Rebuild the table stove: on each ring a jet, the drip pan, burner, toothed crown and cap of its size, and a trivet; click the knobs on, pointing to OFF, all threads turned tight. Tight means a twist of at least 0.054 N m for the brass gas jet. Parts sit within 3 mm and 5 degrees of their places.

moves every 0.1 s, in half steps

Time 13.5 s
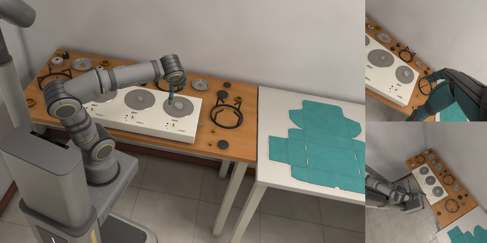C546 R510697468500600500541500591080t513490603i520589604m505590605e431660413

R501500502
hold
Ri501500500
Rm501500500
Ri502500500m502500500
R503500501
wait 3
R503502501i500499500
R511514504500492500500t500506501i500491501m500494500
R523532507500484500500t500511501i500486501m500488500
R541556512500470500500t500512501i500486501m500488500
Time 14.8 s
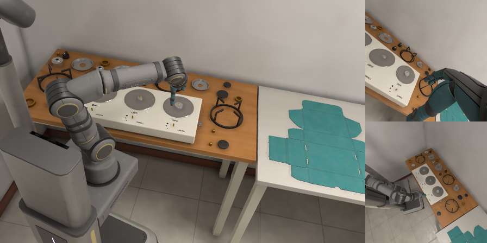C546 R512699469500600500537500593070t513497605i520578605m505582605e432660414

R556574517500462500500t500512500i500488500m500488500
R564588520500454500500t500511500i500489500m500488500
R568594520500450500500t500512500i500489500m500488500
R570598519500448500500t500513500i500488500m500488500
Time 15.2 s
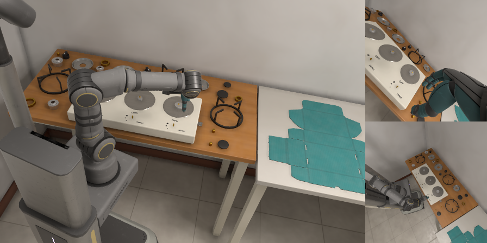C546 R521712471499600500513500599043t513510605i520565606m505568605e445657422

R572600518499448498500t500511500i500495500m500488500
R571600521499448498500t500509500i500495500m500495500
R571600521499450498500t500503500m500495500
R571598521502450499500i500499500m500499500
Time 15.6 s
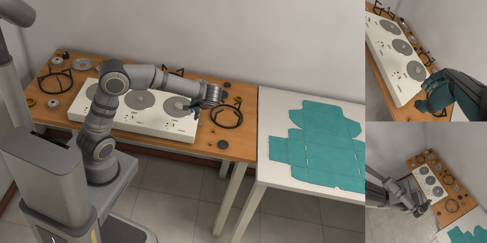C546 R532728474500600499485501599027t513519605i520559606m505559605e462659439

R570600519502448499500t501509498i500494499m500493499
R570600519502448499500t500502500i500499500m500499500
R568600520500448500500
R568600520500448500500i500502500
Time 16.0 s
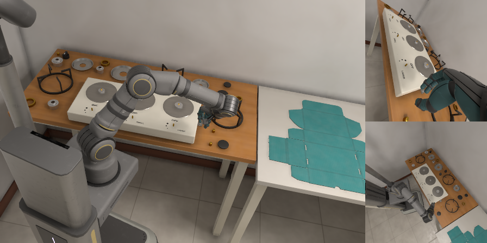C546 R543743477499600500458500591022t513522604i520557606m505557605e481671450

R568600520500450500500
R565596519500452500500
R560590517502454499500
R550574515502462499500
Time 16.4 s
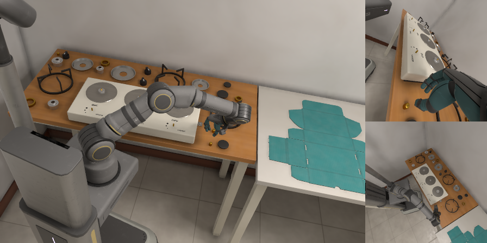C546 R553758480499600499436500577023t513521605i520558605m505558605e497689453

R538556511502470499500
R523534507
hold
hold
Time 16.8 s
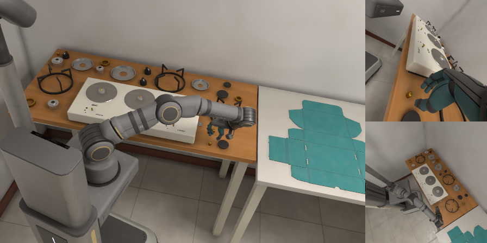C546 R557764481499600500429499570023t513521605i520558605m505558605e503701452

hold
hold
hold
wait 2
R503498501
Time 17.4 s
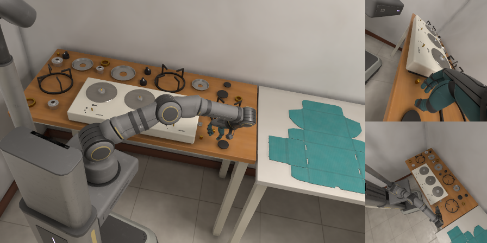C546 R557764481499600500429500570023t513521605i520558605m505558605e503701452

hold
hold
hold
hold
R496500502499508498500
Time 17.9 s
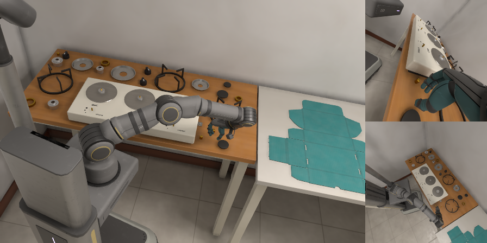C546 R558763481499600500429500570023t513521605i520558605m505558605e503702452

R493500503499516498500
R486498508500530500500
R483498510500540500500
R481498511500548500500
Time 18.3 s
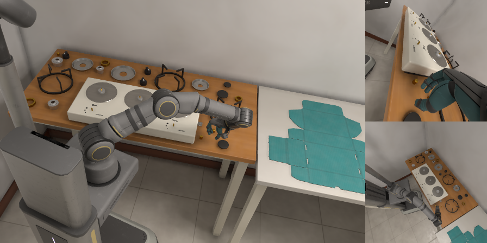C546 R556763482500600500440500580023t513521605i520558605m505558605e501696453

R479498512500552500500
R479498512500552500500
R479500512500554500500
R479500512500554500500
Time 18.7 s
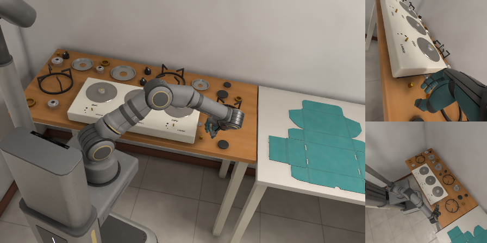C546 R553763484500600500465500594023t513521605i520558605m505558605e494686454

R479500512500554500500
R479498512500552500500e453454508
R479498512500552500500
R481498511500552500500
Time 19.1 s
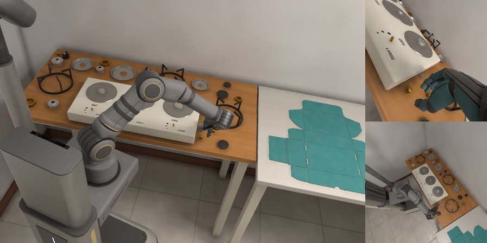C546 R549763486500600500493500600023t513521605i520558605m505558605e487679455

R481500511500548500500
R484500509500540500500
R488500508500530500500
R493500503499520498500
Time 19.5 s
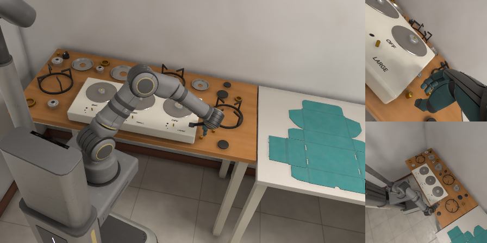C546 R547763487500600500515500599023t513521605i520558605m505558605e482674455

hold
hold
hold
hold
R495514504501500502500
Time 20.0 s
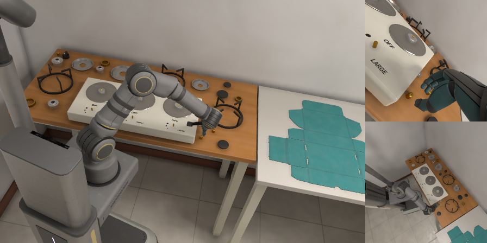C546 R547763487501600500518500598023t513521605i520558605m505558605e480673455

R491530509
R489548509499500503500
R491554509
R495546504
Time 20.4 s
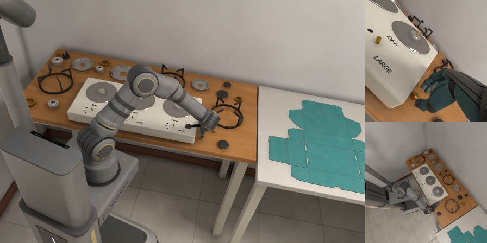C546 R545769488500600500518500598023t513521605i520558605m505558605e482675456

R497536503
R500522500
hold
hold
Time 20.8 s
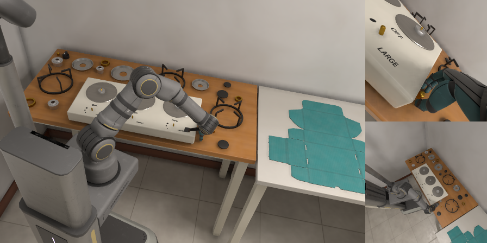C546 R545774489500600499518501598023t513521605i520558605m505558605e484677457

hold
hold
Rt500506500i500495500m500495500
hold
Rt500506500m500495500
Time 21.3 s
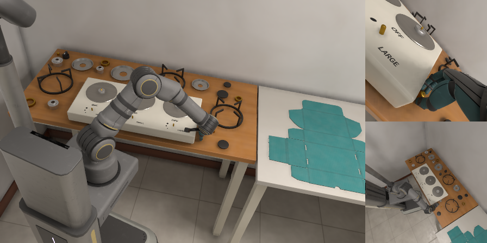C546 R545774489500600500518501598015t513526605i520554605m505554605e484677457

Rt500505500i500495500m500495500
Rt500505500i500495500m500495500
Rt500505500i500495500m500495500
Rt500501500i500498500m500498500
Rt500506498i500498499m500498499
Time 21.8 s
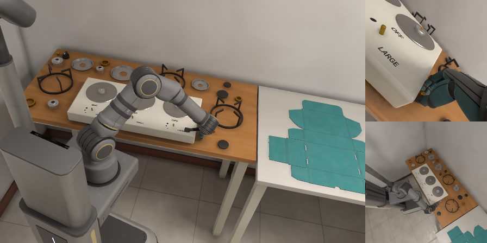C546 R545774489500600500518501598008t513528605i520550606m505549606e484677457

Rt501510496i499497498m500497497
Rt501513495i499495498m500495497
R500488500t501511496
R500466500i499494498
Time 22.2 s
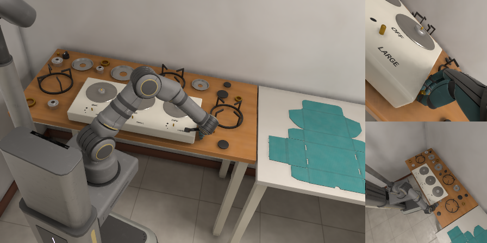C546 R545774489500600500518501598006t513531604i520550605m505550605e484677457

R499438503500496500500
R494412505500492500500m499494498
R484406509500484500500
R471418518500474500500
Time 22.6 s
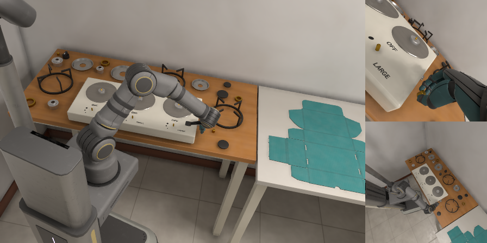C546 R544763489500600500515500599006t513531604i520550605m505549605e479672455

R459444525501464502500
R451466529501456502500
R447482533500450500500
R445488534500448500500
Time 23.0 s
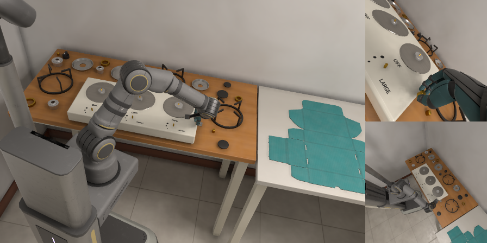C546 R537755493500600500494500600006t513531604i520550605m505549605e476669453

R443490534500448500500e491502515
R445490534500450500500
R445492534500450500500
R445492534500450500500
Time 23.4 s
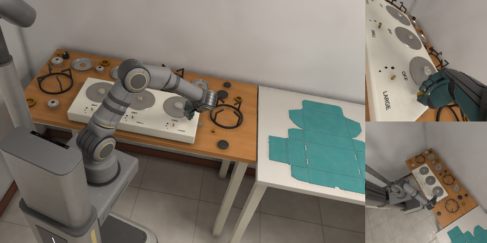C546 R528754498500600500466500594006t513531604i520550605m505549605e475669455

R445492534501448502500
R445492534501448502500
R445492534501448502500
R445490534500448500500
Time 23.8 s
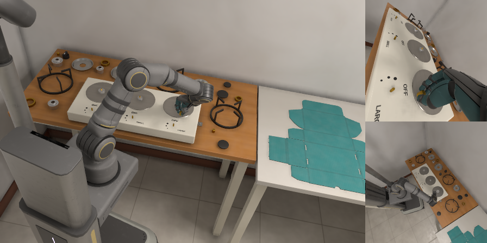C546 R520753504500600500442500581006t513531604i520550605m505549605e474670457

R443490534500450500500
R445490534500450500500
R445492534500450500500
R445492534500448500500
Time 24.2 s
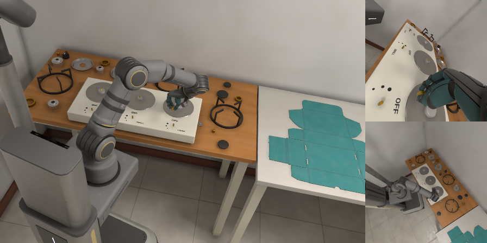C546 R511751509500600500422500562006t513531604i520550605m505549605e473671460

R445492534500448500500
R445490534501448502500
R445490534501450502500
R445490534501450502500
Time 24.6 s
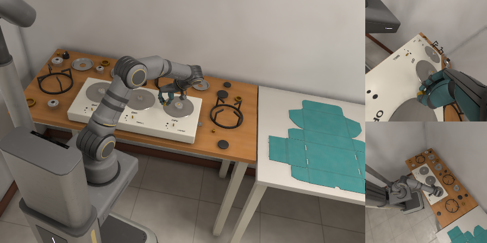C546 R502750514500600500408500538006t513531604i520550605m505549605e472672463

R445492534500450500500
R445492534500450500500t499509497i498493498
R445492534500450500500
R445492534500448500500
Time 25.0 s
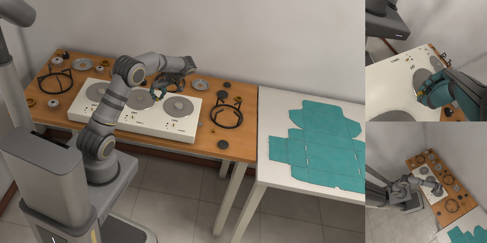C546 R494749519500600500401500512006t513531604i520550605m505549605e470674467

R445492534500448500500
R443490534500448500500
R445490534500450500500e477520532
R444490532500450500500
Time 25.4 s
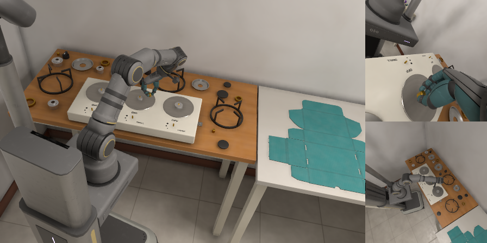C546 R485747525500600500401500484006t512530604i520549605m504549605e468677471

R446492531500450500500
R448492530500452500500
R455494527500458500500
R464494523501466502500
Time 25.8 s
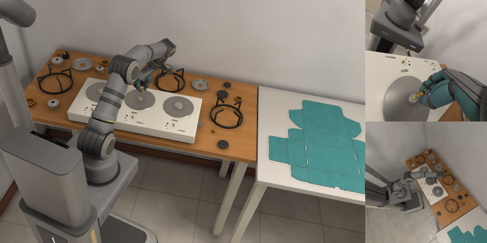C546 R477746529500600500409500459006t512530604i520549605m504549605e464680476

R476496515501478502500
hold
R495498502500494500500
hold
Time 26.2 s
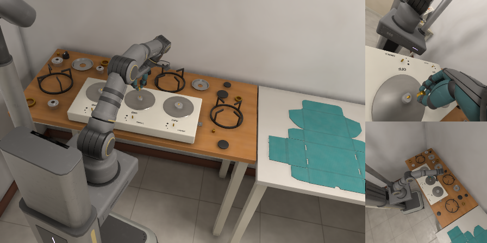C546 R474746531499600500413499450006t512530604i520549605m504549605e463682478

hold
Rt501510497m501495498
R502500499
R505510496
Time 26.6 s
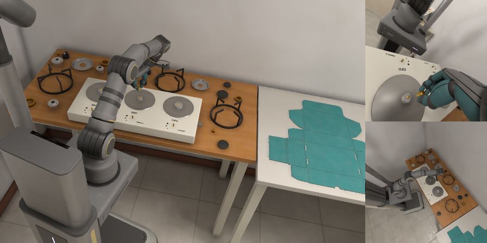C546 R473746531500600500414500450006t512530604i520549605m505549605e463682478

R508524490
R510536489
R508540490
R506538493499500498500
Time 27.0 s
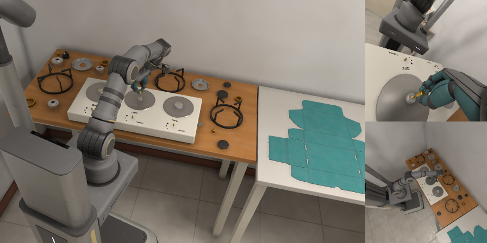C546 R475750530500600500414500450006t512530604i520549605m506549605e464683478

R503534497
R502528499
R502520499
hold
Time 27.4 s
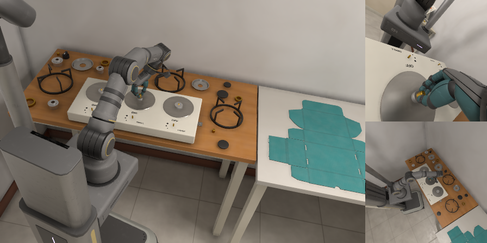C546 R475755530500600500414500450006t512530604i520549605m506549605e464684479

hold
Rt502511497
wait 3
R503502501500504500500
R502502499500526500500
R504502498500554500500
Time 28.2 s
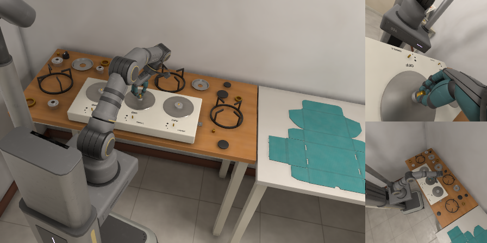C546 R475755530500600500412500452006t512530605i520549605m506549605e464683479

R504502498500590500500
R504502498500616500500e492442449
R504502498500634500500
R504502498501642502500
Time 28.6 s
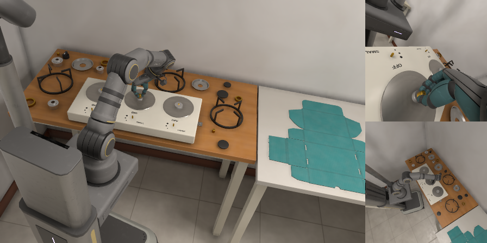C546 R475755530501600500400501502006t512530605i520549605m506549605e464676472

R501500497501644502500
R501500497501644502500
R501500497500644500500t503511496i499494498m499496498
R501500497500644500500
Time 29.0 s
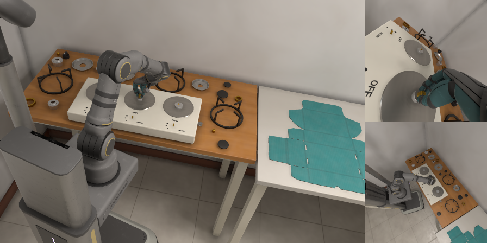C546 R475756530500600500430500572006t512530605i520549605m506548605e458665460

R501500497500644500500
R501500497500638500500
R499500498500618500500
R499500498502596499500e455490474
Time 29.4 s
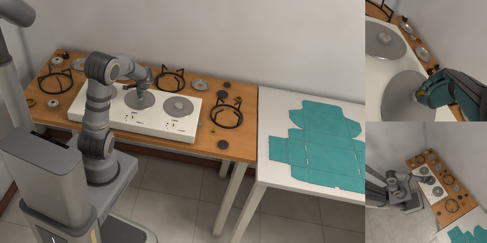C546 R475756529500600499497501600005t513531604i520550605m505548605e451660449

R500500500502578499500
R498500501502568499500
R499500503502566499500
R499500503502570499500i498491497m500497499e393520526
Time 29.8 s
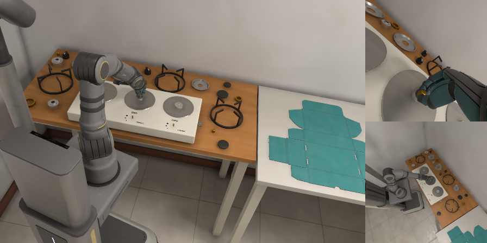C546 R475756529499600499537501593005t513531604i520551606m505548604e443660448

R499498503501574497500
R499496503499578498500e361550537
R500496504498594496500
R500494504499614498500
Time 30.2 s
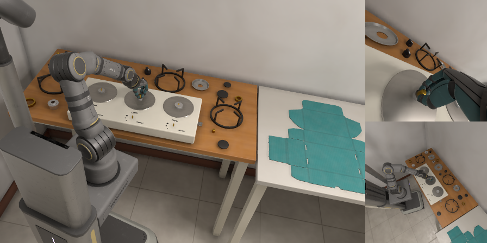C546 R474756529498600500572501570005t513531604i520551606m505547604e423666454

R500494504500630496500
R498496505501638497500
R500496504501642497500
R500498504499642498500
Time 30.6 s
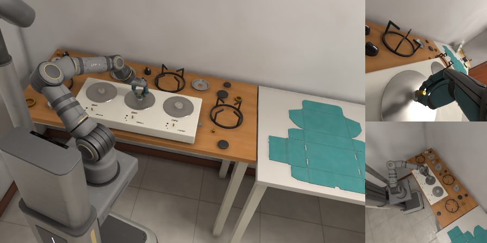C546 R474756529499600501600501506005t513530604i520550605m505547605e403687465

R502498504499642498500
R503498503497642499500
R503498503497644499500
R503498503498642501500
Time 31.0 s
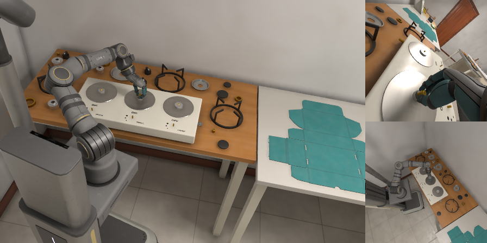C546 R474756530500600501576500435005t513530604i520549605m505548605e409700479

R504498500498632501500
R504498500498616501500e604512550
R504492500498580501500
R504488500498546501500
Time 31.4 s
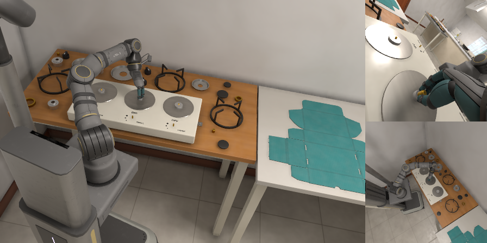C546 R474756530501600500521500402005t513531604i520549605m505548605e425704489

hold
hold
hold
hold
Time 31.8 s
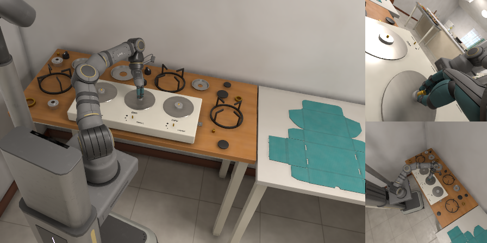C546 R474756530500600500513499401006t512530604i520550605m505549606e427704490

R504494498t502508498i499494498m500497499
R504498498501498502500t501503499i500498499m500499499
R504498498501484502500t500499500i500501500m500501500
R504498498500464500500t500499500
R504496498500428500500t500498500i500502500m500502500
R502498499500396500500t500498500i500503500m500503500
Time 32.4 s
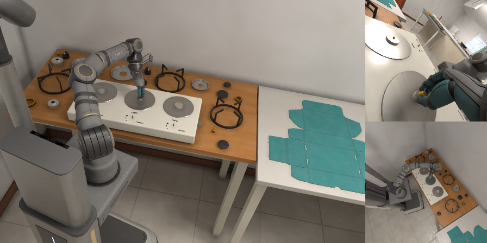C546 R475756530500600500527500404010t512528605i520551606m505551606e424703488

R502498499500372500500t501495500i500505500m500505500
R499498498500360500500m500505499
R499498498499354498500i500502500e414438407
R499498498499352498500m500501500
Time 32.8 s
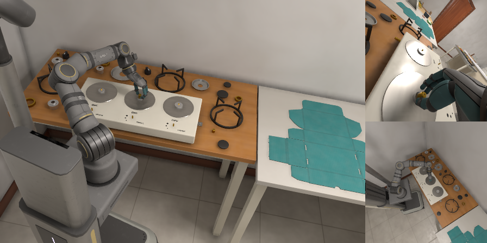C546 R475755530499600501583501444019t513524605i520555606m505556605e410695477

R499500498499352498500
R501500497499354498500
R500500496499354498500
R501500497499358498500
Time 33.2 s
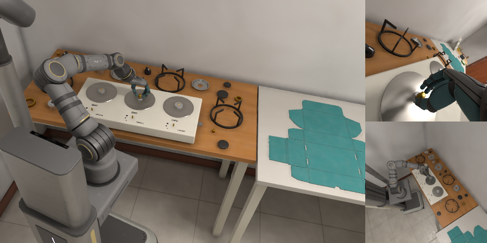C546 R475755530500600500598501520019t513523604i520555606m505556606e408680462

R499502498502370499500
R500502500502384499500
R500502500503396501500
R501496502502416499500
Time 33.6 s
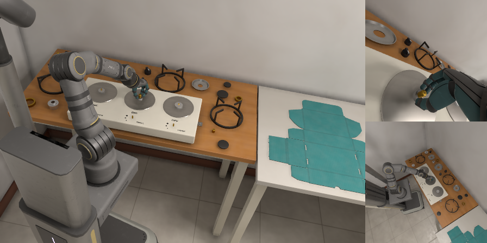C546 R474757529500600499565501576019t513523604i520555606m505556606e429663453

R501492502503434501500
R501490502502446499500
R503492501502452499500
R504494500502454499500
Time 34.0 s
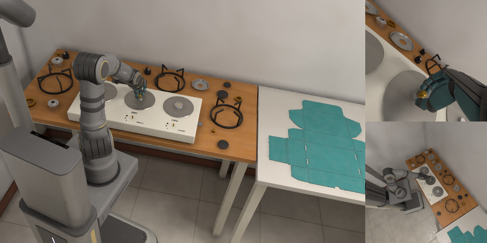C546 R474756529500600499536501593019t513523604i520555606m505556606e445659448

R503494501500456500500
R502496499500448500500
R500498500500430500500
R501498502501410502500
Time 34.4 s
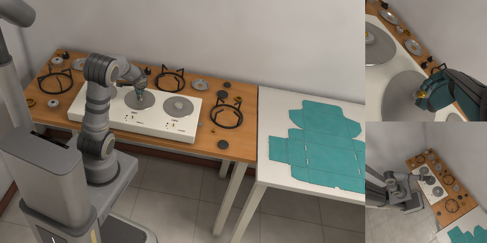C546 R474756529501600499510501600019t513523604i520555606m505556606e453659446

R502498504501390502500
R503496503503374501500
R504498500503362501500e562538560
R504500500501356502500
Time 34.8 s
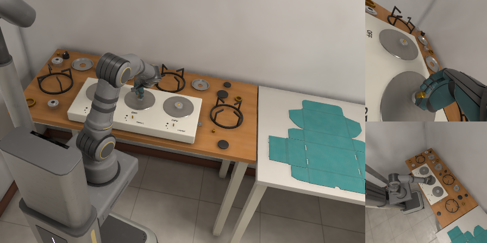C546 R474755530501600500450501586019t513523604i520555606m505556606e461663452

R504500498501354502500
R504502498498354501500
R503500497498354501500
R504500498498356501500
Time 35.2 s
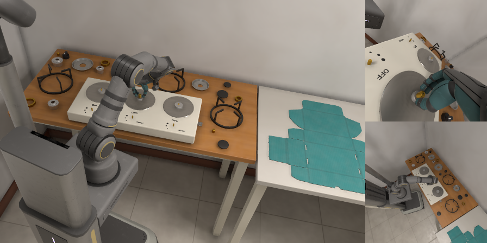C546 R475755530500600500403500525019t513523604i520555606m505556606e470672464

R504500498498366501500
R502500499500380500500
R502500499500412500500
R500498500500448500500
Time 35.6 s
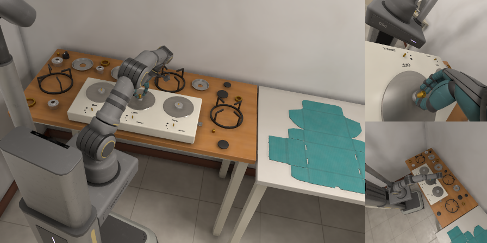C546 R475756530500600500409500459019t513523604i520555606m505556606e473682474

hold
hold
hold
hold
R500500500500500500500t500504500i500495500m501496500
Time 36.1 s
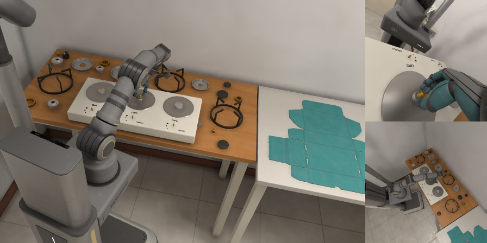C546 R475755530500600500413500450019t513523604i520555606m505556606e472684475

Rt500505500i500494500m501495500
Rt500505500i500494500m500494500
Rt500505500i500494500m500494500
Rt500504500i500494500m500494500
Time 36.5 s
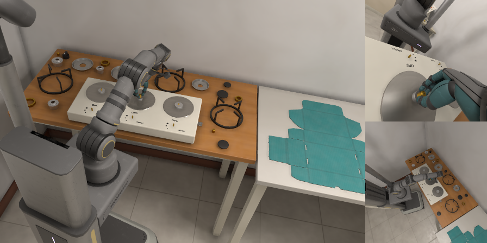C546 R475755530500600500414500450009t513528605i520550606m505550606e472684475

Rt500501499i500498499m500498499
Rt500505498i499497498m500497498
Rt501510497i499496498m499495497
R502498499500508500500t501511496i499495498
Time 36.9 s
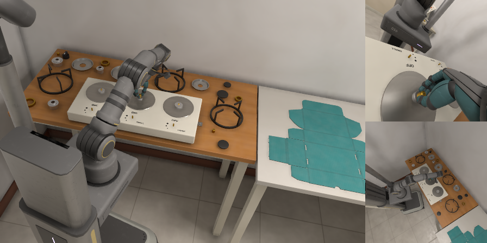C546 R475756530500600500414500450007t513529604i520548605m506549606e472684475

R502498499500530500500i499494498m499494497
R502498499500560500500t501510497
R502498499500594500500
R502498499500618500500e488438440
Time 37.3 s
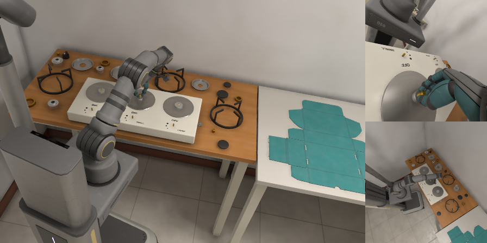C546 R475756530500600500404500472006t513530604i521548605m505549605e473680472

R500498500500634500500
R500498500501640502500
R500498500501642502500
R502498499501644502500
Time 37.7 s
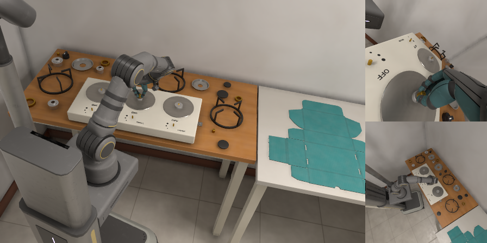C546 R475756529500600500410500543006t513529604i521548605m505548605e469670461

R502498499500644500500
R502498499500642500500
R502498499500638500500
R502500499500630500500
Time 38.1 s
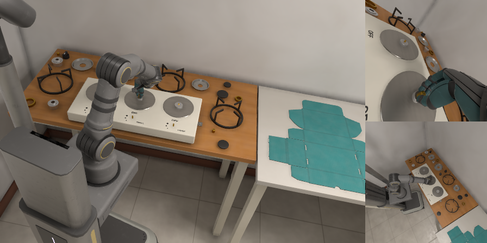C546 R474756529500600499465500594006t513529604i521547605m505548605e459661450

R502498499500608500500
R502498499502584499500
R503498501502566499500
R501498502502558499500
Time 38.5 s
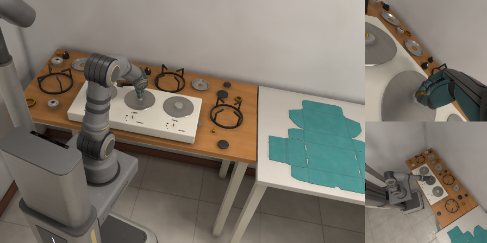C546 R474756529500600499517501599005t513530604i521548605m505549605e452659446

R501498502502554499500
R501500502500556500500t500509497i498493498
R501498502500560500500
R502498504502564499500e410516525
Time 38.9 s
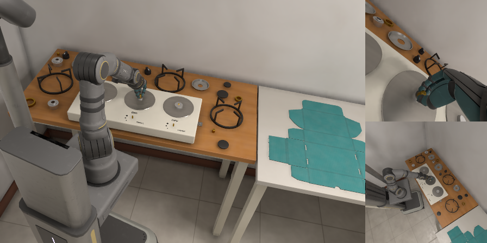C546 R474756529499600499545501589005t513530604i521548606m505549605e442659448

R503496503501568497500
R503496503501578497500
R503496503501600497500
R503496503502622499500
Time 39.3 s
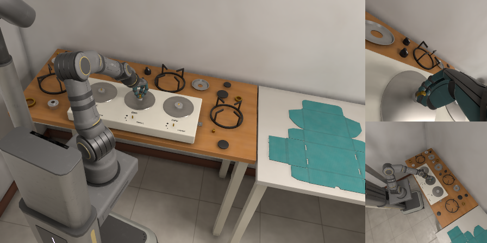C546 R474756529500600499577501564005t513529604i521547606m505548605e427664453

R503496501502636499500t501511497m501497499
R503498501502640499500
R503500501500642500500
R501500502500642500500
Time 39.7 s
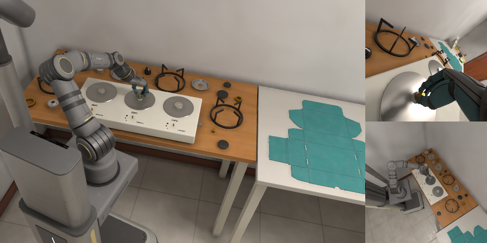C546 R475755530500600500600500497006t512528605i520546605m506548605e412678465

R502502499500644500500t502513495i498496498
R502502499500644500500
R502502499499644503500
R502502499499638503500t504512496
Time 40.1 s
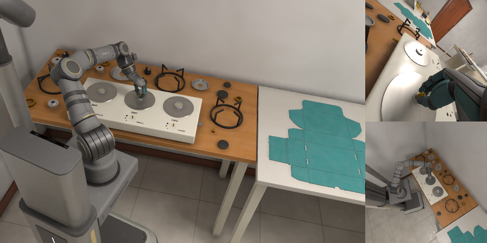C546 R475755530502600501569500428006t511529604i519547605m506549605e417691480

R502500499500626504500
R502500499499600503500
R504500498500562504500
R502500499499530503500
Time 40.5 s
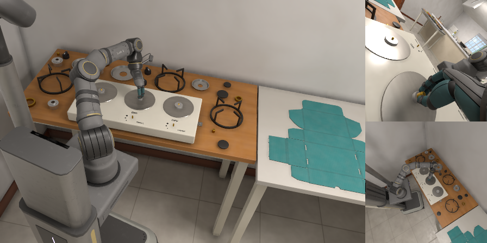C546 R475755530501600500518500402006t512529604i520547605m506549605e429698488

hold
R502500499
Rt503510497i499495498
Rt503508498i499496499m499496499
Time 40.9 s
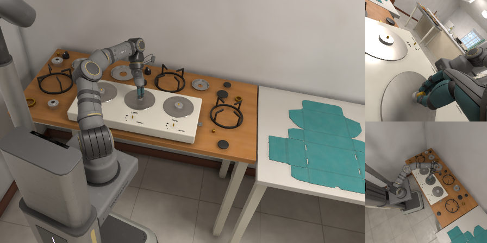C546 R475755530500600499513499401006t512529604i519547605m506549605e430698488

hold
hold
R504502498m500497499
hold
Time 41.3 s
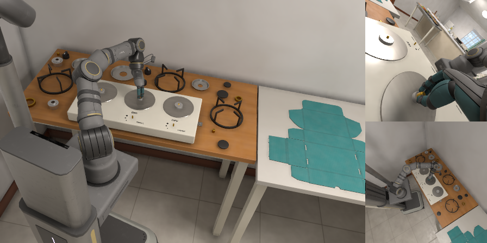C546 R475755530500600500513500401006t513529605i519547605m505548606e430698488

hold
Rt502510497
Rt502511496i499495498m500496498
Rt502512496
Rt502510497i500496499m500497499
R502502499t501504499i500499500m500499500
Rt500499500i500501500m500501500
R502504499500488500500t500499500i499502500m500501500
R503504501500468500500t500498500i499502500m500502500
R501502502500432500500t500498500i500503500m500503500
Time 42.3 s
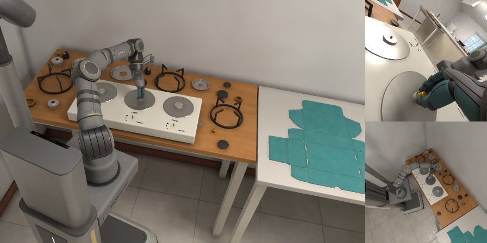C546 R475756530500600500522500402010t513526605i519549606m505550606e429698488

R500498500502398499500t500495500i500507500m500506500
R500498500500374500500t500496500
R499498498500360500500t500498500
R501498497499356498500i501501500m500501500e432426408
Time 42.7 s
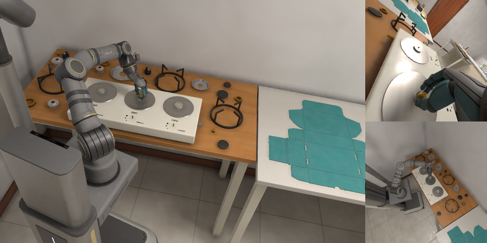C546 R475756530500600500576501435020t512523605i519556605m505556606e418691480

R501498497499354498500
R501498497499354498500
R499500498499354498500
R499500498500354500500
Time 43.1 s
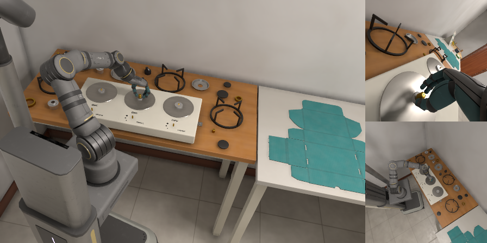C546 R475756530500600500600500508020t512523605i520555605m505556606e413677465

R499500498500356500500
R499502498500368500500
R499502498500384500500
R500502500500398500500
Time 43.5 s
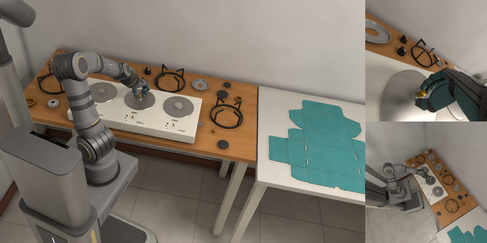C546 R474756529500600499571501570019t512523605i520555605m505556606e427664454

R501498502503416501500
R501494502503432501500
R503492501503444501500
R503492501502452499500
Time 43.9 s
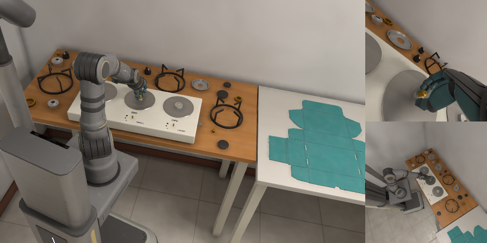C546 R474757529500600499540501592019t512523605i520555605m505556606e445659448

R503494501502454499500e550498484
R503496501502454499500
R500498500500448500500
R501498502500432500500
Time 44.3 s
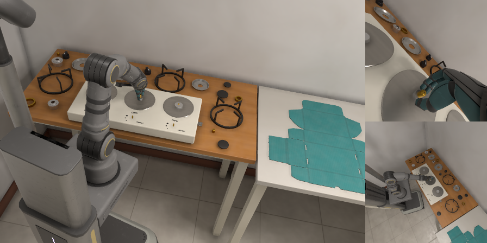C546 R475756529500600499516501599019t512523605i520555605m505556606e452659446

R501498502501414502500
R502496504503394501500
R503496503503378501500
R503498501503366501500
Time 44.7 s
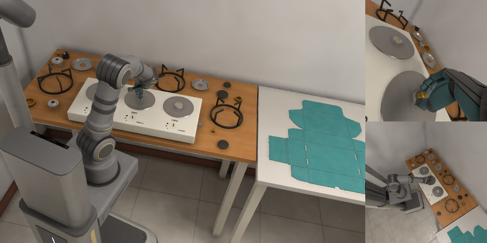C546 R474756529500600500461501592019t512523605i520555605m505556606e461661449

R504500500501358502500
R504500498500356500500e565558572
R505500498500354500500
R503500497500354500500
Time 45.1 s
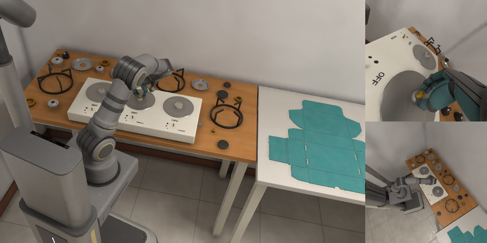C546 R475756530501600501408500538019t512523605i520555605m505556606e471669458

R503502497498354501500
R504500498498362501500
R504500498497376499500
R503500501498404501500
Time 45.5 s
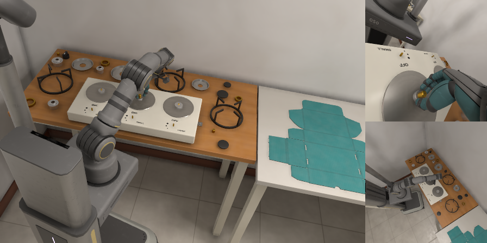C546 R475756529500600500406500466019t512523605i520555605m505556606e476681470

R500498500500442500500
hold
R500498500500492500500
hold
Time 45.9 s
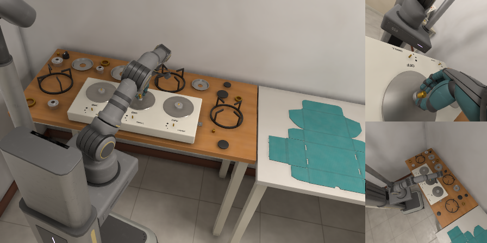C546 R475756529500600500414500450019t512523605i520555605m505556606e475685474

hold
hold
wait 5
Rt500506500i500494500m500494500
hold
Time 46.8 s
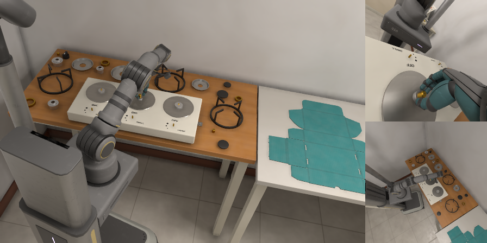C546 R475756530500600500413500450015t513525605i520553606m505553606e475685474

Rt500506500i500494500m500494500
Rt500506500i500494500m500494500
Rt500505500i500494500m500499499
Rt500502499i499498499m500497498
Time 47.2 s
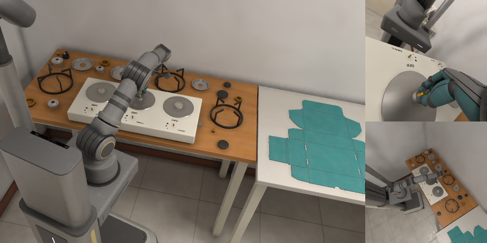C546 R475756530500600500413500450007t513529605i521548606m505551606e475685474

Rt501506497i499497498m500496497
Rt501510496i498496498m500493497
R500498500500514500500t501508497i499496498m500494498
R499498498500538500500
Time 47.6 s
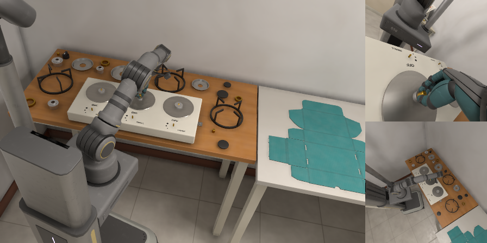C546 R475756530500600500412500452006t513530604i520548605m506550606e475685474

R499498498500570500500
R499498498500602500500i499497499
R500496500500624500500
R500496500500638500500
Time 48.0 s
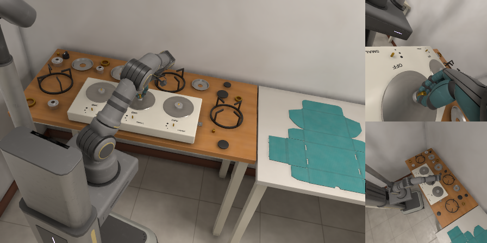C546 R475756529500600500400500503006t513529604i520548605m506549606e476678467

R500496500500642500500
R502498499501642502500t500509497i499496499
R502498499500642500500t500511497
R502498499500642500500t500512496
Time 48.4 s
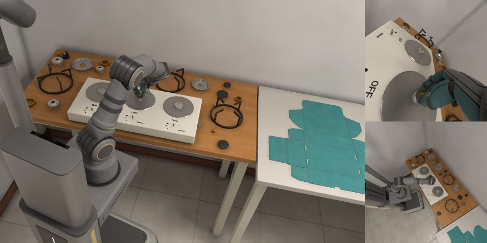C546 R474756529500600500430500571006t513529604i520547605m506549606e469667455

R502498499500640500500t501512496
R502498499502638499500i499496498m499494497
R502498499502624499500
R502498499502600499500
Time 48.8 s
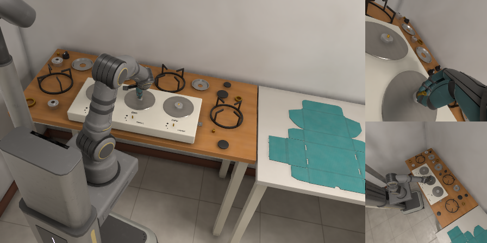C546 R474756529500600499495501600006t512530604i520548605m505549606e458660447

R503498501502574499500
R503498501502558499500t501508498m500495498
R503498501500552500500t501506498i499496499
R503498501500550500500
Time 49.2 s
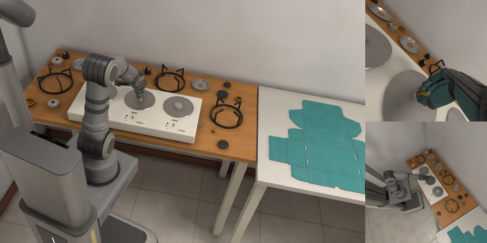C546 R474756529500600499527501596006t513530604i520548605m505549606e451659446

R503498501501552502500
R503498501502554499500t500507498e437504515
R503498501502560499500
R503496501501562497500t500508498
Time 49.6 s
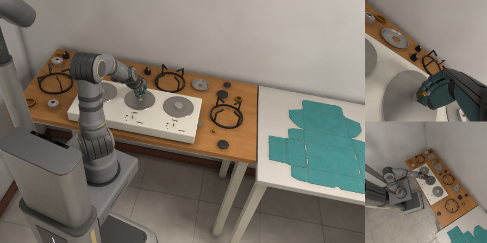C546 R474756529499600499554501584006t513530604i520548605m505550606e442660449

R503496501501568497500t501509497i499495498m500494497
R503496503501586497500t501510497i499494498
R505496502502610499500t500508498i499495499
R503496503502628499500t500507498i499496499m499496498e406562564
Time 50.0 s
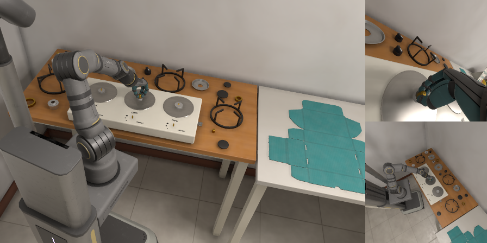C546 R474756530500600500586500551006t513529605i520547605m506549605e428664454

R503496501502638499500
R503498501500642500500t500511497
R502500499500644500500t501512496m500496499
R502500499500644500500t501513496
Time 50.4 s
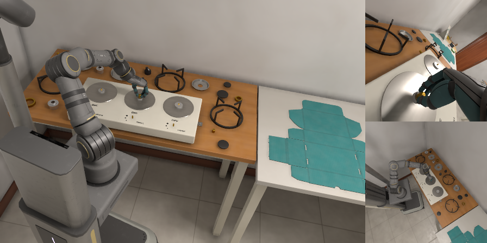C546 R475756530501600500597499477006t512528605i520547605m505548605e417676466

R502502499501644502500t502513496
R502502499501642502500
R502502499499642503500m500496498
R502500499499632503500
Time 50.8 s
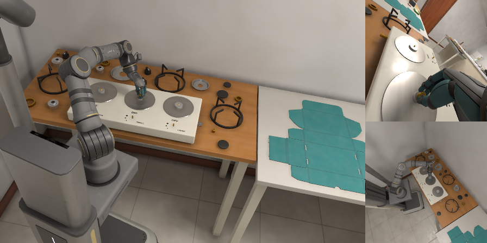C546 R475756530502600501555500416006t512529605i520547605m505549605e422688480

R502500499500616504500
R504500498500580504500
R504500498500546504500i499495498
hold
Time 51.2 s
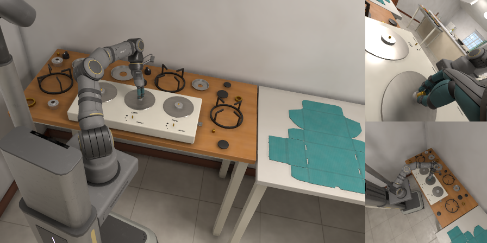C546 R475756530501600500515500401006t512529605i520547605m505549605e431695487

hold
hold
Rt502508497i499498499m500497499
hold
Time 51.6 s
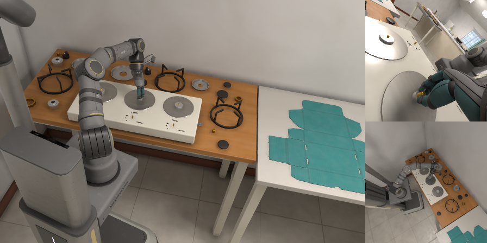C546 R475756530500600500513500401006t512529605i520547605m505549605e432695488

Rt503509497
hold
hold
R504500498t501505499i499498500m500498500
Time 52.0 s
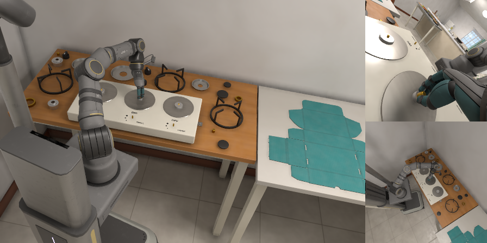C546 R475756530500600500513500401007t512528605i520548605m505549606e432695488

Rt500501500i500499500m500499500
Rt500499500i500501500m500501500
Rt500499500i500502500m500502500
Rt500498500i500503500m500503500
Rt500498500i500503500m500503500
Rt501496500i500506500m500505500
hold
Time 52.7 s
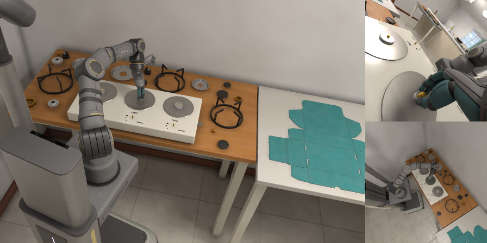C546 R475756530500600500513500401014t512525605i520551605m505553606e432695488

Rt501498500
hold
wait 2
R502500499500494500500
R502500499500480500500
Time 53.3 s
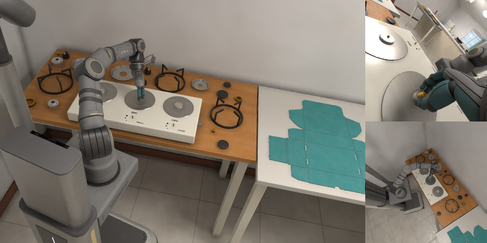C546 R475756530500600500514500401019t513523605i520555605m505556606e432695488

R500500500500452500500
R500500500502416499500
R500498500502384499500
R499498498500364500500
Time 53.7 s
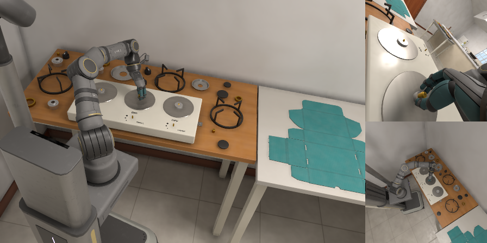C546 R475756530500600501547501412019t513523605i520555605m505556606e426691483

R499498498499356498500e433428414
R499498498499354498500
R500498500499354498500
R499498498499354498500
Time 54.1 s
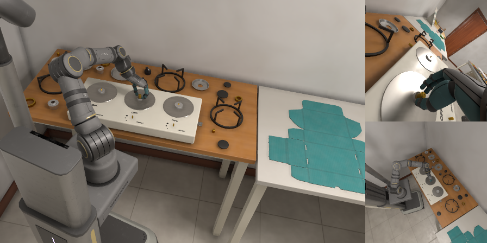C546 R475756530500600500595500470019t513523605i520555605m505556606e417679470

R499500498499354498500
R499502498500354500500
R499502498500362500500
R499502498500378500500
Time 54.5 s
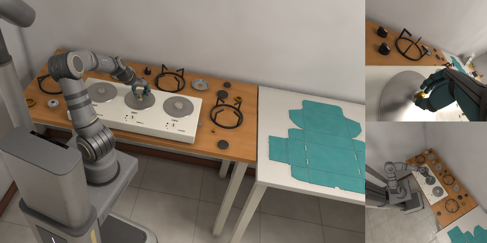C546 R475756529500600499589500545019t513523605i520555605m505556606e425666456

R497502499501394502500
R500500500501408502500
R501496502503426501500
R503494503502440499500
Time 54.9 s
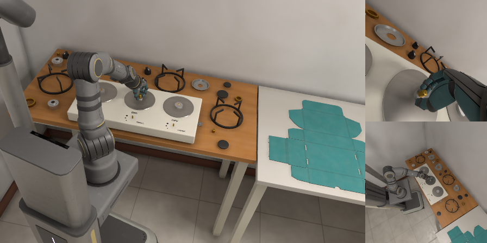C546 R474757529499600499553501585019t513523605i520555605m505556606e441660450

R503494501502450499500
R503496501502454499500
R504496498500456500500e548500485
R502496499500456500500
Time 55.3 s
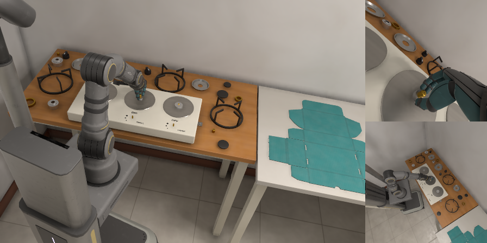C546 R475756529500600500530500595019t513523605i520555605m505556606e451659447

R500498500500446500500
R501498502501428502500
R502496504503410501500
R502496504503390501500e570520519
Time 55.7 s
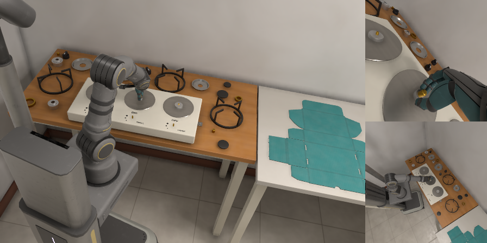C546 R474756529500600498497502600019t513523605i520555605m505556606e458660446

R502496504503374501500
R503498501503362501500
R504500500501358502500
R505500498500356500500
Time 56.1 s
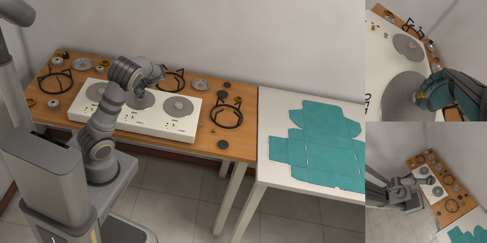C546 R474756530500600500433500574019t513523605i520555605m505556606e470665452

R505500498500356500500
R504502498500354500500
R504502498498356501500
R504502498497366499500
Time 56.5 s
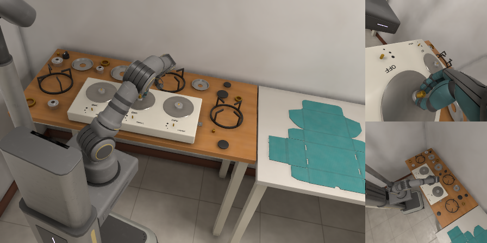C546 R475756530500600501400500505019t513523605i520555605m505556606e479677463

R502500499497380499500
R502498499497412499500
R502498499498448501500
hold
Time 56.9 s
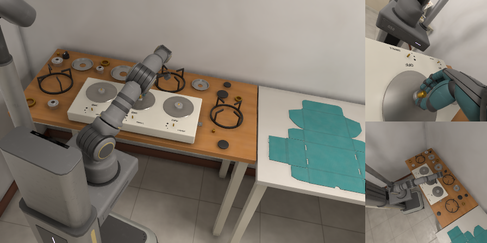C546 R475756529500600500412500452019t513523605i520555605m505556606e479686472

R502498499500492500500
hold
hold
R500500500t500506500i500496500m500495500
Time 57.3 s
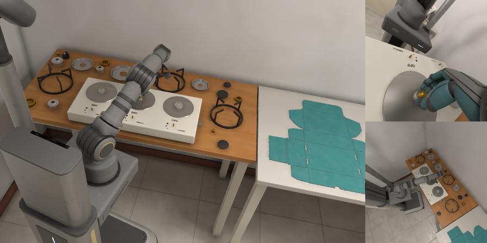C546 R475756529500600500414500449019t513523605i520555605m505556606e479686473

Rt500507500i500495500m500494500
Ri500495500m500494500
Rt500506500i500494500m500498500
Rt500506500i500494500m500499499
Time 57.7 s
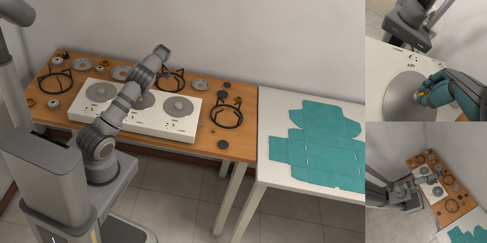C546 R475756529500600500414500449009t513529605i520550606m505552606e479686473

Rt500501500i500494500
Rt500505498i499498499m500495498
Rt501510496i498497498m500493497
R500500500500508500500t501513495i498496498m500492497
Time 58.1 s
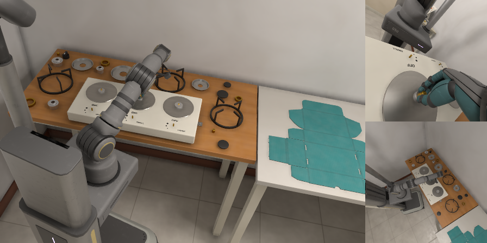C546 R475756529500600500414500449006t513530605i520547606m505551606e479686473

R500498500500532500500
R500498500500560500500i499495498
R500498500502594499500
R499498498500618500500
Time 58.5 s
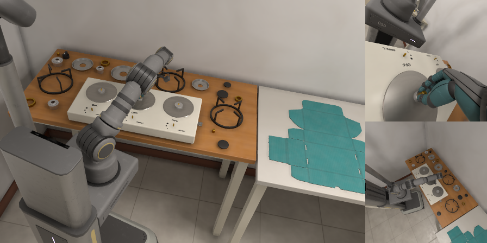C546 R475756529500600500404500472005t514531605i520547605m506551606e480683469

R499498498500634500500
R500498500501642502500
R500498500501644502500t500513495
R501496502502644499500t500514495i499495498m499492497
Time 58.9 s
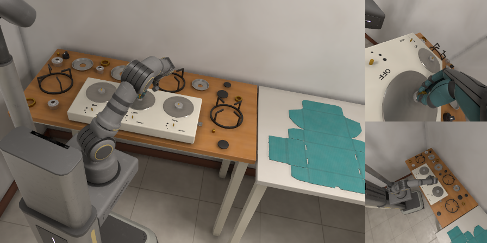C546 R475756529500600500410500543005t514531605i520547605m506550605e476671457

R501498502500642500500t500516494i499494498
R501498502500640500500
R503498501500636500500
R503498501499628498500t499516494
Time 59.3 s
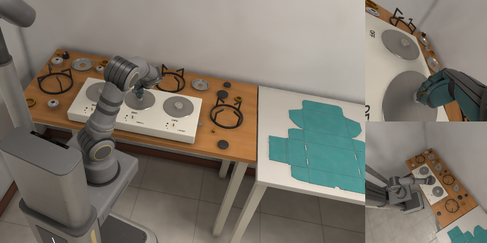C546 R474756529500600499465501594004t514531605i520546605m505550606e465662448

R504498500501606497500
R504498500502580499500t498513495i498496498m500493497
R505498502504560500500t498511496i499497498m500494497
R505498502503550501500t498512496i498496498m500493497
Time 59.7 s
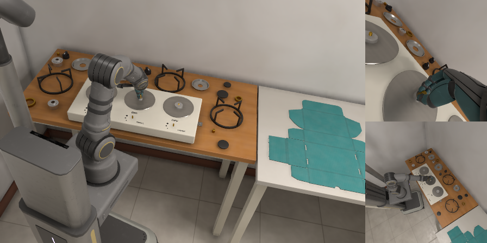C546 R474756529500600499514501599005t514532604i520548605m505551606e455659446

R503498503500548500500t498514495i498494498m500492497
R503498503500546500500t499515494
R504498500500550500500e444504512
R504498500500556500500t499514495i499495498
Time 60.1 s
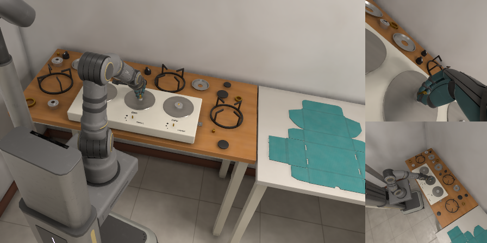C546 R474756529499600500538501592004t514532604i520547605m506551606e447659448

R505496502500562500500t498510496i499496498m499493497e442508517
R507496501501564497500
R507496501501572497500t498512496m499492497
R507496501501592497500t499514495i499494498m500491496e431524538
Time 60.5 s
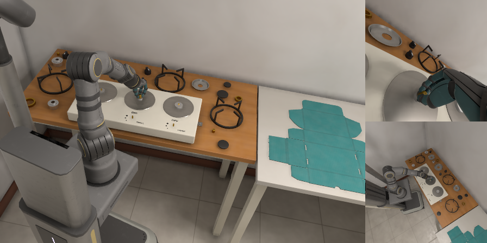C546 R474756529499600500566501575005t513531604i520547605m505551606e438660451

R507496501499616498500t499516494
R507496501499634498500
R506496499499642498500i499496499
R505498498500644500500
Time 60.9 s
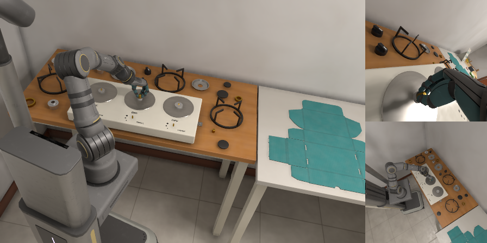C546 R474756530500600500598500520005t513530605i520546604m506549606e426667460

R505500498500644500500
R503500497501644502500
R503500497499644503500
R503500497499644503500
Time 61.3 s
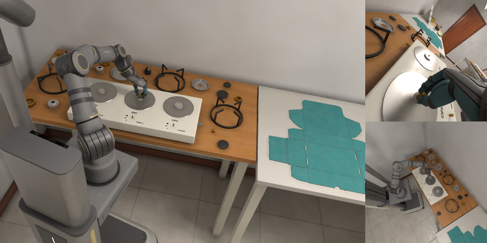C546 R475756530501600501585500447005t510529605i520544604m506550606e423679474

R503502497499640503500
R500502496499630503500t506518494i500499500
R500500496499608503500
R500500496498572505500t510517494m499491496
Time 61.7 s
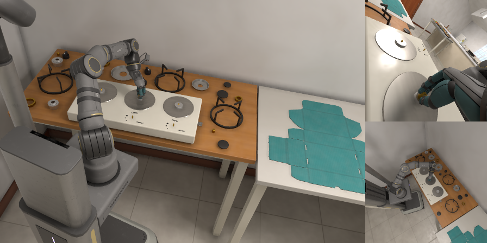C546 R475756530502600501530500405004t506531604i520543604m506551606e432690485

hold
hold
Rt511517494m499490495
hold
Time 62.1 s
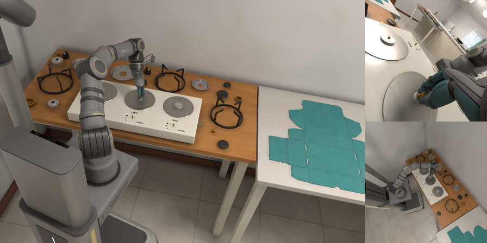C546 R475756530501600500514500401003t507531604i520544604m506551606e435692487

Rt510515495m499491496
Rt504507499m500496499
Rt499500500m500501500
Rt499499500i500501500
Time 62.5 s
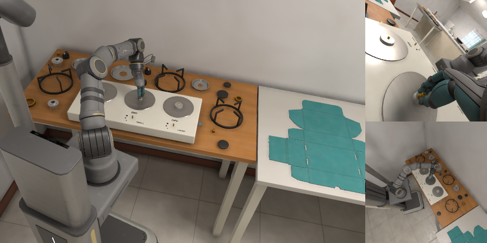C546 R475756530501600500514500401005t506529605i520544604m505551606e435692487

Rt500499499i500502500m500502500
Rt501499499i500503500m500503500
Rt501497499i500505500m500505500
Rt504491500i501512500m500508500
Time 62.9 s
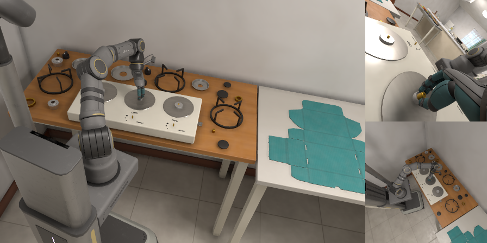C546 R475756530500600500514500401012t507527604i520548604m505555606e435692487

Rt506492500i501514500m500505499
Rt505495501i500510501m500502500
Ri499503501m500499500
Rt501501500m500499500
hold
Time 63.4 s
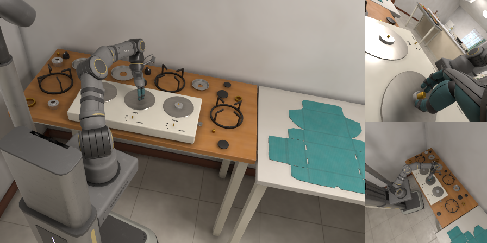C546 R475756530500600500514500401025t512521605i520558605m505558605e435692487

R502496499500496500500
R502490499500488500500
R502480499502476499500
R502472499502466499500
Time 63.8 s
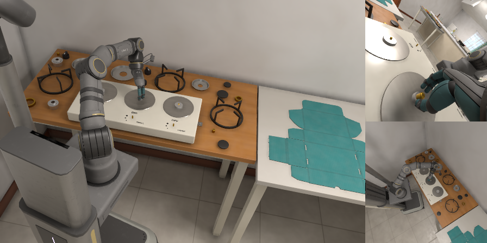C546 R475754530500600500521500402024t512521604i520558606m505558605e434691486

R502468499502462499500
R505468498500462500500
R526472490500466500500
R555480480500468500500
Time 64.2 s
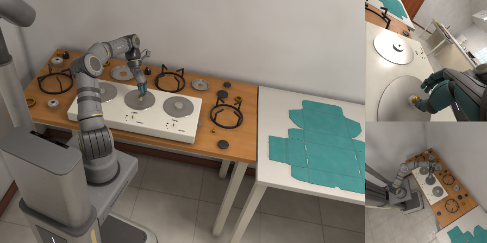C546 R476750529500600501540501408024t512521604i520558606m505558605e432687483

R588492467500466500500
R612504456500460500500
R626514449500456500500
R634518446500454500500
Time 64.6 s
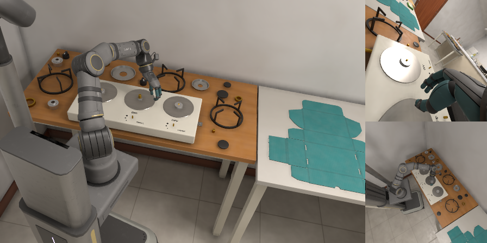C546 R493750523499600501558501418024t512521604i520558606m505558605e434682480

R636520445500454500500
R637520445500454500500
R637520445500454500500
R637520445500454500500
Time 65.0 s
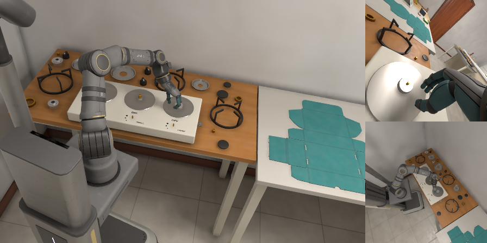C546 R514754514499600500576501435024t512521604i520558606m505558605e440678478

R638520446502454499500
R638520446502454499500
R637520445501454497500
R637522445501454497500
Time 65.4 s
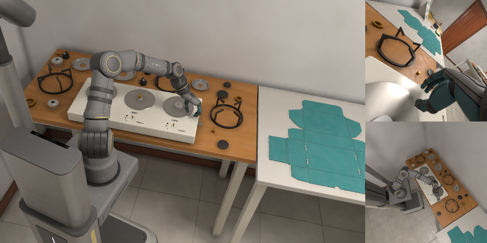C546 R535757506498600500590502456024t512521604i520558606m505558605e450677477

R632528447501456497500
R625536450502460499500
R605538459502466499500
R582536467502474499500
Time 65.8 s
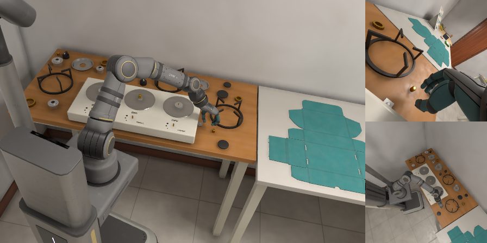C546 R554762499499600500597501476024t512521604i520558606m505558605e463678475

R553526481502482499500
R528514489
hold
hold
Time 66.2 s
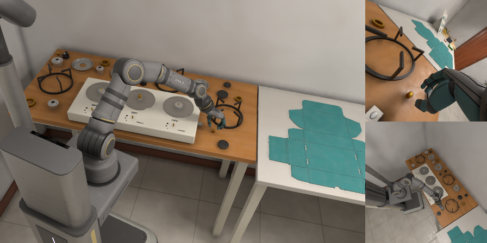C546 R558765497499600500598501482024t512521604i520558606m505558605e469680473

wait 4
R498500501
hold
hold
hold
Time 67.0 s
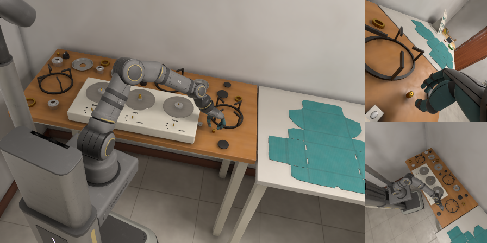C546 R558765497499600501598501481024t512521604i520558606m505558605e469679473

R504512509499500498500
R505528515
R506542519
R504548514497500499500
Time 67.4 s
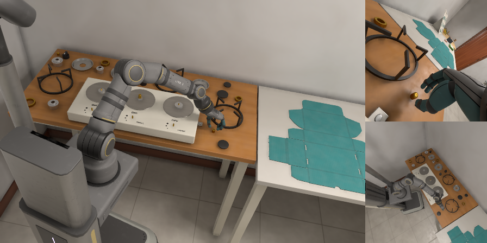C546 R559769499500600500598500482024t512521604i520558606m505558605e469682475

R503542507
R502534504
hold
hold
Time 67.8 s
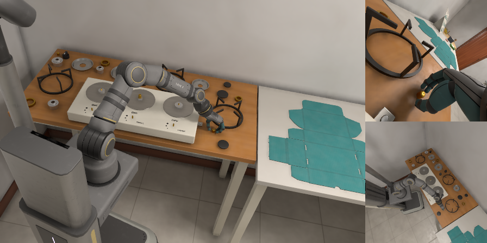C546 R559774500500600499598500481024t512521604i520558606m505558605e471686478

R500502500
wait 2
Rt500504500i500494500m500495500
hold
Ri500494500m500495500
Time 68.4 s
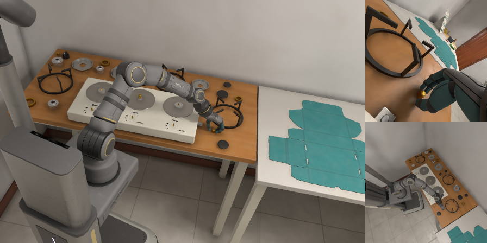C546 R559774500500600499598500481018t512524604i520554606m505555605e471686478

Rt500504500i500494500m500495500
Ri500494500m500495500
Rt500504500i500494500m500495500
Rt500504501i500493500m500495500
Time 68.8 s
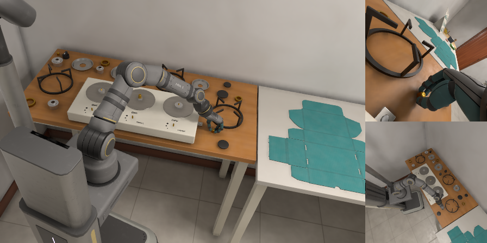C546 R559774500500600499598500481009t512527604i520548606m505549606e471686478

Rt501500500i500498499m500499499
Rt501505498i499497498m500498498
Rt501510496i498496497m500497497
Rt501512496m500496498
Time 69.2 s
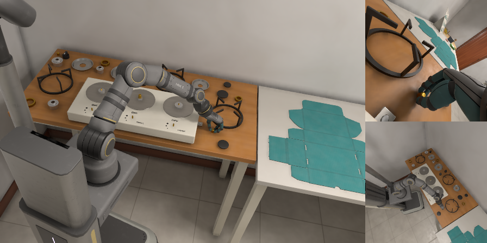C546 R559774500500600499598500481007t513527604i520546605m505548605e471686478

Rt501507498i499497499m500497499
R500488500
R500466500500498500500
R495450502500494500500i499496499
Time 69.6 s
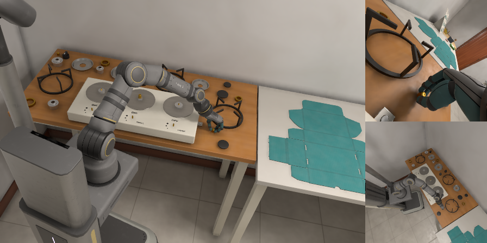C546 R559773500500600499598500482007t513528604i520547605m506549605e470685478

R486442508500484500500
R474448516500474500500
R464454523500462500500t500507498
R456460529500454500500
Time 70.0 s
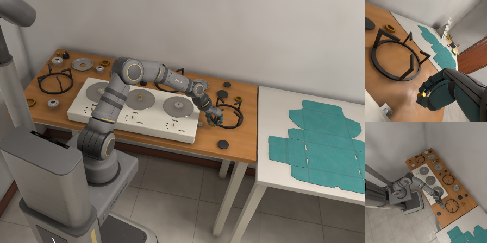C546 R556765502500600499600500493007t513528604i520547606m506549605e468679473

R452462530500450500500
R450464531500448500500
R450466529500448500500
R450470529500448500500
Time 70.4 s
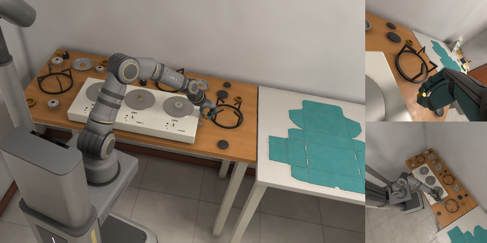C546 R548759506500600499598500520007t512528604i520547606m506549605e465671466

R450474529501448502500t501508498i499495498m499495498
R450478529501446502500
R450480531501446502500
R450484529500446500500t501509497
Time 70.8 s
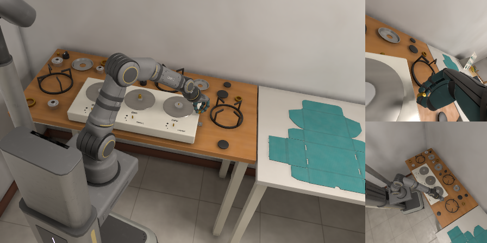C546 R540756511500600499588500547006t512528604i520546605m505548605e466666457

R450484529502448499500
R449486528502448499500
R449486528500448500500t501510497
R449486528500448500500
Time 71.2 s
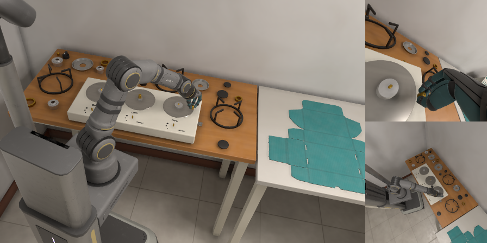C546 R532753515501600500572500570006t512528604i520546605m505548605e468664449

R447484528500446500500
R447484528501446502500
R446486527501446502500
R446488527501446502500
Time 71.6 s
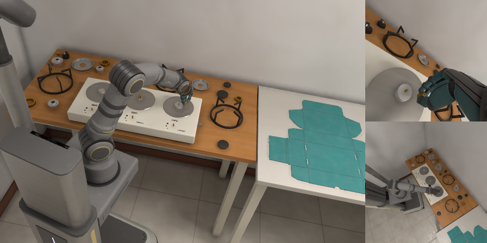C546 R524751519501600500549500587006t512528604i520546605m505548605e471663444

R446492527500448500500
R446494527500448500500
R445496525500448500500
R446496522501446502500
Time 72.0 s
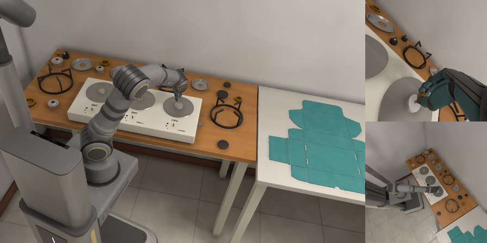C546 R516750523501600500523500597006t512528604i520546605m505548605e475664441

R446496522501446502500
R446496522501446502500
R444496521500448500500
R444496521500448500500
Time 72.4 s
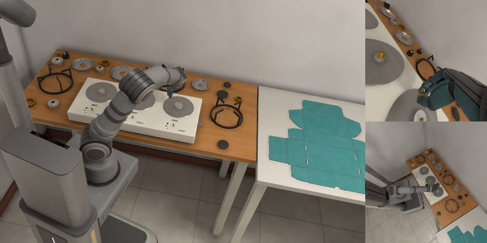C546 R507750527500600500494500600006t512528604i520546605m505548605e479667439

R443496519500448500500
R443498519501448502500
R444498517501448502500
R442498517500446500500
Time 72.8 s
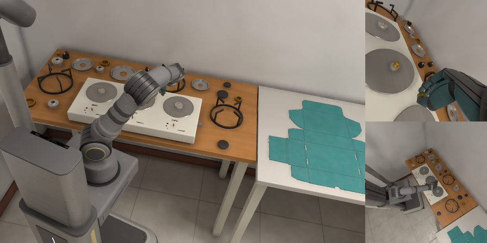C546 R498749530500600500467500594006t512528604i520546605m505548605e483669440

R442496517500446500500
R441496516500448500500
R441496516501448502500
R440496514501448502500
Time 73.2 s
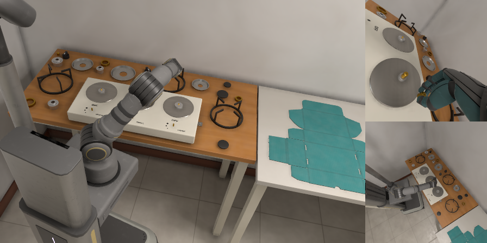C546 R489749532500600500441500581006t512528604i520546605m505548605e486672443

R442496513500448500500
R440496512500448500500t500509497
R440498512500448500500
R439498510500448500500
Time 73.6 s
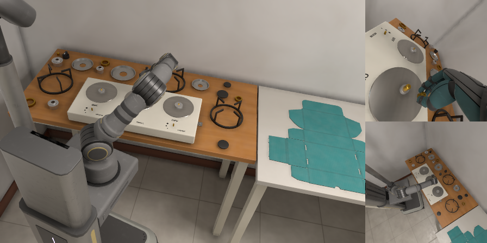C546 R479748534500600501421500561006t512528604i520546605m505548605e488675448

R439498510500448500500
R439496510500448500500
R439496510500448500500
R438496508500446500500
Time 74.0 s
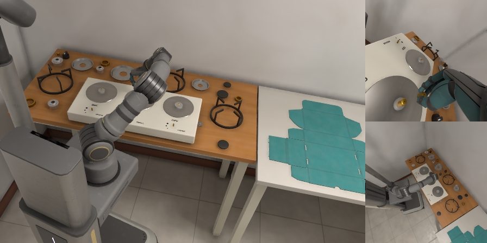C546 R470748536500600501407500537006t512528604i520546605m505548605e488679454

R437496506500446500500
R437496506500446500500
R437496506500448500500
R437498506500448500500
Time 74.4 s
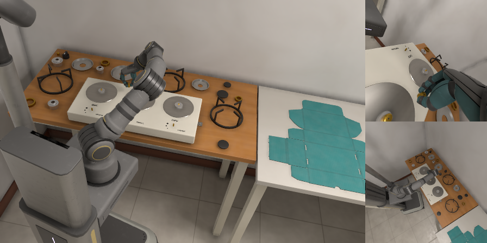C546 R460747537500600501400500508006t512528604i520546605m505548605e487683461

R437496506500448500500
R436498505500448500500
R436496505500448500500
R436496505500448500500
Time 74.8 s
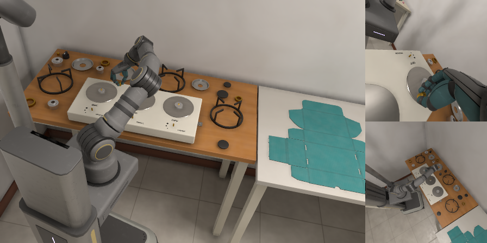C546 R450747538500600501402500480006t512528604i520546605m505549605e483686469

R436496505500448500500
R435496503500448500500
R435498503500448500500
R435498503500448500500
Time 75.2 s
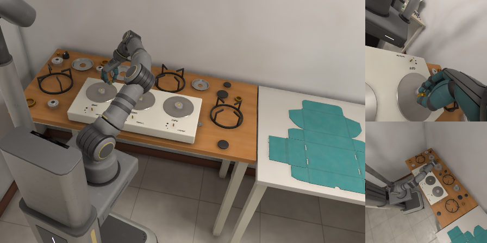C546 R440747538500600501411500454006t512528604i520546605m505549605e477690477

R438498504500450500500
R446496502500456500500
R457498502500466500500
R471498500500476500500
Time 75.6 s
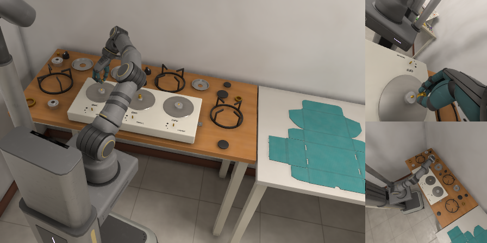C546 R431746539500600500426500433006t512528604i520546605m505549605e469694483

hold
hold
R500498500
hold
hold
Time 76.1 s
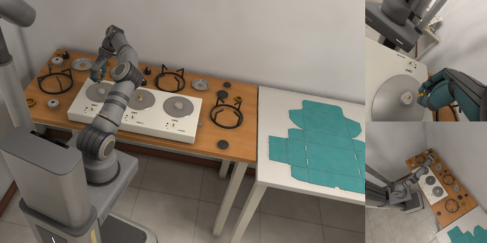C546 R429746539500600500430500429006t512528604i520546605m505549605e467695485

R506510495
R511522491
R513534490499500498500
R512540492
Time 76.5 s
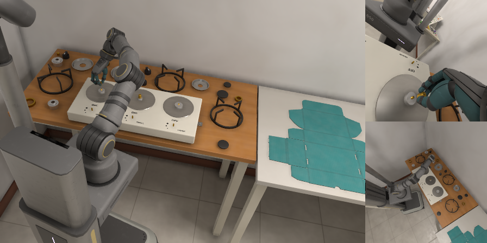C546 R430750538500600500430500429006t512528604i520546605m505549605e468695484

R508538494
R505534496
R503526497
R502520499
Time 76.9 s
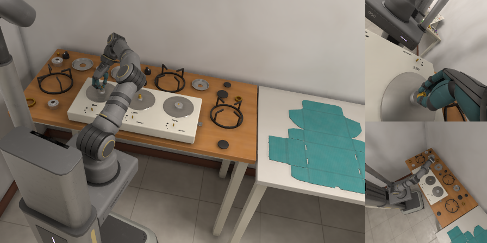C546 R431755537501600500430500429006t512529604i520546605m505549605e469696485

hold
hold
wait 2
R503502501500504500500
R500500500500526500500
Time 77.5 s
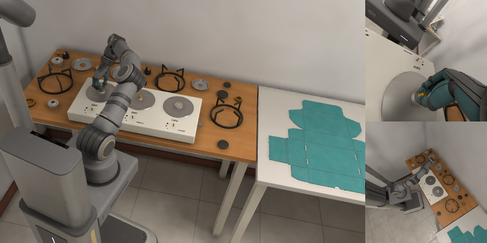C546 R431756537500600500429500429005t512529604i520546605m505549605e470697485

R500500500500554500500m500494498
R500500500500590500500
R500502500500616500500e560440425
R500502500501634502500
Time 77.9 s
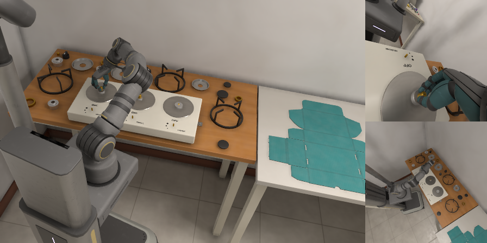C546 R430756537501600500405501468006t512529604i520546605m505549605e476691478

R500502500501644502500
R501500502501646502500
R501500502500646500500
R501502502500646500500
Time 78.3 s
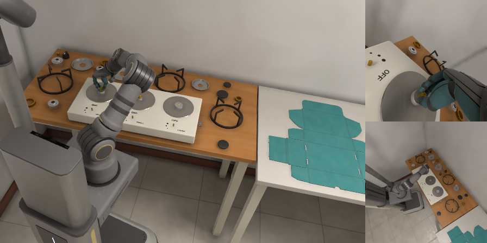C546 R430756537501600499410501543006t511528604i520546605m505548605e478677464

R501502502500642500500
R503502501501622502500
R503502501503598501500
R503500501503580501500
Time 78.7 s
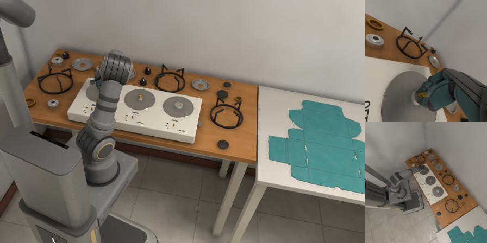C546 R430756537500600499454501589005t510529603i520545605m505548605e462664455

R503500501502570499500
R503500501502564499500e409484484
R501498502500558500500
R501498502500556500500
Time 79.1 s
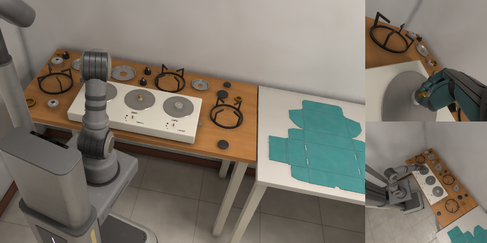C546 R430756538500600499487501599005t510529603i520546605m505548605e447660452

R501498502500554500500t503509498
R501498502500554500500
R503498503500562500500
R503498503500588500500
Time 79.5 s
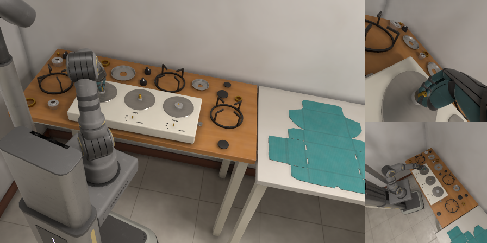C546 R430756538499600499518501598005t511529604i520546605m505549605e437660450

R504498505501614497500
R504498505503634497500
R504498505503642497500
R503498503503646497500
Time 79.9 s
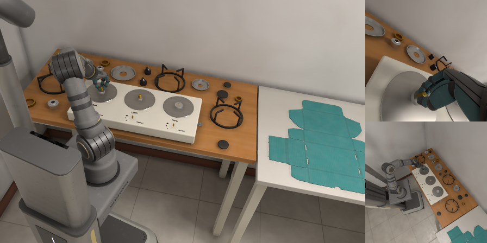C546 R430756538500600500576500565006t511528604i520545605m505547605e426665454

R504498500502646499500
R504500500500646500500
R504500500500646500500
R503500501498646501500t504511497
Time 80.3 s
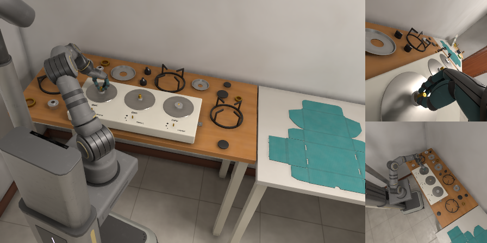C546 R431756538501600501600500492006t511527604i520545605m505547605e416675465

R502500499498646501500
R504500498499644503500
R504500498499640503500
R504500498499628503500
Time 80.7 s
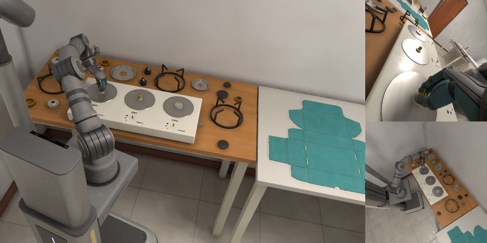C546 R431756538501600501566500425006t512528604i520546605m505548605e417689478

R504498498499608503500
R504494500499572503500
R504492500
R503492501
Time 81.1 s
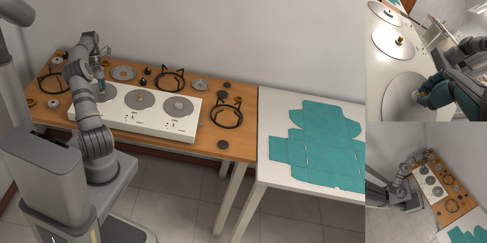C546 R431756538501600500533500405006t512528604i520546605m505548606e423695484

hold
R504494500499502503500
R504494498m500493496
hold
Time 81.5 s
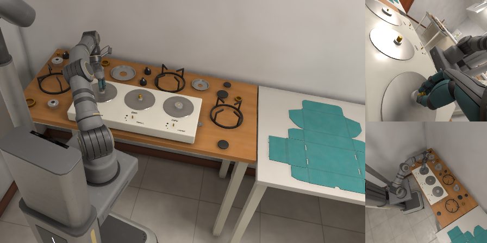C546 R431755538500600500531500405006t513529604i520546605m505548606e423695485

Rt501509497m500494497
R502498499500500500500t500504499i500498500m500497499
R500500500t499500500i500501500m500501500
R500500500500488500500t500499500m500501500
R500500500500472500500t500498500i500502500m500502500
R500500500500438500500t500498500i500503500m500502500
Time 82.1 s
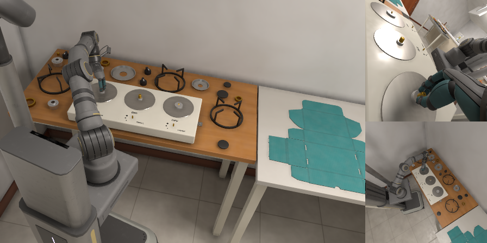C546 R431755538500600500538500408010t513527605i520548606m505551606e423695485

R500500500500404500500t500496500i500504500m500504500
R500500500500376500500t500496500i500508500m500505500
R500498500500360500500t500498500i500506500
R501498497500354500500
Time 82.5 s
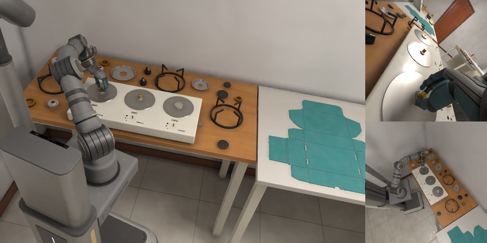C546 R430756538500600500586500448019t513523605i520555606m505556606e417687477

R499498498499352498500m500500499
R499498498499350498500
R499498498499350498500
R499498498500352500500
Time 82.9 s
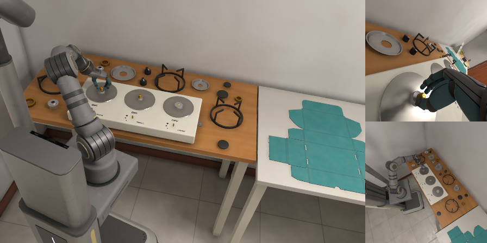C546 R431755538500600500597500525019t513523605i520555606m505555605e417673462

R498500496500352500500
R498500496498352501500
R498502496498352501500
R500500496501370502500
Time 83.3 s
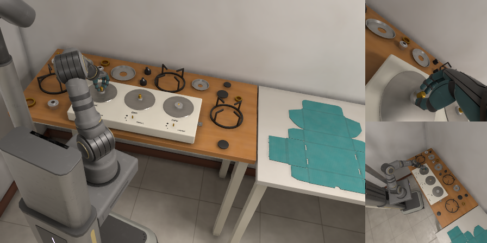C546 R430756538500600499549501587019t513523605i520555606m505555605e428663452

R501500497501396502500
R502498499503420501500
R503498501501432502500
R503498503500436500500
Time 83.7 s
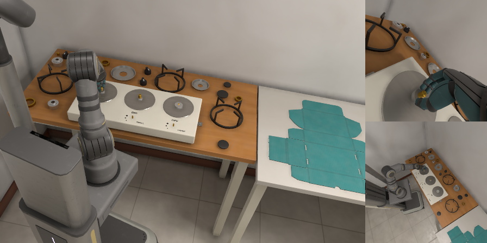C546 R430756537500600499506501600019t513523605i520555606m505555605e438660450

R505498502500438500500
R505498502502438499500e571504512
R503496501503438501500
R503496501501438502500e572512514
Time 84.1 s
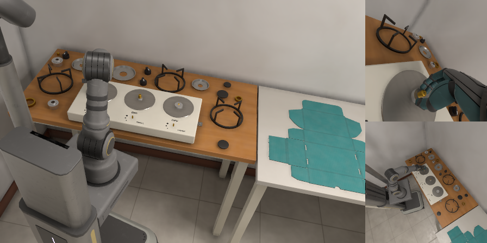C546 R430756537501600499473501596019t513523605i520555606m505555605e449661452

R501496502501430502500
R502496504501406502500
R502496504501380502500
R503494503502362504500
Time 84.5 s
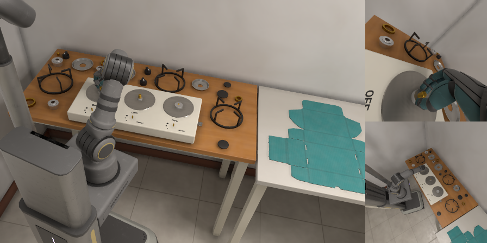C546 R430756537501600499430502571019t513523605i520555606m505555605e462665456

R505494502502354504500
R505498502501352502500
R506500499500352500500
R506502499500354500500
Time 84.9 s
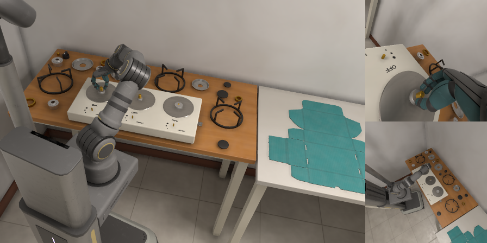C546 R430755538500600500400500500019t513523605i520555606m505555605e475678468

R504502498498358501500
R504502498498370501500
R502502499497390499500
R502500499499428498500
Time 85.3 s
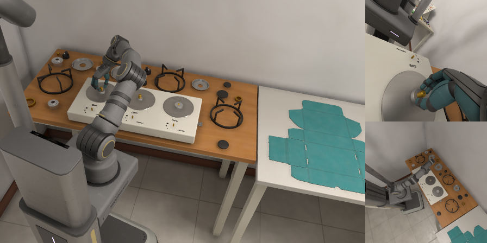C546 R431755538500600500423500437019t513523605i520555606m505555605e470692482

R502498499499462498500
R501498497
hold
hold
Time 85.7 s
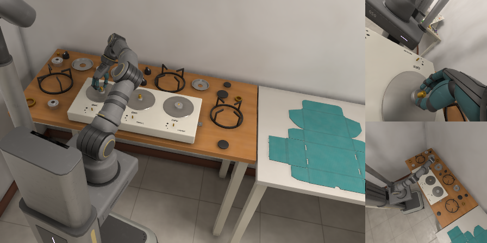C546 R431755538500600500430500429019t513523605i520555606m505555605e467695485

hold
hold
Rt500505500i500495500m500497500
Rt500506500i500494500m500496500
Ri500494500m500495500
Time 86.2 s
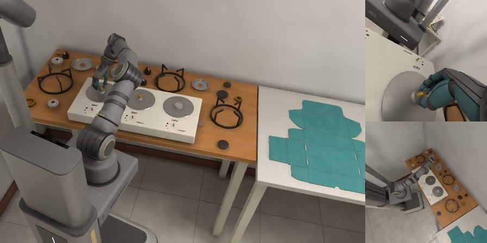C546 R431755538500600500430500429011t513527605i520551606m505552605e467694485

Rt500505500i500494500m500495500
Rt500505500i500494500m500495500
Rt500502499i500497499m500500499
Rt500506498i499497499m500498499
Rt501510496i498496497m500496497
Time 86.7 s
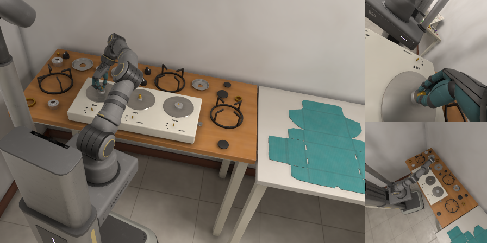C546 R431755538500600500430500429007t513529605i521548606m505551605e467694485

R503500501500508500500i498496498m500496498
R500498500500530500500t500507497
R500498500500560500500t500507498
R500498500500596500500
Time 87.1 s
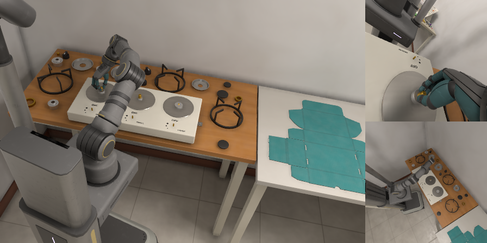C546 R431756538501600500418500442006t513530604i520548605m505550605e469693483

R500498500501622502500
R500498500501636502500t500509497
R500498500501642502500i499495499m500496499
R500498500500644500500t501511496i499494498
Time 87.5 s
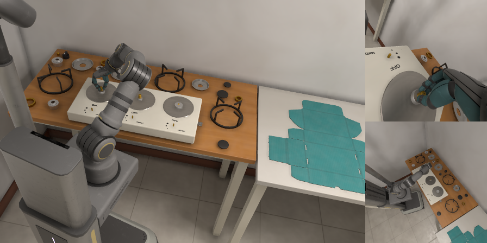C546 R430755537500600500400500509006t513530604i520548606m505550605e475680470

R501498502500646500500
R501500502500646500500
R503500501502640499500i499496498
R503500501502618499500
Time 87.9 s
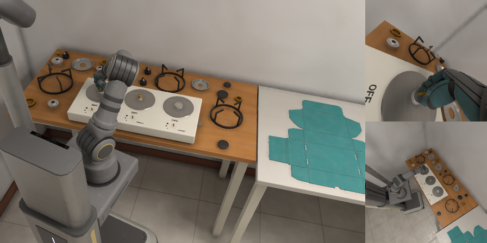C546 R430756537501600499435501576006t513530604i520547605m505550605e466667457

R503498501502596499500
R503498503503578501500t500508498i499497499
R503498503503570501500t500507498m500497499
R503498503502566499500e420488483
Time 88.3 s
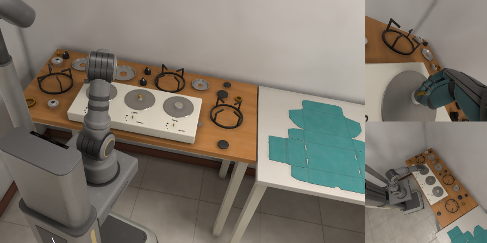C546 R430756537501600499474501597006t513530604i520548605m505550605e451661452

R501498502500564500500t500508498i499496499
R502496504500562500500t500507498
R503496503501562502500t500508498
R503498503502568499500t500507498i499497499e440504494
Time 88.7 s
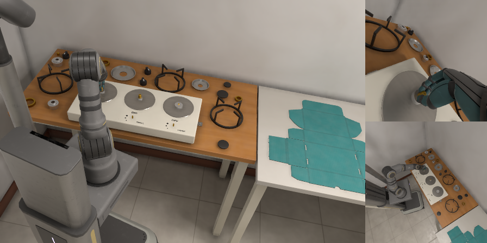C546 R430756537500600499506501600006t513530604i520548605m505550605e440660450

R503498503502590499500
R504496505502614499500
R504496505504634498500
R504496505504642498500t501508497i499496499m500496498
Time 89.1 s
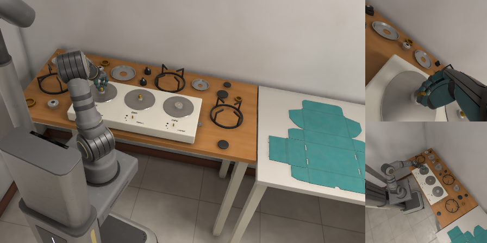C546 R430756538500600499561501579007t513529605i520548605m505550605e430663452

R505498502503646497500t501511497
R503498501501646497500t501513496
R502500499500646500500t502513496
R502500499500646500500t502514495
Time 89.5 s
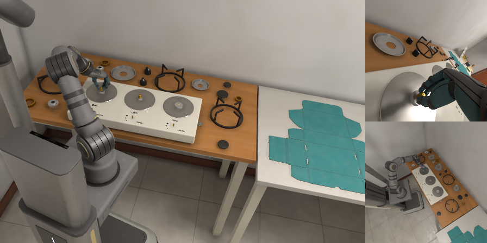C546 R430755538501600500599499514007t512528605i520546605m506549604e418672461

R502500499501646502500
R502500499501646502500e488598591
R504500500499646503500t503513496
R502502499499642503500t503512496
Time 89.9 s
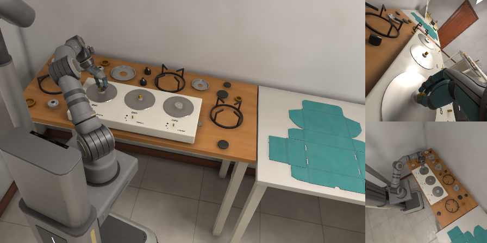C546 R430755538501600501580499440006t512529604i520547605m506550605e415686475

R502500499499630503500
R504500498499610503500
R504500500499574503500
R504500500499542503500
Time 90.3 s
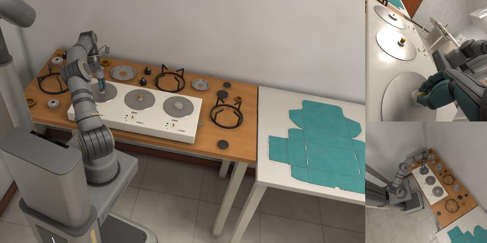C546 R430755538502600500536499407006t513529604i520547605m506550605e421695484

hold
R502500499500506504500
hold
hold
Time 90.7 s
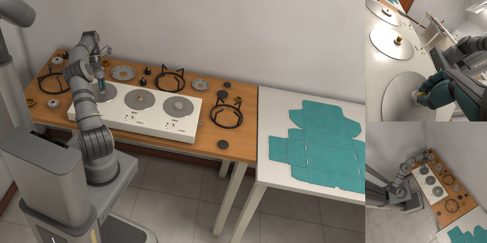C546 R430755538501600500531499405006t513529604i520547605m506550605e423696485

Rt501505498i500498499m500498499
R499502498t500499500i500501500m500501500
R499502498500490500500
R499502498500476500500t500499500i500502500m500502500
R499500498500444500500t500498500i500502500m500503500
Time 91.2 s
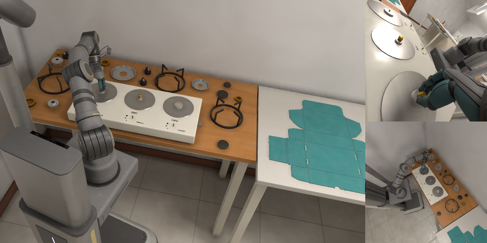C546 R430756538500600499535499406010t513527605i520549606m506551605e422696485

R500500500501408502500t500497500i500504500m500504500
R499498498501378502500t500495500i500507500
R501498497500360500500t500497500i500505500
R501496497500354500500
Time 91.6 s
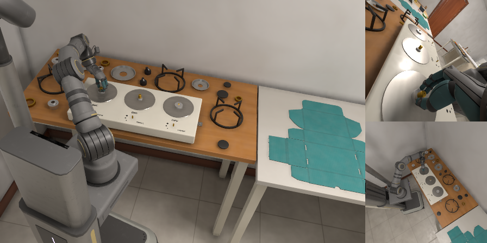C546 R430756538500600500579500438018t512523605i520555605m506555605e416688477

R501496497499350498500
R501498497499350498500
R500498496500350500500
R500500496500352500500
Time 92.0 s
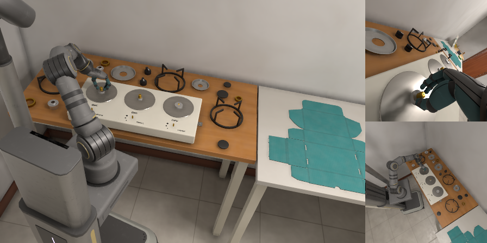C546 R430756538500600500599500513019t512523604i520555606m506555605e416674462

R500500496500352500500
R501500497500352500500
R499500498501352502500
R501500497501368502500
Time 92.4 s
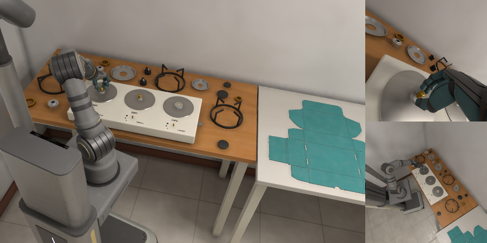C546 R430756537501600499559500580019t512523604i520555606m506555605e427663452

R501500497501394502500
R502498499501420502500
R503498501500434500500
R503498503500440500500
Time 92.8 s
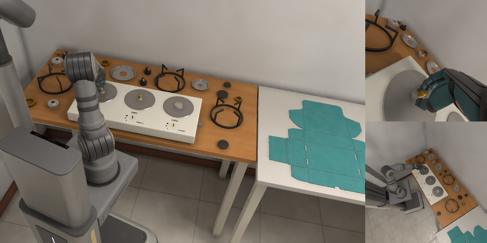C546 R430756537500600499512501599019t512523604i520555606m506555605e437660450

R505498502502442499500
R505498502502442499500e567500512
R504498500503442501500e567504512
R503498501501440502500
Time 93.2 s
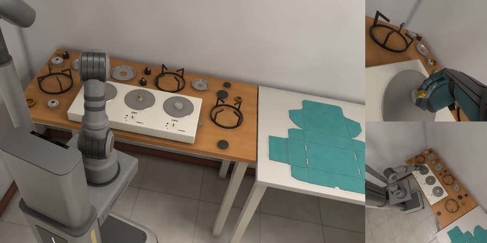C546 R431756537501600499481501598019t512523604i520555606m506555605e447660451

R501496502501440502500
R502496504501426502500e576520523
R502496504501402502500
R502496504501376502500
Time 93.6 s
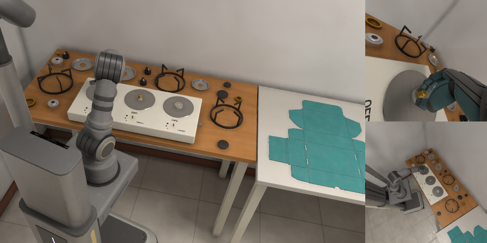C546 R430756537501600499446501584019t512523604i520555606m506555605e458663454

R504496505501360502500
R506496504501354502500
R505500502501352502500
R504502500500352500500
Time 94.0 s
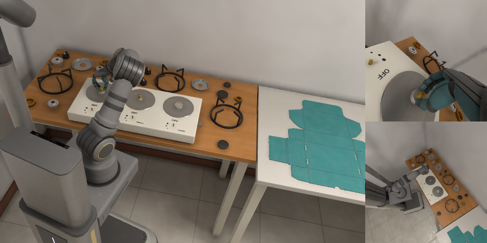C546 R430755538500600500403500524019t512523604i520555606m506555605e471674466

R503502501500352500500
R503502501498360501500
R502500499497374499500
R504500498497402499500
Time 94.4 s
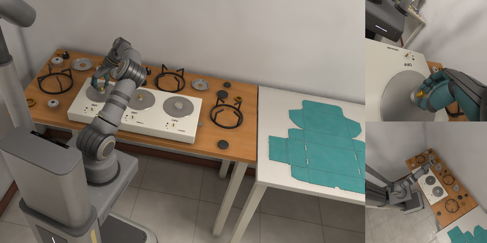C546 R430756538500600500414500450019t512523604i520555606m506555605e469689480

R501500497499440498500
hold
R502498499
R502498499
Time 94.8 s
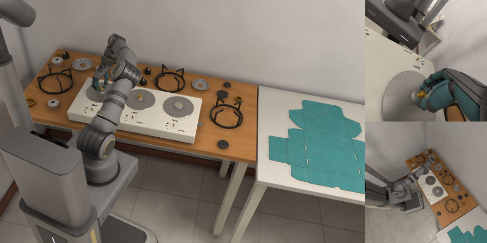C546 R431756538500600500430500429019t512523604i520555606m506555605e465693485

hold
Rt500503500i500496500m500498501
Rt500506500i500494500m500496501
Rm500495500
Rt500505500i500494500m500494500
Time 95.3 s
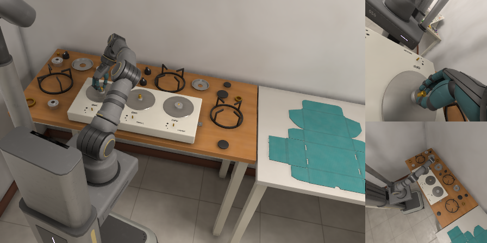C546 R431756538500600500430500429011t513527605i520551606m506552606e465693485

Rt500505500i500494500m500498500
Rt500502500i499498500
Rt501504498i499498498m499497498
Rt501508497i498496498m499494497
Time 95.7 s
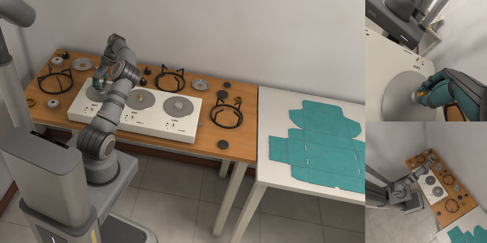C546 R431756538500600500430500429008t513529605i520549606m506551606e465693484

R502500499500504500500t501507497i499496498m499495497
R502498499500526500500
R502498499500554500500m500496498
R502496499500588500500
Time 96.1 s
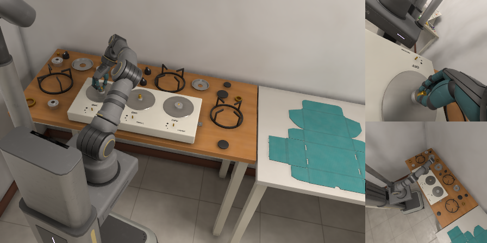C546 R431756538501600500423500436006t513530604i520548605m505550605e467691483

R502496499501616502500
R503496497501634502500
R503496497501642502500
R503498497500644500500
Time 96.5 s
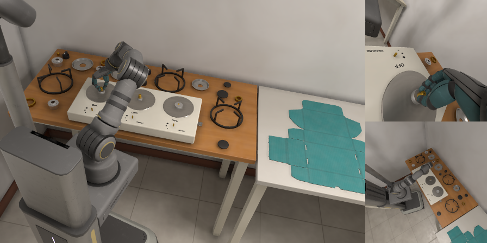C546 R431756537500600500400500496007t513530604i520549605m505550605e472679471

R503498497500646500500t500508498i499495499
R503498497500646500500t500509497i499495498m500495498
R503498497500642500500t500510497
R504500498502622499500t501510497
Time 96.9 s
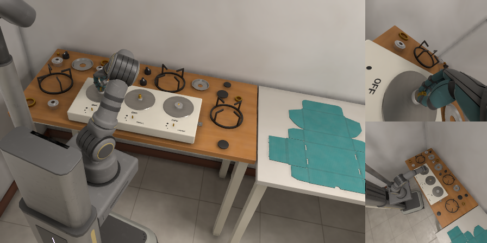C546 R430756537501600499426501568006t512530604i520548605m505551605e465666458

R504498498502598499500
R504498498502578499500i498495498m500493497
R504498498502568499500
R502498499502564499500
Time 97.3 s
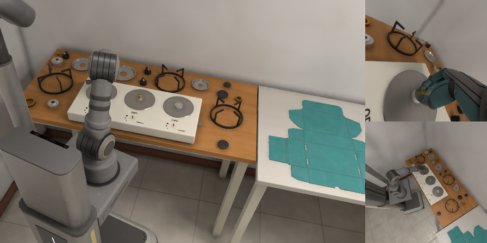C546 R430756537501600499468501595005t512532604i520550605m506551605e451661452

R502496499502560499500t501506498i498492498e426492483
R502496499500558500500
R502496499500556500500
R502498499500556500500e441504491
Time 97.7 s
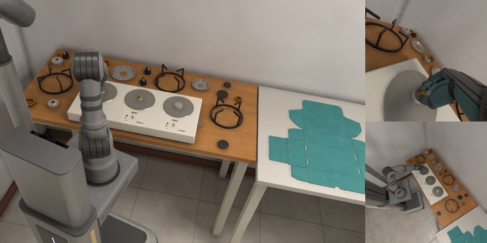C546 R430756537499600499500501600006t513532604i520549606m506551605e440660450

R502498499501570497500
R502498499500596496500
R503496501500620496500e413526517
R503496501499636494500
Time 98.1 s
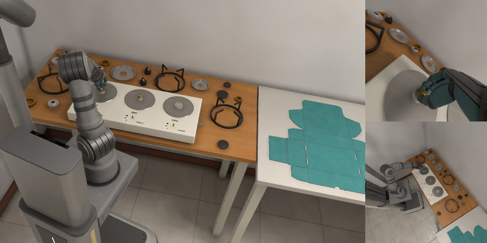C546 R430756537498600499544502590006t513532604i520550606m506551605e429662450

R503496501502644495500
R502496499499646494500
R502496499500646496500
R499498498498644496500t500509497i499494497m499495498
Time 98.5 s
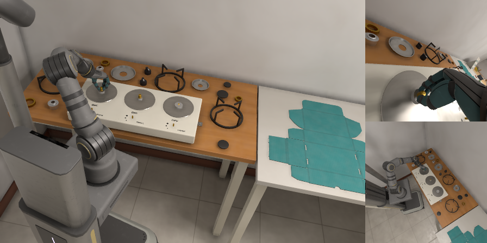C546 R430756538499600500594501534006t513529604i520548606m506549605e417670458

R499498498498644496500
R499498498497644499500
R500498500497644499500t500511497m500497499
R500498500497644499500
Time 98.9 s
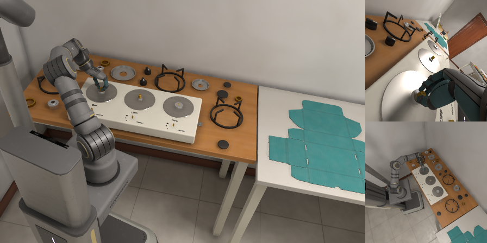C546 R430756538500600501591501458006t512529604i521548605m505548605e413684472

R500498500497636499500
R502498499497624499500
R502498499498596501500
R501498497498558501500
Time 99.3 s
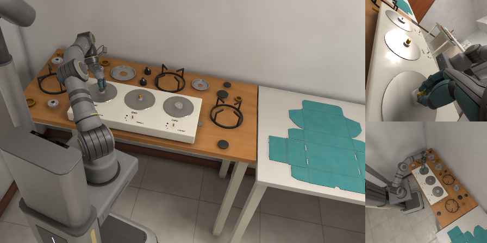C546 R430756538501600501543500410006t511530604i521548605m505549605e420695483

R501498497498528501500t502507498i499496499m500497499
hold
hold
Rt502509497
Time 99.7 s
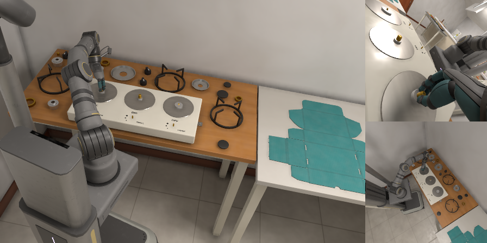C546 R430756538500600500531500405006t512529605i521548605m505549605e422697485

Rt501507498
Rt500503500i500499500m500499500
R502498499t500499500i500501500m500501500
Rt500499500i500502500m500502500
R502500499t500498500i500502500m500502500
Rt500498500i500503500m500503500
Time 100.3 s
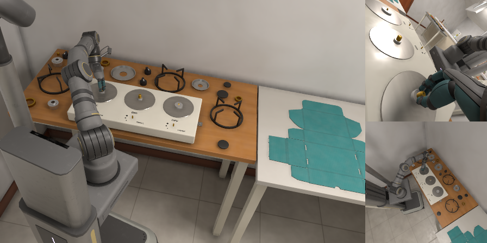C546 R430756538500600500531499405011t512527605i521550605m505551605e422697485

Rt500495500i500505500m500505500
Rm500504500
Rt501497500i499504500
Ri499502500
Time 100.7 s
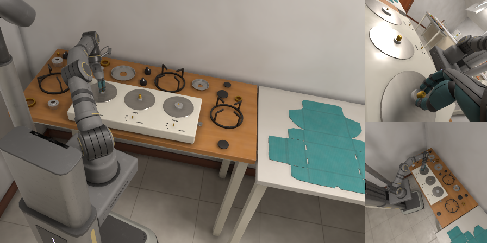C546 R430756538500600500531500405019t512523605i520555605m505555605e422697485

R502498499500498500500
R502498499500484500500
R502498499500464500500
R500500500501428502500e458474466
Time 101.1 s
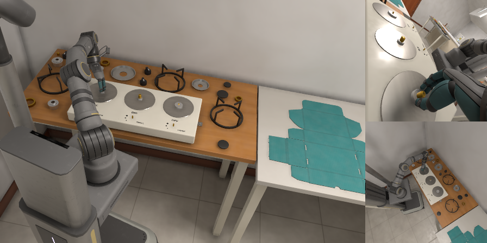C546 R430756538500600500541500409020t513523605i520555605m505555605e421696484

R501500497500394500500
R501498497500370500500
R502496495500358500500
R503496497500352500500
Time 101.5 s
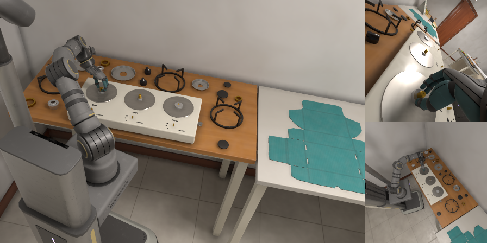C546 R430756538500600500588500453020t513523605i520555605m505555605e413687475

R503498497499350498500
R501498497499350498500
R500500496499350498500
R500500496500352500500
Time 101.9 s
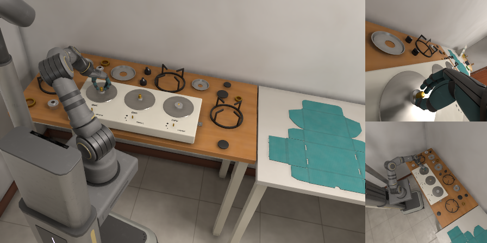C546 R431756537500600500595500531020t513523605i520555605m505555605e414673460

R500500496500352500500
R501500497501352502500
R501500497501356502500
R501500497501380502500
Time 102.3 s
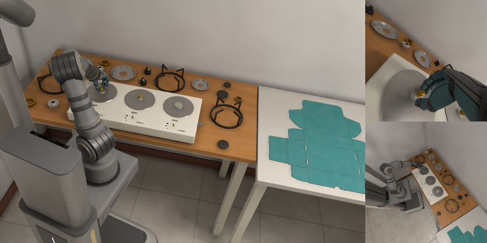C546 R431756537500600499545501589020t513523605i520555605m505555605e426663450

R502498499501406502500
R503498501500428500500
R503498503500438500500
R505498502500442500500
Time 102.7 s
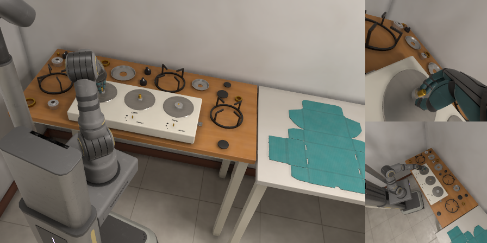C546 R430756537500600499505501600020t513523605i520556605m505555605e437660450

R505498502503442501500e567500507
R505496502503442501500
R503496501502442499500
R501496502500442500500e567510513
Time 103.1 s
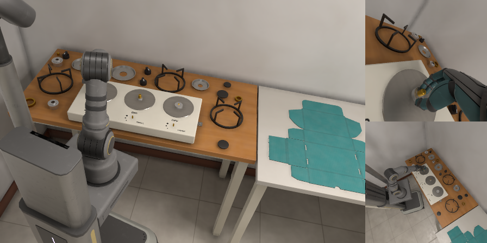C546 R431756537501600499475501597020t513523605i520556605m505555605e448660451

R501496502501440502500
R502498504499418503500e576522527
R502496505501392502500
R502496505501368502500
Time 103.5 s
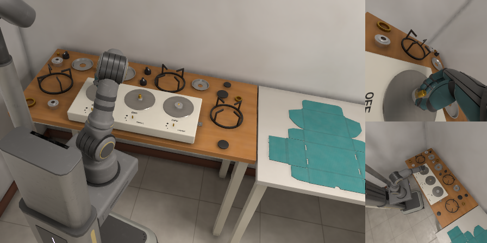C546 R431756537501600499435502576020t513523605i520556605m505555605e459663455

R504496505502356504500
R505498502501354502500
R505500502501352502500
R503502501500352500500
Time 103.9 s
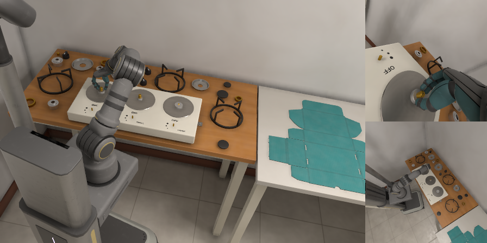C546 R431755538500600500400500508020t513523605i520556605m505555605e470674467

R503502501500354500500
R503502501498364501500
R502500499497380499500
R502500499497414499500
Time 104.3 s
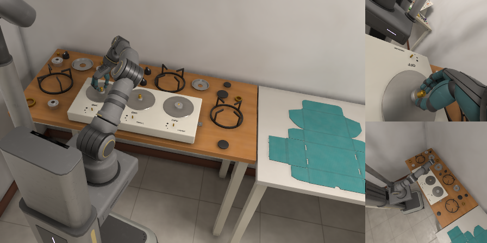C546 R431756538500600500420500440020t513523605i520556605m505555605e468689481

R501498497499450498500
hold
hold
hold
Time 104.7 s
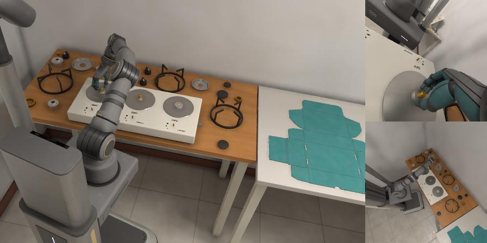C546 R431756538500600500430500428020t513523605i520556605m505555605e464692485

hold
Rt500506500i500495500m500495500
Rt500507500
Rt500507500i500495500m500495500
Rt500507500i500494500m500499500
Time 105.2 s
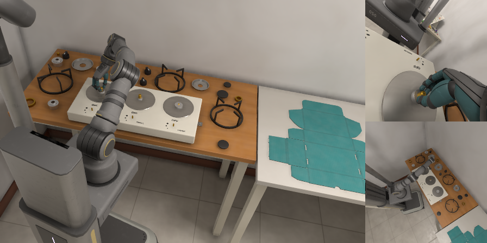C546 R431756538501600500430500429010t513529605i520551605m505552606e464692485

Rt500506500i500495500
Rt500503499i500497500m500498499
Rt501507497i499498498m500495498
Rt501513495i499495498m500492497
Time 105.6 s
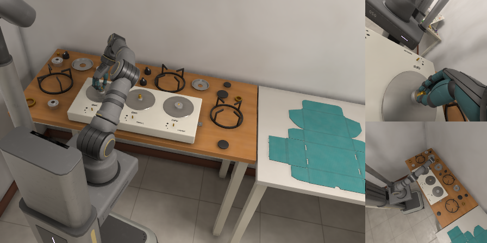C546 R431756538501600500430500429007t513530605i520549605m506551606e464692484

Rt502517493i498493497m499491496
hold
R502500499500510500500
R502500499500534500500
R502498499500564500500t501515495
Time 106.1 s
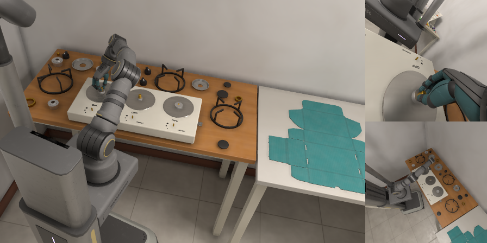C546 R431756538501600500424500435005t513532604i520549605m505550605e465692484

R502498499500598500500
R502498499501622502500
R502498499501638502500
R502498499501644502500
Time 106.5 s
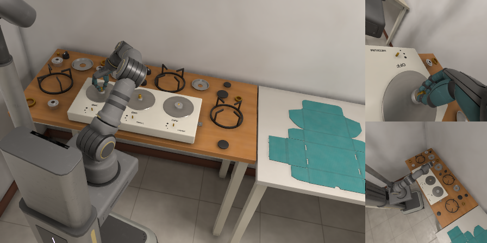C546 R431756538500600500400500492005t513531605i520549605m505550605e471681474

R502498499500646500500
R502500499500644500500
R502500499500644500500
R504500498500636500500
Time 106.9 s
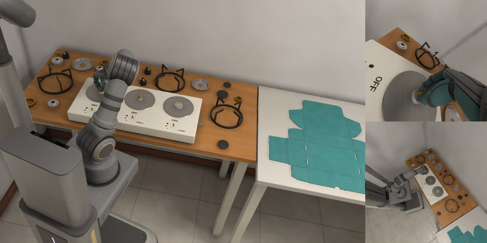C546 R430756537500600499424501565005t513531605i520549605m504550605e466668460

R504500500502616499500t500515494m501494498
R504500500502594499500
R504500500502578499500
R504500500500568500500
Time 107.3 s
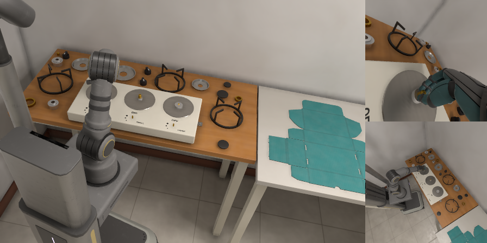C546 R430756537501600499467501594005t513532604i520550606m506551606e453661453

R503500501500564500500
R503500501500560500500i498491497m499492497e430496486
R503498501500558500500
R503498501500558500500
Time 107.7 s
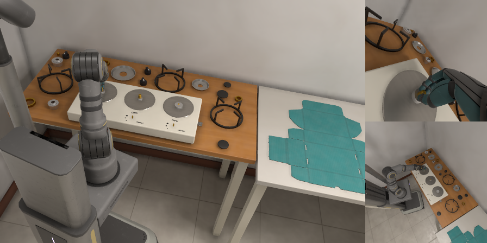C546 R430756537500600499498501600005t513532604i520550606m505551606e441660450

R504498500500562500500
R504500500500582500500e424512497
R505498502502608499500
R505498502503630497500
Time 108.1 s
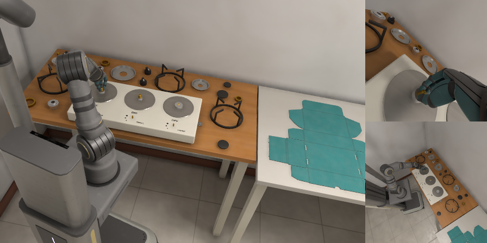C546 R430756537499600498541502591005t513532604i520550606m505550606e430662449

R505496502503642497500
R505496502503646497500
R504498500502648499500
R504500500500648500500
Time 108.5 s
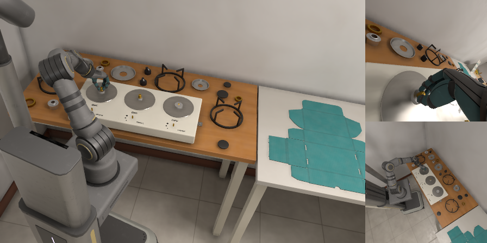C546 R430756538500600501593500537005t512530605i520548605m505548605e416670455

R504500498500648500500m500496497
R502500499498646501500
R502500499498646501500
R502500499496646502500
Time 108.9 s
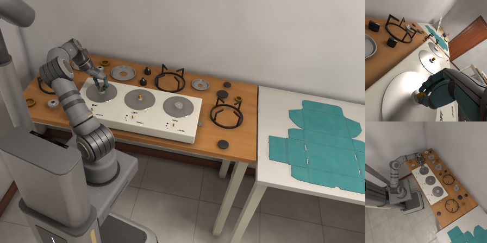C546 R430756538501600501592500460005t508530604i520546605m505549605e410683469

R504502498497644503500t506517494i499495498m500495498
R503500497497634503500
R503500497497618503500
R501500497497584503500t510516495m500493497
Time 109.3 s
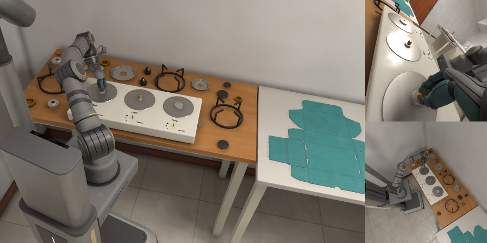C546 R430756538501600501545500411003t506532604i520545604m506550605e417695482

R501500497
Rt513515495
hold
hold
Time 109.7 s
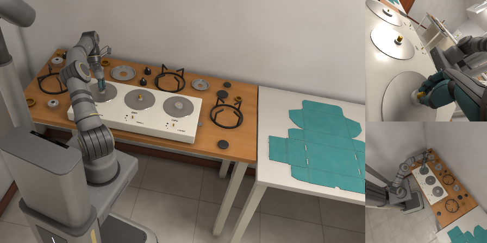C546 R430756538501600500532500405004t507531604i520546605m506550605e420697485

Rt514516494i498495498
Rt507509498i499497499m499496499
Rt500501500i500499500m500499500
Rt499500500i500501500m500501500
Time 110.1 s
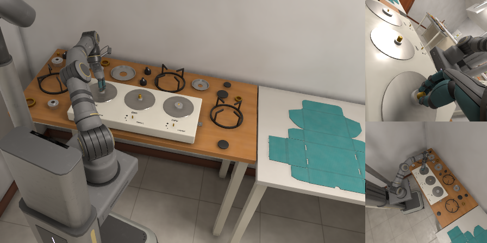C546 R430756538501600500532500405006t507530604i520546605m506551605e420697485

Rt499499500i500502500m500502500
Rt500499500i500503500m500503500
Rt501498500i500503500m500503500
Rt503493499i500507500m500506500
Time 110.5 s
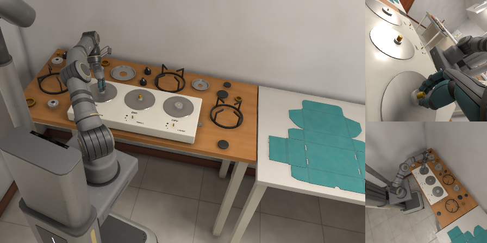C546 R430756538500600500532500405011t506528605i520550605m506554605e421697485

Rt505493500m500503500
Rt505495500
hold
Rt502500500m499500500
hold
R502496499500498500500t501500500
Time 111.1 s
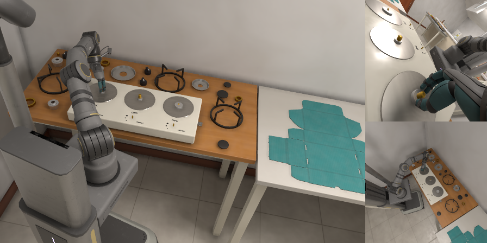C546 R430756538500600500532500405020t512522604i521555605m505556605e421697485

R502490499500490500500
R502482499500480500500
R502474499500468500500
R504468498500462500500
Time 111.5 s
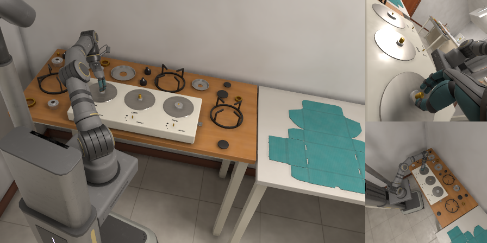C546 R430754538500600500539500408020t512522604i521555605m505556605e420696484

R505464498500464500500
R518464492
R546462479500494500500
R564466471500508500500
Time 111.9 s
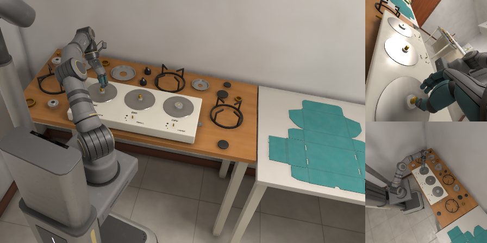C546 R432748537500600500553500415021t512522604i521555605m505556605e418691480

R568474467500514500500
R556482473500512500500
hold
R516496493500504500500
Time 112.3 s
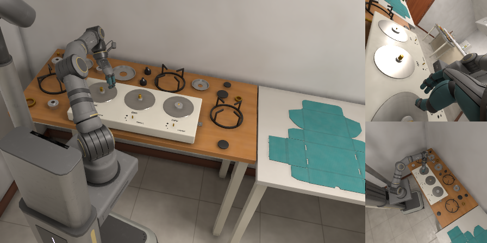C546 R441745533500600500547500412021t512522604i521555605m505556605e420686477

R507498497
hold
hold
hold
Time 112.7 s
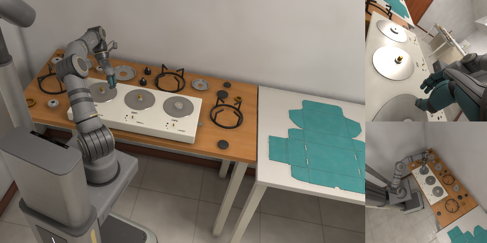C546 R442745532500600500547500411021t512522604i521555605m505556605e421685477

B503506505
B508518514
B514533525
B519545534
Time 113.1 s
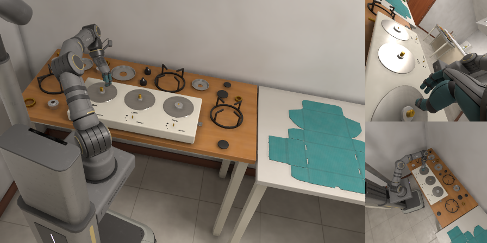C546 R434745537500600500550500413021t512522604i521555605m505556605e414685482

B522554541
B524559545
B524559545
B523555543
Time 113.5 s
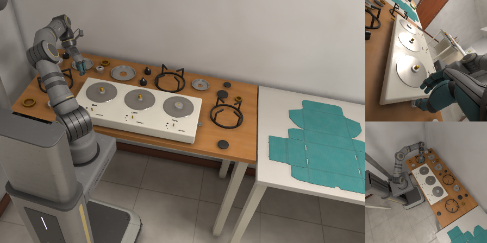C546 R401745553500600500560500420021t512522604i521555605m505556605e389685496

B520548537
B515537529
B509523518
hold
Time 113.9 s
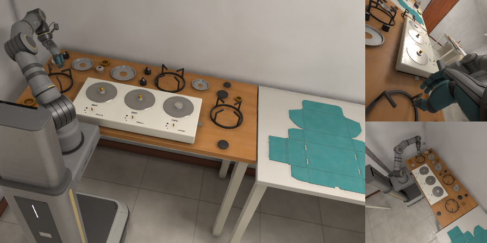C546 R378745562500600500566500425021t512522604i521555605m505556605e370685503

hold
hold
hold
hold
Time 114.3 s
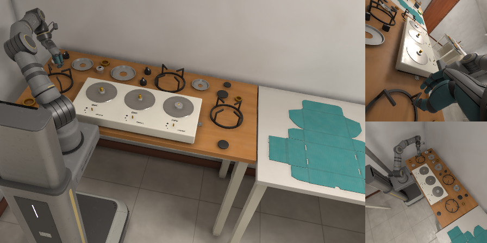C546 R378745562500600500566500425021t512522604i521555605m505556605e370685503

hold
hold
R508502509500492500500t500501500i499501501m500499500
R511506518500484502500t501506499i499499500m500497499
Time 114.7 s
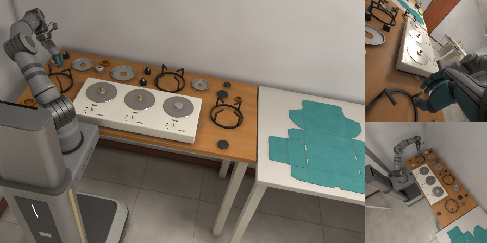C546 R378745562500600500568500426020t512523604i520556605m505556605e370685503

R520512533502472502500t500501500i500499500m500499500
R526516544503462504500i500499500
R532520553505456503500
R535522557503452506500
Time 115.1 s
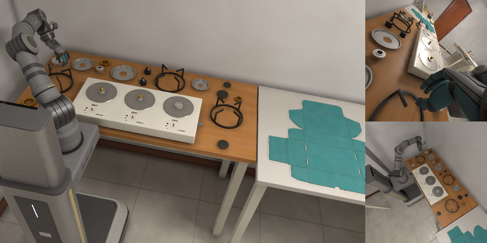C546 R382748569498600501580502441018t513524604i520555605m505555605e371687505

R535522559503450506500
R535522559503450506500
R538522560503450506500
R535522559503450506500
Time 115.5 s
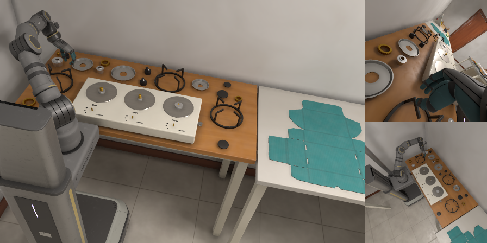C546 R387751578495600501593505464018t513524604i520555605m505555605e372688507

R535522559503450506500
R535522559503450506500
R535522559503450506500
R536522561503450506500
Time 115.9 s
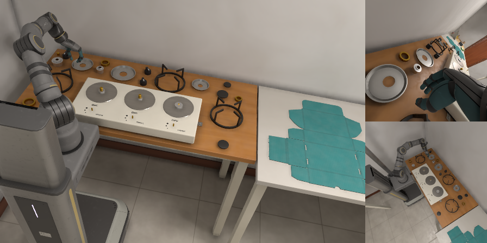C546 R392755587492600500599508491018t513524604i520555605m505555605e375689510

R536520561501450506500
R536522561501450506500
R535522559501450506500
R535522559501450506500
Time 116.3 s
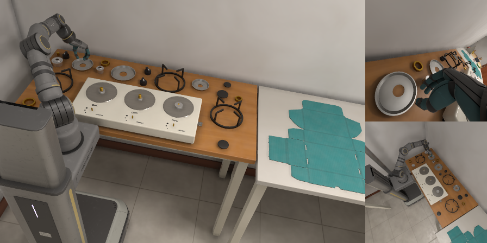C546 R397759597489599497598511517018t513524604i520555605m505555605e379691513

R535522559501450506500
R536522561499450504500
R535522559499452504500
R532520553499454504500
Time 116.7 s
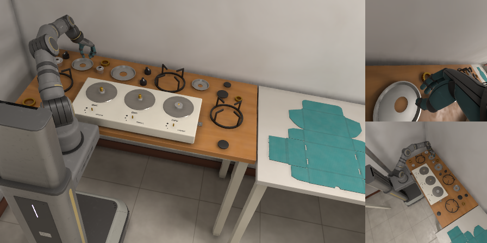C546 R402762606488599493589514543018t513524604i520555605m505555605e385694518

R526516544501462504500
R520512533501472504500
R512506520500484502500
R508502511500492502500
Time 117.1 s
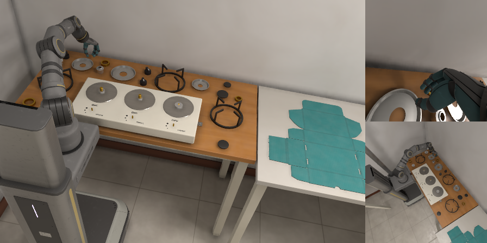C546 R405764611487599491582516556018t513524604i520555605m505555605e390697521

hold
hold
hold
R498516498
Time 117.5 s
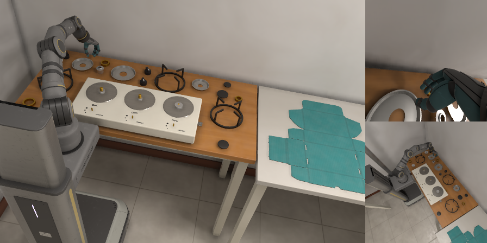C546 R405764611487599491581516556018t513524604i520555605m505555605e390698521

R498534498
R496550499
R498552500498500500500
R500546500
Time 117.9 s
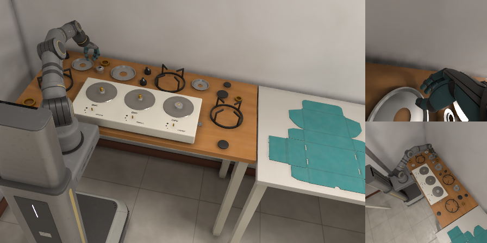C546 R404771611487599491581516556018t513524604i520555605m505555605e390700522

R502534500
R502522498
hold
hold
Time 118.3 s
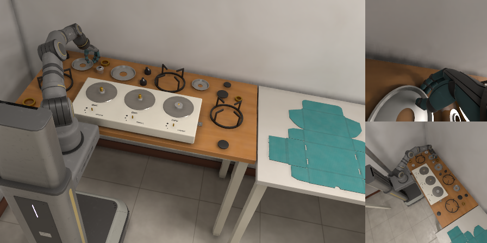C546 R404775611487599491581516556018t513524604i520555605m505555605e390702523

R502504500500500500500
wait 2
R500502498t500504500i500496500m500495500
Ri500496500
R500502498t500504500i500495500m500495500
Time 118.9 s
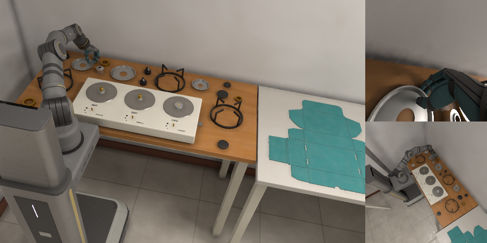C546 R405775611487599491581516556012t513527604i520551605m505551605e390702523

Rt500504500i500495500m500495500
Rt500504500i500495500m500495500
Rt500504500i500495500m500495500
Rt500504500i500495500m500495500
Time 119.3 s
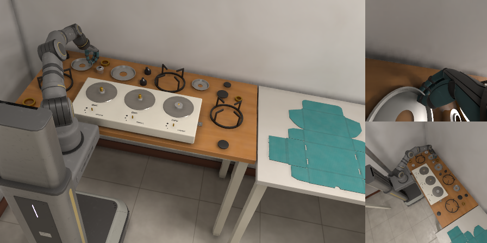C546 R405775611487599491581516556002t513531604i520546605m505546606e390702523

Rt500504500i500495500m500495500
R500490500t500504500i500497500
R500470500t500505498i499497498m500497498
R505446493t502515494i498493497m499493496
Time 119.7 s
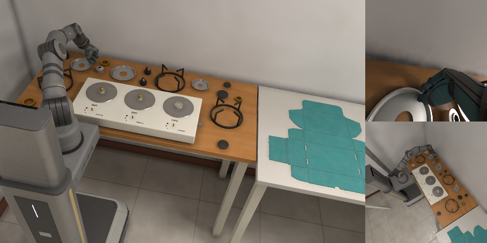C546 R404773611487599491581516556000t513532605i520544605m505543606e390702523

R511426482498496502500t503524489i497489495m499489493
R525420459497492505500t503526487i497488495m499488493
R540426430493486507500i496487494
R554434405492484510500
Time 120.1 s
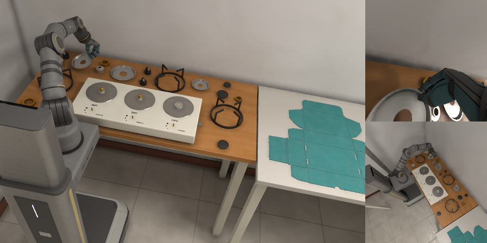C546 R408761604485598488578519559000t513533604i522542605m505542605e390691518

R561442389490480512500
R564448382490480512500t503526487i494490495
R565454378488478512500
R565460376488478512500
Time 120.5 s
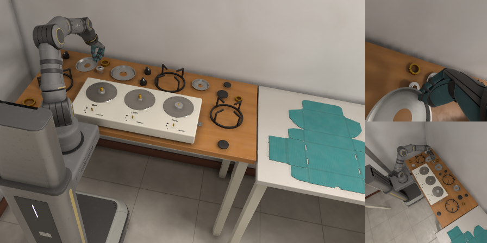C546 R417753586480596482570527566000t512534604i517544605m505542605e396674505

R567466376486478513500t504525487i498487493
R567472376486478511500
R567474376486476511500
R565480378486476511500
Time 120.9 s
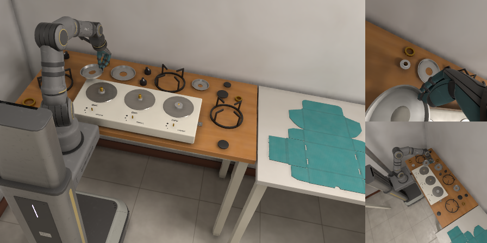C546 R427749567477594473559535572000t514534604i519544605m505541605e404664492

R563486381486478511500
R556494396487482508500
R546500416489486506500
R530500444493490505500t502525488i497486494m499490494
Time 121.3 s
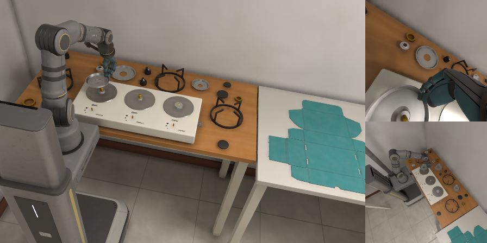C546 R436748550476591465550542575000t514534604i519544605m505541605e408660482

R517500470494494503500
hold
R504500497t501526487i494490496
hold
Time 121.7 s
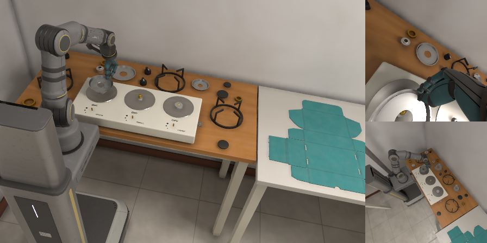C546 R437748548476590463549544575000t513533604i522541605m507542605e409659480

hold
hold
R499512508495498497500
R497524515493498493500
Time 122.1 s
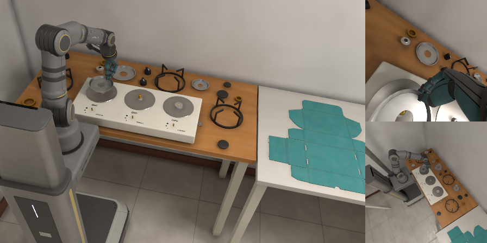C546 R437749548477590462549544575000t513533604i520542605m507542605e409659481

R497538515492498491500t503526486i496489494
R496546511
R499544504
R500538500502500498500
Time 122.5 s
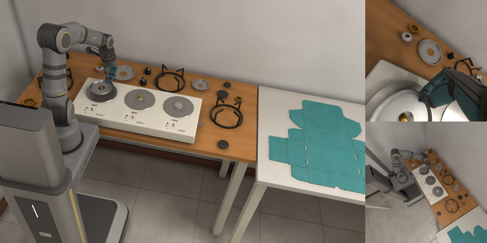C546 R437755550480589459550545574000t511533604i515542605m506542604e408661486

R500528498511498494500
R499520496520498488500
R497514496526498485500
R497510496526498485500t506526487i501488494
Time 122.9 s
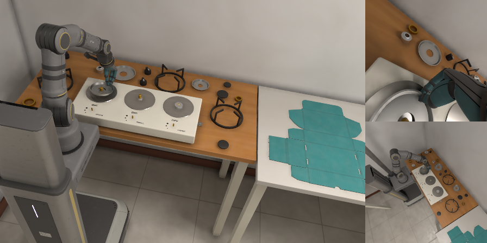C546 R437758549486594468551535578000t510533604i515542605m507542605e408660484

hold
Rm497487492
Ri497490496
R500500500502500500500i497492497m497486492
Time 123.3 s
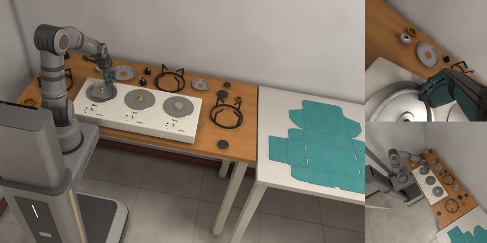C546 R436759549489596474552528581000t512534604i519542605m506543605e407659481

hold
Ri498489495m498487493
hold
Rt503513495i498495498m499493497
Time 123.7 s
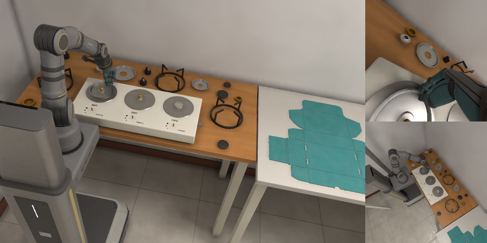C546 R436759549489596474552528581000t512534604i522541605m507543606e407659481

Rt499500500i499500500m499499499
R502502500t500499500i499502500m499501500
Rt500499499i499503500m500502499
Rt500499499i500503500m500502499
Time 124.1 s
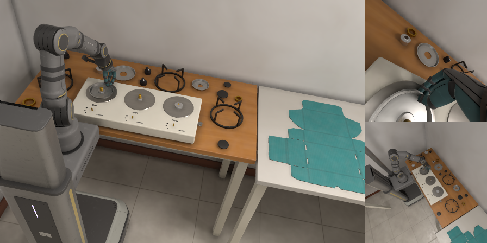C546 R436759549489596474552528581000t511531604i520543605m505545605e407659481

Rt500499500i500504501m499503500
Rt501492500i501513500m500510500
R502500502500500498500t501485501i500521500m500515501
Rt501482501i501528499m500520500
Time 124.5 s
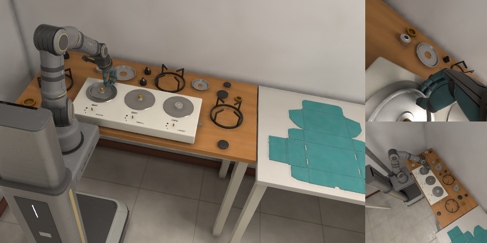C546 R437759549489596474552528581018t512522604i520552604m505553605e407659481

Rt501481501i498534498m500525500
Rt500485500i498535496m500527498
Rt500491500i499519499m500526499
Ri500514500m500511500
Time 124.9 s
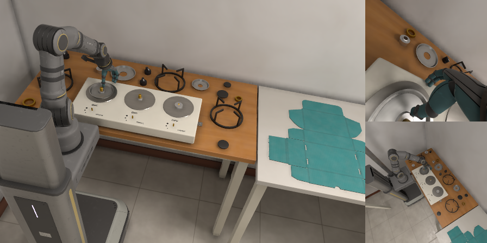C546 R437758549490596475552526581061t512505605i518579602m505579603e407659481

hold
Ri501506501m501500502
Rm501499502
Ri502505501m501498502
Rm500497501
R500500500i502505500m500497501
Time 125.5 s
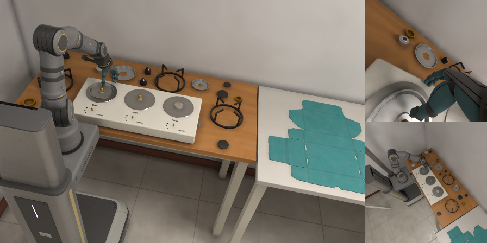C546 R437758550491597476553525581060t512505605i519577605m506578605e407659480

R498480500i502505500m500496501
R489468506496506503500i503504500m500497500
R473460519500514500500i502500500
R451470533506524499500i500494500
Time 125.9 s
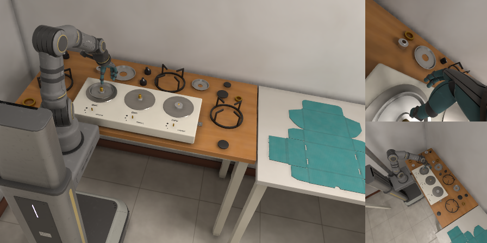C546 R435754551489596475555527579060t512505605i521580605m506574606e407659478

R429488546509534496500i499494500
R411502549511542494500i499495500
R402510542511548492500
R398512529510550490500
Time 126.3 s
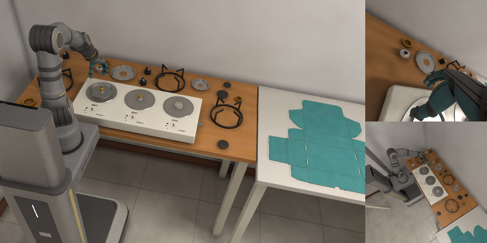C546 R421754558488598483572521566057t512505605i520574605m506574605e403659481

R396514511512552490500
R396514487512552490500
R395514460510552490500
R397514436510550490500e460500483
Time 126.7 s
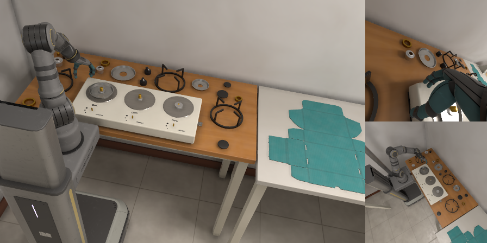C546 R405756556490599492589513545057t512505605i520574605m506574605e396660483

R399516413508548488500e465500476
R402516396508548488500
R406516385506546489500
R413516382504542489500
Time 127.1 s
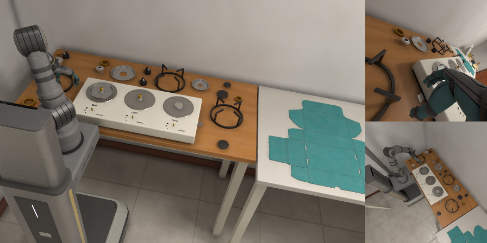C546 R389758541495600498598505522057t512505605i520574605m506574605e392660478

R419516383502538489500
R432514395501534492500
R448510414501526494500
R464506439499518496500
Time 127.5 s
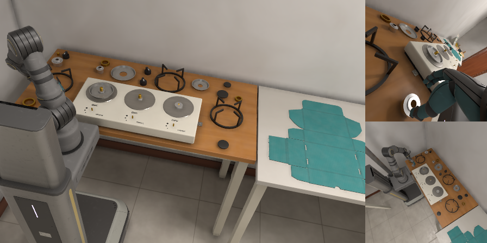C546 R379760525500600500600500505057t512505605i520574605m506574605e389660476

hold
R493502485
hold
hold
hold
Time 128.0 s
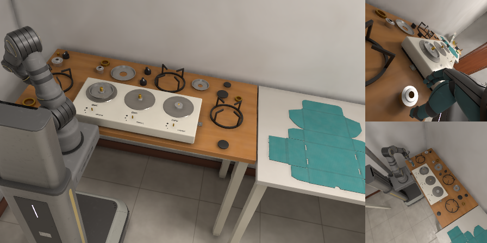C546 R377761522501600500600499502057t512505605i520574605m506574605e388660475

R503514508500502502500
R505530515
R505546517
R505552513500500502500
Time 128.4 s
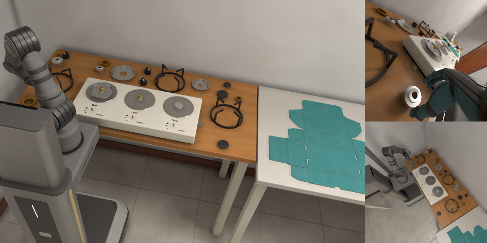C546 R377764523500600500600500501057t512505605i520574605m506574605e385662477

R503546508
R503536504
hold
R502510500
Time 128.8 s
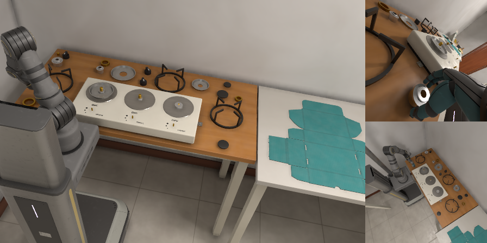C546 R377771524499600500600501501057t512505605i520574605m506574605e381664480

hold
hold
hold
Rt500501500i500497500m500497500
Rt500503500i500494500m500495500
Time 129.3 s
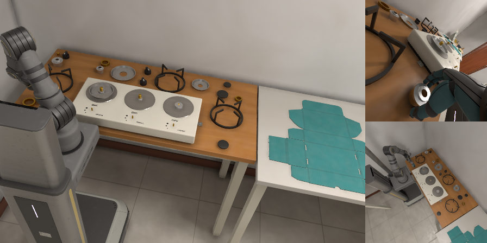C546 R377771524499600500600501501055t512505605i520573605m506573605e381664480

hold
Rt500503500i500495500m500495500
Rt500503500i500495500m500495500
Rt500503500i500495500m500495500
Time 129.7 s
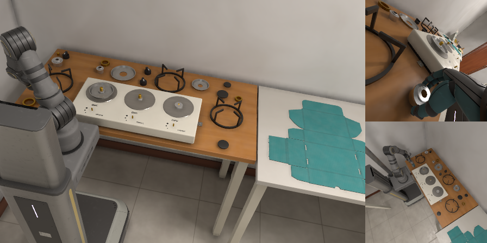C546 R377771524499600500600501501046t513508605i520567605m505567606e381664480

Rt500503500i500495500m500494500
Rt500504500i500495500m500494500
Rt500499500i499500500m500499500
Rt500504500i499499500m500499499
Rt501509499i499497499m500497498
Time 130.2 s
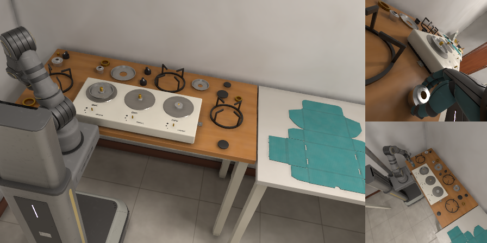C546 R377771524499600500600501501043t513508605i520564605m505564606e381664480

Rt501513498i500495499m500495498
R502496502t501511499
R502480502t500512499i500494500m500494499
R507462505500502500500t500511499
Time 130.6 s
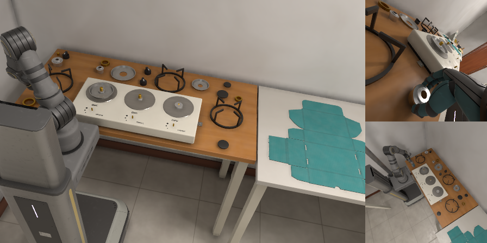C546 R377771524499600500600501501040t513510604i520563605m506564605e381664480

R520444519500506500500i499494499
R539436536500512500500
R563438555500520500500
R584444568500528500500
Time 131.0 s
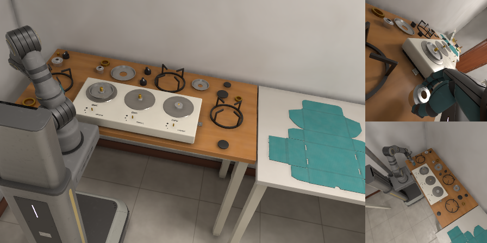C546 R382762528499600500600501496040t513510605i520563605m506564605e387661478

R599448571500532500500
R606450568500534500500
R614450554500536500500
R621452539500538498500
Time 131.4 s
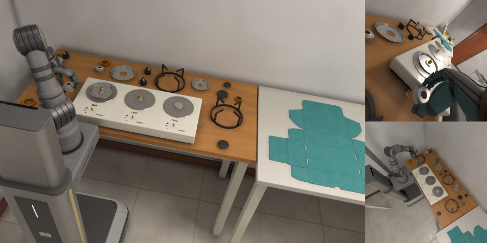C546 R397754539499600500598501478040t513510605i520563605m506564605e391661481

R626452520500540498500
R626452499500540498500
R619454482500538500500
R609458472500534500500
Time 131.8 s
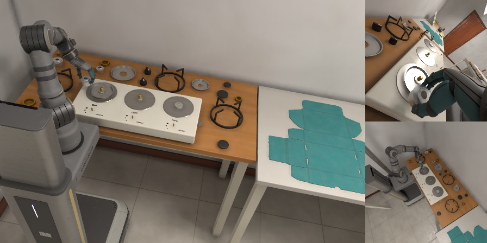C546 R416747540499600500591500458040t513510605i520563605m506564605e396660481

R588466470500528500500
R566476474500522500500
R539486483
R521492492
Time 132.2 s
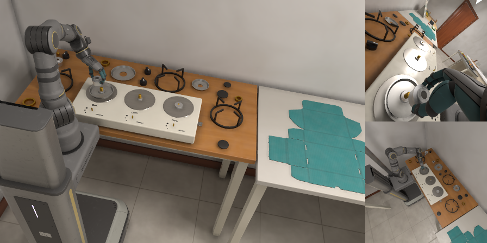C546 R428742536499600500584501446040t513510605i520563605m506564605e400659479

hold
hold
hold
R507514507500500498500
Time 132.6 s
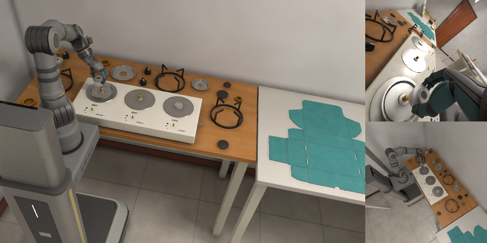C546 R429742536499600500584501446040t513510605i520563605m506564605e401659478

R512530510
R514544512
R512550508
R507548505
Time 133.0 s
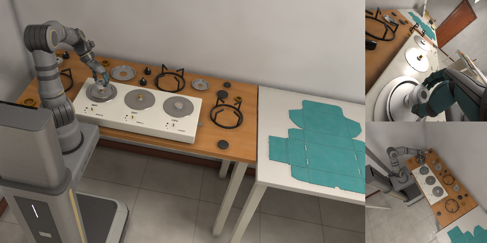C546 R431748537500600500584500446040t513510605i520563605m506564605e398660483

R502544502
R502534500
R500524500
R502514500
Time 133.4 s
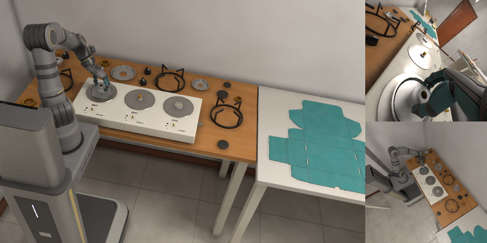C546 R431754537500600500584500446040t513510605i520563605m506564605e396662486

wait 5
Rt500506500i500497500m500497500
Rt500501500i500500501m500499500
Rt500499500i500501500m500501500
Rt500499500i500502500m500502500
Rt500498500i500502500m500503500
Rt500497500i500503500m500503500
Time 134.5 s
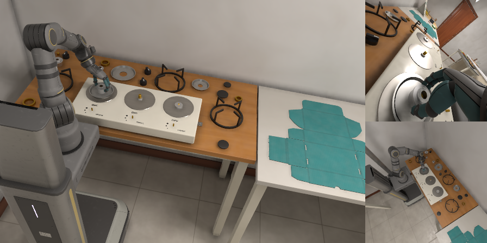C546 R431754537500600500584500446044t512508605i520565606m506566606e396662487

Rt500494500i500508500m500508500
Rt500497500
Rt500499500
hold
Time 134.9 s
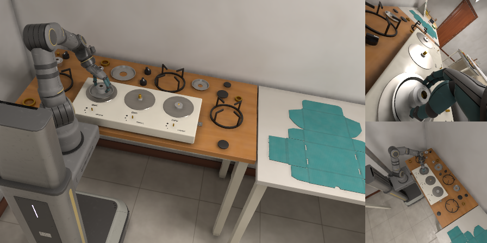C546 R431754537500600500584500446056t512504605i520573606m506573606e396662487

Rt500501500
hold
R500488502
R500468502
R495456507500494500500
R487456517500488500500
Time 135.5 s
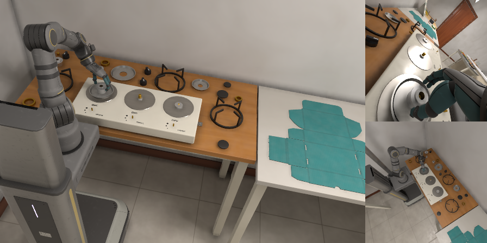C546 R431751538500600500584500446055t512505605i520573606m506573606e397661485

R475468531500476500500
R464484545500466500500
R456498557500456500500
R451508564500450500500
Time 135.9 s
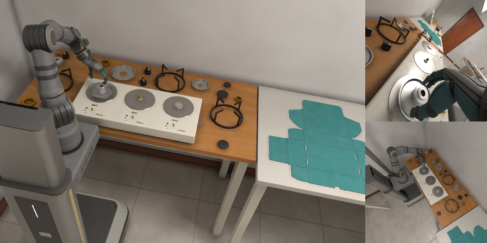C546 R426747543500600500591500460055t512505605i520573606m506573606e396661484

R449512566500448500500
R447512567500448500500e469512518
R447512567500448500500
R447512567500448500500
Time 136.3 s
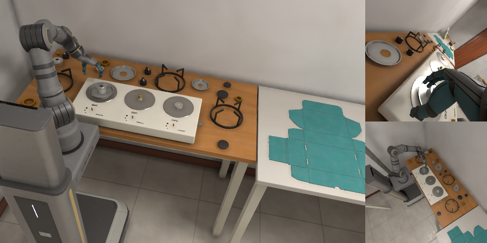C546 R418749554500600500599499486055t512505605i520573606m506573606e392663487

R449514566500448500500
R449514566500448502500
R447514565500448502500
R447514565500448502500
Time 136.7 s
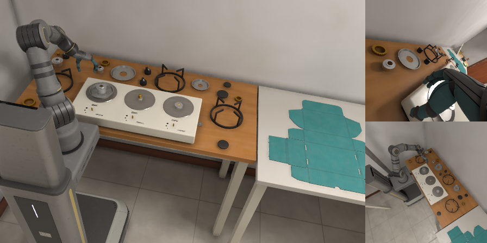C546 R409751564500600499599500515055t512505605i520573606m506573606e389665490

R447514565500448500500
R449512566502448500500
R449512566502448500500
R449512566500448502500
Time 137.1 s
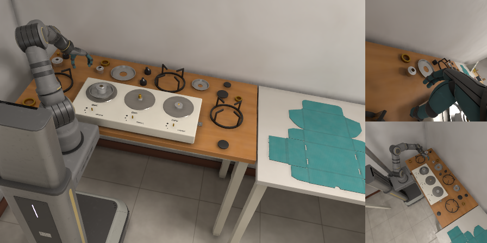C546 R401753574501600499591500541055t512505605i520573606m506573606e386668493

R449514566500448502500
R449514566500448502500
R447514567502448502500
R447512567502448502500
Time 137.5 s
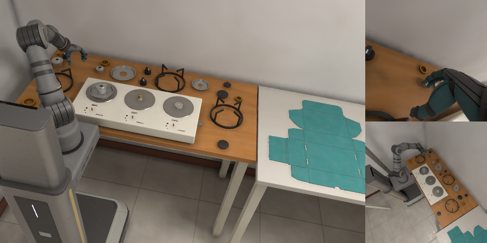C546 R393756584500600499576500565055t512505605i520573606m506573606e385671498

R447512567500448500500
R449512566500450500500
R449514564500450500500
R449514564500448502500
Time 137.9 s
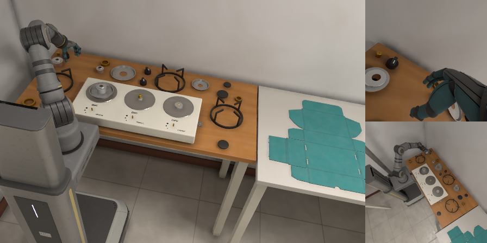C546 R384758595501600499555500583055t512505605i520573606m506573606e385675503

R449514564500448502500
R449512566502448502500
R449512566502448502500
R449512566502448502500
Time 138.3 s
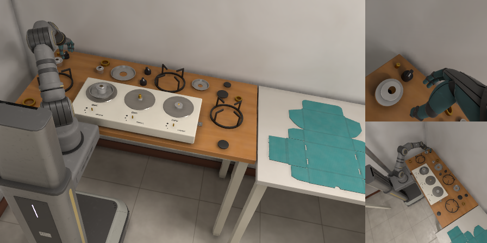C546 R376760605501600499530501595055t512505605i520573606m506573606e388681510

R449512566500448502500
R449512566500448502500
R449512566500450502500
R453512564500452502500
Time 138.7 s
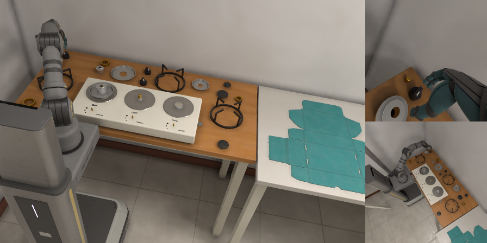C546 R367762615501600499502501600055t512505605i520573606m506573606e392691518

R457510555500456502500
R470508544502466502500
R481506530502476502500
hold
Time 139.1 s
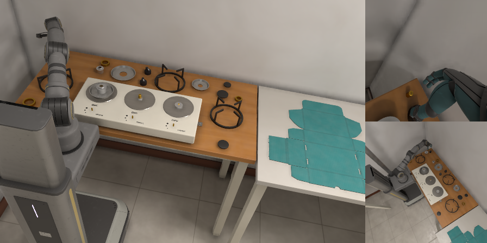C546 R361764623500600499482501598055t512505605i520573606m506573606e393704524

hold
hold
hold
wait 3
R502498498
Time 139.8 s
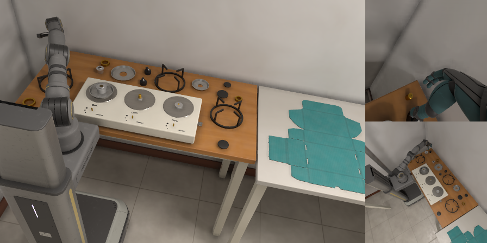C546 R361764624500600500479500598055t512505605i520573606m506573606e393706525

hold
hold
hold
hold
R495512497t500505500i500495500m500494500
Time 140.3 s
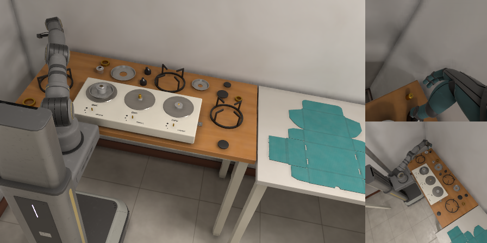C546 R361764624500600500479500598055t512505605i520573606m506573606e393706525

R489528496t500510500i500489500m500489500
R489544496t500511500i500489500m500488500
R491548496t500511500i500489500m500489500
R495542497t500508500m500494500
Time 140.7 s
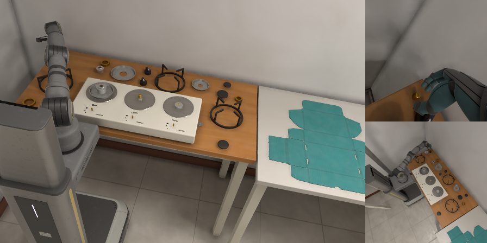C546 R359770623500600500479500598031t512517605i521560606m506560606e392708525

R500532498t500503500m500496500
R500520500t500499500
R502510500t501504499i499497499m500497499
Rt500502500i499500500m500500499
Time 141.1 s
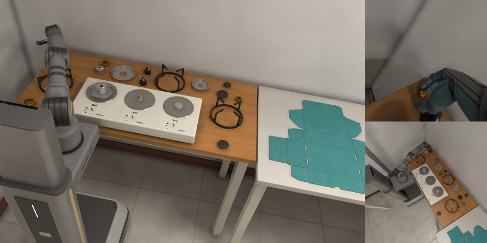C546 R359774623500600500479500598024t513520604i520557605m506557605e392710525

hold
Ri500501500m500501500
hold
Rt500506500i500495500m500496501
hold
Rt500506500m500495500
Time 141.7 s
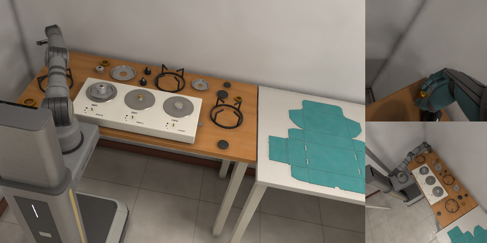C546 R359774623500600500479500598018t513524605i520554605m506555606e392710525

Rt500505500i500495500m500494500
Rt500505500i500495500m500494500
Rt500505500i500494500m500495500
Rt500501500i500494500m500496500
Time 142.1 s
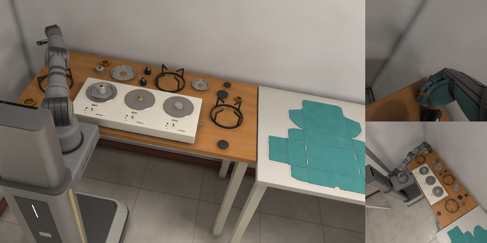C546 R359774623500600500479500598009t513528605i520550606m506550606e392710525

Rt500505498i500498499m500498499
R502500500t501509497i499497498m499496498
Rt501514495i499497498m499495497
R502486500i499496498
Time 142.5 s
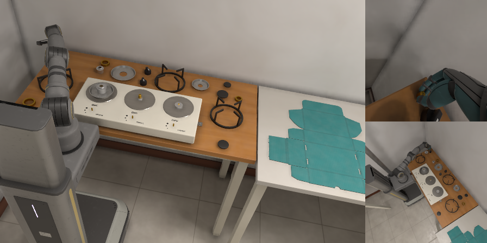C546 R359774623500600500479500598007t513529605i520549605m505549606e392710525

R502464500i499494498
R512442498500502500500
R531426494500504500500t501511497
R563432488500510500500
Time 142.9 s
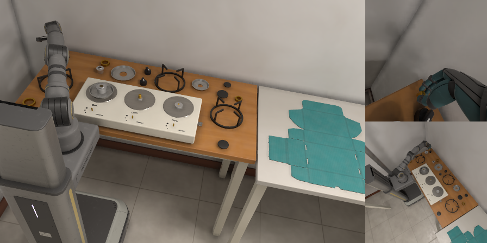C546 R360767623500600500480500598006t513530604i520549605m505549605e393706525

R598450480500516500500
R627472474500522500500
R643490470498526500500
R651500470498528500500
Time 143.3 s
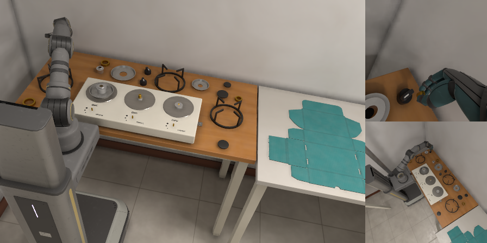C546 R377761620500600500490500599006t513530605i520549605m505549605e401692521

R651504470498528500500
R651506470500528500500
R651506470500526500500
R649506470500526500500
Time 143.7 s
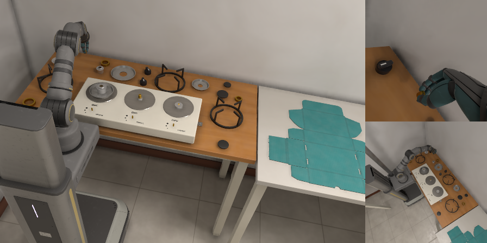C546 R400762615500600500505500600006t513530605i520549605m505549605e409685517

R645506471500526500500
R627506474500524498500
R602504479498518498500
R570502485498512498500
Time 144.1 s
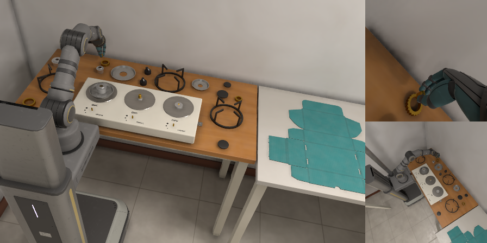C546 R420763611500600500517500598006t513530605i520549605m505549605e415683514

hold
R517500495500504500500
hold
hold
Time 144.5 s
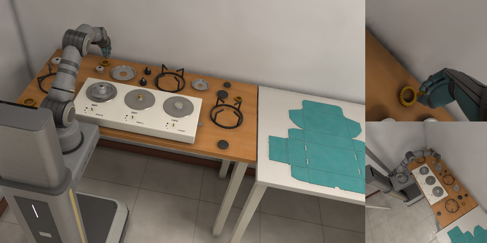C546 R425763610500600499521501598006t513530605i520549605m505549605e417683514

hold
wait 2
B500496500
B500483500
B501467500
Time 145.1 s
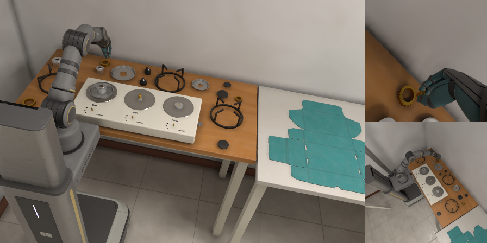C546 R427763610500600499521501598006t513530605i520549605m505549605e419683513

B501454499
B502452499
B501459499
B501474500
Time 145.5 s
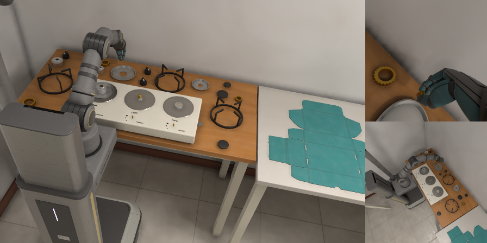C546 R446763607500600499521501598006t513530605i520549605m505549605e437683511

hold
hold
hold
hold
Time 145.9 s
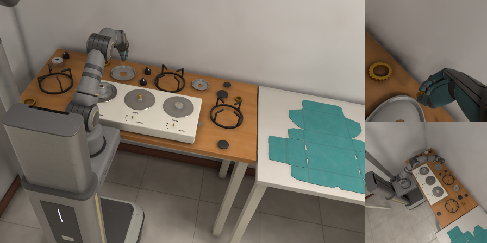C546 R448763607500600499521501598006t513530605i520549605m505549605e439683510

hold
hold
Rt500511497i498493498
hold
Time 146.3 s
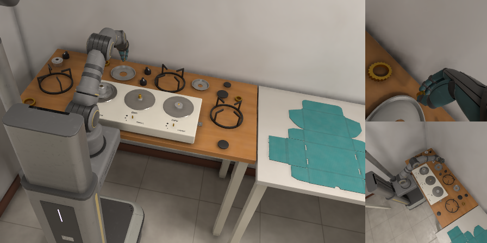C546 R448763607500600499521501598006t513530605i520549605m505549605e439683510

hold
hold
R514496485500492500500
R529494468500484500500
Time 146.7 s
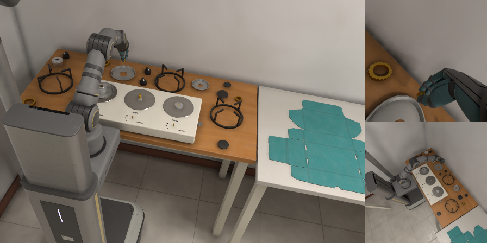C546 R448763606500600499520501598006t512530605i519549606m505549605e440682510

R550488442500472500500
R567484422500462500500
R579480410500454500500
R584478403500450500500
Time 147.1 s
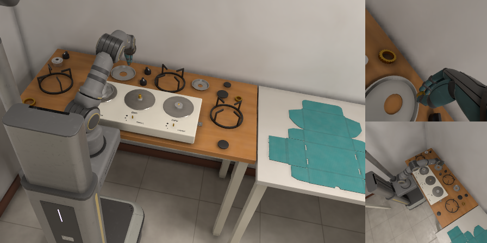C546 R457762596500600499503501600006t512530605i519549606m505549605e452678501

R585476401500450502500
R587476400500448502500
R587476400500448502500
R587476400500448502500
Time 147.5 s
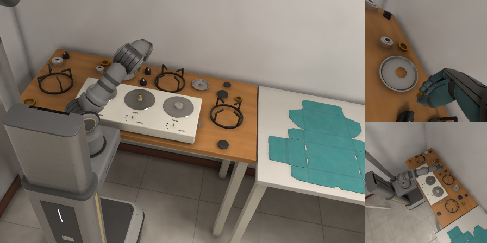C546 R470758581500600499476501597006t512530605i519549606m505549605e469678486

R587476400500448500500
R587476398500448502500
R587478398500448502500
R587478398500448502500
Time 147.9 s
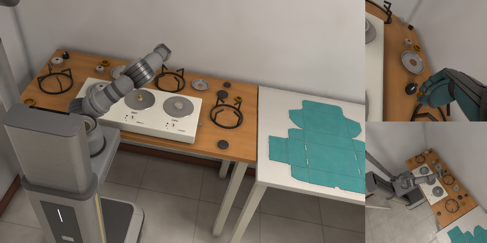C546 R483755566500600500451500587006t512530605i519549606m505549605e479683473

R587480398500450500500
R587480400498450500500
R587480400498450500500
R587480400498448500500
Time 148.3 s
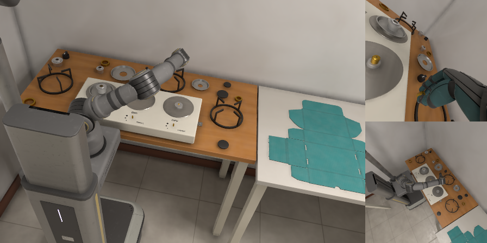C546 R497752550501600501429500571006t512530605i519549606m505549605e483687465

R587480398498448500500
R587480398498448500500
R583482401498450502500
R578482408498454502500
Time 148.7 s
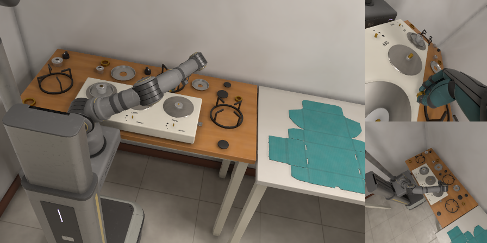C546 R510748535500600501413500549006t512530605i519549606m505549605e486692464

R563486425498462500500
R548490442498472500500
R528494464498482500500
hold
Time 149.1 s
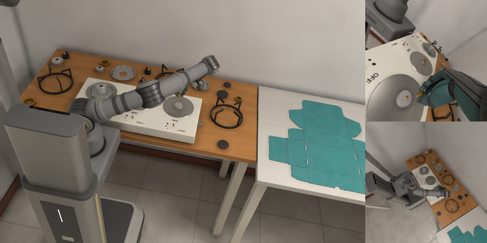C546 R519746524500600501405499533006t512530605i519549606m505549605e488696465

R505498495
hold
hold
hold
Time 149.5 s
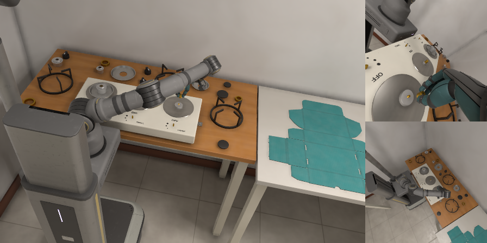C546 R520746524500600500405499531006t512530605i519549606m505549605e488697466

R497516493498500498500
R495532487e504506477
R495546485
R496548489
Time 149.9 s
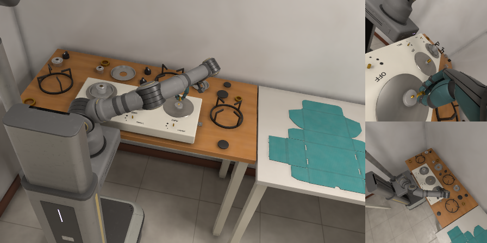C546 R519750522500600499405500531006t512530605i519549606m505549605e489697464

R499542494
R498530498
R498518500
R500510500
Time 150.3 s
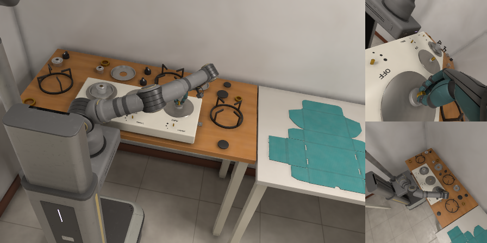C546 R519755521500600500405500531006t512530605i519549606m505549605e489699462

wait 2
R502504500
R502502500500504500500
R502502500500526498500
R502502500500554498500
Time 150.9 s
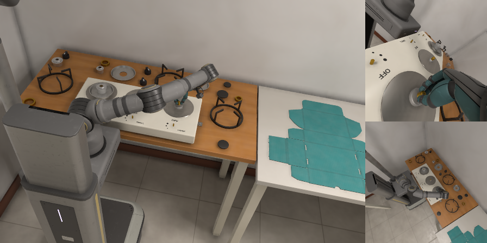C546 R519755521500600500406500533006t512530605i519549606m505549605e489699462

R500502500500590498500
R500502500500616500500t502511496i499492497m500496499
R500502500500634500500
R500502500502644500500
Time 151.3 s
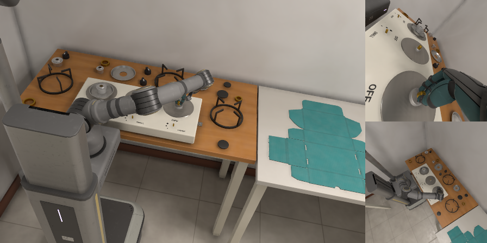C546 R519755521501600499435502576006t512530605i520549606m505549606e484690450

R500502500502646500500
R500502500502646500500
R500504500502646500500
R500504500502642500500
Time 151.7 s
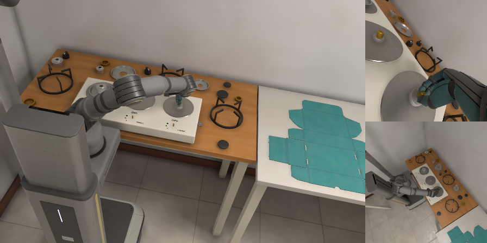C546 R518755521500600498508502600006t511530605i520548605m505549606e470674446

R500504500502620498500
R500502500502594498500
R502502500502574498500t504511496m500495498
R502502502502564500500e444476569
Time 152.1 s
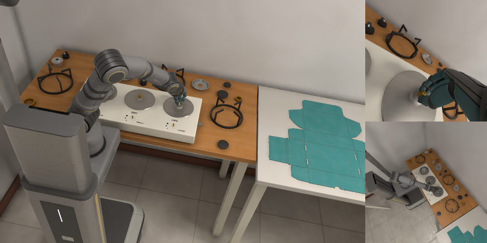C546 R518756521500600499562501579005t511531604i520548605m505549606e456663458

R502502502500560500500
R500500502500556500500
R500500502500554498500
R500498502500552498500
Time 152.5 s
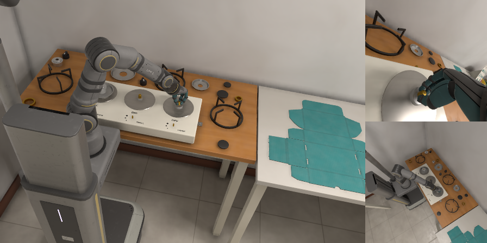C546 R518756521500600500583500555005t512531604i520549605m505548606e448660469

R501498504500552498500
R503500504498554498500
R503500504498574498500e474510556
R503500504498600498500
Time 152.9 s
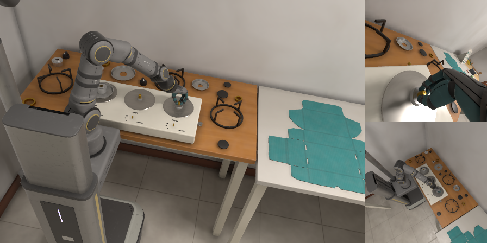C546 R518756521499600500596501528005t512531604i520549605m505549606e443661477

R503498504497624496500
R505498503497638496500
R505498503497644496500
R503500504497646496500
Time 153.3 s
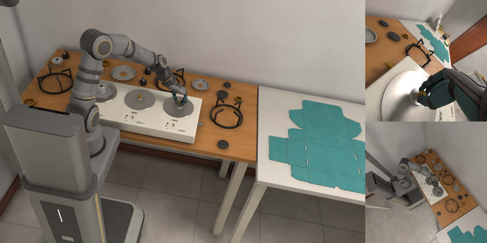C546 R519756521500600500592500461006t512529604i520548605m505548605e442666489

R502500502498646498500
R500500502498644498500
R502500502500644500500
R502500502500644500500
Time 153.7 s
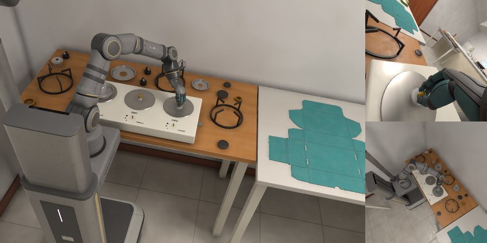C546 R519756522501600500538499407006t512529604i520547605m505548605e448677502

R502500502500644500500
R502500502500644500500
R502500502500634502500
R502500500500620502500
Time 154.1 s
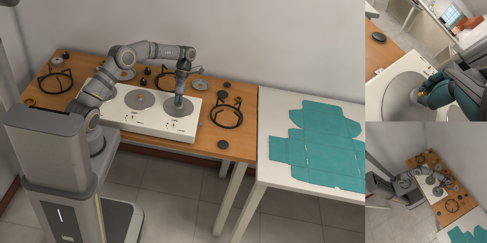C546 R519756522502600500462500407005t511530604i520548605m505549606e461691506

R500496500500588502500t505512497i499495498
R500492500500552502500
R500490500500524502500
hold
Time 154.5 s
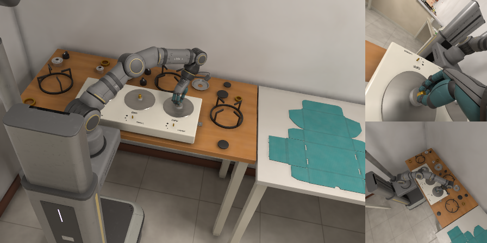C546 R519755522501600499430500429006t513530605i520549605m505549606e468697504

hold
hold
R500498500t502509497m500494497
R502502498500496500500t501504499i499497499m500497499
R502502500500484500500t500499500i500501500m500501500
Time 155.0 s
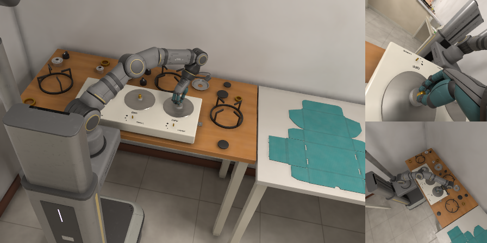C546 R519755522501600500429500429006t513530605i520549605m505550606e468697504

R502502500498464500500t500499500
R500500500498428500500t500499500i500502500m500502500
R500500502498394502500t500498500i500503500m500502500
R498500502498368502500t500496500i500504500m500504500
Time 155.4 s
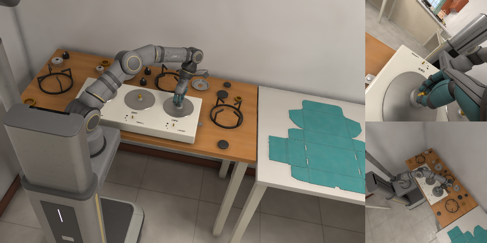C546 R519756522501600499453500412010t513528605i520551605m505552607e464694506

R498498502498356502500t500494500i500505500m500505499e409412495
R498498502498352500500m500503499
R496498503498350500500t500497500
R496500503498350500500
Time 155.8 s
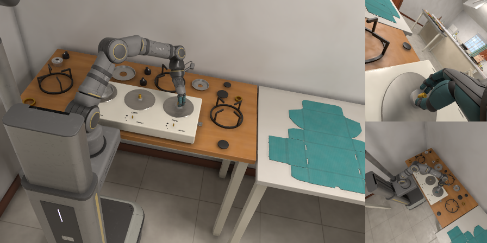C546 R520755521501600500527499404020t513523605i520555605m505556606e450680504

R496500503498350500500m500499500
R496500503498352502500
R496500503498352502500
R496500501500352502500
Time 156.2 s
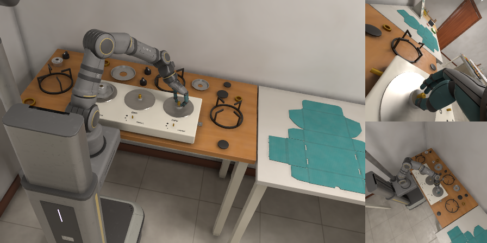C546 R519755522500600499588499453020t513523605i520555605m505555606e441667492

R494500501500356502500
R496500501500376500500
R496500501500400500500
R500498502502422500500
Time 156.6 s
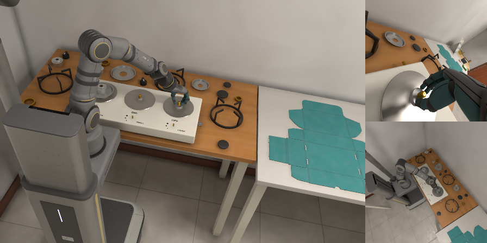C546 R518756522500600499598501521020t513523605i520555605m505555606e442661479

R502498500502432500500
R502498500502436500500
R502498500500436498500
R502498500500436498500e547506436
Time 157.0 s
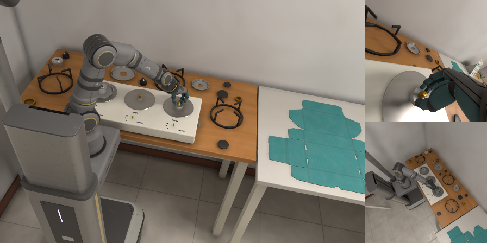C546 R518756522500600499584501554020t513523605i520555605m505555606e447660470

R502496500500438500500
R502496502500436500500
R502496502500420502500e562526431
R502496502502394502500
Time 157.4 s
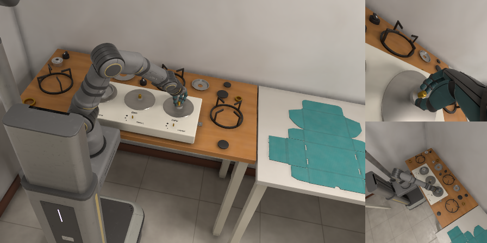C546 R518756521500600498561502580020t513523605i520555605m505555606e455662461

R502496502502370502500
R504496499504358501500
R504498497502352500500
R504500497502352500500
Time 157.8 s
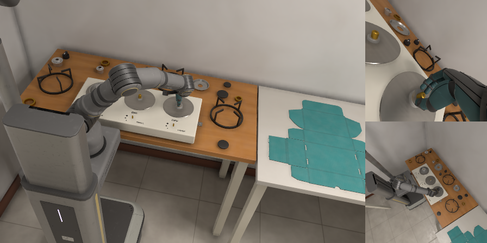C546 R518755522500600499494501600020t513523605i520555605m505555606e470673451

R504502497500352500500
R502502498498354500500
R502502498498362502500
R500502498496376503500
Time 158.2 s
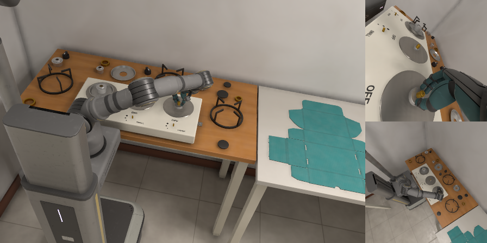C546 R519755521501600500425501566020t513523605i520555605m505555606e484688457

R500502498498410502500
R498500500498446500500
hold
hold
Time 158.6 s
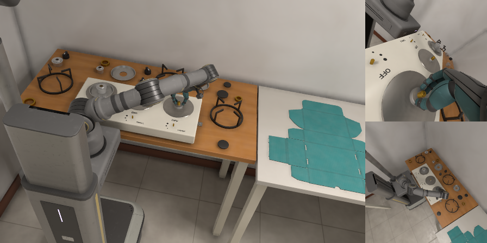C546 R519755521500600500405500531020t513523605i520555605m505555606e487695465

R500500500
hold
Rt500505500i500496500m500495500
Rt500506500i500495500m500494500
Rt500506500i500495500m500494500
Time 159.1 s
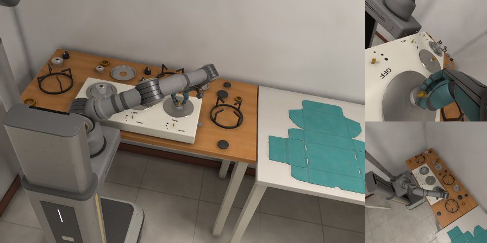C546 R519756521501600500405501531014t513526605i520553606m505552606e487695466

Rt500506500i500494500m500498500
Rt500506500i500494500m500499499
Rt500503500
Rt500505498i499498499m500495498
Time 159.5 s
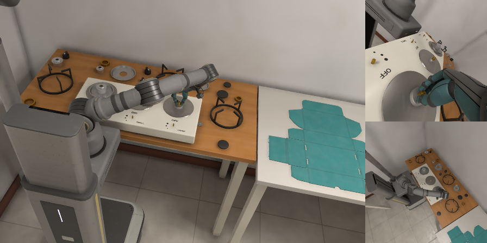C546 R519755521501600500405501531007t513530606i521549606m505552606e487695466

Rt501508496i498497498m500493497
R500500502500508500500
R500498502500532500500t501509497i499495498m500492498
R498498502500562500500m500493498
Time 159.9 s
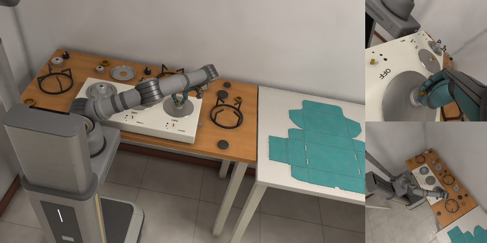C546 R519756521500600499406501535006t513530604i520549605m505550606e487694465

R498498500500596498500t500509498
R498498500500620498500t500510497
R498498500502636500500
R498498502502642500500t500511496i499495498m499493497
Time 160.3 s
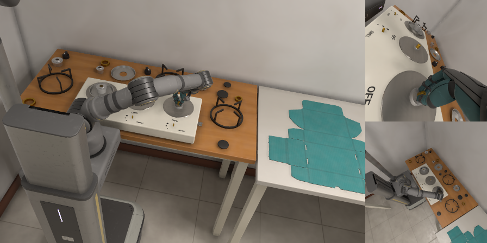C546 R519756521501600499439502579006t514530605i521548605m506549606e481683454

R498498502502646500500t500512496
R498500502502646500500t500513496i499495498
R498500502502646500500
R500500502502638498500
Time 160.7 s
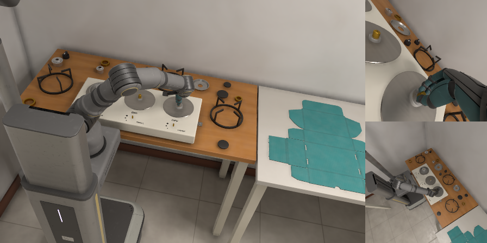C546 R518756521500600499513501599005t513529605i521547605m505549606e466669452

R500500502500616498500
R500500502500594498500
R500500502502576498500
R501500504502568498500e447484563
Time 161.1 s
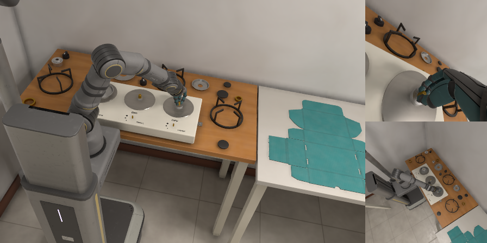C546 R518756521500600499565501576005t513531605i521547605m505549606e453662463

R501498504502564498500
R501498504500562500500
R501498504500560500500e458498559
R503498504500558500500
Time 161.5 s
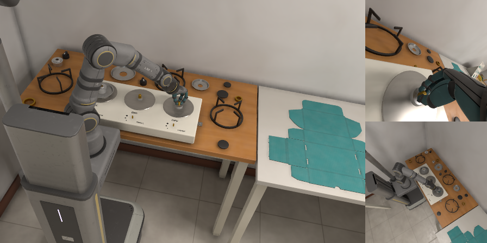C546 R518756522500600499587501550005t512531605i521547605m505550606e446660472

R503498504500562498500
R505500503500582498500
R505498503497608496500
R505498503497628496500
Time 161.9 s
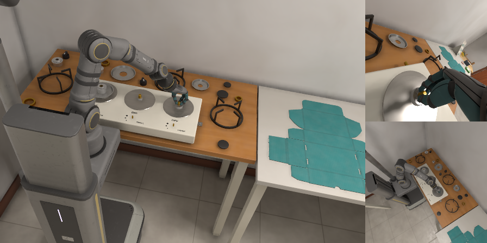C546 R518756522499600500599501512005t512531605i521547605m505550606e441662481

R507498503497640496500e495546594
R507498503497644496500
R504498501497646496500
R504498501498646498500
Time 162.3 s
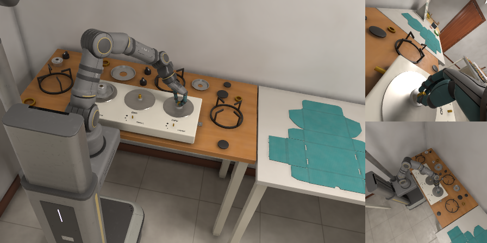C546 R519755522500600500580500441005t512530605i520546604m505549606e441669496

R502500502498646500500
R502500502500646500500
R502500500500644500500t504514496i499498500m500493497
R502500500500644500500
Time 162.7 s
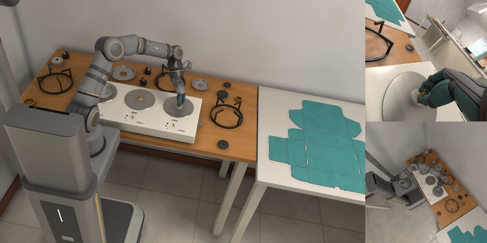C546 R519755522502600500515500401005t511530605i520546605m505550606e450683507

R502500500500642502500
R502500498500632502500
R502500498501616504500t503512495i499495498
R502500498501582504500
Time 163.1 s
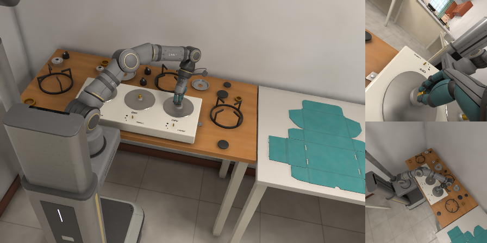C546 R519755522502600500445501416005t512531605i521548606m505550607e464695507

hold
R500500500500520502500
hold
hold
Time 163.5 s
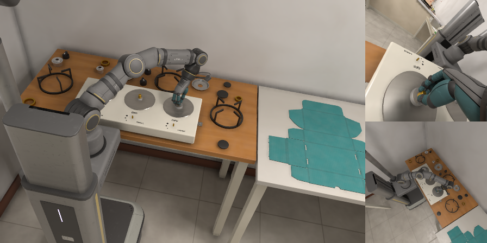C546 R519755522501600499429500429004t513531604i521547605m505550607e468698505

Rm500491495
R500500498t502506498i499497499m500495498
Rt500501500i500499500m500499500
R500502498500492500500t500499500i500501500m500501500
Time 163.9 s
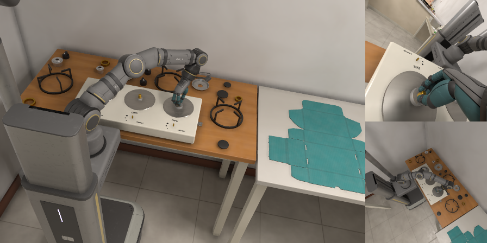C546 R519756522501600499429500429006t513530605i521547605m504550606e468698505

R500502500500478500500t500499500i500502500m500502500
R500502500500450500500t500499500i500503500m500503500
R500500502500414500500t500498500i500503500m500503500
R498500502498384500500t500494499i500506500m500506499
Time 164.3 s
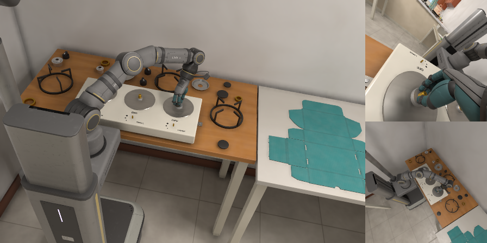C546 R519756522501600500445500416010t512528605i521550605m504553607e464695507

R498498502498364500500t500494500i499505500m501503499
R496498503496356501500t500496500
R496496501498352500500
R496498501498350500500m500499500
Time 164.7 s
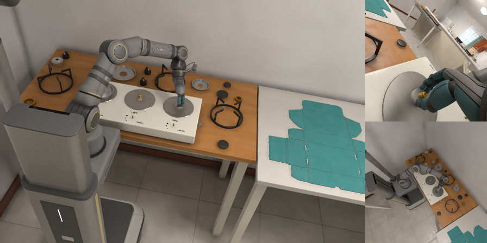C546 R519756522501600500516500401019t512523605i520555605m505556606e450683507

R496498501498350500500
R496500501498350500500
R496500503498352500500
R496500503498352502500
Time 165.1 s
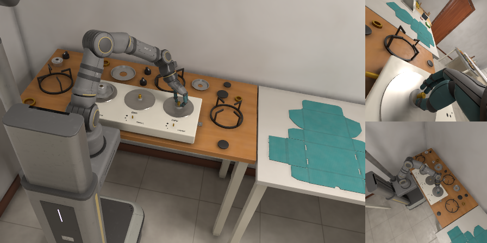C546 R519756522501600499582499443019t512523605i520555605m505556606e440670496

R496502501498354502500
R494502501500364502500
R496500501500390500500
R498498500502414500500
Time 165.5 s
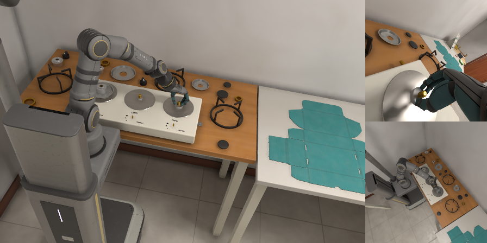C546 R518756522499600499599501513019t512523605i520555605m505555606e440662482

R500498500502430500500
R502498500500438500500
R504498499500440498500
R502498500500442498500
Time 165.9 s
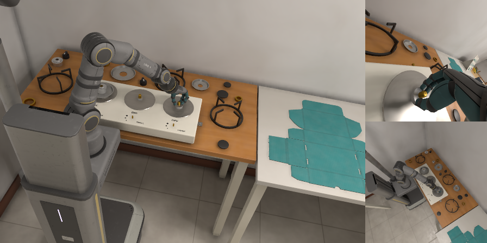C546 R518756522500600499588501548019t512523605i520555605m505555606e445660473

R502498500500442500500e544504439
R502496500500442500500
R502496500500440500500e543512445
R502498502502428500500
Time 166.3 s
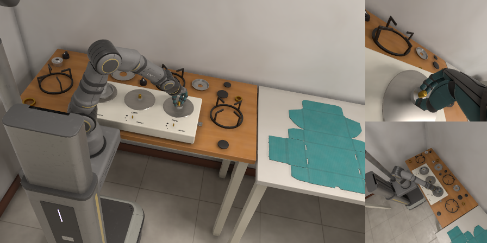C546 R518756521500600498570501572019t512523605i520555605m505555606e452661464

R502498502502404502500
R502496502502378502500
R504494499502362502500
R504496497502354500500
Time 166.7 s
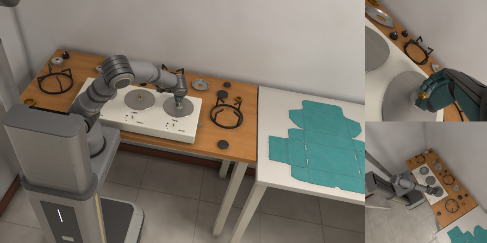C546 R518756522500600499520501598019t512523605i520555605m505555606e464668454

R504498497500352500500
R504502497500352500500
R504502497498352502500
R504504497498360502500
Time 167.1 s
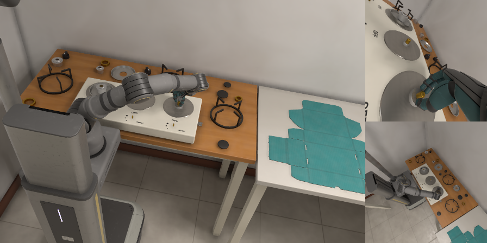C546 R519755521501600500443501582019t512523605i520555605m505555606e480682454

R502502498498372502500
R500502498498398500500
R500500500498436500500
R498500500498468500500
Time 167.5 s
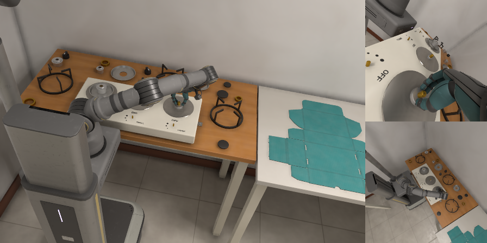C546 R519756521501600500407501536019t512523605i520555605m505555606e487693465

hold
hold
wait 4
R498500502
hold
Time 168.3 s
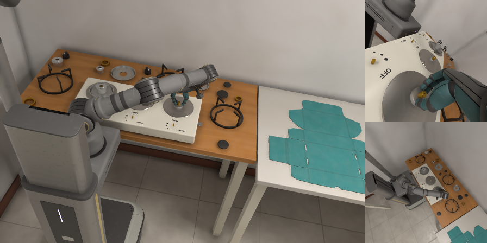C546 R519756521500600499405501531019t512523605i520555605m505555606e487694466

hold
R498498502t500506500i500495500m500494500
hold
Ri500495500m500494500
Rt500505500i500495500m500494500
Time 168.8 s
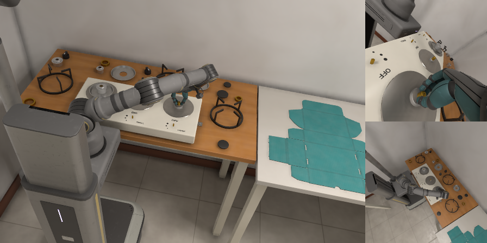C546 R519756521500600499405501531010t512528605i520551605m505550606e487694466

Rt500501500i500495500m500496500
Ri500494500m500499499
Rt501505498i499498499m500497498
Rt501510497i499498498m500495497
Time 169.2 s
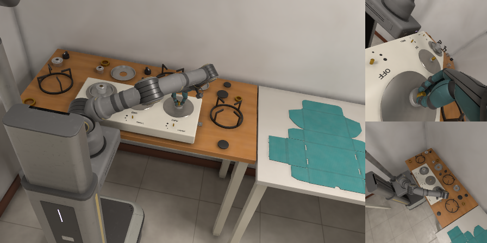C546 R519756521500600499405501531008t512528605i521547606m505549606e487694466

Rt501511497i499498498m500494498
Ri499497499
R500498500500512500500t501509498i499496499
R498500500500536500500
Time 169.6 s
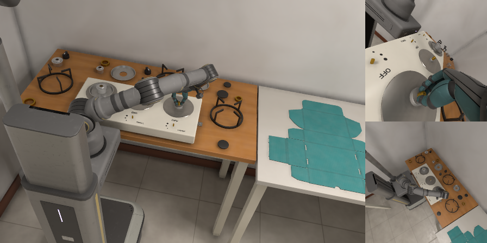C546 R519756521500600499405501532006t513529605i520548606m506549606e487694466

R498500500500568500500
R498498500500602498500
R498498500500624500500
R498498500502638500500
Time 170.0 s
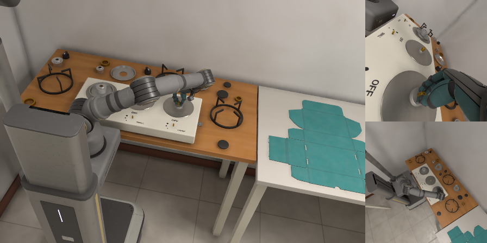C546 R519756521501600499428501570006t513529605i520548605m506548606e482686457

R498498502502642500500t501510496m499494497
R498498502502644500500t501511496i499496498
R498500502502646500500t501513496i499495498
R498500502500646498500m500494497
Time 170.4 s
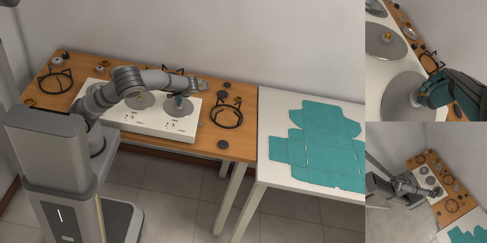C546 R518756522500600499497501600006t512528605i520547605m505548606e469672452

R498500500500634498500i499496499
R498498502500610498500t502513496
R498498502502586498500
R498498502502572498500
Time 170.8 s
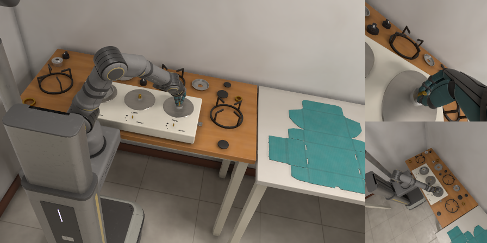C546 R518756521500600499558501581005t512530605i520548605m505549606e455663461

R498498502502564498500
R499498504500560498500e453490562
R499498504500558500500
R499498504500558500500
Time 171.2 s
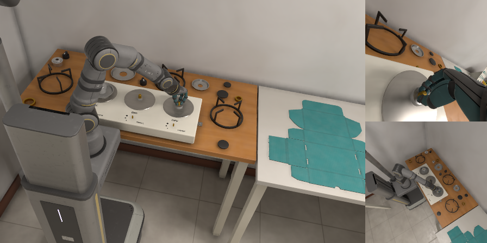C546 R518756521500600499582500557005t512530605i520548605m506549606e447660470

R501498504500558498500e462502556
R501498504498558498500
R501498504498578498500
R503498504498604498500
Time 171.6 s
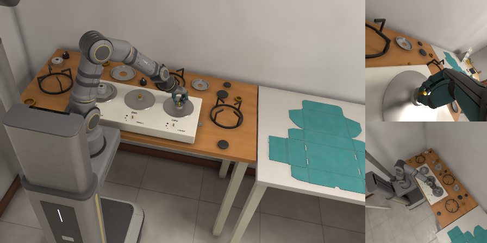C546 R518756522499600500596501527005t512531604i520548606m506550606e442661478

R503496506497626496500
R503496504497638494500
R503496504497642494500
R503496504497644496500
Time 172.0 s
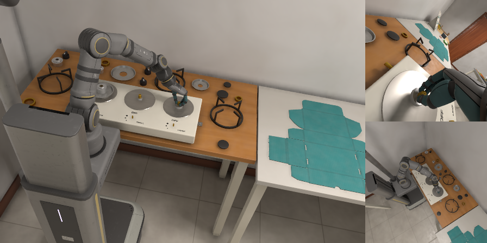C546 R519756522500600501591500459005t512530605i520548605m506549606e439667493

R503496504498644498500
R503496504498644500500
R500498502498644500500
R500498502500644500500
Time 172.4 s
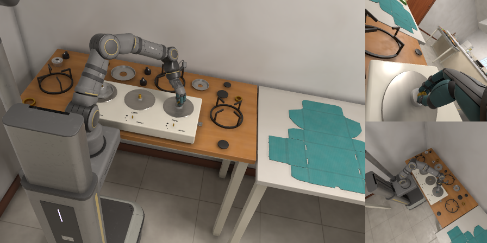C546 R519756522501600500535500406006t512530605i520547605m506549606e446679506

R500498502500644500500
R500498502500644500500
R500498500498634502500
R500498500498618502500
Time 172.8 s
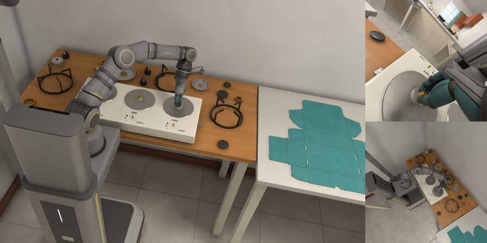C546 R519756522502600500460501408006t512530605i520548605m506549606e460693508

R500496500498584502500
hold
hold
hold
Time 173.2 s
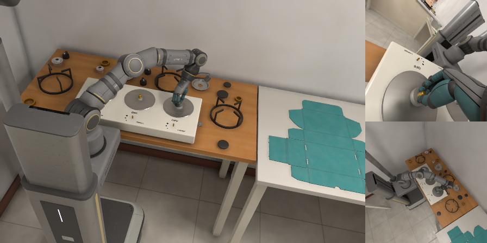C546 R519756522501600499430500429006t512530605i520548606m506549606e467698506

Rt502509497
Rt502507497i499496498m499493497
R498498500500500500500
Rt501507498i499497499m500494498
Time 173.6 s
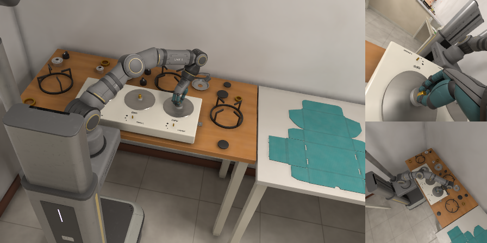C546 R519756522501600499430500429006t513530604i520548605m505549606e467698506

Rt500503500i500499500m500498499
R500498502t499500500i500500501m501501500
Rt499499500i500501500m500502500
Rt499499500i500502500m500502500
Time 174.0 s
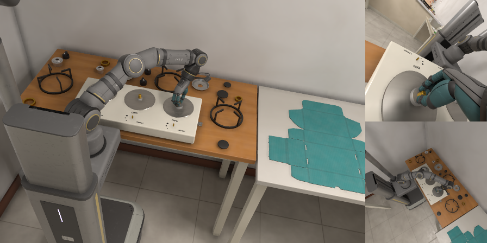C546 R519756522501600499429500429009t513529605i520549606m506551606e467698506

Rt500498500m500502500
Rt500496500i500505500m500505500
Rt500495500i499506499m500505499
Rm500503499
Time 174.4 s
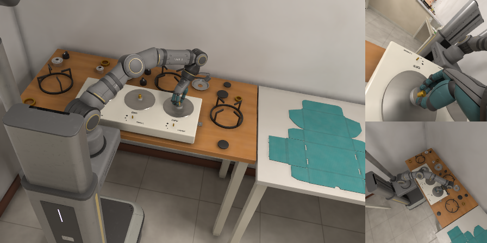C546 R519756522501600499429500429018t513525605i520555605m505555606e468698506

Ri500502500
hold
R500500500500488500500
R500500500500472500500i500499500
R500498500500436500500
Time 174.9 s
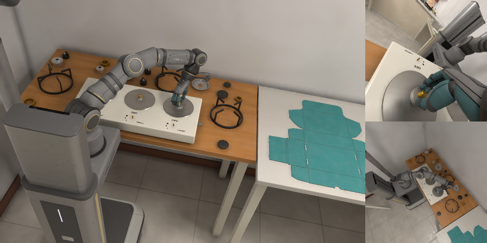C546 R519756522501600499433500426020t513523605i520556606m505556605e467698506

R498498502500400500500
R498498502498372500500
R498498502498358500500
R498498500498354500500
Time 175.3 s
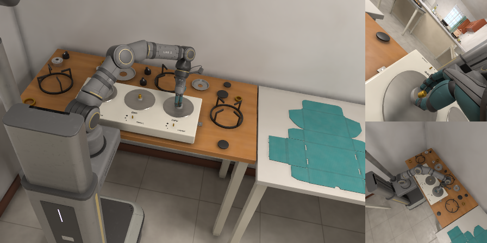C546 R519756522501600500484500401020t513523605i520555606m505556605e455690509

R498498500498352500500e411404462
R498498500498352500500
R496500503498350500500
R496500503498350500500
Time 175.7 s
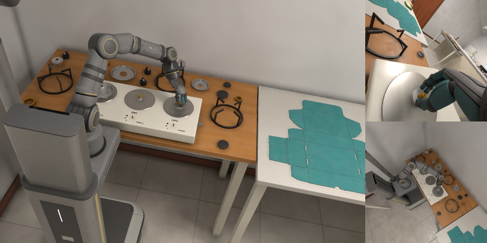C546 R519756522501600500559499420020t513523605i520555606m505556605e442675502

R494500503498352500500
R496500503498352502500
R494502501498354502500
R496500501500374502500
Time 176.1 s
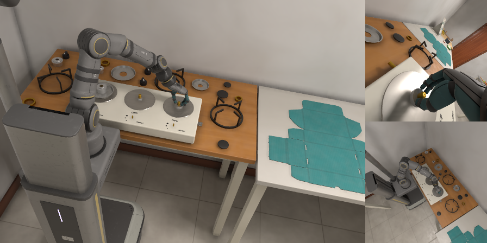C546 R519756522500600499599500487020t513523605i520555606m505556605e439664488

R498500500502398500500
R500498500502422500500
R502498500502434498500
R502498500500438500500
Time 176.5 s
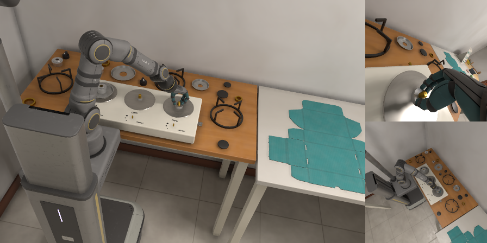C546 R518756522500600499593501536020t513523605i520555606m505556605e443661477

R502498500500440500500
R502498500500440500500e546500439
R502496500500442500500
R502496502500442500500
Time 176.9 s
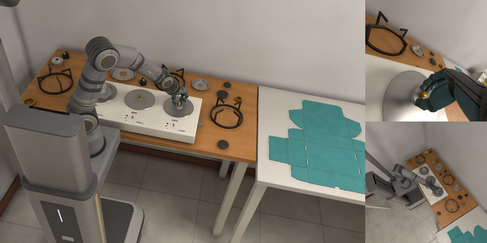C546 R518756522500600499577501563020t513523605i520555606m505556605e450661468

R502498502500438500500e548514442
R500498502500416500500
R502496502502390500500
R502496500502368502500
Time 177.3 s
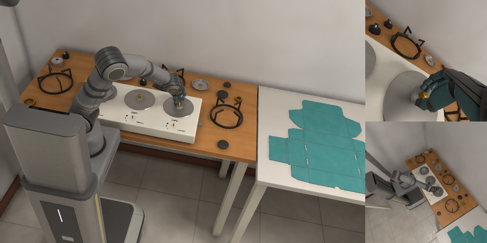C546 R518757522500600498546502589020t513523605i520555606m505556605e459664458

R504494499504356501500
R504498497502352502500
R504500497500352500500
R503502495500354500500
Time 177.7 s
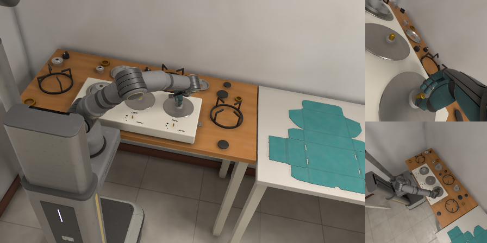C546 R518756522501600500470501595020t513523605i520555606m505556605e475677452

R502502498498356500500
R502502498498366502500
R500502498496382503500
R500502498498416502500
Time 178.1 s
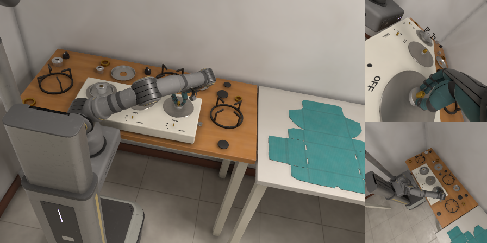C546 R519756522501600500414500550020t513523605i520555606m505556605e485691461

R498500498498452500500
hold
R500498500
hold
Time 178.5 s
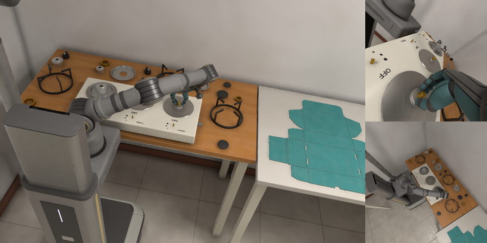C546 R519756521500600500405501531020t513523605i520555606m505556605e487694466

hold
hold
Rt500506500i500494500m500494500
hold
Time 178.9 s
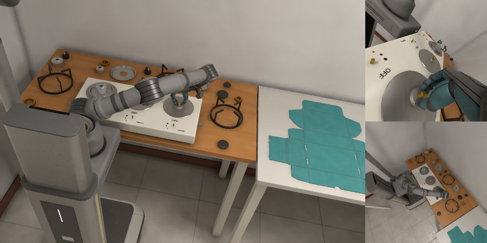C546 R519756521500600499405501531015t513525605i520553606m506553606e487694466

Rt500506500i500494500
Rt500506500i500493500m500494500
Rt500501500i500493500m500498500
Rt500504499i499497499m500498499
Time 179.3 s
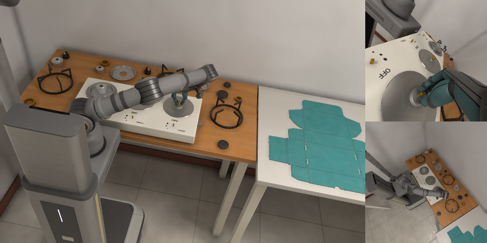C546 R519756521500600499405501531008t513528605i521548607m506550606e487694466

Rt501510496i499496497m499496497
Rt502515494i498495496m499494496
R500500502500512500500t501512496i499495498m500495498
R498500502500536500500i499494498m500494498
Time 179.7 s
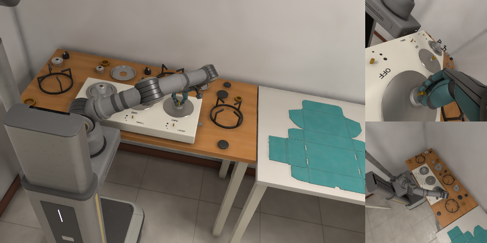C546 R519756521501600499406501534006t513530604i520548605m505549605e487694466

R498498502500568500500
R498498500500602500500
R498498500500624500500
R498498500502638500500t502513496i498494498
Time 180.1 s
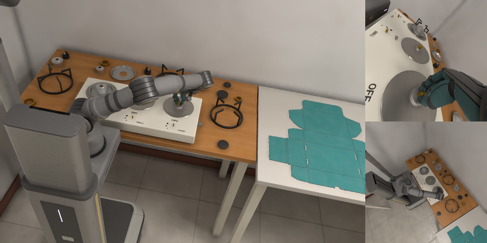C546 R519756521500600499435501576006t512529604i521548605m505548605e483686457

R496498503502642500500i498493498
R498498502502644498500t502515494m500494497
R498500502500646498500t503517494i498493497
R498500502500646498500
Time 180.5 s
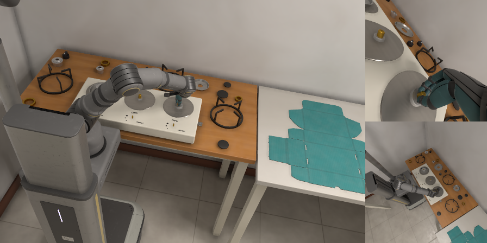C546 R519756522500600499507501600005t512529605i520547605m505548605e469672452

R498500500500634498500
R498500502502610498500
R498498502502586498500
R498498502502570500500
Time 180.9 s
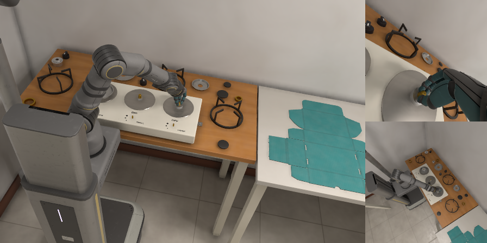C546 R518756521500600499563501578005t512530604i521548605m506549605e455662461

R499498504502564500500
R499498504500560500500e452490560
R499498504500558500500
R499498506500558498500t504514495i498491497m499492496
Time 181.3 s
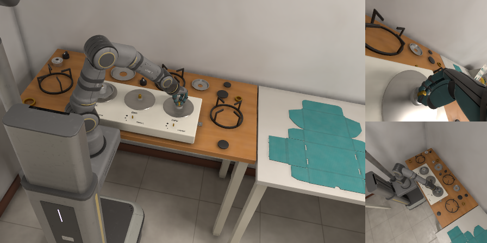C546 R518756521500600499585501553005t512531604i521548605m506549605e448660470

R499498506500558498500e460502556
R501498506500558498500
R501498504498578498500
R503498504498604498500
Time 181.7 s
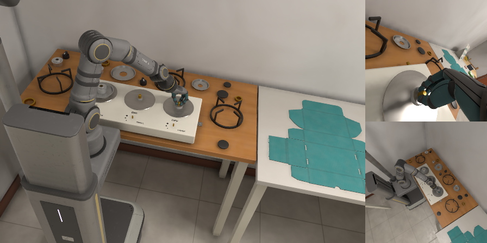C546 R518756521499600500598501521005t512531604i521547605m505549605e442661479

R503496504497626496500
R503496504497638494500
R503496504497644494500
R503496504497646496500
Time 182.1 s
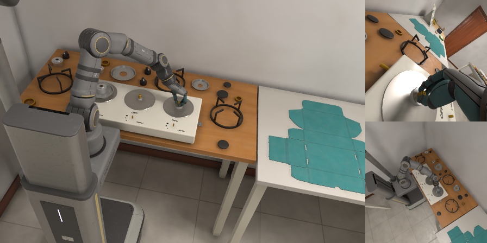C546 R518756522500600500586500450005t512530604i521547605m505548605e439667493

R503498504498646498500t505515494m500493497
R503498504498644498500
R500498502498644500500
R500498502500644500500
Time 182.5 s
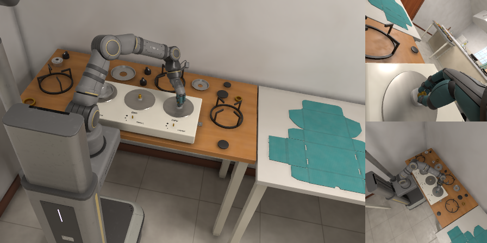C546 R519756522501600500526500403004t511530604i521545605m505550606e446680506

R500498500500644500500
R498500498500644502500i498495498m499490495
R496500499500634502500
R496500501500618502500
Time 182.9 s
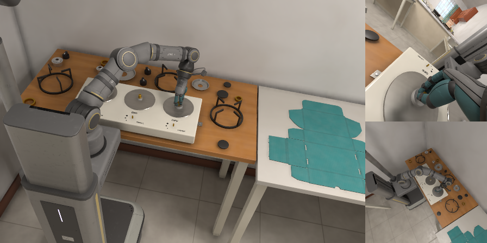C546 R520756521502600500452501412001t516533603i519542604m505551606e460693508

R494498501498584502500t499512496i499499499m500488494
hold
R493498505500520502500t497510497m500487494
Ri500501501
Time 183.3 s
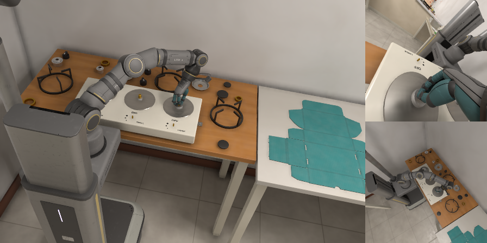C546 R520756521501600499429500429000t517534603i519541603m506551606e467698506

hold
Rt496510496i500502501
Rt497506498i500501501m499492497
Rt500501500i500500499m500498500
Rt500499500i500501500m500501500
Rt500499500i500502500
Rt499498500i500503500m500502499
Rt499497500i500504500m500502499
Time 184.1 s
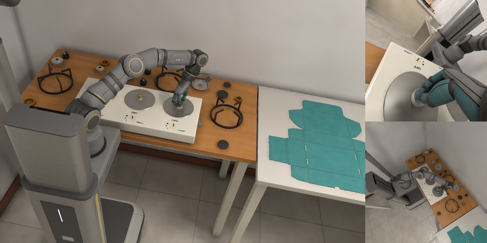C546 R520756521501600499429500430003t517532604i519542603m506553606e467698506

Rt498492500i501511501m500506499
Rt496490500i501514502m500504499
Rt496492500i501514502m499501500
Rt497496500i500509501
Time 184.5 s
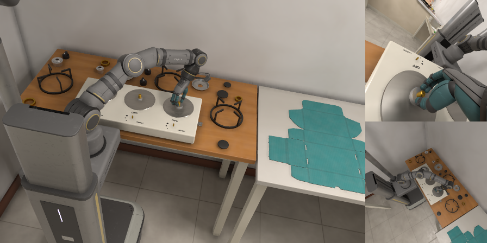C546 R519756522501600499429500430021t514523604i520557605m506557605e467698506

Ri500502501
Ri500498500
R500498500500498500500
R500492500500490500500i500498500
R500484500500480500500
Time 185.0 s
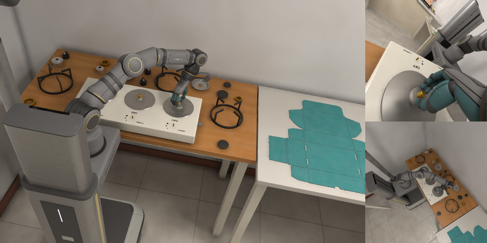C546 R519756522501600499430500429021t513523604i520556605m505556606e467698506

R500476500500468500500
R500470500500462500500
R498466502500462500500
R495468507500464500500
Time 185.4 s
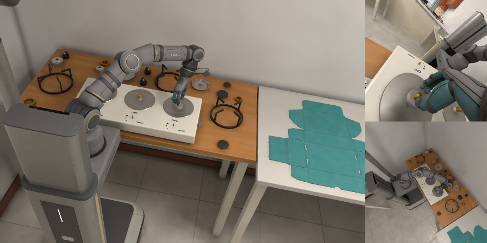C546 R519752522501600500444500417020t513523604i520556605m505556606e464695507

R485476517500466500500
R473486531502466500500
R462496546504460499500
R451504556504456499500
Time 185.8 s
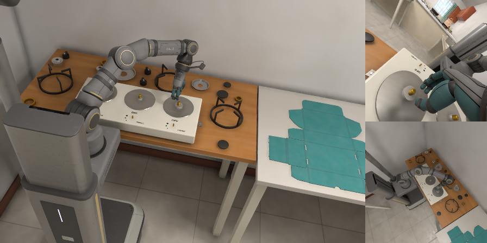C546 R516749526501600501460501408020t513523604i520556605m505556606e458691508

R448510561504452499500
R446514561504450499500
R448514561504450499500
R446514561504450499500
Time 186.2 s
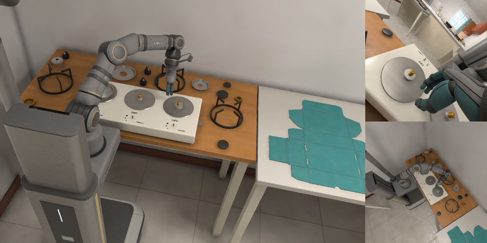C546 R508751535501600503486503401020t513523604i520556605m505556606e449688511

R447514563504450499500
R447514563506450499500
R449514562506450501500
R448516561504450501500e465488500
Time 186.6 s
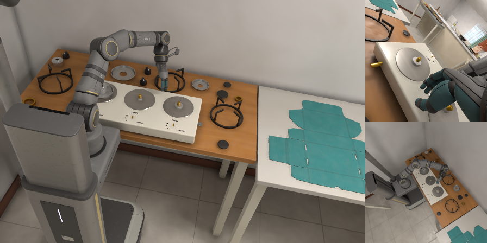C546 R499753545500600506513506401020t513523604i520556605m505556606e442686512

R449514562504448501500
R449514562504448501500
R449514562504450501500
R449514562505450503500
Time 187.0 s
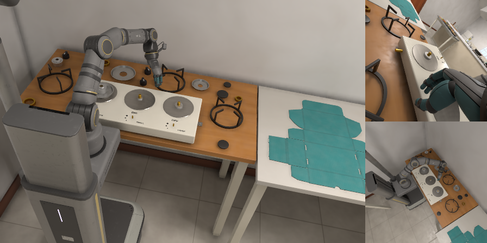C546 R491755555497600507539508408020t513523604i520556605m505556606e437685512

R448514561505450503500
R449514562505450503500
R449514562505450503500
R449514562505450503500
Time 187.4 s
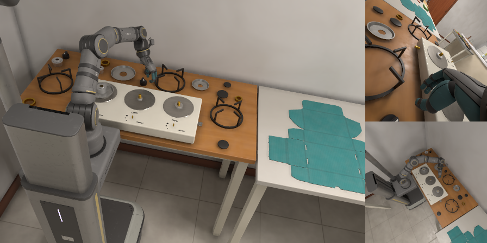C546 R483758564494599508562511422020t513523604i520556605m505556606e432685513

R449514562503450504500
R449514562503450504500
R449514562503450504500
R449516562503448504500
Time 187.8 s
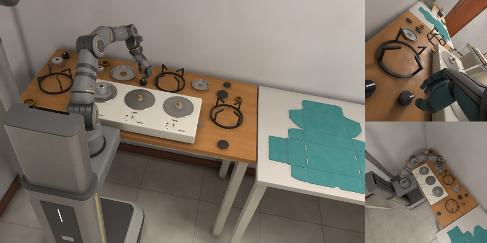C546 R475760574489599507580513442020t513523604i520556605m505556606e429686514

R449514562503448504500
R450514560503450504500
R452514558503452504500
R457512553503458504500
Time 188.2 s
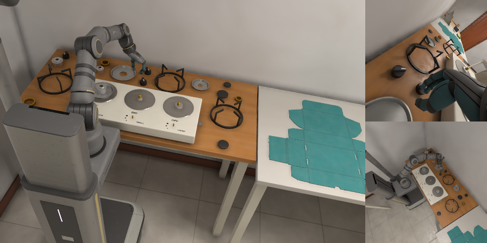C546 R466762583486599505593515466020t513523604i520556605m505556606e427688515

R463510543503464504500
R475506531500474502500
R487504519
hold
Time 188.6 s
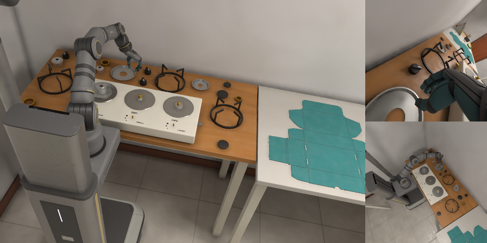C546 R461764589484599503597516482020t513523604i520556605m505556606e426691517

hold
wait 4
R502498498
hold
hold
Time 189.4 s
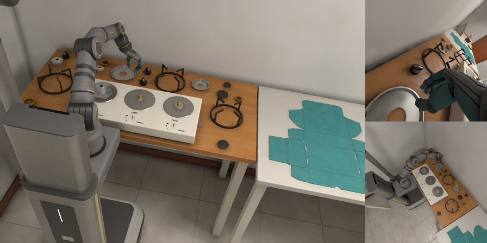C546 R461764589484599503597516483020t513523604i520556605m505556606e426691517

hold
R506516499i500499500m500499500
R509534496500502500500t500502500i500498500m500497499
R509552496t500510498i499495499m500494498
R507556497t500502500i500498500m500499499
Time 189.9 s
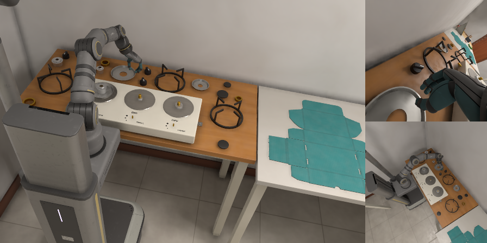C546 R462768589484599503597516482016t513525604i520554605m505553605e426692517

R504548499t500499500i500501500m500502500
R502538500t500496501
hold
hold
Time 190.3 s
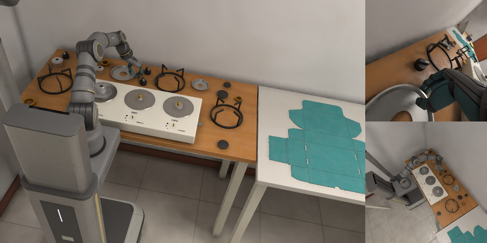C546 R463774589484599503597516482017t513524604i520555605m505555605e427695519

hold
hold
Rt500504500i500496500m500496500
hold
R500502500t500504500i500496500m500496500
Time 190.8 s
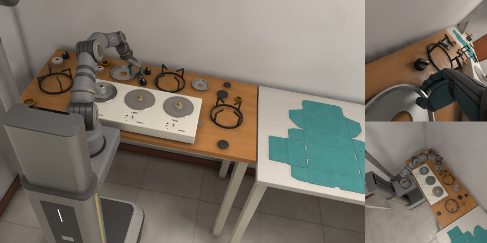C546 R463775589484599503597516482013t513526604i520552605m505553605e427695519

Rt500504500i500496500m500496500
Ri500496500m500496500
Rt500503500i500496500m500496500
Rt500504500i500495500m500496500
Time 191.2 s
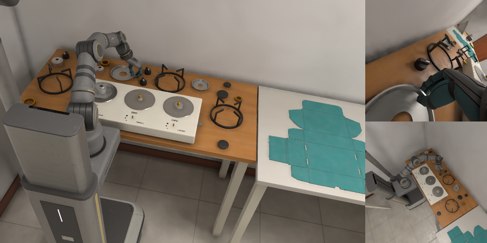C546 R463775589484599503597516482005t513530604i520548605m505548605e427695519

Ri500495500m500496500
Rt499504500i500495500m500496500
Rt499500500i500499500
Rt501509497i499496498m500497498
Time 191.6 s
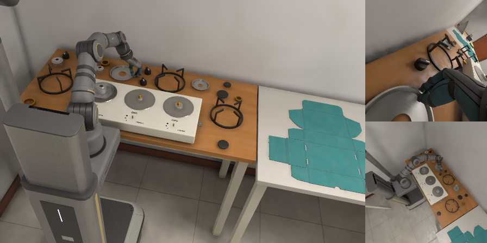C546 R463775589484599503597516482000t513532605i520544606m505544605e427695519

Rt502519491i498491495m500493495
Rt503526487i497488494m499490494
hold
R504496499503500504500i496487494m499489494
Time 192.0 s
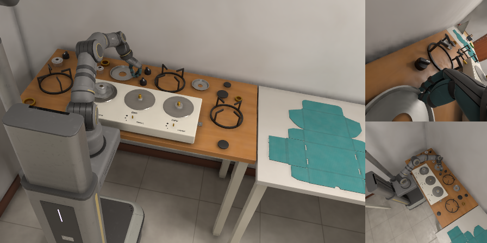C546 R463775589484599503597516482000t513535603i521544605m504544604e427695519

R504492499504500511500
R506486499504500522500
R506478499506500533500
R506472499508500541500
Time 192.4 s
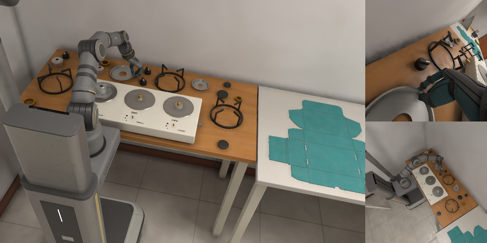C546 R463774589475597505595525482000t512534604i523543605m501543604e430693518

R508470499508500545500
R513462492507496539500
R525452483505490528500t505524488i493487494
R544442465503482516500
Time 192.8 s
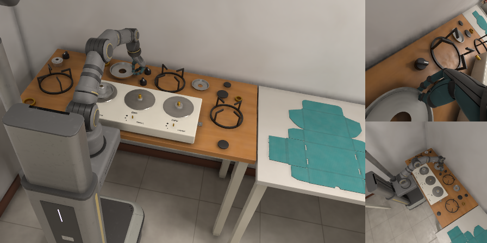C546 R464768588455589508588545485000t512534604i523543605m501543604e438689515

R569438442501472508500
R590436424501464504500
R600438414500458502500
R606444411500454500500
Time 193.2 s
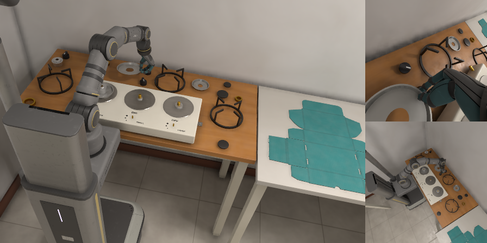C546 R475758578452588501588548500000t513534604i518545606m502541603e443680507

R607454409498454500500
R611464408498452500500t502524488
R613472406498452500500
R612480404500452500500
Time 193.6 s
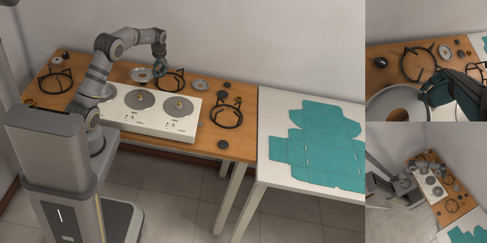C546 R492752564453587488585549522000t513534604i518545606m502541603e450675499

R612482404500452500500
R612484404500452500500
R612484404500452500500
R610486404500452498500
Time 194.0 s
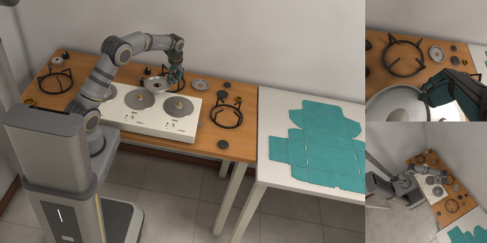C546 R510749549457587477576549543000t513534604i518545606m502541603e458674493

R607488407500454498500t502524488i498484492
R593492420500458500500
R575496435498466500500
R551498456498476500500
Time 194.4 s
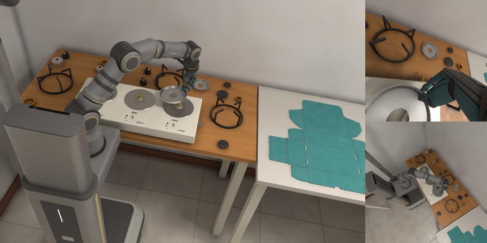C546 R526748535464588468565548559000t513534604i517544605m502541603e465677488

R528498474t501524488i499485493
R512498490
hold
hold
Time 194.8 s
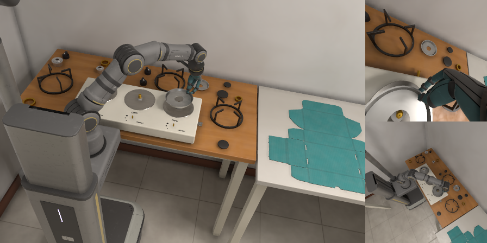C546 R529748532466587465561548563000t513533604i520543605m502542603e468678487

hold
Ri495485492
hold
R498500502
hold
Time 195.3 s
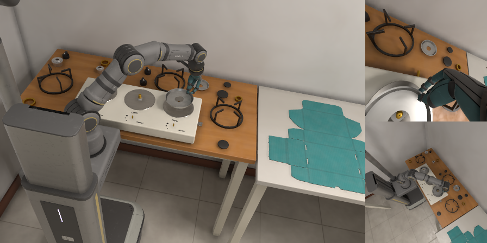C546 R529748532466587465561548563000t512533604i520543605m502542603e468678487

hold
R501514504503500504500
R503528506503502507500
R505542505t500525487
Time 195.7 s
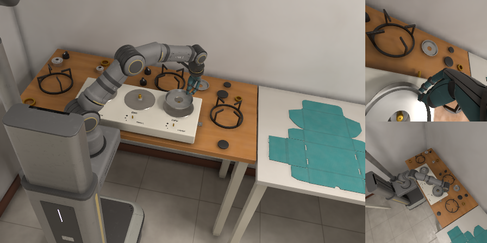C546 R529751532464587466560549563000t512533604i520543605m502542603e468679487

R505546503
R502542502
R498536502502500500500
R498524500507500493500
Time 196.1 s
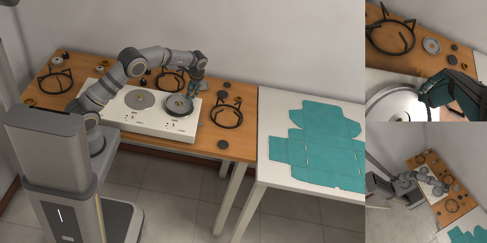C546 R530757533463587467560549563000t512533604i520542605m502542604e470681488

R496516499515500485500
R495508497521500480500
R495506497522502478500
R497504496521502480500
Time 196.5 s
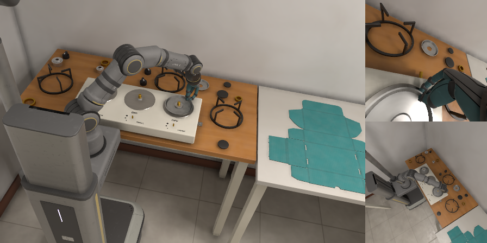C546 R529759533472593477565536567000t512533604i520542605m502542604e467677485

R497504496517502483500
hold
hold
R500502500
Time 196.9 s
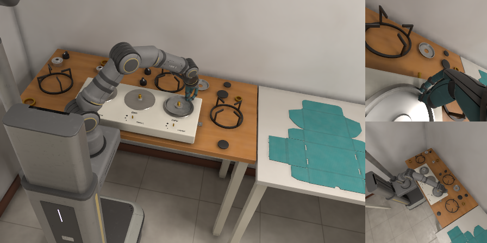C546 R529759533478596482567528569000t512533604i520542605m502542604e465673482

R500502500502500500500
hold
Ri496484492
hold
Rt500513495i498492496m502494497
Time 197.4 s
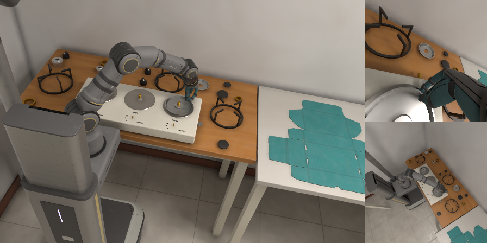C546 R529759533478596483567527569000t511533604i519542605m502542604e465673482

Rt501500500i501500500m500499500
Rt500499500i501501500m500501500
Rt500499500i501502500m499502500
Rt500499500i500503500m499503500
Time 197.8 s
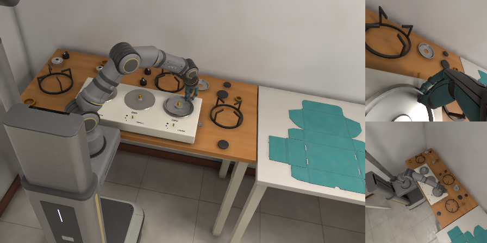C546 R529759533478596483567527569000t512530604i520543605m501543604e465673482

Rt500498499i500505500m499503500
Rt500492500i501513501m500511501
Rt501485499i501522500m501516501
Rt501482500i501530499m503525501
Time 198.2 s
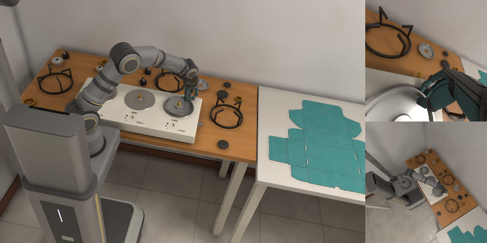C546 R529759532478596483567527569013t512524604i520550604m501550604e465673482

Rt501482501i499536498m504531500
Rt500487501i499521500m503523500
R500506502i499515500m504518499
Ri500509501m504513500
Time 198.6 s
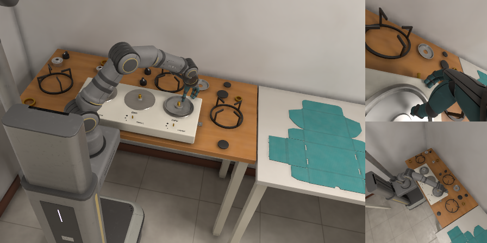C546 R529758532479596484567526569056t512506605i519575604m505575603e465673482

hold
Ri501507500m503507501
Ri501506500m502505502
R498500502i502505500m501503502
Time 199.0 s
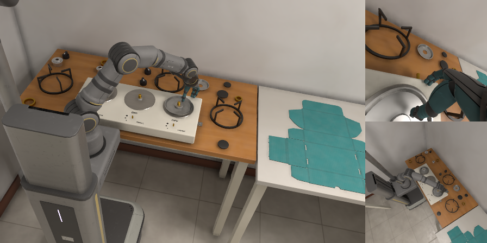C546 R530758533480597485568525569060t512505605i519577605m508579604e465672482

R496480503496498503500m500503502
R484466513496496503500i501502500m499502502
R464460527500492500500i500496500m499500501
R436468549502486498500i499493500m498494500
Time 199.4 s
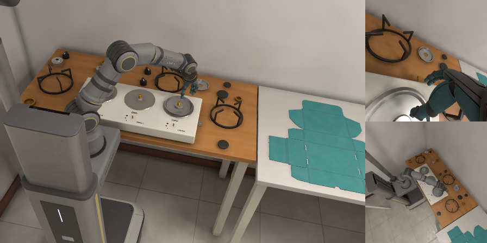C546 R527754535479596483566526570062t512505605i520579605m507580606e463671481

R409484568505480495500m498493500
R391496581505476495500
R380504587507474493500
R374506591507474495500
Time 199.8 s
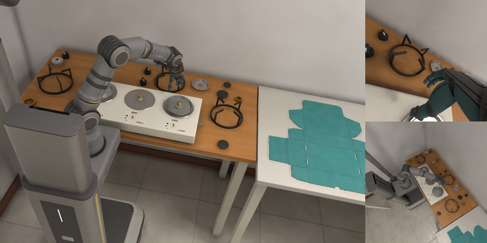C546 R510753547485597484557522579056t512505605i520574605m505574606e456667482

R375506592507474495500
R375506593507474495500
R375508593507472495500
R374512591507472495500
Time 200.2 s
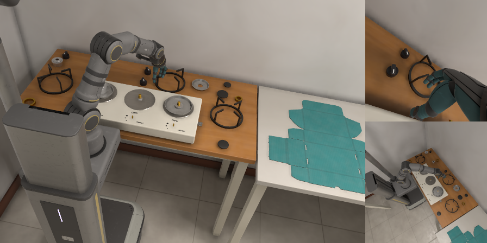C546 R491754561490598485546517587056t512505605i520574605m505574606e450666485

R374514591507472495500
R374518591507474497500
R376520590509474496500
R376520590509474496500
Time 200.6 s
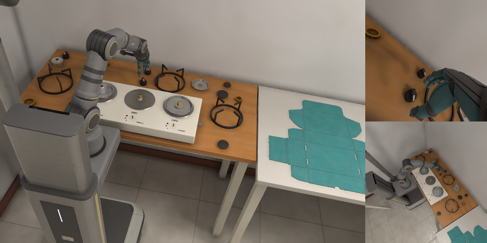C546 R472757575495599488533513593056t512505605i520574605m505574606e445667491

R376520590509472496500
R376520590509472496500
R376520590510472498500
R378522590510474498500
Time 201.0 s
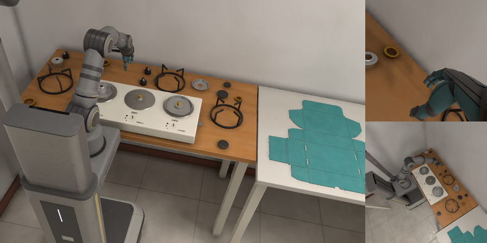C546 R453760590498600492519508598056t512505605i520574605m505574606e440671499

R378522590510474498500
R380520587510474498500
R384520585510474498500
R396516574510478498500
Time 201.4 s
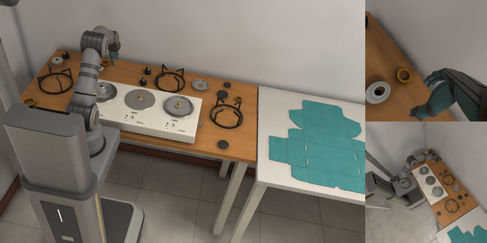C546 R434763603500600497505503600056t512505605i520574605m505574606e435679508

R418514560508482499500
R443508541506488501500
R470504522
hold
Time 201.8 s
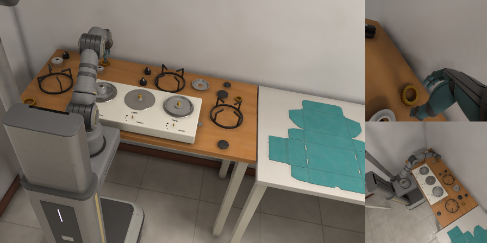C546 R425765610500600500499500600056t512505605i520574605m505574606e431685513

hold
R500500500
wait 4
R504498499
hold
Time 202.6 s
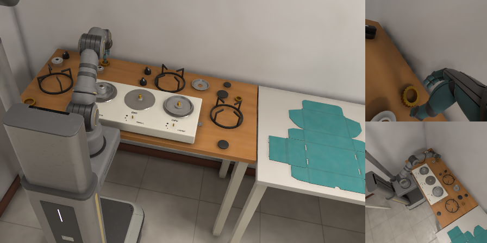C546 R424765610500600500499500600056t512505605i520574605m505574606e431685513

hold
hold
hold
R494514501
R489530504
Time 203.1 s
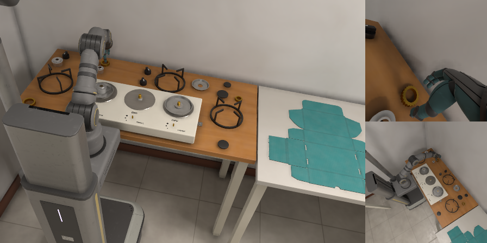C546 R425765610500600500499500600056t512505605i520574605m505574606e431685513

R489546504
R491550504
R496546501
R498536500
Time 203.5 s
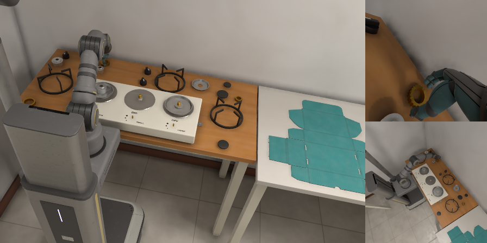C546 R423772611500600500499500600056t512505605i520574605m505574606e430689515

R500522500
hold
hold
hold
Rm500500499
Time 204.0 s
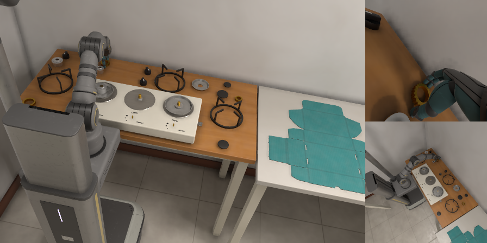C546 R423775611500600500499500600056t512505605i520574605m505574606e429690516

Ri500496501m500497500
Rt500503500i500494501m500495500
hold
Ri500496500m500495500
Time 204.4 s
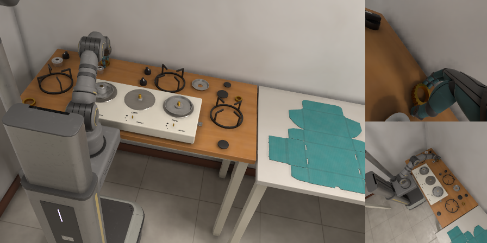C546 R423775611500600500499500600050t512507605i520569606m505571605e429690516

Rt500503500i500496500m500495500
Rt500503500i500495500m500495500
Rm500495500
Rt500503500i500495500m500495500
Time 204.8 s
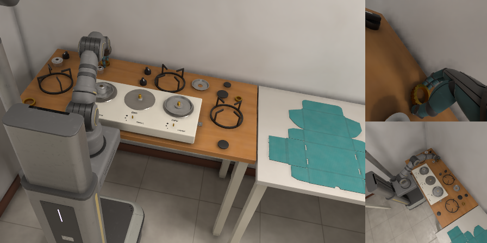C546 R423775611500600500499500600043t512509605i520565606m505565605e429690516

Rt500504500i500499500m500495500
Rt501500500i500498500m500499500
Rt501505499i500497499m500498499
Rt501509499i500495499m500496499
R502498500t500511499i500494499m500495499
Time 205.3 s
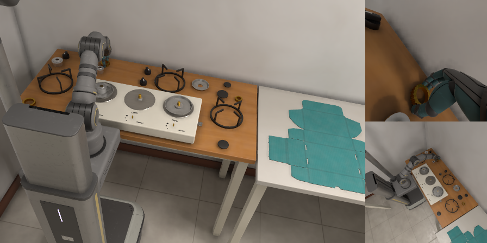C546 R423775611500600500499500600041t513510604i520564605m505564605e429690516

R502480498
R501460496498498500500t500512499i499492499m500494499
R503442481500490500500
R507438462500480500500
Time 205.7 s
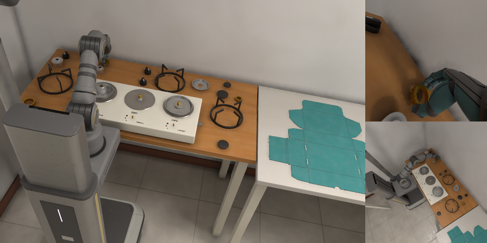C546 R423771610500600500497500600040t512510605i520563605m505563605e430688515

R510442435500470500500
R513450416500460500500
R513454404500454500500
R512456398500452500500
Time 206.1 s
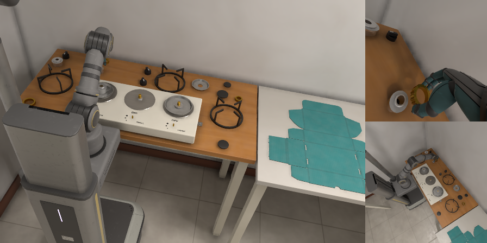C546 R424763599500600500479500598040t512510605i520563605m505563605e440678506

R511456396500450500500
R511456396498450500500
R513458396498450500500e576476417
R513458396498450500500
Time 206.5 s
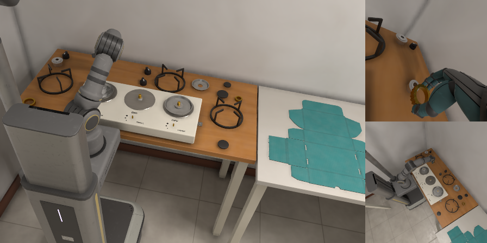C546 R426757583500600500455500589040t512510605i520563605m505563605e451671494

R513458396498450500500
R513458396500450502500
R513458396498450502500
R513458396498450502500
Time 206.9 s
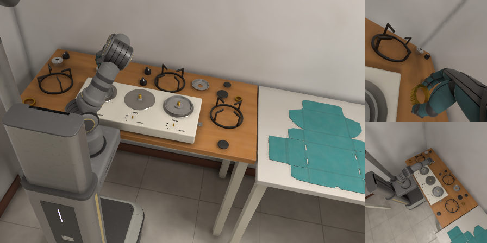C546 R428750567500600500433500574040t512510605i520563605m505563605e460669480

R514458398498450500500
R514460398498450500500
R512462402498452500500
R511464408498454502500
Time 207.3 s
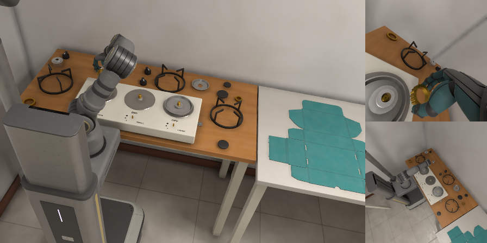C546 R430744551501600500416501554040t512510605i520563605m505563605e463668468

R510468423500462502500
R509476441498472502500
R506484464500482500500
hold
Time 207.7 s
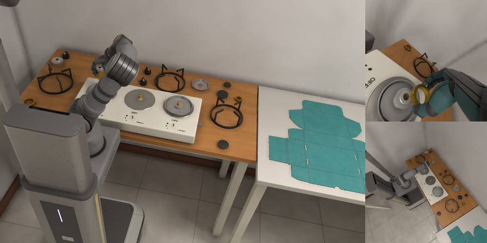C546 R431740541500600500408500538040t512510605i520563605m505563605e465668460

hold
hold
R502498500498500500500
hold
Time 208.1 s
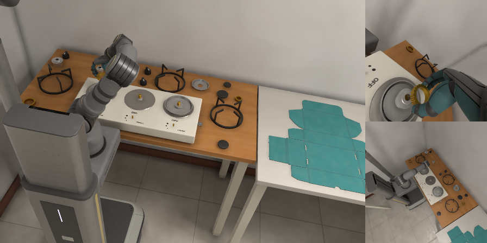C546 R431740540501600499407501537040t512510605i520563605m505563605e465668460

hold
R500500502
hold
hold
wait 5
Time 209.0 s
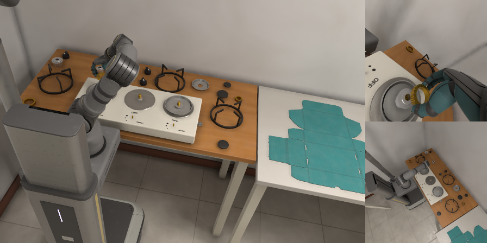C546 R431740540501600499407501537040t512510605i520563605m505563605e465668460

R495514497502500502500
R492528491
R492542489
R492548491
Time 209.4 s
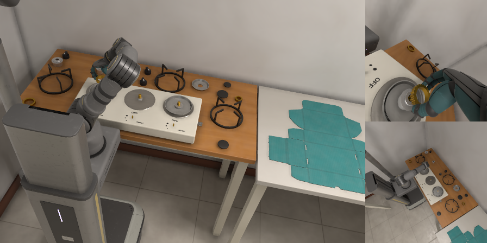C546 R430744539500600500407500537040t512510605i520563605m505563605e466669460

R495546495
R497540496
R500532498
R500524500
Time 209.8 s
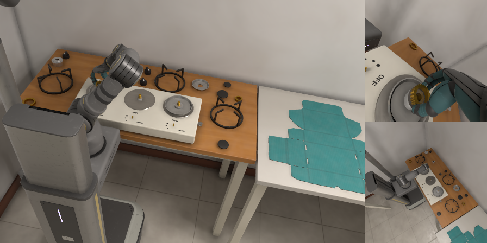C546 R430751538500600500407500537040t512510605i520563605m505563605e468670461

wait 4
Rt501506499i500497499m500497499
Rt500501500i500500501m500499500
Rt500499500i500501500m500501500
Rt500499500i500502500m500502500
Rt500498500i500502499m500503500
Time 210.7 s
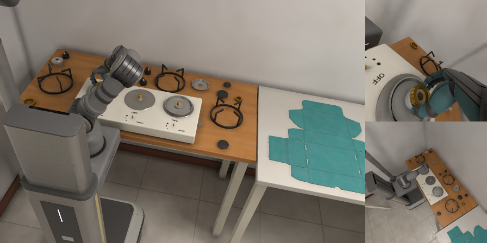C546 R430752538500600500407500537044t512508604i520565606m505564605e469671462

Rt500497500i500503500m500503500
Rt500492500i500510500m500510500
Rt500491500i500513500m500513500
Rt500494500
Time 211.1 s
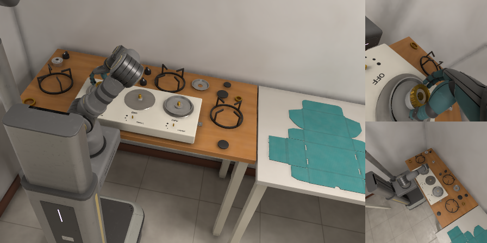C546 R430752538500600500407500537062t512501605i520575606m505575606e469671462

hold
hold
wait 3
R500488500
R498468502
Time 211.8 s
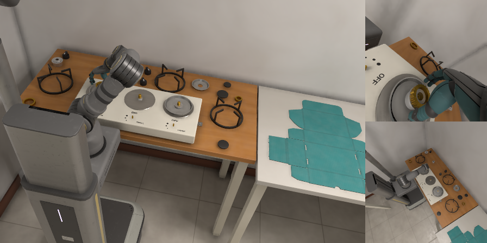C546 R430751538500600500407500537066t512499605i520579605m505579605e469671462

R490456512500504500500
R473460529500508500500
R451476554500514500500
R427496577500518500500
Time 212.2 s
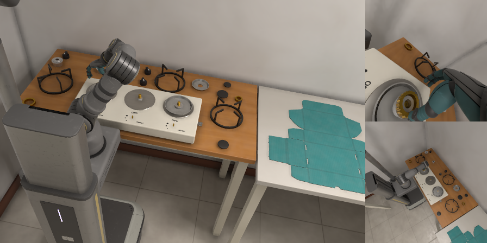C546 R425746543500600500409500541066t512499605i520579605m505579605e466669463

R410512596500524502500
R399522604500526502500
R396526609500528500500
R394526609502528500500
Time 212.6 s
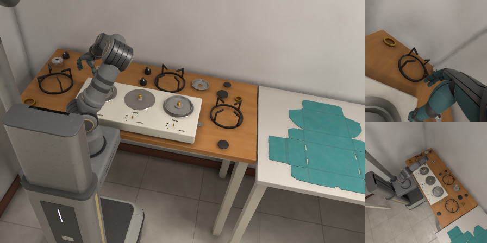C546 R410749559500600499415500553066t512499605i520579605m505579605e459668479

R394528609502528500500
R394528609502528500500
R396528609502528500500
R394528609502528500500
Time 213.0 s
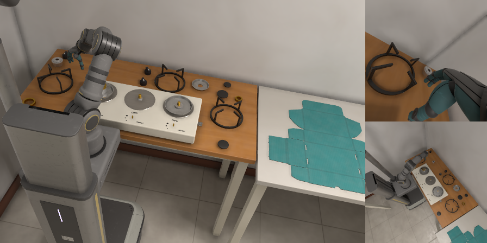C546 R394753575500600499424500565066t512499605i520579605m505579605e448672496

R394528609502530500500
R394530609502530500500
R398528607502528500500
R401528602502526500500
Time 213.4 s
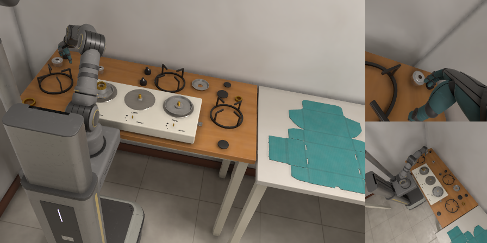C546 R377757592500600499435500576066t512499605i520579605m505579605e432679509

R413524589502524500500
R430520572502520500500
R452514550502514500500
hold
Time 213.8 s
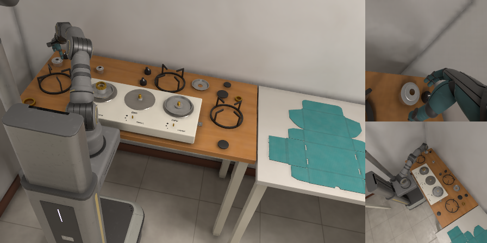C546 R366760603500600499443500582066t512499605i520579605m505579605e419691516

R490504512
hold
hold
hold
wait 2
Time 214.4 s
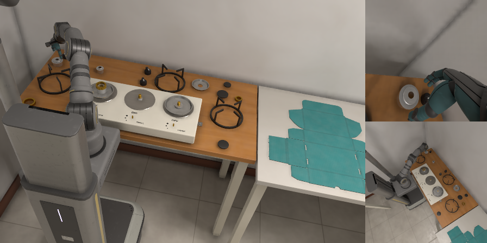C546 R365761604500600500443500582066t512499605i520579605m505579605e417693517

R504498499
hold
R504498501
hold
hold
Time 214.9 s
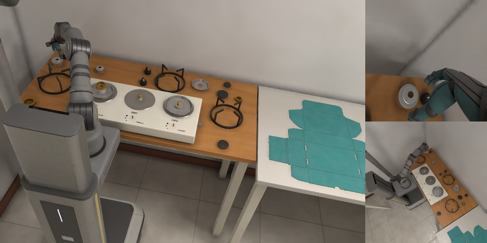C546 R366761604500600500443500582066t512499605i520579605m505579605e417693517

hold
hold
R495514495
R488530492
R484546491
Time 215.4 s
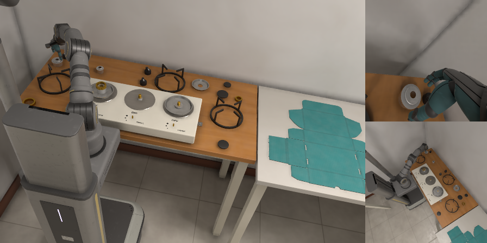C546 R365763604500600500443500582066t512499605i520579605m505579605e416693517

R489552494502500500500
R493546497
R498536498
R500522498
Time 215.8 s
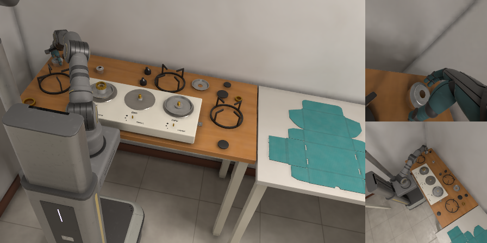C546 R363770603500600500443500582066t512499605i520579605m505579605e415696518

hold
hold
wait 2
Rt500502500i500497500m500497500
Rt500505500i500495500m500495500
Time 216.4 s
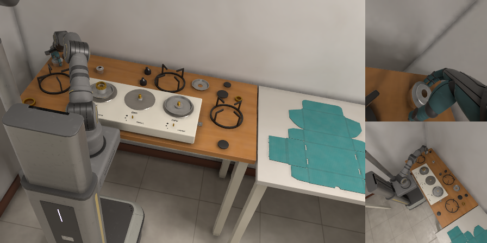C546 R363771603500600500443500582064t512500605i520577605m505577605e415697518

Ri500495500
Rt500505500i500495500m500495500
Rt500505500i500495500m500495500
Ri500495500m500495500
Rt500504500i500495500m500495500
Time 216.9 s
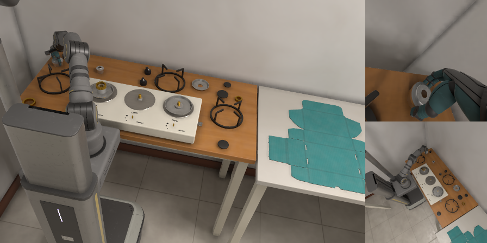C546 R363771603500600500443500582051t512506605i520570605m505570605e415697518

Rt501500500i500499500m501500500
Rt500504500i500498500m500499499
Rt501509500i499497500m500497499
R502496500t500513499i499495500m500495499
R504478499
R508458499i500493499m500494499
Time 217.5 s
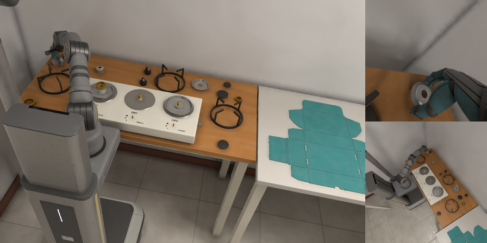C546 R363771603500600500443500582049t513508604i520570605m505570605e415696518

R529446493500504500500m500493499
R554446486500508500500
R587456476500512500500i499494500
R614466467500516500500
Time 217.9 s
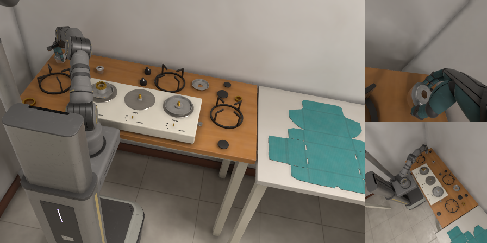C546 R370763602500600501446499584049t512507604i521569605m505569605e419689515

R631474459498518500500
R638478456498518500500
R640480454498518500500
R640480454500518500500
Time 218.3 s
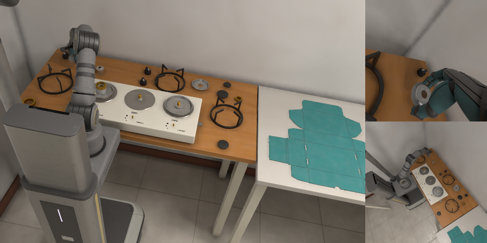C546 R390760595500600500454500589049t512507604i520569605m505569605e430678507

R639480452500520498500
R639480450498520498500
R637480448498520498500
R636480446498518500500
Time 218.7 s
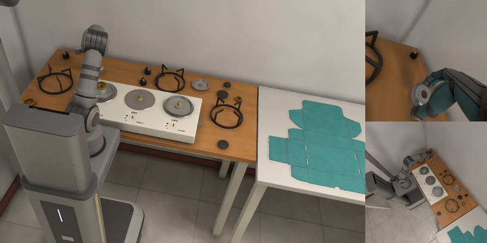C546 R411757588500600500464500593049t512507604i520569605m505569605e439671498

R634480444500518500500
R634480443500518500500
R633482439500520500500
R633482437498518500500
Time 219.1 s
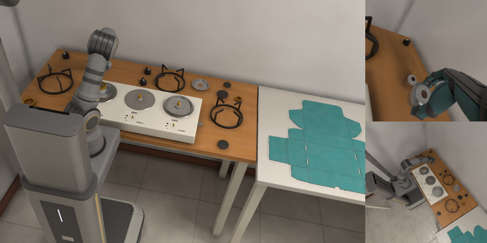C546 R432754579500600501473499596049t512507604i520569605m505569605e446666488

R632482433498518500500
R630482431498518500500
R629482429500518500500
R627482428500518500500t502512499m500495499
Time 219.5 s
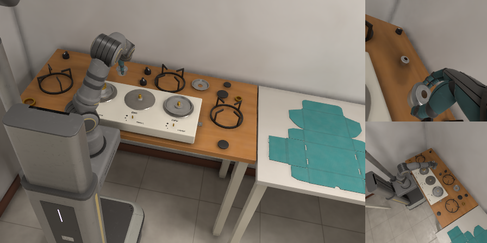C546 R452751568500600500483500599049t512507604i520569605m505569605e451663477

R626482426500518500500
R624482424498518500500
R624482422498518498500
R621482420498518500500
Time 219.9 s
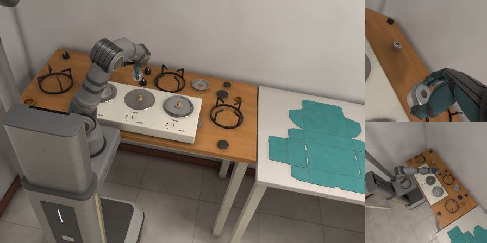C546 R472748557500600500493500600049t514507604i520569605m505569605e453662468

R621482416500518500500e508498454
R621482416500518500500t500512499e510500455
R620482414500518498500e513502459
R618482415498518498500
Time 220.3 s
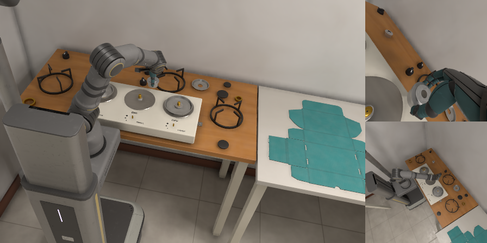C546 R491746544500600500502500600049t513508604i520569605m505569605e454662461

R616482413498518500500
R616484413498518500500
R611484416500516500500
R605484421500516500500
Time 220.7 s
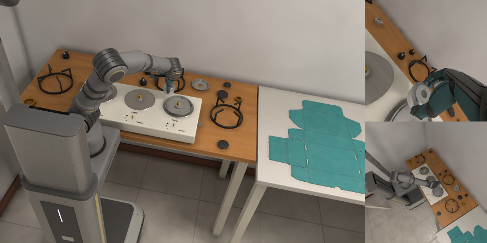C546 R509743531500600500512500599049t513508604i520569605m505569605e457663456

R585486433500512500500
R566490449500510500500t499511499
R539494470
R520496486
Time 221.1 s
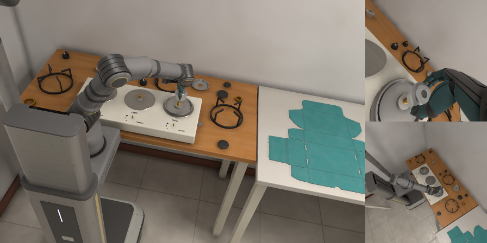C546 R520742521499600500517500598049t512507604i520569605m505569605e460665453

hold
hold
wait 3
R498500502
R496500503
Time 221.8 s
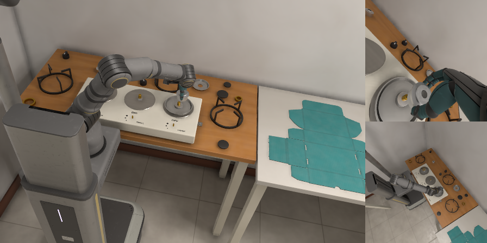C546 R521741521500600500518500598049t512507604i520569605m505569605e460665453

hold
hold
hold
hold
R493514503t501512500m500495500
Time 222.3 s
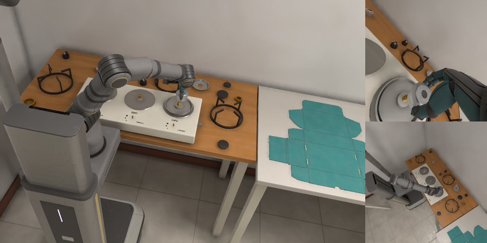C546 R521742521500600500518500598049t512507604i520569605m505569605e460665453

R485530505
R483546505500500498500
R487552505
R493550503
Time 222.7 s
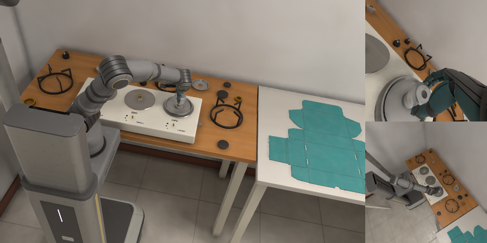C546 R519748521500600500518500598049t512508605i520569605m505570606e461666453

R496544501
R498536500
R500526500
hold
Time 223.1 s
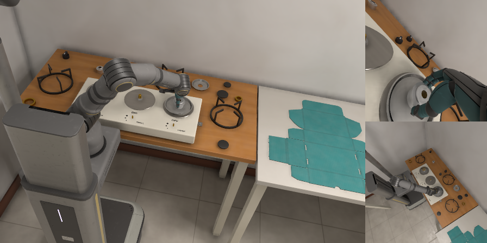C546 R518754521500600500518500598049t512508605i520569605m505570606e464668452

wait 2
R500502502t501509499i500496499m500496499
Rt500503500i500499500m500498500
Rt500499500i500501500m500501500
Rt500499500i500501500m500502500
Rt500498500i500502500m500502500
Rt500498500i500503500m500503500
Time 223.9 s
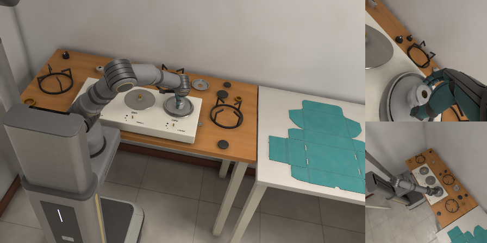C546 R519755522501600500518500598053t512505605i521571605m505571606e465668452

Rt500494500i500507500m500507500
Rt500496500m500506500
hold
Ri499501500
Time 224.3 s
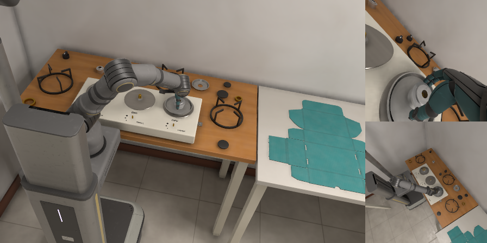C546 R519755522501600500518500598064t512501605i520577605m505578606e465668452

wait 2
R500496500
R500478500
R506460497
R521458484500502500500
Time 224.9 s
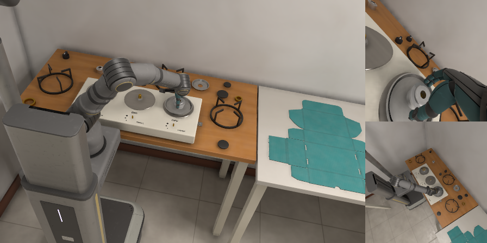C546 R519752521501600500518500598064t512501605i520577605m505578606e463667452

R540470466500506500500
R567494443500508502500
R590516424500510500500
R604530412498512500500
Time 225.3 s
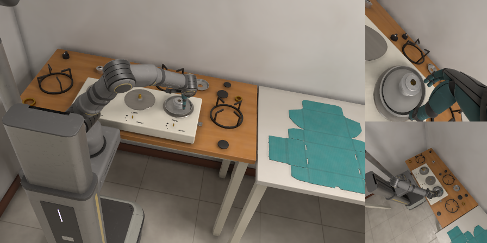C546 R527749514500600500521500598064t512501605i520577605m505578606e465668450

R611538406498512500500
R613542406498514500500
R613542406500512500500
R612542404500514500500
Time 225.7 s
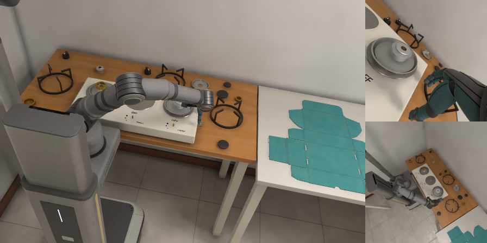C546 R544755500500600500528500596064t512501605i520577605m505578606e474677446

R612542404500514500500
R609542407498512498500
R602538414498512498500
R584532427498510498500
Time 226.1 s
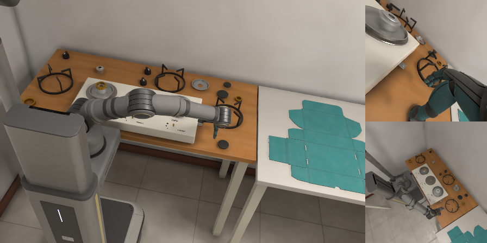C546 R562762485499600500534501594064t512501605i520577605m505578606e483690444

R563524446
R538514466
R519506484
R507502495500502500500
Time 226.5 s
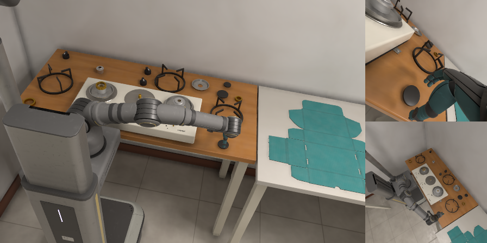C546 R570765478499600499537501593064t512501605i520577605m505578606e488699445

hold
hold
hold
R496514511500500498500t501500500
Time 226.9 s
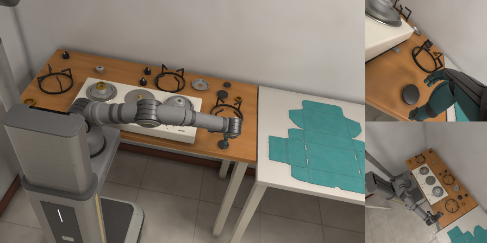C546 R570765478499600499537501593064t512501605i520577605m505578606e488699445

R493528518502500498500t501504500i500497500m500498499
R492544520t500501500i500498500m500498500
R493550516t500502500m500499500
R496546509t500506500i500496500m500497500
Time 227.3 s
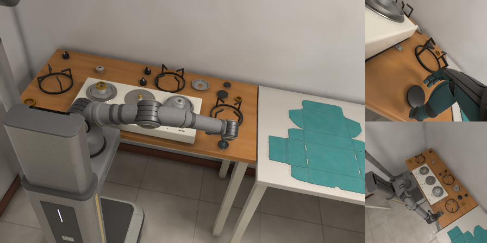C546 R569772480500600500537500593060t513503605i520575605m505576605e488700444

R497536505t500501500i500499500m500499500
Rt500505500i500497500m500497500
R498510502t500498500i500501500m500501500
Rm500501500
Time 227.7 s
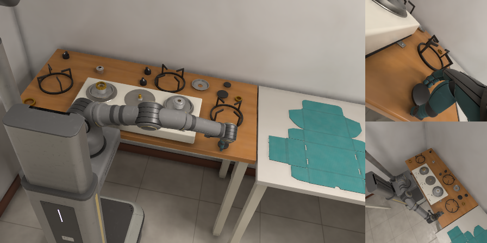C546 R569775480500600500537500593055t513506605i520573605m505574605e489702444

Rm500501500
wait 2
Rt500504500i500495500m500495500
hold
Ri500495500m500495500
Rt500504500i500495500m500495500
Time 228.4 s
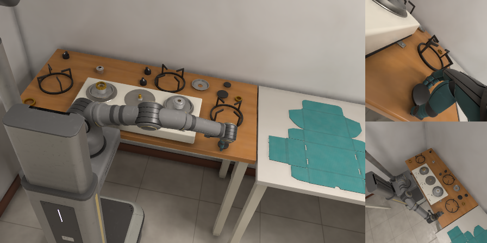C546 R569775480500600500537500593050t513507605i520570605m505571605e489702444

Rt500504500i500495500m500495500
Ri500495500m500495500
Rt500499500i501500500m500495500
Ri500501500m500498500
Rt500504500i500498500
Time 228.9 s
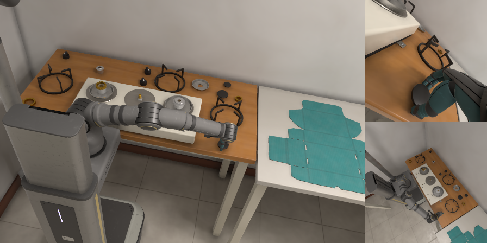C546 R569775480500600500537500593044t513509605i520566605m505566605e489702444

Rt500510499i499496499m500498499
Rt501513499i499494500m500496499
hold
R498488502t501512499i500493500m500494499
R498466502500498500500i500493499
R483446509500492500500
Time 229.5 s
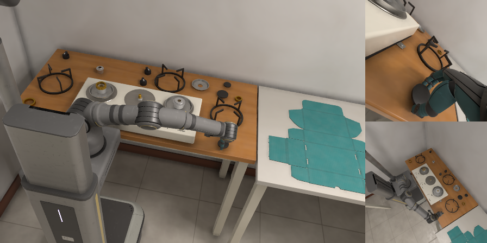C546 R569773480500600500537500593042t513510605i520565606m505565605e489701444

R457432520500484500500e473446485
R425430532500474500500
R398436543500464500500
R382440553500456500500
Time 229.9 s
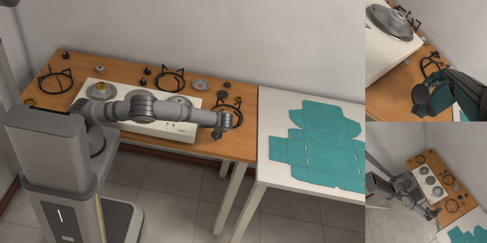C546 R558763485501600500524500597042t513510605i520565605m505565605e484692442

R370446557500452500500
R367450559498450500500
R363456560498450502500
R363462560498450502500
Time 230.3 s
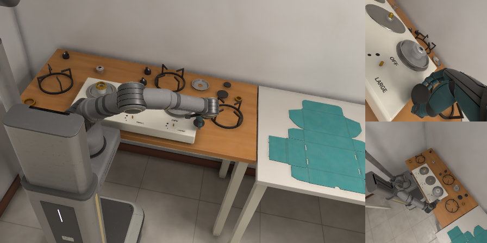C546 R538755494501600500498500600042t513510605i520565605m505565605e475680441

R363464560500450502500
R363468560500448502500
R361472561500448502500
R361476561500448502500
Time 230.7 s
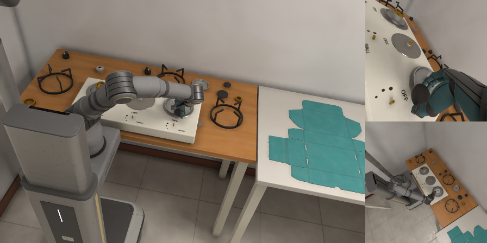C546 R516750503501600500471500596042t513510605i520565605m505565605e466671443

R359480561500448502500
R361480561500448502500e457468520
R359482563500448502500e459472522
R361480561500448502500e462474525
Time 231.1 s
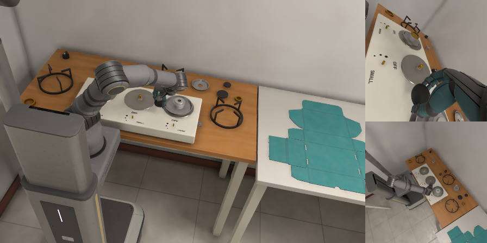C546 R494747512500600500446500584042t513510605i520565605m505565605e459666446

R361482563500448502500e465476529
R361482561500450502500e467478531
R361482561500450502500e471482530
R361482561500450500500
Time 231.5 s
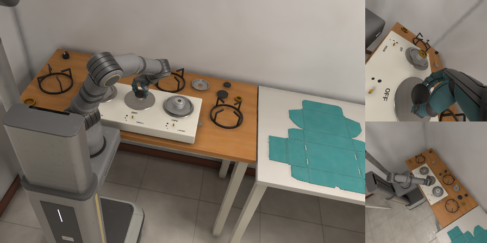C546 R473745522500600500425500566042t513510605i520565605m505565605e453662451

R363480560500448500500
R361480561500448500500
R363480560500448502500
R364482558500450502500
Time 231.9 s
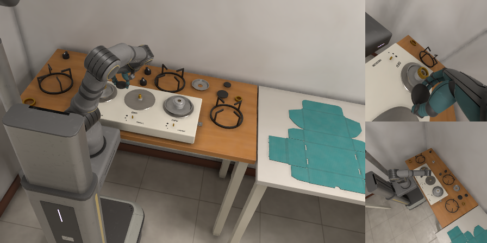C546 R451742531501600500410501543042t513510605i520565605m505565605e451661456

R368482557500452502500
R383484550500458502500
R406488540500466502500
R436492528500476500500
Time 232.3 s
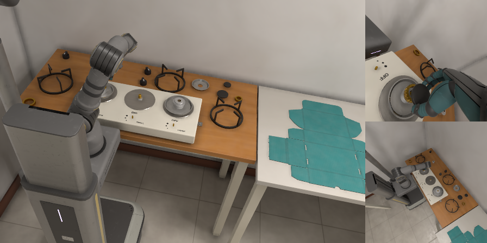C546 R433740538500600500402500522042t513510605i520565605m505565605e453662464

hold
hold
R496498503
hold
hold
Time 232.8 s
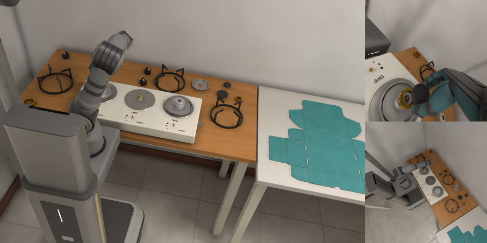C546 R430739540500600500402500518042t513510605i520565605m505565605e454662466

R499512496500500502500
R498524490
R498538488
R498542490
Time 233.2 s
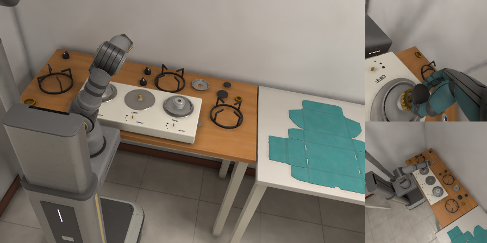C546 R430743538500600500402500518042t513510605i520565605m505565605e455663466

R499540494
R500536498
R500528500
R500520500
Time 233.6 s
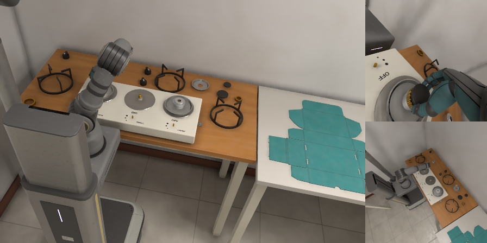C546 R430749538499600500402500518042t513510605i520565605m505565605e458664468

hold
hold
hold
hold
R502500502t501506500i499497500m500497500
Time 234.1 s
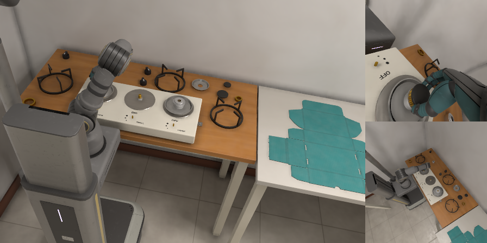C546 R430750538500600500402500518042t513510605i520565605m505565605e458665468

Rt501500500i500499500m500499500
Rt500499500i500501500m500501500
Rt500499500i500502500m500502500
R500500500t499498500i500503500m500503500
Rt500497500i500503500m500503500
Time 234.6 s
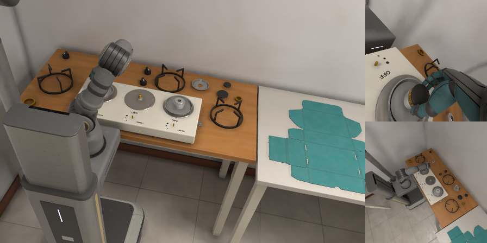C546 R430750538500600500402500518047t513508605i520567606m505567606e459665468

Rt500492500i500509500m500510500
Ri500510500m500510500
Rt500495500
hold
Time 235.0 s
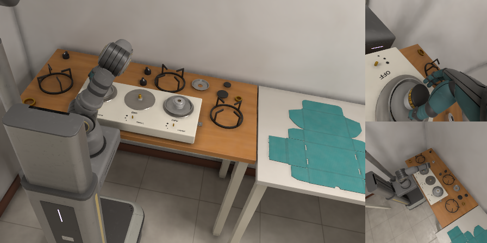C546 R430750538500600500402500518063t513501605i520577606m505577606e458665468

hold
hold
R500488500
R500470500
R490458500
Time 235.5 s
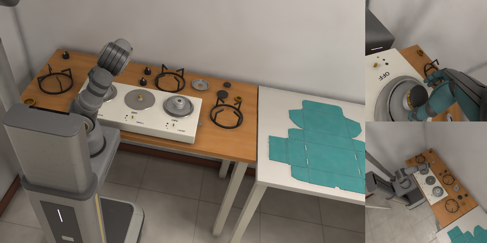C546 R430748538500600500402500518065t513500605i520578606m505578605e458664468

R471458497500498500500
R442472495500496500500
R411492492500494500500
R388512490500492500500
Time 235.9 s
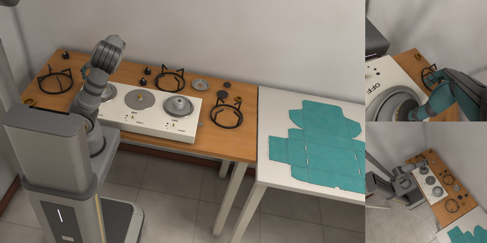C546 R421743537500600500401500516065t513500605i520578606m505578605e453662466

R376526489500492500500e472494526
R372536487500492500500e476498537
R370540488500492502500e478502547
R367542486500490502500e484508556
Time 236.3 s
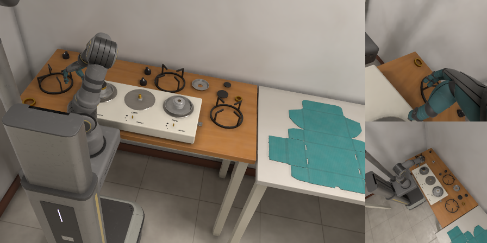C546 R400749535500600500401500511065t513500605i520578606m505578605e448661471

R368540488500490502500e483512564
R367542486500490500500e481516573
R370542488500490500500
R370542488502492500500
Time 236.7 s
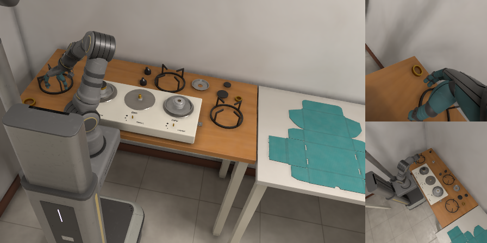C546 R380755533500600500400500506065t513500605i520578606m505578605e445663482

R367542486502490502500
R371540485502492502500
R375538487500492502500
R392534490500492500500
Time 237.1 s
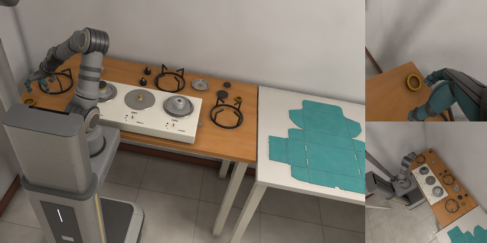C546 R360762531500600500400500502065t513500605i520578606m505578605e438668494

R415526489
R442518493
hold
hold
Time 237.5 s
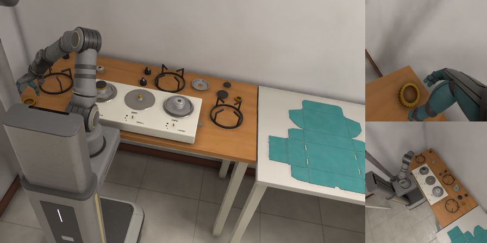C546 R351765530501600500400501499065t513500605i520578606m505578605e430671500

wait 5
R502498500
R504498499
hold
hold
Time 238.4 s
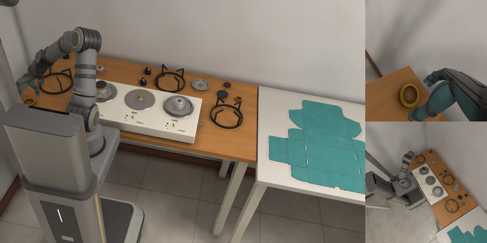C546 R351765530500600500400500499065t513500605i520578606m505578605e430671500

R502498500
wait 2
R499514492500498500500
R495530485
R495546483
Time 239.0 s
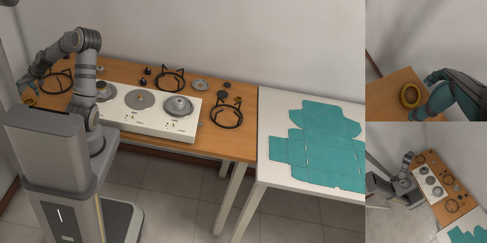C546 R350766529500600500400500499065t513500605i520578606m505578605e430671501

R495550487
R499546492
R501536496500500502500
R502522500
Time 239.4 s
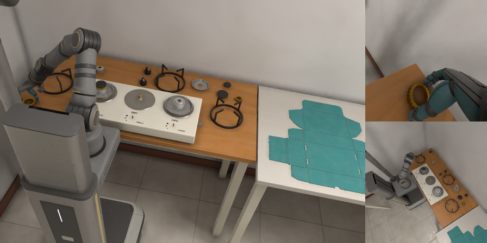C546 R350774527500600500400500498065t513500605i520578606m505578605e429675505

hold
hold
hold
Rt500501500i500498500m500497500
Rt500503500i500496500m500495500
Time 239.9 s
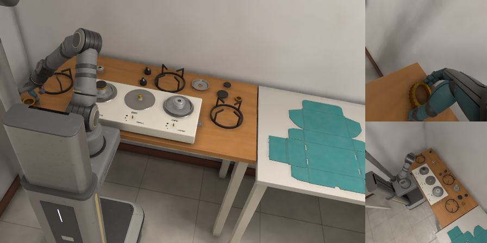C546 R350775527499600500400499498064t513500605i520577606m505577605e429676506

hold
Rt500503500i500496500m500495500
Rt500503500i500496500m500495500
Rt500503500i500496500m500495500
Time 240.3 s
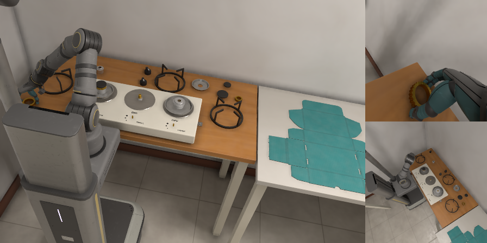C546 R350775527499600500400499499055t513504605i520572606m505572605e429676506

Rt500503500i500496500m500495500
Rt500503500i500496500m500495500
Rt500504500i500495500m500495500
Rt500501500i499500500m500499500
Rt500506500i499498500m500498500
Rt500510500i499497500m500496499
R502496500t500511500i500495500m500495499
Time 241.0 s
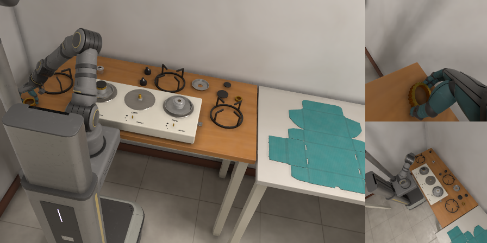C546 R350775527499600500400499499050t513506605i520570606m505569605e429676506

R502478500t500511499i500494499m500494498
R509458502m500494499
R530440511500506500500
R557436520500512500500
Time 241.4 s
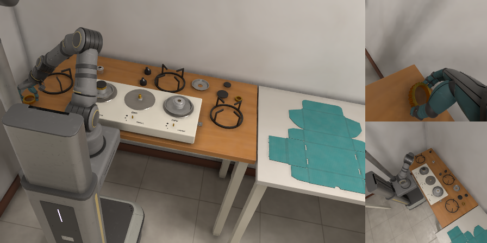C546 R352769528500600500400500500049t513506604i520569605m505568605e430673503

R589440532500520500500
R611446538498524500500
R626450544498526500500
R632454544500528500500e551466423
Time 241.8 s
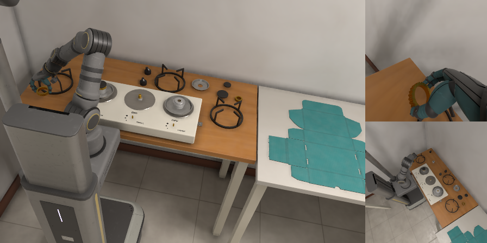C546 R368761534499600500401499512049t513506604i520569605m505568605e440667493

R634454542500528498500e538468420
R636454540500530498500e526470420
R635454538500530498500e516476424
R637454537500530500500e507478428
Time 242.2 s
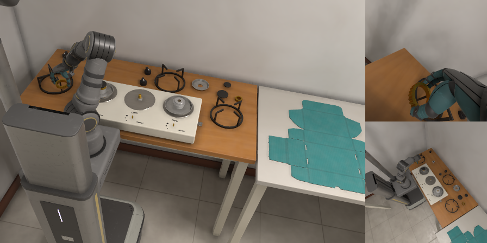C546 R389754540500600500404500528049t513506604i520569605m505568605e446663481

R636454534500530500500e498482433
R638454531500530500500
R639456525498532500500
R641460523498532498500
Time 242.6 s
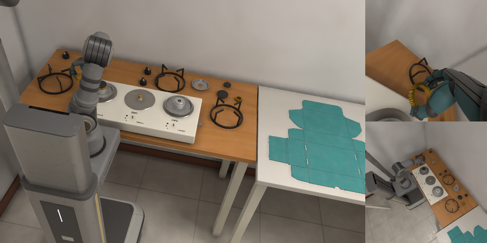C546 R410747545499600500410499543049t513506604i520569605m505568605e445660471

R643470516498532498500
R645480514500532498500
R648488507500534500500
R649492501500534500500
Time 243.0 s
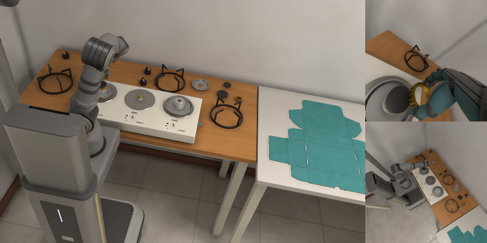C546 R432743547500600500419500559049t513506604i520569605m505568605e446660466

R648494495500534500500
R646494489500534498500
R645496483500534498500
R646496477500534498500
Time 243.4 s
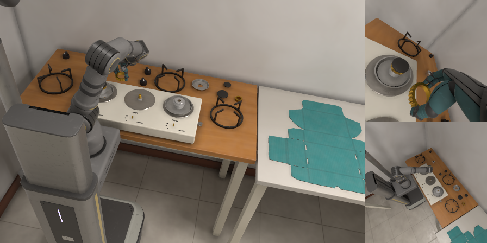C546 R455743545500600500431500572049t513506604i520569605m505568605e450661464

R643496469500534500500
R644494465500534500500
R641494459500534500500
R640494456498534498500
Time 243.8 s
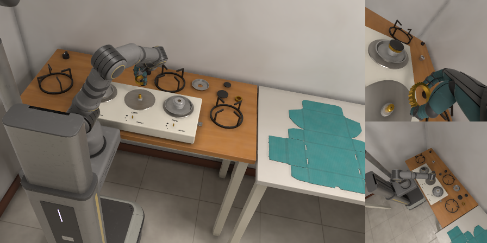C546 R477742540499600500445500584049t513506604i520569605m505568605e455662461

R639494452498534498500
R637494450500532498500
R636496446500532500500
R634496444500532500500
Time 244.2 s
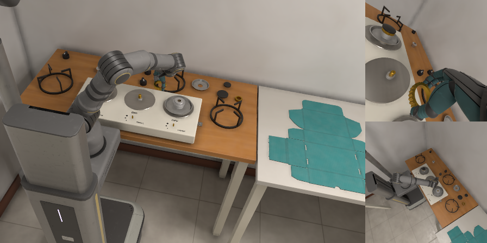C546 R499741532500600500461500592049t513506604i520569605m505568605e460665458

R630496443500532500500
R620496447500530498500
R599496455500524498500
R575496466498518498500
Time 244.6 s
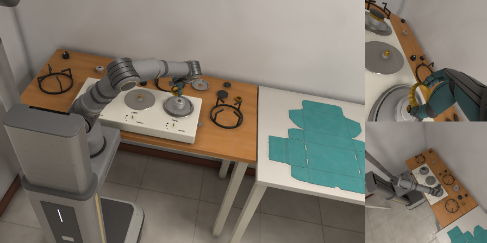C546 R517741524500600500475500597049t513506604i520569605m505568605e466669455

R545498479
R523498492500506500500
hold
Rt501511500
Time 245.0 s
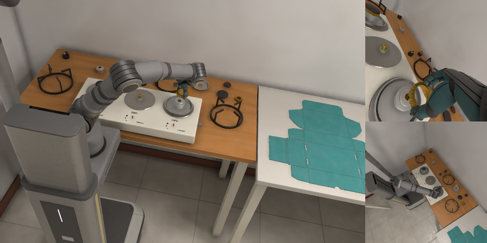C546 R521740522500600500479500598049t513506604i520569605m505568605e468671455

hold
hold
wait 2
R496500503
hold
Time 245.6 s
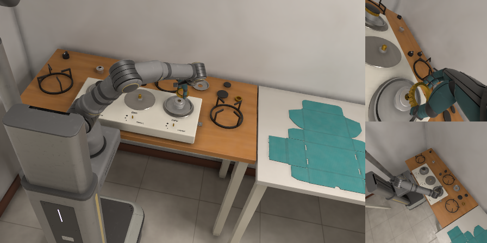C546 R521740522500600500479500598049t513506605i520569605m505568605e468671455

hold
hold
hold
R494512499
R487526498
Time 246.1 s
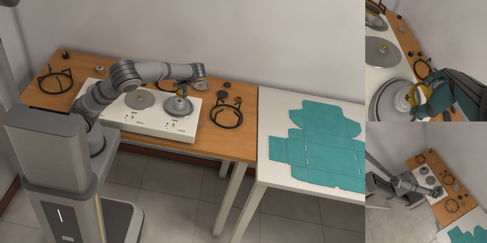C546 R521741522500600500479500598049t513506605i520569605m505568605e468670455

R486540499
R487546498
R492544500
R496538501
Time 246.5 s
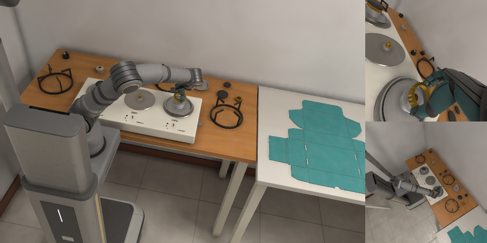C546 R519747522500600500479500598049t513506605i520569605m505568605e469671454

R498530500
R498522502500500498500
hold
hold
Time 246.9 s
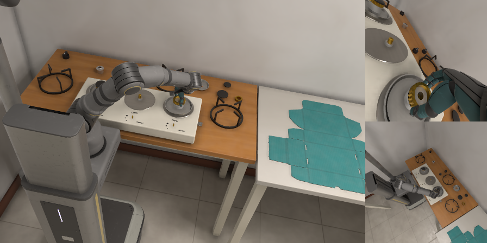C546 R519752522500600500479500598049t513506605i520569605m505568605e470672454

hold
R500500500
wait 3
Rt500509500i499497500m500496499
Rt500503500i500499500m500499500
Rt500499500i500501500m500501500
Rt500499500i500501500m500501500
Rt500498500i500502500m500502500
Rt500498500i500503500m500503500
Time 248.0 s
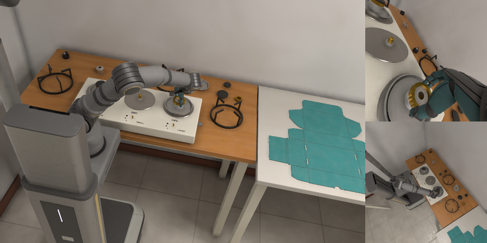C546 R519752522501600500479500598053t513504605i520571605m505570605e470672454

Rt500494500i500507500m500507500
Rt500494500i500508500m500509500
Rt500497500
hold
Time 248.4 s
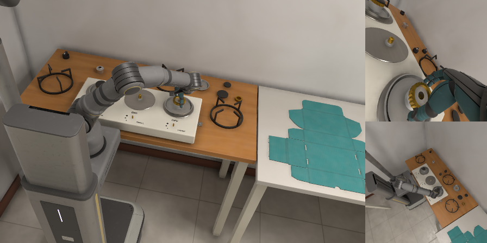C546 R519752522501600500479500598067t513499605i520579605m505579605e470672454

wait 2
R500496502
R500478502
R500456502
R500442502
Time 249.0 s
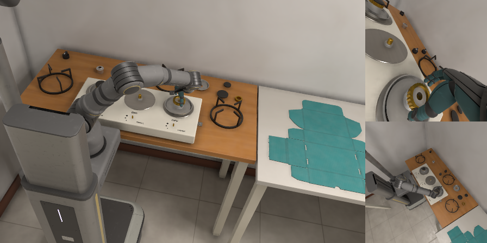C546 R519749522500600500479500598067t513499605i520579605m505579605e469671454

R500440502
R500456500
hold
R500490500
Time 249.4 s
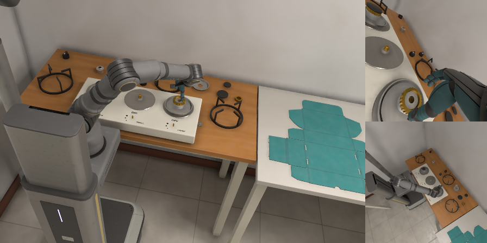C546 R519742522501600500479500598067t513499605i520579605m505579605e466669455

hold
hold
hold
B500497500
B500488500
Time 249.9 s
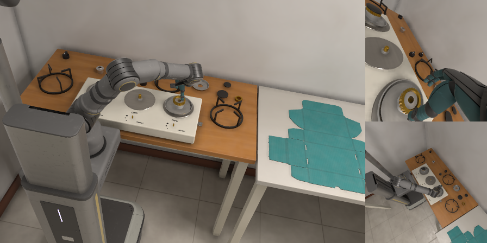C546 R519741522501600500479500598067t513499605i520579605m505579605e466669455

B500475500
B500462500
B500451500
B500442499
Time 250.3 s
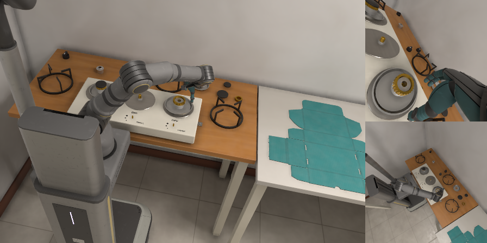C546 R532741519501600500479500598067t513499605i520579605m505579605e480669452

B500435499
B500431499
B500431500
B500434500
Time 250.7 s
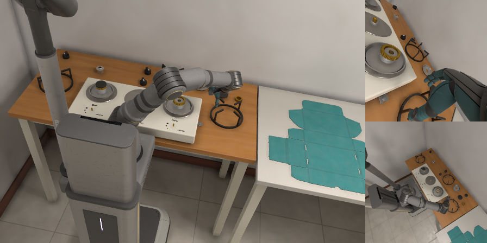C546 R559741514500600500479500598067t513499605i520579605m505579605e506669447

B500439500
B500447500
B500457500
B500469500
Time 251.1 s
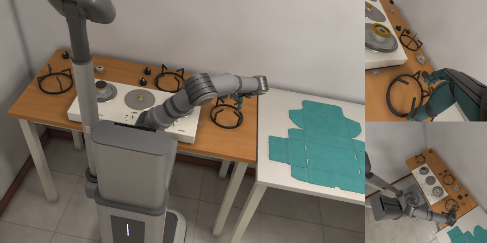C546 R581742510500600500479500598067t513499605i520579605m505579605e528669443

B500483499
hold
hold
hold
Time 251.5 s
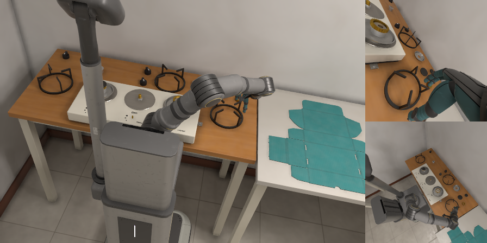C546 R585741509501600500479500598067t513499605i520579605m505579605e532669442

hold
hold
hold
R497506519
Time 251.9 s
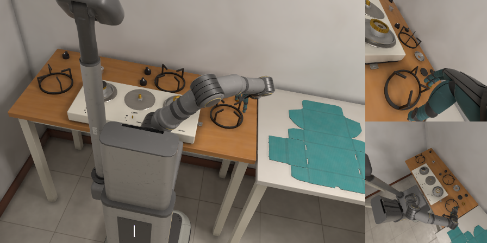C546 R585741509501600500479500598067t513499605i520579605m505579605e532669443

R495516538
R491530569
R487540594
R484546611
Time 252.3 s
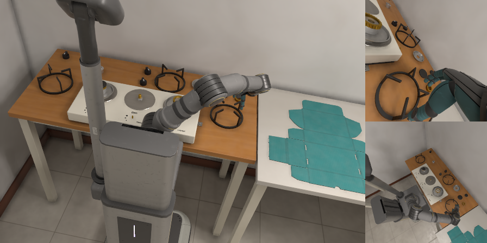C546 R583746519500600500479500598067t513499605i520579605m505579605e535671446

R482550621
R481552624
R481554626
R481554626
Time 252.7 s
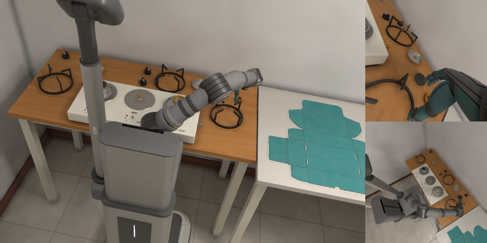C546 R581754538500600499479501598067t513499605i520579605m505579605e541678456

R481552624
R482550618
R484546609
R487538590
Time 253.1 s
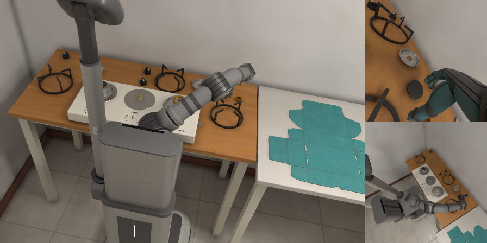C546 R578762557500600499479501598067t513499605i520579605m505579605e544687470

R490528567
R493518540
hold
hold
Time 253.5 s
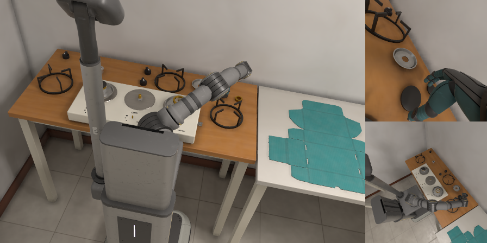C546 R577765563500600500479501598067t513499605i520579605m505579605e544693477

R500500502
hold
R500498500500500502500
hold
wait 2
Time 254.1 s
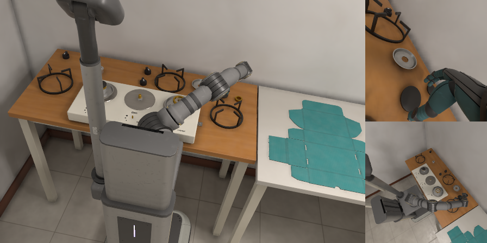C546 R577765563500600500479500598067t513499605i520579605m505579605e544693477

R498516502
R496534503
R494550503
R496552501
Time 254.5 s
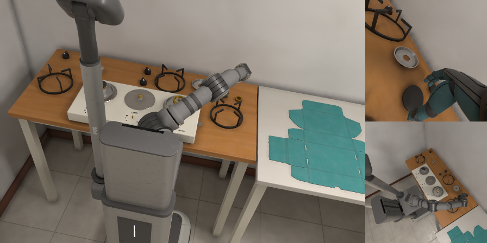C546 R577768564500600500479500598067t513499605i520579605m505579605e545695477

R496546501
R498534500
R500522500
hold
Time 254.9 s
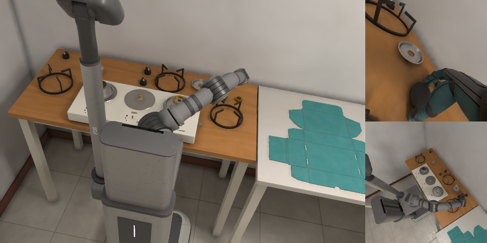C546 R576775564500600500479500598067t513499605i520579605m505579605e546698478

hold
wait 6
Rt500504500i500494500m500495500
R500502500
Rt500504500m500495500
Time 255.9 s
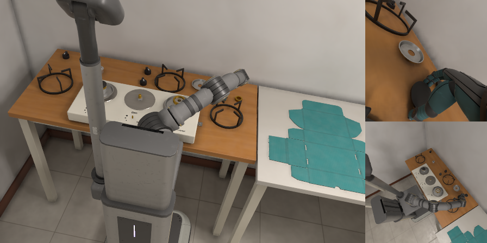C546 R576775564500600500479500598061t513502605i520575605m505577605e546698478

Rt499504500i500495500m500495500
Rt499504500i500495500m500495500
Rt500504500i500495500m500495500
Rt500499500i499500500m500495500
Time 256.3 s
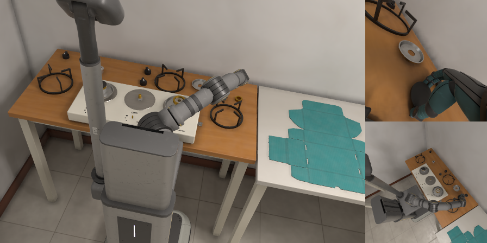C546 R576775564500600500479500598054t513504605i520571605m505572605e546698478

Rt500499500m500495500
Ri500501500m500495500
Rt500501500i500499500m500500501
Rt500506500i500497500m500499500
Rt501510500i500495500m500497500
Rt501512500i500494500m500495499
hold
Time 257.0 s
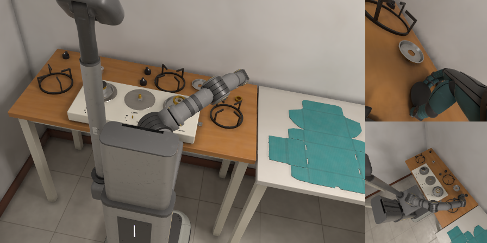C546 R576775564500600500479500598052t513505605i520570605m505571605e546698478

R500490498t500511500i499493500m500493500
R500470498500498500500
R488448490500494500500
R470426479500488500500t501512500m500495499
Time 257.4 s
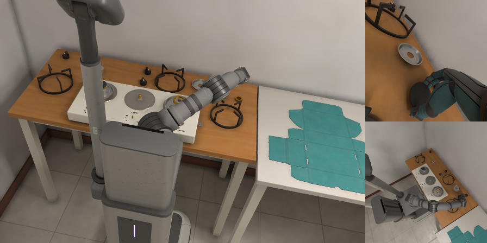C546 R576771563500600500478500598052t512505605i520569606m505570606e546696477

R446418463500480500500
R423416449500470500500
R408424436500464500500
R399434430500460500500
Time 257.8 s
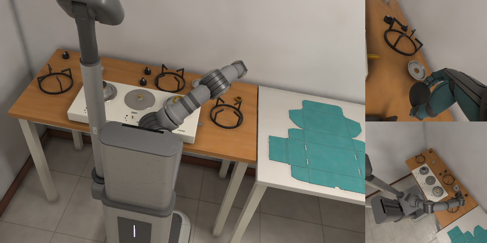C546 R565759555500600500464500593052t513505605i520570606m505570605e542684470

R392444427500458500500
R390450423498456500500
R388452424498456500500
R389454421498456500500
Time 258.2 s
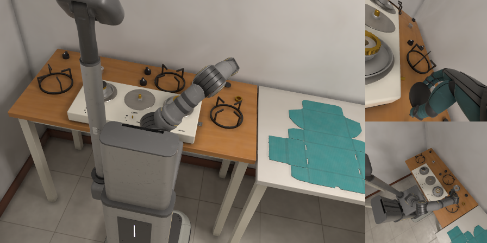C546 R548751544501600500444500583052t513505605i520570606m505570605e536673460

R390454423498456500500
R390456423498456502500e435450449
R390456425498456502500e428454455
R395458428498458502500
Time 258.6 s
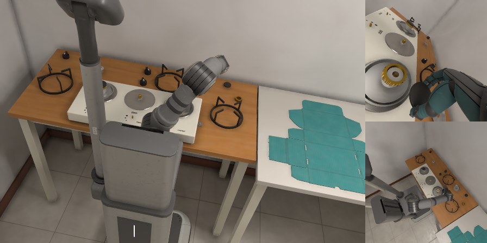C546 R531744532501600500426500567052t513505605i520570606m505570605e526665452

R408464436500464500500
R427472449498470500500
R451482465498480502500
R472490481498488502500
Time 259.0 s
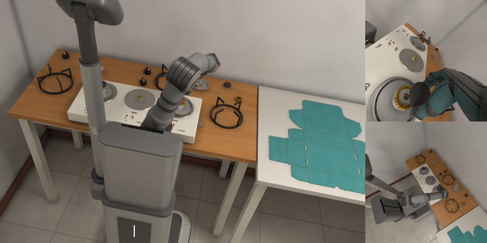C546 R520740524501600500417501555052t513505605i520570606m505570605e513659448

hold
hold
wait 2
R499510496
R499524492
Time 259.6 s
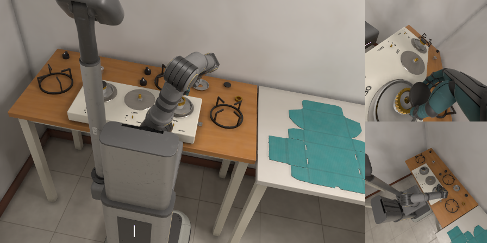C546 R519739523500600500416500554052t513505605i520570606m505570605e511659448

R498536490
R499542492
R499540494t500512499
R500536498
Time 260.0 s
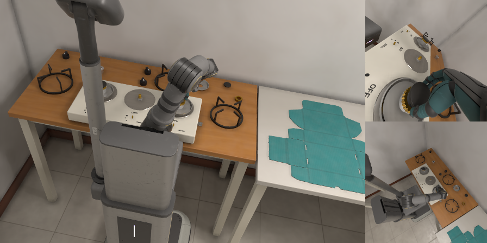C546 R518746521500600500416500554052t513505605i520570606m505570605e515660448

R500526500
R500520500
hold
hold
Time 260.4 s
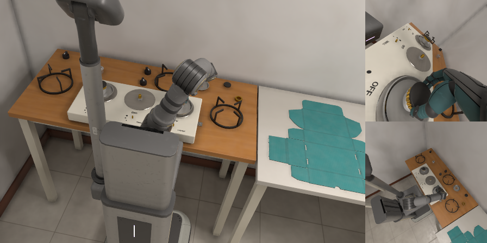C546 R518749521500600500416500554052t513505605i520570606m505570605e518661448

hold
hold
R500500502t500509500i500496500m500496499
Rt500503500i500499500m500499500
Rt500499500i500501500m500501500
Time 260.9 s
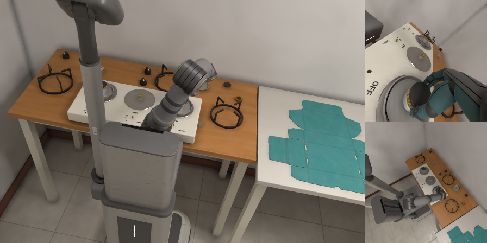C546 R518750521500600500416500554052t513505605i520570606m505570605e518661448

Rt500499500i500501500m500501500
Rt500498500i500502500m500502500
Rt500498500i500503500m500503500
Rt500495500i500507500m500507500
Rt500496500
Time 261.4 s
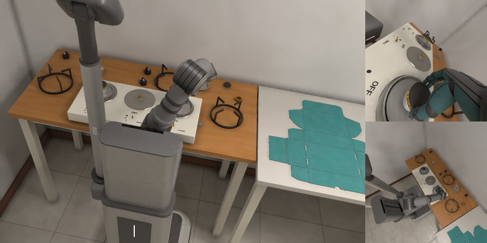C546 R518750521500600500416500554059t512502605i520574606m505574606e518661448

Rt500498500
hold
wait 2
R502496500
R502480502
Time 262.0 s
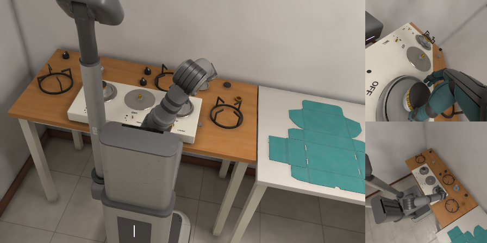C546 R518749521500600500416500554065t512500605i520578606m505578605e518661448

R503464506
R508460521500504500500
R516470540498510498500
R528492570497518496500
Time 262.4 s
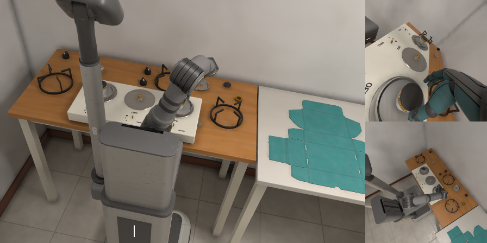C546 R520744525501600499417501556065t512500605i520578606m505578605e516660449

R539514596497524494500
R546532615495530495500
R550542625495532493500
R551548629495534493500
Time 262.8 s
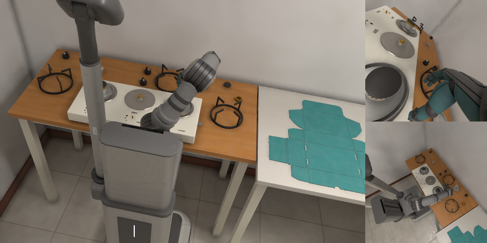C546 R527748542503600496427505568065t512500605i520578606m505578605e527666457

R551548631495534493500
R551546631495534493500
R553546630495532493500
R553546630495532493500
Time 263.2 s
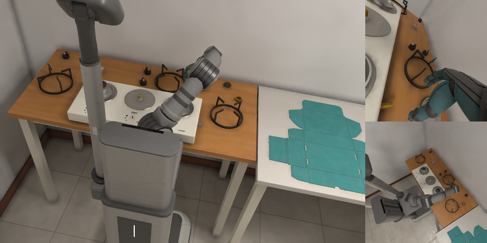C546 R535755562505600492440510580065t512500605i520578606m505578605e533676474

R553546628495532493500
R550544625495532493500
R549540617495530495500
R539532596495526495500
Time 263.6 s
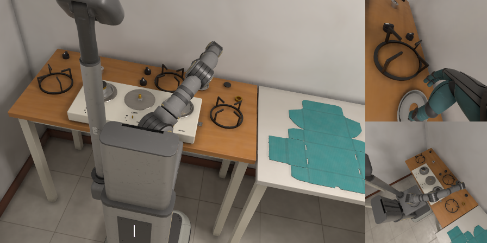C546 R542762581506599487454514588065t512500605i520578606m505578605e532691491

R530526574497520496500
R518514543
R510508522500506498500
hold
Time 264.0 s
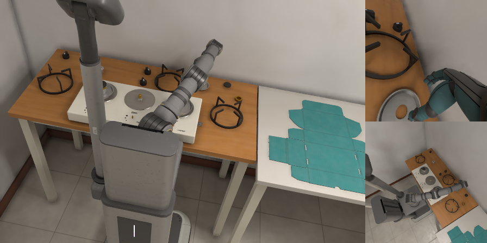C546 R545765588506599485461516590065t512500605i520578606m505578605e528703499

hold
hold
hold
R500516500t500505500i500496500m500495500
R498532498t500511500i500490500m500489500
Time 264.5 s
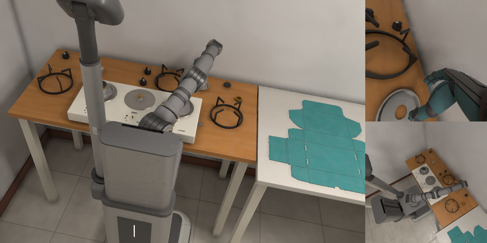C546 R545766588506599485461516591062t512502605i520576606m505576605e528704500

R498548498t500512500i500490500m500488500
R498552500t500511500i500490500m500488500
R500544500t500510500i500489500m500488500
R500534500t500510500i500488500m500489500
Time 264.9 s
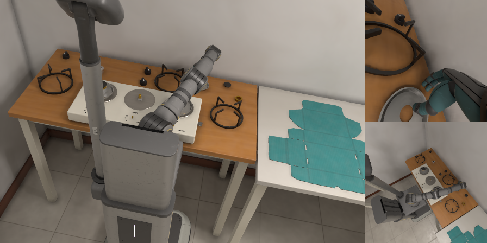C546 R545773588506599485461516591034t513515605i520563606m505561606e529707500

R500520500t500510500i500494500m500494500
Rt500503500i500494500m500496500
Rt500504500
Rt500503499i499495499m500497499
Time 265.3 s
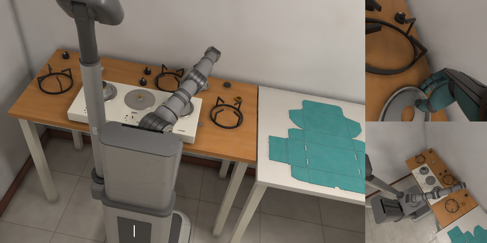C546 R545774588506599486461515591022t513521605i520556606m505556606e529708501

Rt501512497i499492498m500493498
Rt500501500i500499500m500500499
R502502498t500502500i500496500m500496500
Rt500500501m500497501
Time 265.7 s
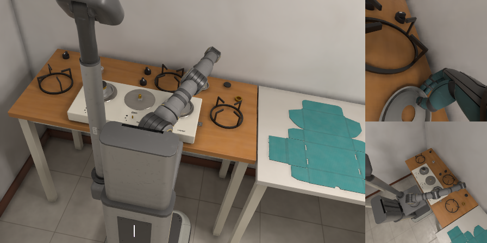C546 R545775588506599486461516591013t513526604i520551605m505552605e529708501

Rt500502501i500497501
Rt500503500i500496500m500496500
Rt500504500i500496500m500495500
Rt500505500i500494500m500495500
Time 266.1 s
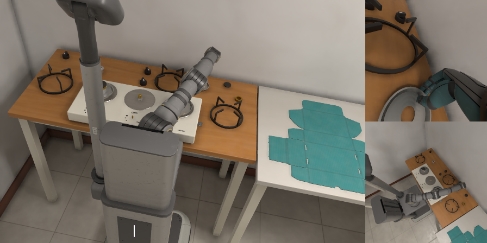C546 R545775588506599485461516591005t513529604i520547605m505547605e529708500

Rm500495500
Rt500504500i500495500m500496500
Rt500505500i500499500m500499500
Rt500506498i499496498m500497498
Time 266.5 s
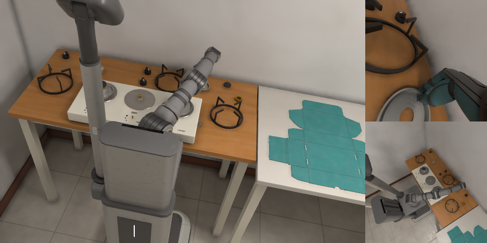C546 R545775588506599485461516591000t513531605i520544606m506544606e529708500

Rt501516493i498492496m499493495
Rt503525487i497488494m499488493
R500492500t504527486i497489494
R500472500t504527486i496488494m500489494
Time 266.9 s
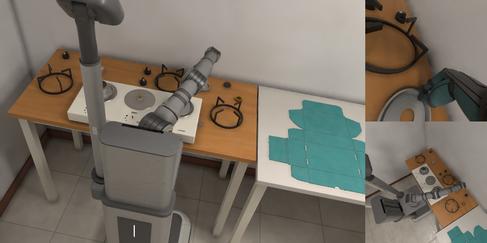C546 R545775588506599485461516591000t513533604i521542605m502542604e529708501

R495452497t503526487
R486436492500500500500i495486493
R468428480498500498500t503525488
R442424464495500497500
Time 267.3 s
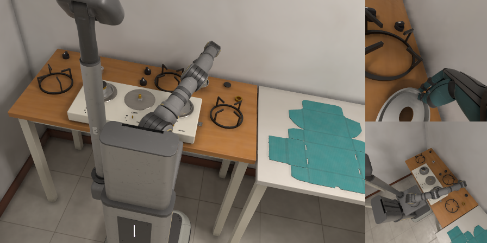C546 R542765586507599485461517590000t513533604i521542605m503542604e528702499

R421424448491500498500
R407426438491500498500
R397436432489500496500
R391452429489500496500
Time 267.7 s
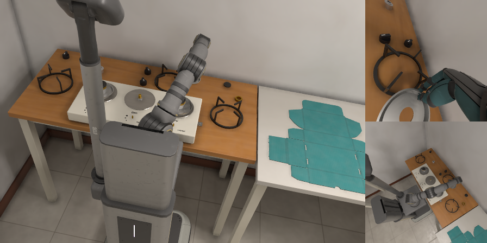C546 R528754577509598481461521590000t513533604i522542605m503542604e524684491

R386468426487500496500
R383480422487500496500
R383486422487500496500
R383488422489500496500
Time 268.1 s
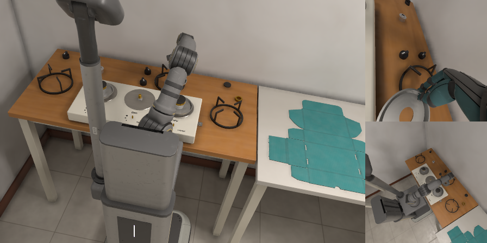C546 R510751565511596475462528588000t513533604i522542605m503542604e515672483

R381490423489500496500
R382490425487500496500t502526487i494485493m501489494
R384488424487500496500
R384488424487500496500
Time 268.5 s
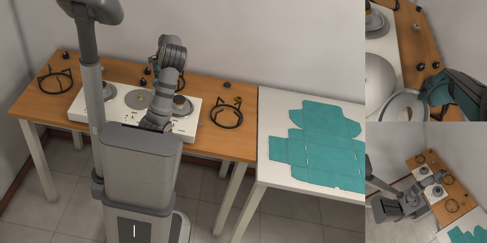C546 R492749553513594469463534586000t513533604i519542606m505542605e505665476

R388490424489500496500m500490495
R392492427489500496500
R406496436489500496500
R424498451t502526487m502489493
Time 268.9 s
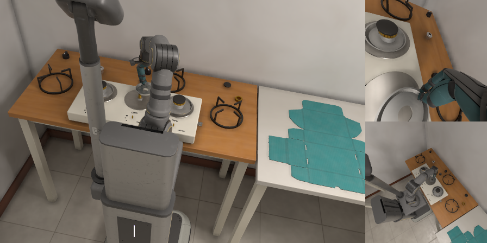C546 R475748542516592464464539585000t513533604i518543606m502541604e498661470

R449500467493500497500
R472500483
Rt501526487m500491495
Rm500492496
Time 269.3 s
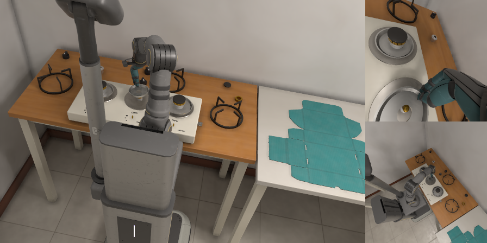C546 R470748539517591462464542584000t514533604i518542606m506541605e496660469

hold
Rt498520492i498488495m498497499
R502500500500500502500t497519492i498489495
R505502503505500503500m498497498
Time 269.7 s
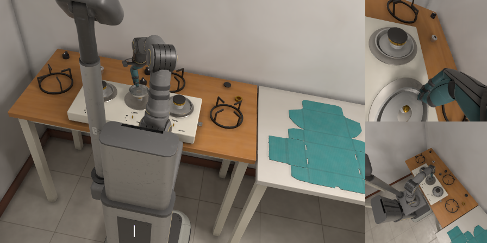C546 R470748539516591462464541584000t513533604i518543606m505543606e496660469

R507506505509500506500m499494497
R510514508516500507500
R510520508516500509500t500518492m499492495
R507532507514500508500
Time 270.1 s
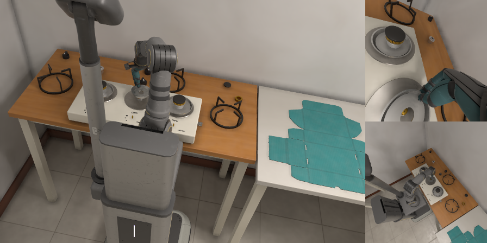C546 R471751540513594469463534586000t512533604i517542605m505543606e496660467

R505538503
R504540501
R502536502502500502500
R502528500507500503500
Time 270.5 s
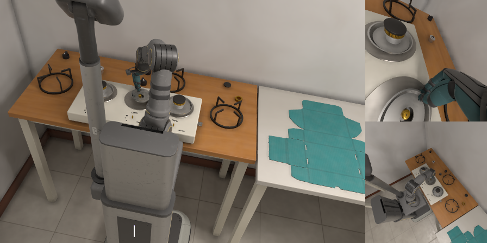C546 R471757540511595471462531587000t512533604i517543605m504543605e497661469

R502520500511500506500
R504514497516500507500
R504512497515500505500t500519492m500491496
R504510497511500504500t501520491i499486494m500489494
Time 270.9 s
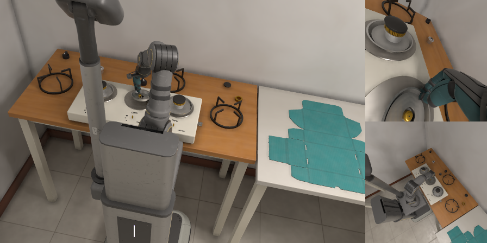C546 R471759540508597478461523589000t511535604i517544606m505545607e498660468

Rt501522490i499484493m499486492
Rt502522489i497483492
hold
hold
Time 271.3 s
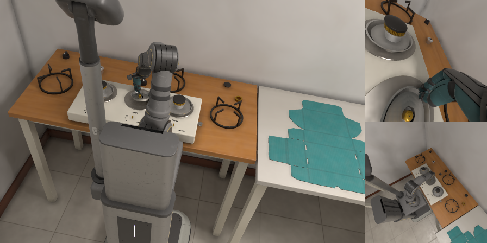C546 R472759540508598480461521590000t512536603i521544606m508545606e498660467

R500490500493500497500
R500476500486500492500
R498460502477500488500
R500448502473500487500
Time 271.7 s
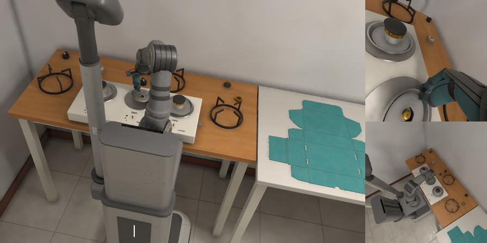C546 R471755540511596473462529588000t512535604i521542605m508544606e497660468

R501448504475500488500
R503458504480500490500t503524488i495486493
R502472502t505524488i495489494
Ri496490495m496485491
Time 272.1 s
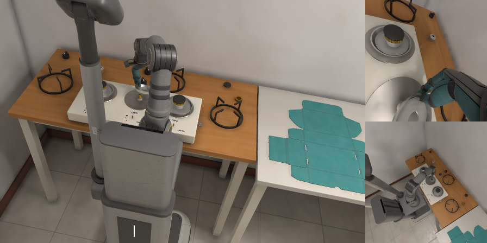C546 R472749540516592463464540584000t509535604i520539604m508545606e496661469

hold
R500498500498500500500t509524488i496492496m496484490
hold
Rt509521491i496493497m498485491
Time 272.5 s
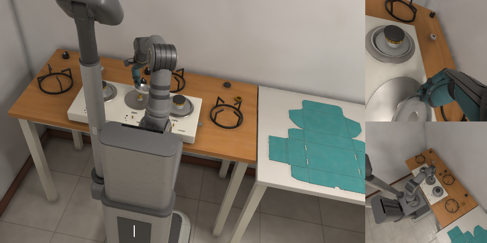C546 R472749540516591462464541584000t509535604i521538604m506545606e496661470

Rt509517493i496495497m498487492
R500500500504500497500t509517493i496494497
R495502497511498496500
R490502492521496492500t509518493i496491496
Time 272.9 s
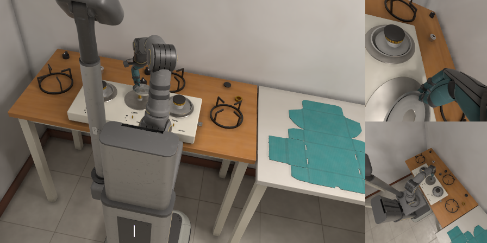C546 R471749540518592465464539585000t510534604i521541605m506544606e496661469

R483504487528496488500
R481504485534494487500
R479506486536494487500
R481508485534494487500t507519492m499490495
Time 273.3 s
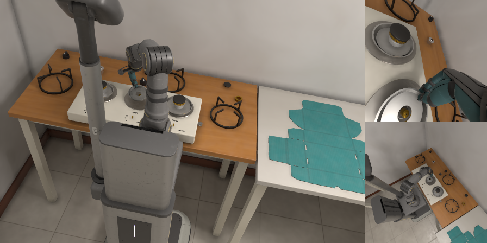C546 R468750539525595482464526590000t513533605i519542605m505541604e493658462

R483508487530494488500
R486514490525496491500
R491526494517496495500
R495536497511498496500
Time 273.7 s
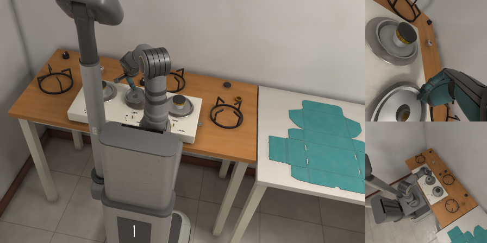C546 R466753537530595495463516592000t514533605i519543606m507541605e491658458

R500540498
R502534500506500501500
R504528497509498504500t503520491i498488494
R504520497514496508500t502522490i497485494m497490494
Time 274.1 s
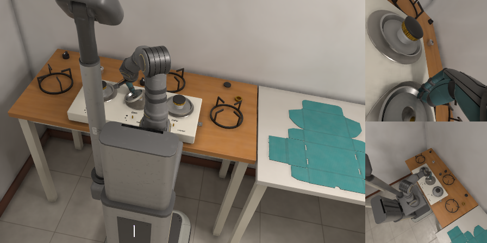C546 R466757537530595500463512592000t516535604i521544606m507543606e491658461

R504516497516496507500t502523489i496483492m497487492
R504514497511496506500t501523489m496485490
Rt502522489i494482491
R506508499m498483489
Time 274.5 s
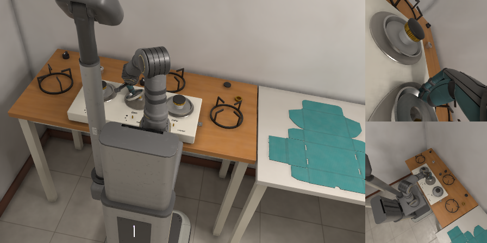C546 R466758537527596506461505592000t514536603i520545606m506545607e491658460

Rt502523488i497483492m498485490
hold
hold
R509502502496500501500
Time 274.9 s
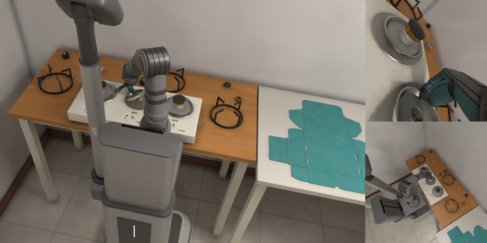C546 R465759537527596506460506592000t513537603i517547606m506546607e491658460

R509498504491502504500
R514490508485504505500
R516484509479504506500
R518478511475504507500
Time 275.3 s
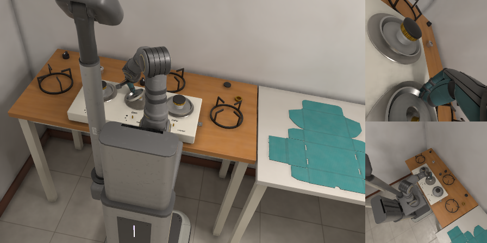C546 R467757537525597497462512592000t513537603i517546606m506544606e491658460

R518476509473502509500m498486492
R516476509472502512500
R516474509472502512500i499482492m498489494
R514474510472502512500
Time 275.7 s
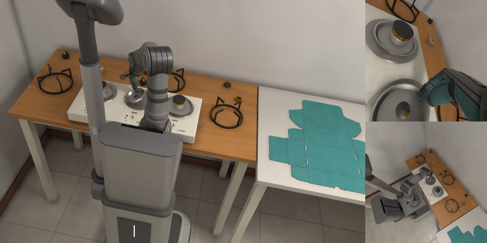C546 R469754538520596482462524589000t516536603i518546606m507542605e493658462

R514476510473502509500t500523488m498491495
R512478508475502509500
R512482508479502506500
hold
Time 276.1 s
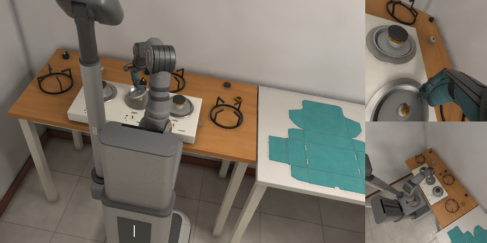C546 R471750539515594469462534586000t516536603i519546606m507542605e496659466

hold
Rt499524487m497492496
hold
hold
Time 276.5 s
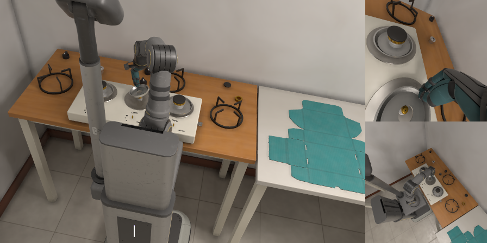C546 R471750539515593468462536585000t514536603i519545606m503542605e496660467

hold
R504500499505500503500
R506500501509500506500
R508500500518502509500
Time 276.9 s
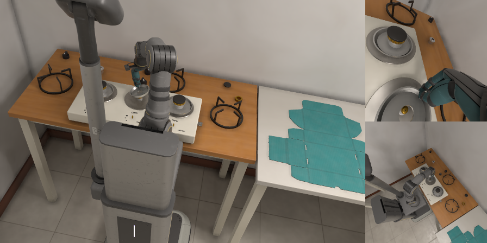C546 R471750539513595470461533586000t514536603i519545606m502542605e496660466

R508498500522500510500
R508500500525500512500
R508500500525500512500
R510500500522500510500
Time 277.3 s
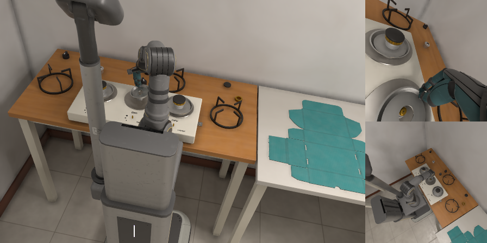C546 R472750540507598483460519590000t514536603i519545606m502542605e495658461

R510500500520500508500
R508500500513500506500
hold
hold
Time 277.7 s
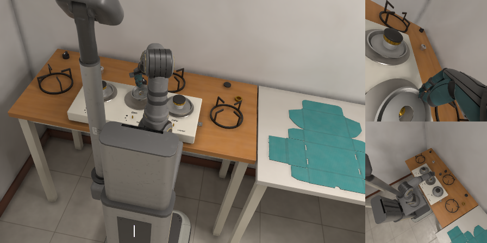C546 R473750540505599490460511591000t514536603i519545606m502542605e494658458

hold
hold
R498500498t500524487i497482492m502491495
R493502497
R491504496
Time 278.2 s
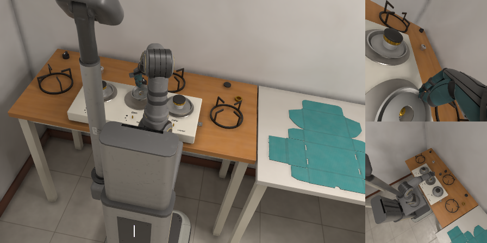C546 R473750540504599490460511591000t513536603i519545606m503542605e494657457

R491506498
R493510497
R496512499
R498516500
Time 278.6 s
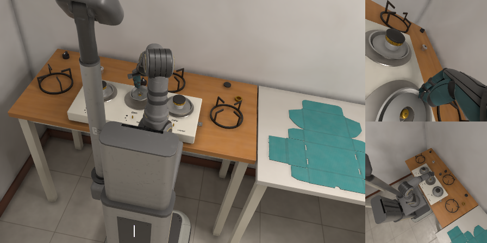C546 R471752539504599490460511591000t513536603i519545606m503543605e494658458

R500516500
R502516500
R502512502t500524487i496482492
R502508502
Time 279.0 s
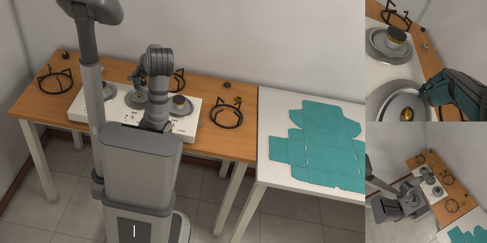C546 R471754539504599490460511591000t513536603i519545606m503543605e495658460

hold
Ri495482491
hold
hold
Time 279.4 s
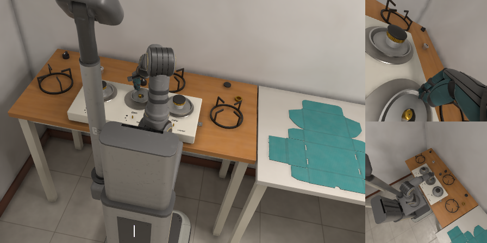C546 R471755539504599490460511591000t513536603i520543606m503543606e495658460

hold
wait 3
R500498500
R498500498
R495500497
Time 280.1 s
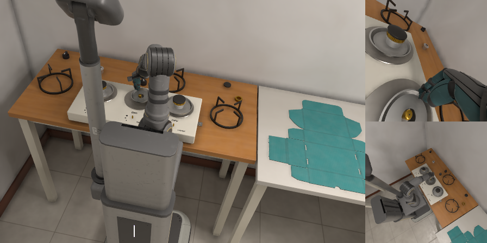C546 R471755539504599490460511591000t512536603i519543606m503543606e495658460

R493502497
hold
Rt502525486m501489494
hold
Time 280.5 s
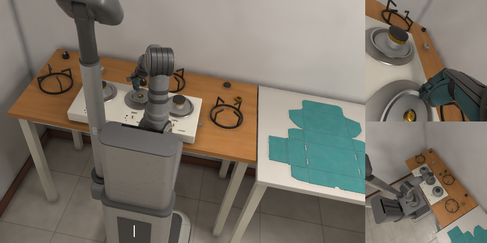C546 R470755539504599490460511591000t512536603i519543606m503544606e495658460

hold
R498498498m502487493
R496500499
R494500499
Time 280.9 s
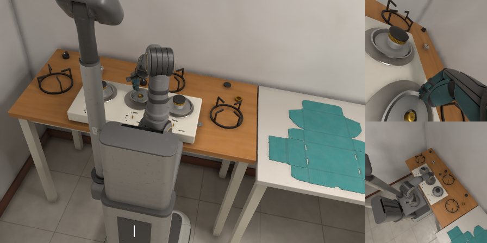C546 R470755539504599490460511591000t512536603i519543606m505544606e495658460

R496502499m499491495
R498504500t503526486m498492496
R500506500
R500508500t504526485i496484492m499488494
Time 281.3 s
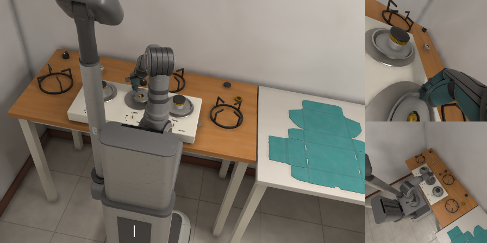C546 R469756539504599490460511591000t511536603i519542605m505546607e495658461

R500510500
R502510500
R502510500t506526486m500486492
R502510500
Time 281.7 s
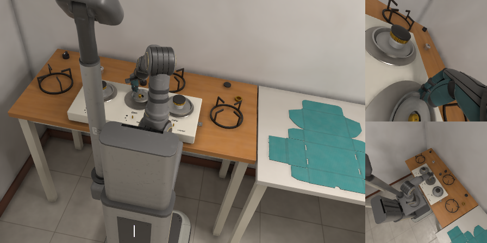C546 R469757538504599490460511591000t510537603i520542605m504546607e495658462

R502510502
Rt506525486m497490495
hold
hold
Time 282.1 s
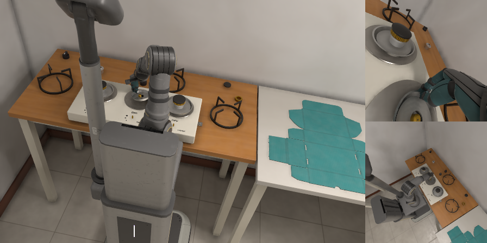C546 R469758539504599490460511591000t511537603i520543606m507546607e496659463

hold
R498500500t507525486m497488494
R496500501
R494500499t508525486m498487493
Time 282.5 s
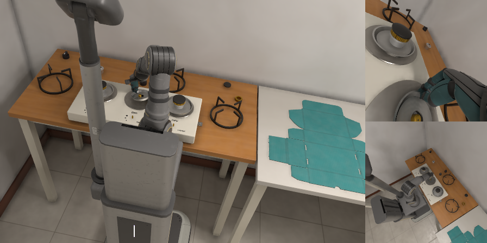C546 R468758538504599490460511591000t510538603i520543606m505546608e495659463

R494502501m499485492
R492502501
R492502501t509525485m497488493
hold
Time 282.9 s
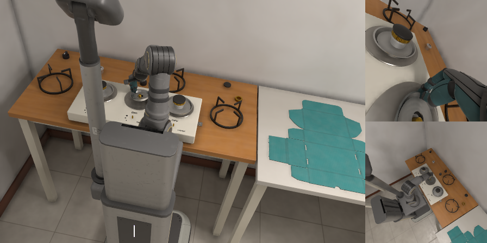C546 R467759538505599490460511591000t511537603i520542605m508546607e495659463

R498500500
Rt510525485m498486492
hold
Rt511525485m499484491
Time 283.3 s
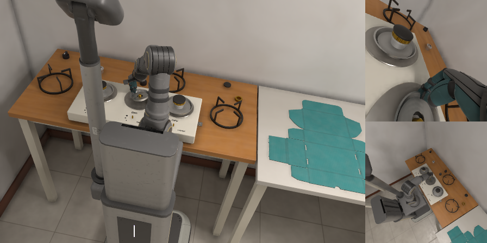C546 R467759538504599490460511591000t510538602i520543606m502546607e495659463

Rm501482489
R502498502502504500500
R504498501502510500500m499485491
R507498503500516500500m498486492
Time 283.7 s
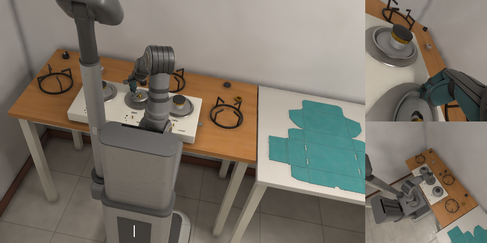C546 R467759538504599490461511592000t512538602i520543606m506546607e495659463

R511498504500522500500
R513500506500526500500
R513500506500530500500t510525485m496487493
R513500506500530500500
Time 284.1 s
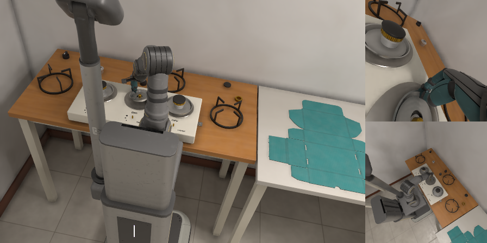C546 R468759539503599490473511596000t512538602i520543606m507547607e493658462

R513498504500530500500
R515498503500528500500i495482491m501483490
R513498502500526500500m502482489
R511500502500522500500
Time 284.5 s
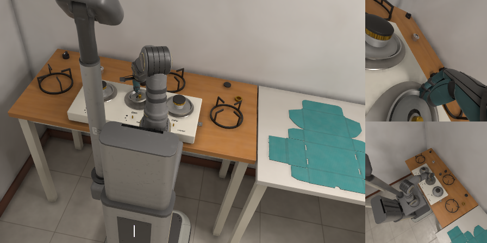C546 R470759540502599489488511599000t513538602i520544606m504546607e492658462

Rm499486492
Rm498488493
Rm497489494
hold
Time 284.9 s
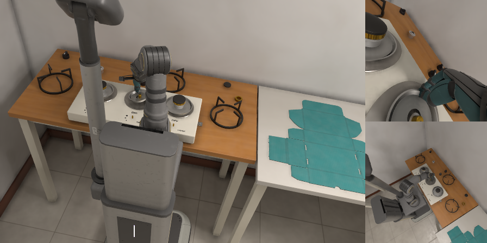C546 R471759540501599489494511599000t514538602i520545606m504546607e491658461

Rm500485492
Rt507519490i496485494m500487493
Rt502507497i499495498m500496498
R502498500t500499500i499501500m500501500
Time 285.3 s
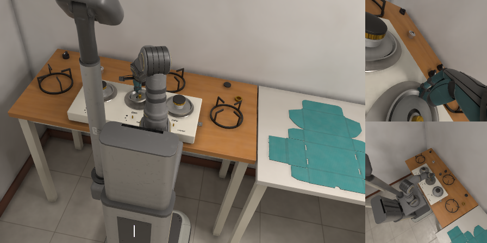C546 R471759540501599489494511599000t514538603i523544606m501546607e491658461

Rt499499500i497502500m502502500
Rt500498500i499502500m501502500
Rt500498500i499502500m500502500
Rt500493500i499506499m500506499
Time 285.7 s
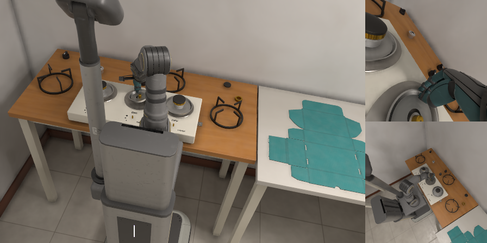C546 R471758540501599489494511599000t513536603i521548607m503549607e491658461

Rt500488501i499509498m501507498
Rt500488502i500506499m501505499
Rt500492502m502502499
hold
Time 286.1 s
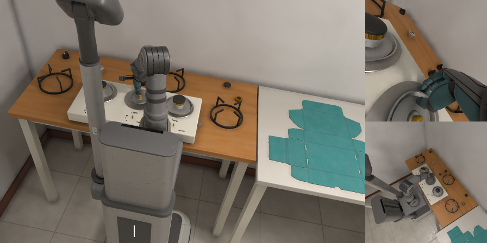C546 R471758540501599489494511599018t513524604i520555605m504555606e491658461

Rt499500500i500499500
R502498500
R502496500t500501500
hold
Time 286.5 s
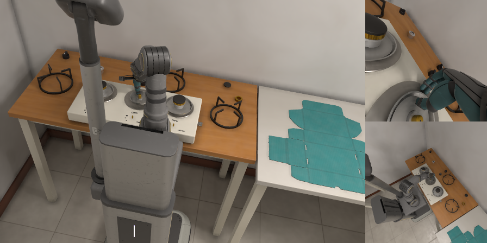C546 R471758540501599489494511599017t513524604i520554605m505554605e491658461

R500496502
hold
R500498502
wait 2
Rt500495500i500506500m500505500
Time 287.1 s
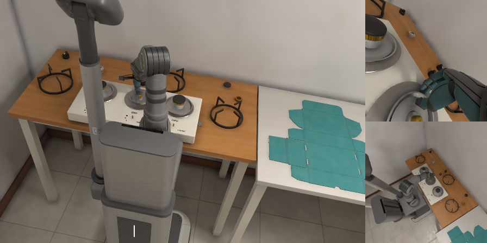C546 R471758540501599489494511599017t513524605i520554605m505555605e491658461

Rt500489500i500511500m500511500
Rt500485500i500515500m500514500
Rm500511500
hold
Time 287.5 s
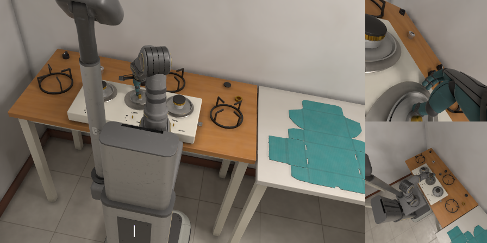C546 R471758540501599489494511599045t513511605i520568605m506568605e491658461

hold
hold
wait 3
R502488502
R500470502
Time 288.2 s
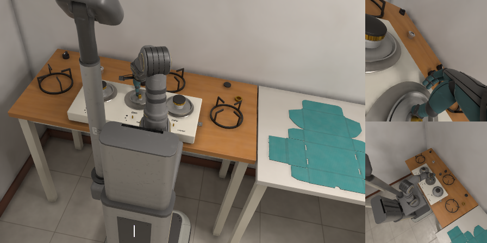C546 R471758540501599489494511599048t513509605i520570605m506569605e492658461

R494458509500502502500
R482458522502504502500
R461470542502506502500
R439490565504508501500
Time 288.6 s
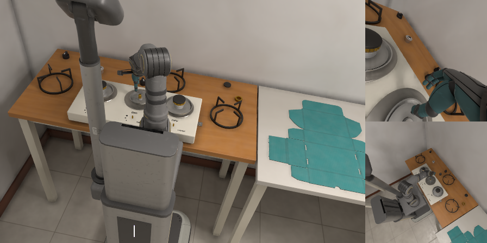C546 R469752542500600490496510599048t513509605i520570605m506569605e491658459

R422506582504510499500
R412516594506512501500
R407518599506514501500
R405520602506514501500
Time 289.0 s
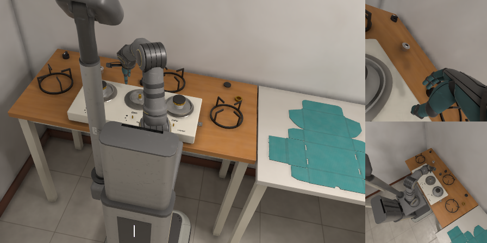C546 R456753556500600492501508600048t513509605i520570605m506569605e487663473

R405520602508514500500e449562593
R405520602508514500500
R405520600508512500500
R405520600508512500500
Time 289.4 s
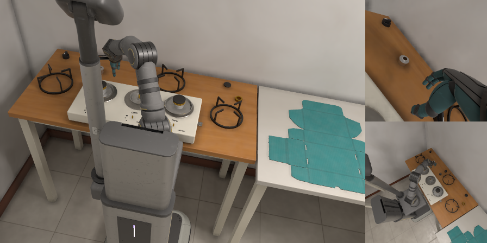C546 R441756572500600495509505600048t513509605i520570605m506569605e479673488

R409520597506512501500
R412518594506512501500
R424516582506512501500
R441512564
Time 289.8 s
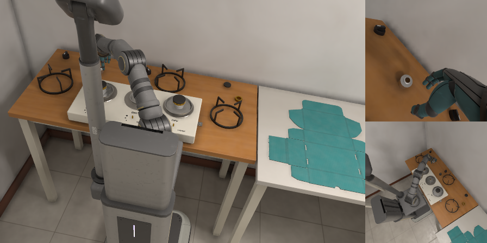C546 R426759586500600498515502599048t513509605i520570605m506569605e468690498

R461508542504506501500
R480504524
hold
hold
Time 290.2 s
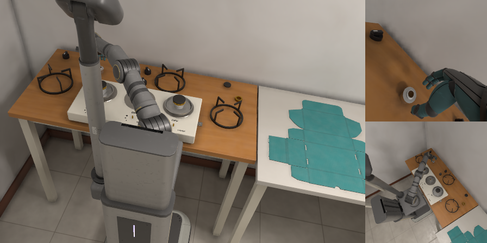C546 R421760592499600500518500598048t513509605i520570605m506569605e464701501

hold
hold
R494514503
R489530506502500498500
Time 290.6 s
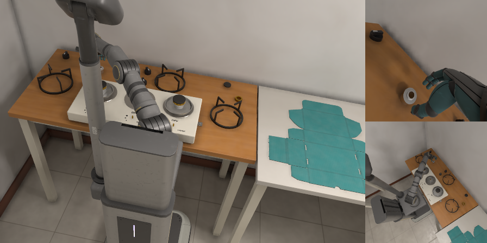C546 R421761592499600500518500598048t513509605i520570605m506569605e464702502

R487548507
R489554506
R494548503
R498536502
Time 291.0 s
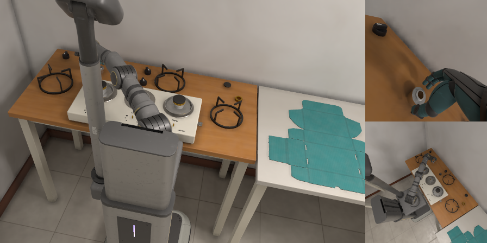C546 R419769593500600500518500598048t513509605i520570605m506569605e461710502

R500522500
hold
R502504500
hold
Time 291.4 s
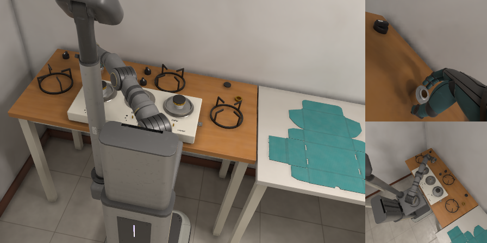C546 R419771593500600501518499598048t513509605i520570605m506569605e461711503

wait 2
Rt500506500i500495500m500495500
hold
Ri500495500m500495500
Rt500505500i500495500m500495500
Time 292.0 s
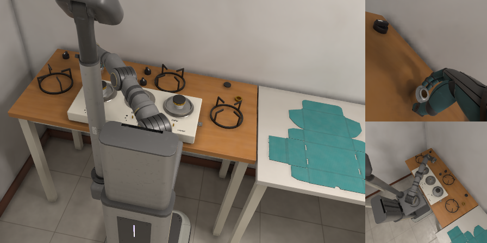C546 R419771593500600501518499598039t513514605i520565605m505565605e461712503

Rt500504500i500495500m500495500
Rt500504500i500495500m500495500
Rt500500499i500499500m500499500
Rt500505499i500499500m500498499
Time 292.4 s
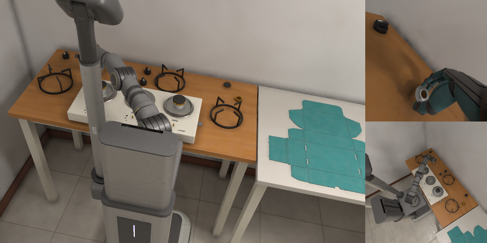C546 R419771593500600501518499598034t513515605i520562605m505561606e461711503

Rt500509498i499497499m500497498
Rt501512498i499495499m500495498
R502488500
R504466497i500495499m500495499
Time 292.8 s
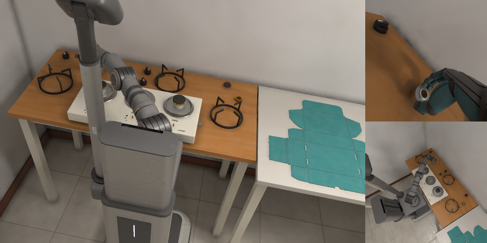C546 R419771593500600501518499598031t513517604i520561605m505561605e461711503

R512448488500506500500
R527440468500514500500
R548442444500524500500i499495499
R571450421498534500500
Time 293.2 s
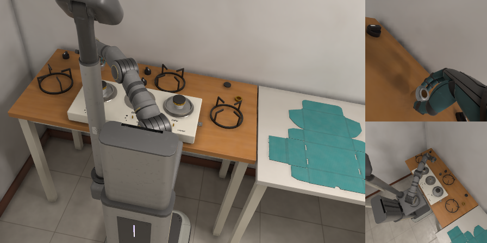C546 R423762588500600501525499597031t513517604i520561605m505561605e463700500

R586456404498540500500
R594460395498544500500
R595462390498546500500
R595464390498548500500
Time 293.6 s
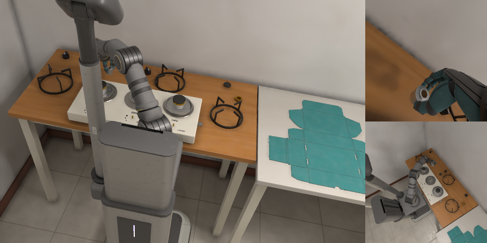C546 R437756573500600500546500589031t513517604i520561605m505561605e467680490

R595464390498548500500
R596464392498548498500
R596464392500546498500
R596464392498546498500
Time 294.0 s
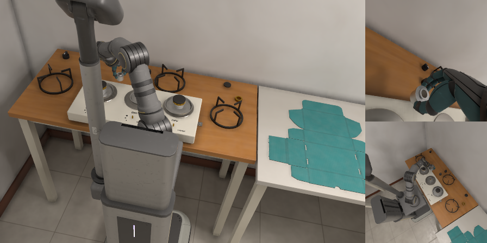C546 R451751556500600500567500574031t513517604i520561605m505561605e473668478

R596464392498546500500
R593464391498548500500
R592464393498546500500
R588466398498544498500
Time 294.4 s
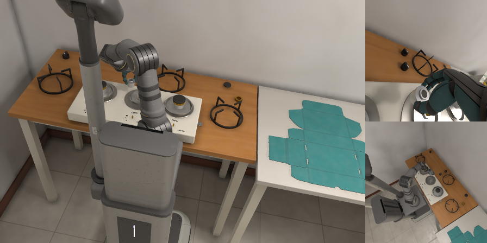C546 R465745539499600500583501556031t513517604i520561605m505561605e481661466

R579470412498538498500
R562476429498532498500
R542484453498522498500
R523492473
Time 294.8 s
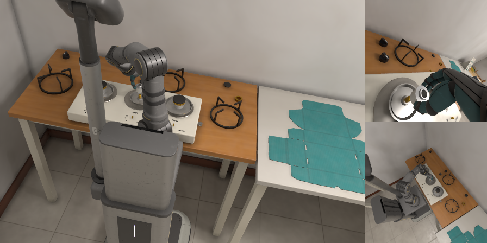C546 R475742528500600500591500541031t513517604i520561605m505561605e488657456

R512496490
R506498497500502500500
hold
hold
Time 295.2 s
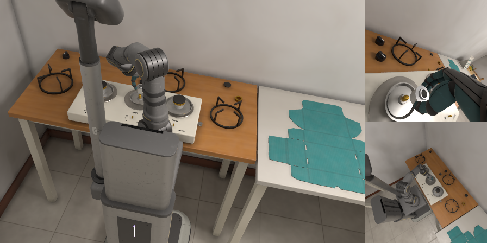C546 R476742527500600500592500540031t513517604i520561605m505561605e489657455

R498514509
R493528516
R493544518
R494550513
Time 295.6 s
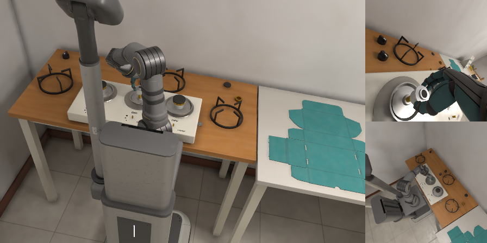C546 R475746529500600500592500540031t513517604i520561605m505561605e487658458

R497550507
R500544502
R502536502
R502526502
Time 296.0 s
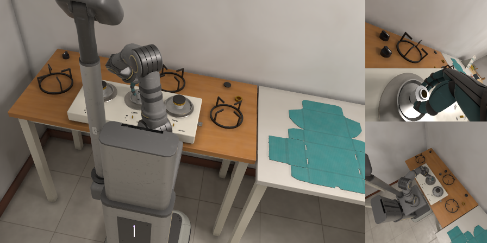C546 R474753530500600500592500540031t513517604i520561605m505561605e484659462

hold
hold
hold
hold
Rt501508499i499496499m500496499
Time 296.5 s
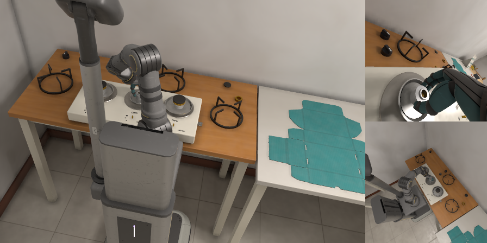C546 R474754530500600500592500540031t513517604i520561605m505561605e483659463

Rt500503500i500499500m500499500
Rt500499500i500501500m500501500
Rt500499500i500501500m500502500
Rt500498500i500502500m500502500
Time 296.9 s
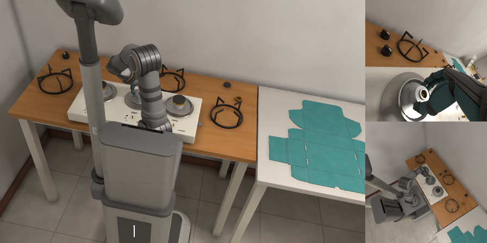C546 R474754530500600500592500540034t513515604i520562605m505562605e483659463

Rt500498500i500503500m500503500
Rt500495500i500506500m500506500
hold
hold
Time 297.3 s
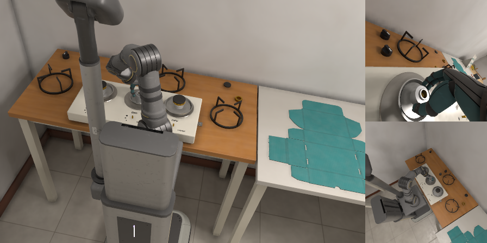C546 R474754530500600500592500540043t513511604i520567605m505567605e483659463

hold
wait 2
R502496500
R502480502
R509462502
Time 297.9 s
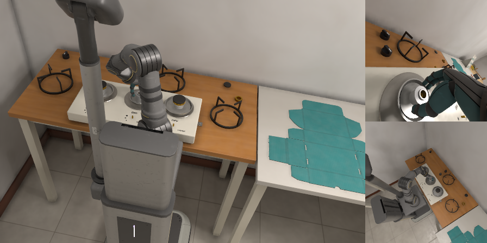C546 R474753530500600500592500540046t513510604i520569605m506569605e484659463

R529456513500502500500
R555464522
R588482536500504500500
R615500547500506500500
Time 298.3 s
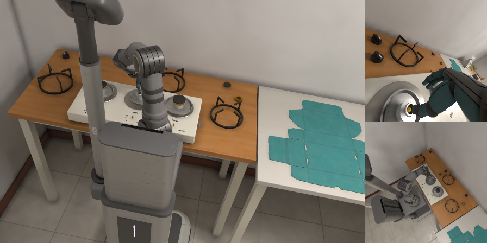C546 R483748533500600500592500539046t513510604i520569605m506569605e486658460

R632512552500506500500
R639518555500506500500
R642518552500506500500
R642518550
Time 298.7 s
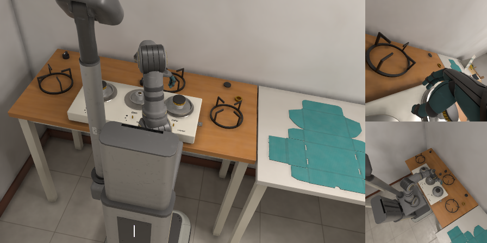C546 R504750542499600499593501536046t513510604i520569605m505569605e488659465

R644518548502506500500
R643520546502506500500
R645520544502506500500
R646522539502506500500
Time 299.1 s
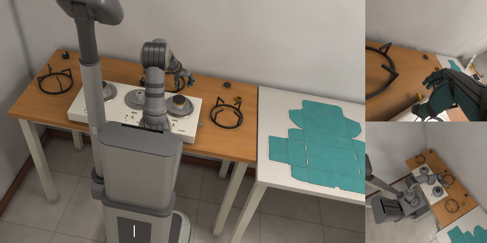C546 R526754549499600500594501533046t513510604i520569605m505569605e491662473

R647522535500506498500
R648522531500508498500
R648522527
R648522521502508500500
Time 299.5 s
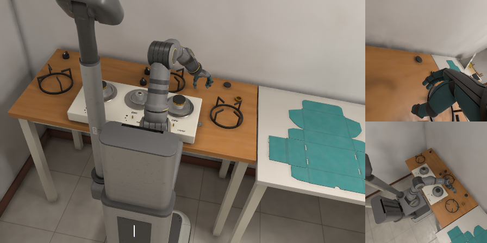C546 R549757554500600499596501529046t513510604i520569605m505569605e496667483

R649522514502508500500
R649524510502508500500
R649524504502508500500
R649524500502506500500
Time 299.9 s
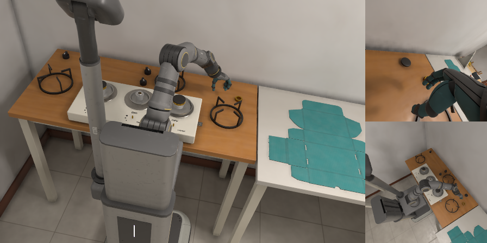C546 R572761556499600500597501525046t513510604i520569605m505569605e507674490

R644524495502506500500
R635524493500506500500
R613520493500506500500
R586514494
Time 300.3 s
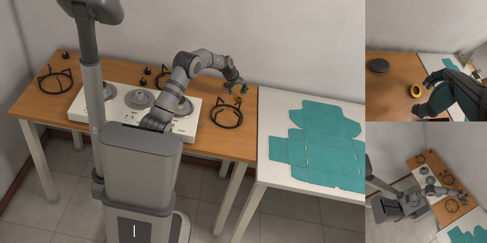C546 R592764555499600499598501522046t513510604i520569605m505569605e519683493

R552508496502504498500
R526504497502502498500
hold
hold
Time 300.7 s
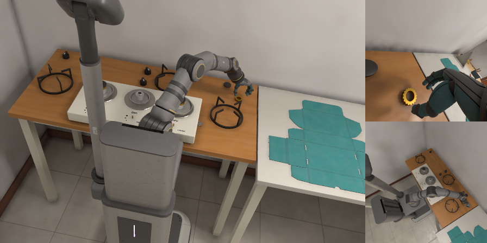C546 R597765554500600500598500521046t513510604i520569605m505569605e523686494

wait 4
R498498500
hold
hold
hold
R497516507
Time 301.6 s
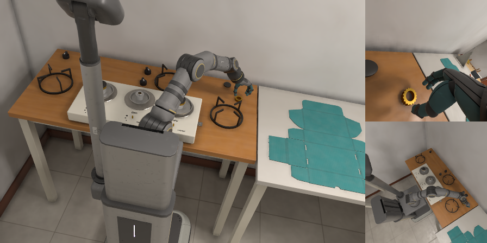C546 R597765554500600500598500521046t513510604i520569605m505569605e523686494

R496530513e510520508
R495546515
R496550513
R497546507
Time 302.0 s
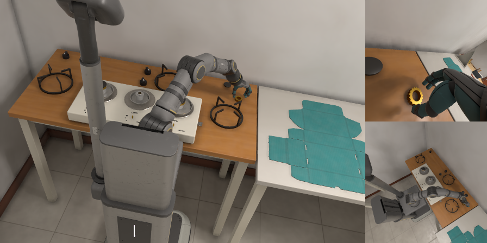C546 R596771556500600500598500521046t513510604i520569605m505569605e524690495

R499536504
hold
hold
hold
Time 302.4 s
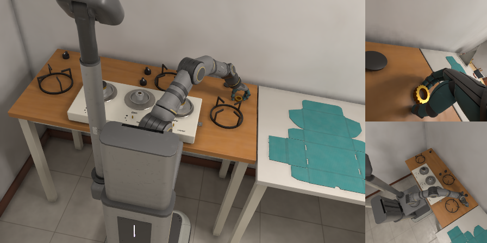C546 R596775557500600500598500521046t513510604i520569605m505569605e524692497

R500502500
Rm500501500
hold
Rt500506500i500495500m500495500
hold
Ri500495500
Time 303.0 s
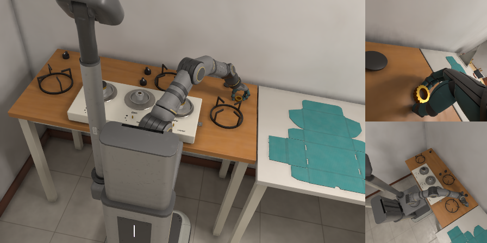C546 R596775557500600500598500521039t513513605i520565605m505565605e524692497

Rt500505500i500495500m500495500
Ri500495500m500496500
Rt500504500i500495500m500495500
Rt500505500i500495500m500495500
Rt500501500i499500500m500498500
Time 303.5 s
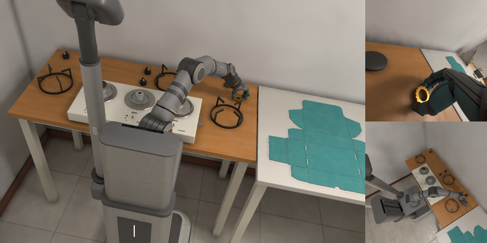C546 R596775557500600500598500521033t513514605i520560605m505560605e524692497

Rt500505499i499499499
Rt501509498i499497499m500498499
Rt501513498i500495499m500497499
Rt501512498
R500490500i500494499m500495498
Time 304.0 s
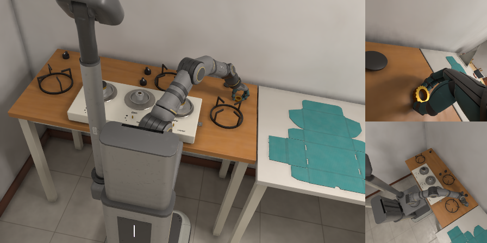C546 R596775557500600500598500521032t513516604i520560605m505560605e524692497

R498468500
R484450501
R458440502500502500500t500508499i499496499m500497499
R423442502500504500500
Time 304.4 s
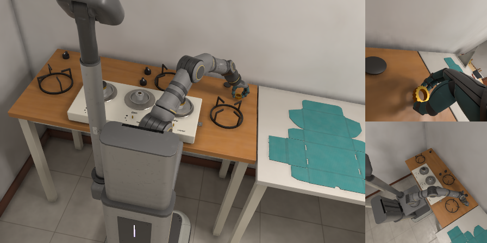C546 R594770557500600500598500521031t513516604i520560605m506560605e522688495

R391450503500506500500t500510498i499495499m500496499
R369456498500506500500t501511498
R357460497498508500500i499494499m500495499
R354462493498508500500
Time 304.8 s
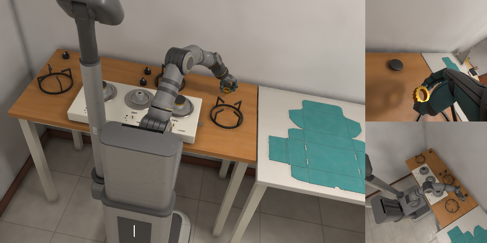C546 R576762557500600500598500518031t512516604i520560605m506560605e510679493

R353464489498508502500
R352464483498508502500
R353466479
R354466473498508500500
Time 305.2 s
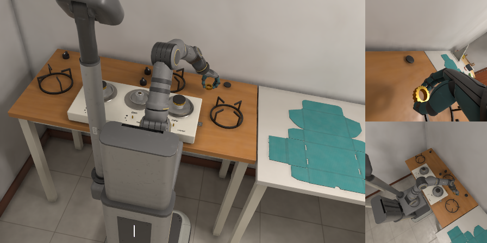C546 R553757555500600500599500514031t513516604i520560605m506560605e498671487

R356466468
R357466464500508500500
R356466460500506500500
R357468456500506500500
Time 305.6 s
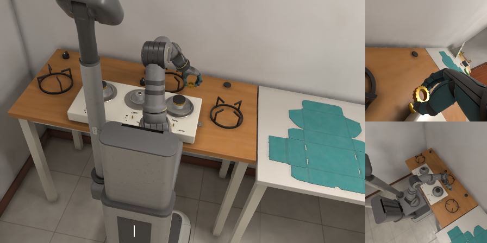C546 R530752550500600500599500510031t513516604i520560605m506560605e490665478

R358470452498506500500
R360470449498506500500
R362470447498506500500
R363470445498506500500
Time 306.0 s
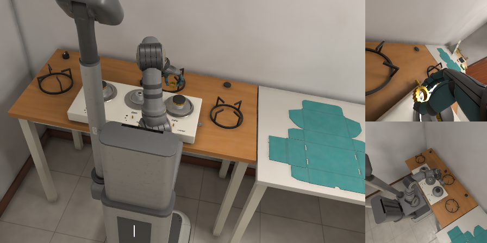C546 R508747542500600500600500507031t513516604i520560605m506560605e487661469

R363470443498506502500
R365472442498506502500
R369472443498506502500
R384476449498506500500
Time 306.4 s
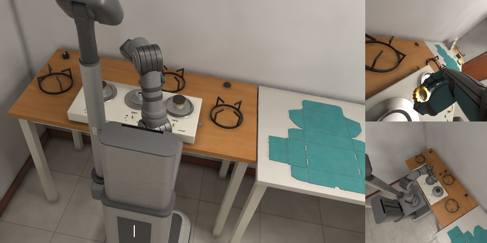C546 R487743533500600500600500504031t513516604i520560605m506560605e485659464

R409480458
R438486471
R466492484
hold
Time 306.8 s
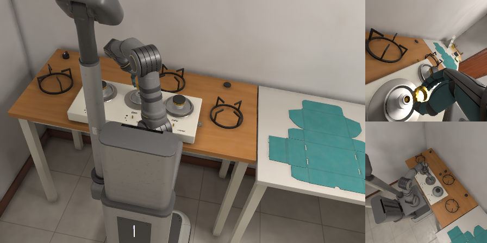C546 R475740528500600500600500502031t513516604i520560605m506560605e483659463

hold
hold
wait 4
R504500501
hold
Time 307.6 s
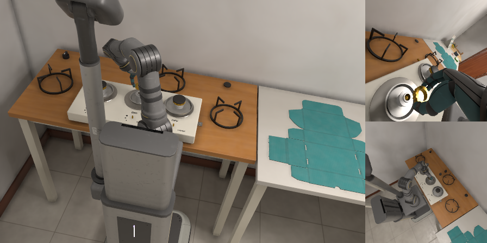C546 R475740527500600499600500502031t513516604i520560605m506560605e483659463

hold
hold
hold
R501512506
R500526512502500500500
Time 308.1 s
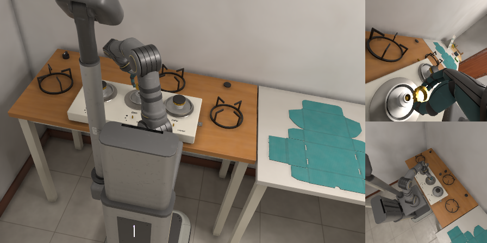C546 R475741528500600500600500502031t513516604i520560605m506560605e483659463

R501540516
R501546514
R502544510
R503540504
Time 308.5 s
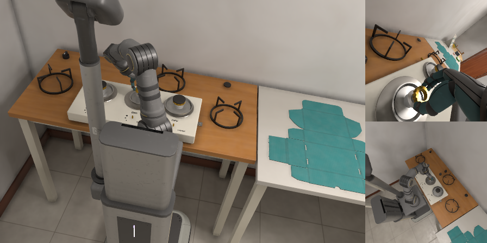C546 R475748530500600500600500502031t513516604i520560605m506560605e481661466

R502530502
R502522500t500509499i500495500m499495499
R502514500t500507499i500496500m499496499
hold
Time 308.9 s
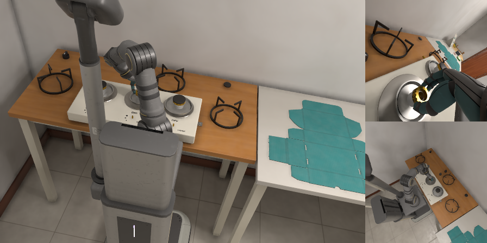C546 R475752530500600500600500502032t512515604i520560606m505560605e480662468

hold
hold
Rt500506499i500497499m500497499
Rt500502500i500499500m500499500
Rt500499500i500501500m500501500
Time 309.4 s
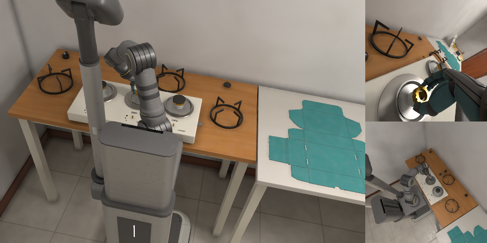C546 R475752530500600500600500502033t512514604i520560606m505560605e479662468

Rt500499500i500502500m500502500
Rt500498500i500502500m500502500
Rt500498500i500503500m500503500
Rt500495500i500507500m500507500
Rt500494500i500509500m500508500
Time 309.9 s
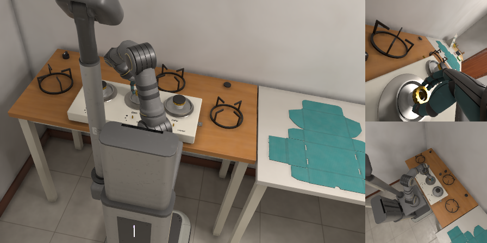C546 R475752530500600500600500502042t512511604i520566606m505565605e479662468

Rt501496500i500507500
hold
Ri500501500
hold
R502496502
R502478502
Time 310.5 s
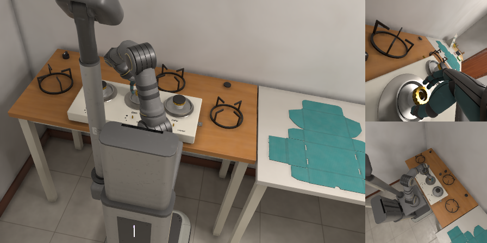C546 R475752530500600500600500502049t513508604i520571606m505570605e479662468

R507462503
R524456510500498500500
R546464520500496500500
R576484534500494500500
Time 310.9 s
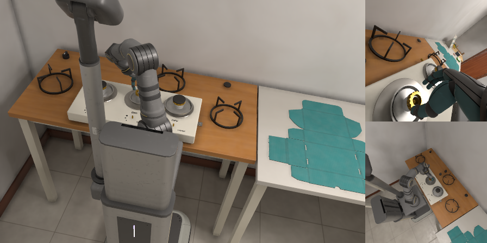C546 R477746531500600500600500503049t513508604i520571606m505570605e482661466

R603504548500490500500
R620518554500488500500
R629524559500488500500
R631524558500488500500
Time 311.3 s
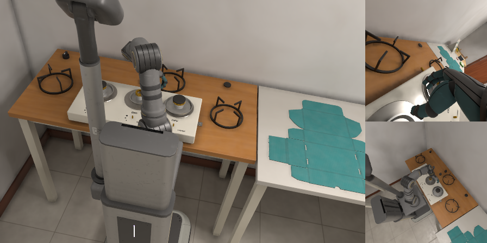C546 R494748539500600500600500508049t513508604i520571606m505570605e485661468

R631524558500486500500
R634524560500486500500
R634524560502486500500
R634526560502486500500
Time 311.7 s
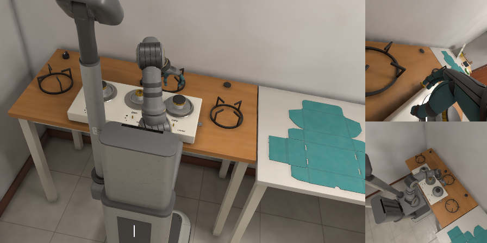C546 R514751548499600499599501515049t513508604i520571606m505570605e487663475

R634526560502486500500
R634526560502486500500
R634524560502486500500
R634524560502486500500
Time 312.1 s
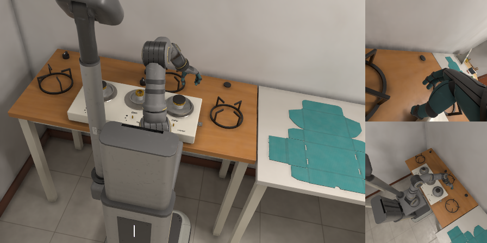C546 R534755557499600500597501523049t513508604i521571606m505570605e492668484

R632526560500486500500
R632526560500488500500
R632526560502488500500
R632526560502488500500
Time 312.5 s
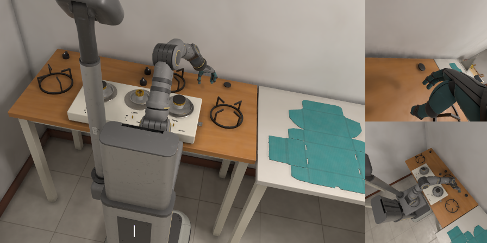C546 R555759566499600499596501529049t513508604i520571606m505570605e502676493

R632526560502486500500
R625524558502486500500
R618524555502488500500
R598518544502490500500
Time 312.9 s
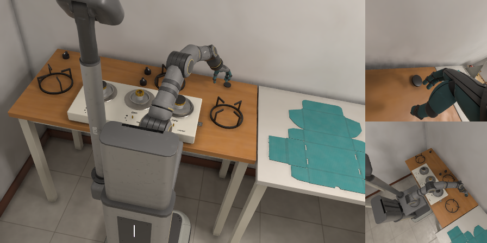C546 R574763576500600499593501536049t513508604i520571606m505570605e515689500

R574516535502492500500
R545508520
hold
R509500504
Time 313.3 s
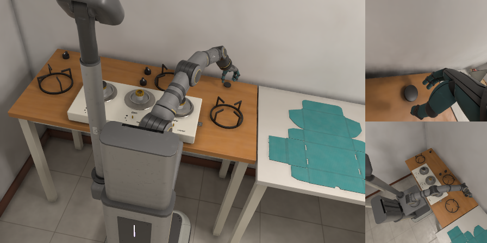C546 R584765580500600499592501539049t513508604i520571606m505570605e522699502

R502500502
hold
hold
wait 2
R498498498
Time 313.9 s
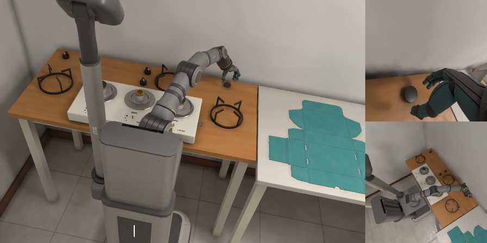C546 R584765580500600500592500539049t513508604i520571606m505570605e522700502

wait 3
R500500500
hold
hold
R501514508
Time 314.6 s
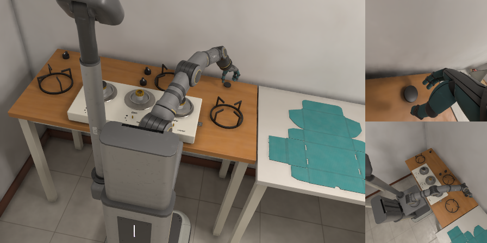C546 R584765580500600500592500539049t513508604i520571606m505570605e522699502

R503530518
R504546520
R505550515
R502546510
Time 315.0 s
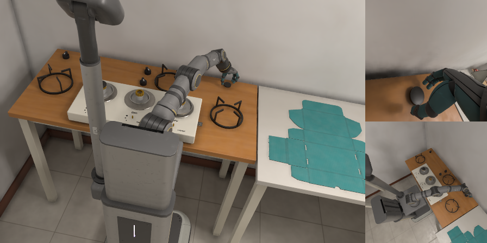C546 R584772583500600499592501539049t513508604i520571606m505570605e523706503

R501536504
R500522502
hold
hold
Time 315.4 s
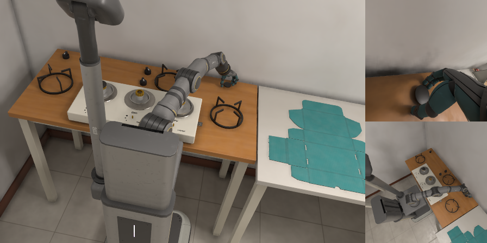C546 R584775583500600500592500539050t513508604i520570606m505570605e523710504

Rm501501500
hold
Ri499500499
Rt500505500i499495500m500495500
hold
Rt500505500i500495500
Rt500504500i500495500m500495500
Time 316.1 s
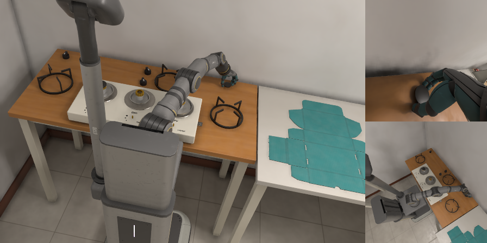C546 R585775583500600500592500539041t513512605i520567605m505565605e523710504

Rt500504500i500495500m500495500
Rt500504500i500495500
Rt500504500i500495500m500498500
Rt500499500i500494500m500501500
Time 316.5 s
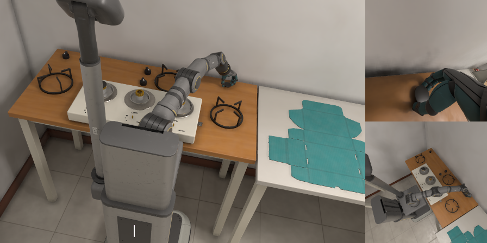C546 R585775583500600500592500539036t513514605i520563606m505563605e523710504

Rt500502500i500499500m500499500
Rt500506499i500497499m500497499
Rt500511498i500496499m500495499
Rt501512498i499495499m500495499
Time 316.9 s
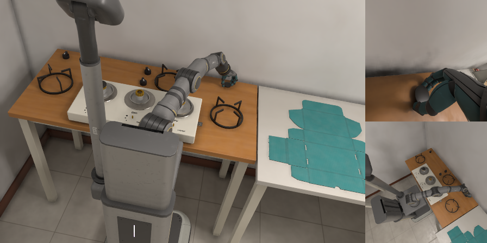C546 R585775583500600500592500539034t513515604i520562605m506562605e523710504

R500490500t501512498i499494499m500494499
R498470498
R483450497
R460438491500504500500
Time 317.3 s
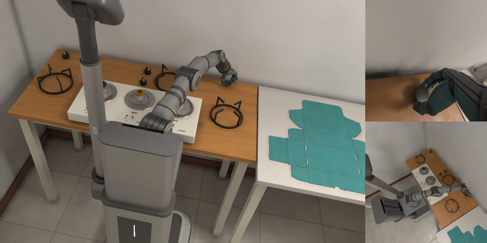C546 R583771583500600500592500539034t513515604i520562605m506562605e523707504

R428440483500508500500
R397446475500512500500e431392481
R376452467500514500500e420392475
R364456461500514500500
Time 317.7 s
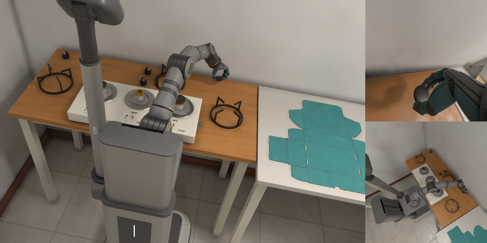C546 R568763579500600500594500534034t513515604i520562605m506562605e514692502

R362460457500516500500
R361462453498516500500
R364462449498516500500
R365462442498514500500
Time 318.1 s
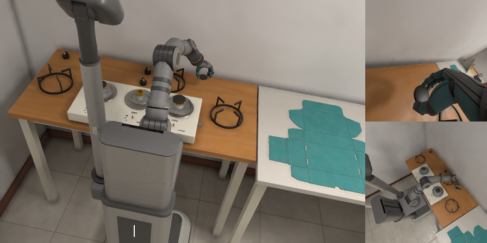C546 R547757572500600500597500526034t513515604i520562605m506562605e500679496

R366464438498514500500
R368464436498514500500
R369466431498514500500
R372466429500514500500
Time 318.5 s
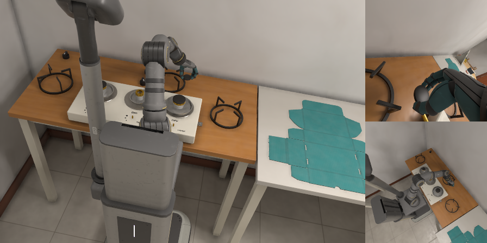C546 R526751562500600500598500519034t513515604i520562605m506562605e490670486

R374466424500512502500
R375468422498512502500
R377468420498512500500
R377470420498512500500
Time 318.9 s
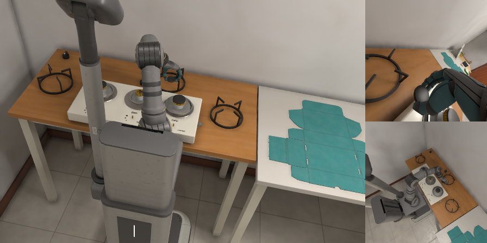C546 R507747550500600501599500512034t513515604i520562605m506562605e486664475

R378470417498512500500
R378470417498512500500
R382470417498512500500
R387472418498512500500
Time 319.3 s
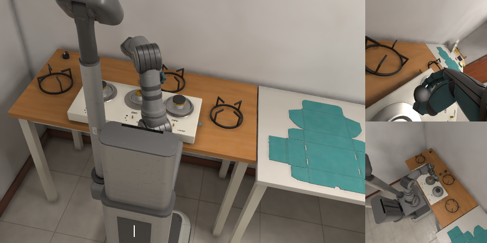C546 R488742537500600501600500506034t513515604i520562605m506562605e485660467

R399474428
R419480440498508500500
R445484459
R469490477
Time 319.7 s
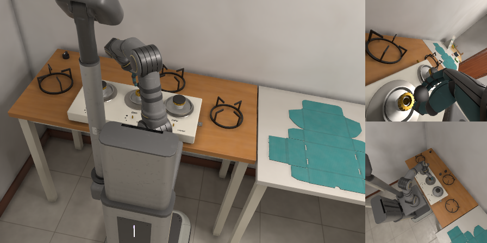C546 R476739528500600500600500502034t513515604i520562605m506562605e484659462

hold
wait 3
R502500502
hold
hold
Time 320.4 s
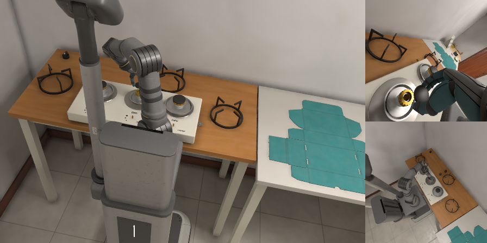C546 R474739527500600500600500502034t513515604i520562605m506562605e484659462

R505500503
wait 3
R502500500
hold
R502502502
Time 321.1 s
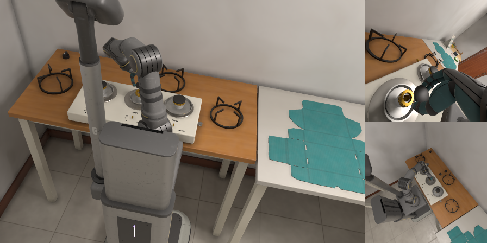C546 R475739527500600500600500502034t513515604i520562605m506562605e484659462

R499512506
R498524513
R499536515
R499542515
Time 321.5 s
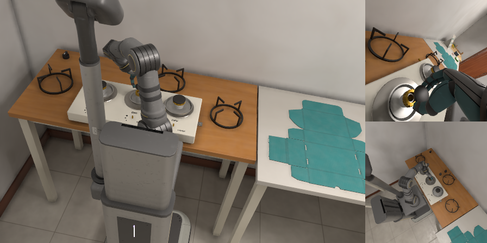C546 R474743529500600500600500502034t513515604i520562605m506562605e482660464

R501542508
R501538504
R502530502
R502520502
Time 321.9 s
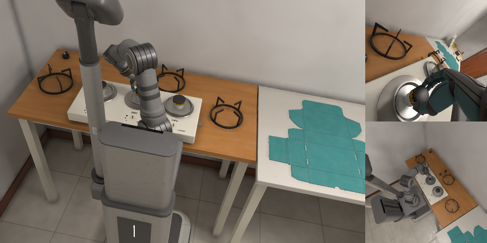C546 R474749530500600500600500502034t513515604i520562605m506562605e480661467

R502512502
hold
hold
hold
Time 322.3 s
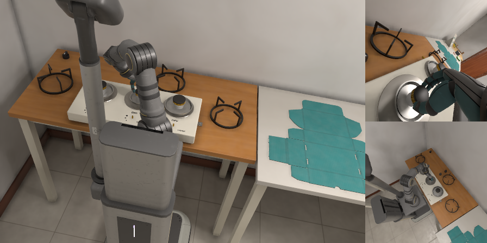C546 R474750530500600500600500502034t513515604i520562605m506562605e480662468

hold
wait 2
R500498500
hold
hold
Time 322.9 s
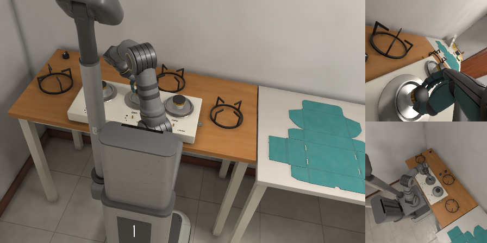C546 R474750530500600500600500502034t513515604i520562605m506562605e480662468

R502498500m500494498
hold
hold
Rt500506499i500497499m500497499
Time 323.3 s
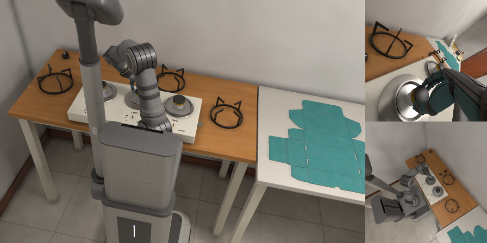C546 R474750530500600500600500502033t513515604i520562605m506561605e480662468

Rt500501500i500501500m500500501
Rt500499500m500501500
Rt500498500i500502500m500502500
Rt500498500i500502500m500502499
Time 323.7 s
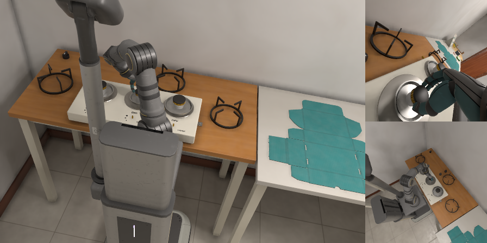C546 R474750530500600500600500502037t513513604i520564605m506563605e480662468

Rt500497500i500503500m500503500
Rt500492500i500508500m500509500
Rt500487500i500513500m500514500
Rt500483500i500517500m500517500
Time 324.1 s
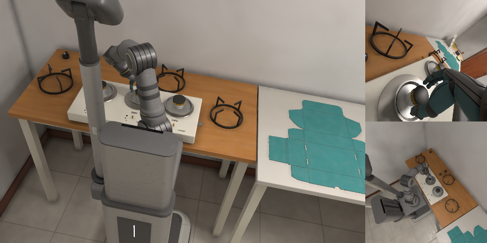C546 R474750530500600500600500502057t513504605i520574605m506574605e480662468

Rt500483499i500515500m500518500
Ri500510500m500513500
Ri500507499
Rt500498499
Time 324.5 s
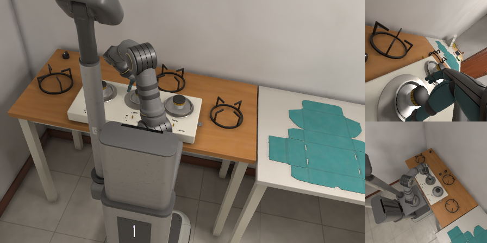C546 R474750530500600500600500502080t513490604i520588605m506589606e480662468

hold
hold
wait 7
R502488500
R502470502
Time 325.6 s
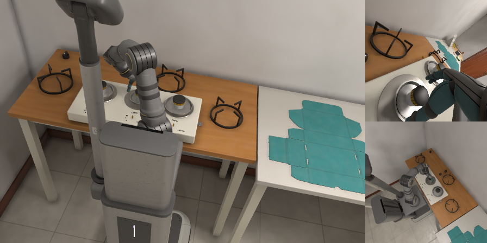C546 R474750530500600500600500502080t513490603i520589604m506589606e480662468

R510456512500496500500
R524456528500492500500
R543470553500486500500
R564490577500480500500
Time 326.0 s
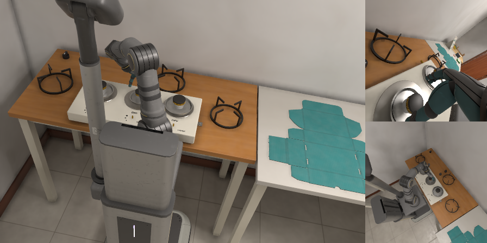C546 R477743533500600500600500505080t513490603i520589604m506589606e482661466

R578504597500476500500
R588514607500472500500
R591516613502470500500
R593518615502470500500
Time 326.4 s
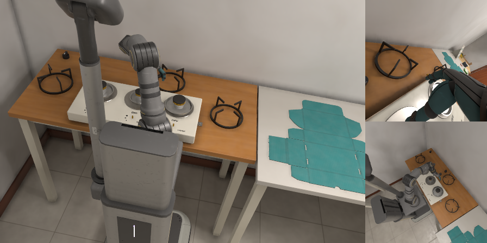C546 R489745548500600499598500519080t513490603i520589604m506589606e482663473

R593516615502470500500
R593516615502470500500
R591516615502470500500
R591518615502470500500
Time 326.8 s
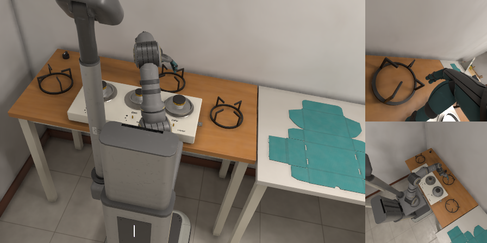C546 R503747566500600499594500534080t513490603i520589604m506589606e484668483

R588518611502470500500
R588518608502470500500
R577514593502474502500
R563512576502480502500
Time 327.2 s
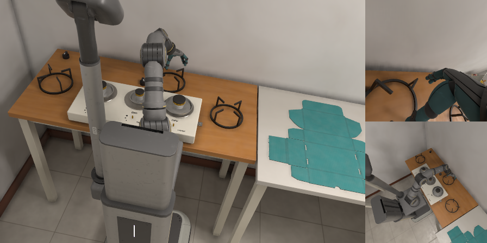C546 R516750583500600499588500548080t513490603i520589604m506589606e490677494

R542508551502486502500
hold
R510502512
hold
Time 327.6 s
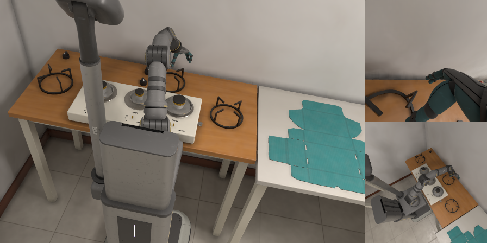C546 R521751589500600500585500553080t513490603i520589604m506589606e493681498

hold
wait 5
Ri499500500m499496500
Ri497500500m498478497
Ri495500500m498457482
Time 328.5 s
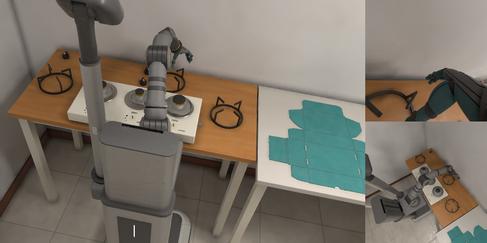C546 R521751589500600500585500553080t513490603i519590604m505583605e493681498

Ri494500500m500453462
Rm501469464
hold
hold
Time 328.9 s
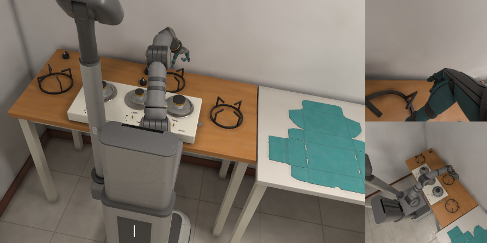C546 R521751589500600500585500553060t513490603i514588604m505537568e493681498

Rm500499495
Rm500500496
hold
hold
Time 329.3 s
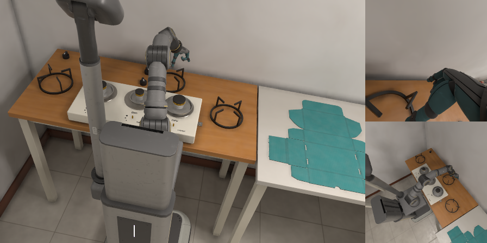C546 R521751589500600500585500553060t513490603i513588604m505537563e493681498

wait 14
R500516500t499507502i499497501
R500534498500498498500t499510501i499492501
R500550498t500509501i500488501
R500554498t500506500i500490500
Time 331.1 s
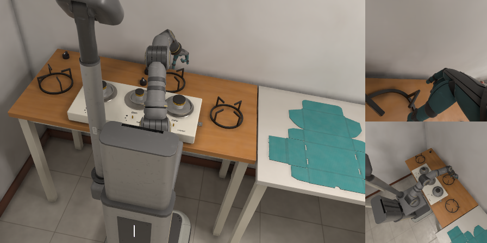C546 R521755589500600500584500554047t512498604i513580606m505537563e493682499

R502546498t500505500i500497500
R502536500i500499500
R502520500t500513500i500490500m500500498
Rt500505500i500496500m500500499
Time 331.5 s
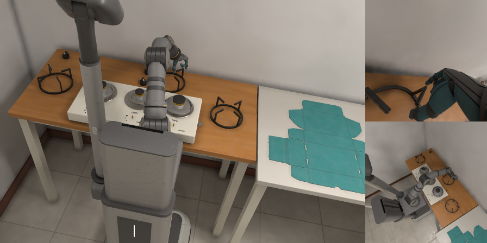C546 R521761589500600500584500554039t512504604i513574606m505537563e492685501

Rt501514500i501487500m501500498
Rt500496500i500505500m500500501
hold
Rt500492500i499508499
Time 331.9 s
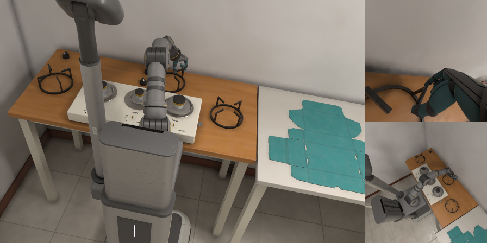C546 R521762589501600500584500554033t513508605i513572606m505537562e492685501

Ri500503500
Rt500505500i500496500
Rt500505500
Ri500496500
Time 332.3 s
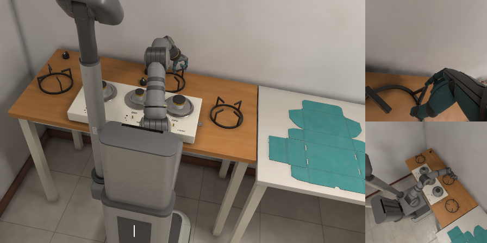C546 R521762589500600500584500554034t513508605i513572606m505537563e492685501

Rt500503500i500496500
Rt500503500i500496500
Rt500503500i500496500
Rt500504500i500495500
Rt500504500i500501500
Ri500495499
Rt501514498i501485498m500500498
Rt502524494i503475494m500500497
Rt502527493i503473493
R500490500498500502500t502528492i503472492m500500497
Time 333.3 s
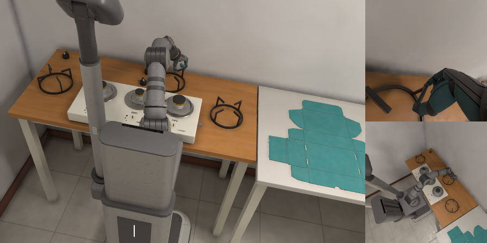C546 R521762589500600500584500554025t513514604i513566605m505537560e492685501

R502474500497500507500
R500458498496500509500m501500497
R495444497496500509500
R481440487
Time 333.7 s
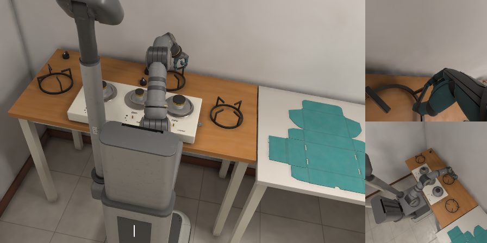C546 R521757589497600498584503554025t513514605i512566605m505537557e494683500

R459438475m500500498
R434438462
R411436450
R395436441498498502500m500500498
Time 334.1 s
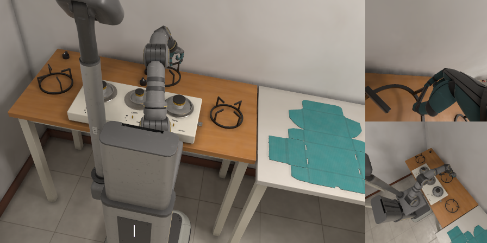C546 R512748585496600498584504554025t513514605i512566605m506537555e491677494

R386438436
R381442433
R379444433
R379446433
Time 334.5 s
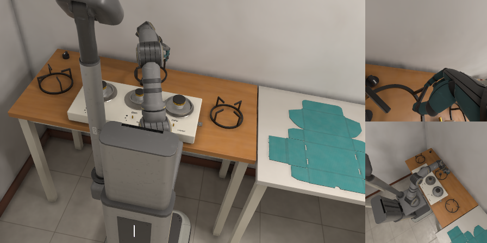C546 R494739575496600498583505555025t513514605i512566605m506537554e485669484

R379446433
R377450432498498500500
R375456430
R377464430
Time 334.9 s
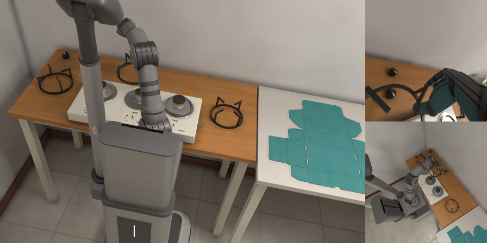C546 R475732564496600498583505556025t513514605i512566605m506537554e481665476

R379476433
R388488438498498502500
R398500444
R411516450
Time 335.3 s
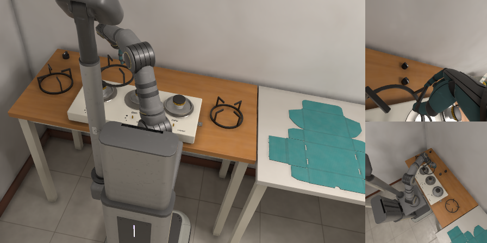C546 R457729554496600497583505556025t513514605i512566605m506537554e478664472

R425532457
R438542465
R452544472
R463538478
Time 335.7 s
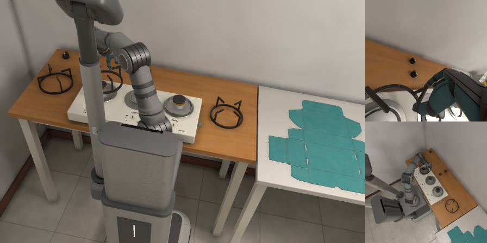C546 R445735548496600497582505556025t513514605i512566605m506537554e474665473

R475528484
R484518489e498504509
R493508495t501528492m500501499
hold
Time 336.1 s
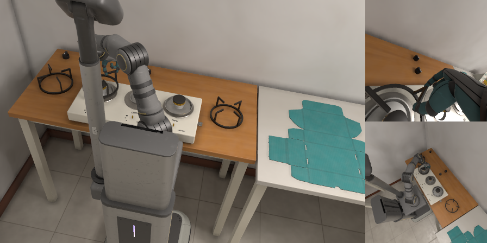C546 R442739546496600497582505556025t513514605i512566605m506537554e473666474

hold
hold
hold
R504512499500498502500
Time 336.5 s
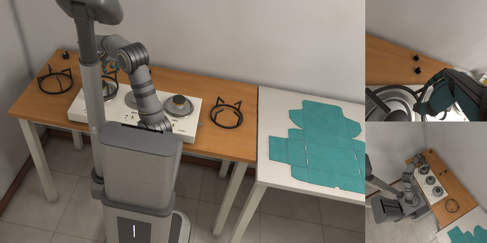C546 R442739546496600497582505556025t512514605i512566605m506538553e473666474

R506524499
R506536499500498500500
R504536499
R502530500
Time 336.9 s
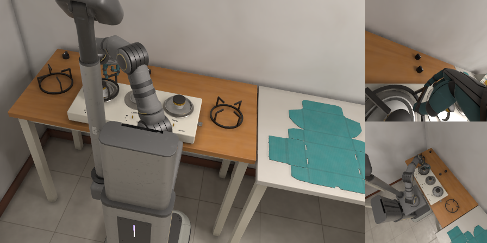C546 R442744546496600497582505557025t512514605i512566605m506538553e472667475

R502520500
R502512502
hold
hold
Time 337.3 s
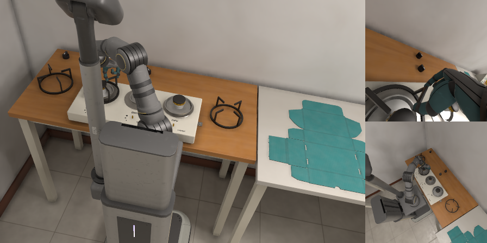C546 R442747546496600497582505557025t512514605i512566605m506538553e471667475

hold
Rt501521495i503478495
R504496499t500507499i501492499
Rt500499500i500501500
R504490501t500499500
R504476501t500499500i500502500
R511462502t500499500i500502500
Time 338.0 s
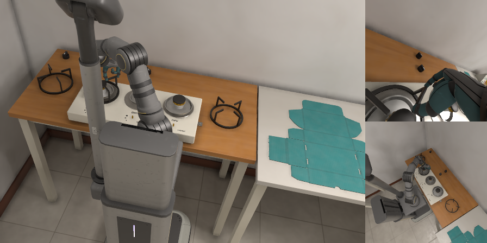C546 R442746546496600497582505557029t512511605i512568605m506538553e472667475

R531458504t500494500i500506500m500500501
R559464509t501494500i500505500m500499504
R594482513t501496500i500502500m500500505
R621496516502500500500t501500500m500500505
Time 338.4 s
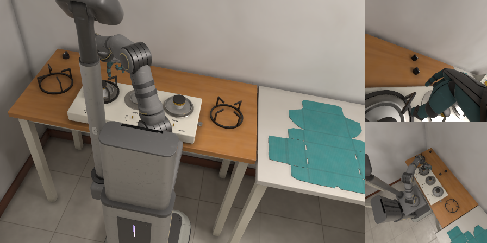C546 R449740547496600497582505557036t512506605i512573605m506537556e476664473

R640506518502500498500m500500505
R648510519
R650510516m500499503
R651510514m500499502
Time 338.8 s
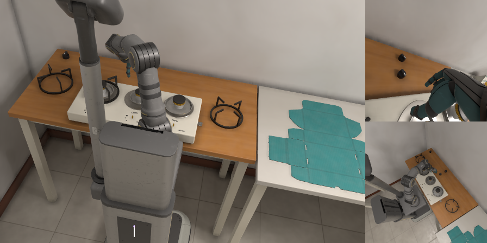C546 R471741550497600498582504557035t513507605i512572605m506537561e483661469

R651510510
R652512508502502498500
R652512506
R651512502
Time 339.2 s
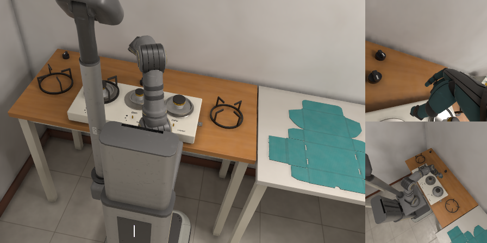C546 R494743551497600498582503557034t513507605i512572605m506536562e488660466

R651512500
R650512496
R649512490
R650512486502500498500
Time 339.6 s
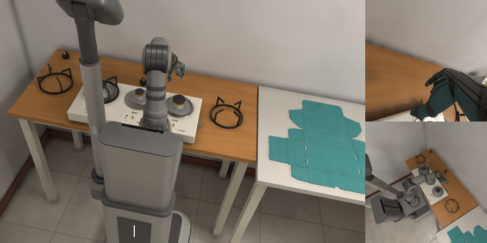C546 R517745551497600498582503557034t513507605i512572605m506536562e493659466

R649514480
R648512478
R650512474
R649512470
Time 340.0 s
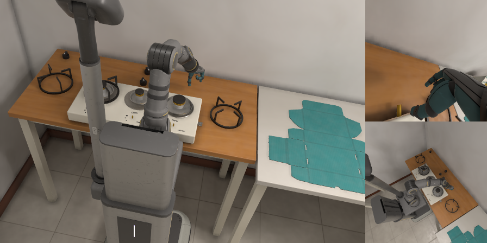C546 R540747548498600499582502557034t513507605i512572605m506536562e497660468

R646512466502502498500
R646512464
R645512460
R645512458
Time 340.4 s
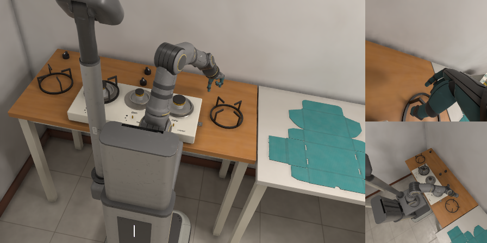C546 R563749543498600499583502556034t513507605i512572605m506536562e504662471

R640512457
R631512459502500498500
R607510463
R582508472
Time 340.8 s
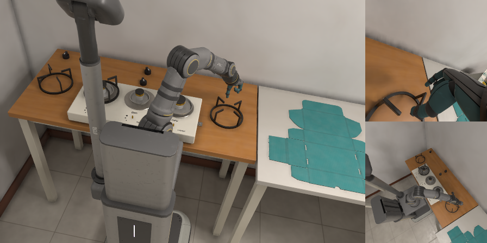C546 R583751536499600500583501556034t513507605i512572605m506536562e515665472

R550504482
hold
hold
hold
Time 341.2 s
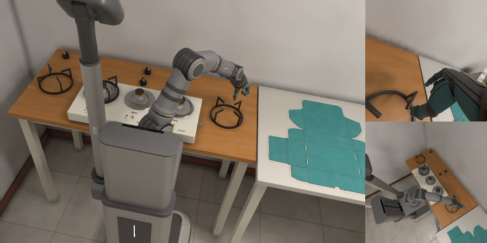C546 R590752534499600500583500556034t513507605i512572605m506536562e519667472

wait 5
R498500500
hold
hold
hold
R498516500t500497500i500503500
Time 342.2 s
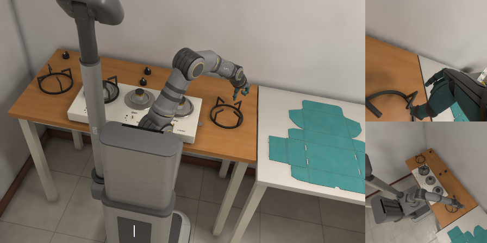C546 R589752534499600500583500556034t513507605i512572605m506536562e518666472

R498532500500498498500
R498546498
R498548498
R500542498
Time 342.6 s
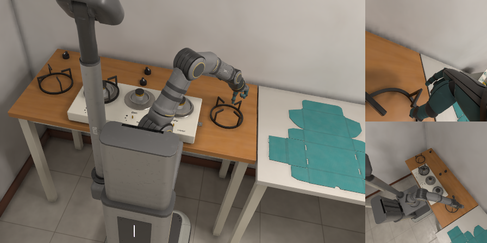C546 R589757534500600500582500557038t513504605i512575605m506536562e519668474

R500534500
hold
hold
hold
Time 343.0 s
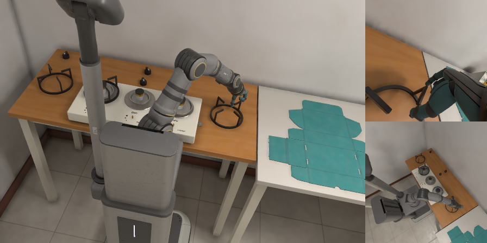C546 R589762534500600500582500557038t513504605i512575605m506536562e520669475

R500500500
hold
R500500500
Rt500504500i500495500
hold
Rt500504500i500495500
Rt500503500i500495500
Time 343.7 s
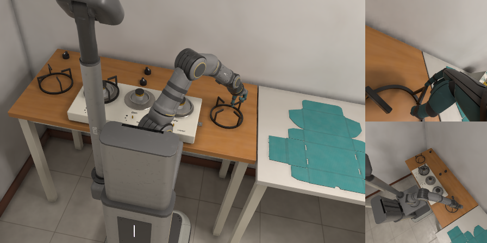C546 R589762534500600500582500557031t513508605i512569605m506536562e520669475

Rt500503500i500495500
Rt500503500i500495500
Rt500504500i501500500
Rt500504500i500501500
Ri501495500
Rt501514498i502483497m500500498
Rt502524495i503474494m500500497
Rt502527493i503473492
R500490500498500502500t502528493i503472492m500500497
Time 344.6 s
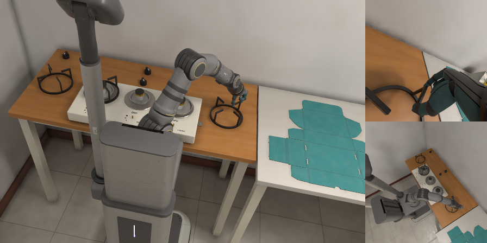C546 R589762534500600500582500557025t513512605i513565605m506536560e520669475

R500476502497500505500m500500497
R502450502495500507500
R502424502495498507500m500500497
R502402500
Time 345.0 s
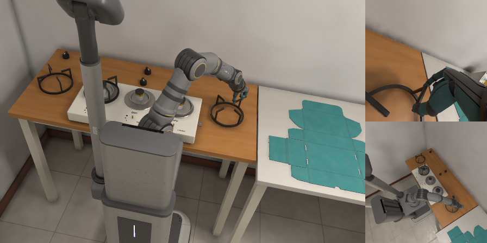C546 R589757534498600498582503557025t513512605i515564605m506537556e520668473

R500388500497500505500
R500386500m500500498
R500394500498500502500
R500410500t503529492m500501498
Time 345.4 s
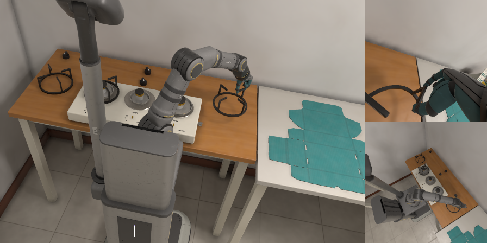C546 R589740534496600497582505557025t513512605i515564605m506537554e517664469

R500424500
R500440502
R500454502t504528493
R500470500
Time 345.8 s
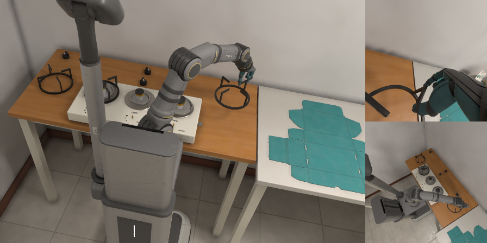C546 R589729534496600497582505557026t513512605i515564605m506538553e515663467

hold
R500492500
hold
hold
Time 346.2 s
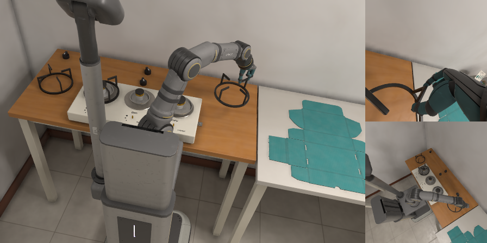C546 R589728534496600497582505557026t514512605i515564605m506538553e514663466

hold
B500503500
B500510500
B500520500
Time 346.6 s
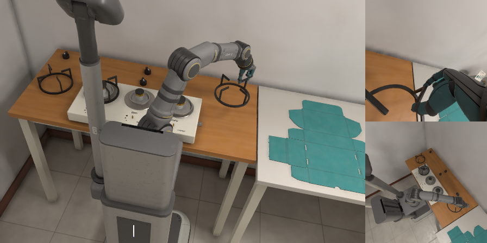C546 R588728534496600497582505557026t514512605i515564605m506538553e513663466

B500532500
B500543501
B500552501
B500559501
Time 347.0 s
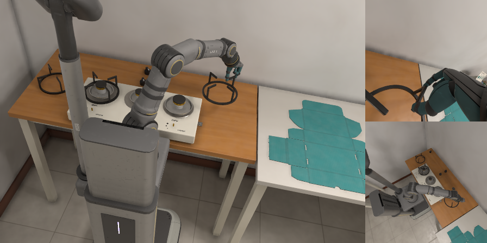C546 R572728537496600497582505557026t514512605i515564605m506538553e498663469

B500565500
B500570500
B500573500
B500573501
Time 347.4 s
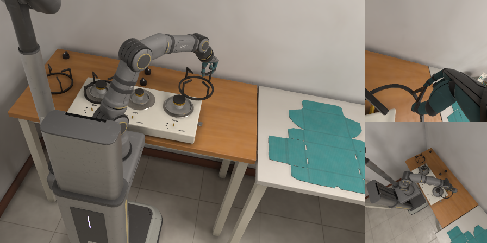C546 R545728542496600497582505557026t514512605i515564605m506538553e471663474

B501572501
R500498500498500502500 B501569501
B500564500
B500557500
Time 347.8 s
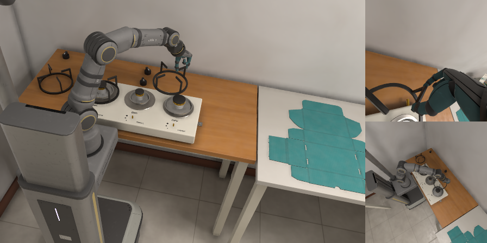C546 R517728548496600497582505557026t514512605i515564605m506538553e443663480

B500549500
B500539501
B500529500
B500517500
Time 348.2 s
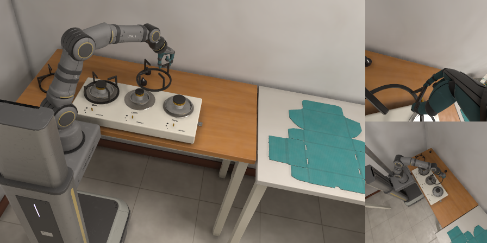C546 R500727551496600497582505558026t515512605i515564605m506538553e427663483

hold
hold
hold
hold
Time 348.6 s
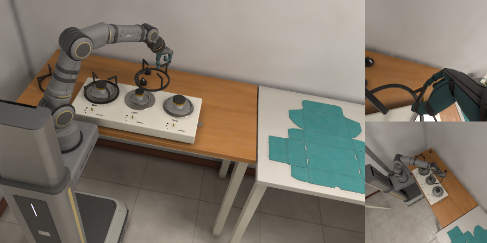C546 R499728551496600497582505557026t515512605i515564605m506538553e425663483

hold
hold
R515498491
R529500480
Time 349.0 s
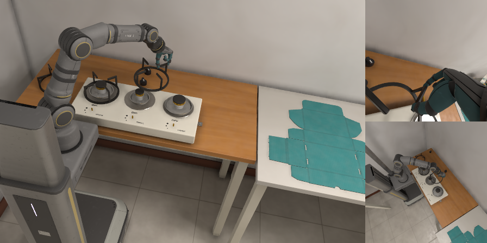C546 R499728551496600497582505558026t515512605i515564605m506538553e425663483

R554500464
R572502452
R591502440
R598504435
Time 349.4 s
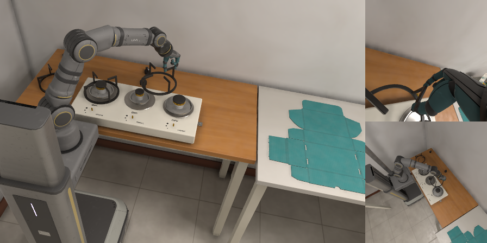C546 R509728545496600497582506558026t515512605i515564605m506538553e430665483

R596510437500502500500
R589516441
R574528450
R561540458
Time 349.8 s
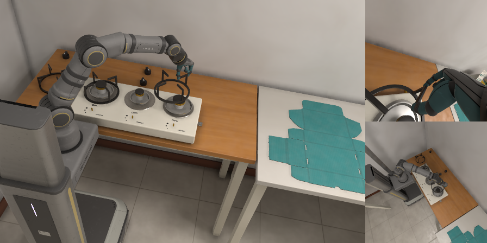C546 R523730535496600497582505557026t515512605i515564605m506538553e438669482

R549544469
R538542477
R527534483500500500500
R518524487
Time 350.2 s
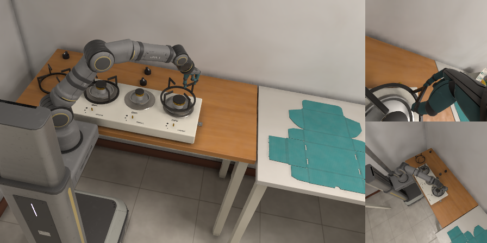C546 R530737531496600497582505557026t515512605i515564605m506538553e443673482

R511514492
hold
hold
R500498500
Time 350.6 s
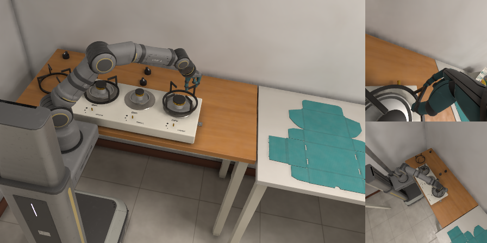C546 R532739530496600497582505557026t515512605i515564605m506538553e445673481

hold
hold
R496510499498500502500
R494524499498502502500
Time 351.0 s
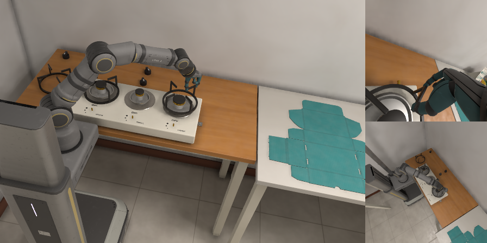C546 R532740530496600497582505557026t515512605i515564605m506538553e445673481

R494534499
R496534499498502502500
R496530499
R498522500
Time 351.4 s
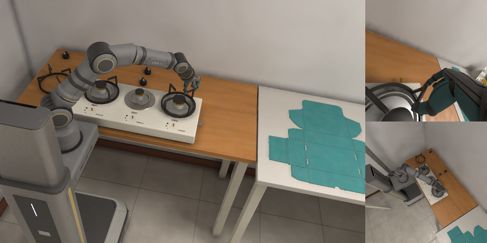C546 R531745529495600497583506556026t515512605i515564605m506538553e445674482

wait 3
Rt502522495i501479495
R500498500t501508499i500493499
R500496502500500500500t500499500i500501500
R502492502t500499500
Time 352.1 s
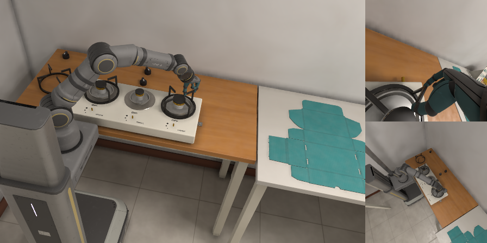C546 R531747529495600497583506556028t515511605i514565605m506538553e446675482

R500476502t500498500i501502500
R495462505t500498500i500502500
R479458520t500494499i500506500m500500501
R458466538t499496499i499506500m500499505
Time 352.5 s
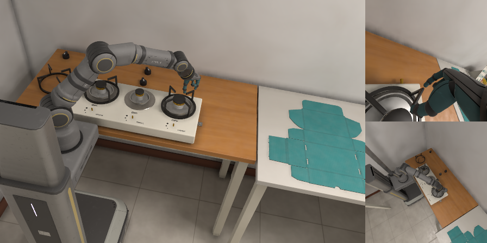C546 R530742530495600497583506556032t515508605i515568605m506538553e444673482

R432482563t499498500i499503500m500500505
R409496582t499501500i499500500m500500505
R393504593t499502500i499499500m500500505
R386510596502500498500
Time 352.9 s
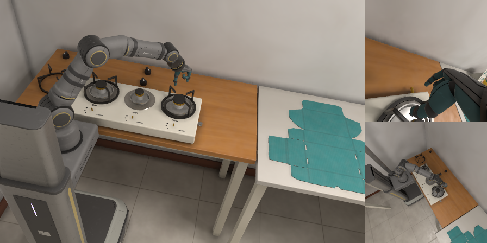C546 R518741541495600497583506556035t514506604i513571605m506537559e437670485

R381510593t499501500m500500503
R379512592
R376512586
R373512581
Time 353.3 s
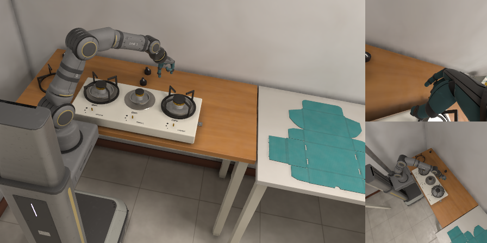C546 R500742555496600497583505556034t513507604i513571605m506537562e427667490

R369512575502500500500
R366512568
R363512560502498498500
R360510555
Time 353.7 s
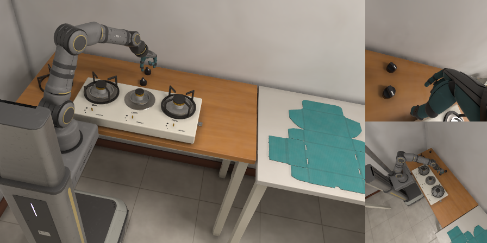C546 R479744566497600498583504556034t513507604i513571605m506537562e418665493

R356510547
R355510539
R353512531
R352512525
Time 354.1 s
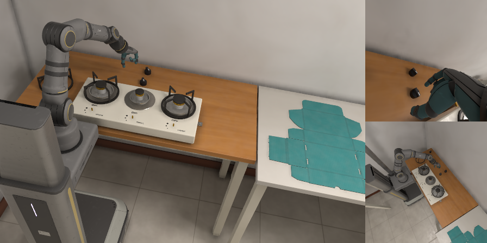C546 R457746573498600498582503557034t513507604i513571605m506537562e409663493

R351510519502500500500
R350510514
R351510507502500498500
R350510503
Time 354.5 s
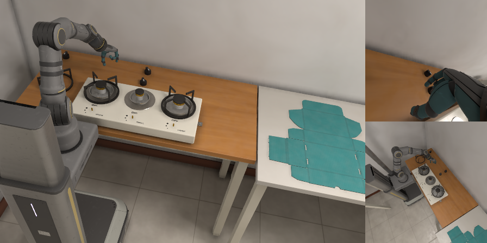C546 R433748576498600499582502557034t513507604i513571605m506537562e401663491

R351510499e466500494
R351510495e467502498
R350510493e467506500
R352510491500500500500
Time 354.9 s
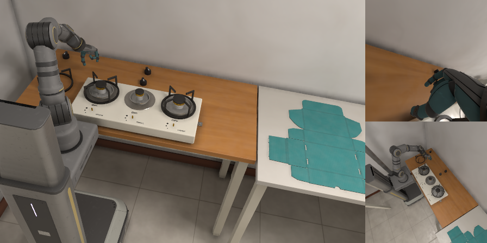C546 R410749575499600499582501557034t513507604i513571605m506537562e396663491

R355510488
R366508488
R386506491500500500500
R415506491
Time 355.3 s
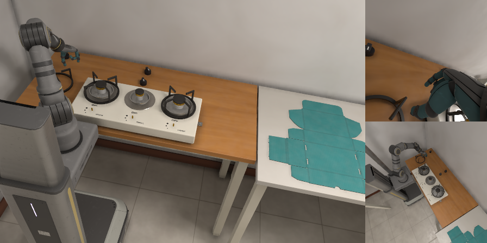C546 R388751574499600500582501557034t513507604i513571605m506537562e390665492

R448504495
R475502497
R492500499500500500500
hold
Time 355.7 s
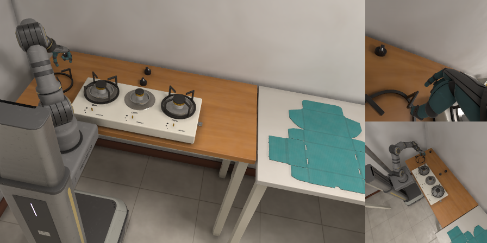C546 R381751573500600500582500557034t513507604i513571605m506537562e387666492

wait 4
R504498499
R506498499
hold
hold
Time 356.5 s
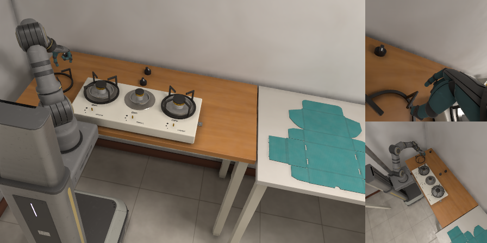C546 R382751573500600500582500557034t513507604i513571605m506537562e387666492

hold
hold
R502516500500502500500t500497500i500503500
R504534499
R504550497
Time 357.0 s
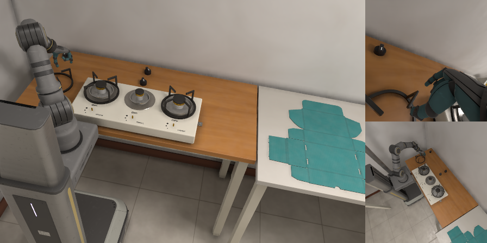C546 R382753573500600500583500556037t513505604i513573605m506537562e387666493

R504554497500502500500
R502546500
R502534500
R502520500
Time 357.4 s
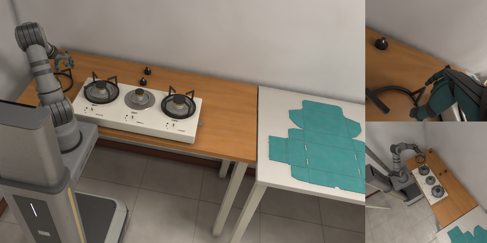C546 R382761573500600500583500555038t513504604i513574605m506537562e385669496

R502510500
hold
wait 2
Rt500503500i500497500
Rt500506500i500495500
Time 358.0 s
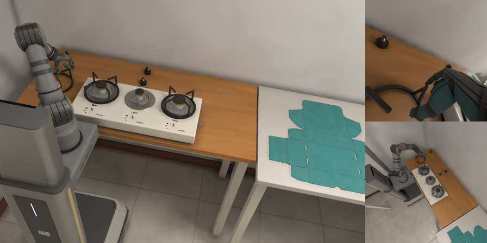C546 R382762573500600500583500555038t513505604i513574605m506537562e384669496

hold
Rt500505500i500495500
Rt500504500i500495500
Rt500504500i500495500
Ri500501500
Rt500504500i500495500
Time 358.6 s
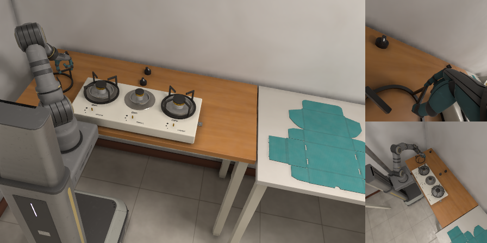C546 R382762573500600500583500555028t513512605i513568606m506537562e384669496

Rt501514498i501485498m500500498
Rt502524495i503474494m500500497
R502496500t502526494i503473493
R502482500499500504500t502528493i503471492m500500497
R502466502497500507500i502472492m500500497
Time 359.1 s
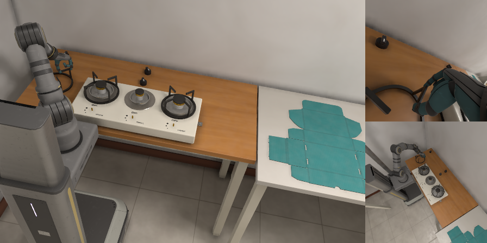C546 R382761573499600499583501555025t513513605i513565605m506537558e385669496

R509448502496500509500
R519438505t502529492m500500497
R541428511
R566420516
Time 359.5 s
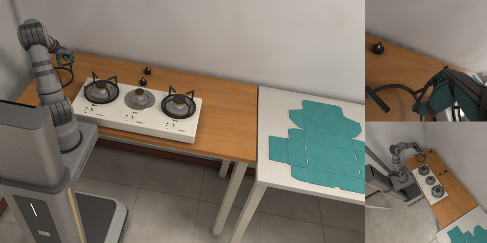C546 R385752573496600498583504555025t513513605i512565605m506537555e388666493

R590414522498500502500m500500498
R606410523
R616406523
R620406521
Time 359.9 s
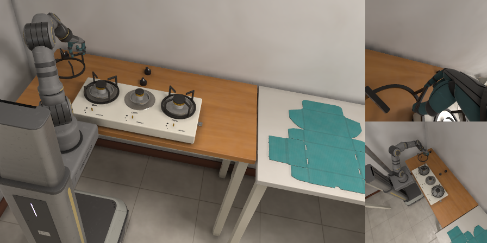C546 R401738577496600497583505555025t513513605i512565605m506537554e395663489

R617412517
R614422513
R619442506
R626462501
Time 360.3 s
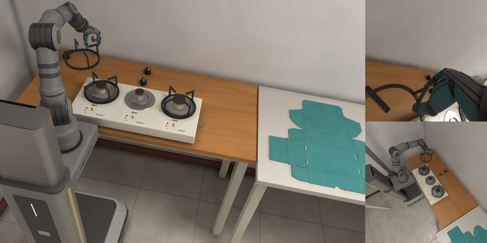C546 R419727579496600497583505555025t513513605i512565605m506537554e400661487

R637478491500498500500
R645490479
R646496465t501529492m500501499
R643498451
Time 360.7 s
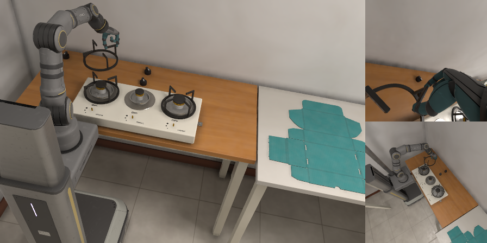C546 R441726576496600497583505556026t513513605i512565605m506538553e405661486

R637498436
R632498425
R624498412
R617498405
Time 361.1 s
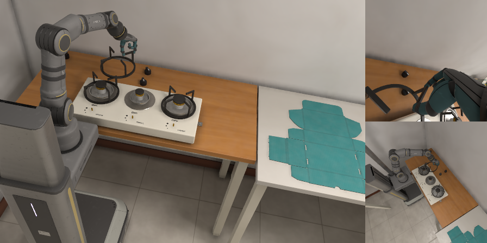C546 R461726564496600498583505556026t513513605i512565605m506538553e409659481

R606500401
R596504403
R581514412t500528492
R571528420
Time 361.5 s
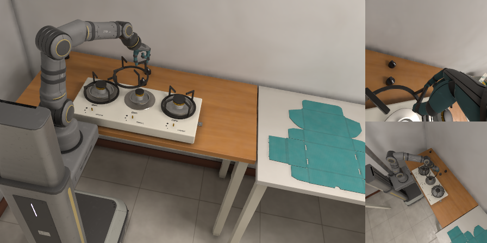C546 R476727550496600498583505556026t512513605i512565605m506538553e411658475

R557544433
R548554440
R538556452
R532550462
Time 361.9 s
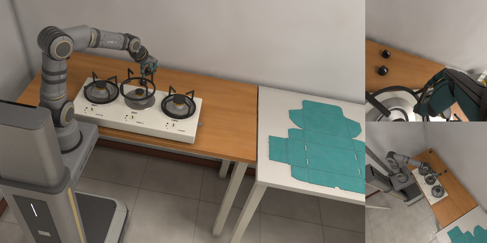C546 R484735541496600498583505556026t510513605i512565605m506538553e412658475

R523538471
R517526481
R510514488
hold
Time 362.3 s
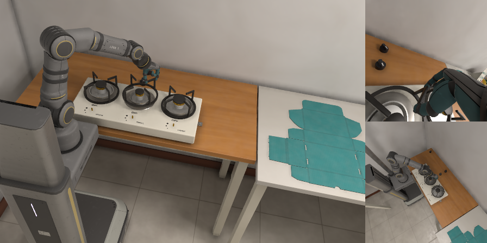C546 R486739537496600498583505556026t510513605i512565605m506538553e413658476

hold
Rt504529492
hold
R498498502498500502500
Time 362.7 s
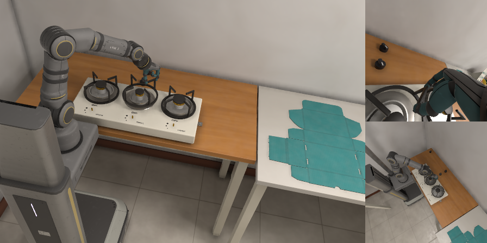C546 R486740537496600498583505556026t511513605i512565605m506538553e413658476

hold
hold
R500498500
R500506502
R501518504498498500500
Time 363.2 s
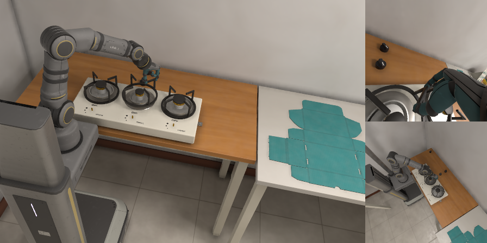C546 R486740537495600497583505556026t511513605i512565605m506538553e414659476

R499530506
R499536504
R500532502
R500526500
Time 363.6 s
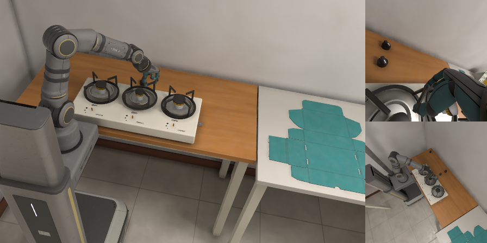C546 R486745538495600497582506557026t511513605i512565605m506538553e415659479

R502516500
hold
hold
hold
Rt501522495i503479495
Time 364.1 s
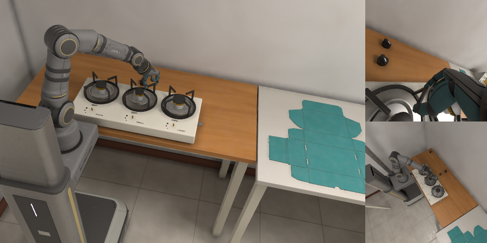C546 R486747538496600497582506557027t511512605i512565605m506538553e415660480

R500498502t500508499i501493499
Rt500499500i500501500
R501492504t500499500i500501500
R501480504t500498500i500502500
R497466507t500498500i500502500
R485462519500496500500t500494500i500505500m500500501
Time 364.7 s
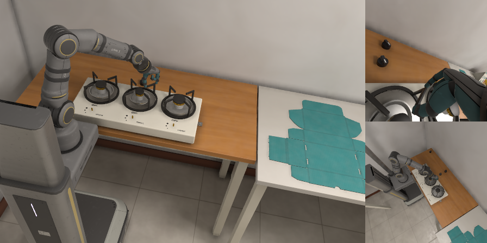C546 R486745538495600496582506557031t511510605i511568605m506538553e415659479

R466466537500492500500t501495500i501505500m500499505
R442482562500488500500t501497500i501503500
R424498583502484500500t501500500m500500505
R410512598502482500500t501501500m500500505
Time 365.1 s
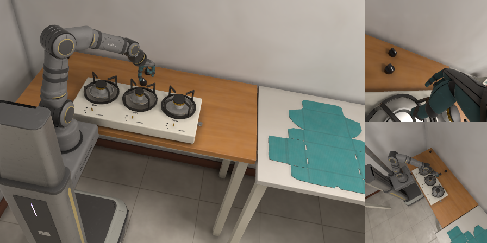C546 R479741546496600496579506561036t512506605i512572605m506537557e413659479

R403518603502480500500
R401522602502480500500t500501500m500499504
R399522600502478500500t500501500
R397522601502478500500
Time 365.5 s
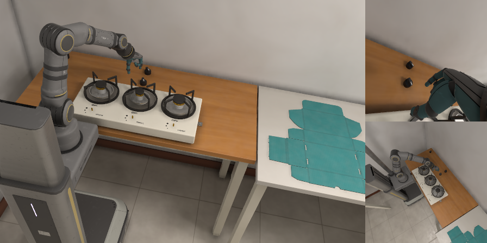C546 R464744562496600497572505569035t512506605i512572605m506536562e411660484

R396522599502478500500
R394524597502478500500
R394524595502478500500
R391524591502478500500
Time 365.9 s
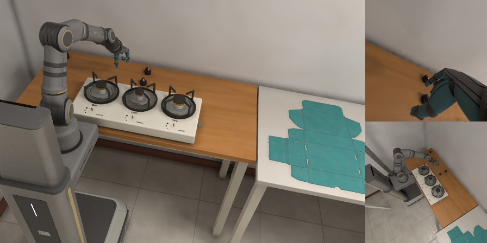C546 R448747577497600497563504577034t512507605i512572605m506536563e407663492

R389524590502478500500
R388524586502478500500
R385524582502478500500
R382524579502476500500
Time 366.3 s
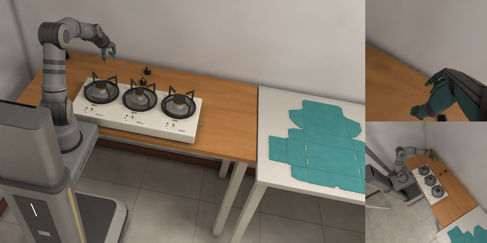C546 R430751591498600497554503584034t512507605i512572605m506536563e403668500

R380524575502476500500
R377526572502476500500
R376526568502476500500
R376526564504476499500
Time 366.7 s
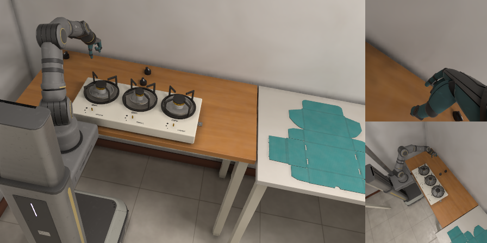C546 R411755602499600498543503590034t512507605i512572605m506536563e397674508

R373524560502476500500
R371524559502476502500
R370524555502476502500
R375524552502476502500
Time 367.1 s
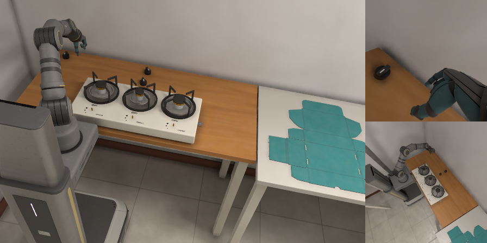C546 R391759612499600498531502595034t512507605i512572605m506536563e392682514

R382524546504478499500
R403518538504482499500
R428514528502486500500
R456508516
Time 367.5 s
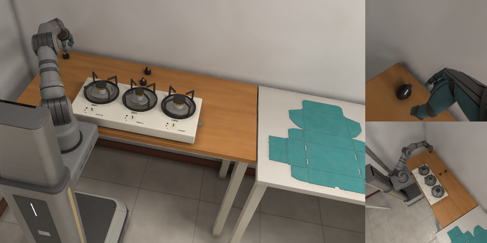C546 R374763618500600499520501598034t512507605i512572605m506536563e387691519

hold
hold
hold
hold
hold
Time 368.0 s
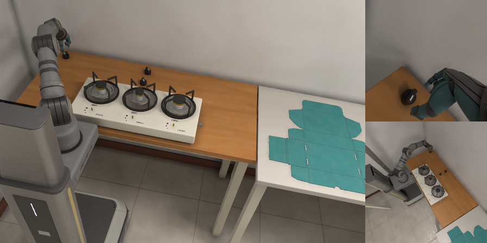C546 R372763619500600499518501598034t512507605i512572605m506536563e386693520

hold
Rt500496501i502505501m499501510
Rt500490500i504511500m498508527
Rt500485499i505513500m499532540
Rt500486498i506512498m500552532
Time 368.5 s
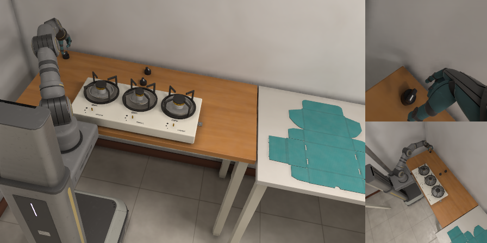C546 R372763619500600499518501598059t512496605i516584606m503551597e386693520

hold
Rm502528503
hold
hold
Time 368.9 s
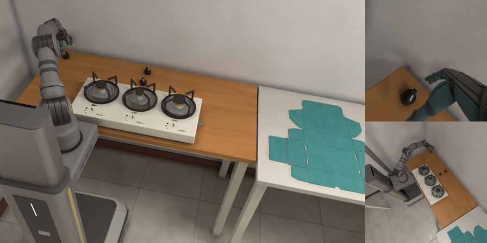C546 R372763619500600499518501598080t512489603i520585605m505589605e386693520

R494514501t500505501i500497500m500493500
R490532502t500511501i500491500m500488500
R489548504502500500500t500513501i500491500m500488500
R491552504t500513500m500488500
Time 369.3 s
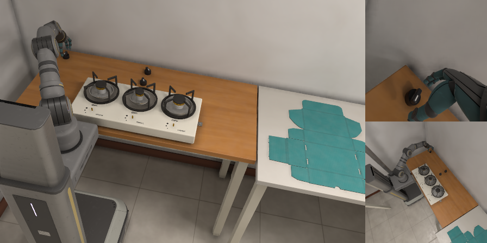C546 R370768620500600500519500598063t513500605i519576606m505578605e385696520

R494546501t500512500i501494499m500490500
R498536500t500505500i501493499m500495500
Rt500505500i500497499m500496500
R502510500i500497500
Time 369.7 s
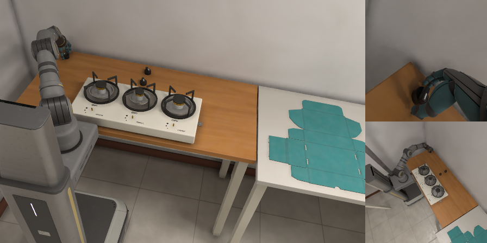C546 R370774620500600500518500598049t513509604i520570605m505570605e384699521

Rt500506500i500499500m500497500
Rt500501500i500498500m500499500
Rt500506500i500496500m500497500
Rt500498500i500499500m500500499
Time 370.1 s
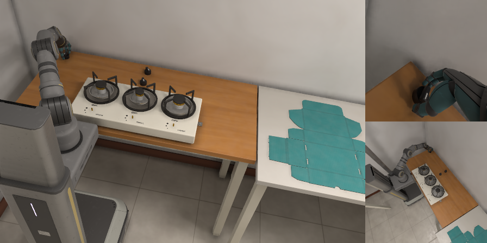C546 R370774620500600500518500598042t513513604i520567605m505567605e384699522

Rt500504500i500495500m500495500
Rt500504500i500495500m500495500
hold
Rt500504500i500495500m500495500
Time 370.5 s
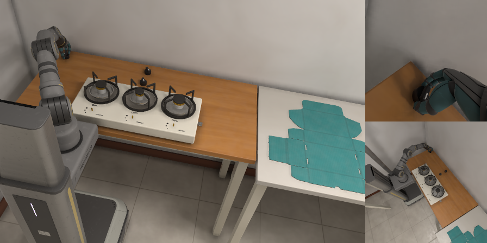C546 R370774620500600500518500598033t513516605i520563605m505563605e384699522

Rt500504500i500495500m500495500
Rt500499500i500495500m500495500
Rt500503500i500499500m500499500
Rt501511498i499497499m500496498
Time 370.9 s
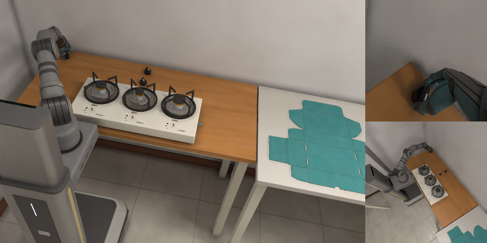C546 R370774620500600500518500598032t512515605i520560605m505560606e384699522

Rt502520495i499494498m500494497
Rt502520495i499492498m500492497
R502488500t501520495i499490498m500490497
R504466499t501513497i499493499m500492498
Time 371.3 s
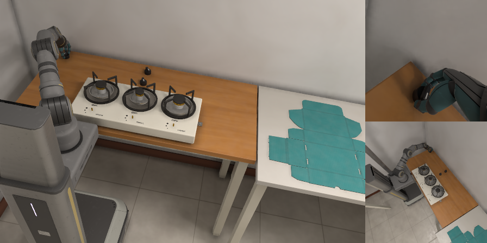C546 R370773620500600500518500598028t513519604i520560605m505560605e384699521

R513448492500506502500
R528442476500516502500t501513497
R545448459500528500500
R563456444500538500500
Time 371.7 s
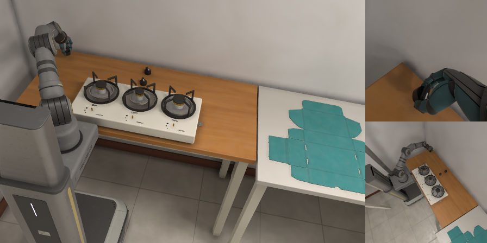C546 R374765616500600501527500596029t513518604i520560605m505560605e384692518

R575462433498546500500
R582466428498552500500t501515496i499492498
R583468424498554500500t501517496i499491498m500491497
R585470423500554500500t501519495i499490498m499490497
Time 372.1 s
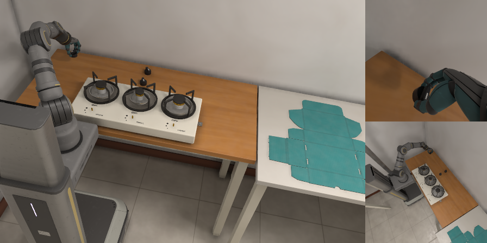C546 R386760605499600500551500586028t513518604i520560605m506560605e382682511

R585470423500554498500
R586470425500554498500i499491498
R584470425498554498500
R584470425498554500500
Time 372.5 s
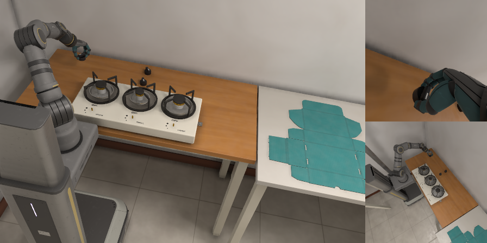C546 R399756594500600501574500568028t513518604i520559605m505560605e381676503

R584470425498554500500
R586468425498552500500
R585470423498552498500
R585470423498552498500
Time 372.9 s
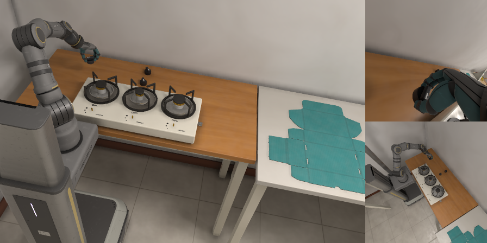C546 R412751582500600500590500544028t513518604i520559605m505560605e382671498

R583470424498554498500
R584470425500554500500
R584470425500554500500
R584470425500552500500
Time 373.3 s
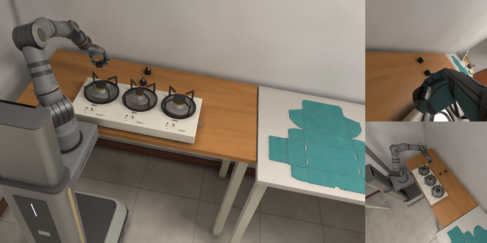C546 R425746570500600500599500517028t513518604i520559605m505560605e385667493

R584470425498552500500t501516496i499492498m501492498
R584470425498552500500t501514497i499493498m501493498
R584472425498554500500t501513497i499494498
R584474425498554498500
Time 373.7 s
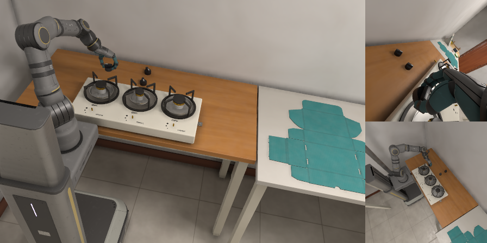C546 R438742558499600500599501488029t513518604i520559605m506560605e389664490

R584480425498554498500i499494499
R584486425500554498500
R584494425500552500500
R584498425500552500500
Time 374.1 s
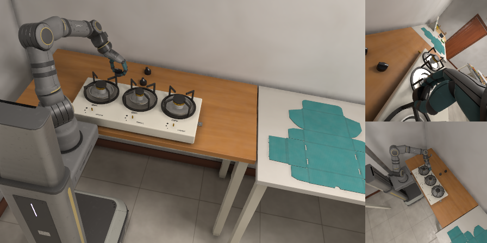C546 R451740547500600500592500460029t513518604i520560605m506560605e392663490

R584500425498552500500
R584500425498554500500
R584500425500554500500
R584500425500552500500
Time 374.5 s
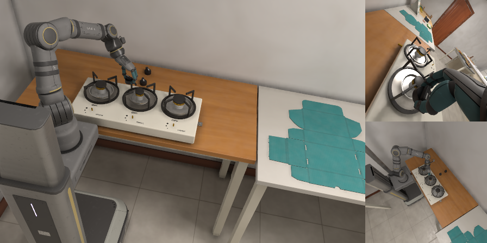C546 R464740535499600500577501436029t513518604i520560605m506560605e395664493

R584500425500552500500
R584500425498552498500
R584500425498552498500
R584500425500552498500
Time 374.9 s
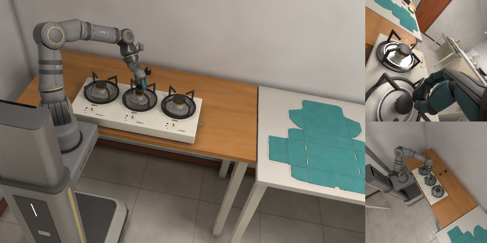C546 R476740523500600499556500417029t513518604i520560605m506560605e400667499

R584500425500552500500
R584500425500552500500
R584504425500552500500t502516496i499493498
R584510425500552500500t502518496i499492498m499491497
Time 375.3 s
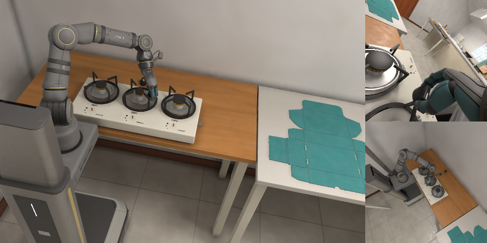C546 R489740512499600500530500405029t513518604i520559605m506560605e409671505

R584516425500552498500t502519495i499491498m499490497
R583520424500554498500
R582526426500552498500
R578534429500550500500
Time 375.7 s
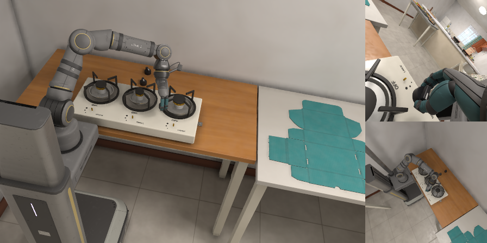C546 R502743500500600500502500400028t513518604i520559605m505560605e422679509

R570536436500544500500
R556532449500536500500
R538524464500524500500
hold
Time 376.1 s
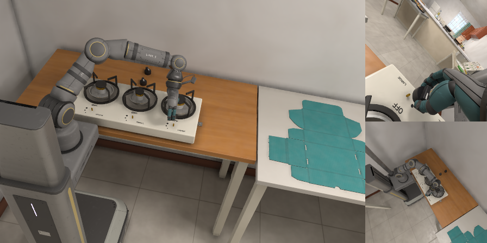C546 R511748492499600500483500401028t513518604i520559605m505560605e436687509

Rt501516496i499492498m500492497
Rt501513497i499494499m500493498
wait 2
R500498500
hold
R498498500
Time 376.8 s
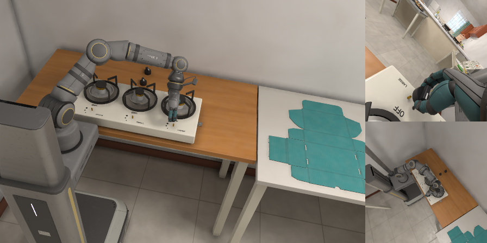C546 R512749492499600500482500402029t513518604i520560605m505560605e437688509

R498498500
R498498500
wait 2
R506508499500506500500
R509520496500510500500
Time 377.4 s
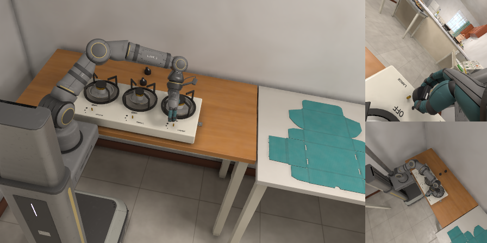C546 R511748492499600500482500402029t513518604i520560605m505560605e437688509

R511534496500512500500
R509542496500510498500
R506540499
R502536500
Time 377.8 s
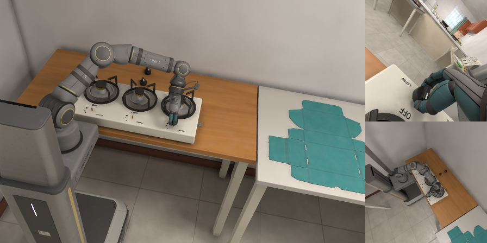C546 R513754491500600500476500403029t513518604i520560605m505560605e440691509

R500528500
R500522500
hold
R500506500
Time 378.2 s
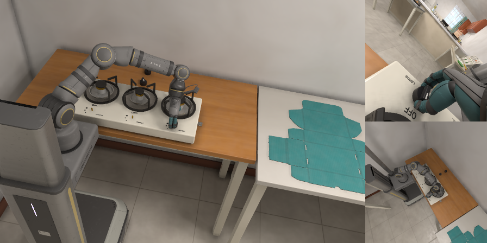C546 R513758491500600500476500403029t513518604i520560605m505560605e441693510

hold
hold
Rt501510498i499495499m500495498
Rt500503500i500498500m500498500
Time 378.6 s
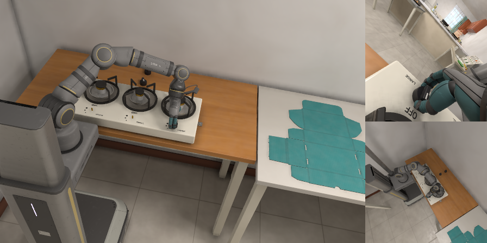C546 R513758491500600500476500403029t513518604i520560605m505560605e441693510

Rt500499500i500501500m500501500
Rt500499500
Rt500499500i500502500m500502500
Rt500498500i500503500m500503500
Rt500495500i500506500m500506500
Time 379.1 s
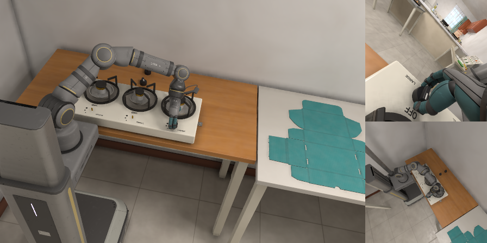C546 R513758491500600500476500403034t513515605i520562605m505562606e441693510

Rt500494500i500507500m500506500
Rt500496500i500505500
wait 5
R500498500
R500492500
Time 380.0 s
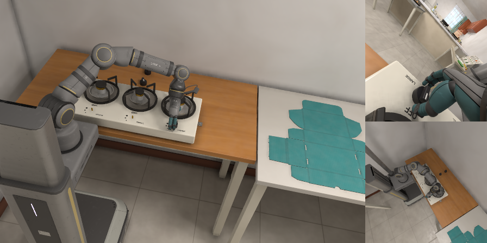C546 R513758491500600500476500403045t513511605i520568605m505568606e441693510

R500484500
R500474500500492500500
R500470502500482500500
R500476502500468502500
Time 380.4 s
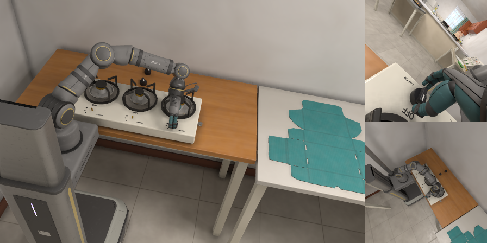C546 R513755491500600500479500402045t513511605i520568605m505568606e440691509

R498484500500460502500
R498494500500454500500
R500496500500452500500
R500498502500450500500
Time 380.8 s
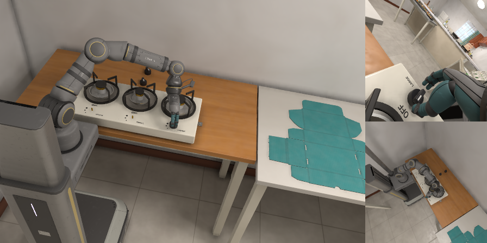C546 R513754491500600500501500400045t513511605i520568605m505568606e435686509

R500500502500448500500
R498500502500448500500
R498500500500450500500
R498498500500450500500
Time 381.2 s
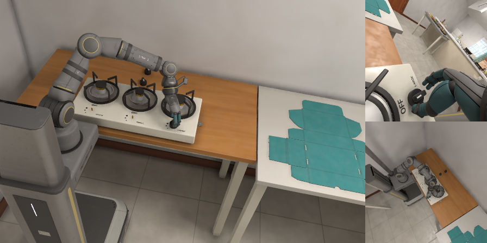C546 R513754491500600500529500404045t513511605i520568605m505568606e429681508

R500498500500450500500
R500498500500450500500
R500500500500450500500
R500500502500450500500
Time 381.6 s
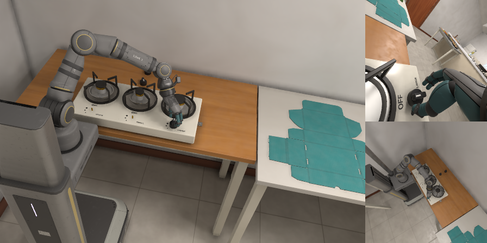C546 R513753491499600500553500415045t513511605i520568605m505568606e425676505

R500500502500448500500
R500500502500448500500
R498500502500450500500
R498500500500450500500
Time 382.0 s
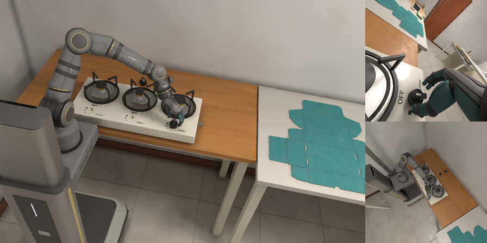C546 R513754491499600500575501433045t513511605i520568605m505568606e422671500

R500498500500450498500
R500498500500450500500
R500498500500450500500
R500500500500452500500
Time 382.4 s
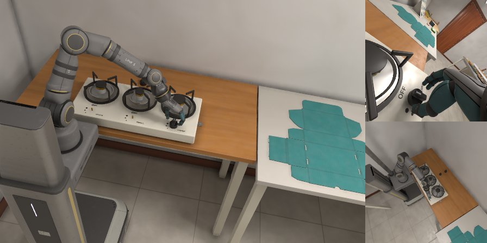C546 R513753491499600500590500456045t513511605i520568605m505568606e421667494

R500500500502456500500
R500500502502462500500
R500500502500470500500
R500498500500480500500
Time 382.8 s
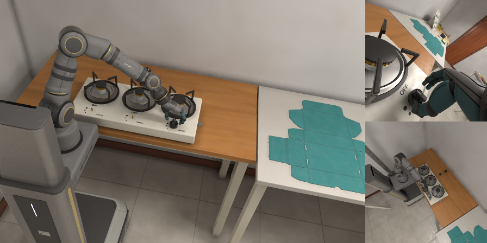C546 R513754491500600500597500476045t513511605i520568605m505568606e422664487

hold
hold
hold
R500500502
hold
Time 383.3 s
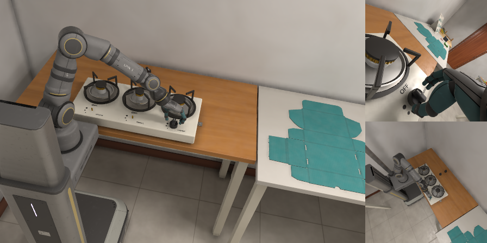C546 R513753491500600500598500481045t513511605i520568605m505568606e422663485

hold
hold
R500502502
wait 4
Rt500507500i500494500m500494500
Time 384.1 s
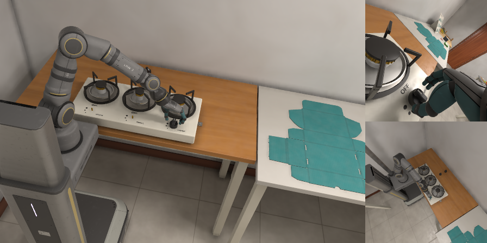C546 R513754491500600500598500481045t513511605i520568605m505568606e422663485

Rt500512500i500489500m500488500
Rt500512500i500488500m500488500
Rt500505499i499498499m500498499
Ri500498500m500498500
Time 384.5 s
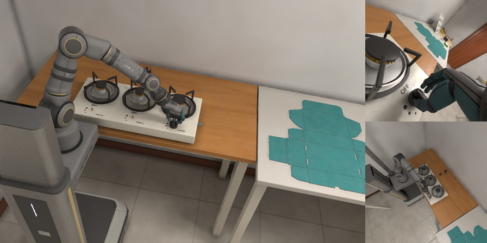C546 R513754491500600500598500481023t513522605i520558605m505557605e422663485

Rt500501500i500498500m500498500
Rt501508498i500493499m500493498
Rt500500501i500498500m500498500
Rt500501500i500499500m500499500
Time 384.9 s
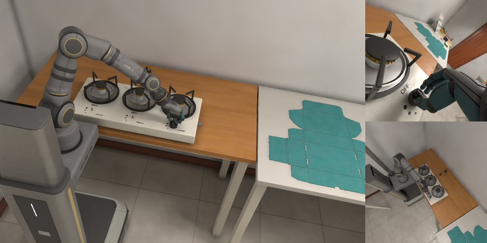C546 R513754491500600500598500481016t513525604i520554605m505554604e422663485

Rt500506498i499497499m500497499
R502504502t500501500i500499500m500499500
R502510500t500499500i500501500m500501500
R502514500
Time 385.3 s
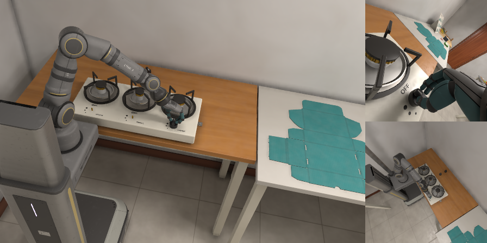C546 R513754491500600500598500481015t513526604i520554605m505553605e422663486

Rt500498501
hold
hold
hold
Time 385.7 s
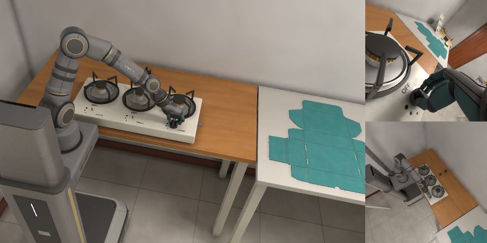C546 R513756491500600500598500481019t513524604i520555605m505555605e423664486

hold
Rt500505500i500496500m500496500
hold
Rt500505500i500496500
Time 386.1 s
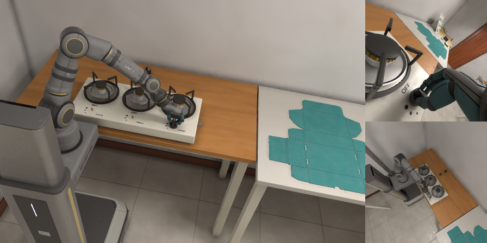C546 R513755491500600500598500481015t513525605i520555606m505552605e423664486

Rt500501500i500501500m500496501
Rm500496500
Rt500500499m500498500
Rt501510497i499495499m500498498
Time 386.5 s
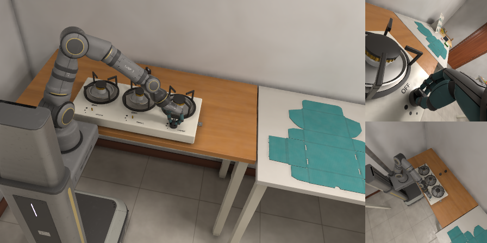C546 R513755491500600500598500481015t513525605i520555606m505550605e423664486

Rt501512497i499493499m500498498
Rt501510498i499495499m500498499
hold
Rt500507498i499494498
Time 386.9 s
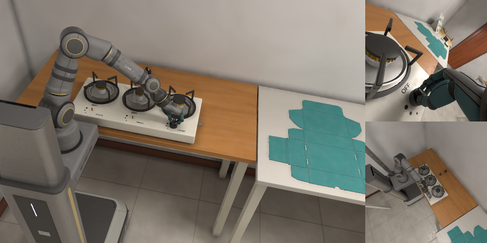C546 R513755491500600500598500481010t513529604i520554606m505550605e423664486

Rt500508497m500497498
Rt500509497i499493498m500496498
Rt500509497m499495498
R502500502500498500500t501510497m499494498
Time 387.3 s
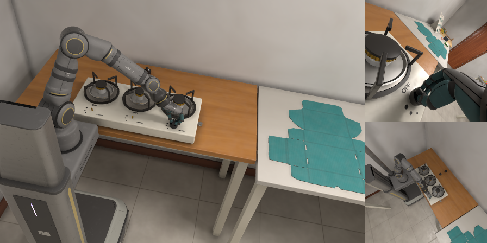C546 R513756491500600500598500481008t513530604i520552605m505550605e423664486

R502500502500490500500t501511497
R502500502500482500500t501513496i499495499m500494497
R502506502500482500500
R502514502t501515494i499493498m500493497
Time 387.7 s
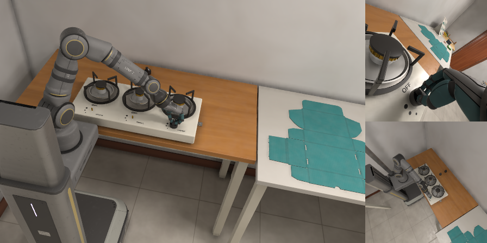C546 R513756491500600500599500489007t513530604i519551605m505549604e424663484

R502520502t501517494m500492497
R502526502
R500528502t501518493i499492497
R500528502
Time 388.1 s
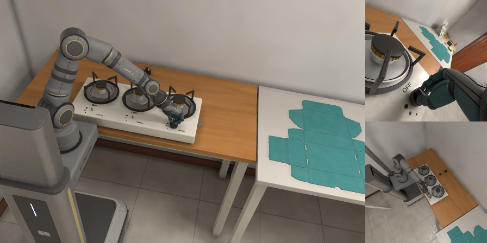C546 R513756491500600501599500490007t513530604i519550605m506548604e425663483

hold
R502526502
R502520502
R502514502
R502506502
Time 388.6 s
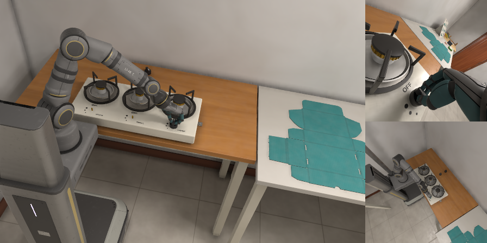C546 R513756491500600501599500490007t513530604i519550605m506548604e425663483

R502500502
R502496502
R502494502
hold
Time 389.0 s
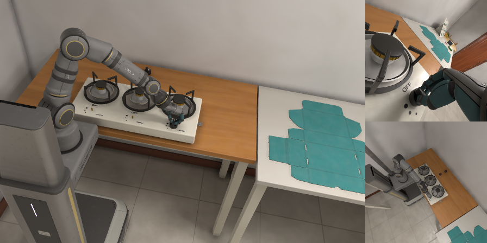C546 R513756491499600500599501490007t513530604i519550605m506548605e424663483

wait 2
Rt501510497i500496499m499496498
Rt500500499i500499500m500499500
Rt500499500i500501500m500501500
Rt500499500i500502500m500502500
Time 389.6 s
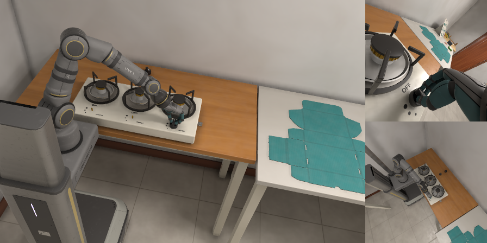C546 R513755491500600500599500490010t513527604i519551605m506549605e424663483

Rt500499500i500503500m500503500
Rt500498500i500503500m500503500
Rt500491500i500509500m500510500
Rt500486500i500514500m500514500
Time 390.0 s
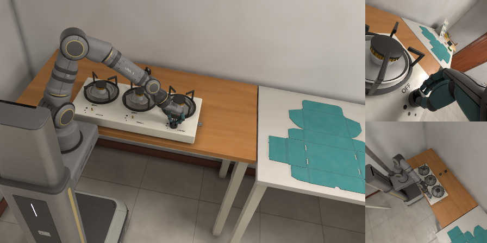C546 R513755491500600500599500490017t513525605i519555605m506553605e424663483

Rt500486500i500514500m500515500
Ri500509500
hold
hold
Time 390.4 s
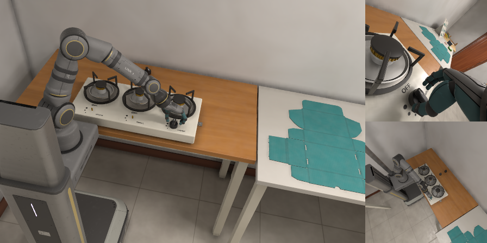C546 R513755491500600500599500490044t513511605i520568605m506568605e424663483

hold
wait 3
R500490500
R500472500
R498458500500504498500
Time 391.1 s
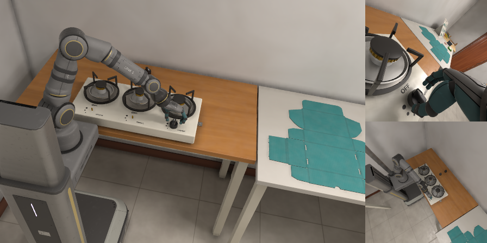C546 R513753491500600500599500490045t513511605i520568605m506568605e423662482

R498454502500510498500
R498464502500514498500
R500478502500518498500
R500490502500516500500
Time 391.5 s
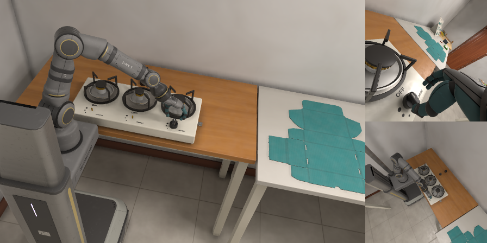C546 R513748491501600500598499483045t513511605i520568605m506568605e420661481

hold
R500498502
hold
hold
hold
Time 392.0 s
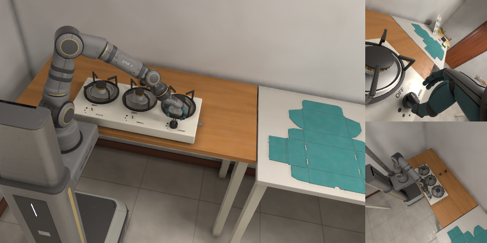C546 R513747491500600500598500479045t513511605i520568605m506568605e420661483

R500518500
R500538500
R500554500
R500558500
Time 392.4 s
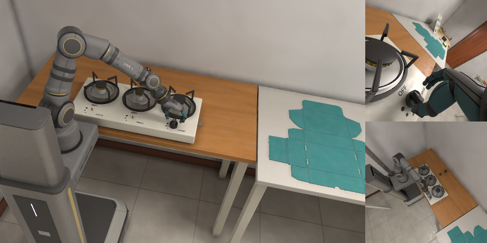C546 R513753491500600500598500479045t513511605i520568605m506568605e421663485

R500550500
R500538500
R500522500
hold
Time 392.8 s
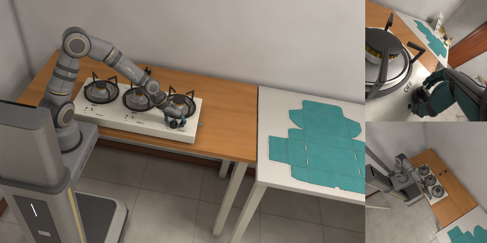C546 R513759491500600500598500479045t513511605i520568605m506568605e424665488

hold
hold
Rt500504500i500497500m500497500
Rt500506500i500495500m500495500
hold
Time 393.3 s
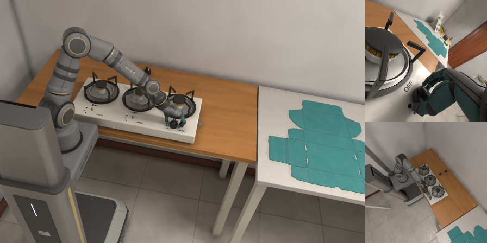C546 R513759491500600500598500479038t513514605i520565605m506565605e424665489

Rt499505500i500495500m500495500
Rt499504500i500496500m500495500
Rt500499500i500496500m500495500
Ri500496500m500495500
Rt500502500i500501500m499500500
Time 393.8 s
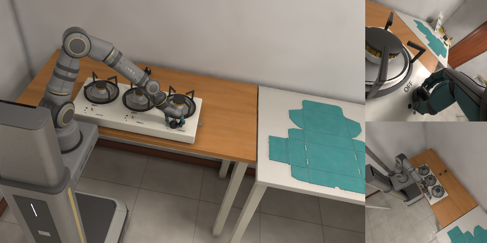C546 R513759491500600500598500479032t513515605i520560605m506560606e424665488

Rt500510499i500498500m499497499
Rt501517497i500494499m499494498
Rt501520495i499491498m500490497
hold
Rt502520495i499490498m500489497
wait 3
R500500502500496500500
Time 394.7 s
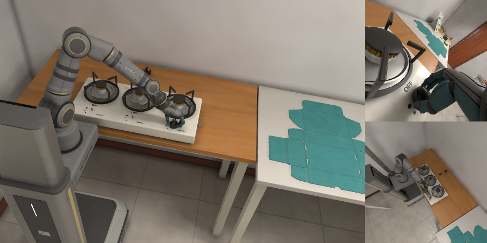C546 R513759491500600500598500479028t512518605i520560605m505559605e424665488

R500500502500490500500
R500500502500484500500
R500500502498480500500
R502500502498482500500
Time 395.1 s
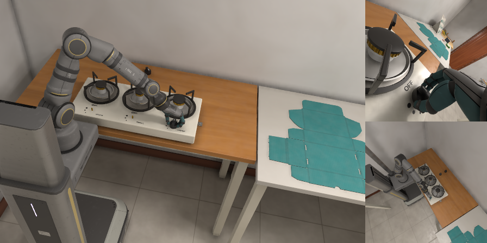C546 R513759491500600500599500486028t513518605i520560605m505559605e425664486

R502500502500484500500
hold
hold
hold
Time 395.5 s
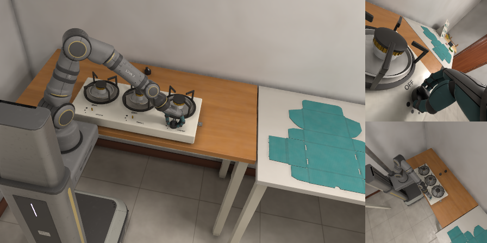C546 R513759491500600500600500492028t515518605i520559605m505558605e426663483

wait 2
Rt499511498i499495499m500496499
Rt501500500i500499500m500499500
Rt500499500i500501500m500501500
Rt500499500i500502500m500502500
Rt500499500i500503500m500503500
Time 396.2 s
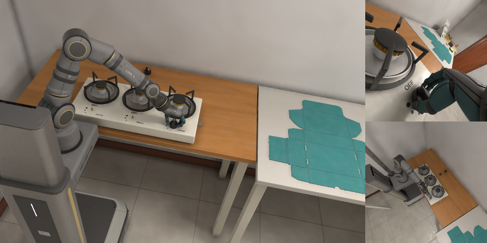C546 R513759491500600500600500493032t515515605i520561605m505560606e426663483

Rt500498500i500503500m500503500
Rt499494500i500506500m500507500
hold
Rt499497500
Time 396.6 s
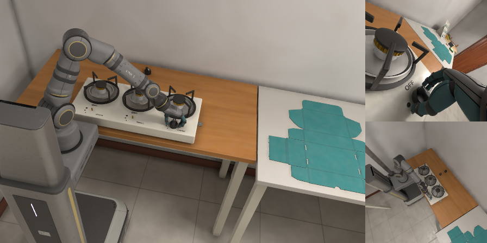C546 R513759491500600500600500493043t514510605i520567605m505566606e426663483

Rt499500499
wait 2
R498486502
R498466502
R495442515500498500500
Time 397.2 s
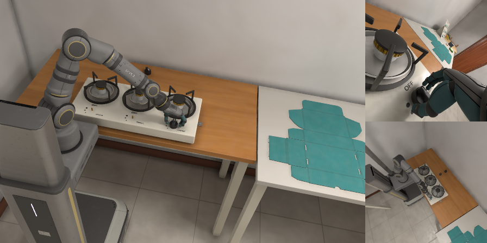C546 R513757491500600500600500493043t513511604i520567605m505567606e425663482

R488428537500494500500
R480422567500488500500
R471426595498482500500
R465438616498478500500
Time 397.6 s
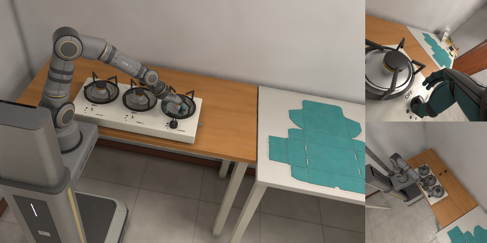C546 R511746499501600500600499498043t513511604i520567605m505567606e419660479

R459456632498476500500
R456474638500474500500
R453488643500474502500
R454496645500474502500
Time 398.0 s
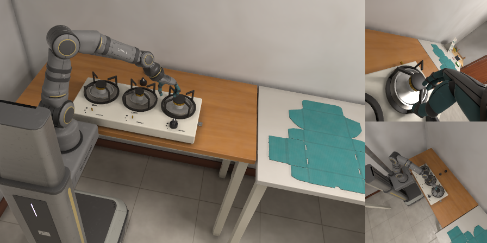C546 R504741520501600499599499511043t513511604i520567605m505567606e416660481

R454500645500474502500
R456506645500474500500
R455516643502472500500
R457528640502474500500
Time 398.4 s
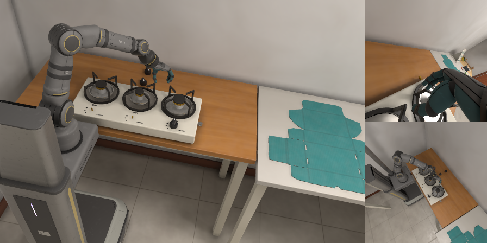C546 R497741542500600499597500525043t513511604i520567605m505567606e416663489

R456540638502474500500
R456546636500474500500
R456550634500474500500
R456552634500474500500
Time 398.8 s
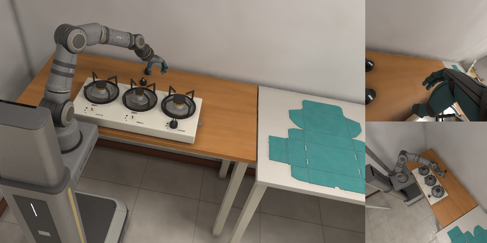C546 R490748563500600499592500538043t513511604i520567605m505567606e418669499

R458552634502474502500
R459552632502476502500
R461548627502476502500
R464544612502480500500
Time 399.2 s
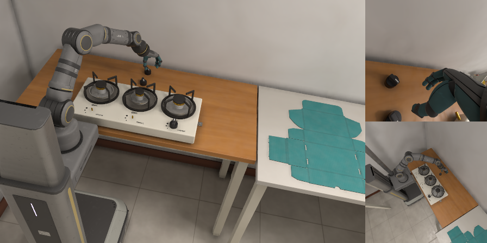C546 R484756584500600499587501550043t513511604i520567605m505567606e420679510

R472534591502482500500
R481524561
R490512534
hold
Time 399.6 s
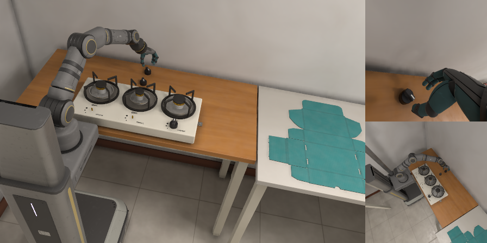C546 R480760596500600500583500556043t513511604i520567605m505567606e421687516

R499500504500498500500
hold
hold
hold
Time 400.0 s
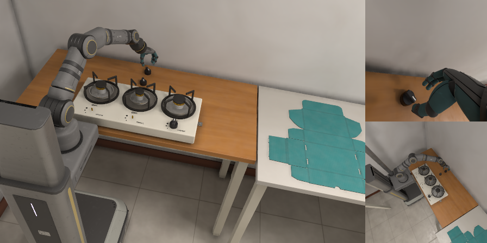C546 R480760597500600500582500557043t513511604i520567605m505567606e422687516

hold
hold
hold
R502498498
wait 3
R500500500
hold
R500502500500502500500t500503500i500497500m500497499
R498506502500506500500t500509500i500492500m500491499
R499512506500510500500t500507500i500493500m500493500
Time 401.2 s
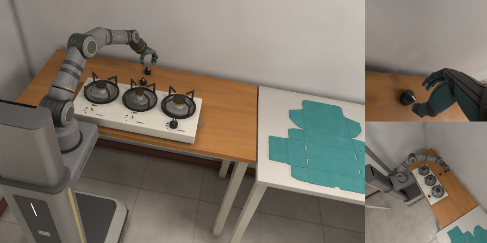C546 R480761596500600500583500556038t513513604i520565605m505564605e421687516

R498524509500516500500t500506500i500498500m500497500
R498536511500520500500t499500500i500498500m500499500
R498544511502518500500t499503500i500495500m500495500
R499546506t500503500i500495500m500495500
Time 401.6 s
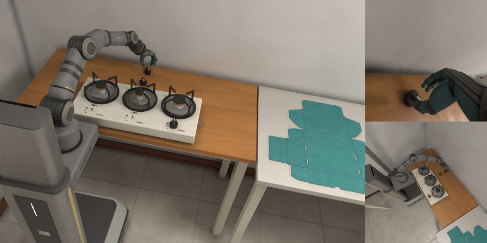C546 R479765598500600500587500549029t513518604i520560605m505560605e420692519

R500538502t500504500i500495500
R500530500500502500500t500504500
Rt500506499i500496499m500497499
Rt500501500i500499500m500499500
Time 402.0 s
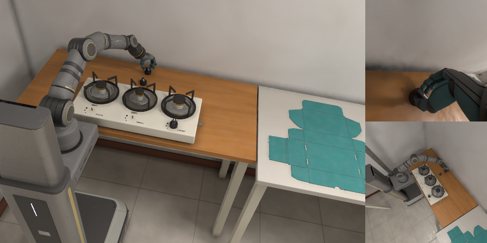C546 R479771598500600500589500546019t513523604i520555605m505555605e420695521

Rt500503499i500498499m500498499
Rt501509498i499496499m500496499
Rt500499500i500501500m500501500
hold
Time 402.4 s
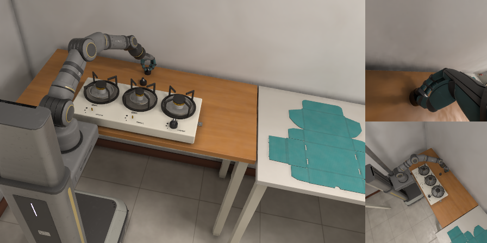C546 R479771598500600500589500546011t513528603i519552604m505552604e420695521

Ri501498501m500497501
Rt500497501m500497501
Rm500496500
Ri500494500m500495500
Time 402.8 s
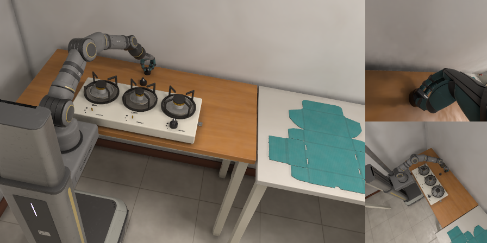C546 R479771598500600500589500546015t513523604i520551605m505551605e420695521

Ri500494500m500495500
Ri500494500m500495500
Ri500494500m500495500
Rm500495500
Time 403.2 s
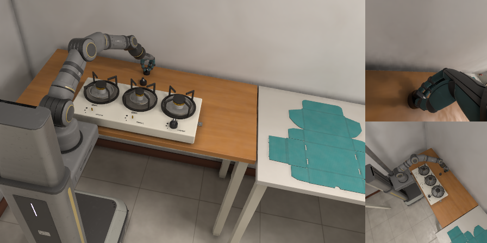C546 R479771598500600500589500546010t513522605i521545606m505546606e420695521

Rt500509498i499497498m500498498
Rt501517495i498495497m500496497
Rt502523492i497494496m500494495
Rt502520494i497492497
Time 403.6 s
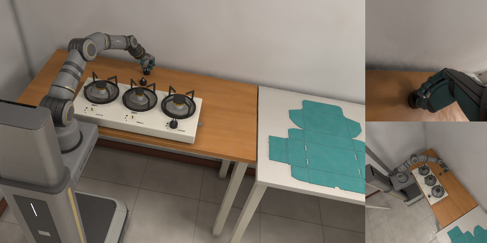C546 R479771598500600500589500546007t513525604i520544605m506545605e420695521

R500488500t502519494i497490496m499491496
R500466500t502518494
R500448500
R500436500
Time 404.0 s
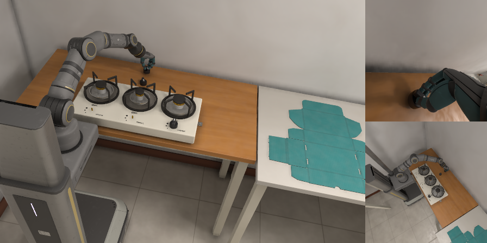C546 R479767598500600500589500546006t513526604i519544606m506545605e420693520

R502446500
R502464500
hold
hold
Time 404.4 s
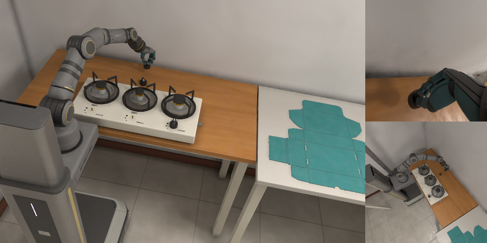C546 R480761598500600500589500546006t513525604i519544606m506545605e420691519

hold
R500498500
B500499500
B496494500
B490483500
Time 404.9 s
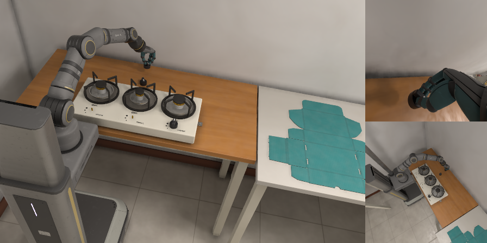C546 R480760598500600500589500546006t513525604i519544606m506545605e420690519

B482470499
B475458499
B470450499
B467445499
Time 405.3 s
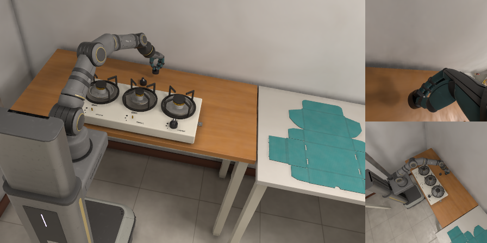C546 R494760586500600500589500546006t513525604i519544606m506545605e434691507

B466444499
B467445499
B470450499
B475458499
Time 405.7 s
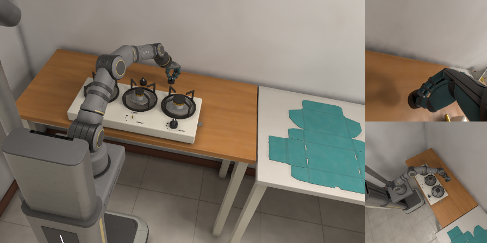C546 R513760569500600500589500546006t513525604i519544606m506545605e453690490

B482469500
B489481500
hold
hold
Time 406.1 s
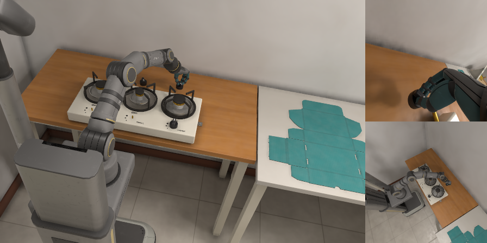C546 R522760562500600500589500546006t513525604i519544606m506545605e461690483

hold
Ri498491496m499491495
hold
hold
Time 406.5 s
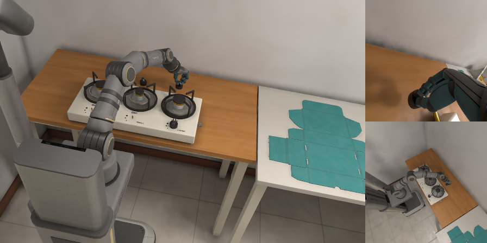C546 R521760562500600500589500546006t513525604i519544605m506545605e461690483

hold
R495490493500492500500
R489480486500482500500
R479464476500470500500
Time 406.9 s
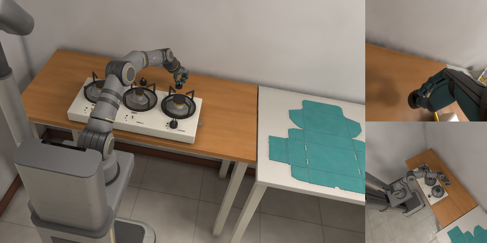C546 R520759561500600500587500549006t513525604i519544605m506545605e460689482

R471454467500460500500
R466444460500452500500t501518494m498490494
R463442456500448500500
R461440457500448500500
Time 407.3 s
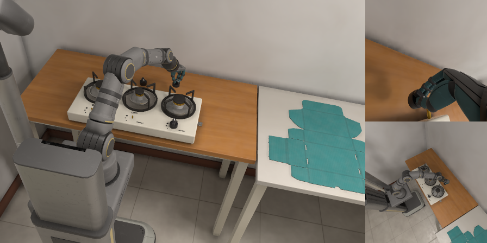C546 R516752556500600500574500567006t513525604i519544605m506545605e461677473

R461440457500448500500
R463438456500448500500
R463440456500446500500
R463444456500446500500
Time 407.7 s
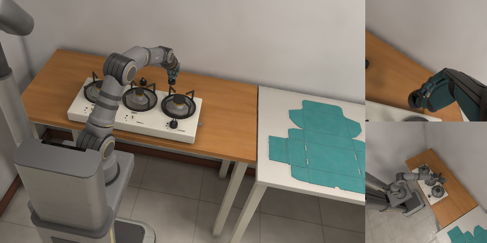C546 R510743549500600500552499585006t513525604i519544605m506545605e464668460

R463450458498446500500
R463464458498446502500
R463478458498446502500
R463490456500446502500
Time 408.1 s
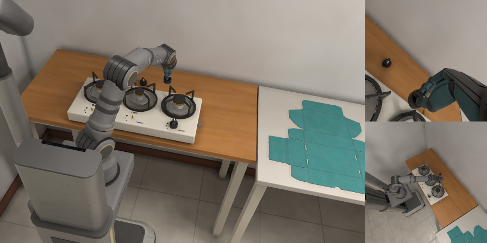C546 R504736542500600500526500597006t513525604i519544605m506545605e465664451

R463496458500446500500
R463498456500448500500
R463498458500448500500
R461498457500446500500
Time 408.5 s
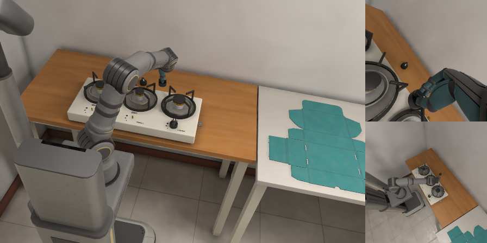C546 R498736536500600500498500600006t513525604i519544605m506545605e466662445

R463498458500446500500
R463500458500446500500
R463500458500448500500
R463500456498446500500
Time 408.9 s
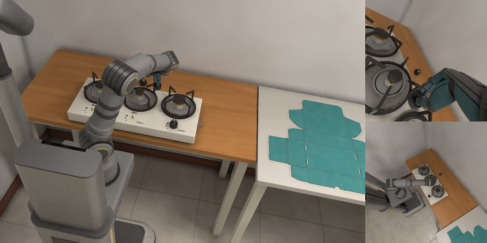C546 R492736529500600500469500595006t513525604i519544605m506544605e466662442

R463500456498446500500
R463500456498446502500
R463500458500448502500
R463498458500448502500
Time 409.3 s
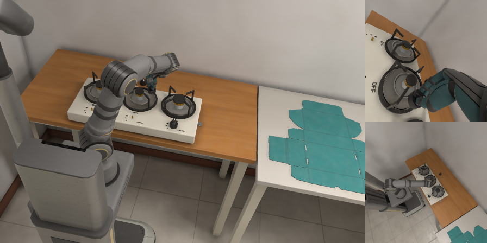C546 R486736522500600500443500582006t513525604i519544605m506544605e465661440

R462500458500448500500
R461502457500446500500
R463506456498446500500
R463512458498448500500
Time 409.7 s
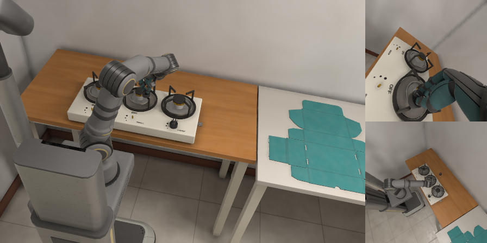C546 R480736515500600501422500563006t513525604i519544605m506544605e464661439

R463520458498448500500
R463526458500448500500
R461530457500448500500
R463530458500448500500
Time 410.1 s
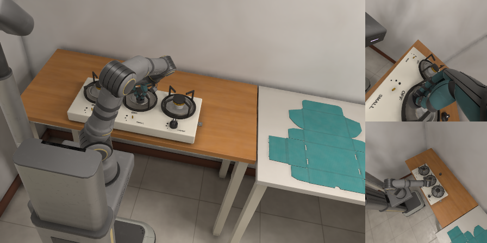C546 R474740509500600500408500539006t513525604i519544605m506544605e465661439

R466530462498452500500
R472524469498460502500
R479518476498468500500i499492497m498491496
R487510484
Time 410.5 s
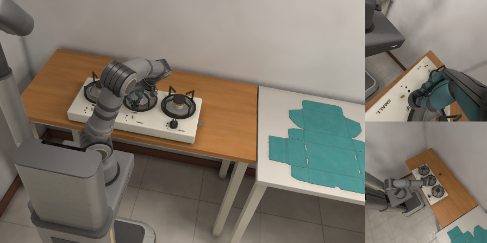C546 R469744503500600500401500517006t513525604i519544605m506545605e465661440

R495504493500490500500
Rm500492496
hold
hold
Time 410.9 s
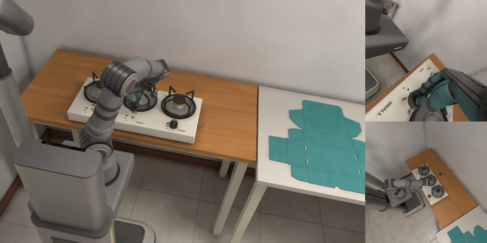C546 R469744502500600500401500512006t513525604i520545606m506545605e465661440

hold
Rt500518494m498491495
R500500502
hold
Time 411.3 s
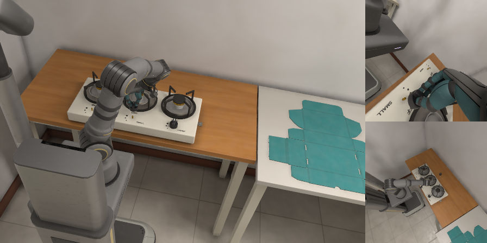C546 R469744502500600500401500512006t512525604i520545606m504545605e465661440

Rm500492496
hold
hold
R497512493500506500500
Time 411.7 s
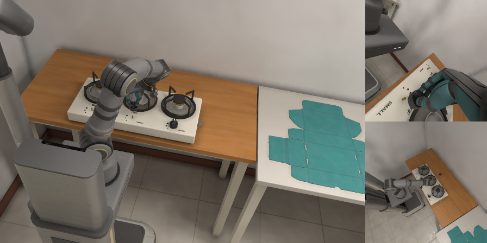C546 R469744502500600500401500512006t512525604i520544606m504545605e465661440

R495526485500510500500
R492540481500512500500
R495546485500510500500
R497546493
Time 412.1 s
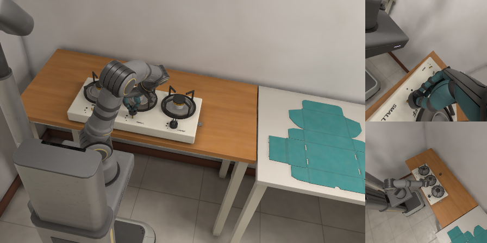C546 R468749500500600500402500517006t512525604i520544606m504545605e465661439

R499542496
R500534500
R500524500
R500514500
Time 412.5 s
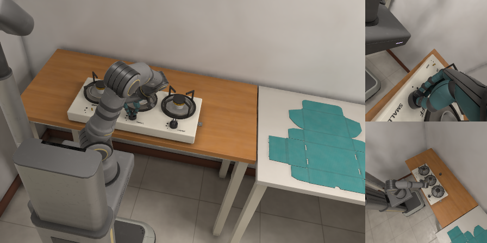C546 R467755499500600500402500519006t512525604i520544606m504545605e468662441

hold
hold
hold
R500502502500502500500
R500502502500504500500
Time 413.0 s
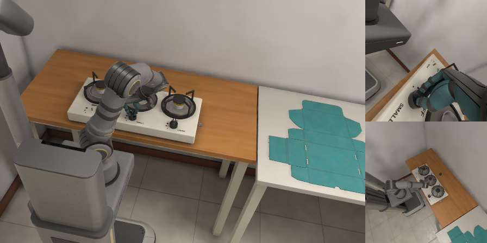C546 R467755499500600500402500519006t512525604i520544605m504545605e468662441

R500506500
R500514500
R500520500
R500526500
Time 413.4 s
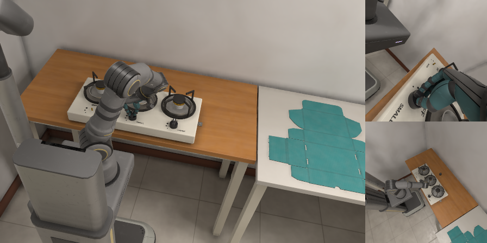C546 R467756499500600500402500520006t512525604i520544605m504545605e468662440

R500528502t503519494i498490496
R500528502e523512504
R500528502
hold
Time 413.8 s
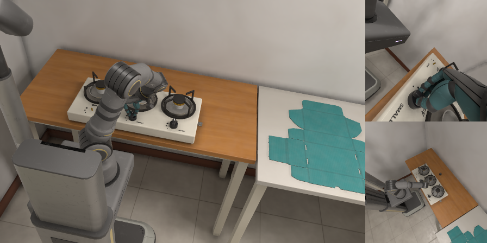C546 R467756499501600500402500521006t513524604i521543605m504544605e469662440

R500522500
R502514500
R502506500
R502500500
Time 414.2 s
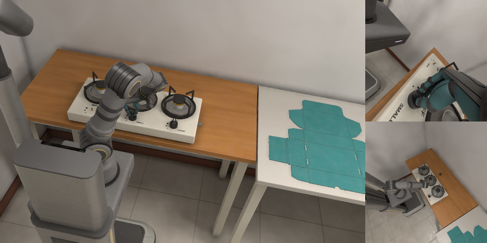C546 R467756500501600500402501520006t513524604i521543605m504544605e468662440

R500498500
R500496500
R500496500500500500500
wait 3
Rt501510497i498496498m500496498
Rt500500499i500499500m500499500
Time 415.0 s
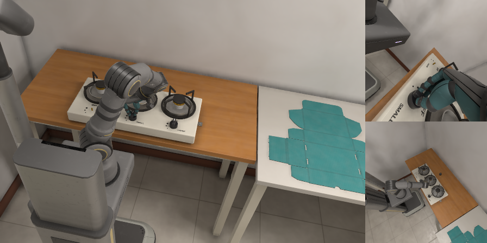C546 R467756500500600500402500521007t513524605i521543605m504544605e468662440

Rt500499500i500501500m500501500
Rt500499500i500502500m500502500
Rt500499500i500502500m500503500
Rt500498500i500503500m500503500
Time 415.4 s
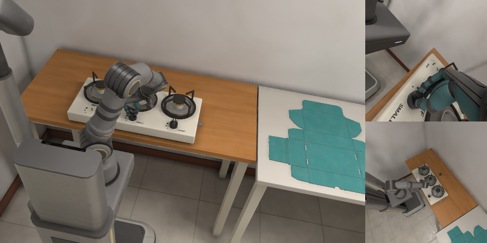C546 R467755499500600500402500521011t512522605i521545605m504547605e468662440

Rt500495500i500511500m500509500
Rt500497500
Rt501500500i499508500m501507500
Rt500503500m501503500
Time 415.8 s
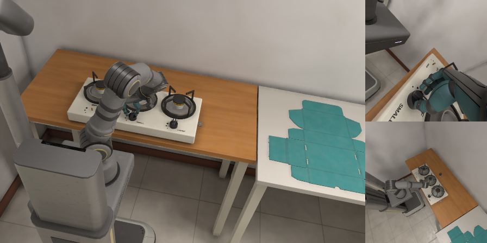C546 R467755499500600500402500520023t512519605i521555605m504555605e468662440

Rt500504500i499501500
Rt500503500
R500492500
R500480500
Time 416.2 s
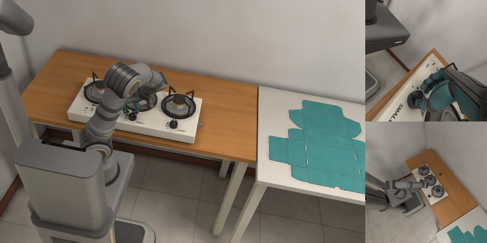C546 R467755499500600500402500521021t513522605i520556605m505556605e468662440

R502464502
R503450506t500501500
R506446509
R509452513
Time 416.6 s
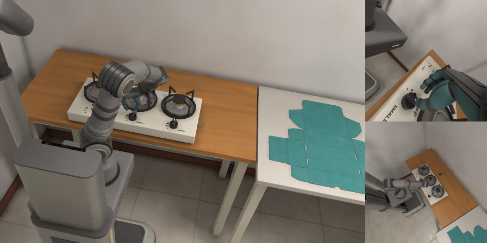C546 R468748500500600500402500521020t513523605i520556605m505556605e464660439

R508466511
hold
hold
hold
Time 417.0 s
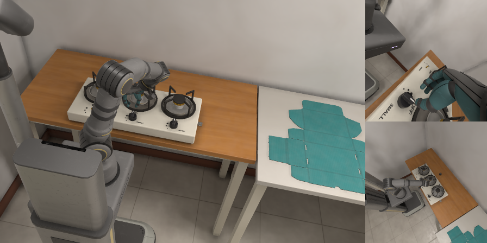C546 R469744501500600500402500520020t513523605i520556605m505556605e463660438

hold
R502498508500508500500t500501500i500499500m500499500
R503496518500516500500
R504492530500530500500
R506490540500538500500
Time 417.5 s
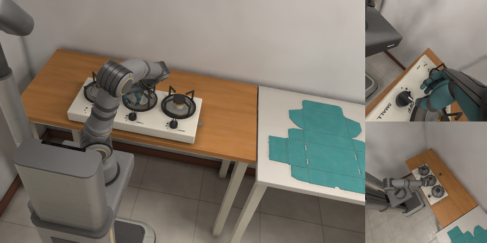C546 R469744503500600500404500527019t513523605i520555605m505555605e463660438

R505488546500546500500
R505488548500548500500
R505486550500550502500
R505488550500552502500
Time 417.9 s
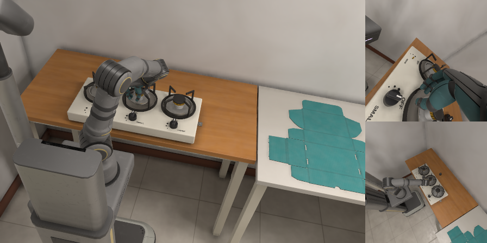C546 R469742510500600500413500550018t513524605i520555605m505555605e461660438

R505488550500552500500
R505490550500552500500
R505492550500550500500
R505494550500550500500
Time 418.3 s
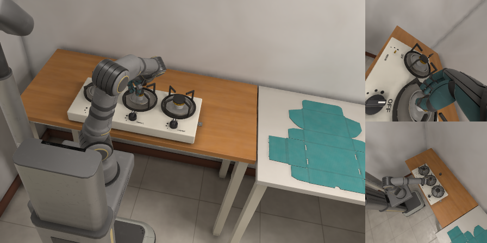C546 R470741518500600499431500572018t513524605i520555605m505555605e460659439

R505496550500550500500
R506498552502550500500
R506500552502550500500
R506500552502552500500
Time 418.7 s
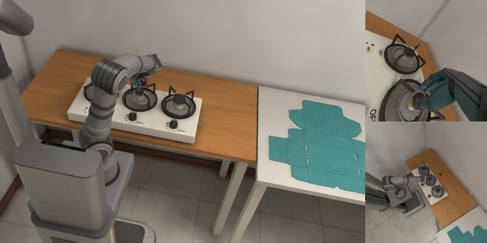C546 R471740526500600499452500588018t513524605i520555605m505555605e459659440

R505500550500552500500
R505500550500552500500
R505500550500550500500
R505502550500550500500
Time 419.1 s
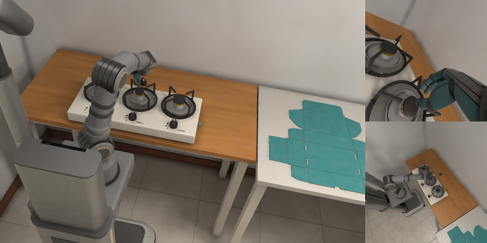C546 R472740533500600499478501598018t513524605i520555605m505555605e458660442

R505502550500550500500
R506504552502552500500
R505508550502552500500
R504514552502552500500
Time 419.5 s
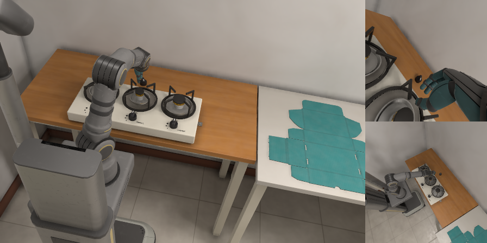C546 R473741541500600499506501600018t513524605i520555605m505555605e458661447

R504520550500552500500
R504526552500552500500
R505528550500552500500
R505530550502552498500
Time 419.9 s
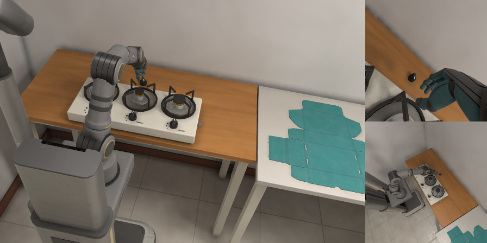C546 R473745549499600499532502595018t513524605i520555605m505555605e454663455

R505530550502550498500
R505530550502550498500
R505530550502552500500
R505530550502552500500
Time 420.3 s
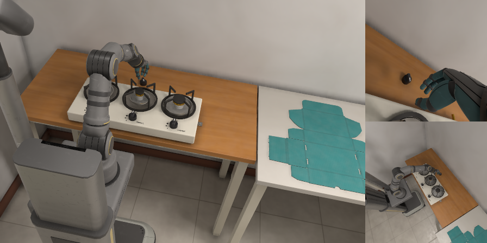C546 R474750557499600499557501582018t513524605i520555605m505555605e449668465

R505530550502552500500
R505530550500552498500
R505530550500550500500
R505530550500550500500
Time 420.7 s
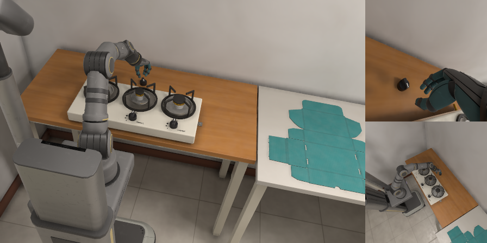C546 R475754565500600499577501563018t513524605i520555605m505555605e444677475

R505530548500548500500
R504528544500546500500
R505524536500538498500
R503518528502528500500
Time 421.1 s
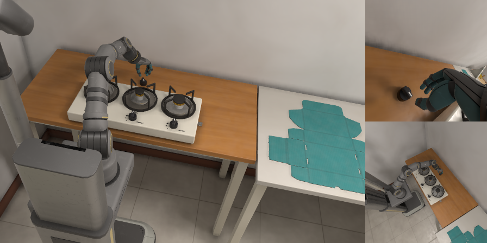C546 R476759572499600499591501542018t513524605i520555605m505555605e442689484

R501512516502518500500
hold
hold
hold
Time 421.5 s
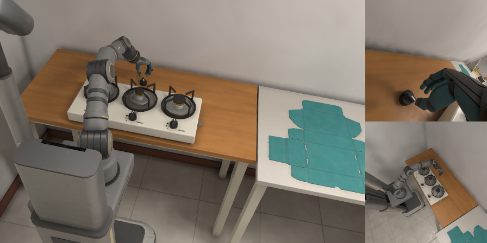C546 R476760574500600500594501535018t513524605i520555605m505555605e442693487

hold
hold
hold
R502498500
R502498498
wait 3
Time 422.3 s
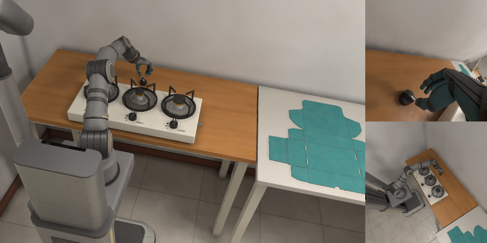C546 R476760574500600500594500535018t513524605i520555605m505555605e442693487

hold
R501510506500506500500
R500524510500512498500
R498542513500516498500
R498552513500516498500
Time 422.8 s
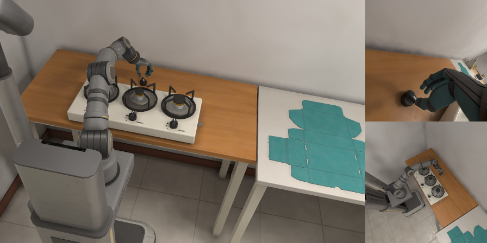C546 R476763575500600500595500531018t513524605i520555605m505555605e442697488

R500550508
R501542504
R500526502
hold
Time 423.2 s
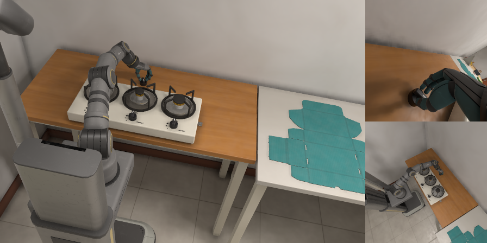C546 R475770576501600499597499526018t513524605i520555605m505555605e442704491

R500504500
hold
hold
hold
Rt500505500i500494500m500495500
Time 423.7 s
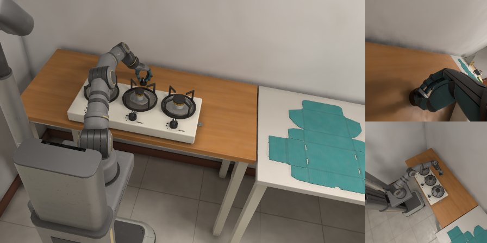C546 R475771576501600500597499526018t513524605i520555605m505555605e442704491

hold
Rt500505500i500494500m500495500
Rt500505500i500501500m500494500
Rm500499500
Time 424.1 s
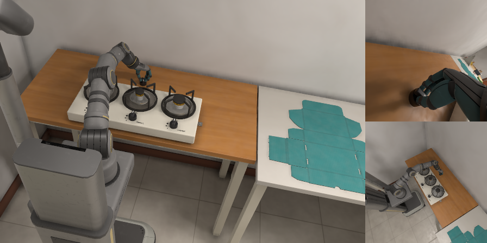C546 R475771576501600500597499526010t513528605i521550606m505550606e442704491

Rt500507497i499495498m500497498
Rt501514494i498491497m500494496
R502500500t501518492i498488496m499490495
R502488500i498490497
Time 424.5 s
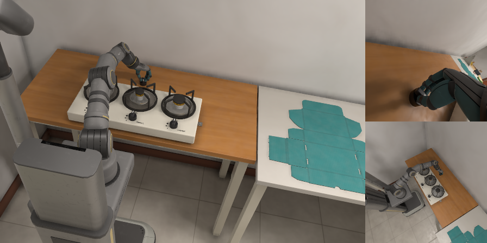C546 R475771576501600500597499526007t513530604i520549605m505549605e442704491

R502466500
R499448494500494502500
R493440487500486502500m500492496
R486444478500474500500
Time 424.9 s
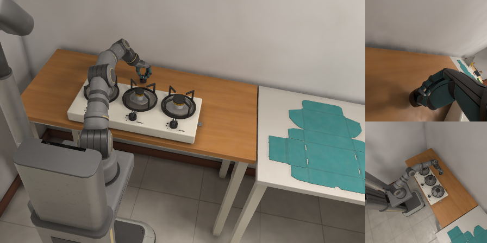C546 R475765575500600500596500528006t513530604i520549606m504549605e442700489

R478450470500464500500e493406454
R472456463500456500500
R469458457500452500500
R467460455500450500500
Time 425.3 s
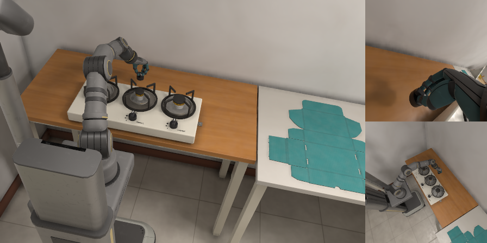C546 R471758570500600500588500548006t513530604i520549606m505549605e441685482

R467460455500448500500
R467462455498448500500
R467462455498448500500
R469462457500450500500
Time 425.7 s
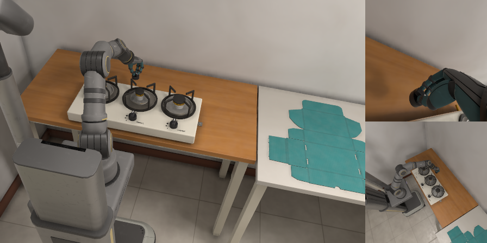C546 R466752563501600500571500570006t513530604i520549606m505549605e442673472

R469460457500450502500
R469460457500450502500
R469460457498448502500
R469462457498448500500
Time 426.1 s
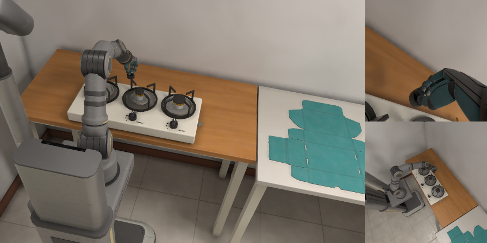C546 R461746557500600500549500587006t513530604i520549606m505549605e445666462

R469462457500448500500
R469462457500450500500
R469462457500450500500
R470466459500450500500
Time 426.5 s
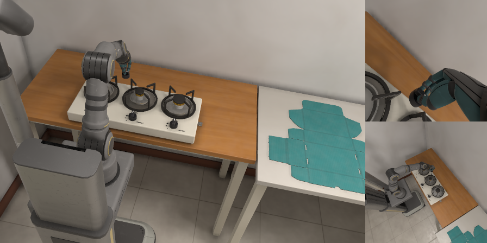C546 R456740550500600500524500597006t513530604i520549606m505549605e449661452

R468472459500448500500
R468482459500448500500
R467488457498448500500
R469494457498448500500
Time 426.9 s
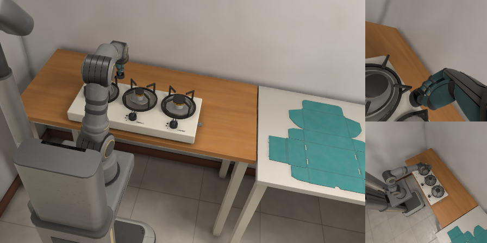C546 R451736543500600500497500600006t513530604i520549606m505549605e450659445

R469496457500448502500
R469498457500448502500
R468496459500448502500
R468496459500448500500
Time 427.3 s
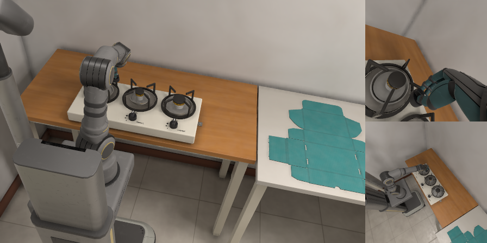C546 R446736537500600500470500595006t513530604i520549606m505549605e449658441

R468496459500448500500
R468496459500448500500
R468498459500448500500
R468498459500448500500
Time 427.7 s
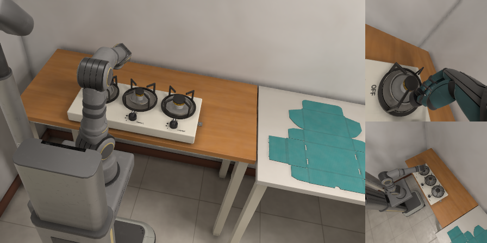C546 R440735530500600500445500583006t513530604i520549606m505549605e448658439

R469500457500448502500
R469502457500448502500
R469506457500448502500
R470512459500448500500
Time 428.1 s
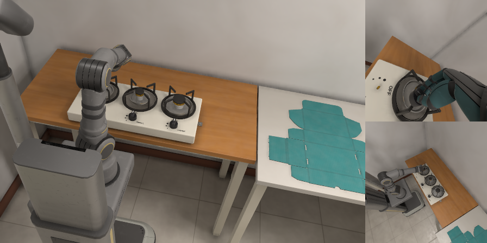C546 R435736523499600500424499565006t513530604i520549606m505549605e448658438

R470518459498448500500
R470524459498448500500
R469528457498448500500
R468528459500450500500
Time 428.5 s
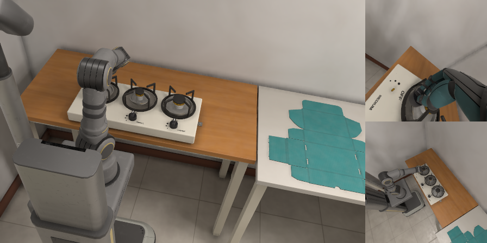C546 R430739517499600500409500541006t513530604i520549606m505549605e448658439

R470528459500452500500
R473524464500458500500
R480520471500466500500
R486512480500476500500
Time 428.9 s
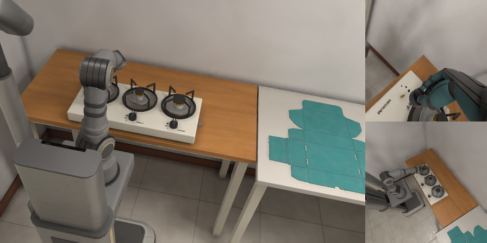C546 R426743511500600500402500518006t513530604i520549606m505549605e449658441

hold
R497502496
hold
hold
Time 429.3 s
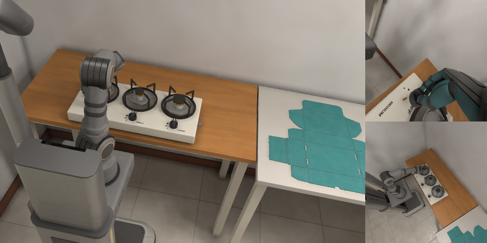C546 R425744510500600500401500512006t513530604i520549606m505549605e449658442

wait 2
R501508496499504506500
R502520489500506512500t501516494i498490496
R503536485501510516500
R504546487501510518500
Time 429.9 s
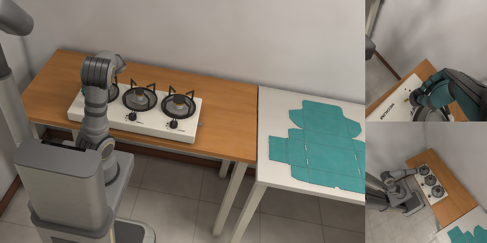C546 R425746508495600500401495515006t512530604i520549605m505549605e450658442

R502550491
R501548496
R502540498
R502530500
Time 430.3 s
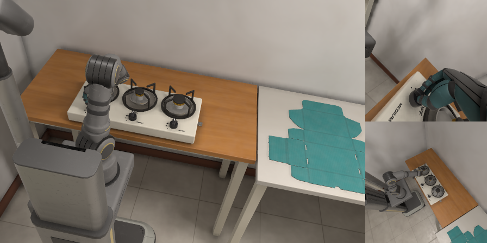C546 R425754507490599501402490518006t512529604i519549605m505549605e453660446

R500520500
hold
hold
hold
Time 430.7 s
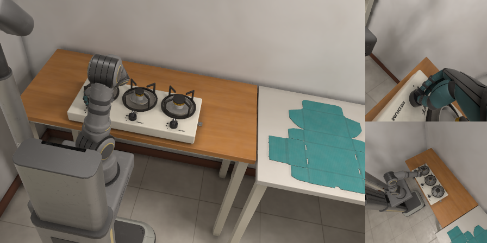C546 R425756507490599501402490518006t512530604i519549605m505549605e454660447

R500510500
R500514500500498500500
R500520500
R500526500
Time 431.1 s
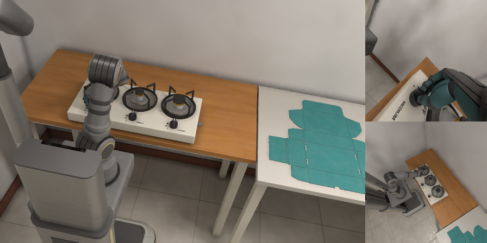C546 R425756507490599501402490517006t512530604i519549605m505549605e454660447

R500528500t502517493
R500528500
R498528500
hold
R498520500
R498514500
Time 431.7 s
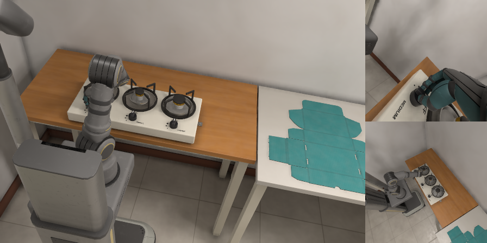C546 R425756507490600501402490517007t512531603i520550606m505551605e454660447

R498506500
R498500500
R498496500
R500494500
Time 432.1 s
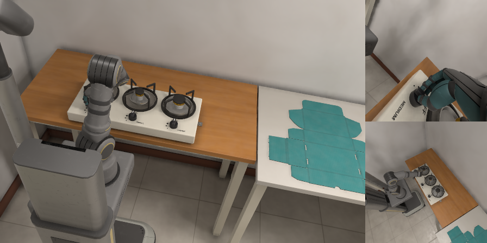C546 R425756507490600501402490517007t512530603i519550605m505550605e454660447

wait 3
Rt502513495i499492497m500494497
Rt501504499i500497499m500498499
Rt500499500i500501500m500501500
Rt500499500i500501500m500501500
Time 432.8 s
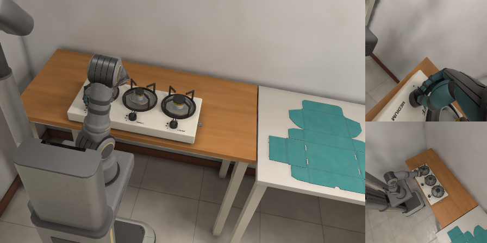C546 R425756507490599501402490517009t512529604i520551606m505551605e454660447

Rt500498500i499502500m500502500
Rt500498500i500502500m500502500
Rt500496500i500504500m500504500
Rt500497500i500504500
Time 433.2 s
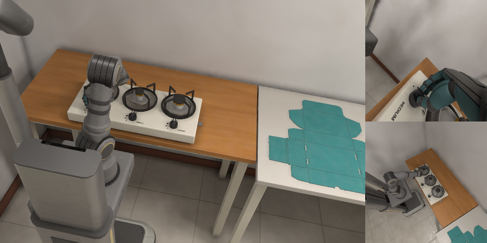C546 R425755507490599501402490517014t512527604i520553606m505553605e454660446

hold
Rt501498501
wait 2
R500498502t500499500i501500500
R500488502
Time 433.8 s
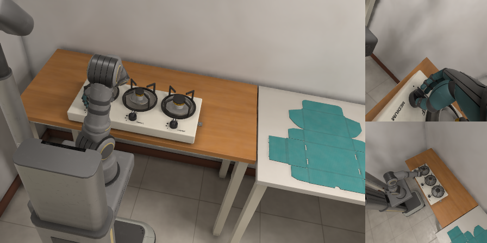C546 R425755507490599501402490517020t513523604i520556606m505556606e454660446

R502474502
R505456503
R505444507500500502500
R508448511
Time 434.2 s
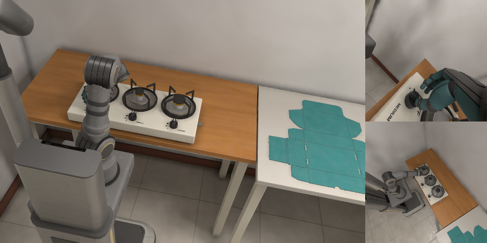C546 R425750508490599501402490517020t513523604i520556606m505556606e452659444

R509458513
R508474511
hold
hold
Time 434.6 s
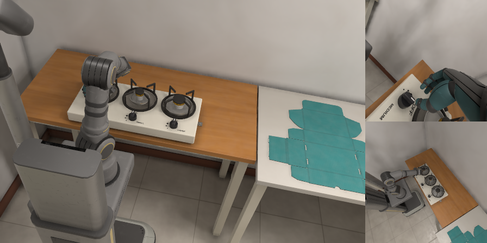C546 R426745509489599501402489517020t513523604i520556606m505556606e451658442

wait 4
R500500502
hold
hold
hold
R498486511t500497500i500502500m500503500
R496470521t500492500i500508500m500508500
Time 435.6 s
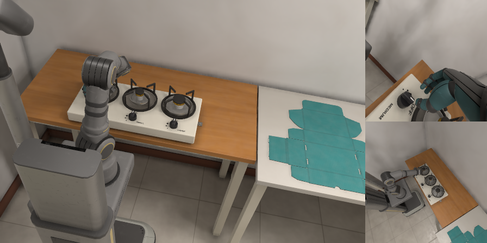C546 R426744510489599501402489517021t513522604i520556606m505556606e451659442

R491444540t500487500i500513500m500513500
R488426553t500483500i500517500m500517500
R487414561
R487416560t500491500
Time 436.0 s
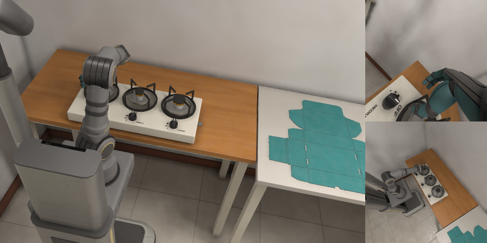C546 R424734517489599501402489517053t512507605i520573606m505573606e451659444

R489428551
R493446538
R497466525
hold
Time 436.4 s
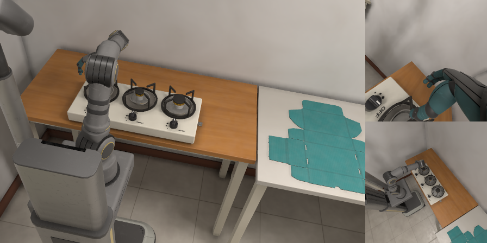C546 R423725523489599501402489517060t512503604i520575606m505575606e452660447

hold
hold
hold
hold
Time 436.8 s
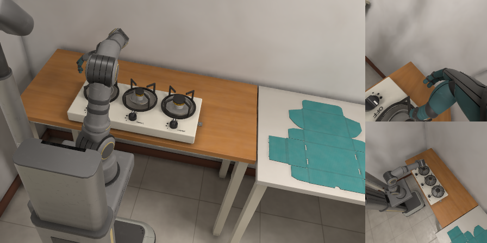C546 R423724524489599501402489517060t512503604i520575606m505575606e452660447

hold
hold
hold
hold
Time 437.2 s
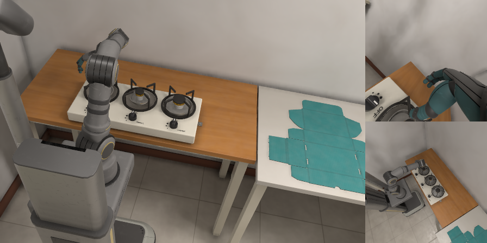C546 R423724524489599501402489517060t512503604i520575606m505575606e452660447

hold
hold
hold
hold
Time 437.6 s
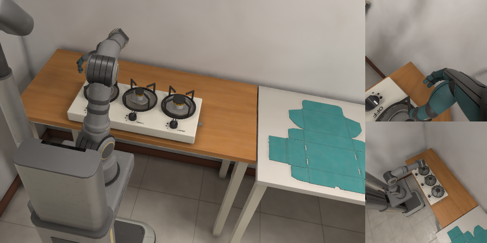C546 R423724524489599501402489517060t512503604i520575606m505575606e452660447

done
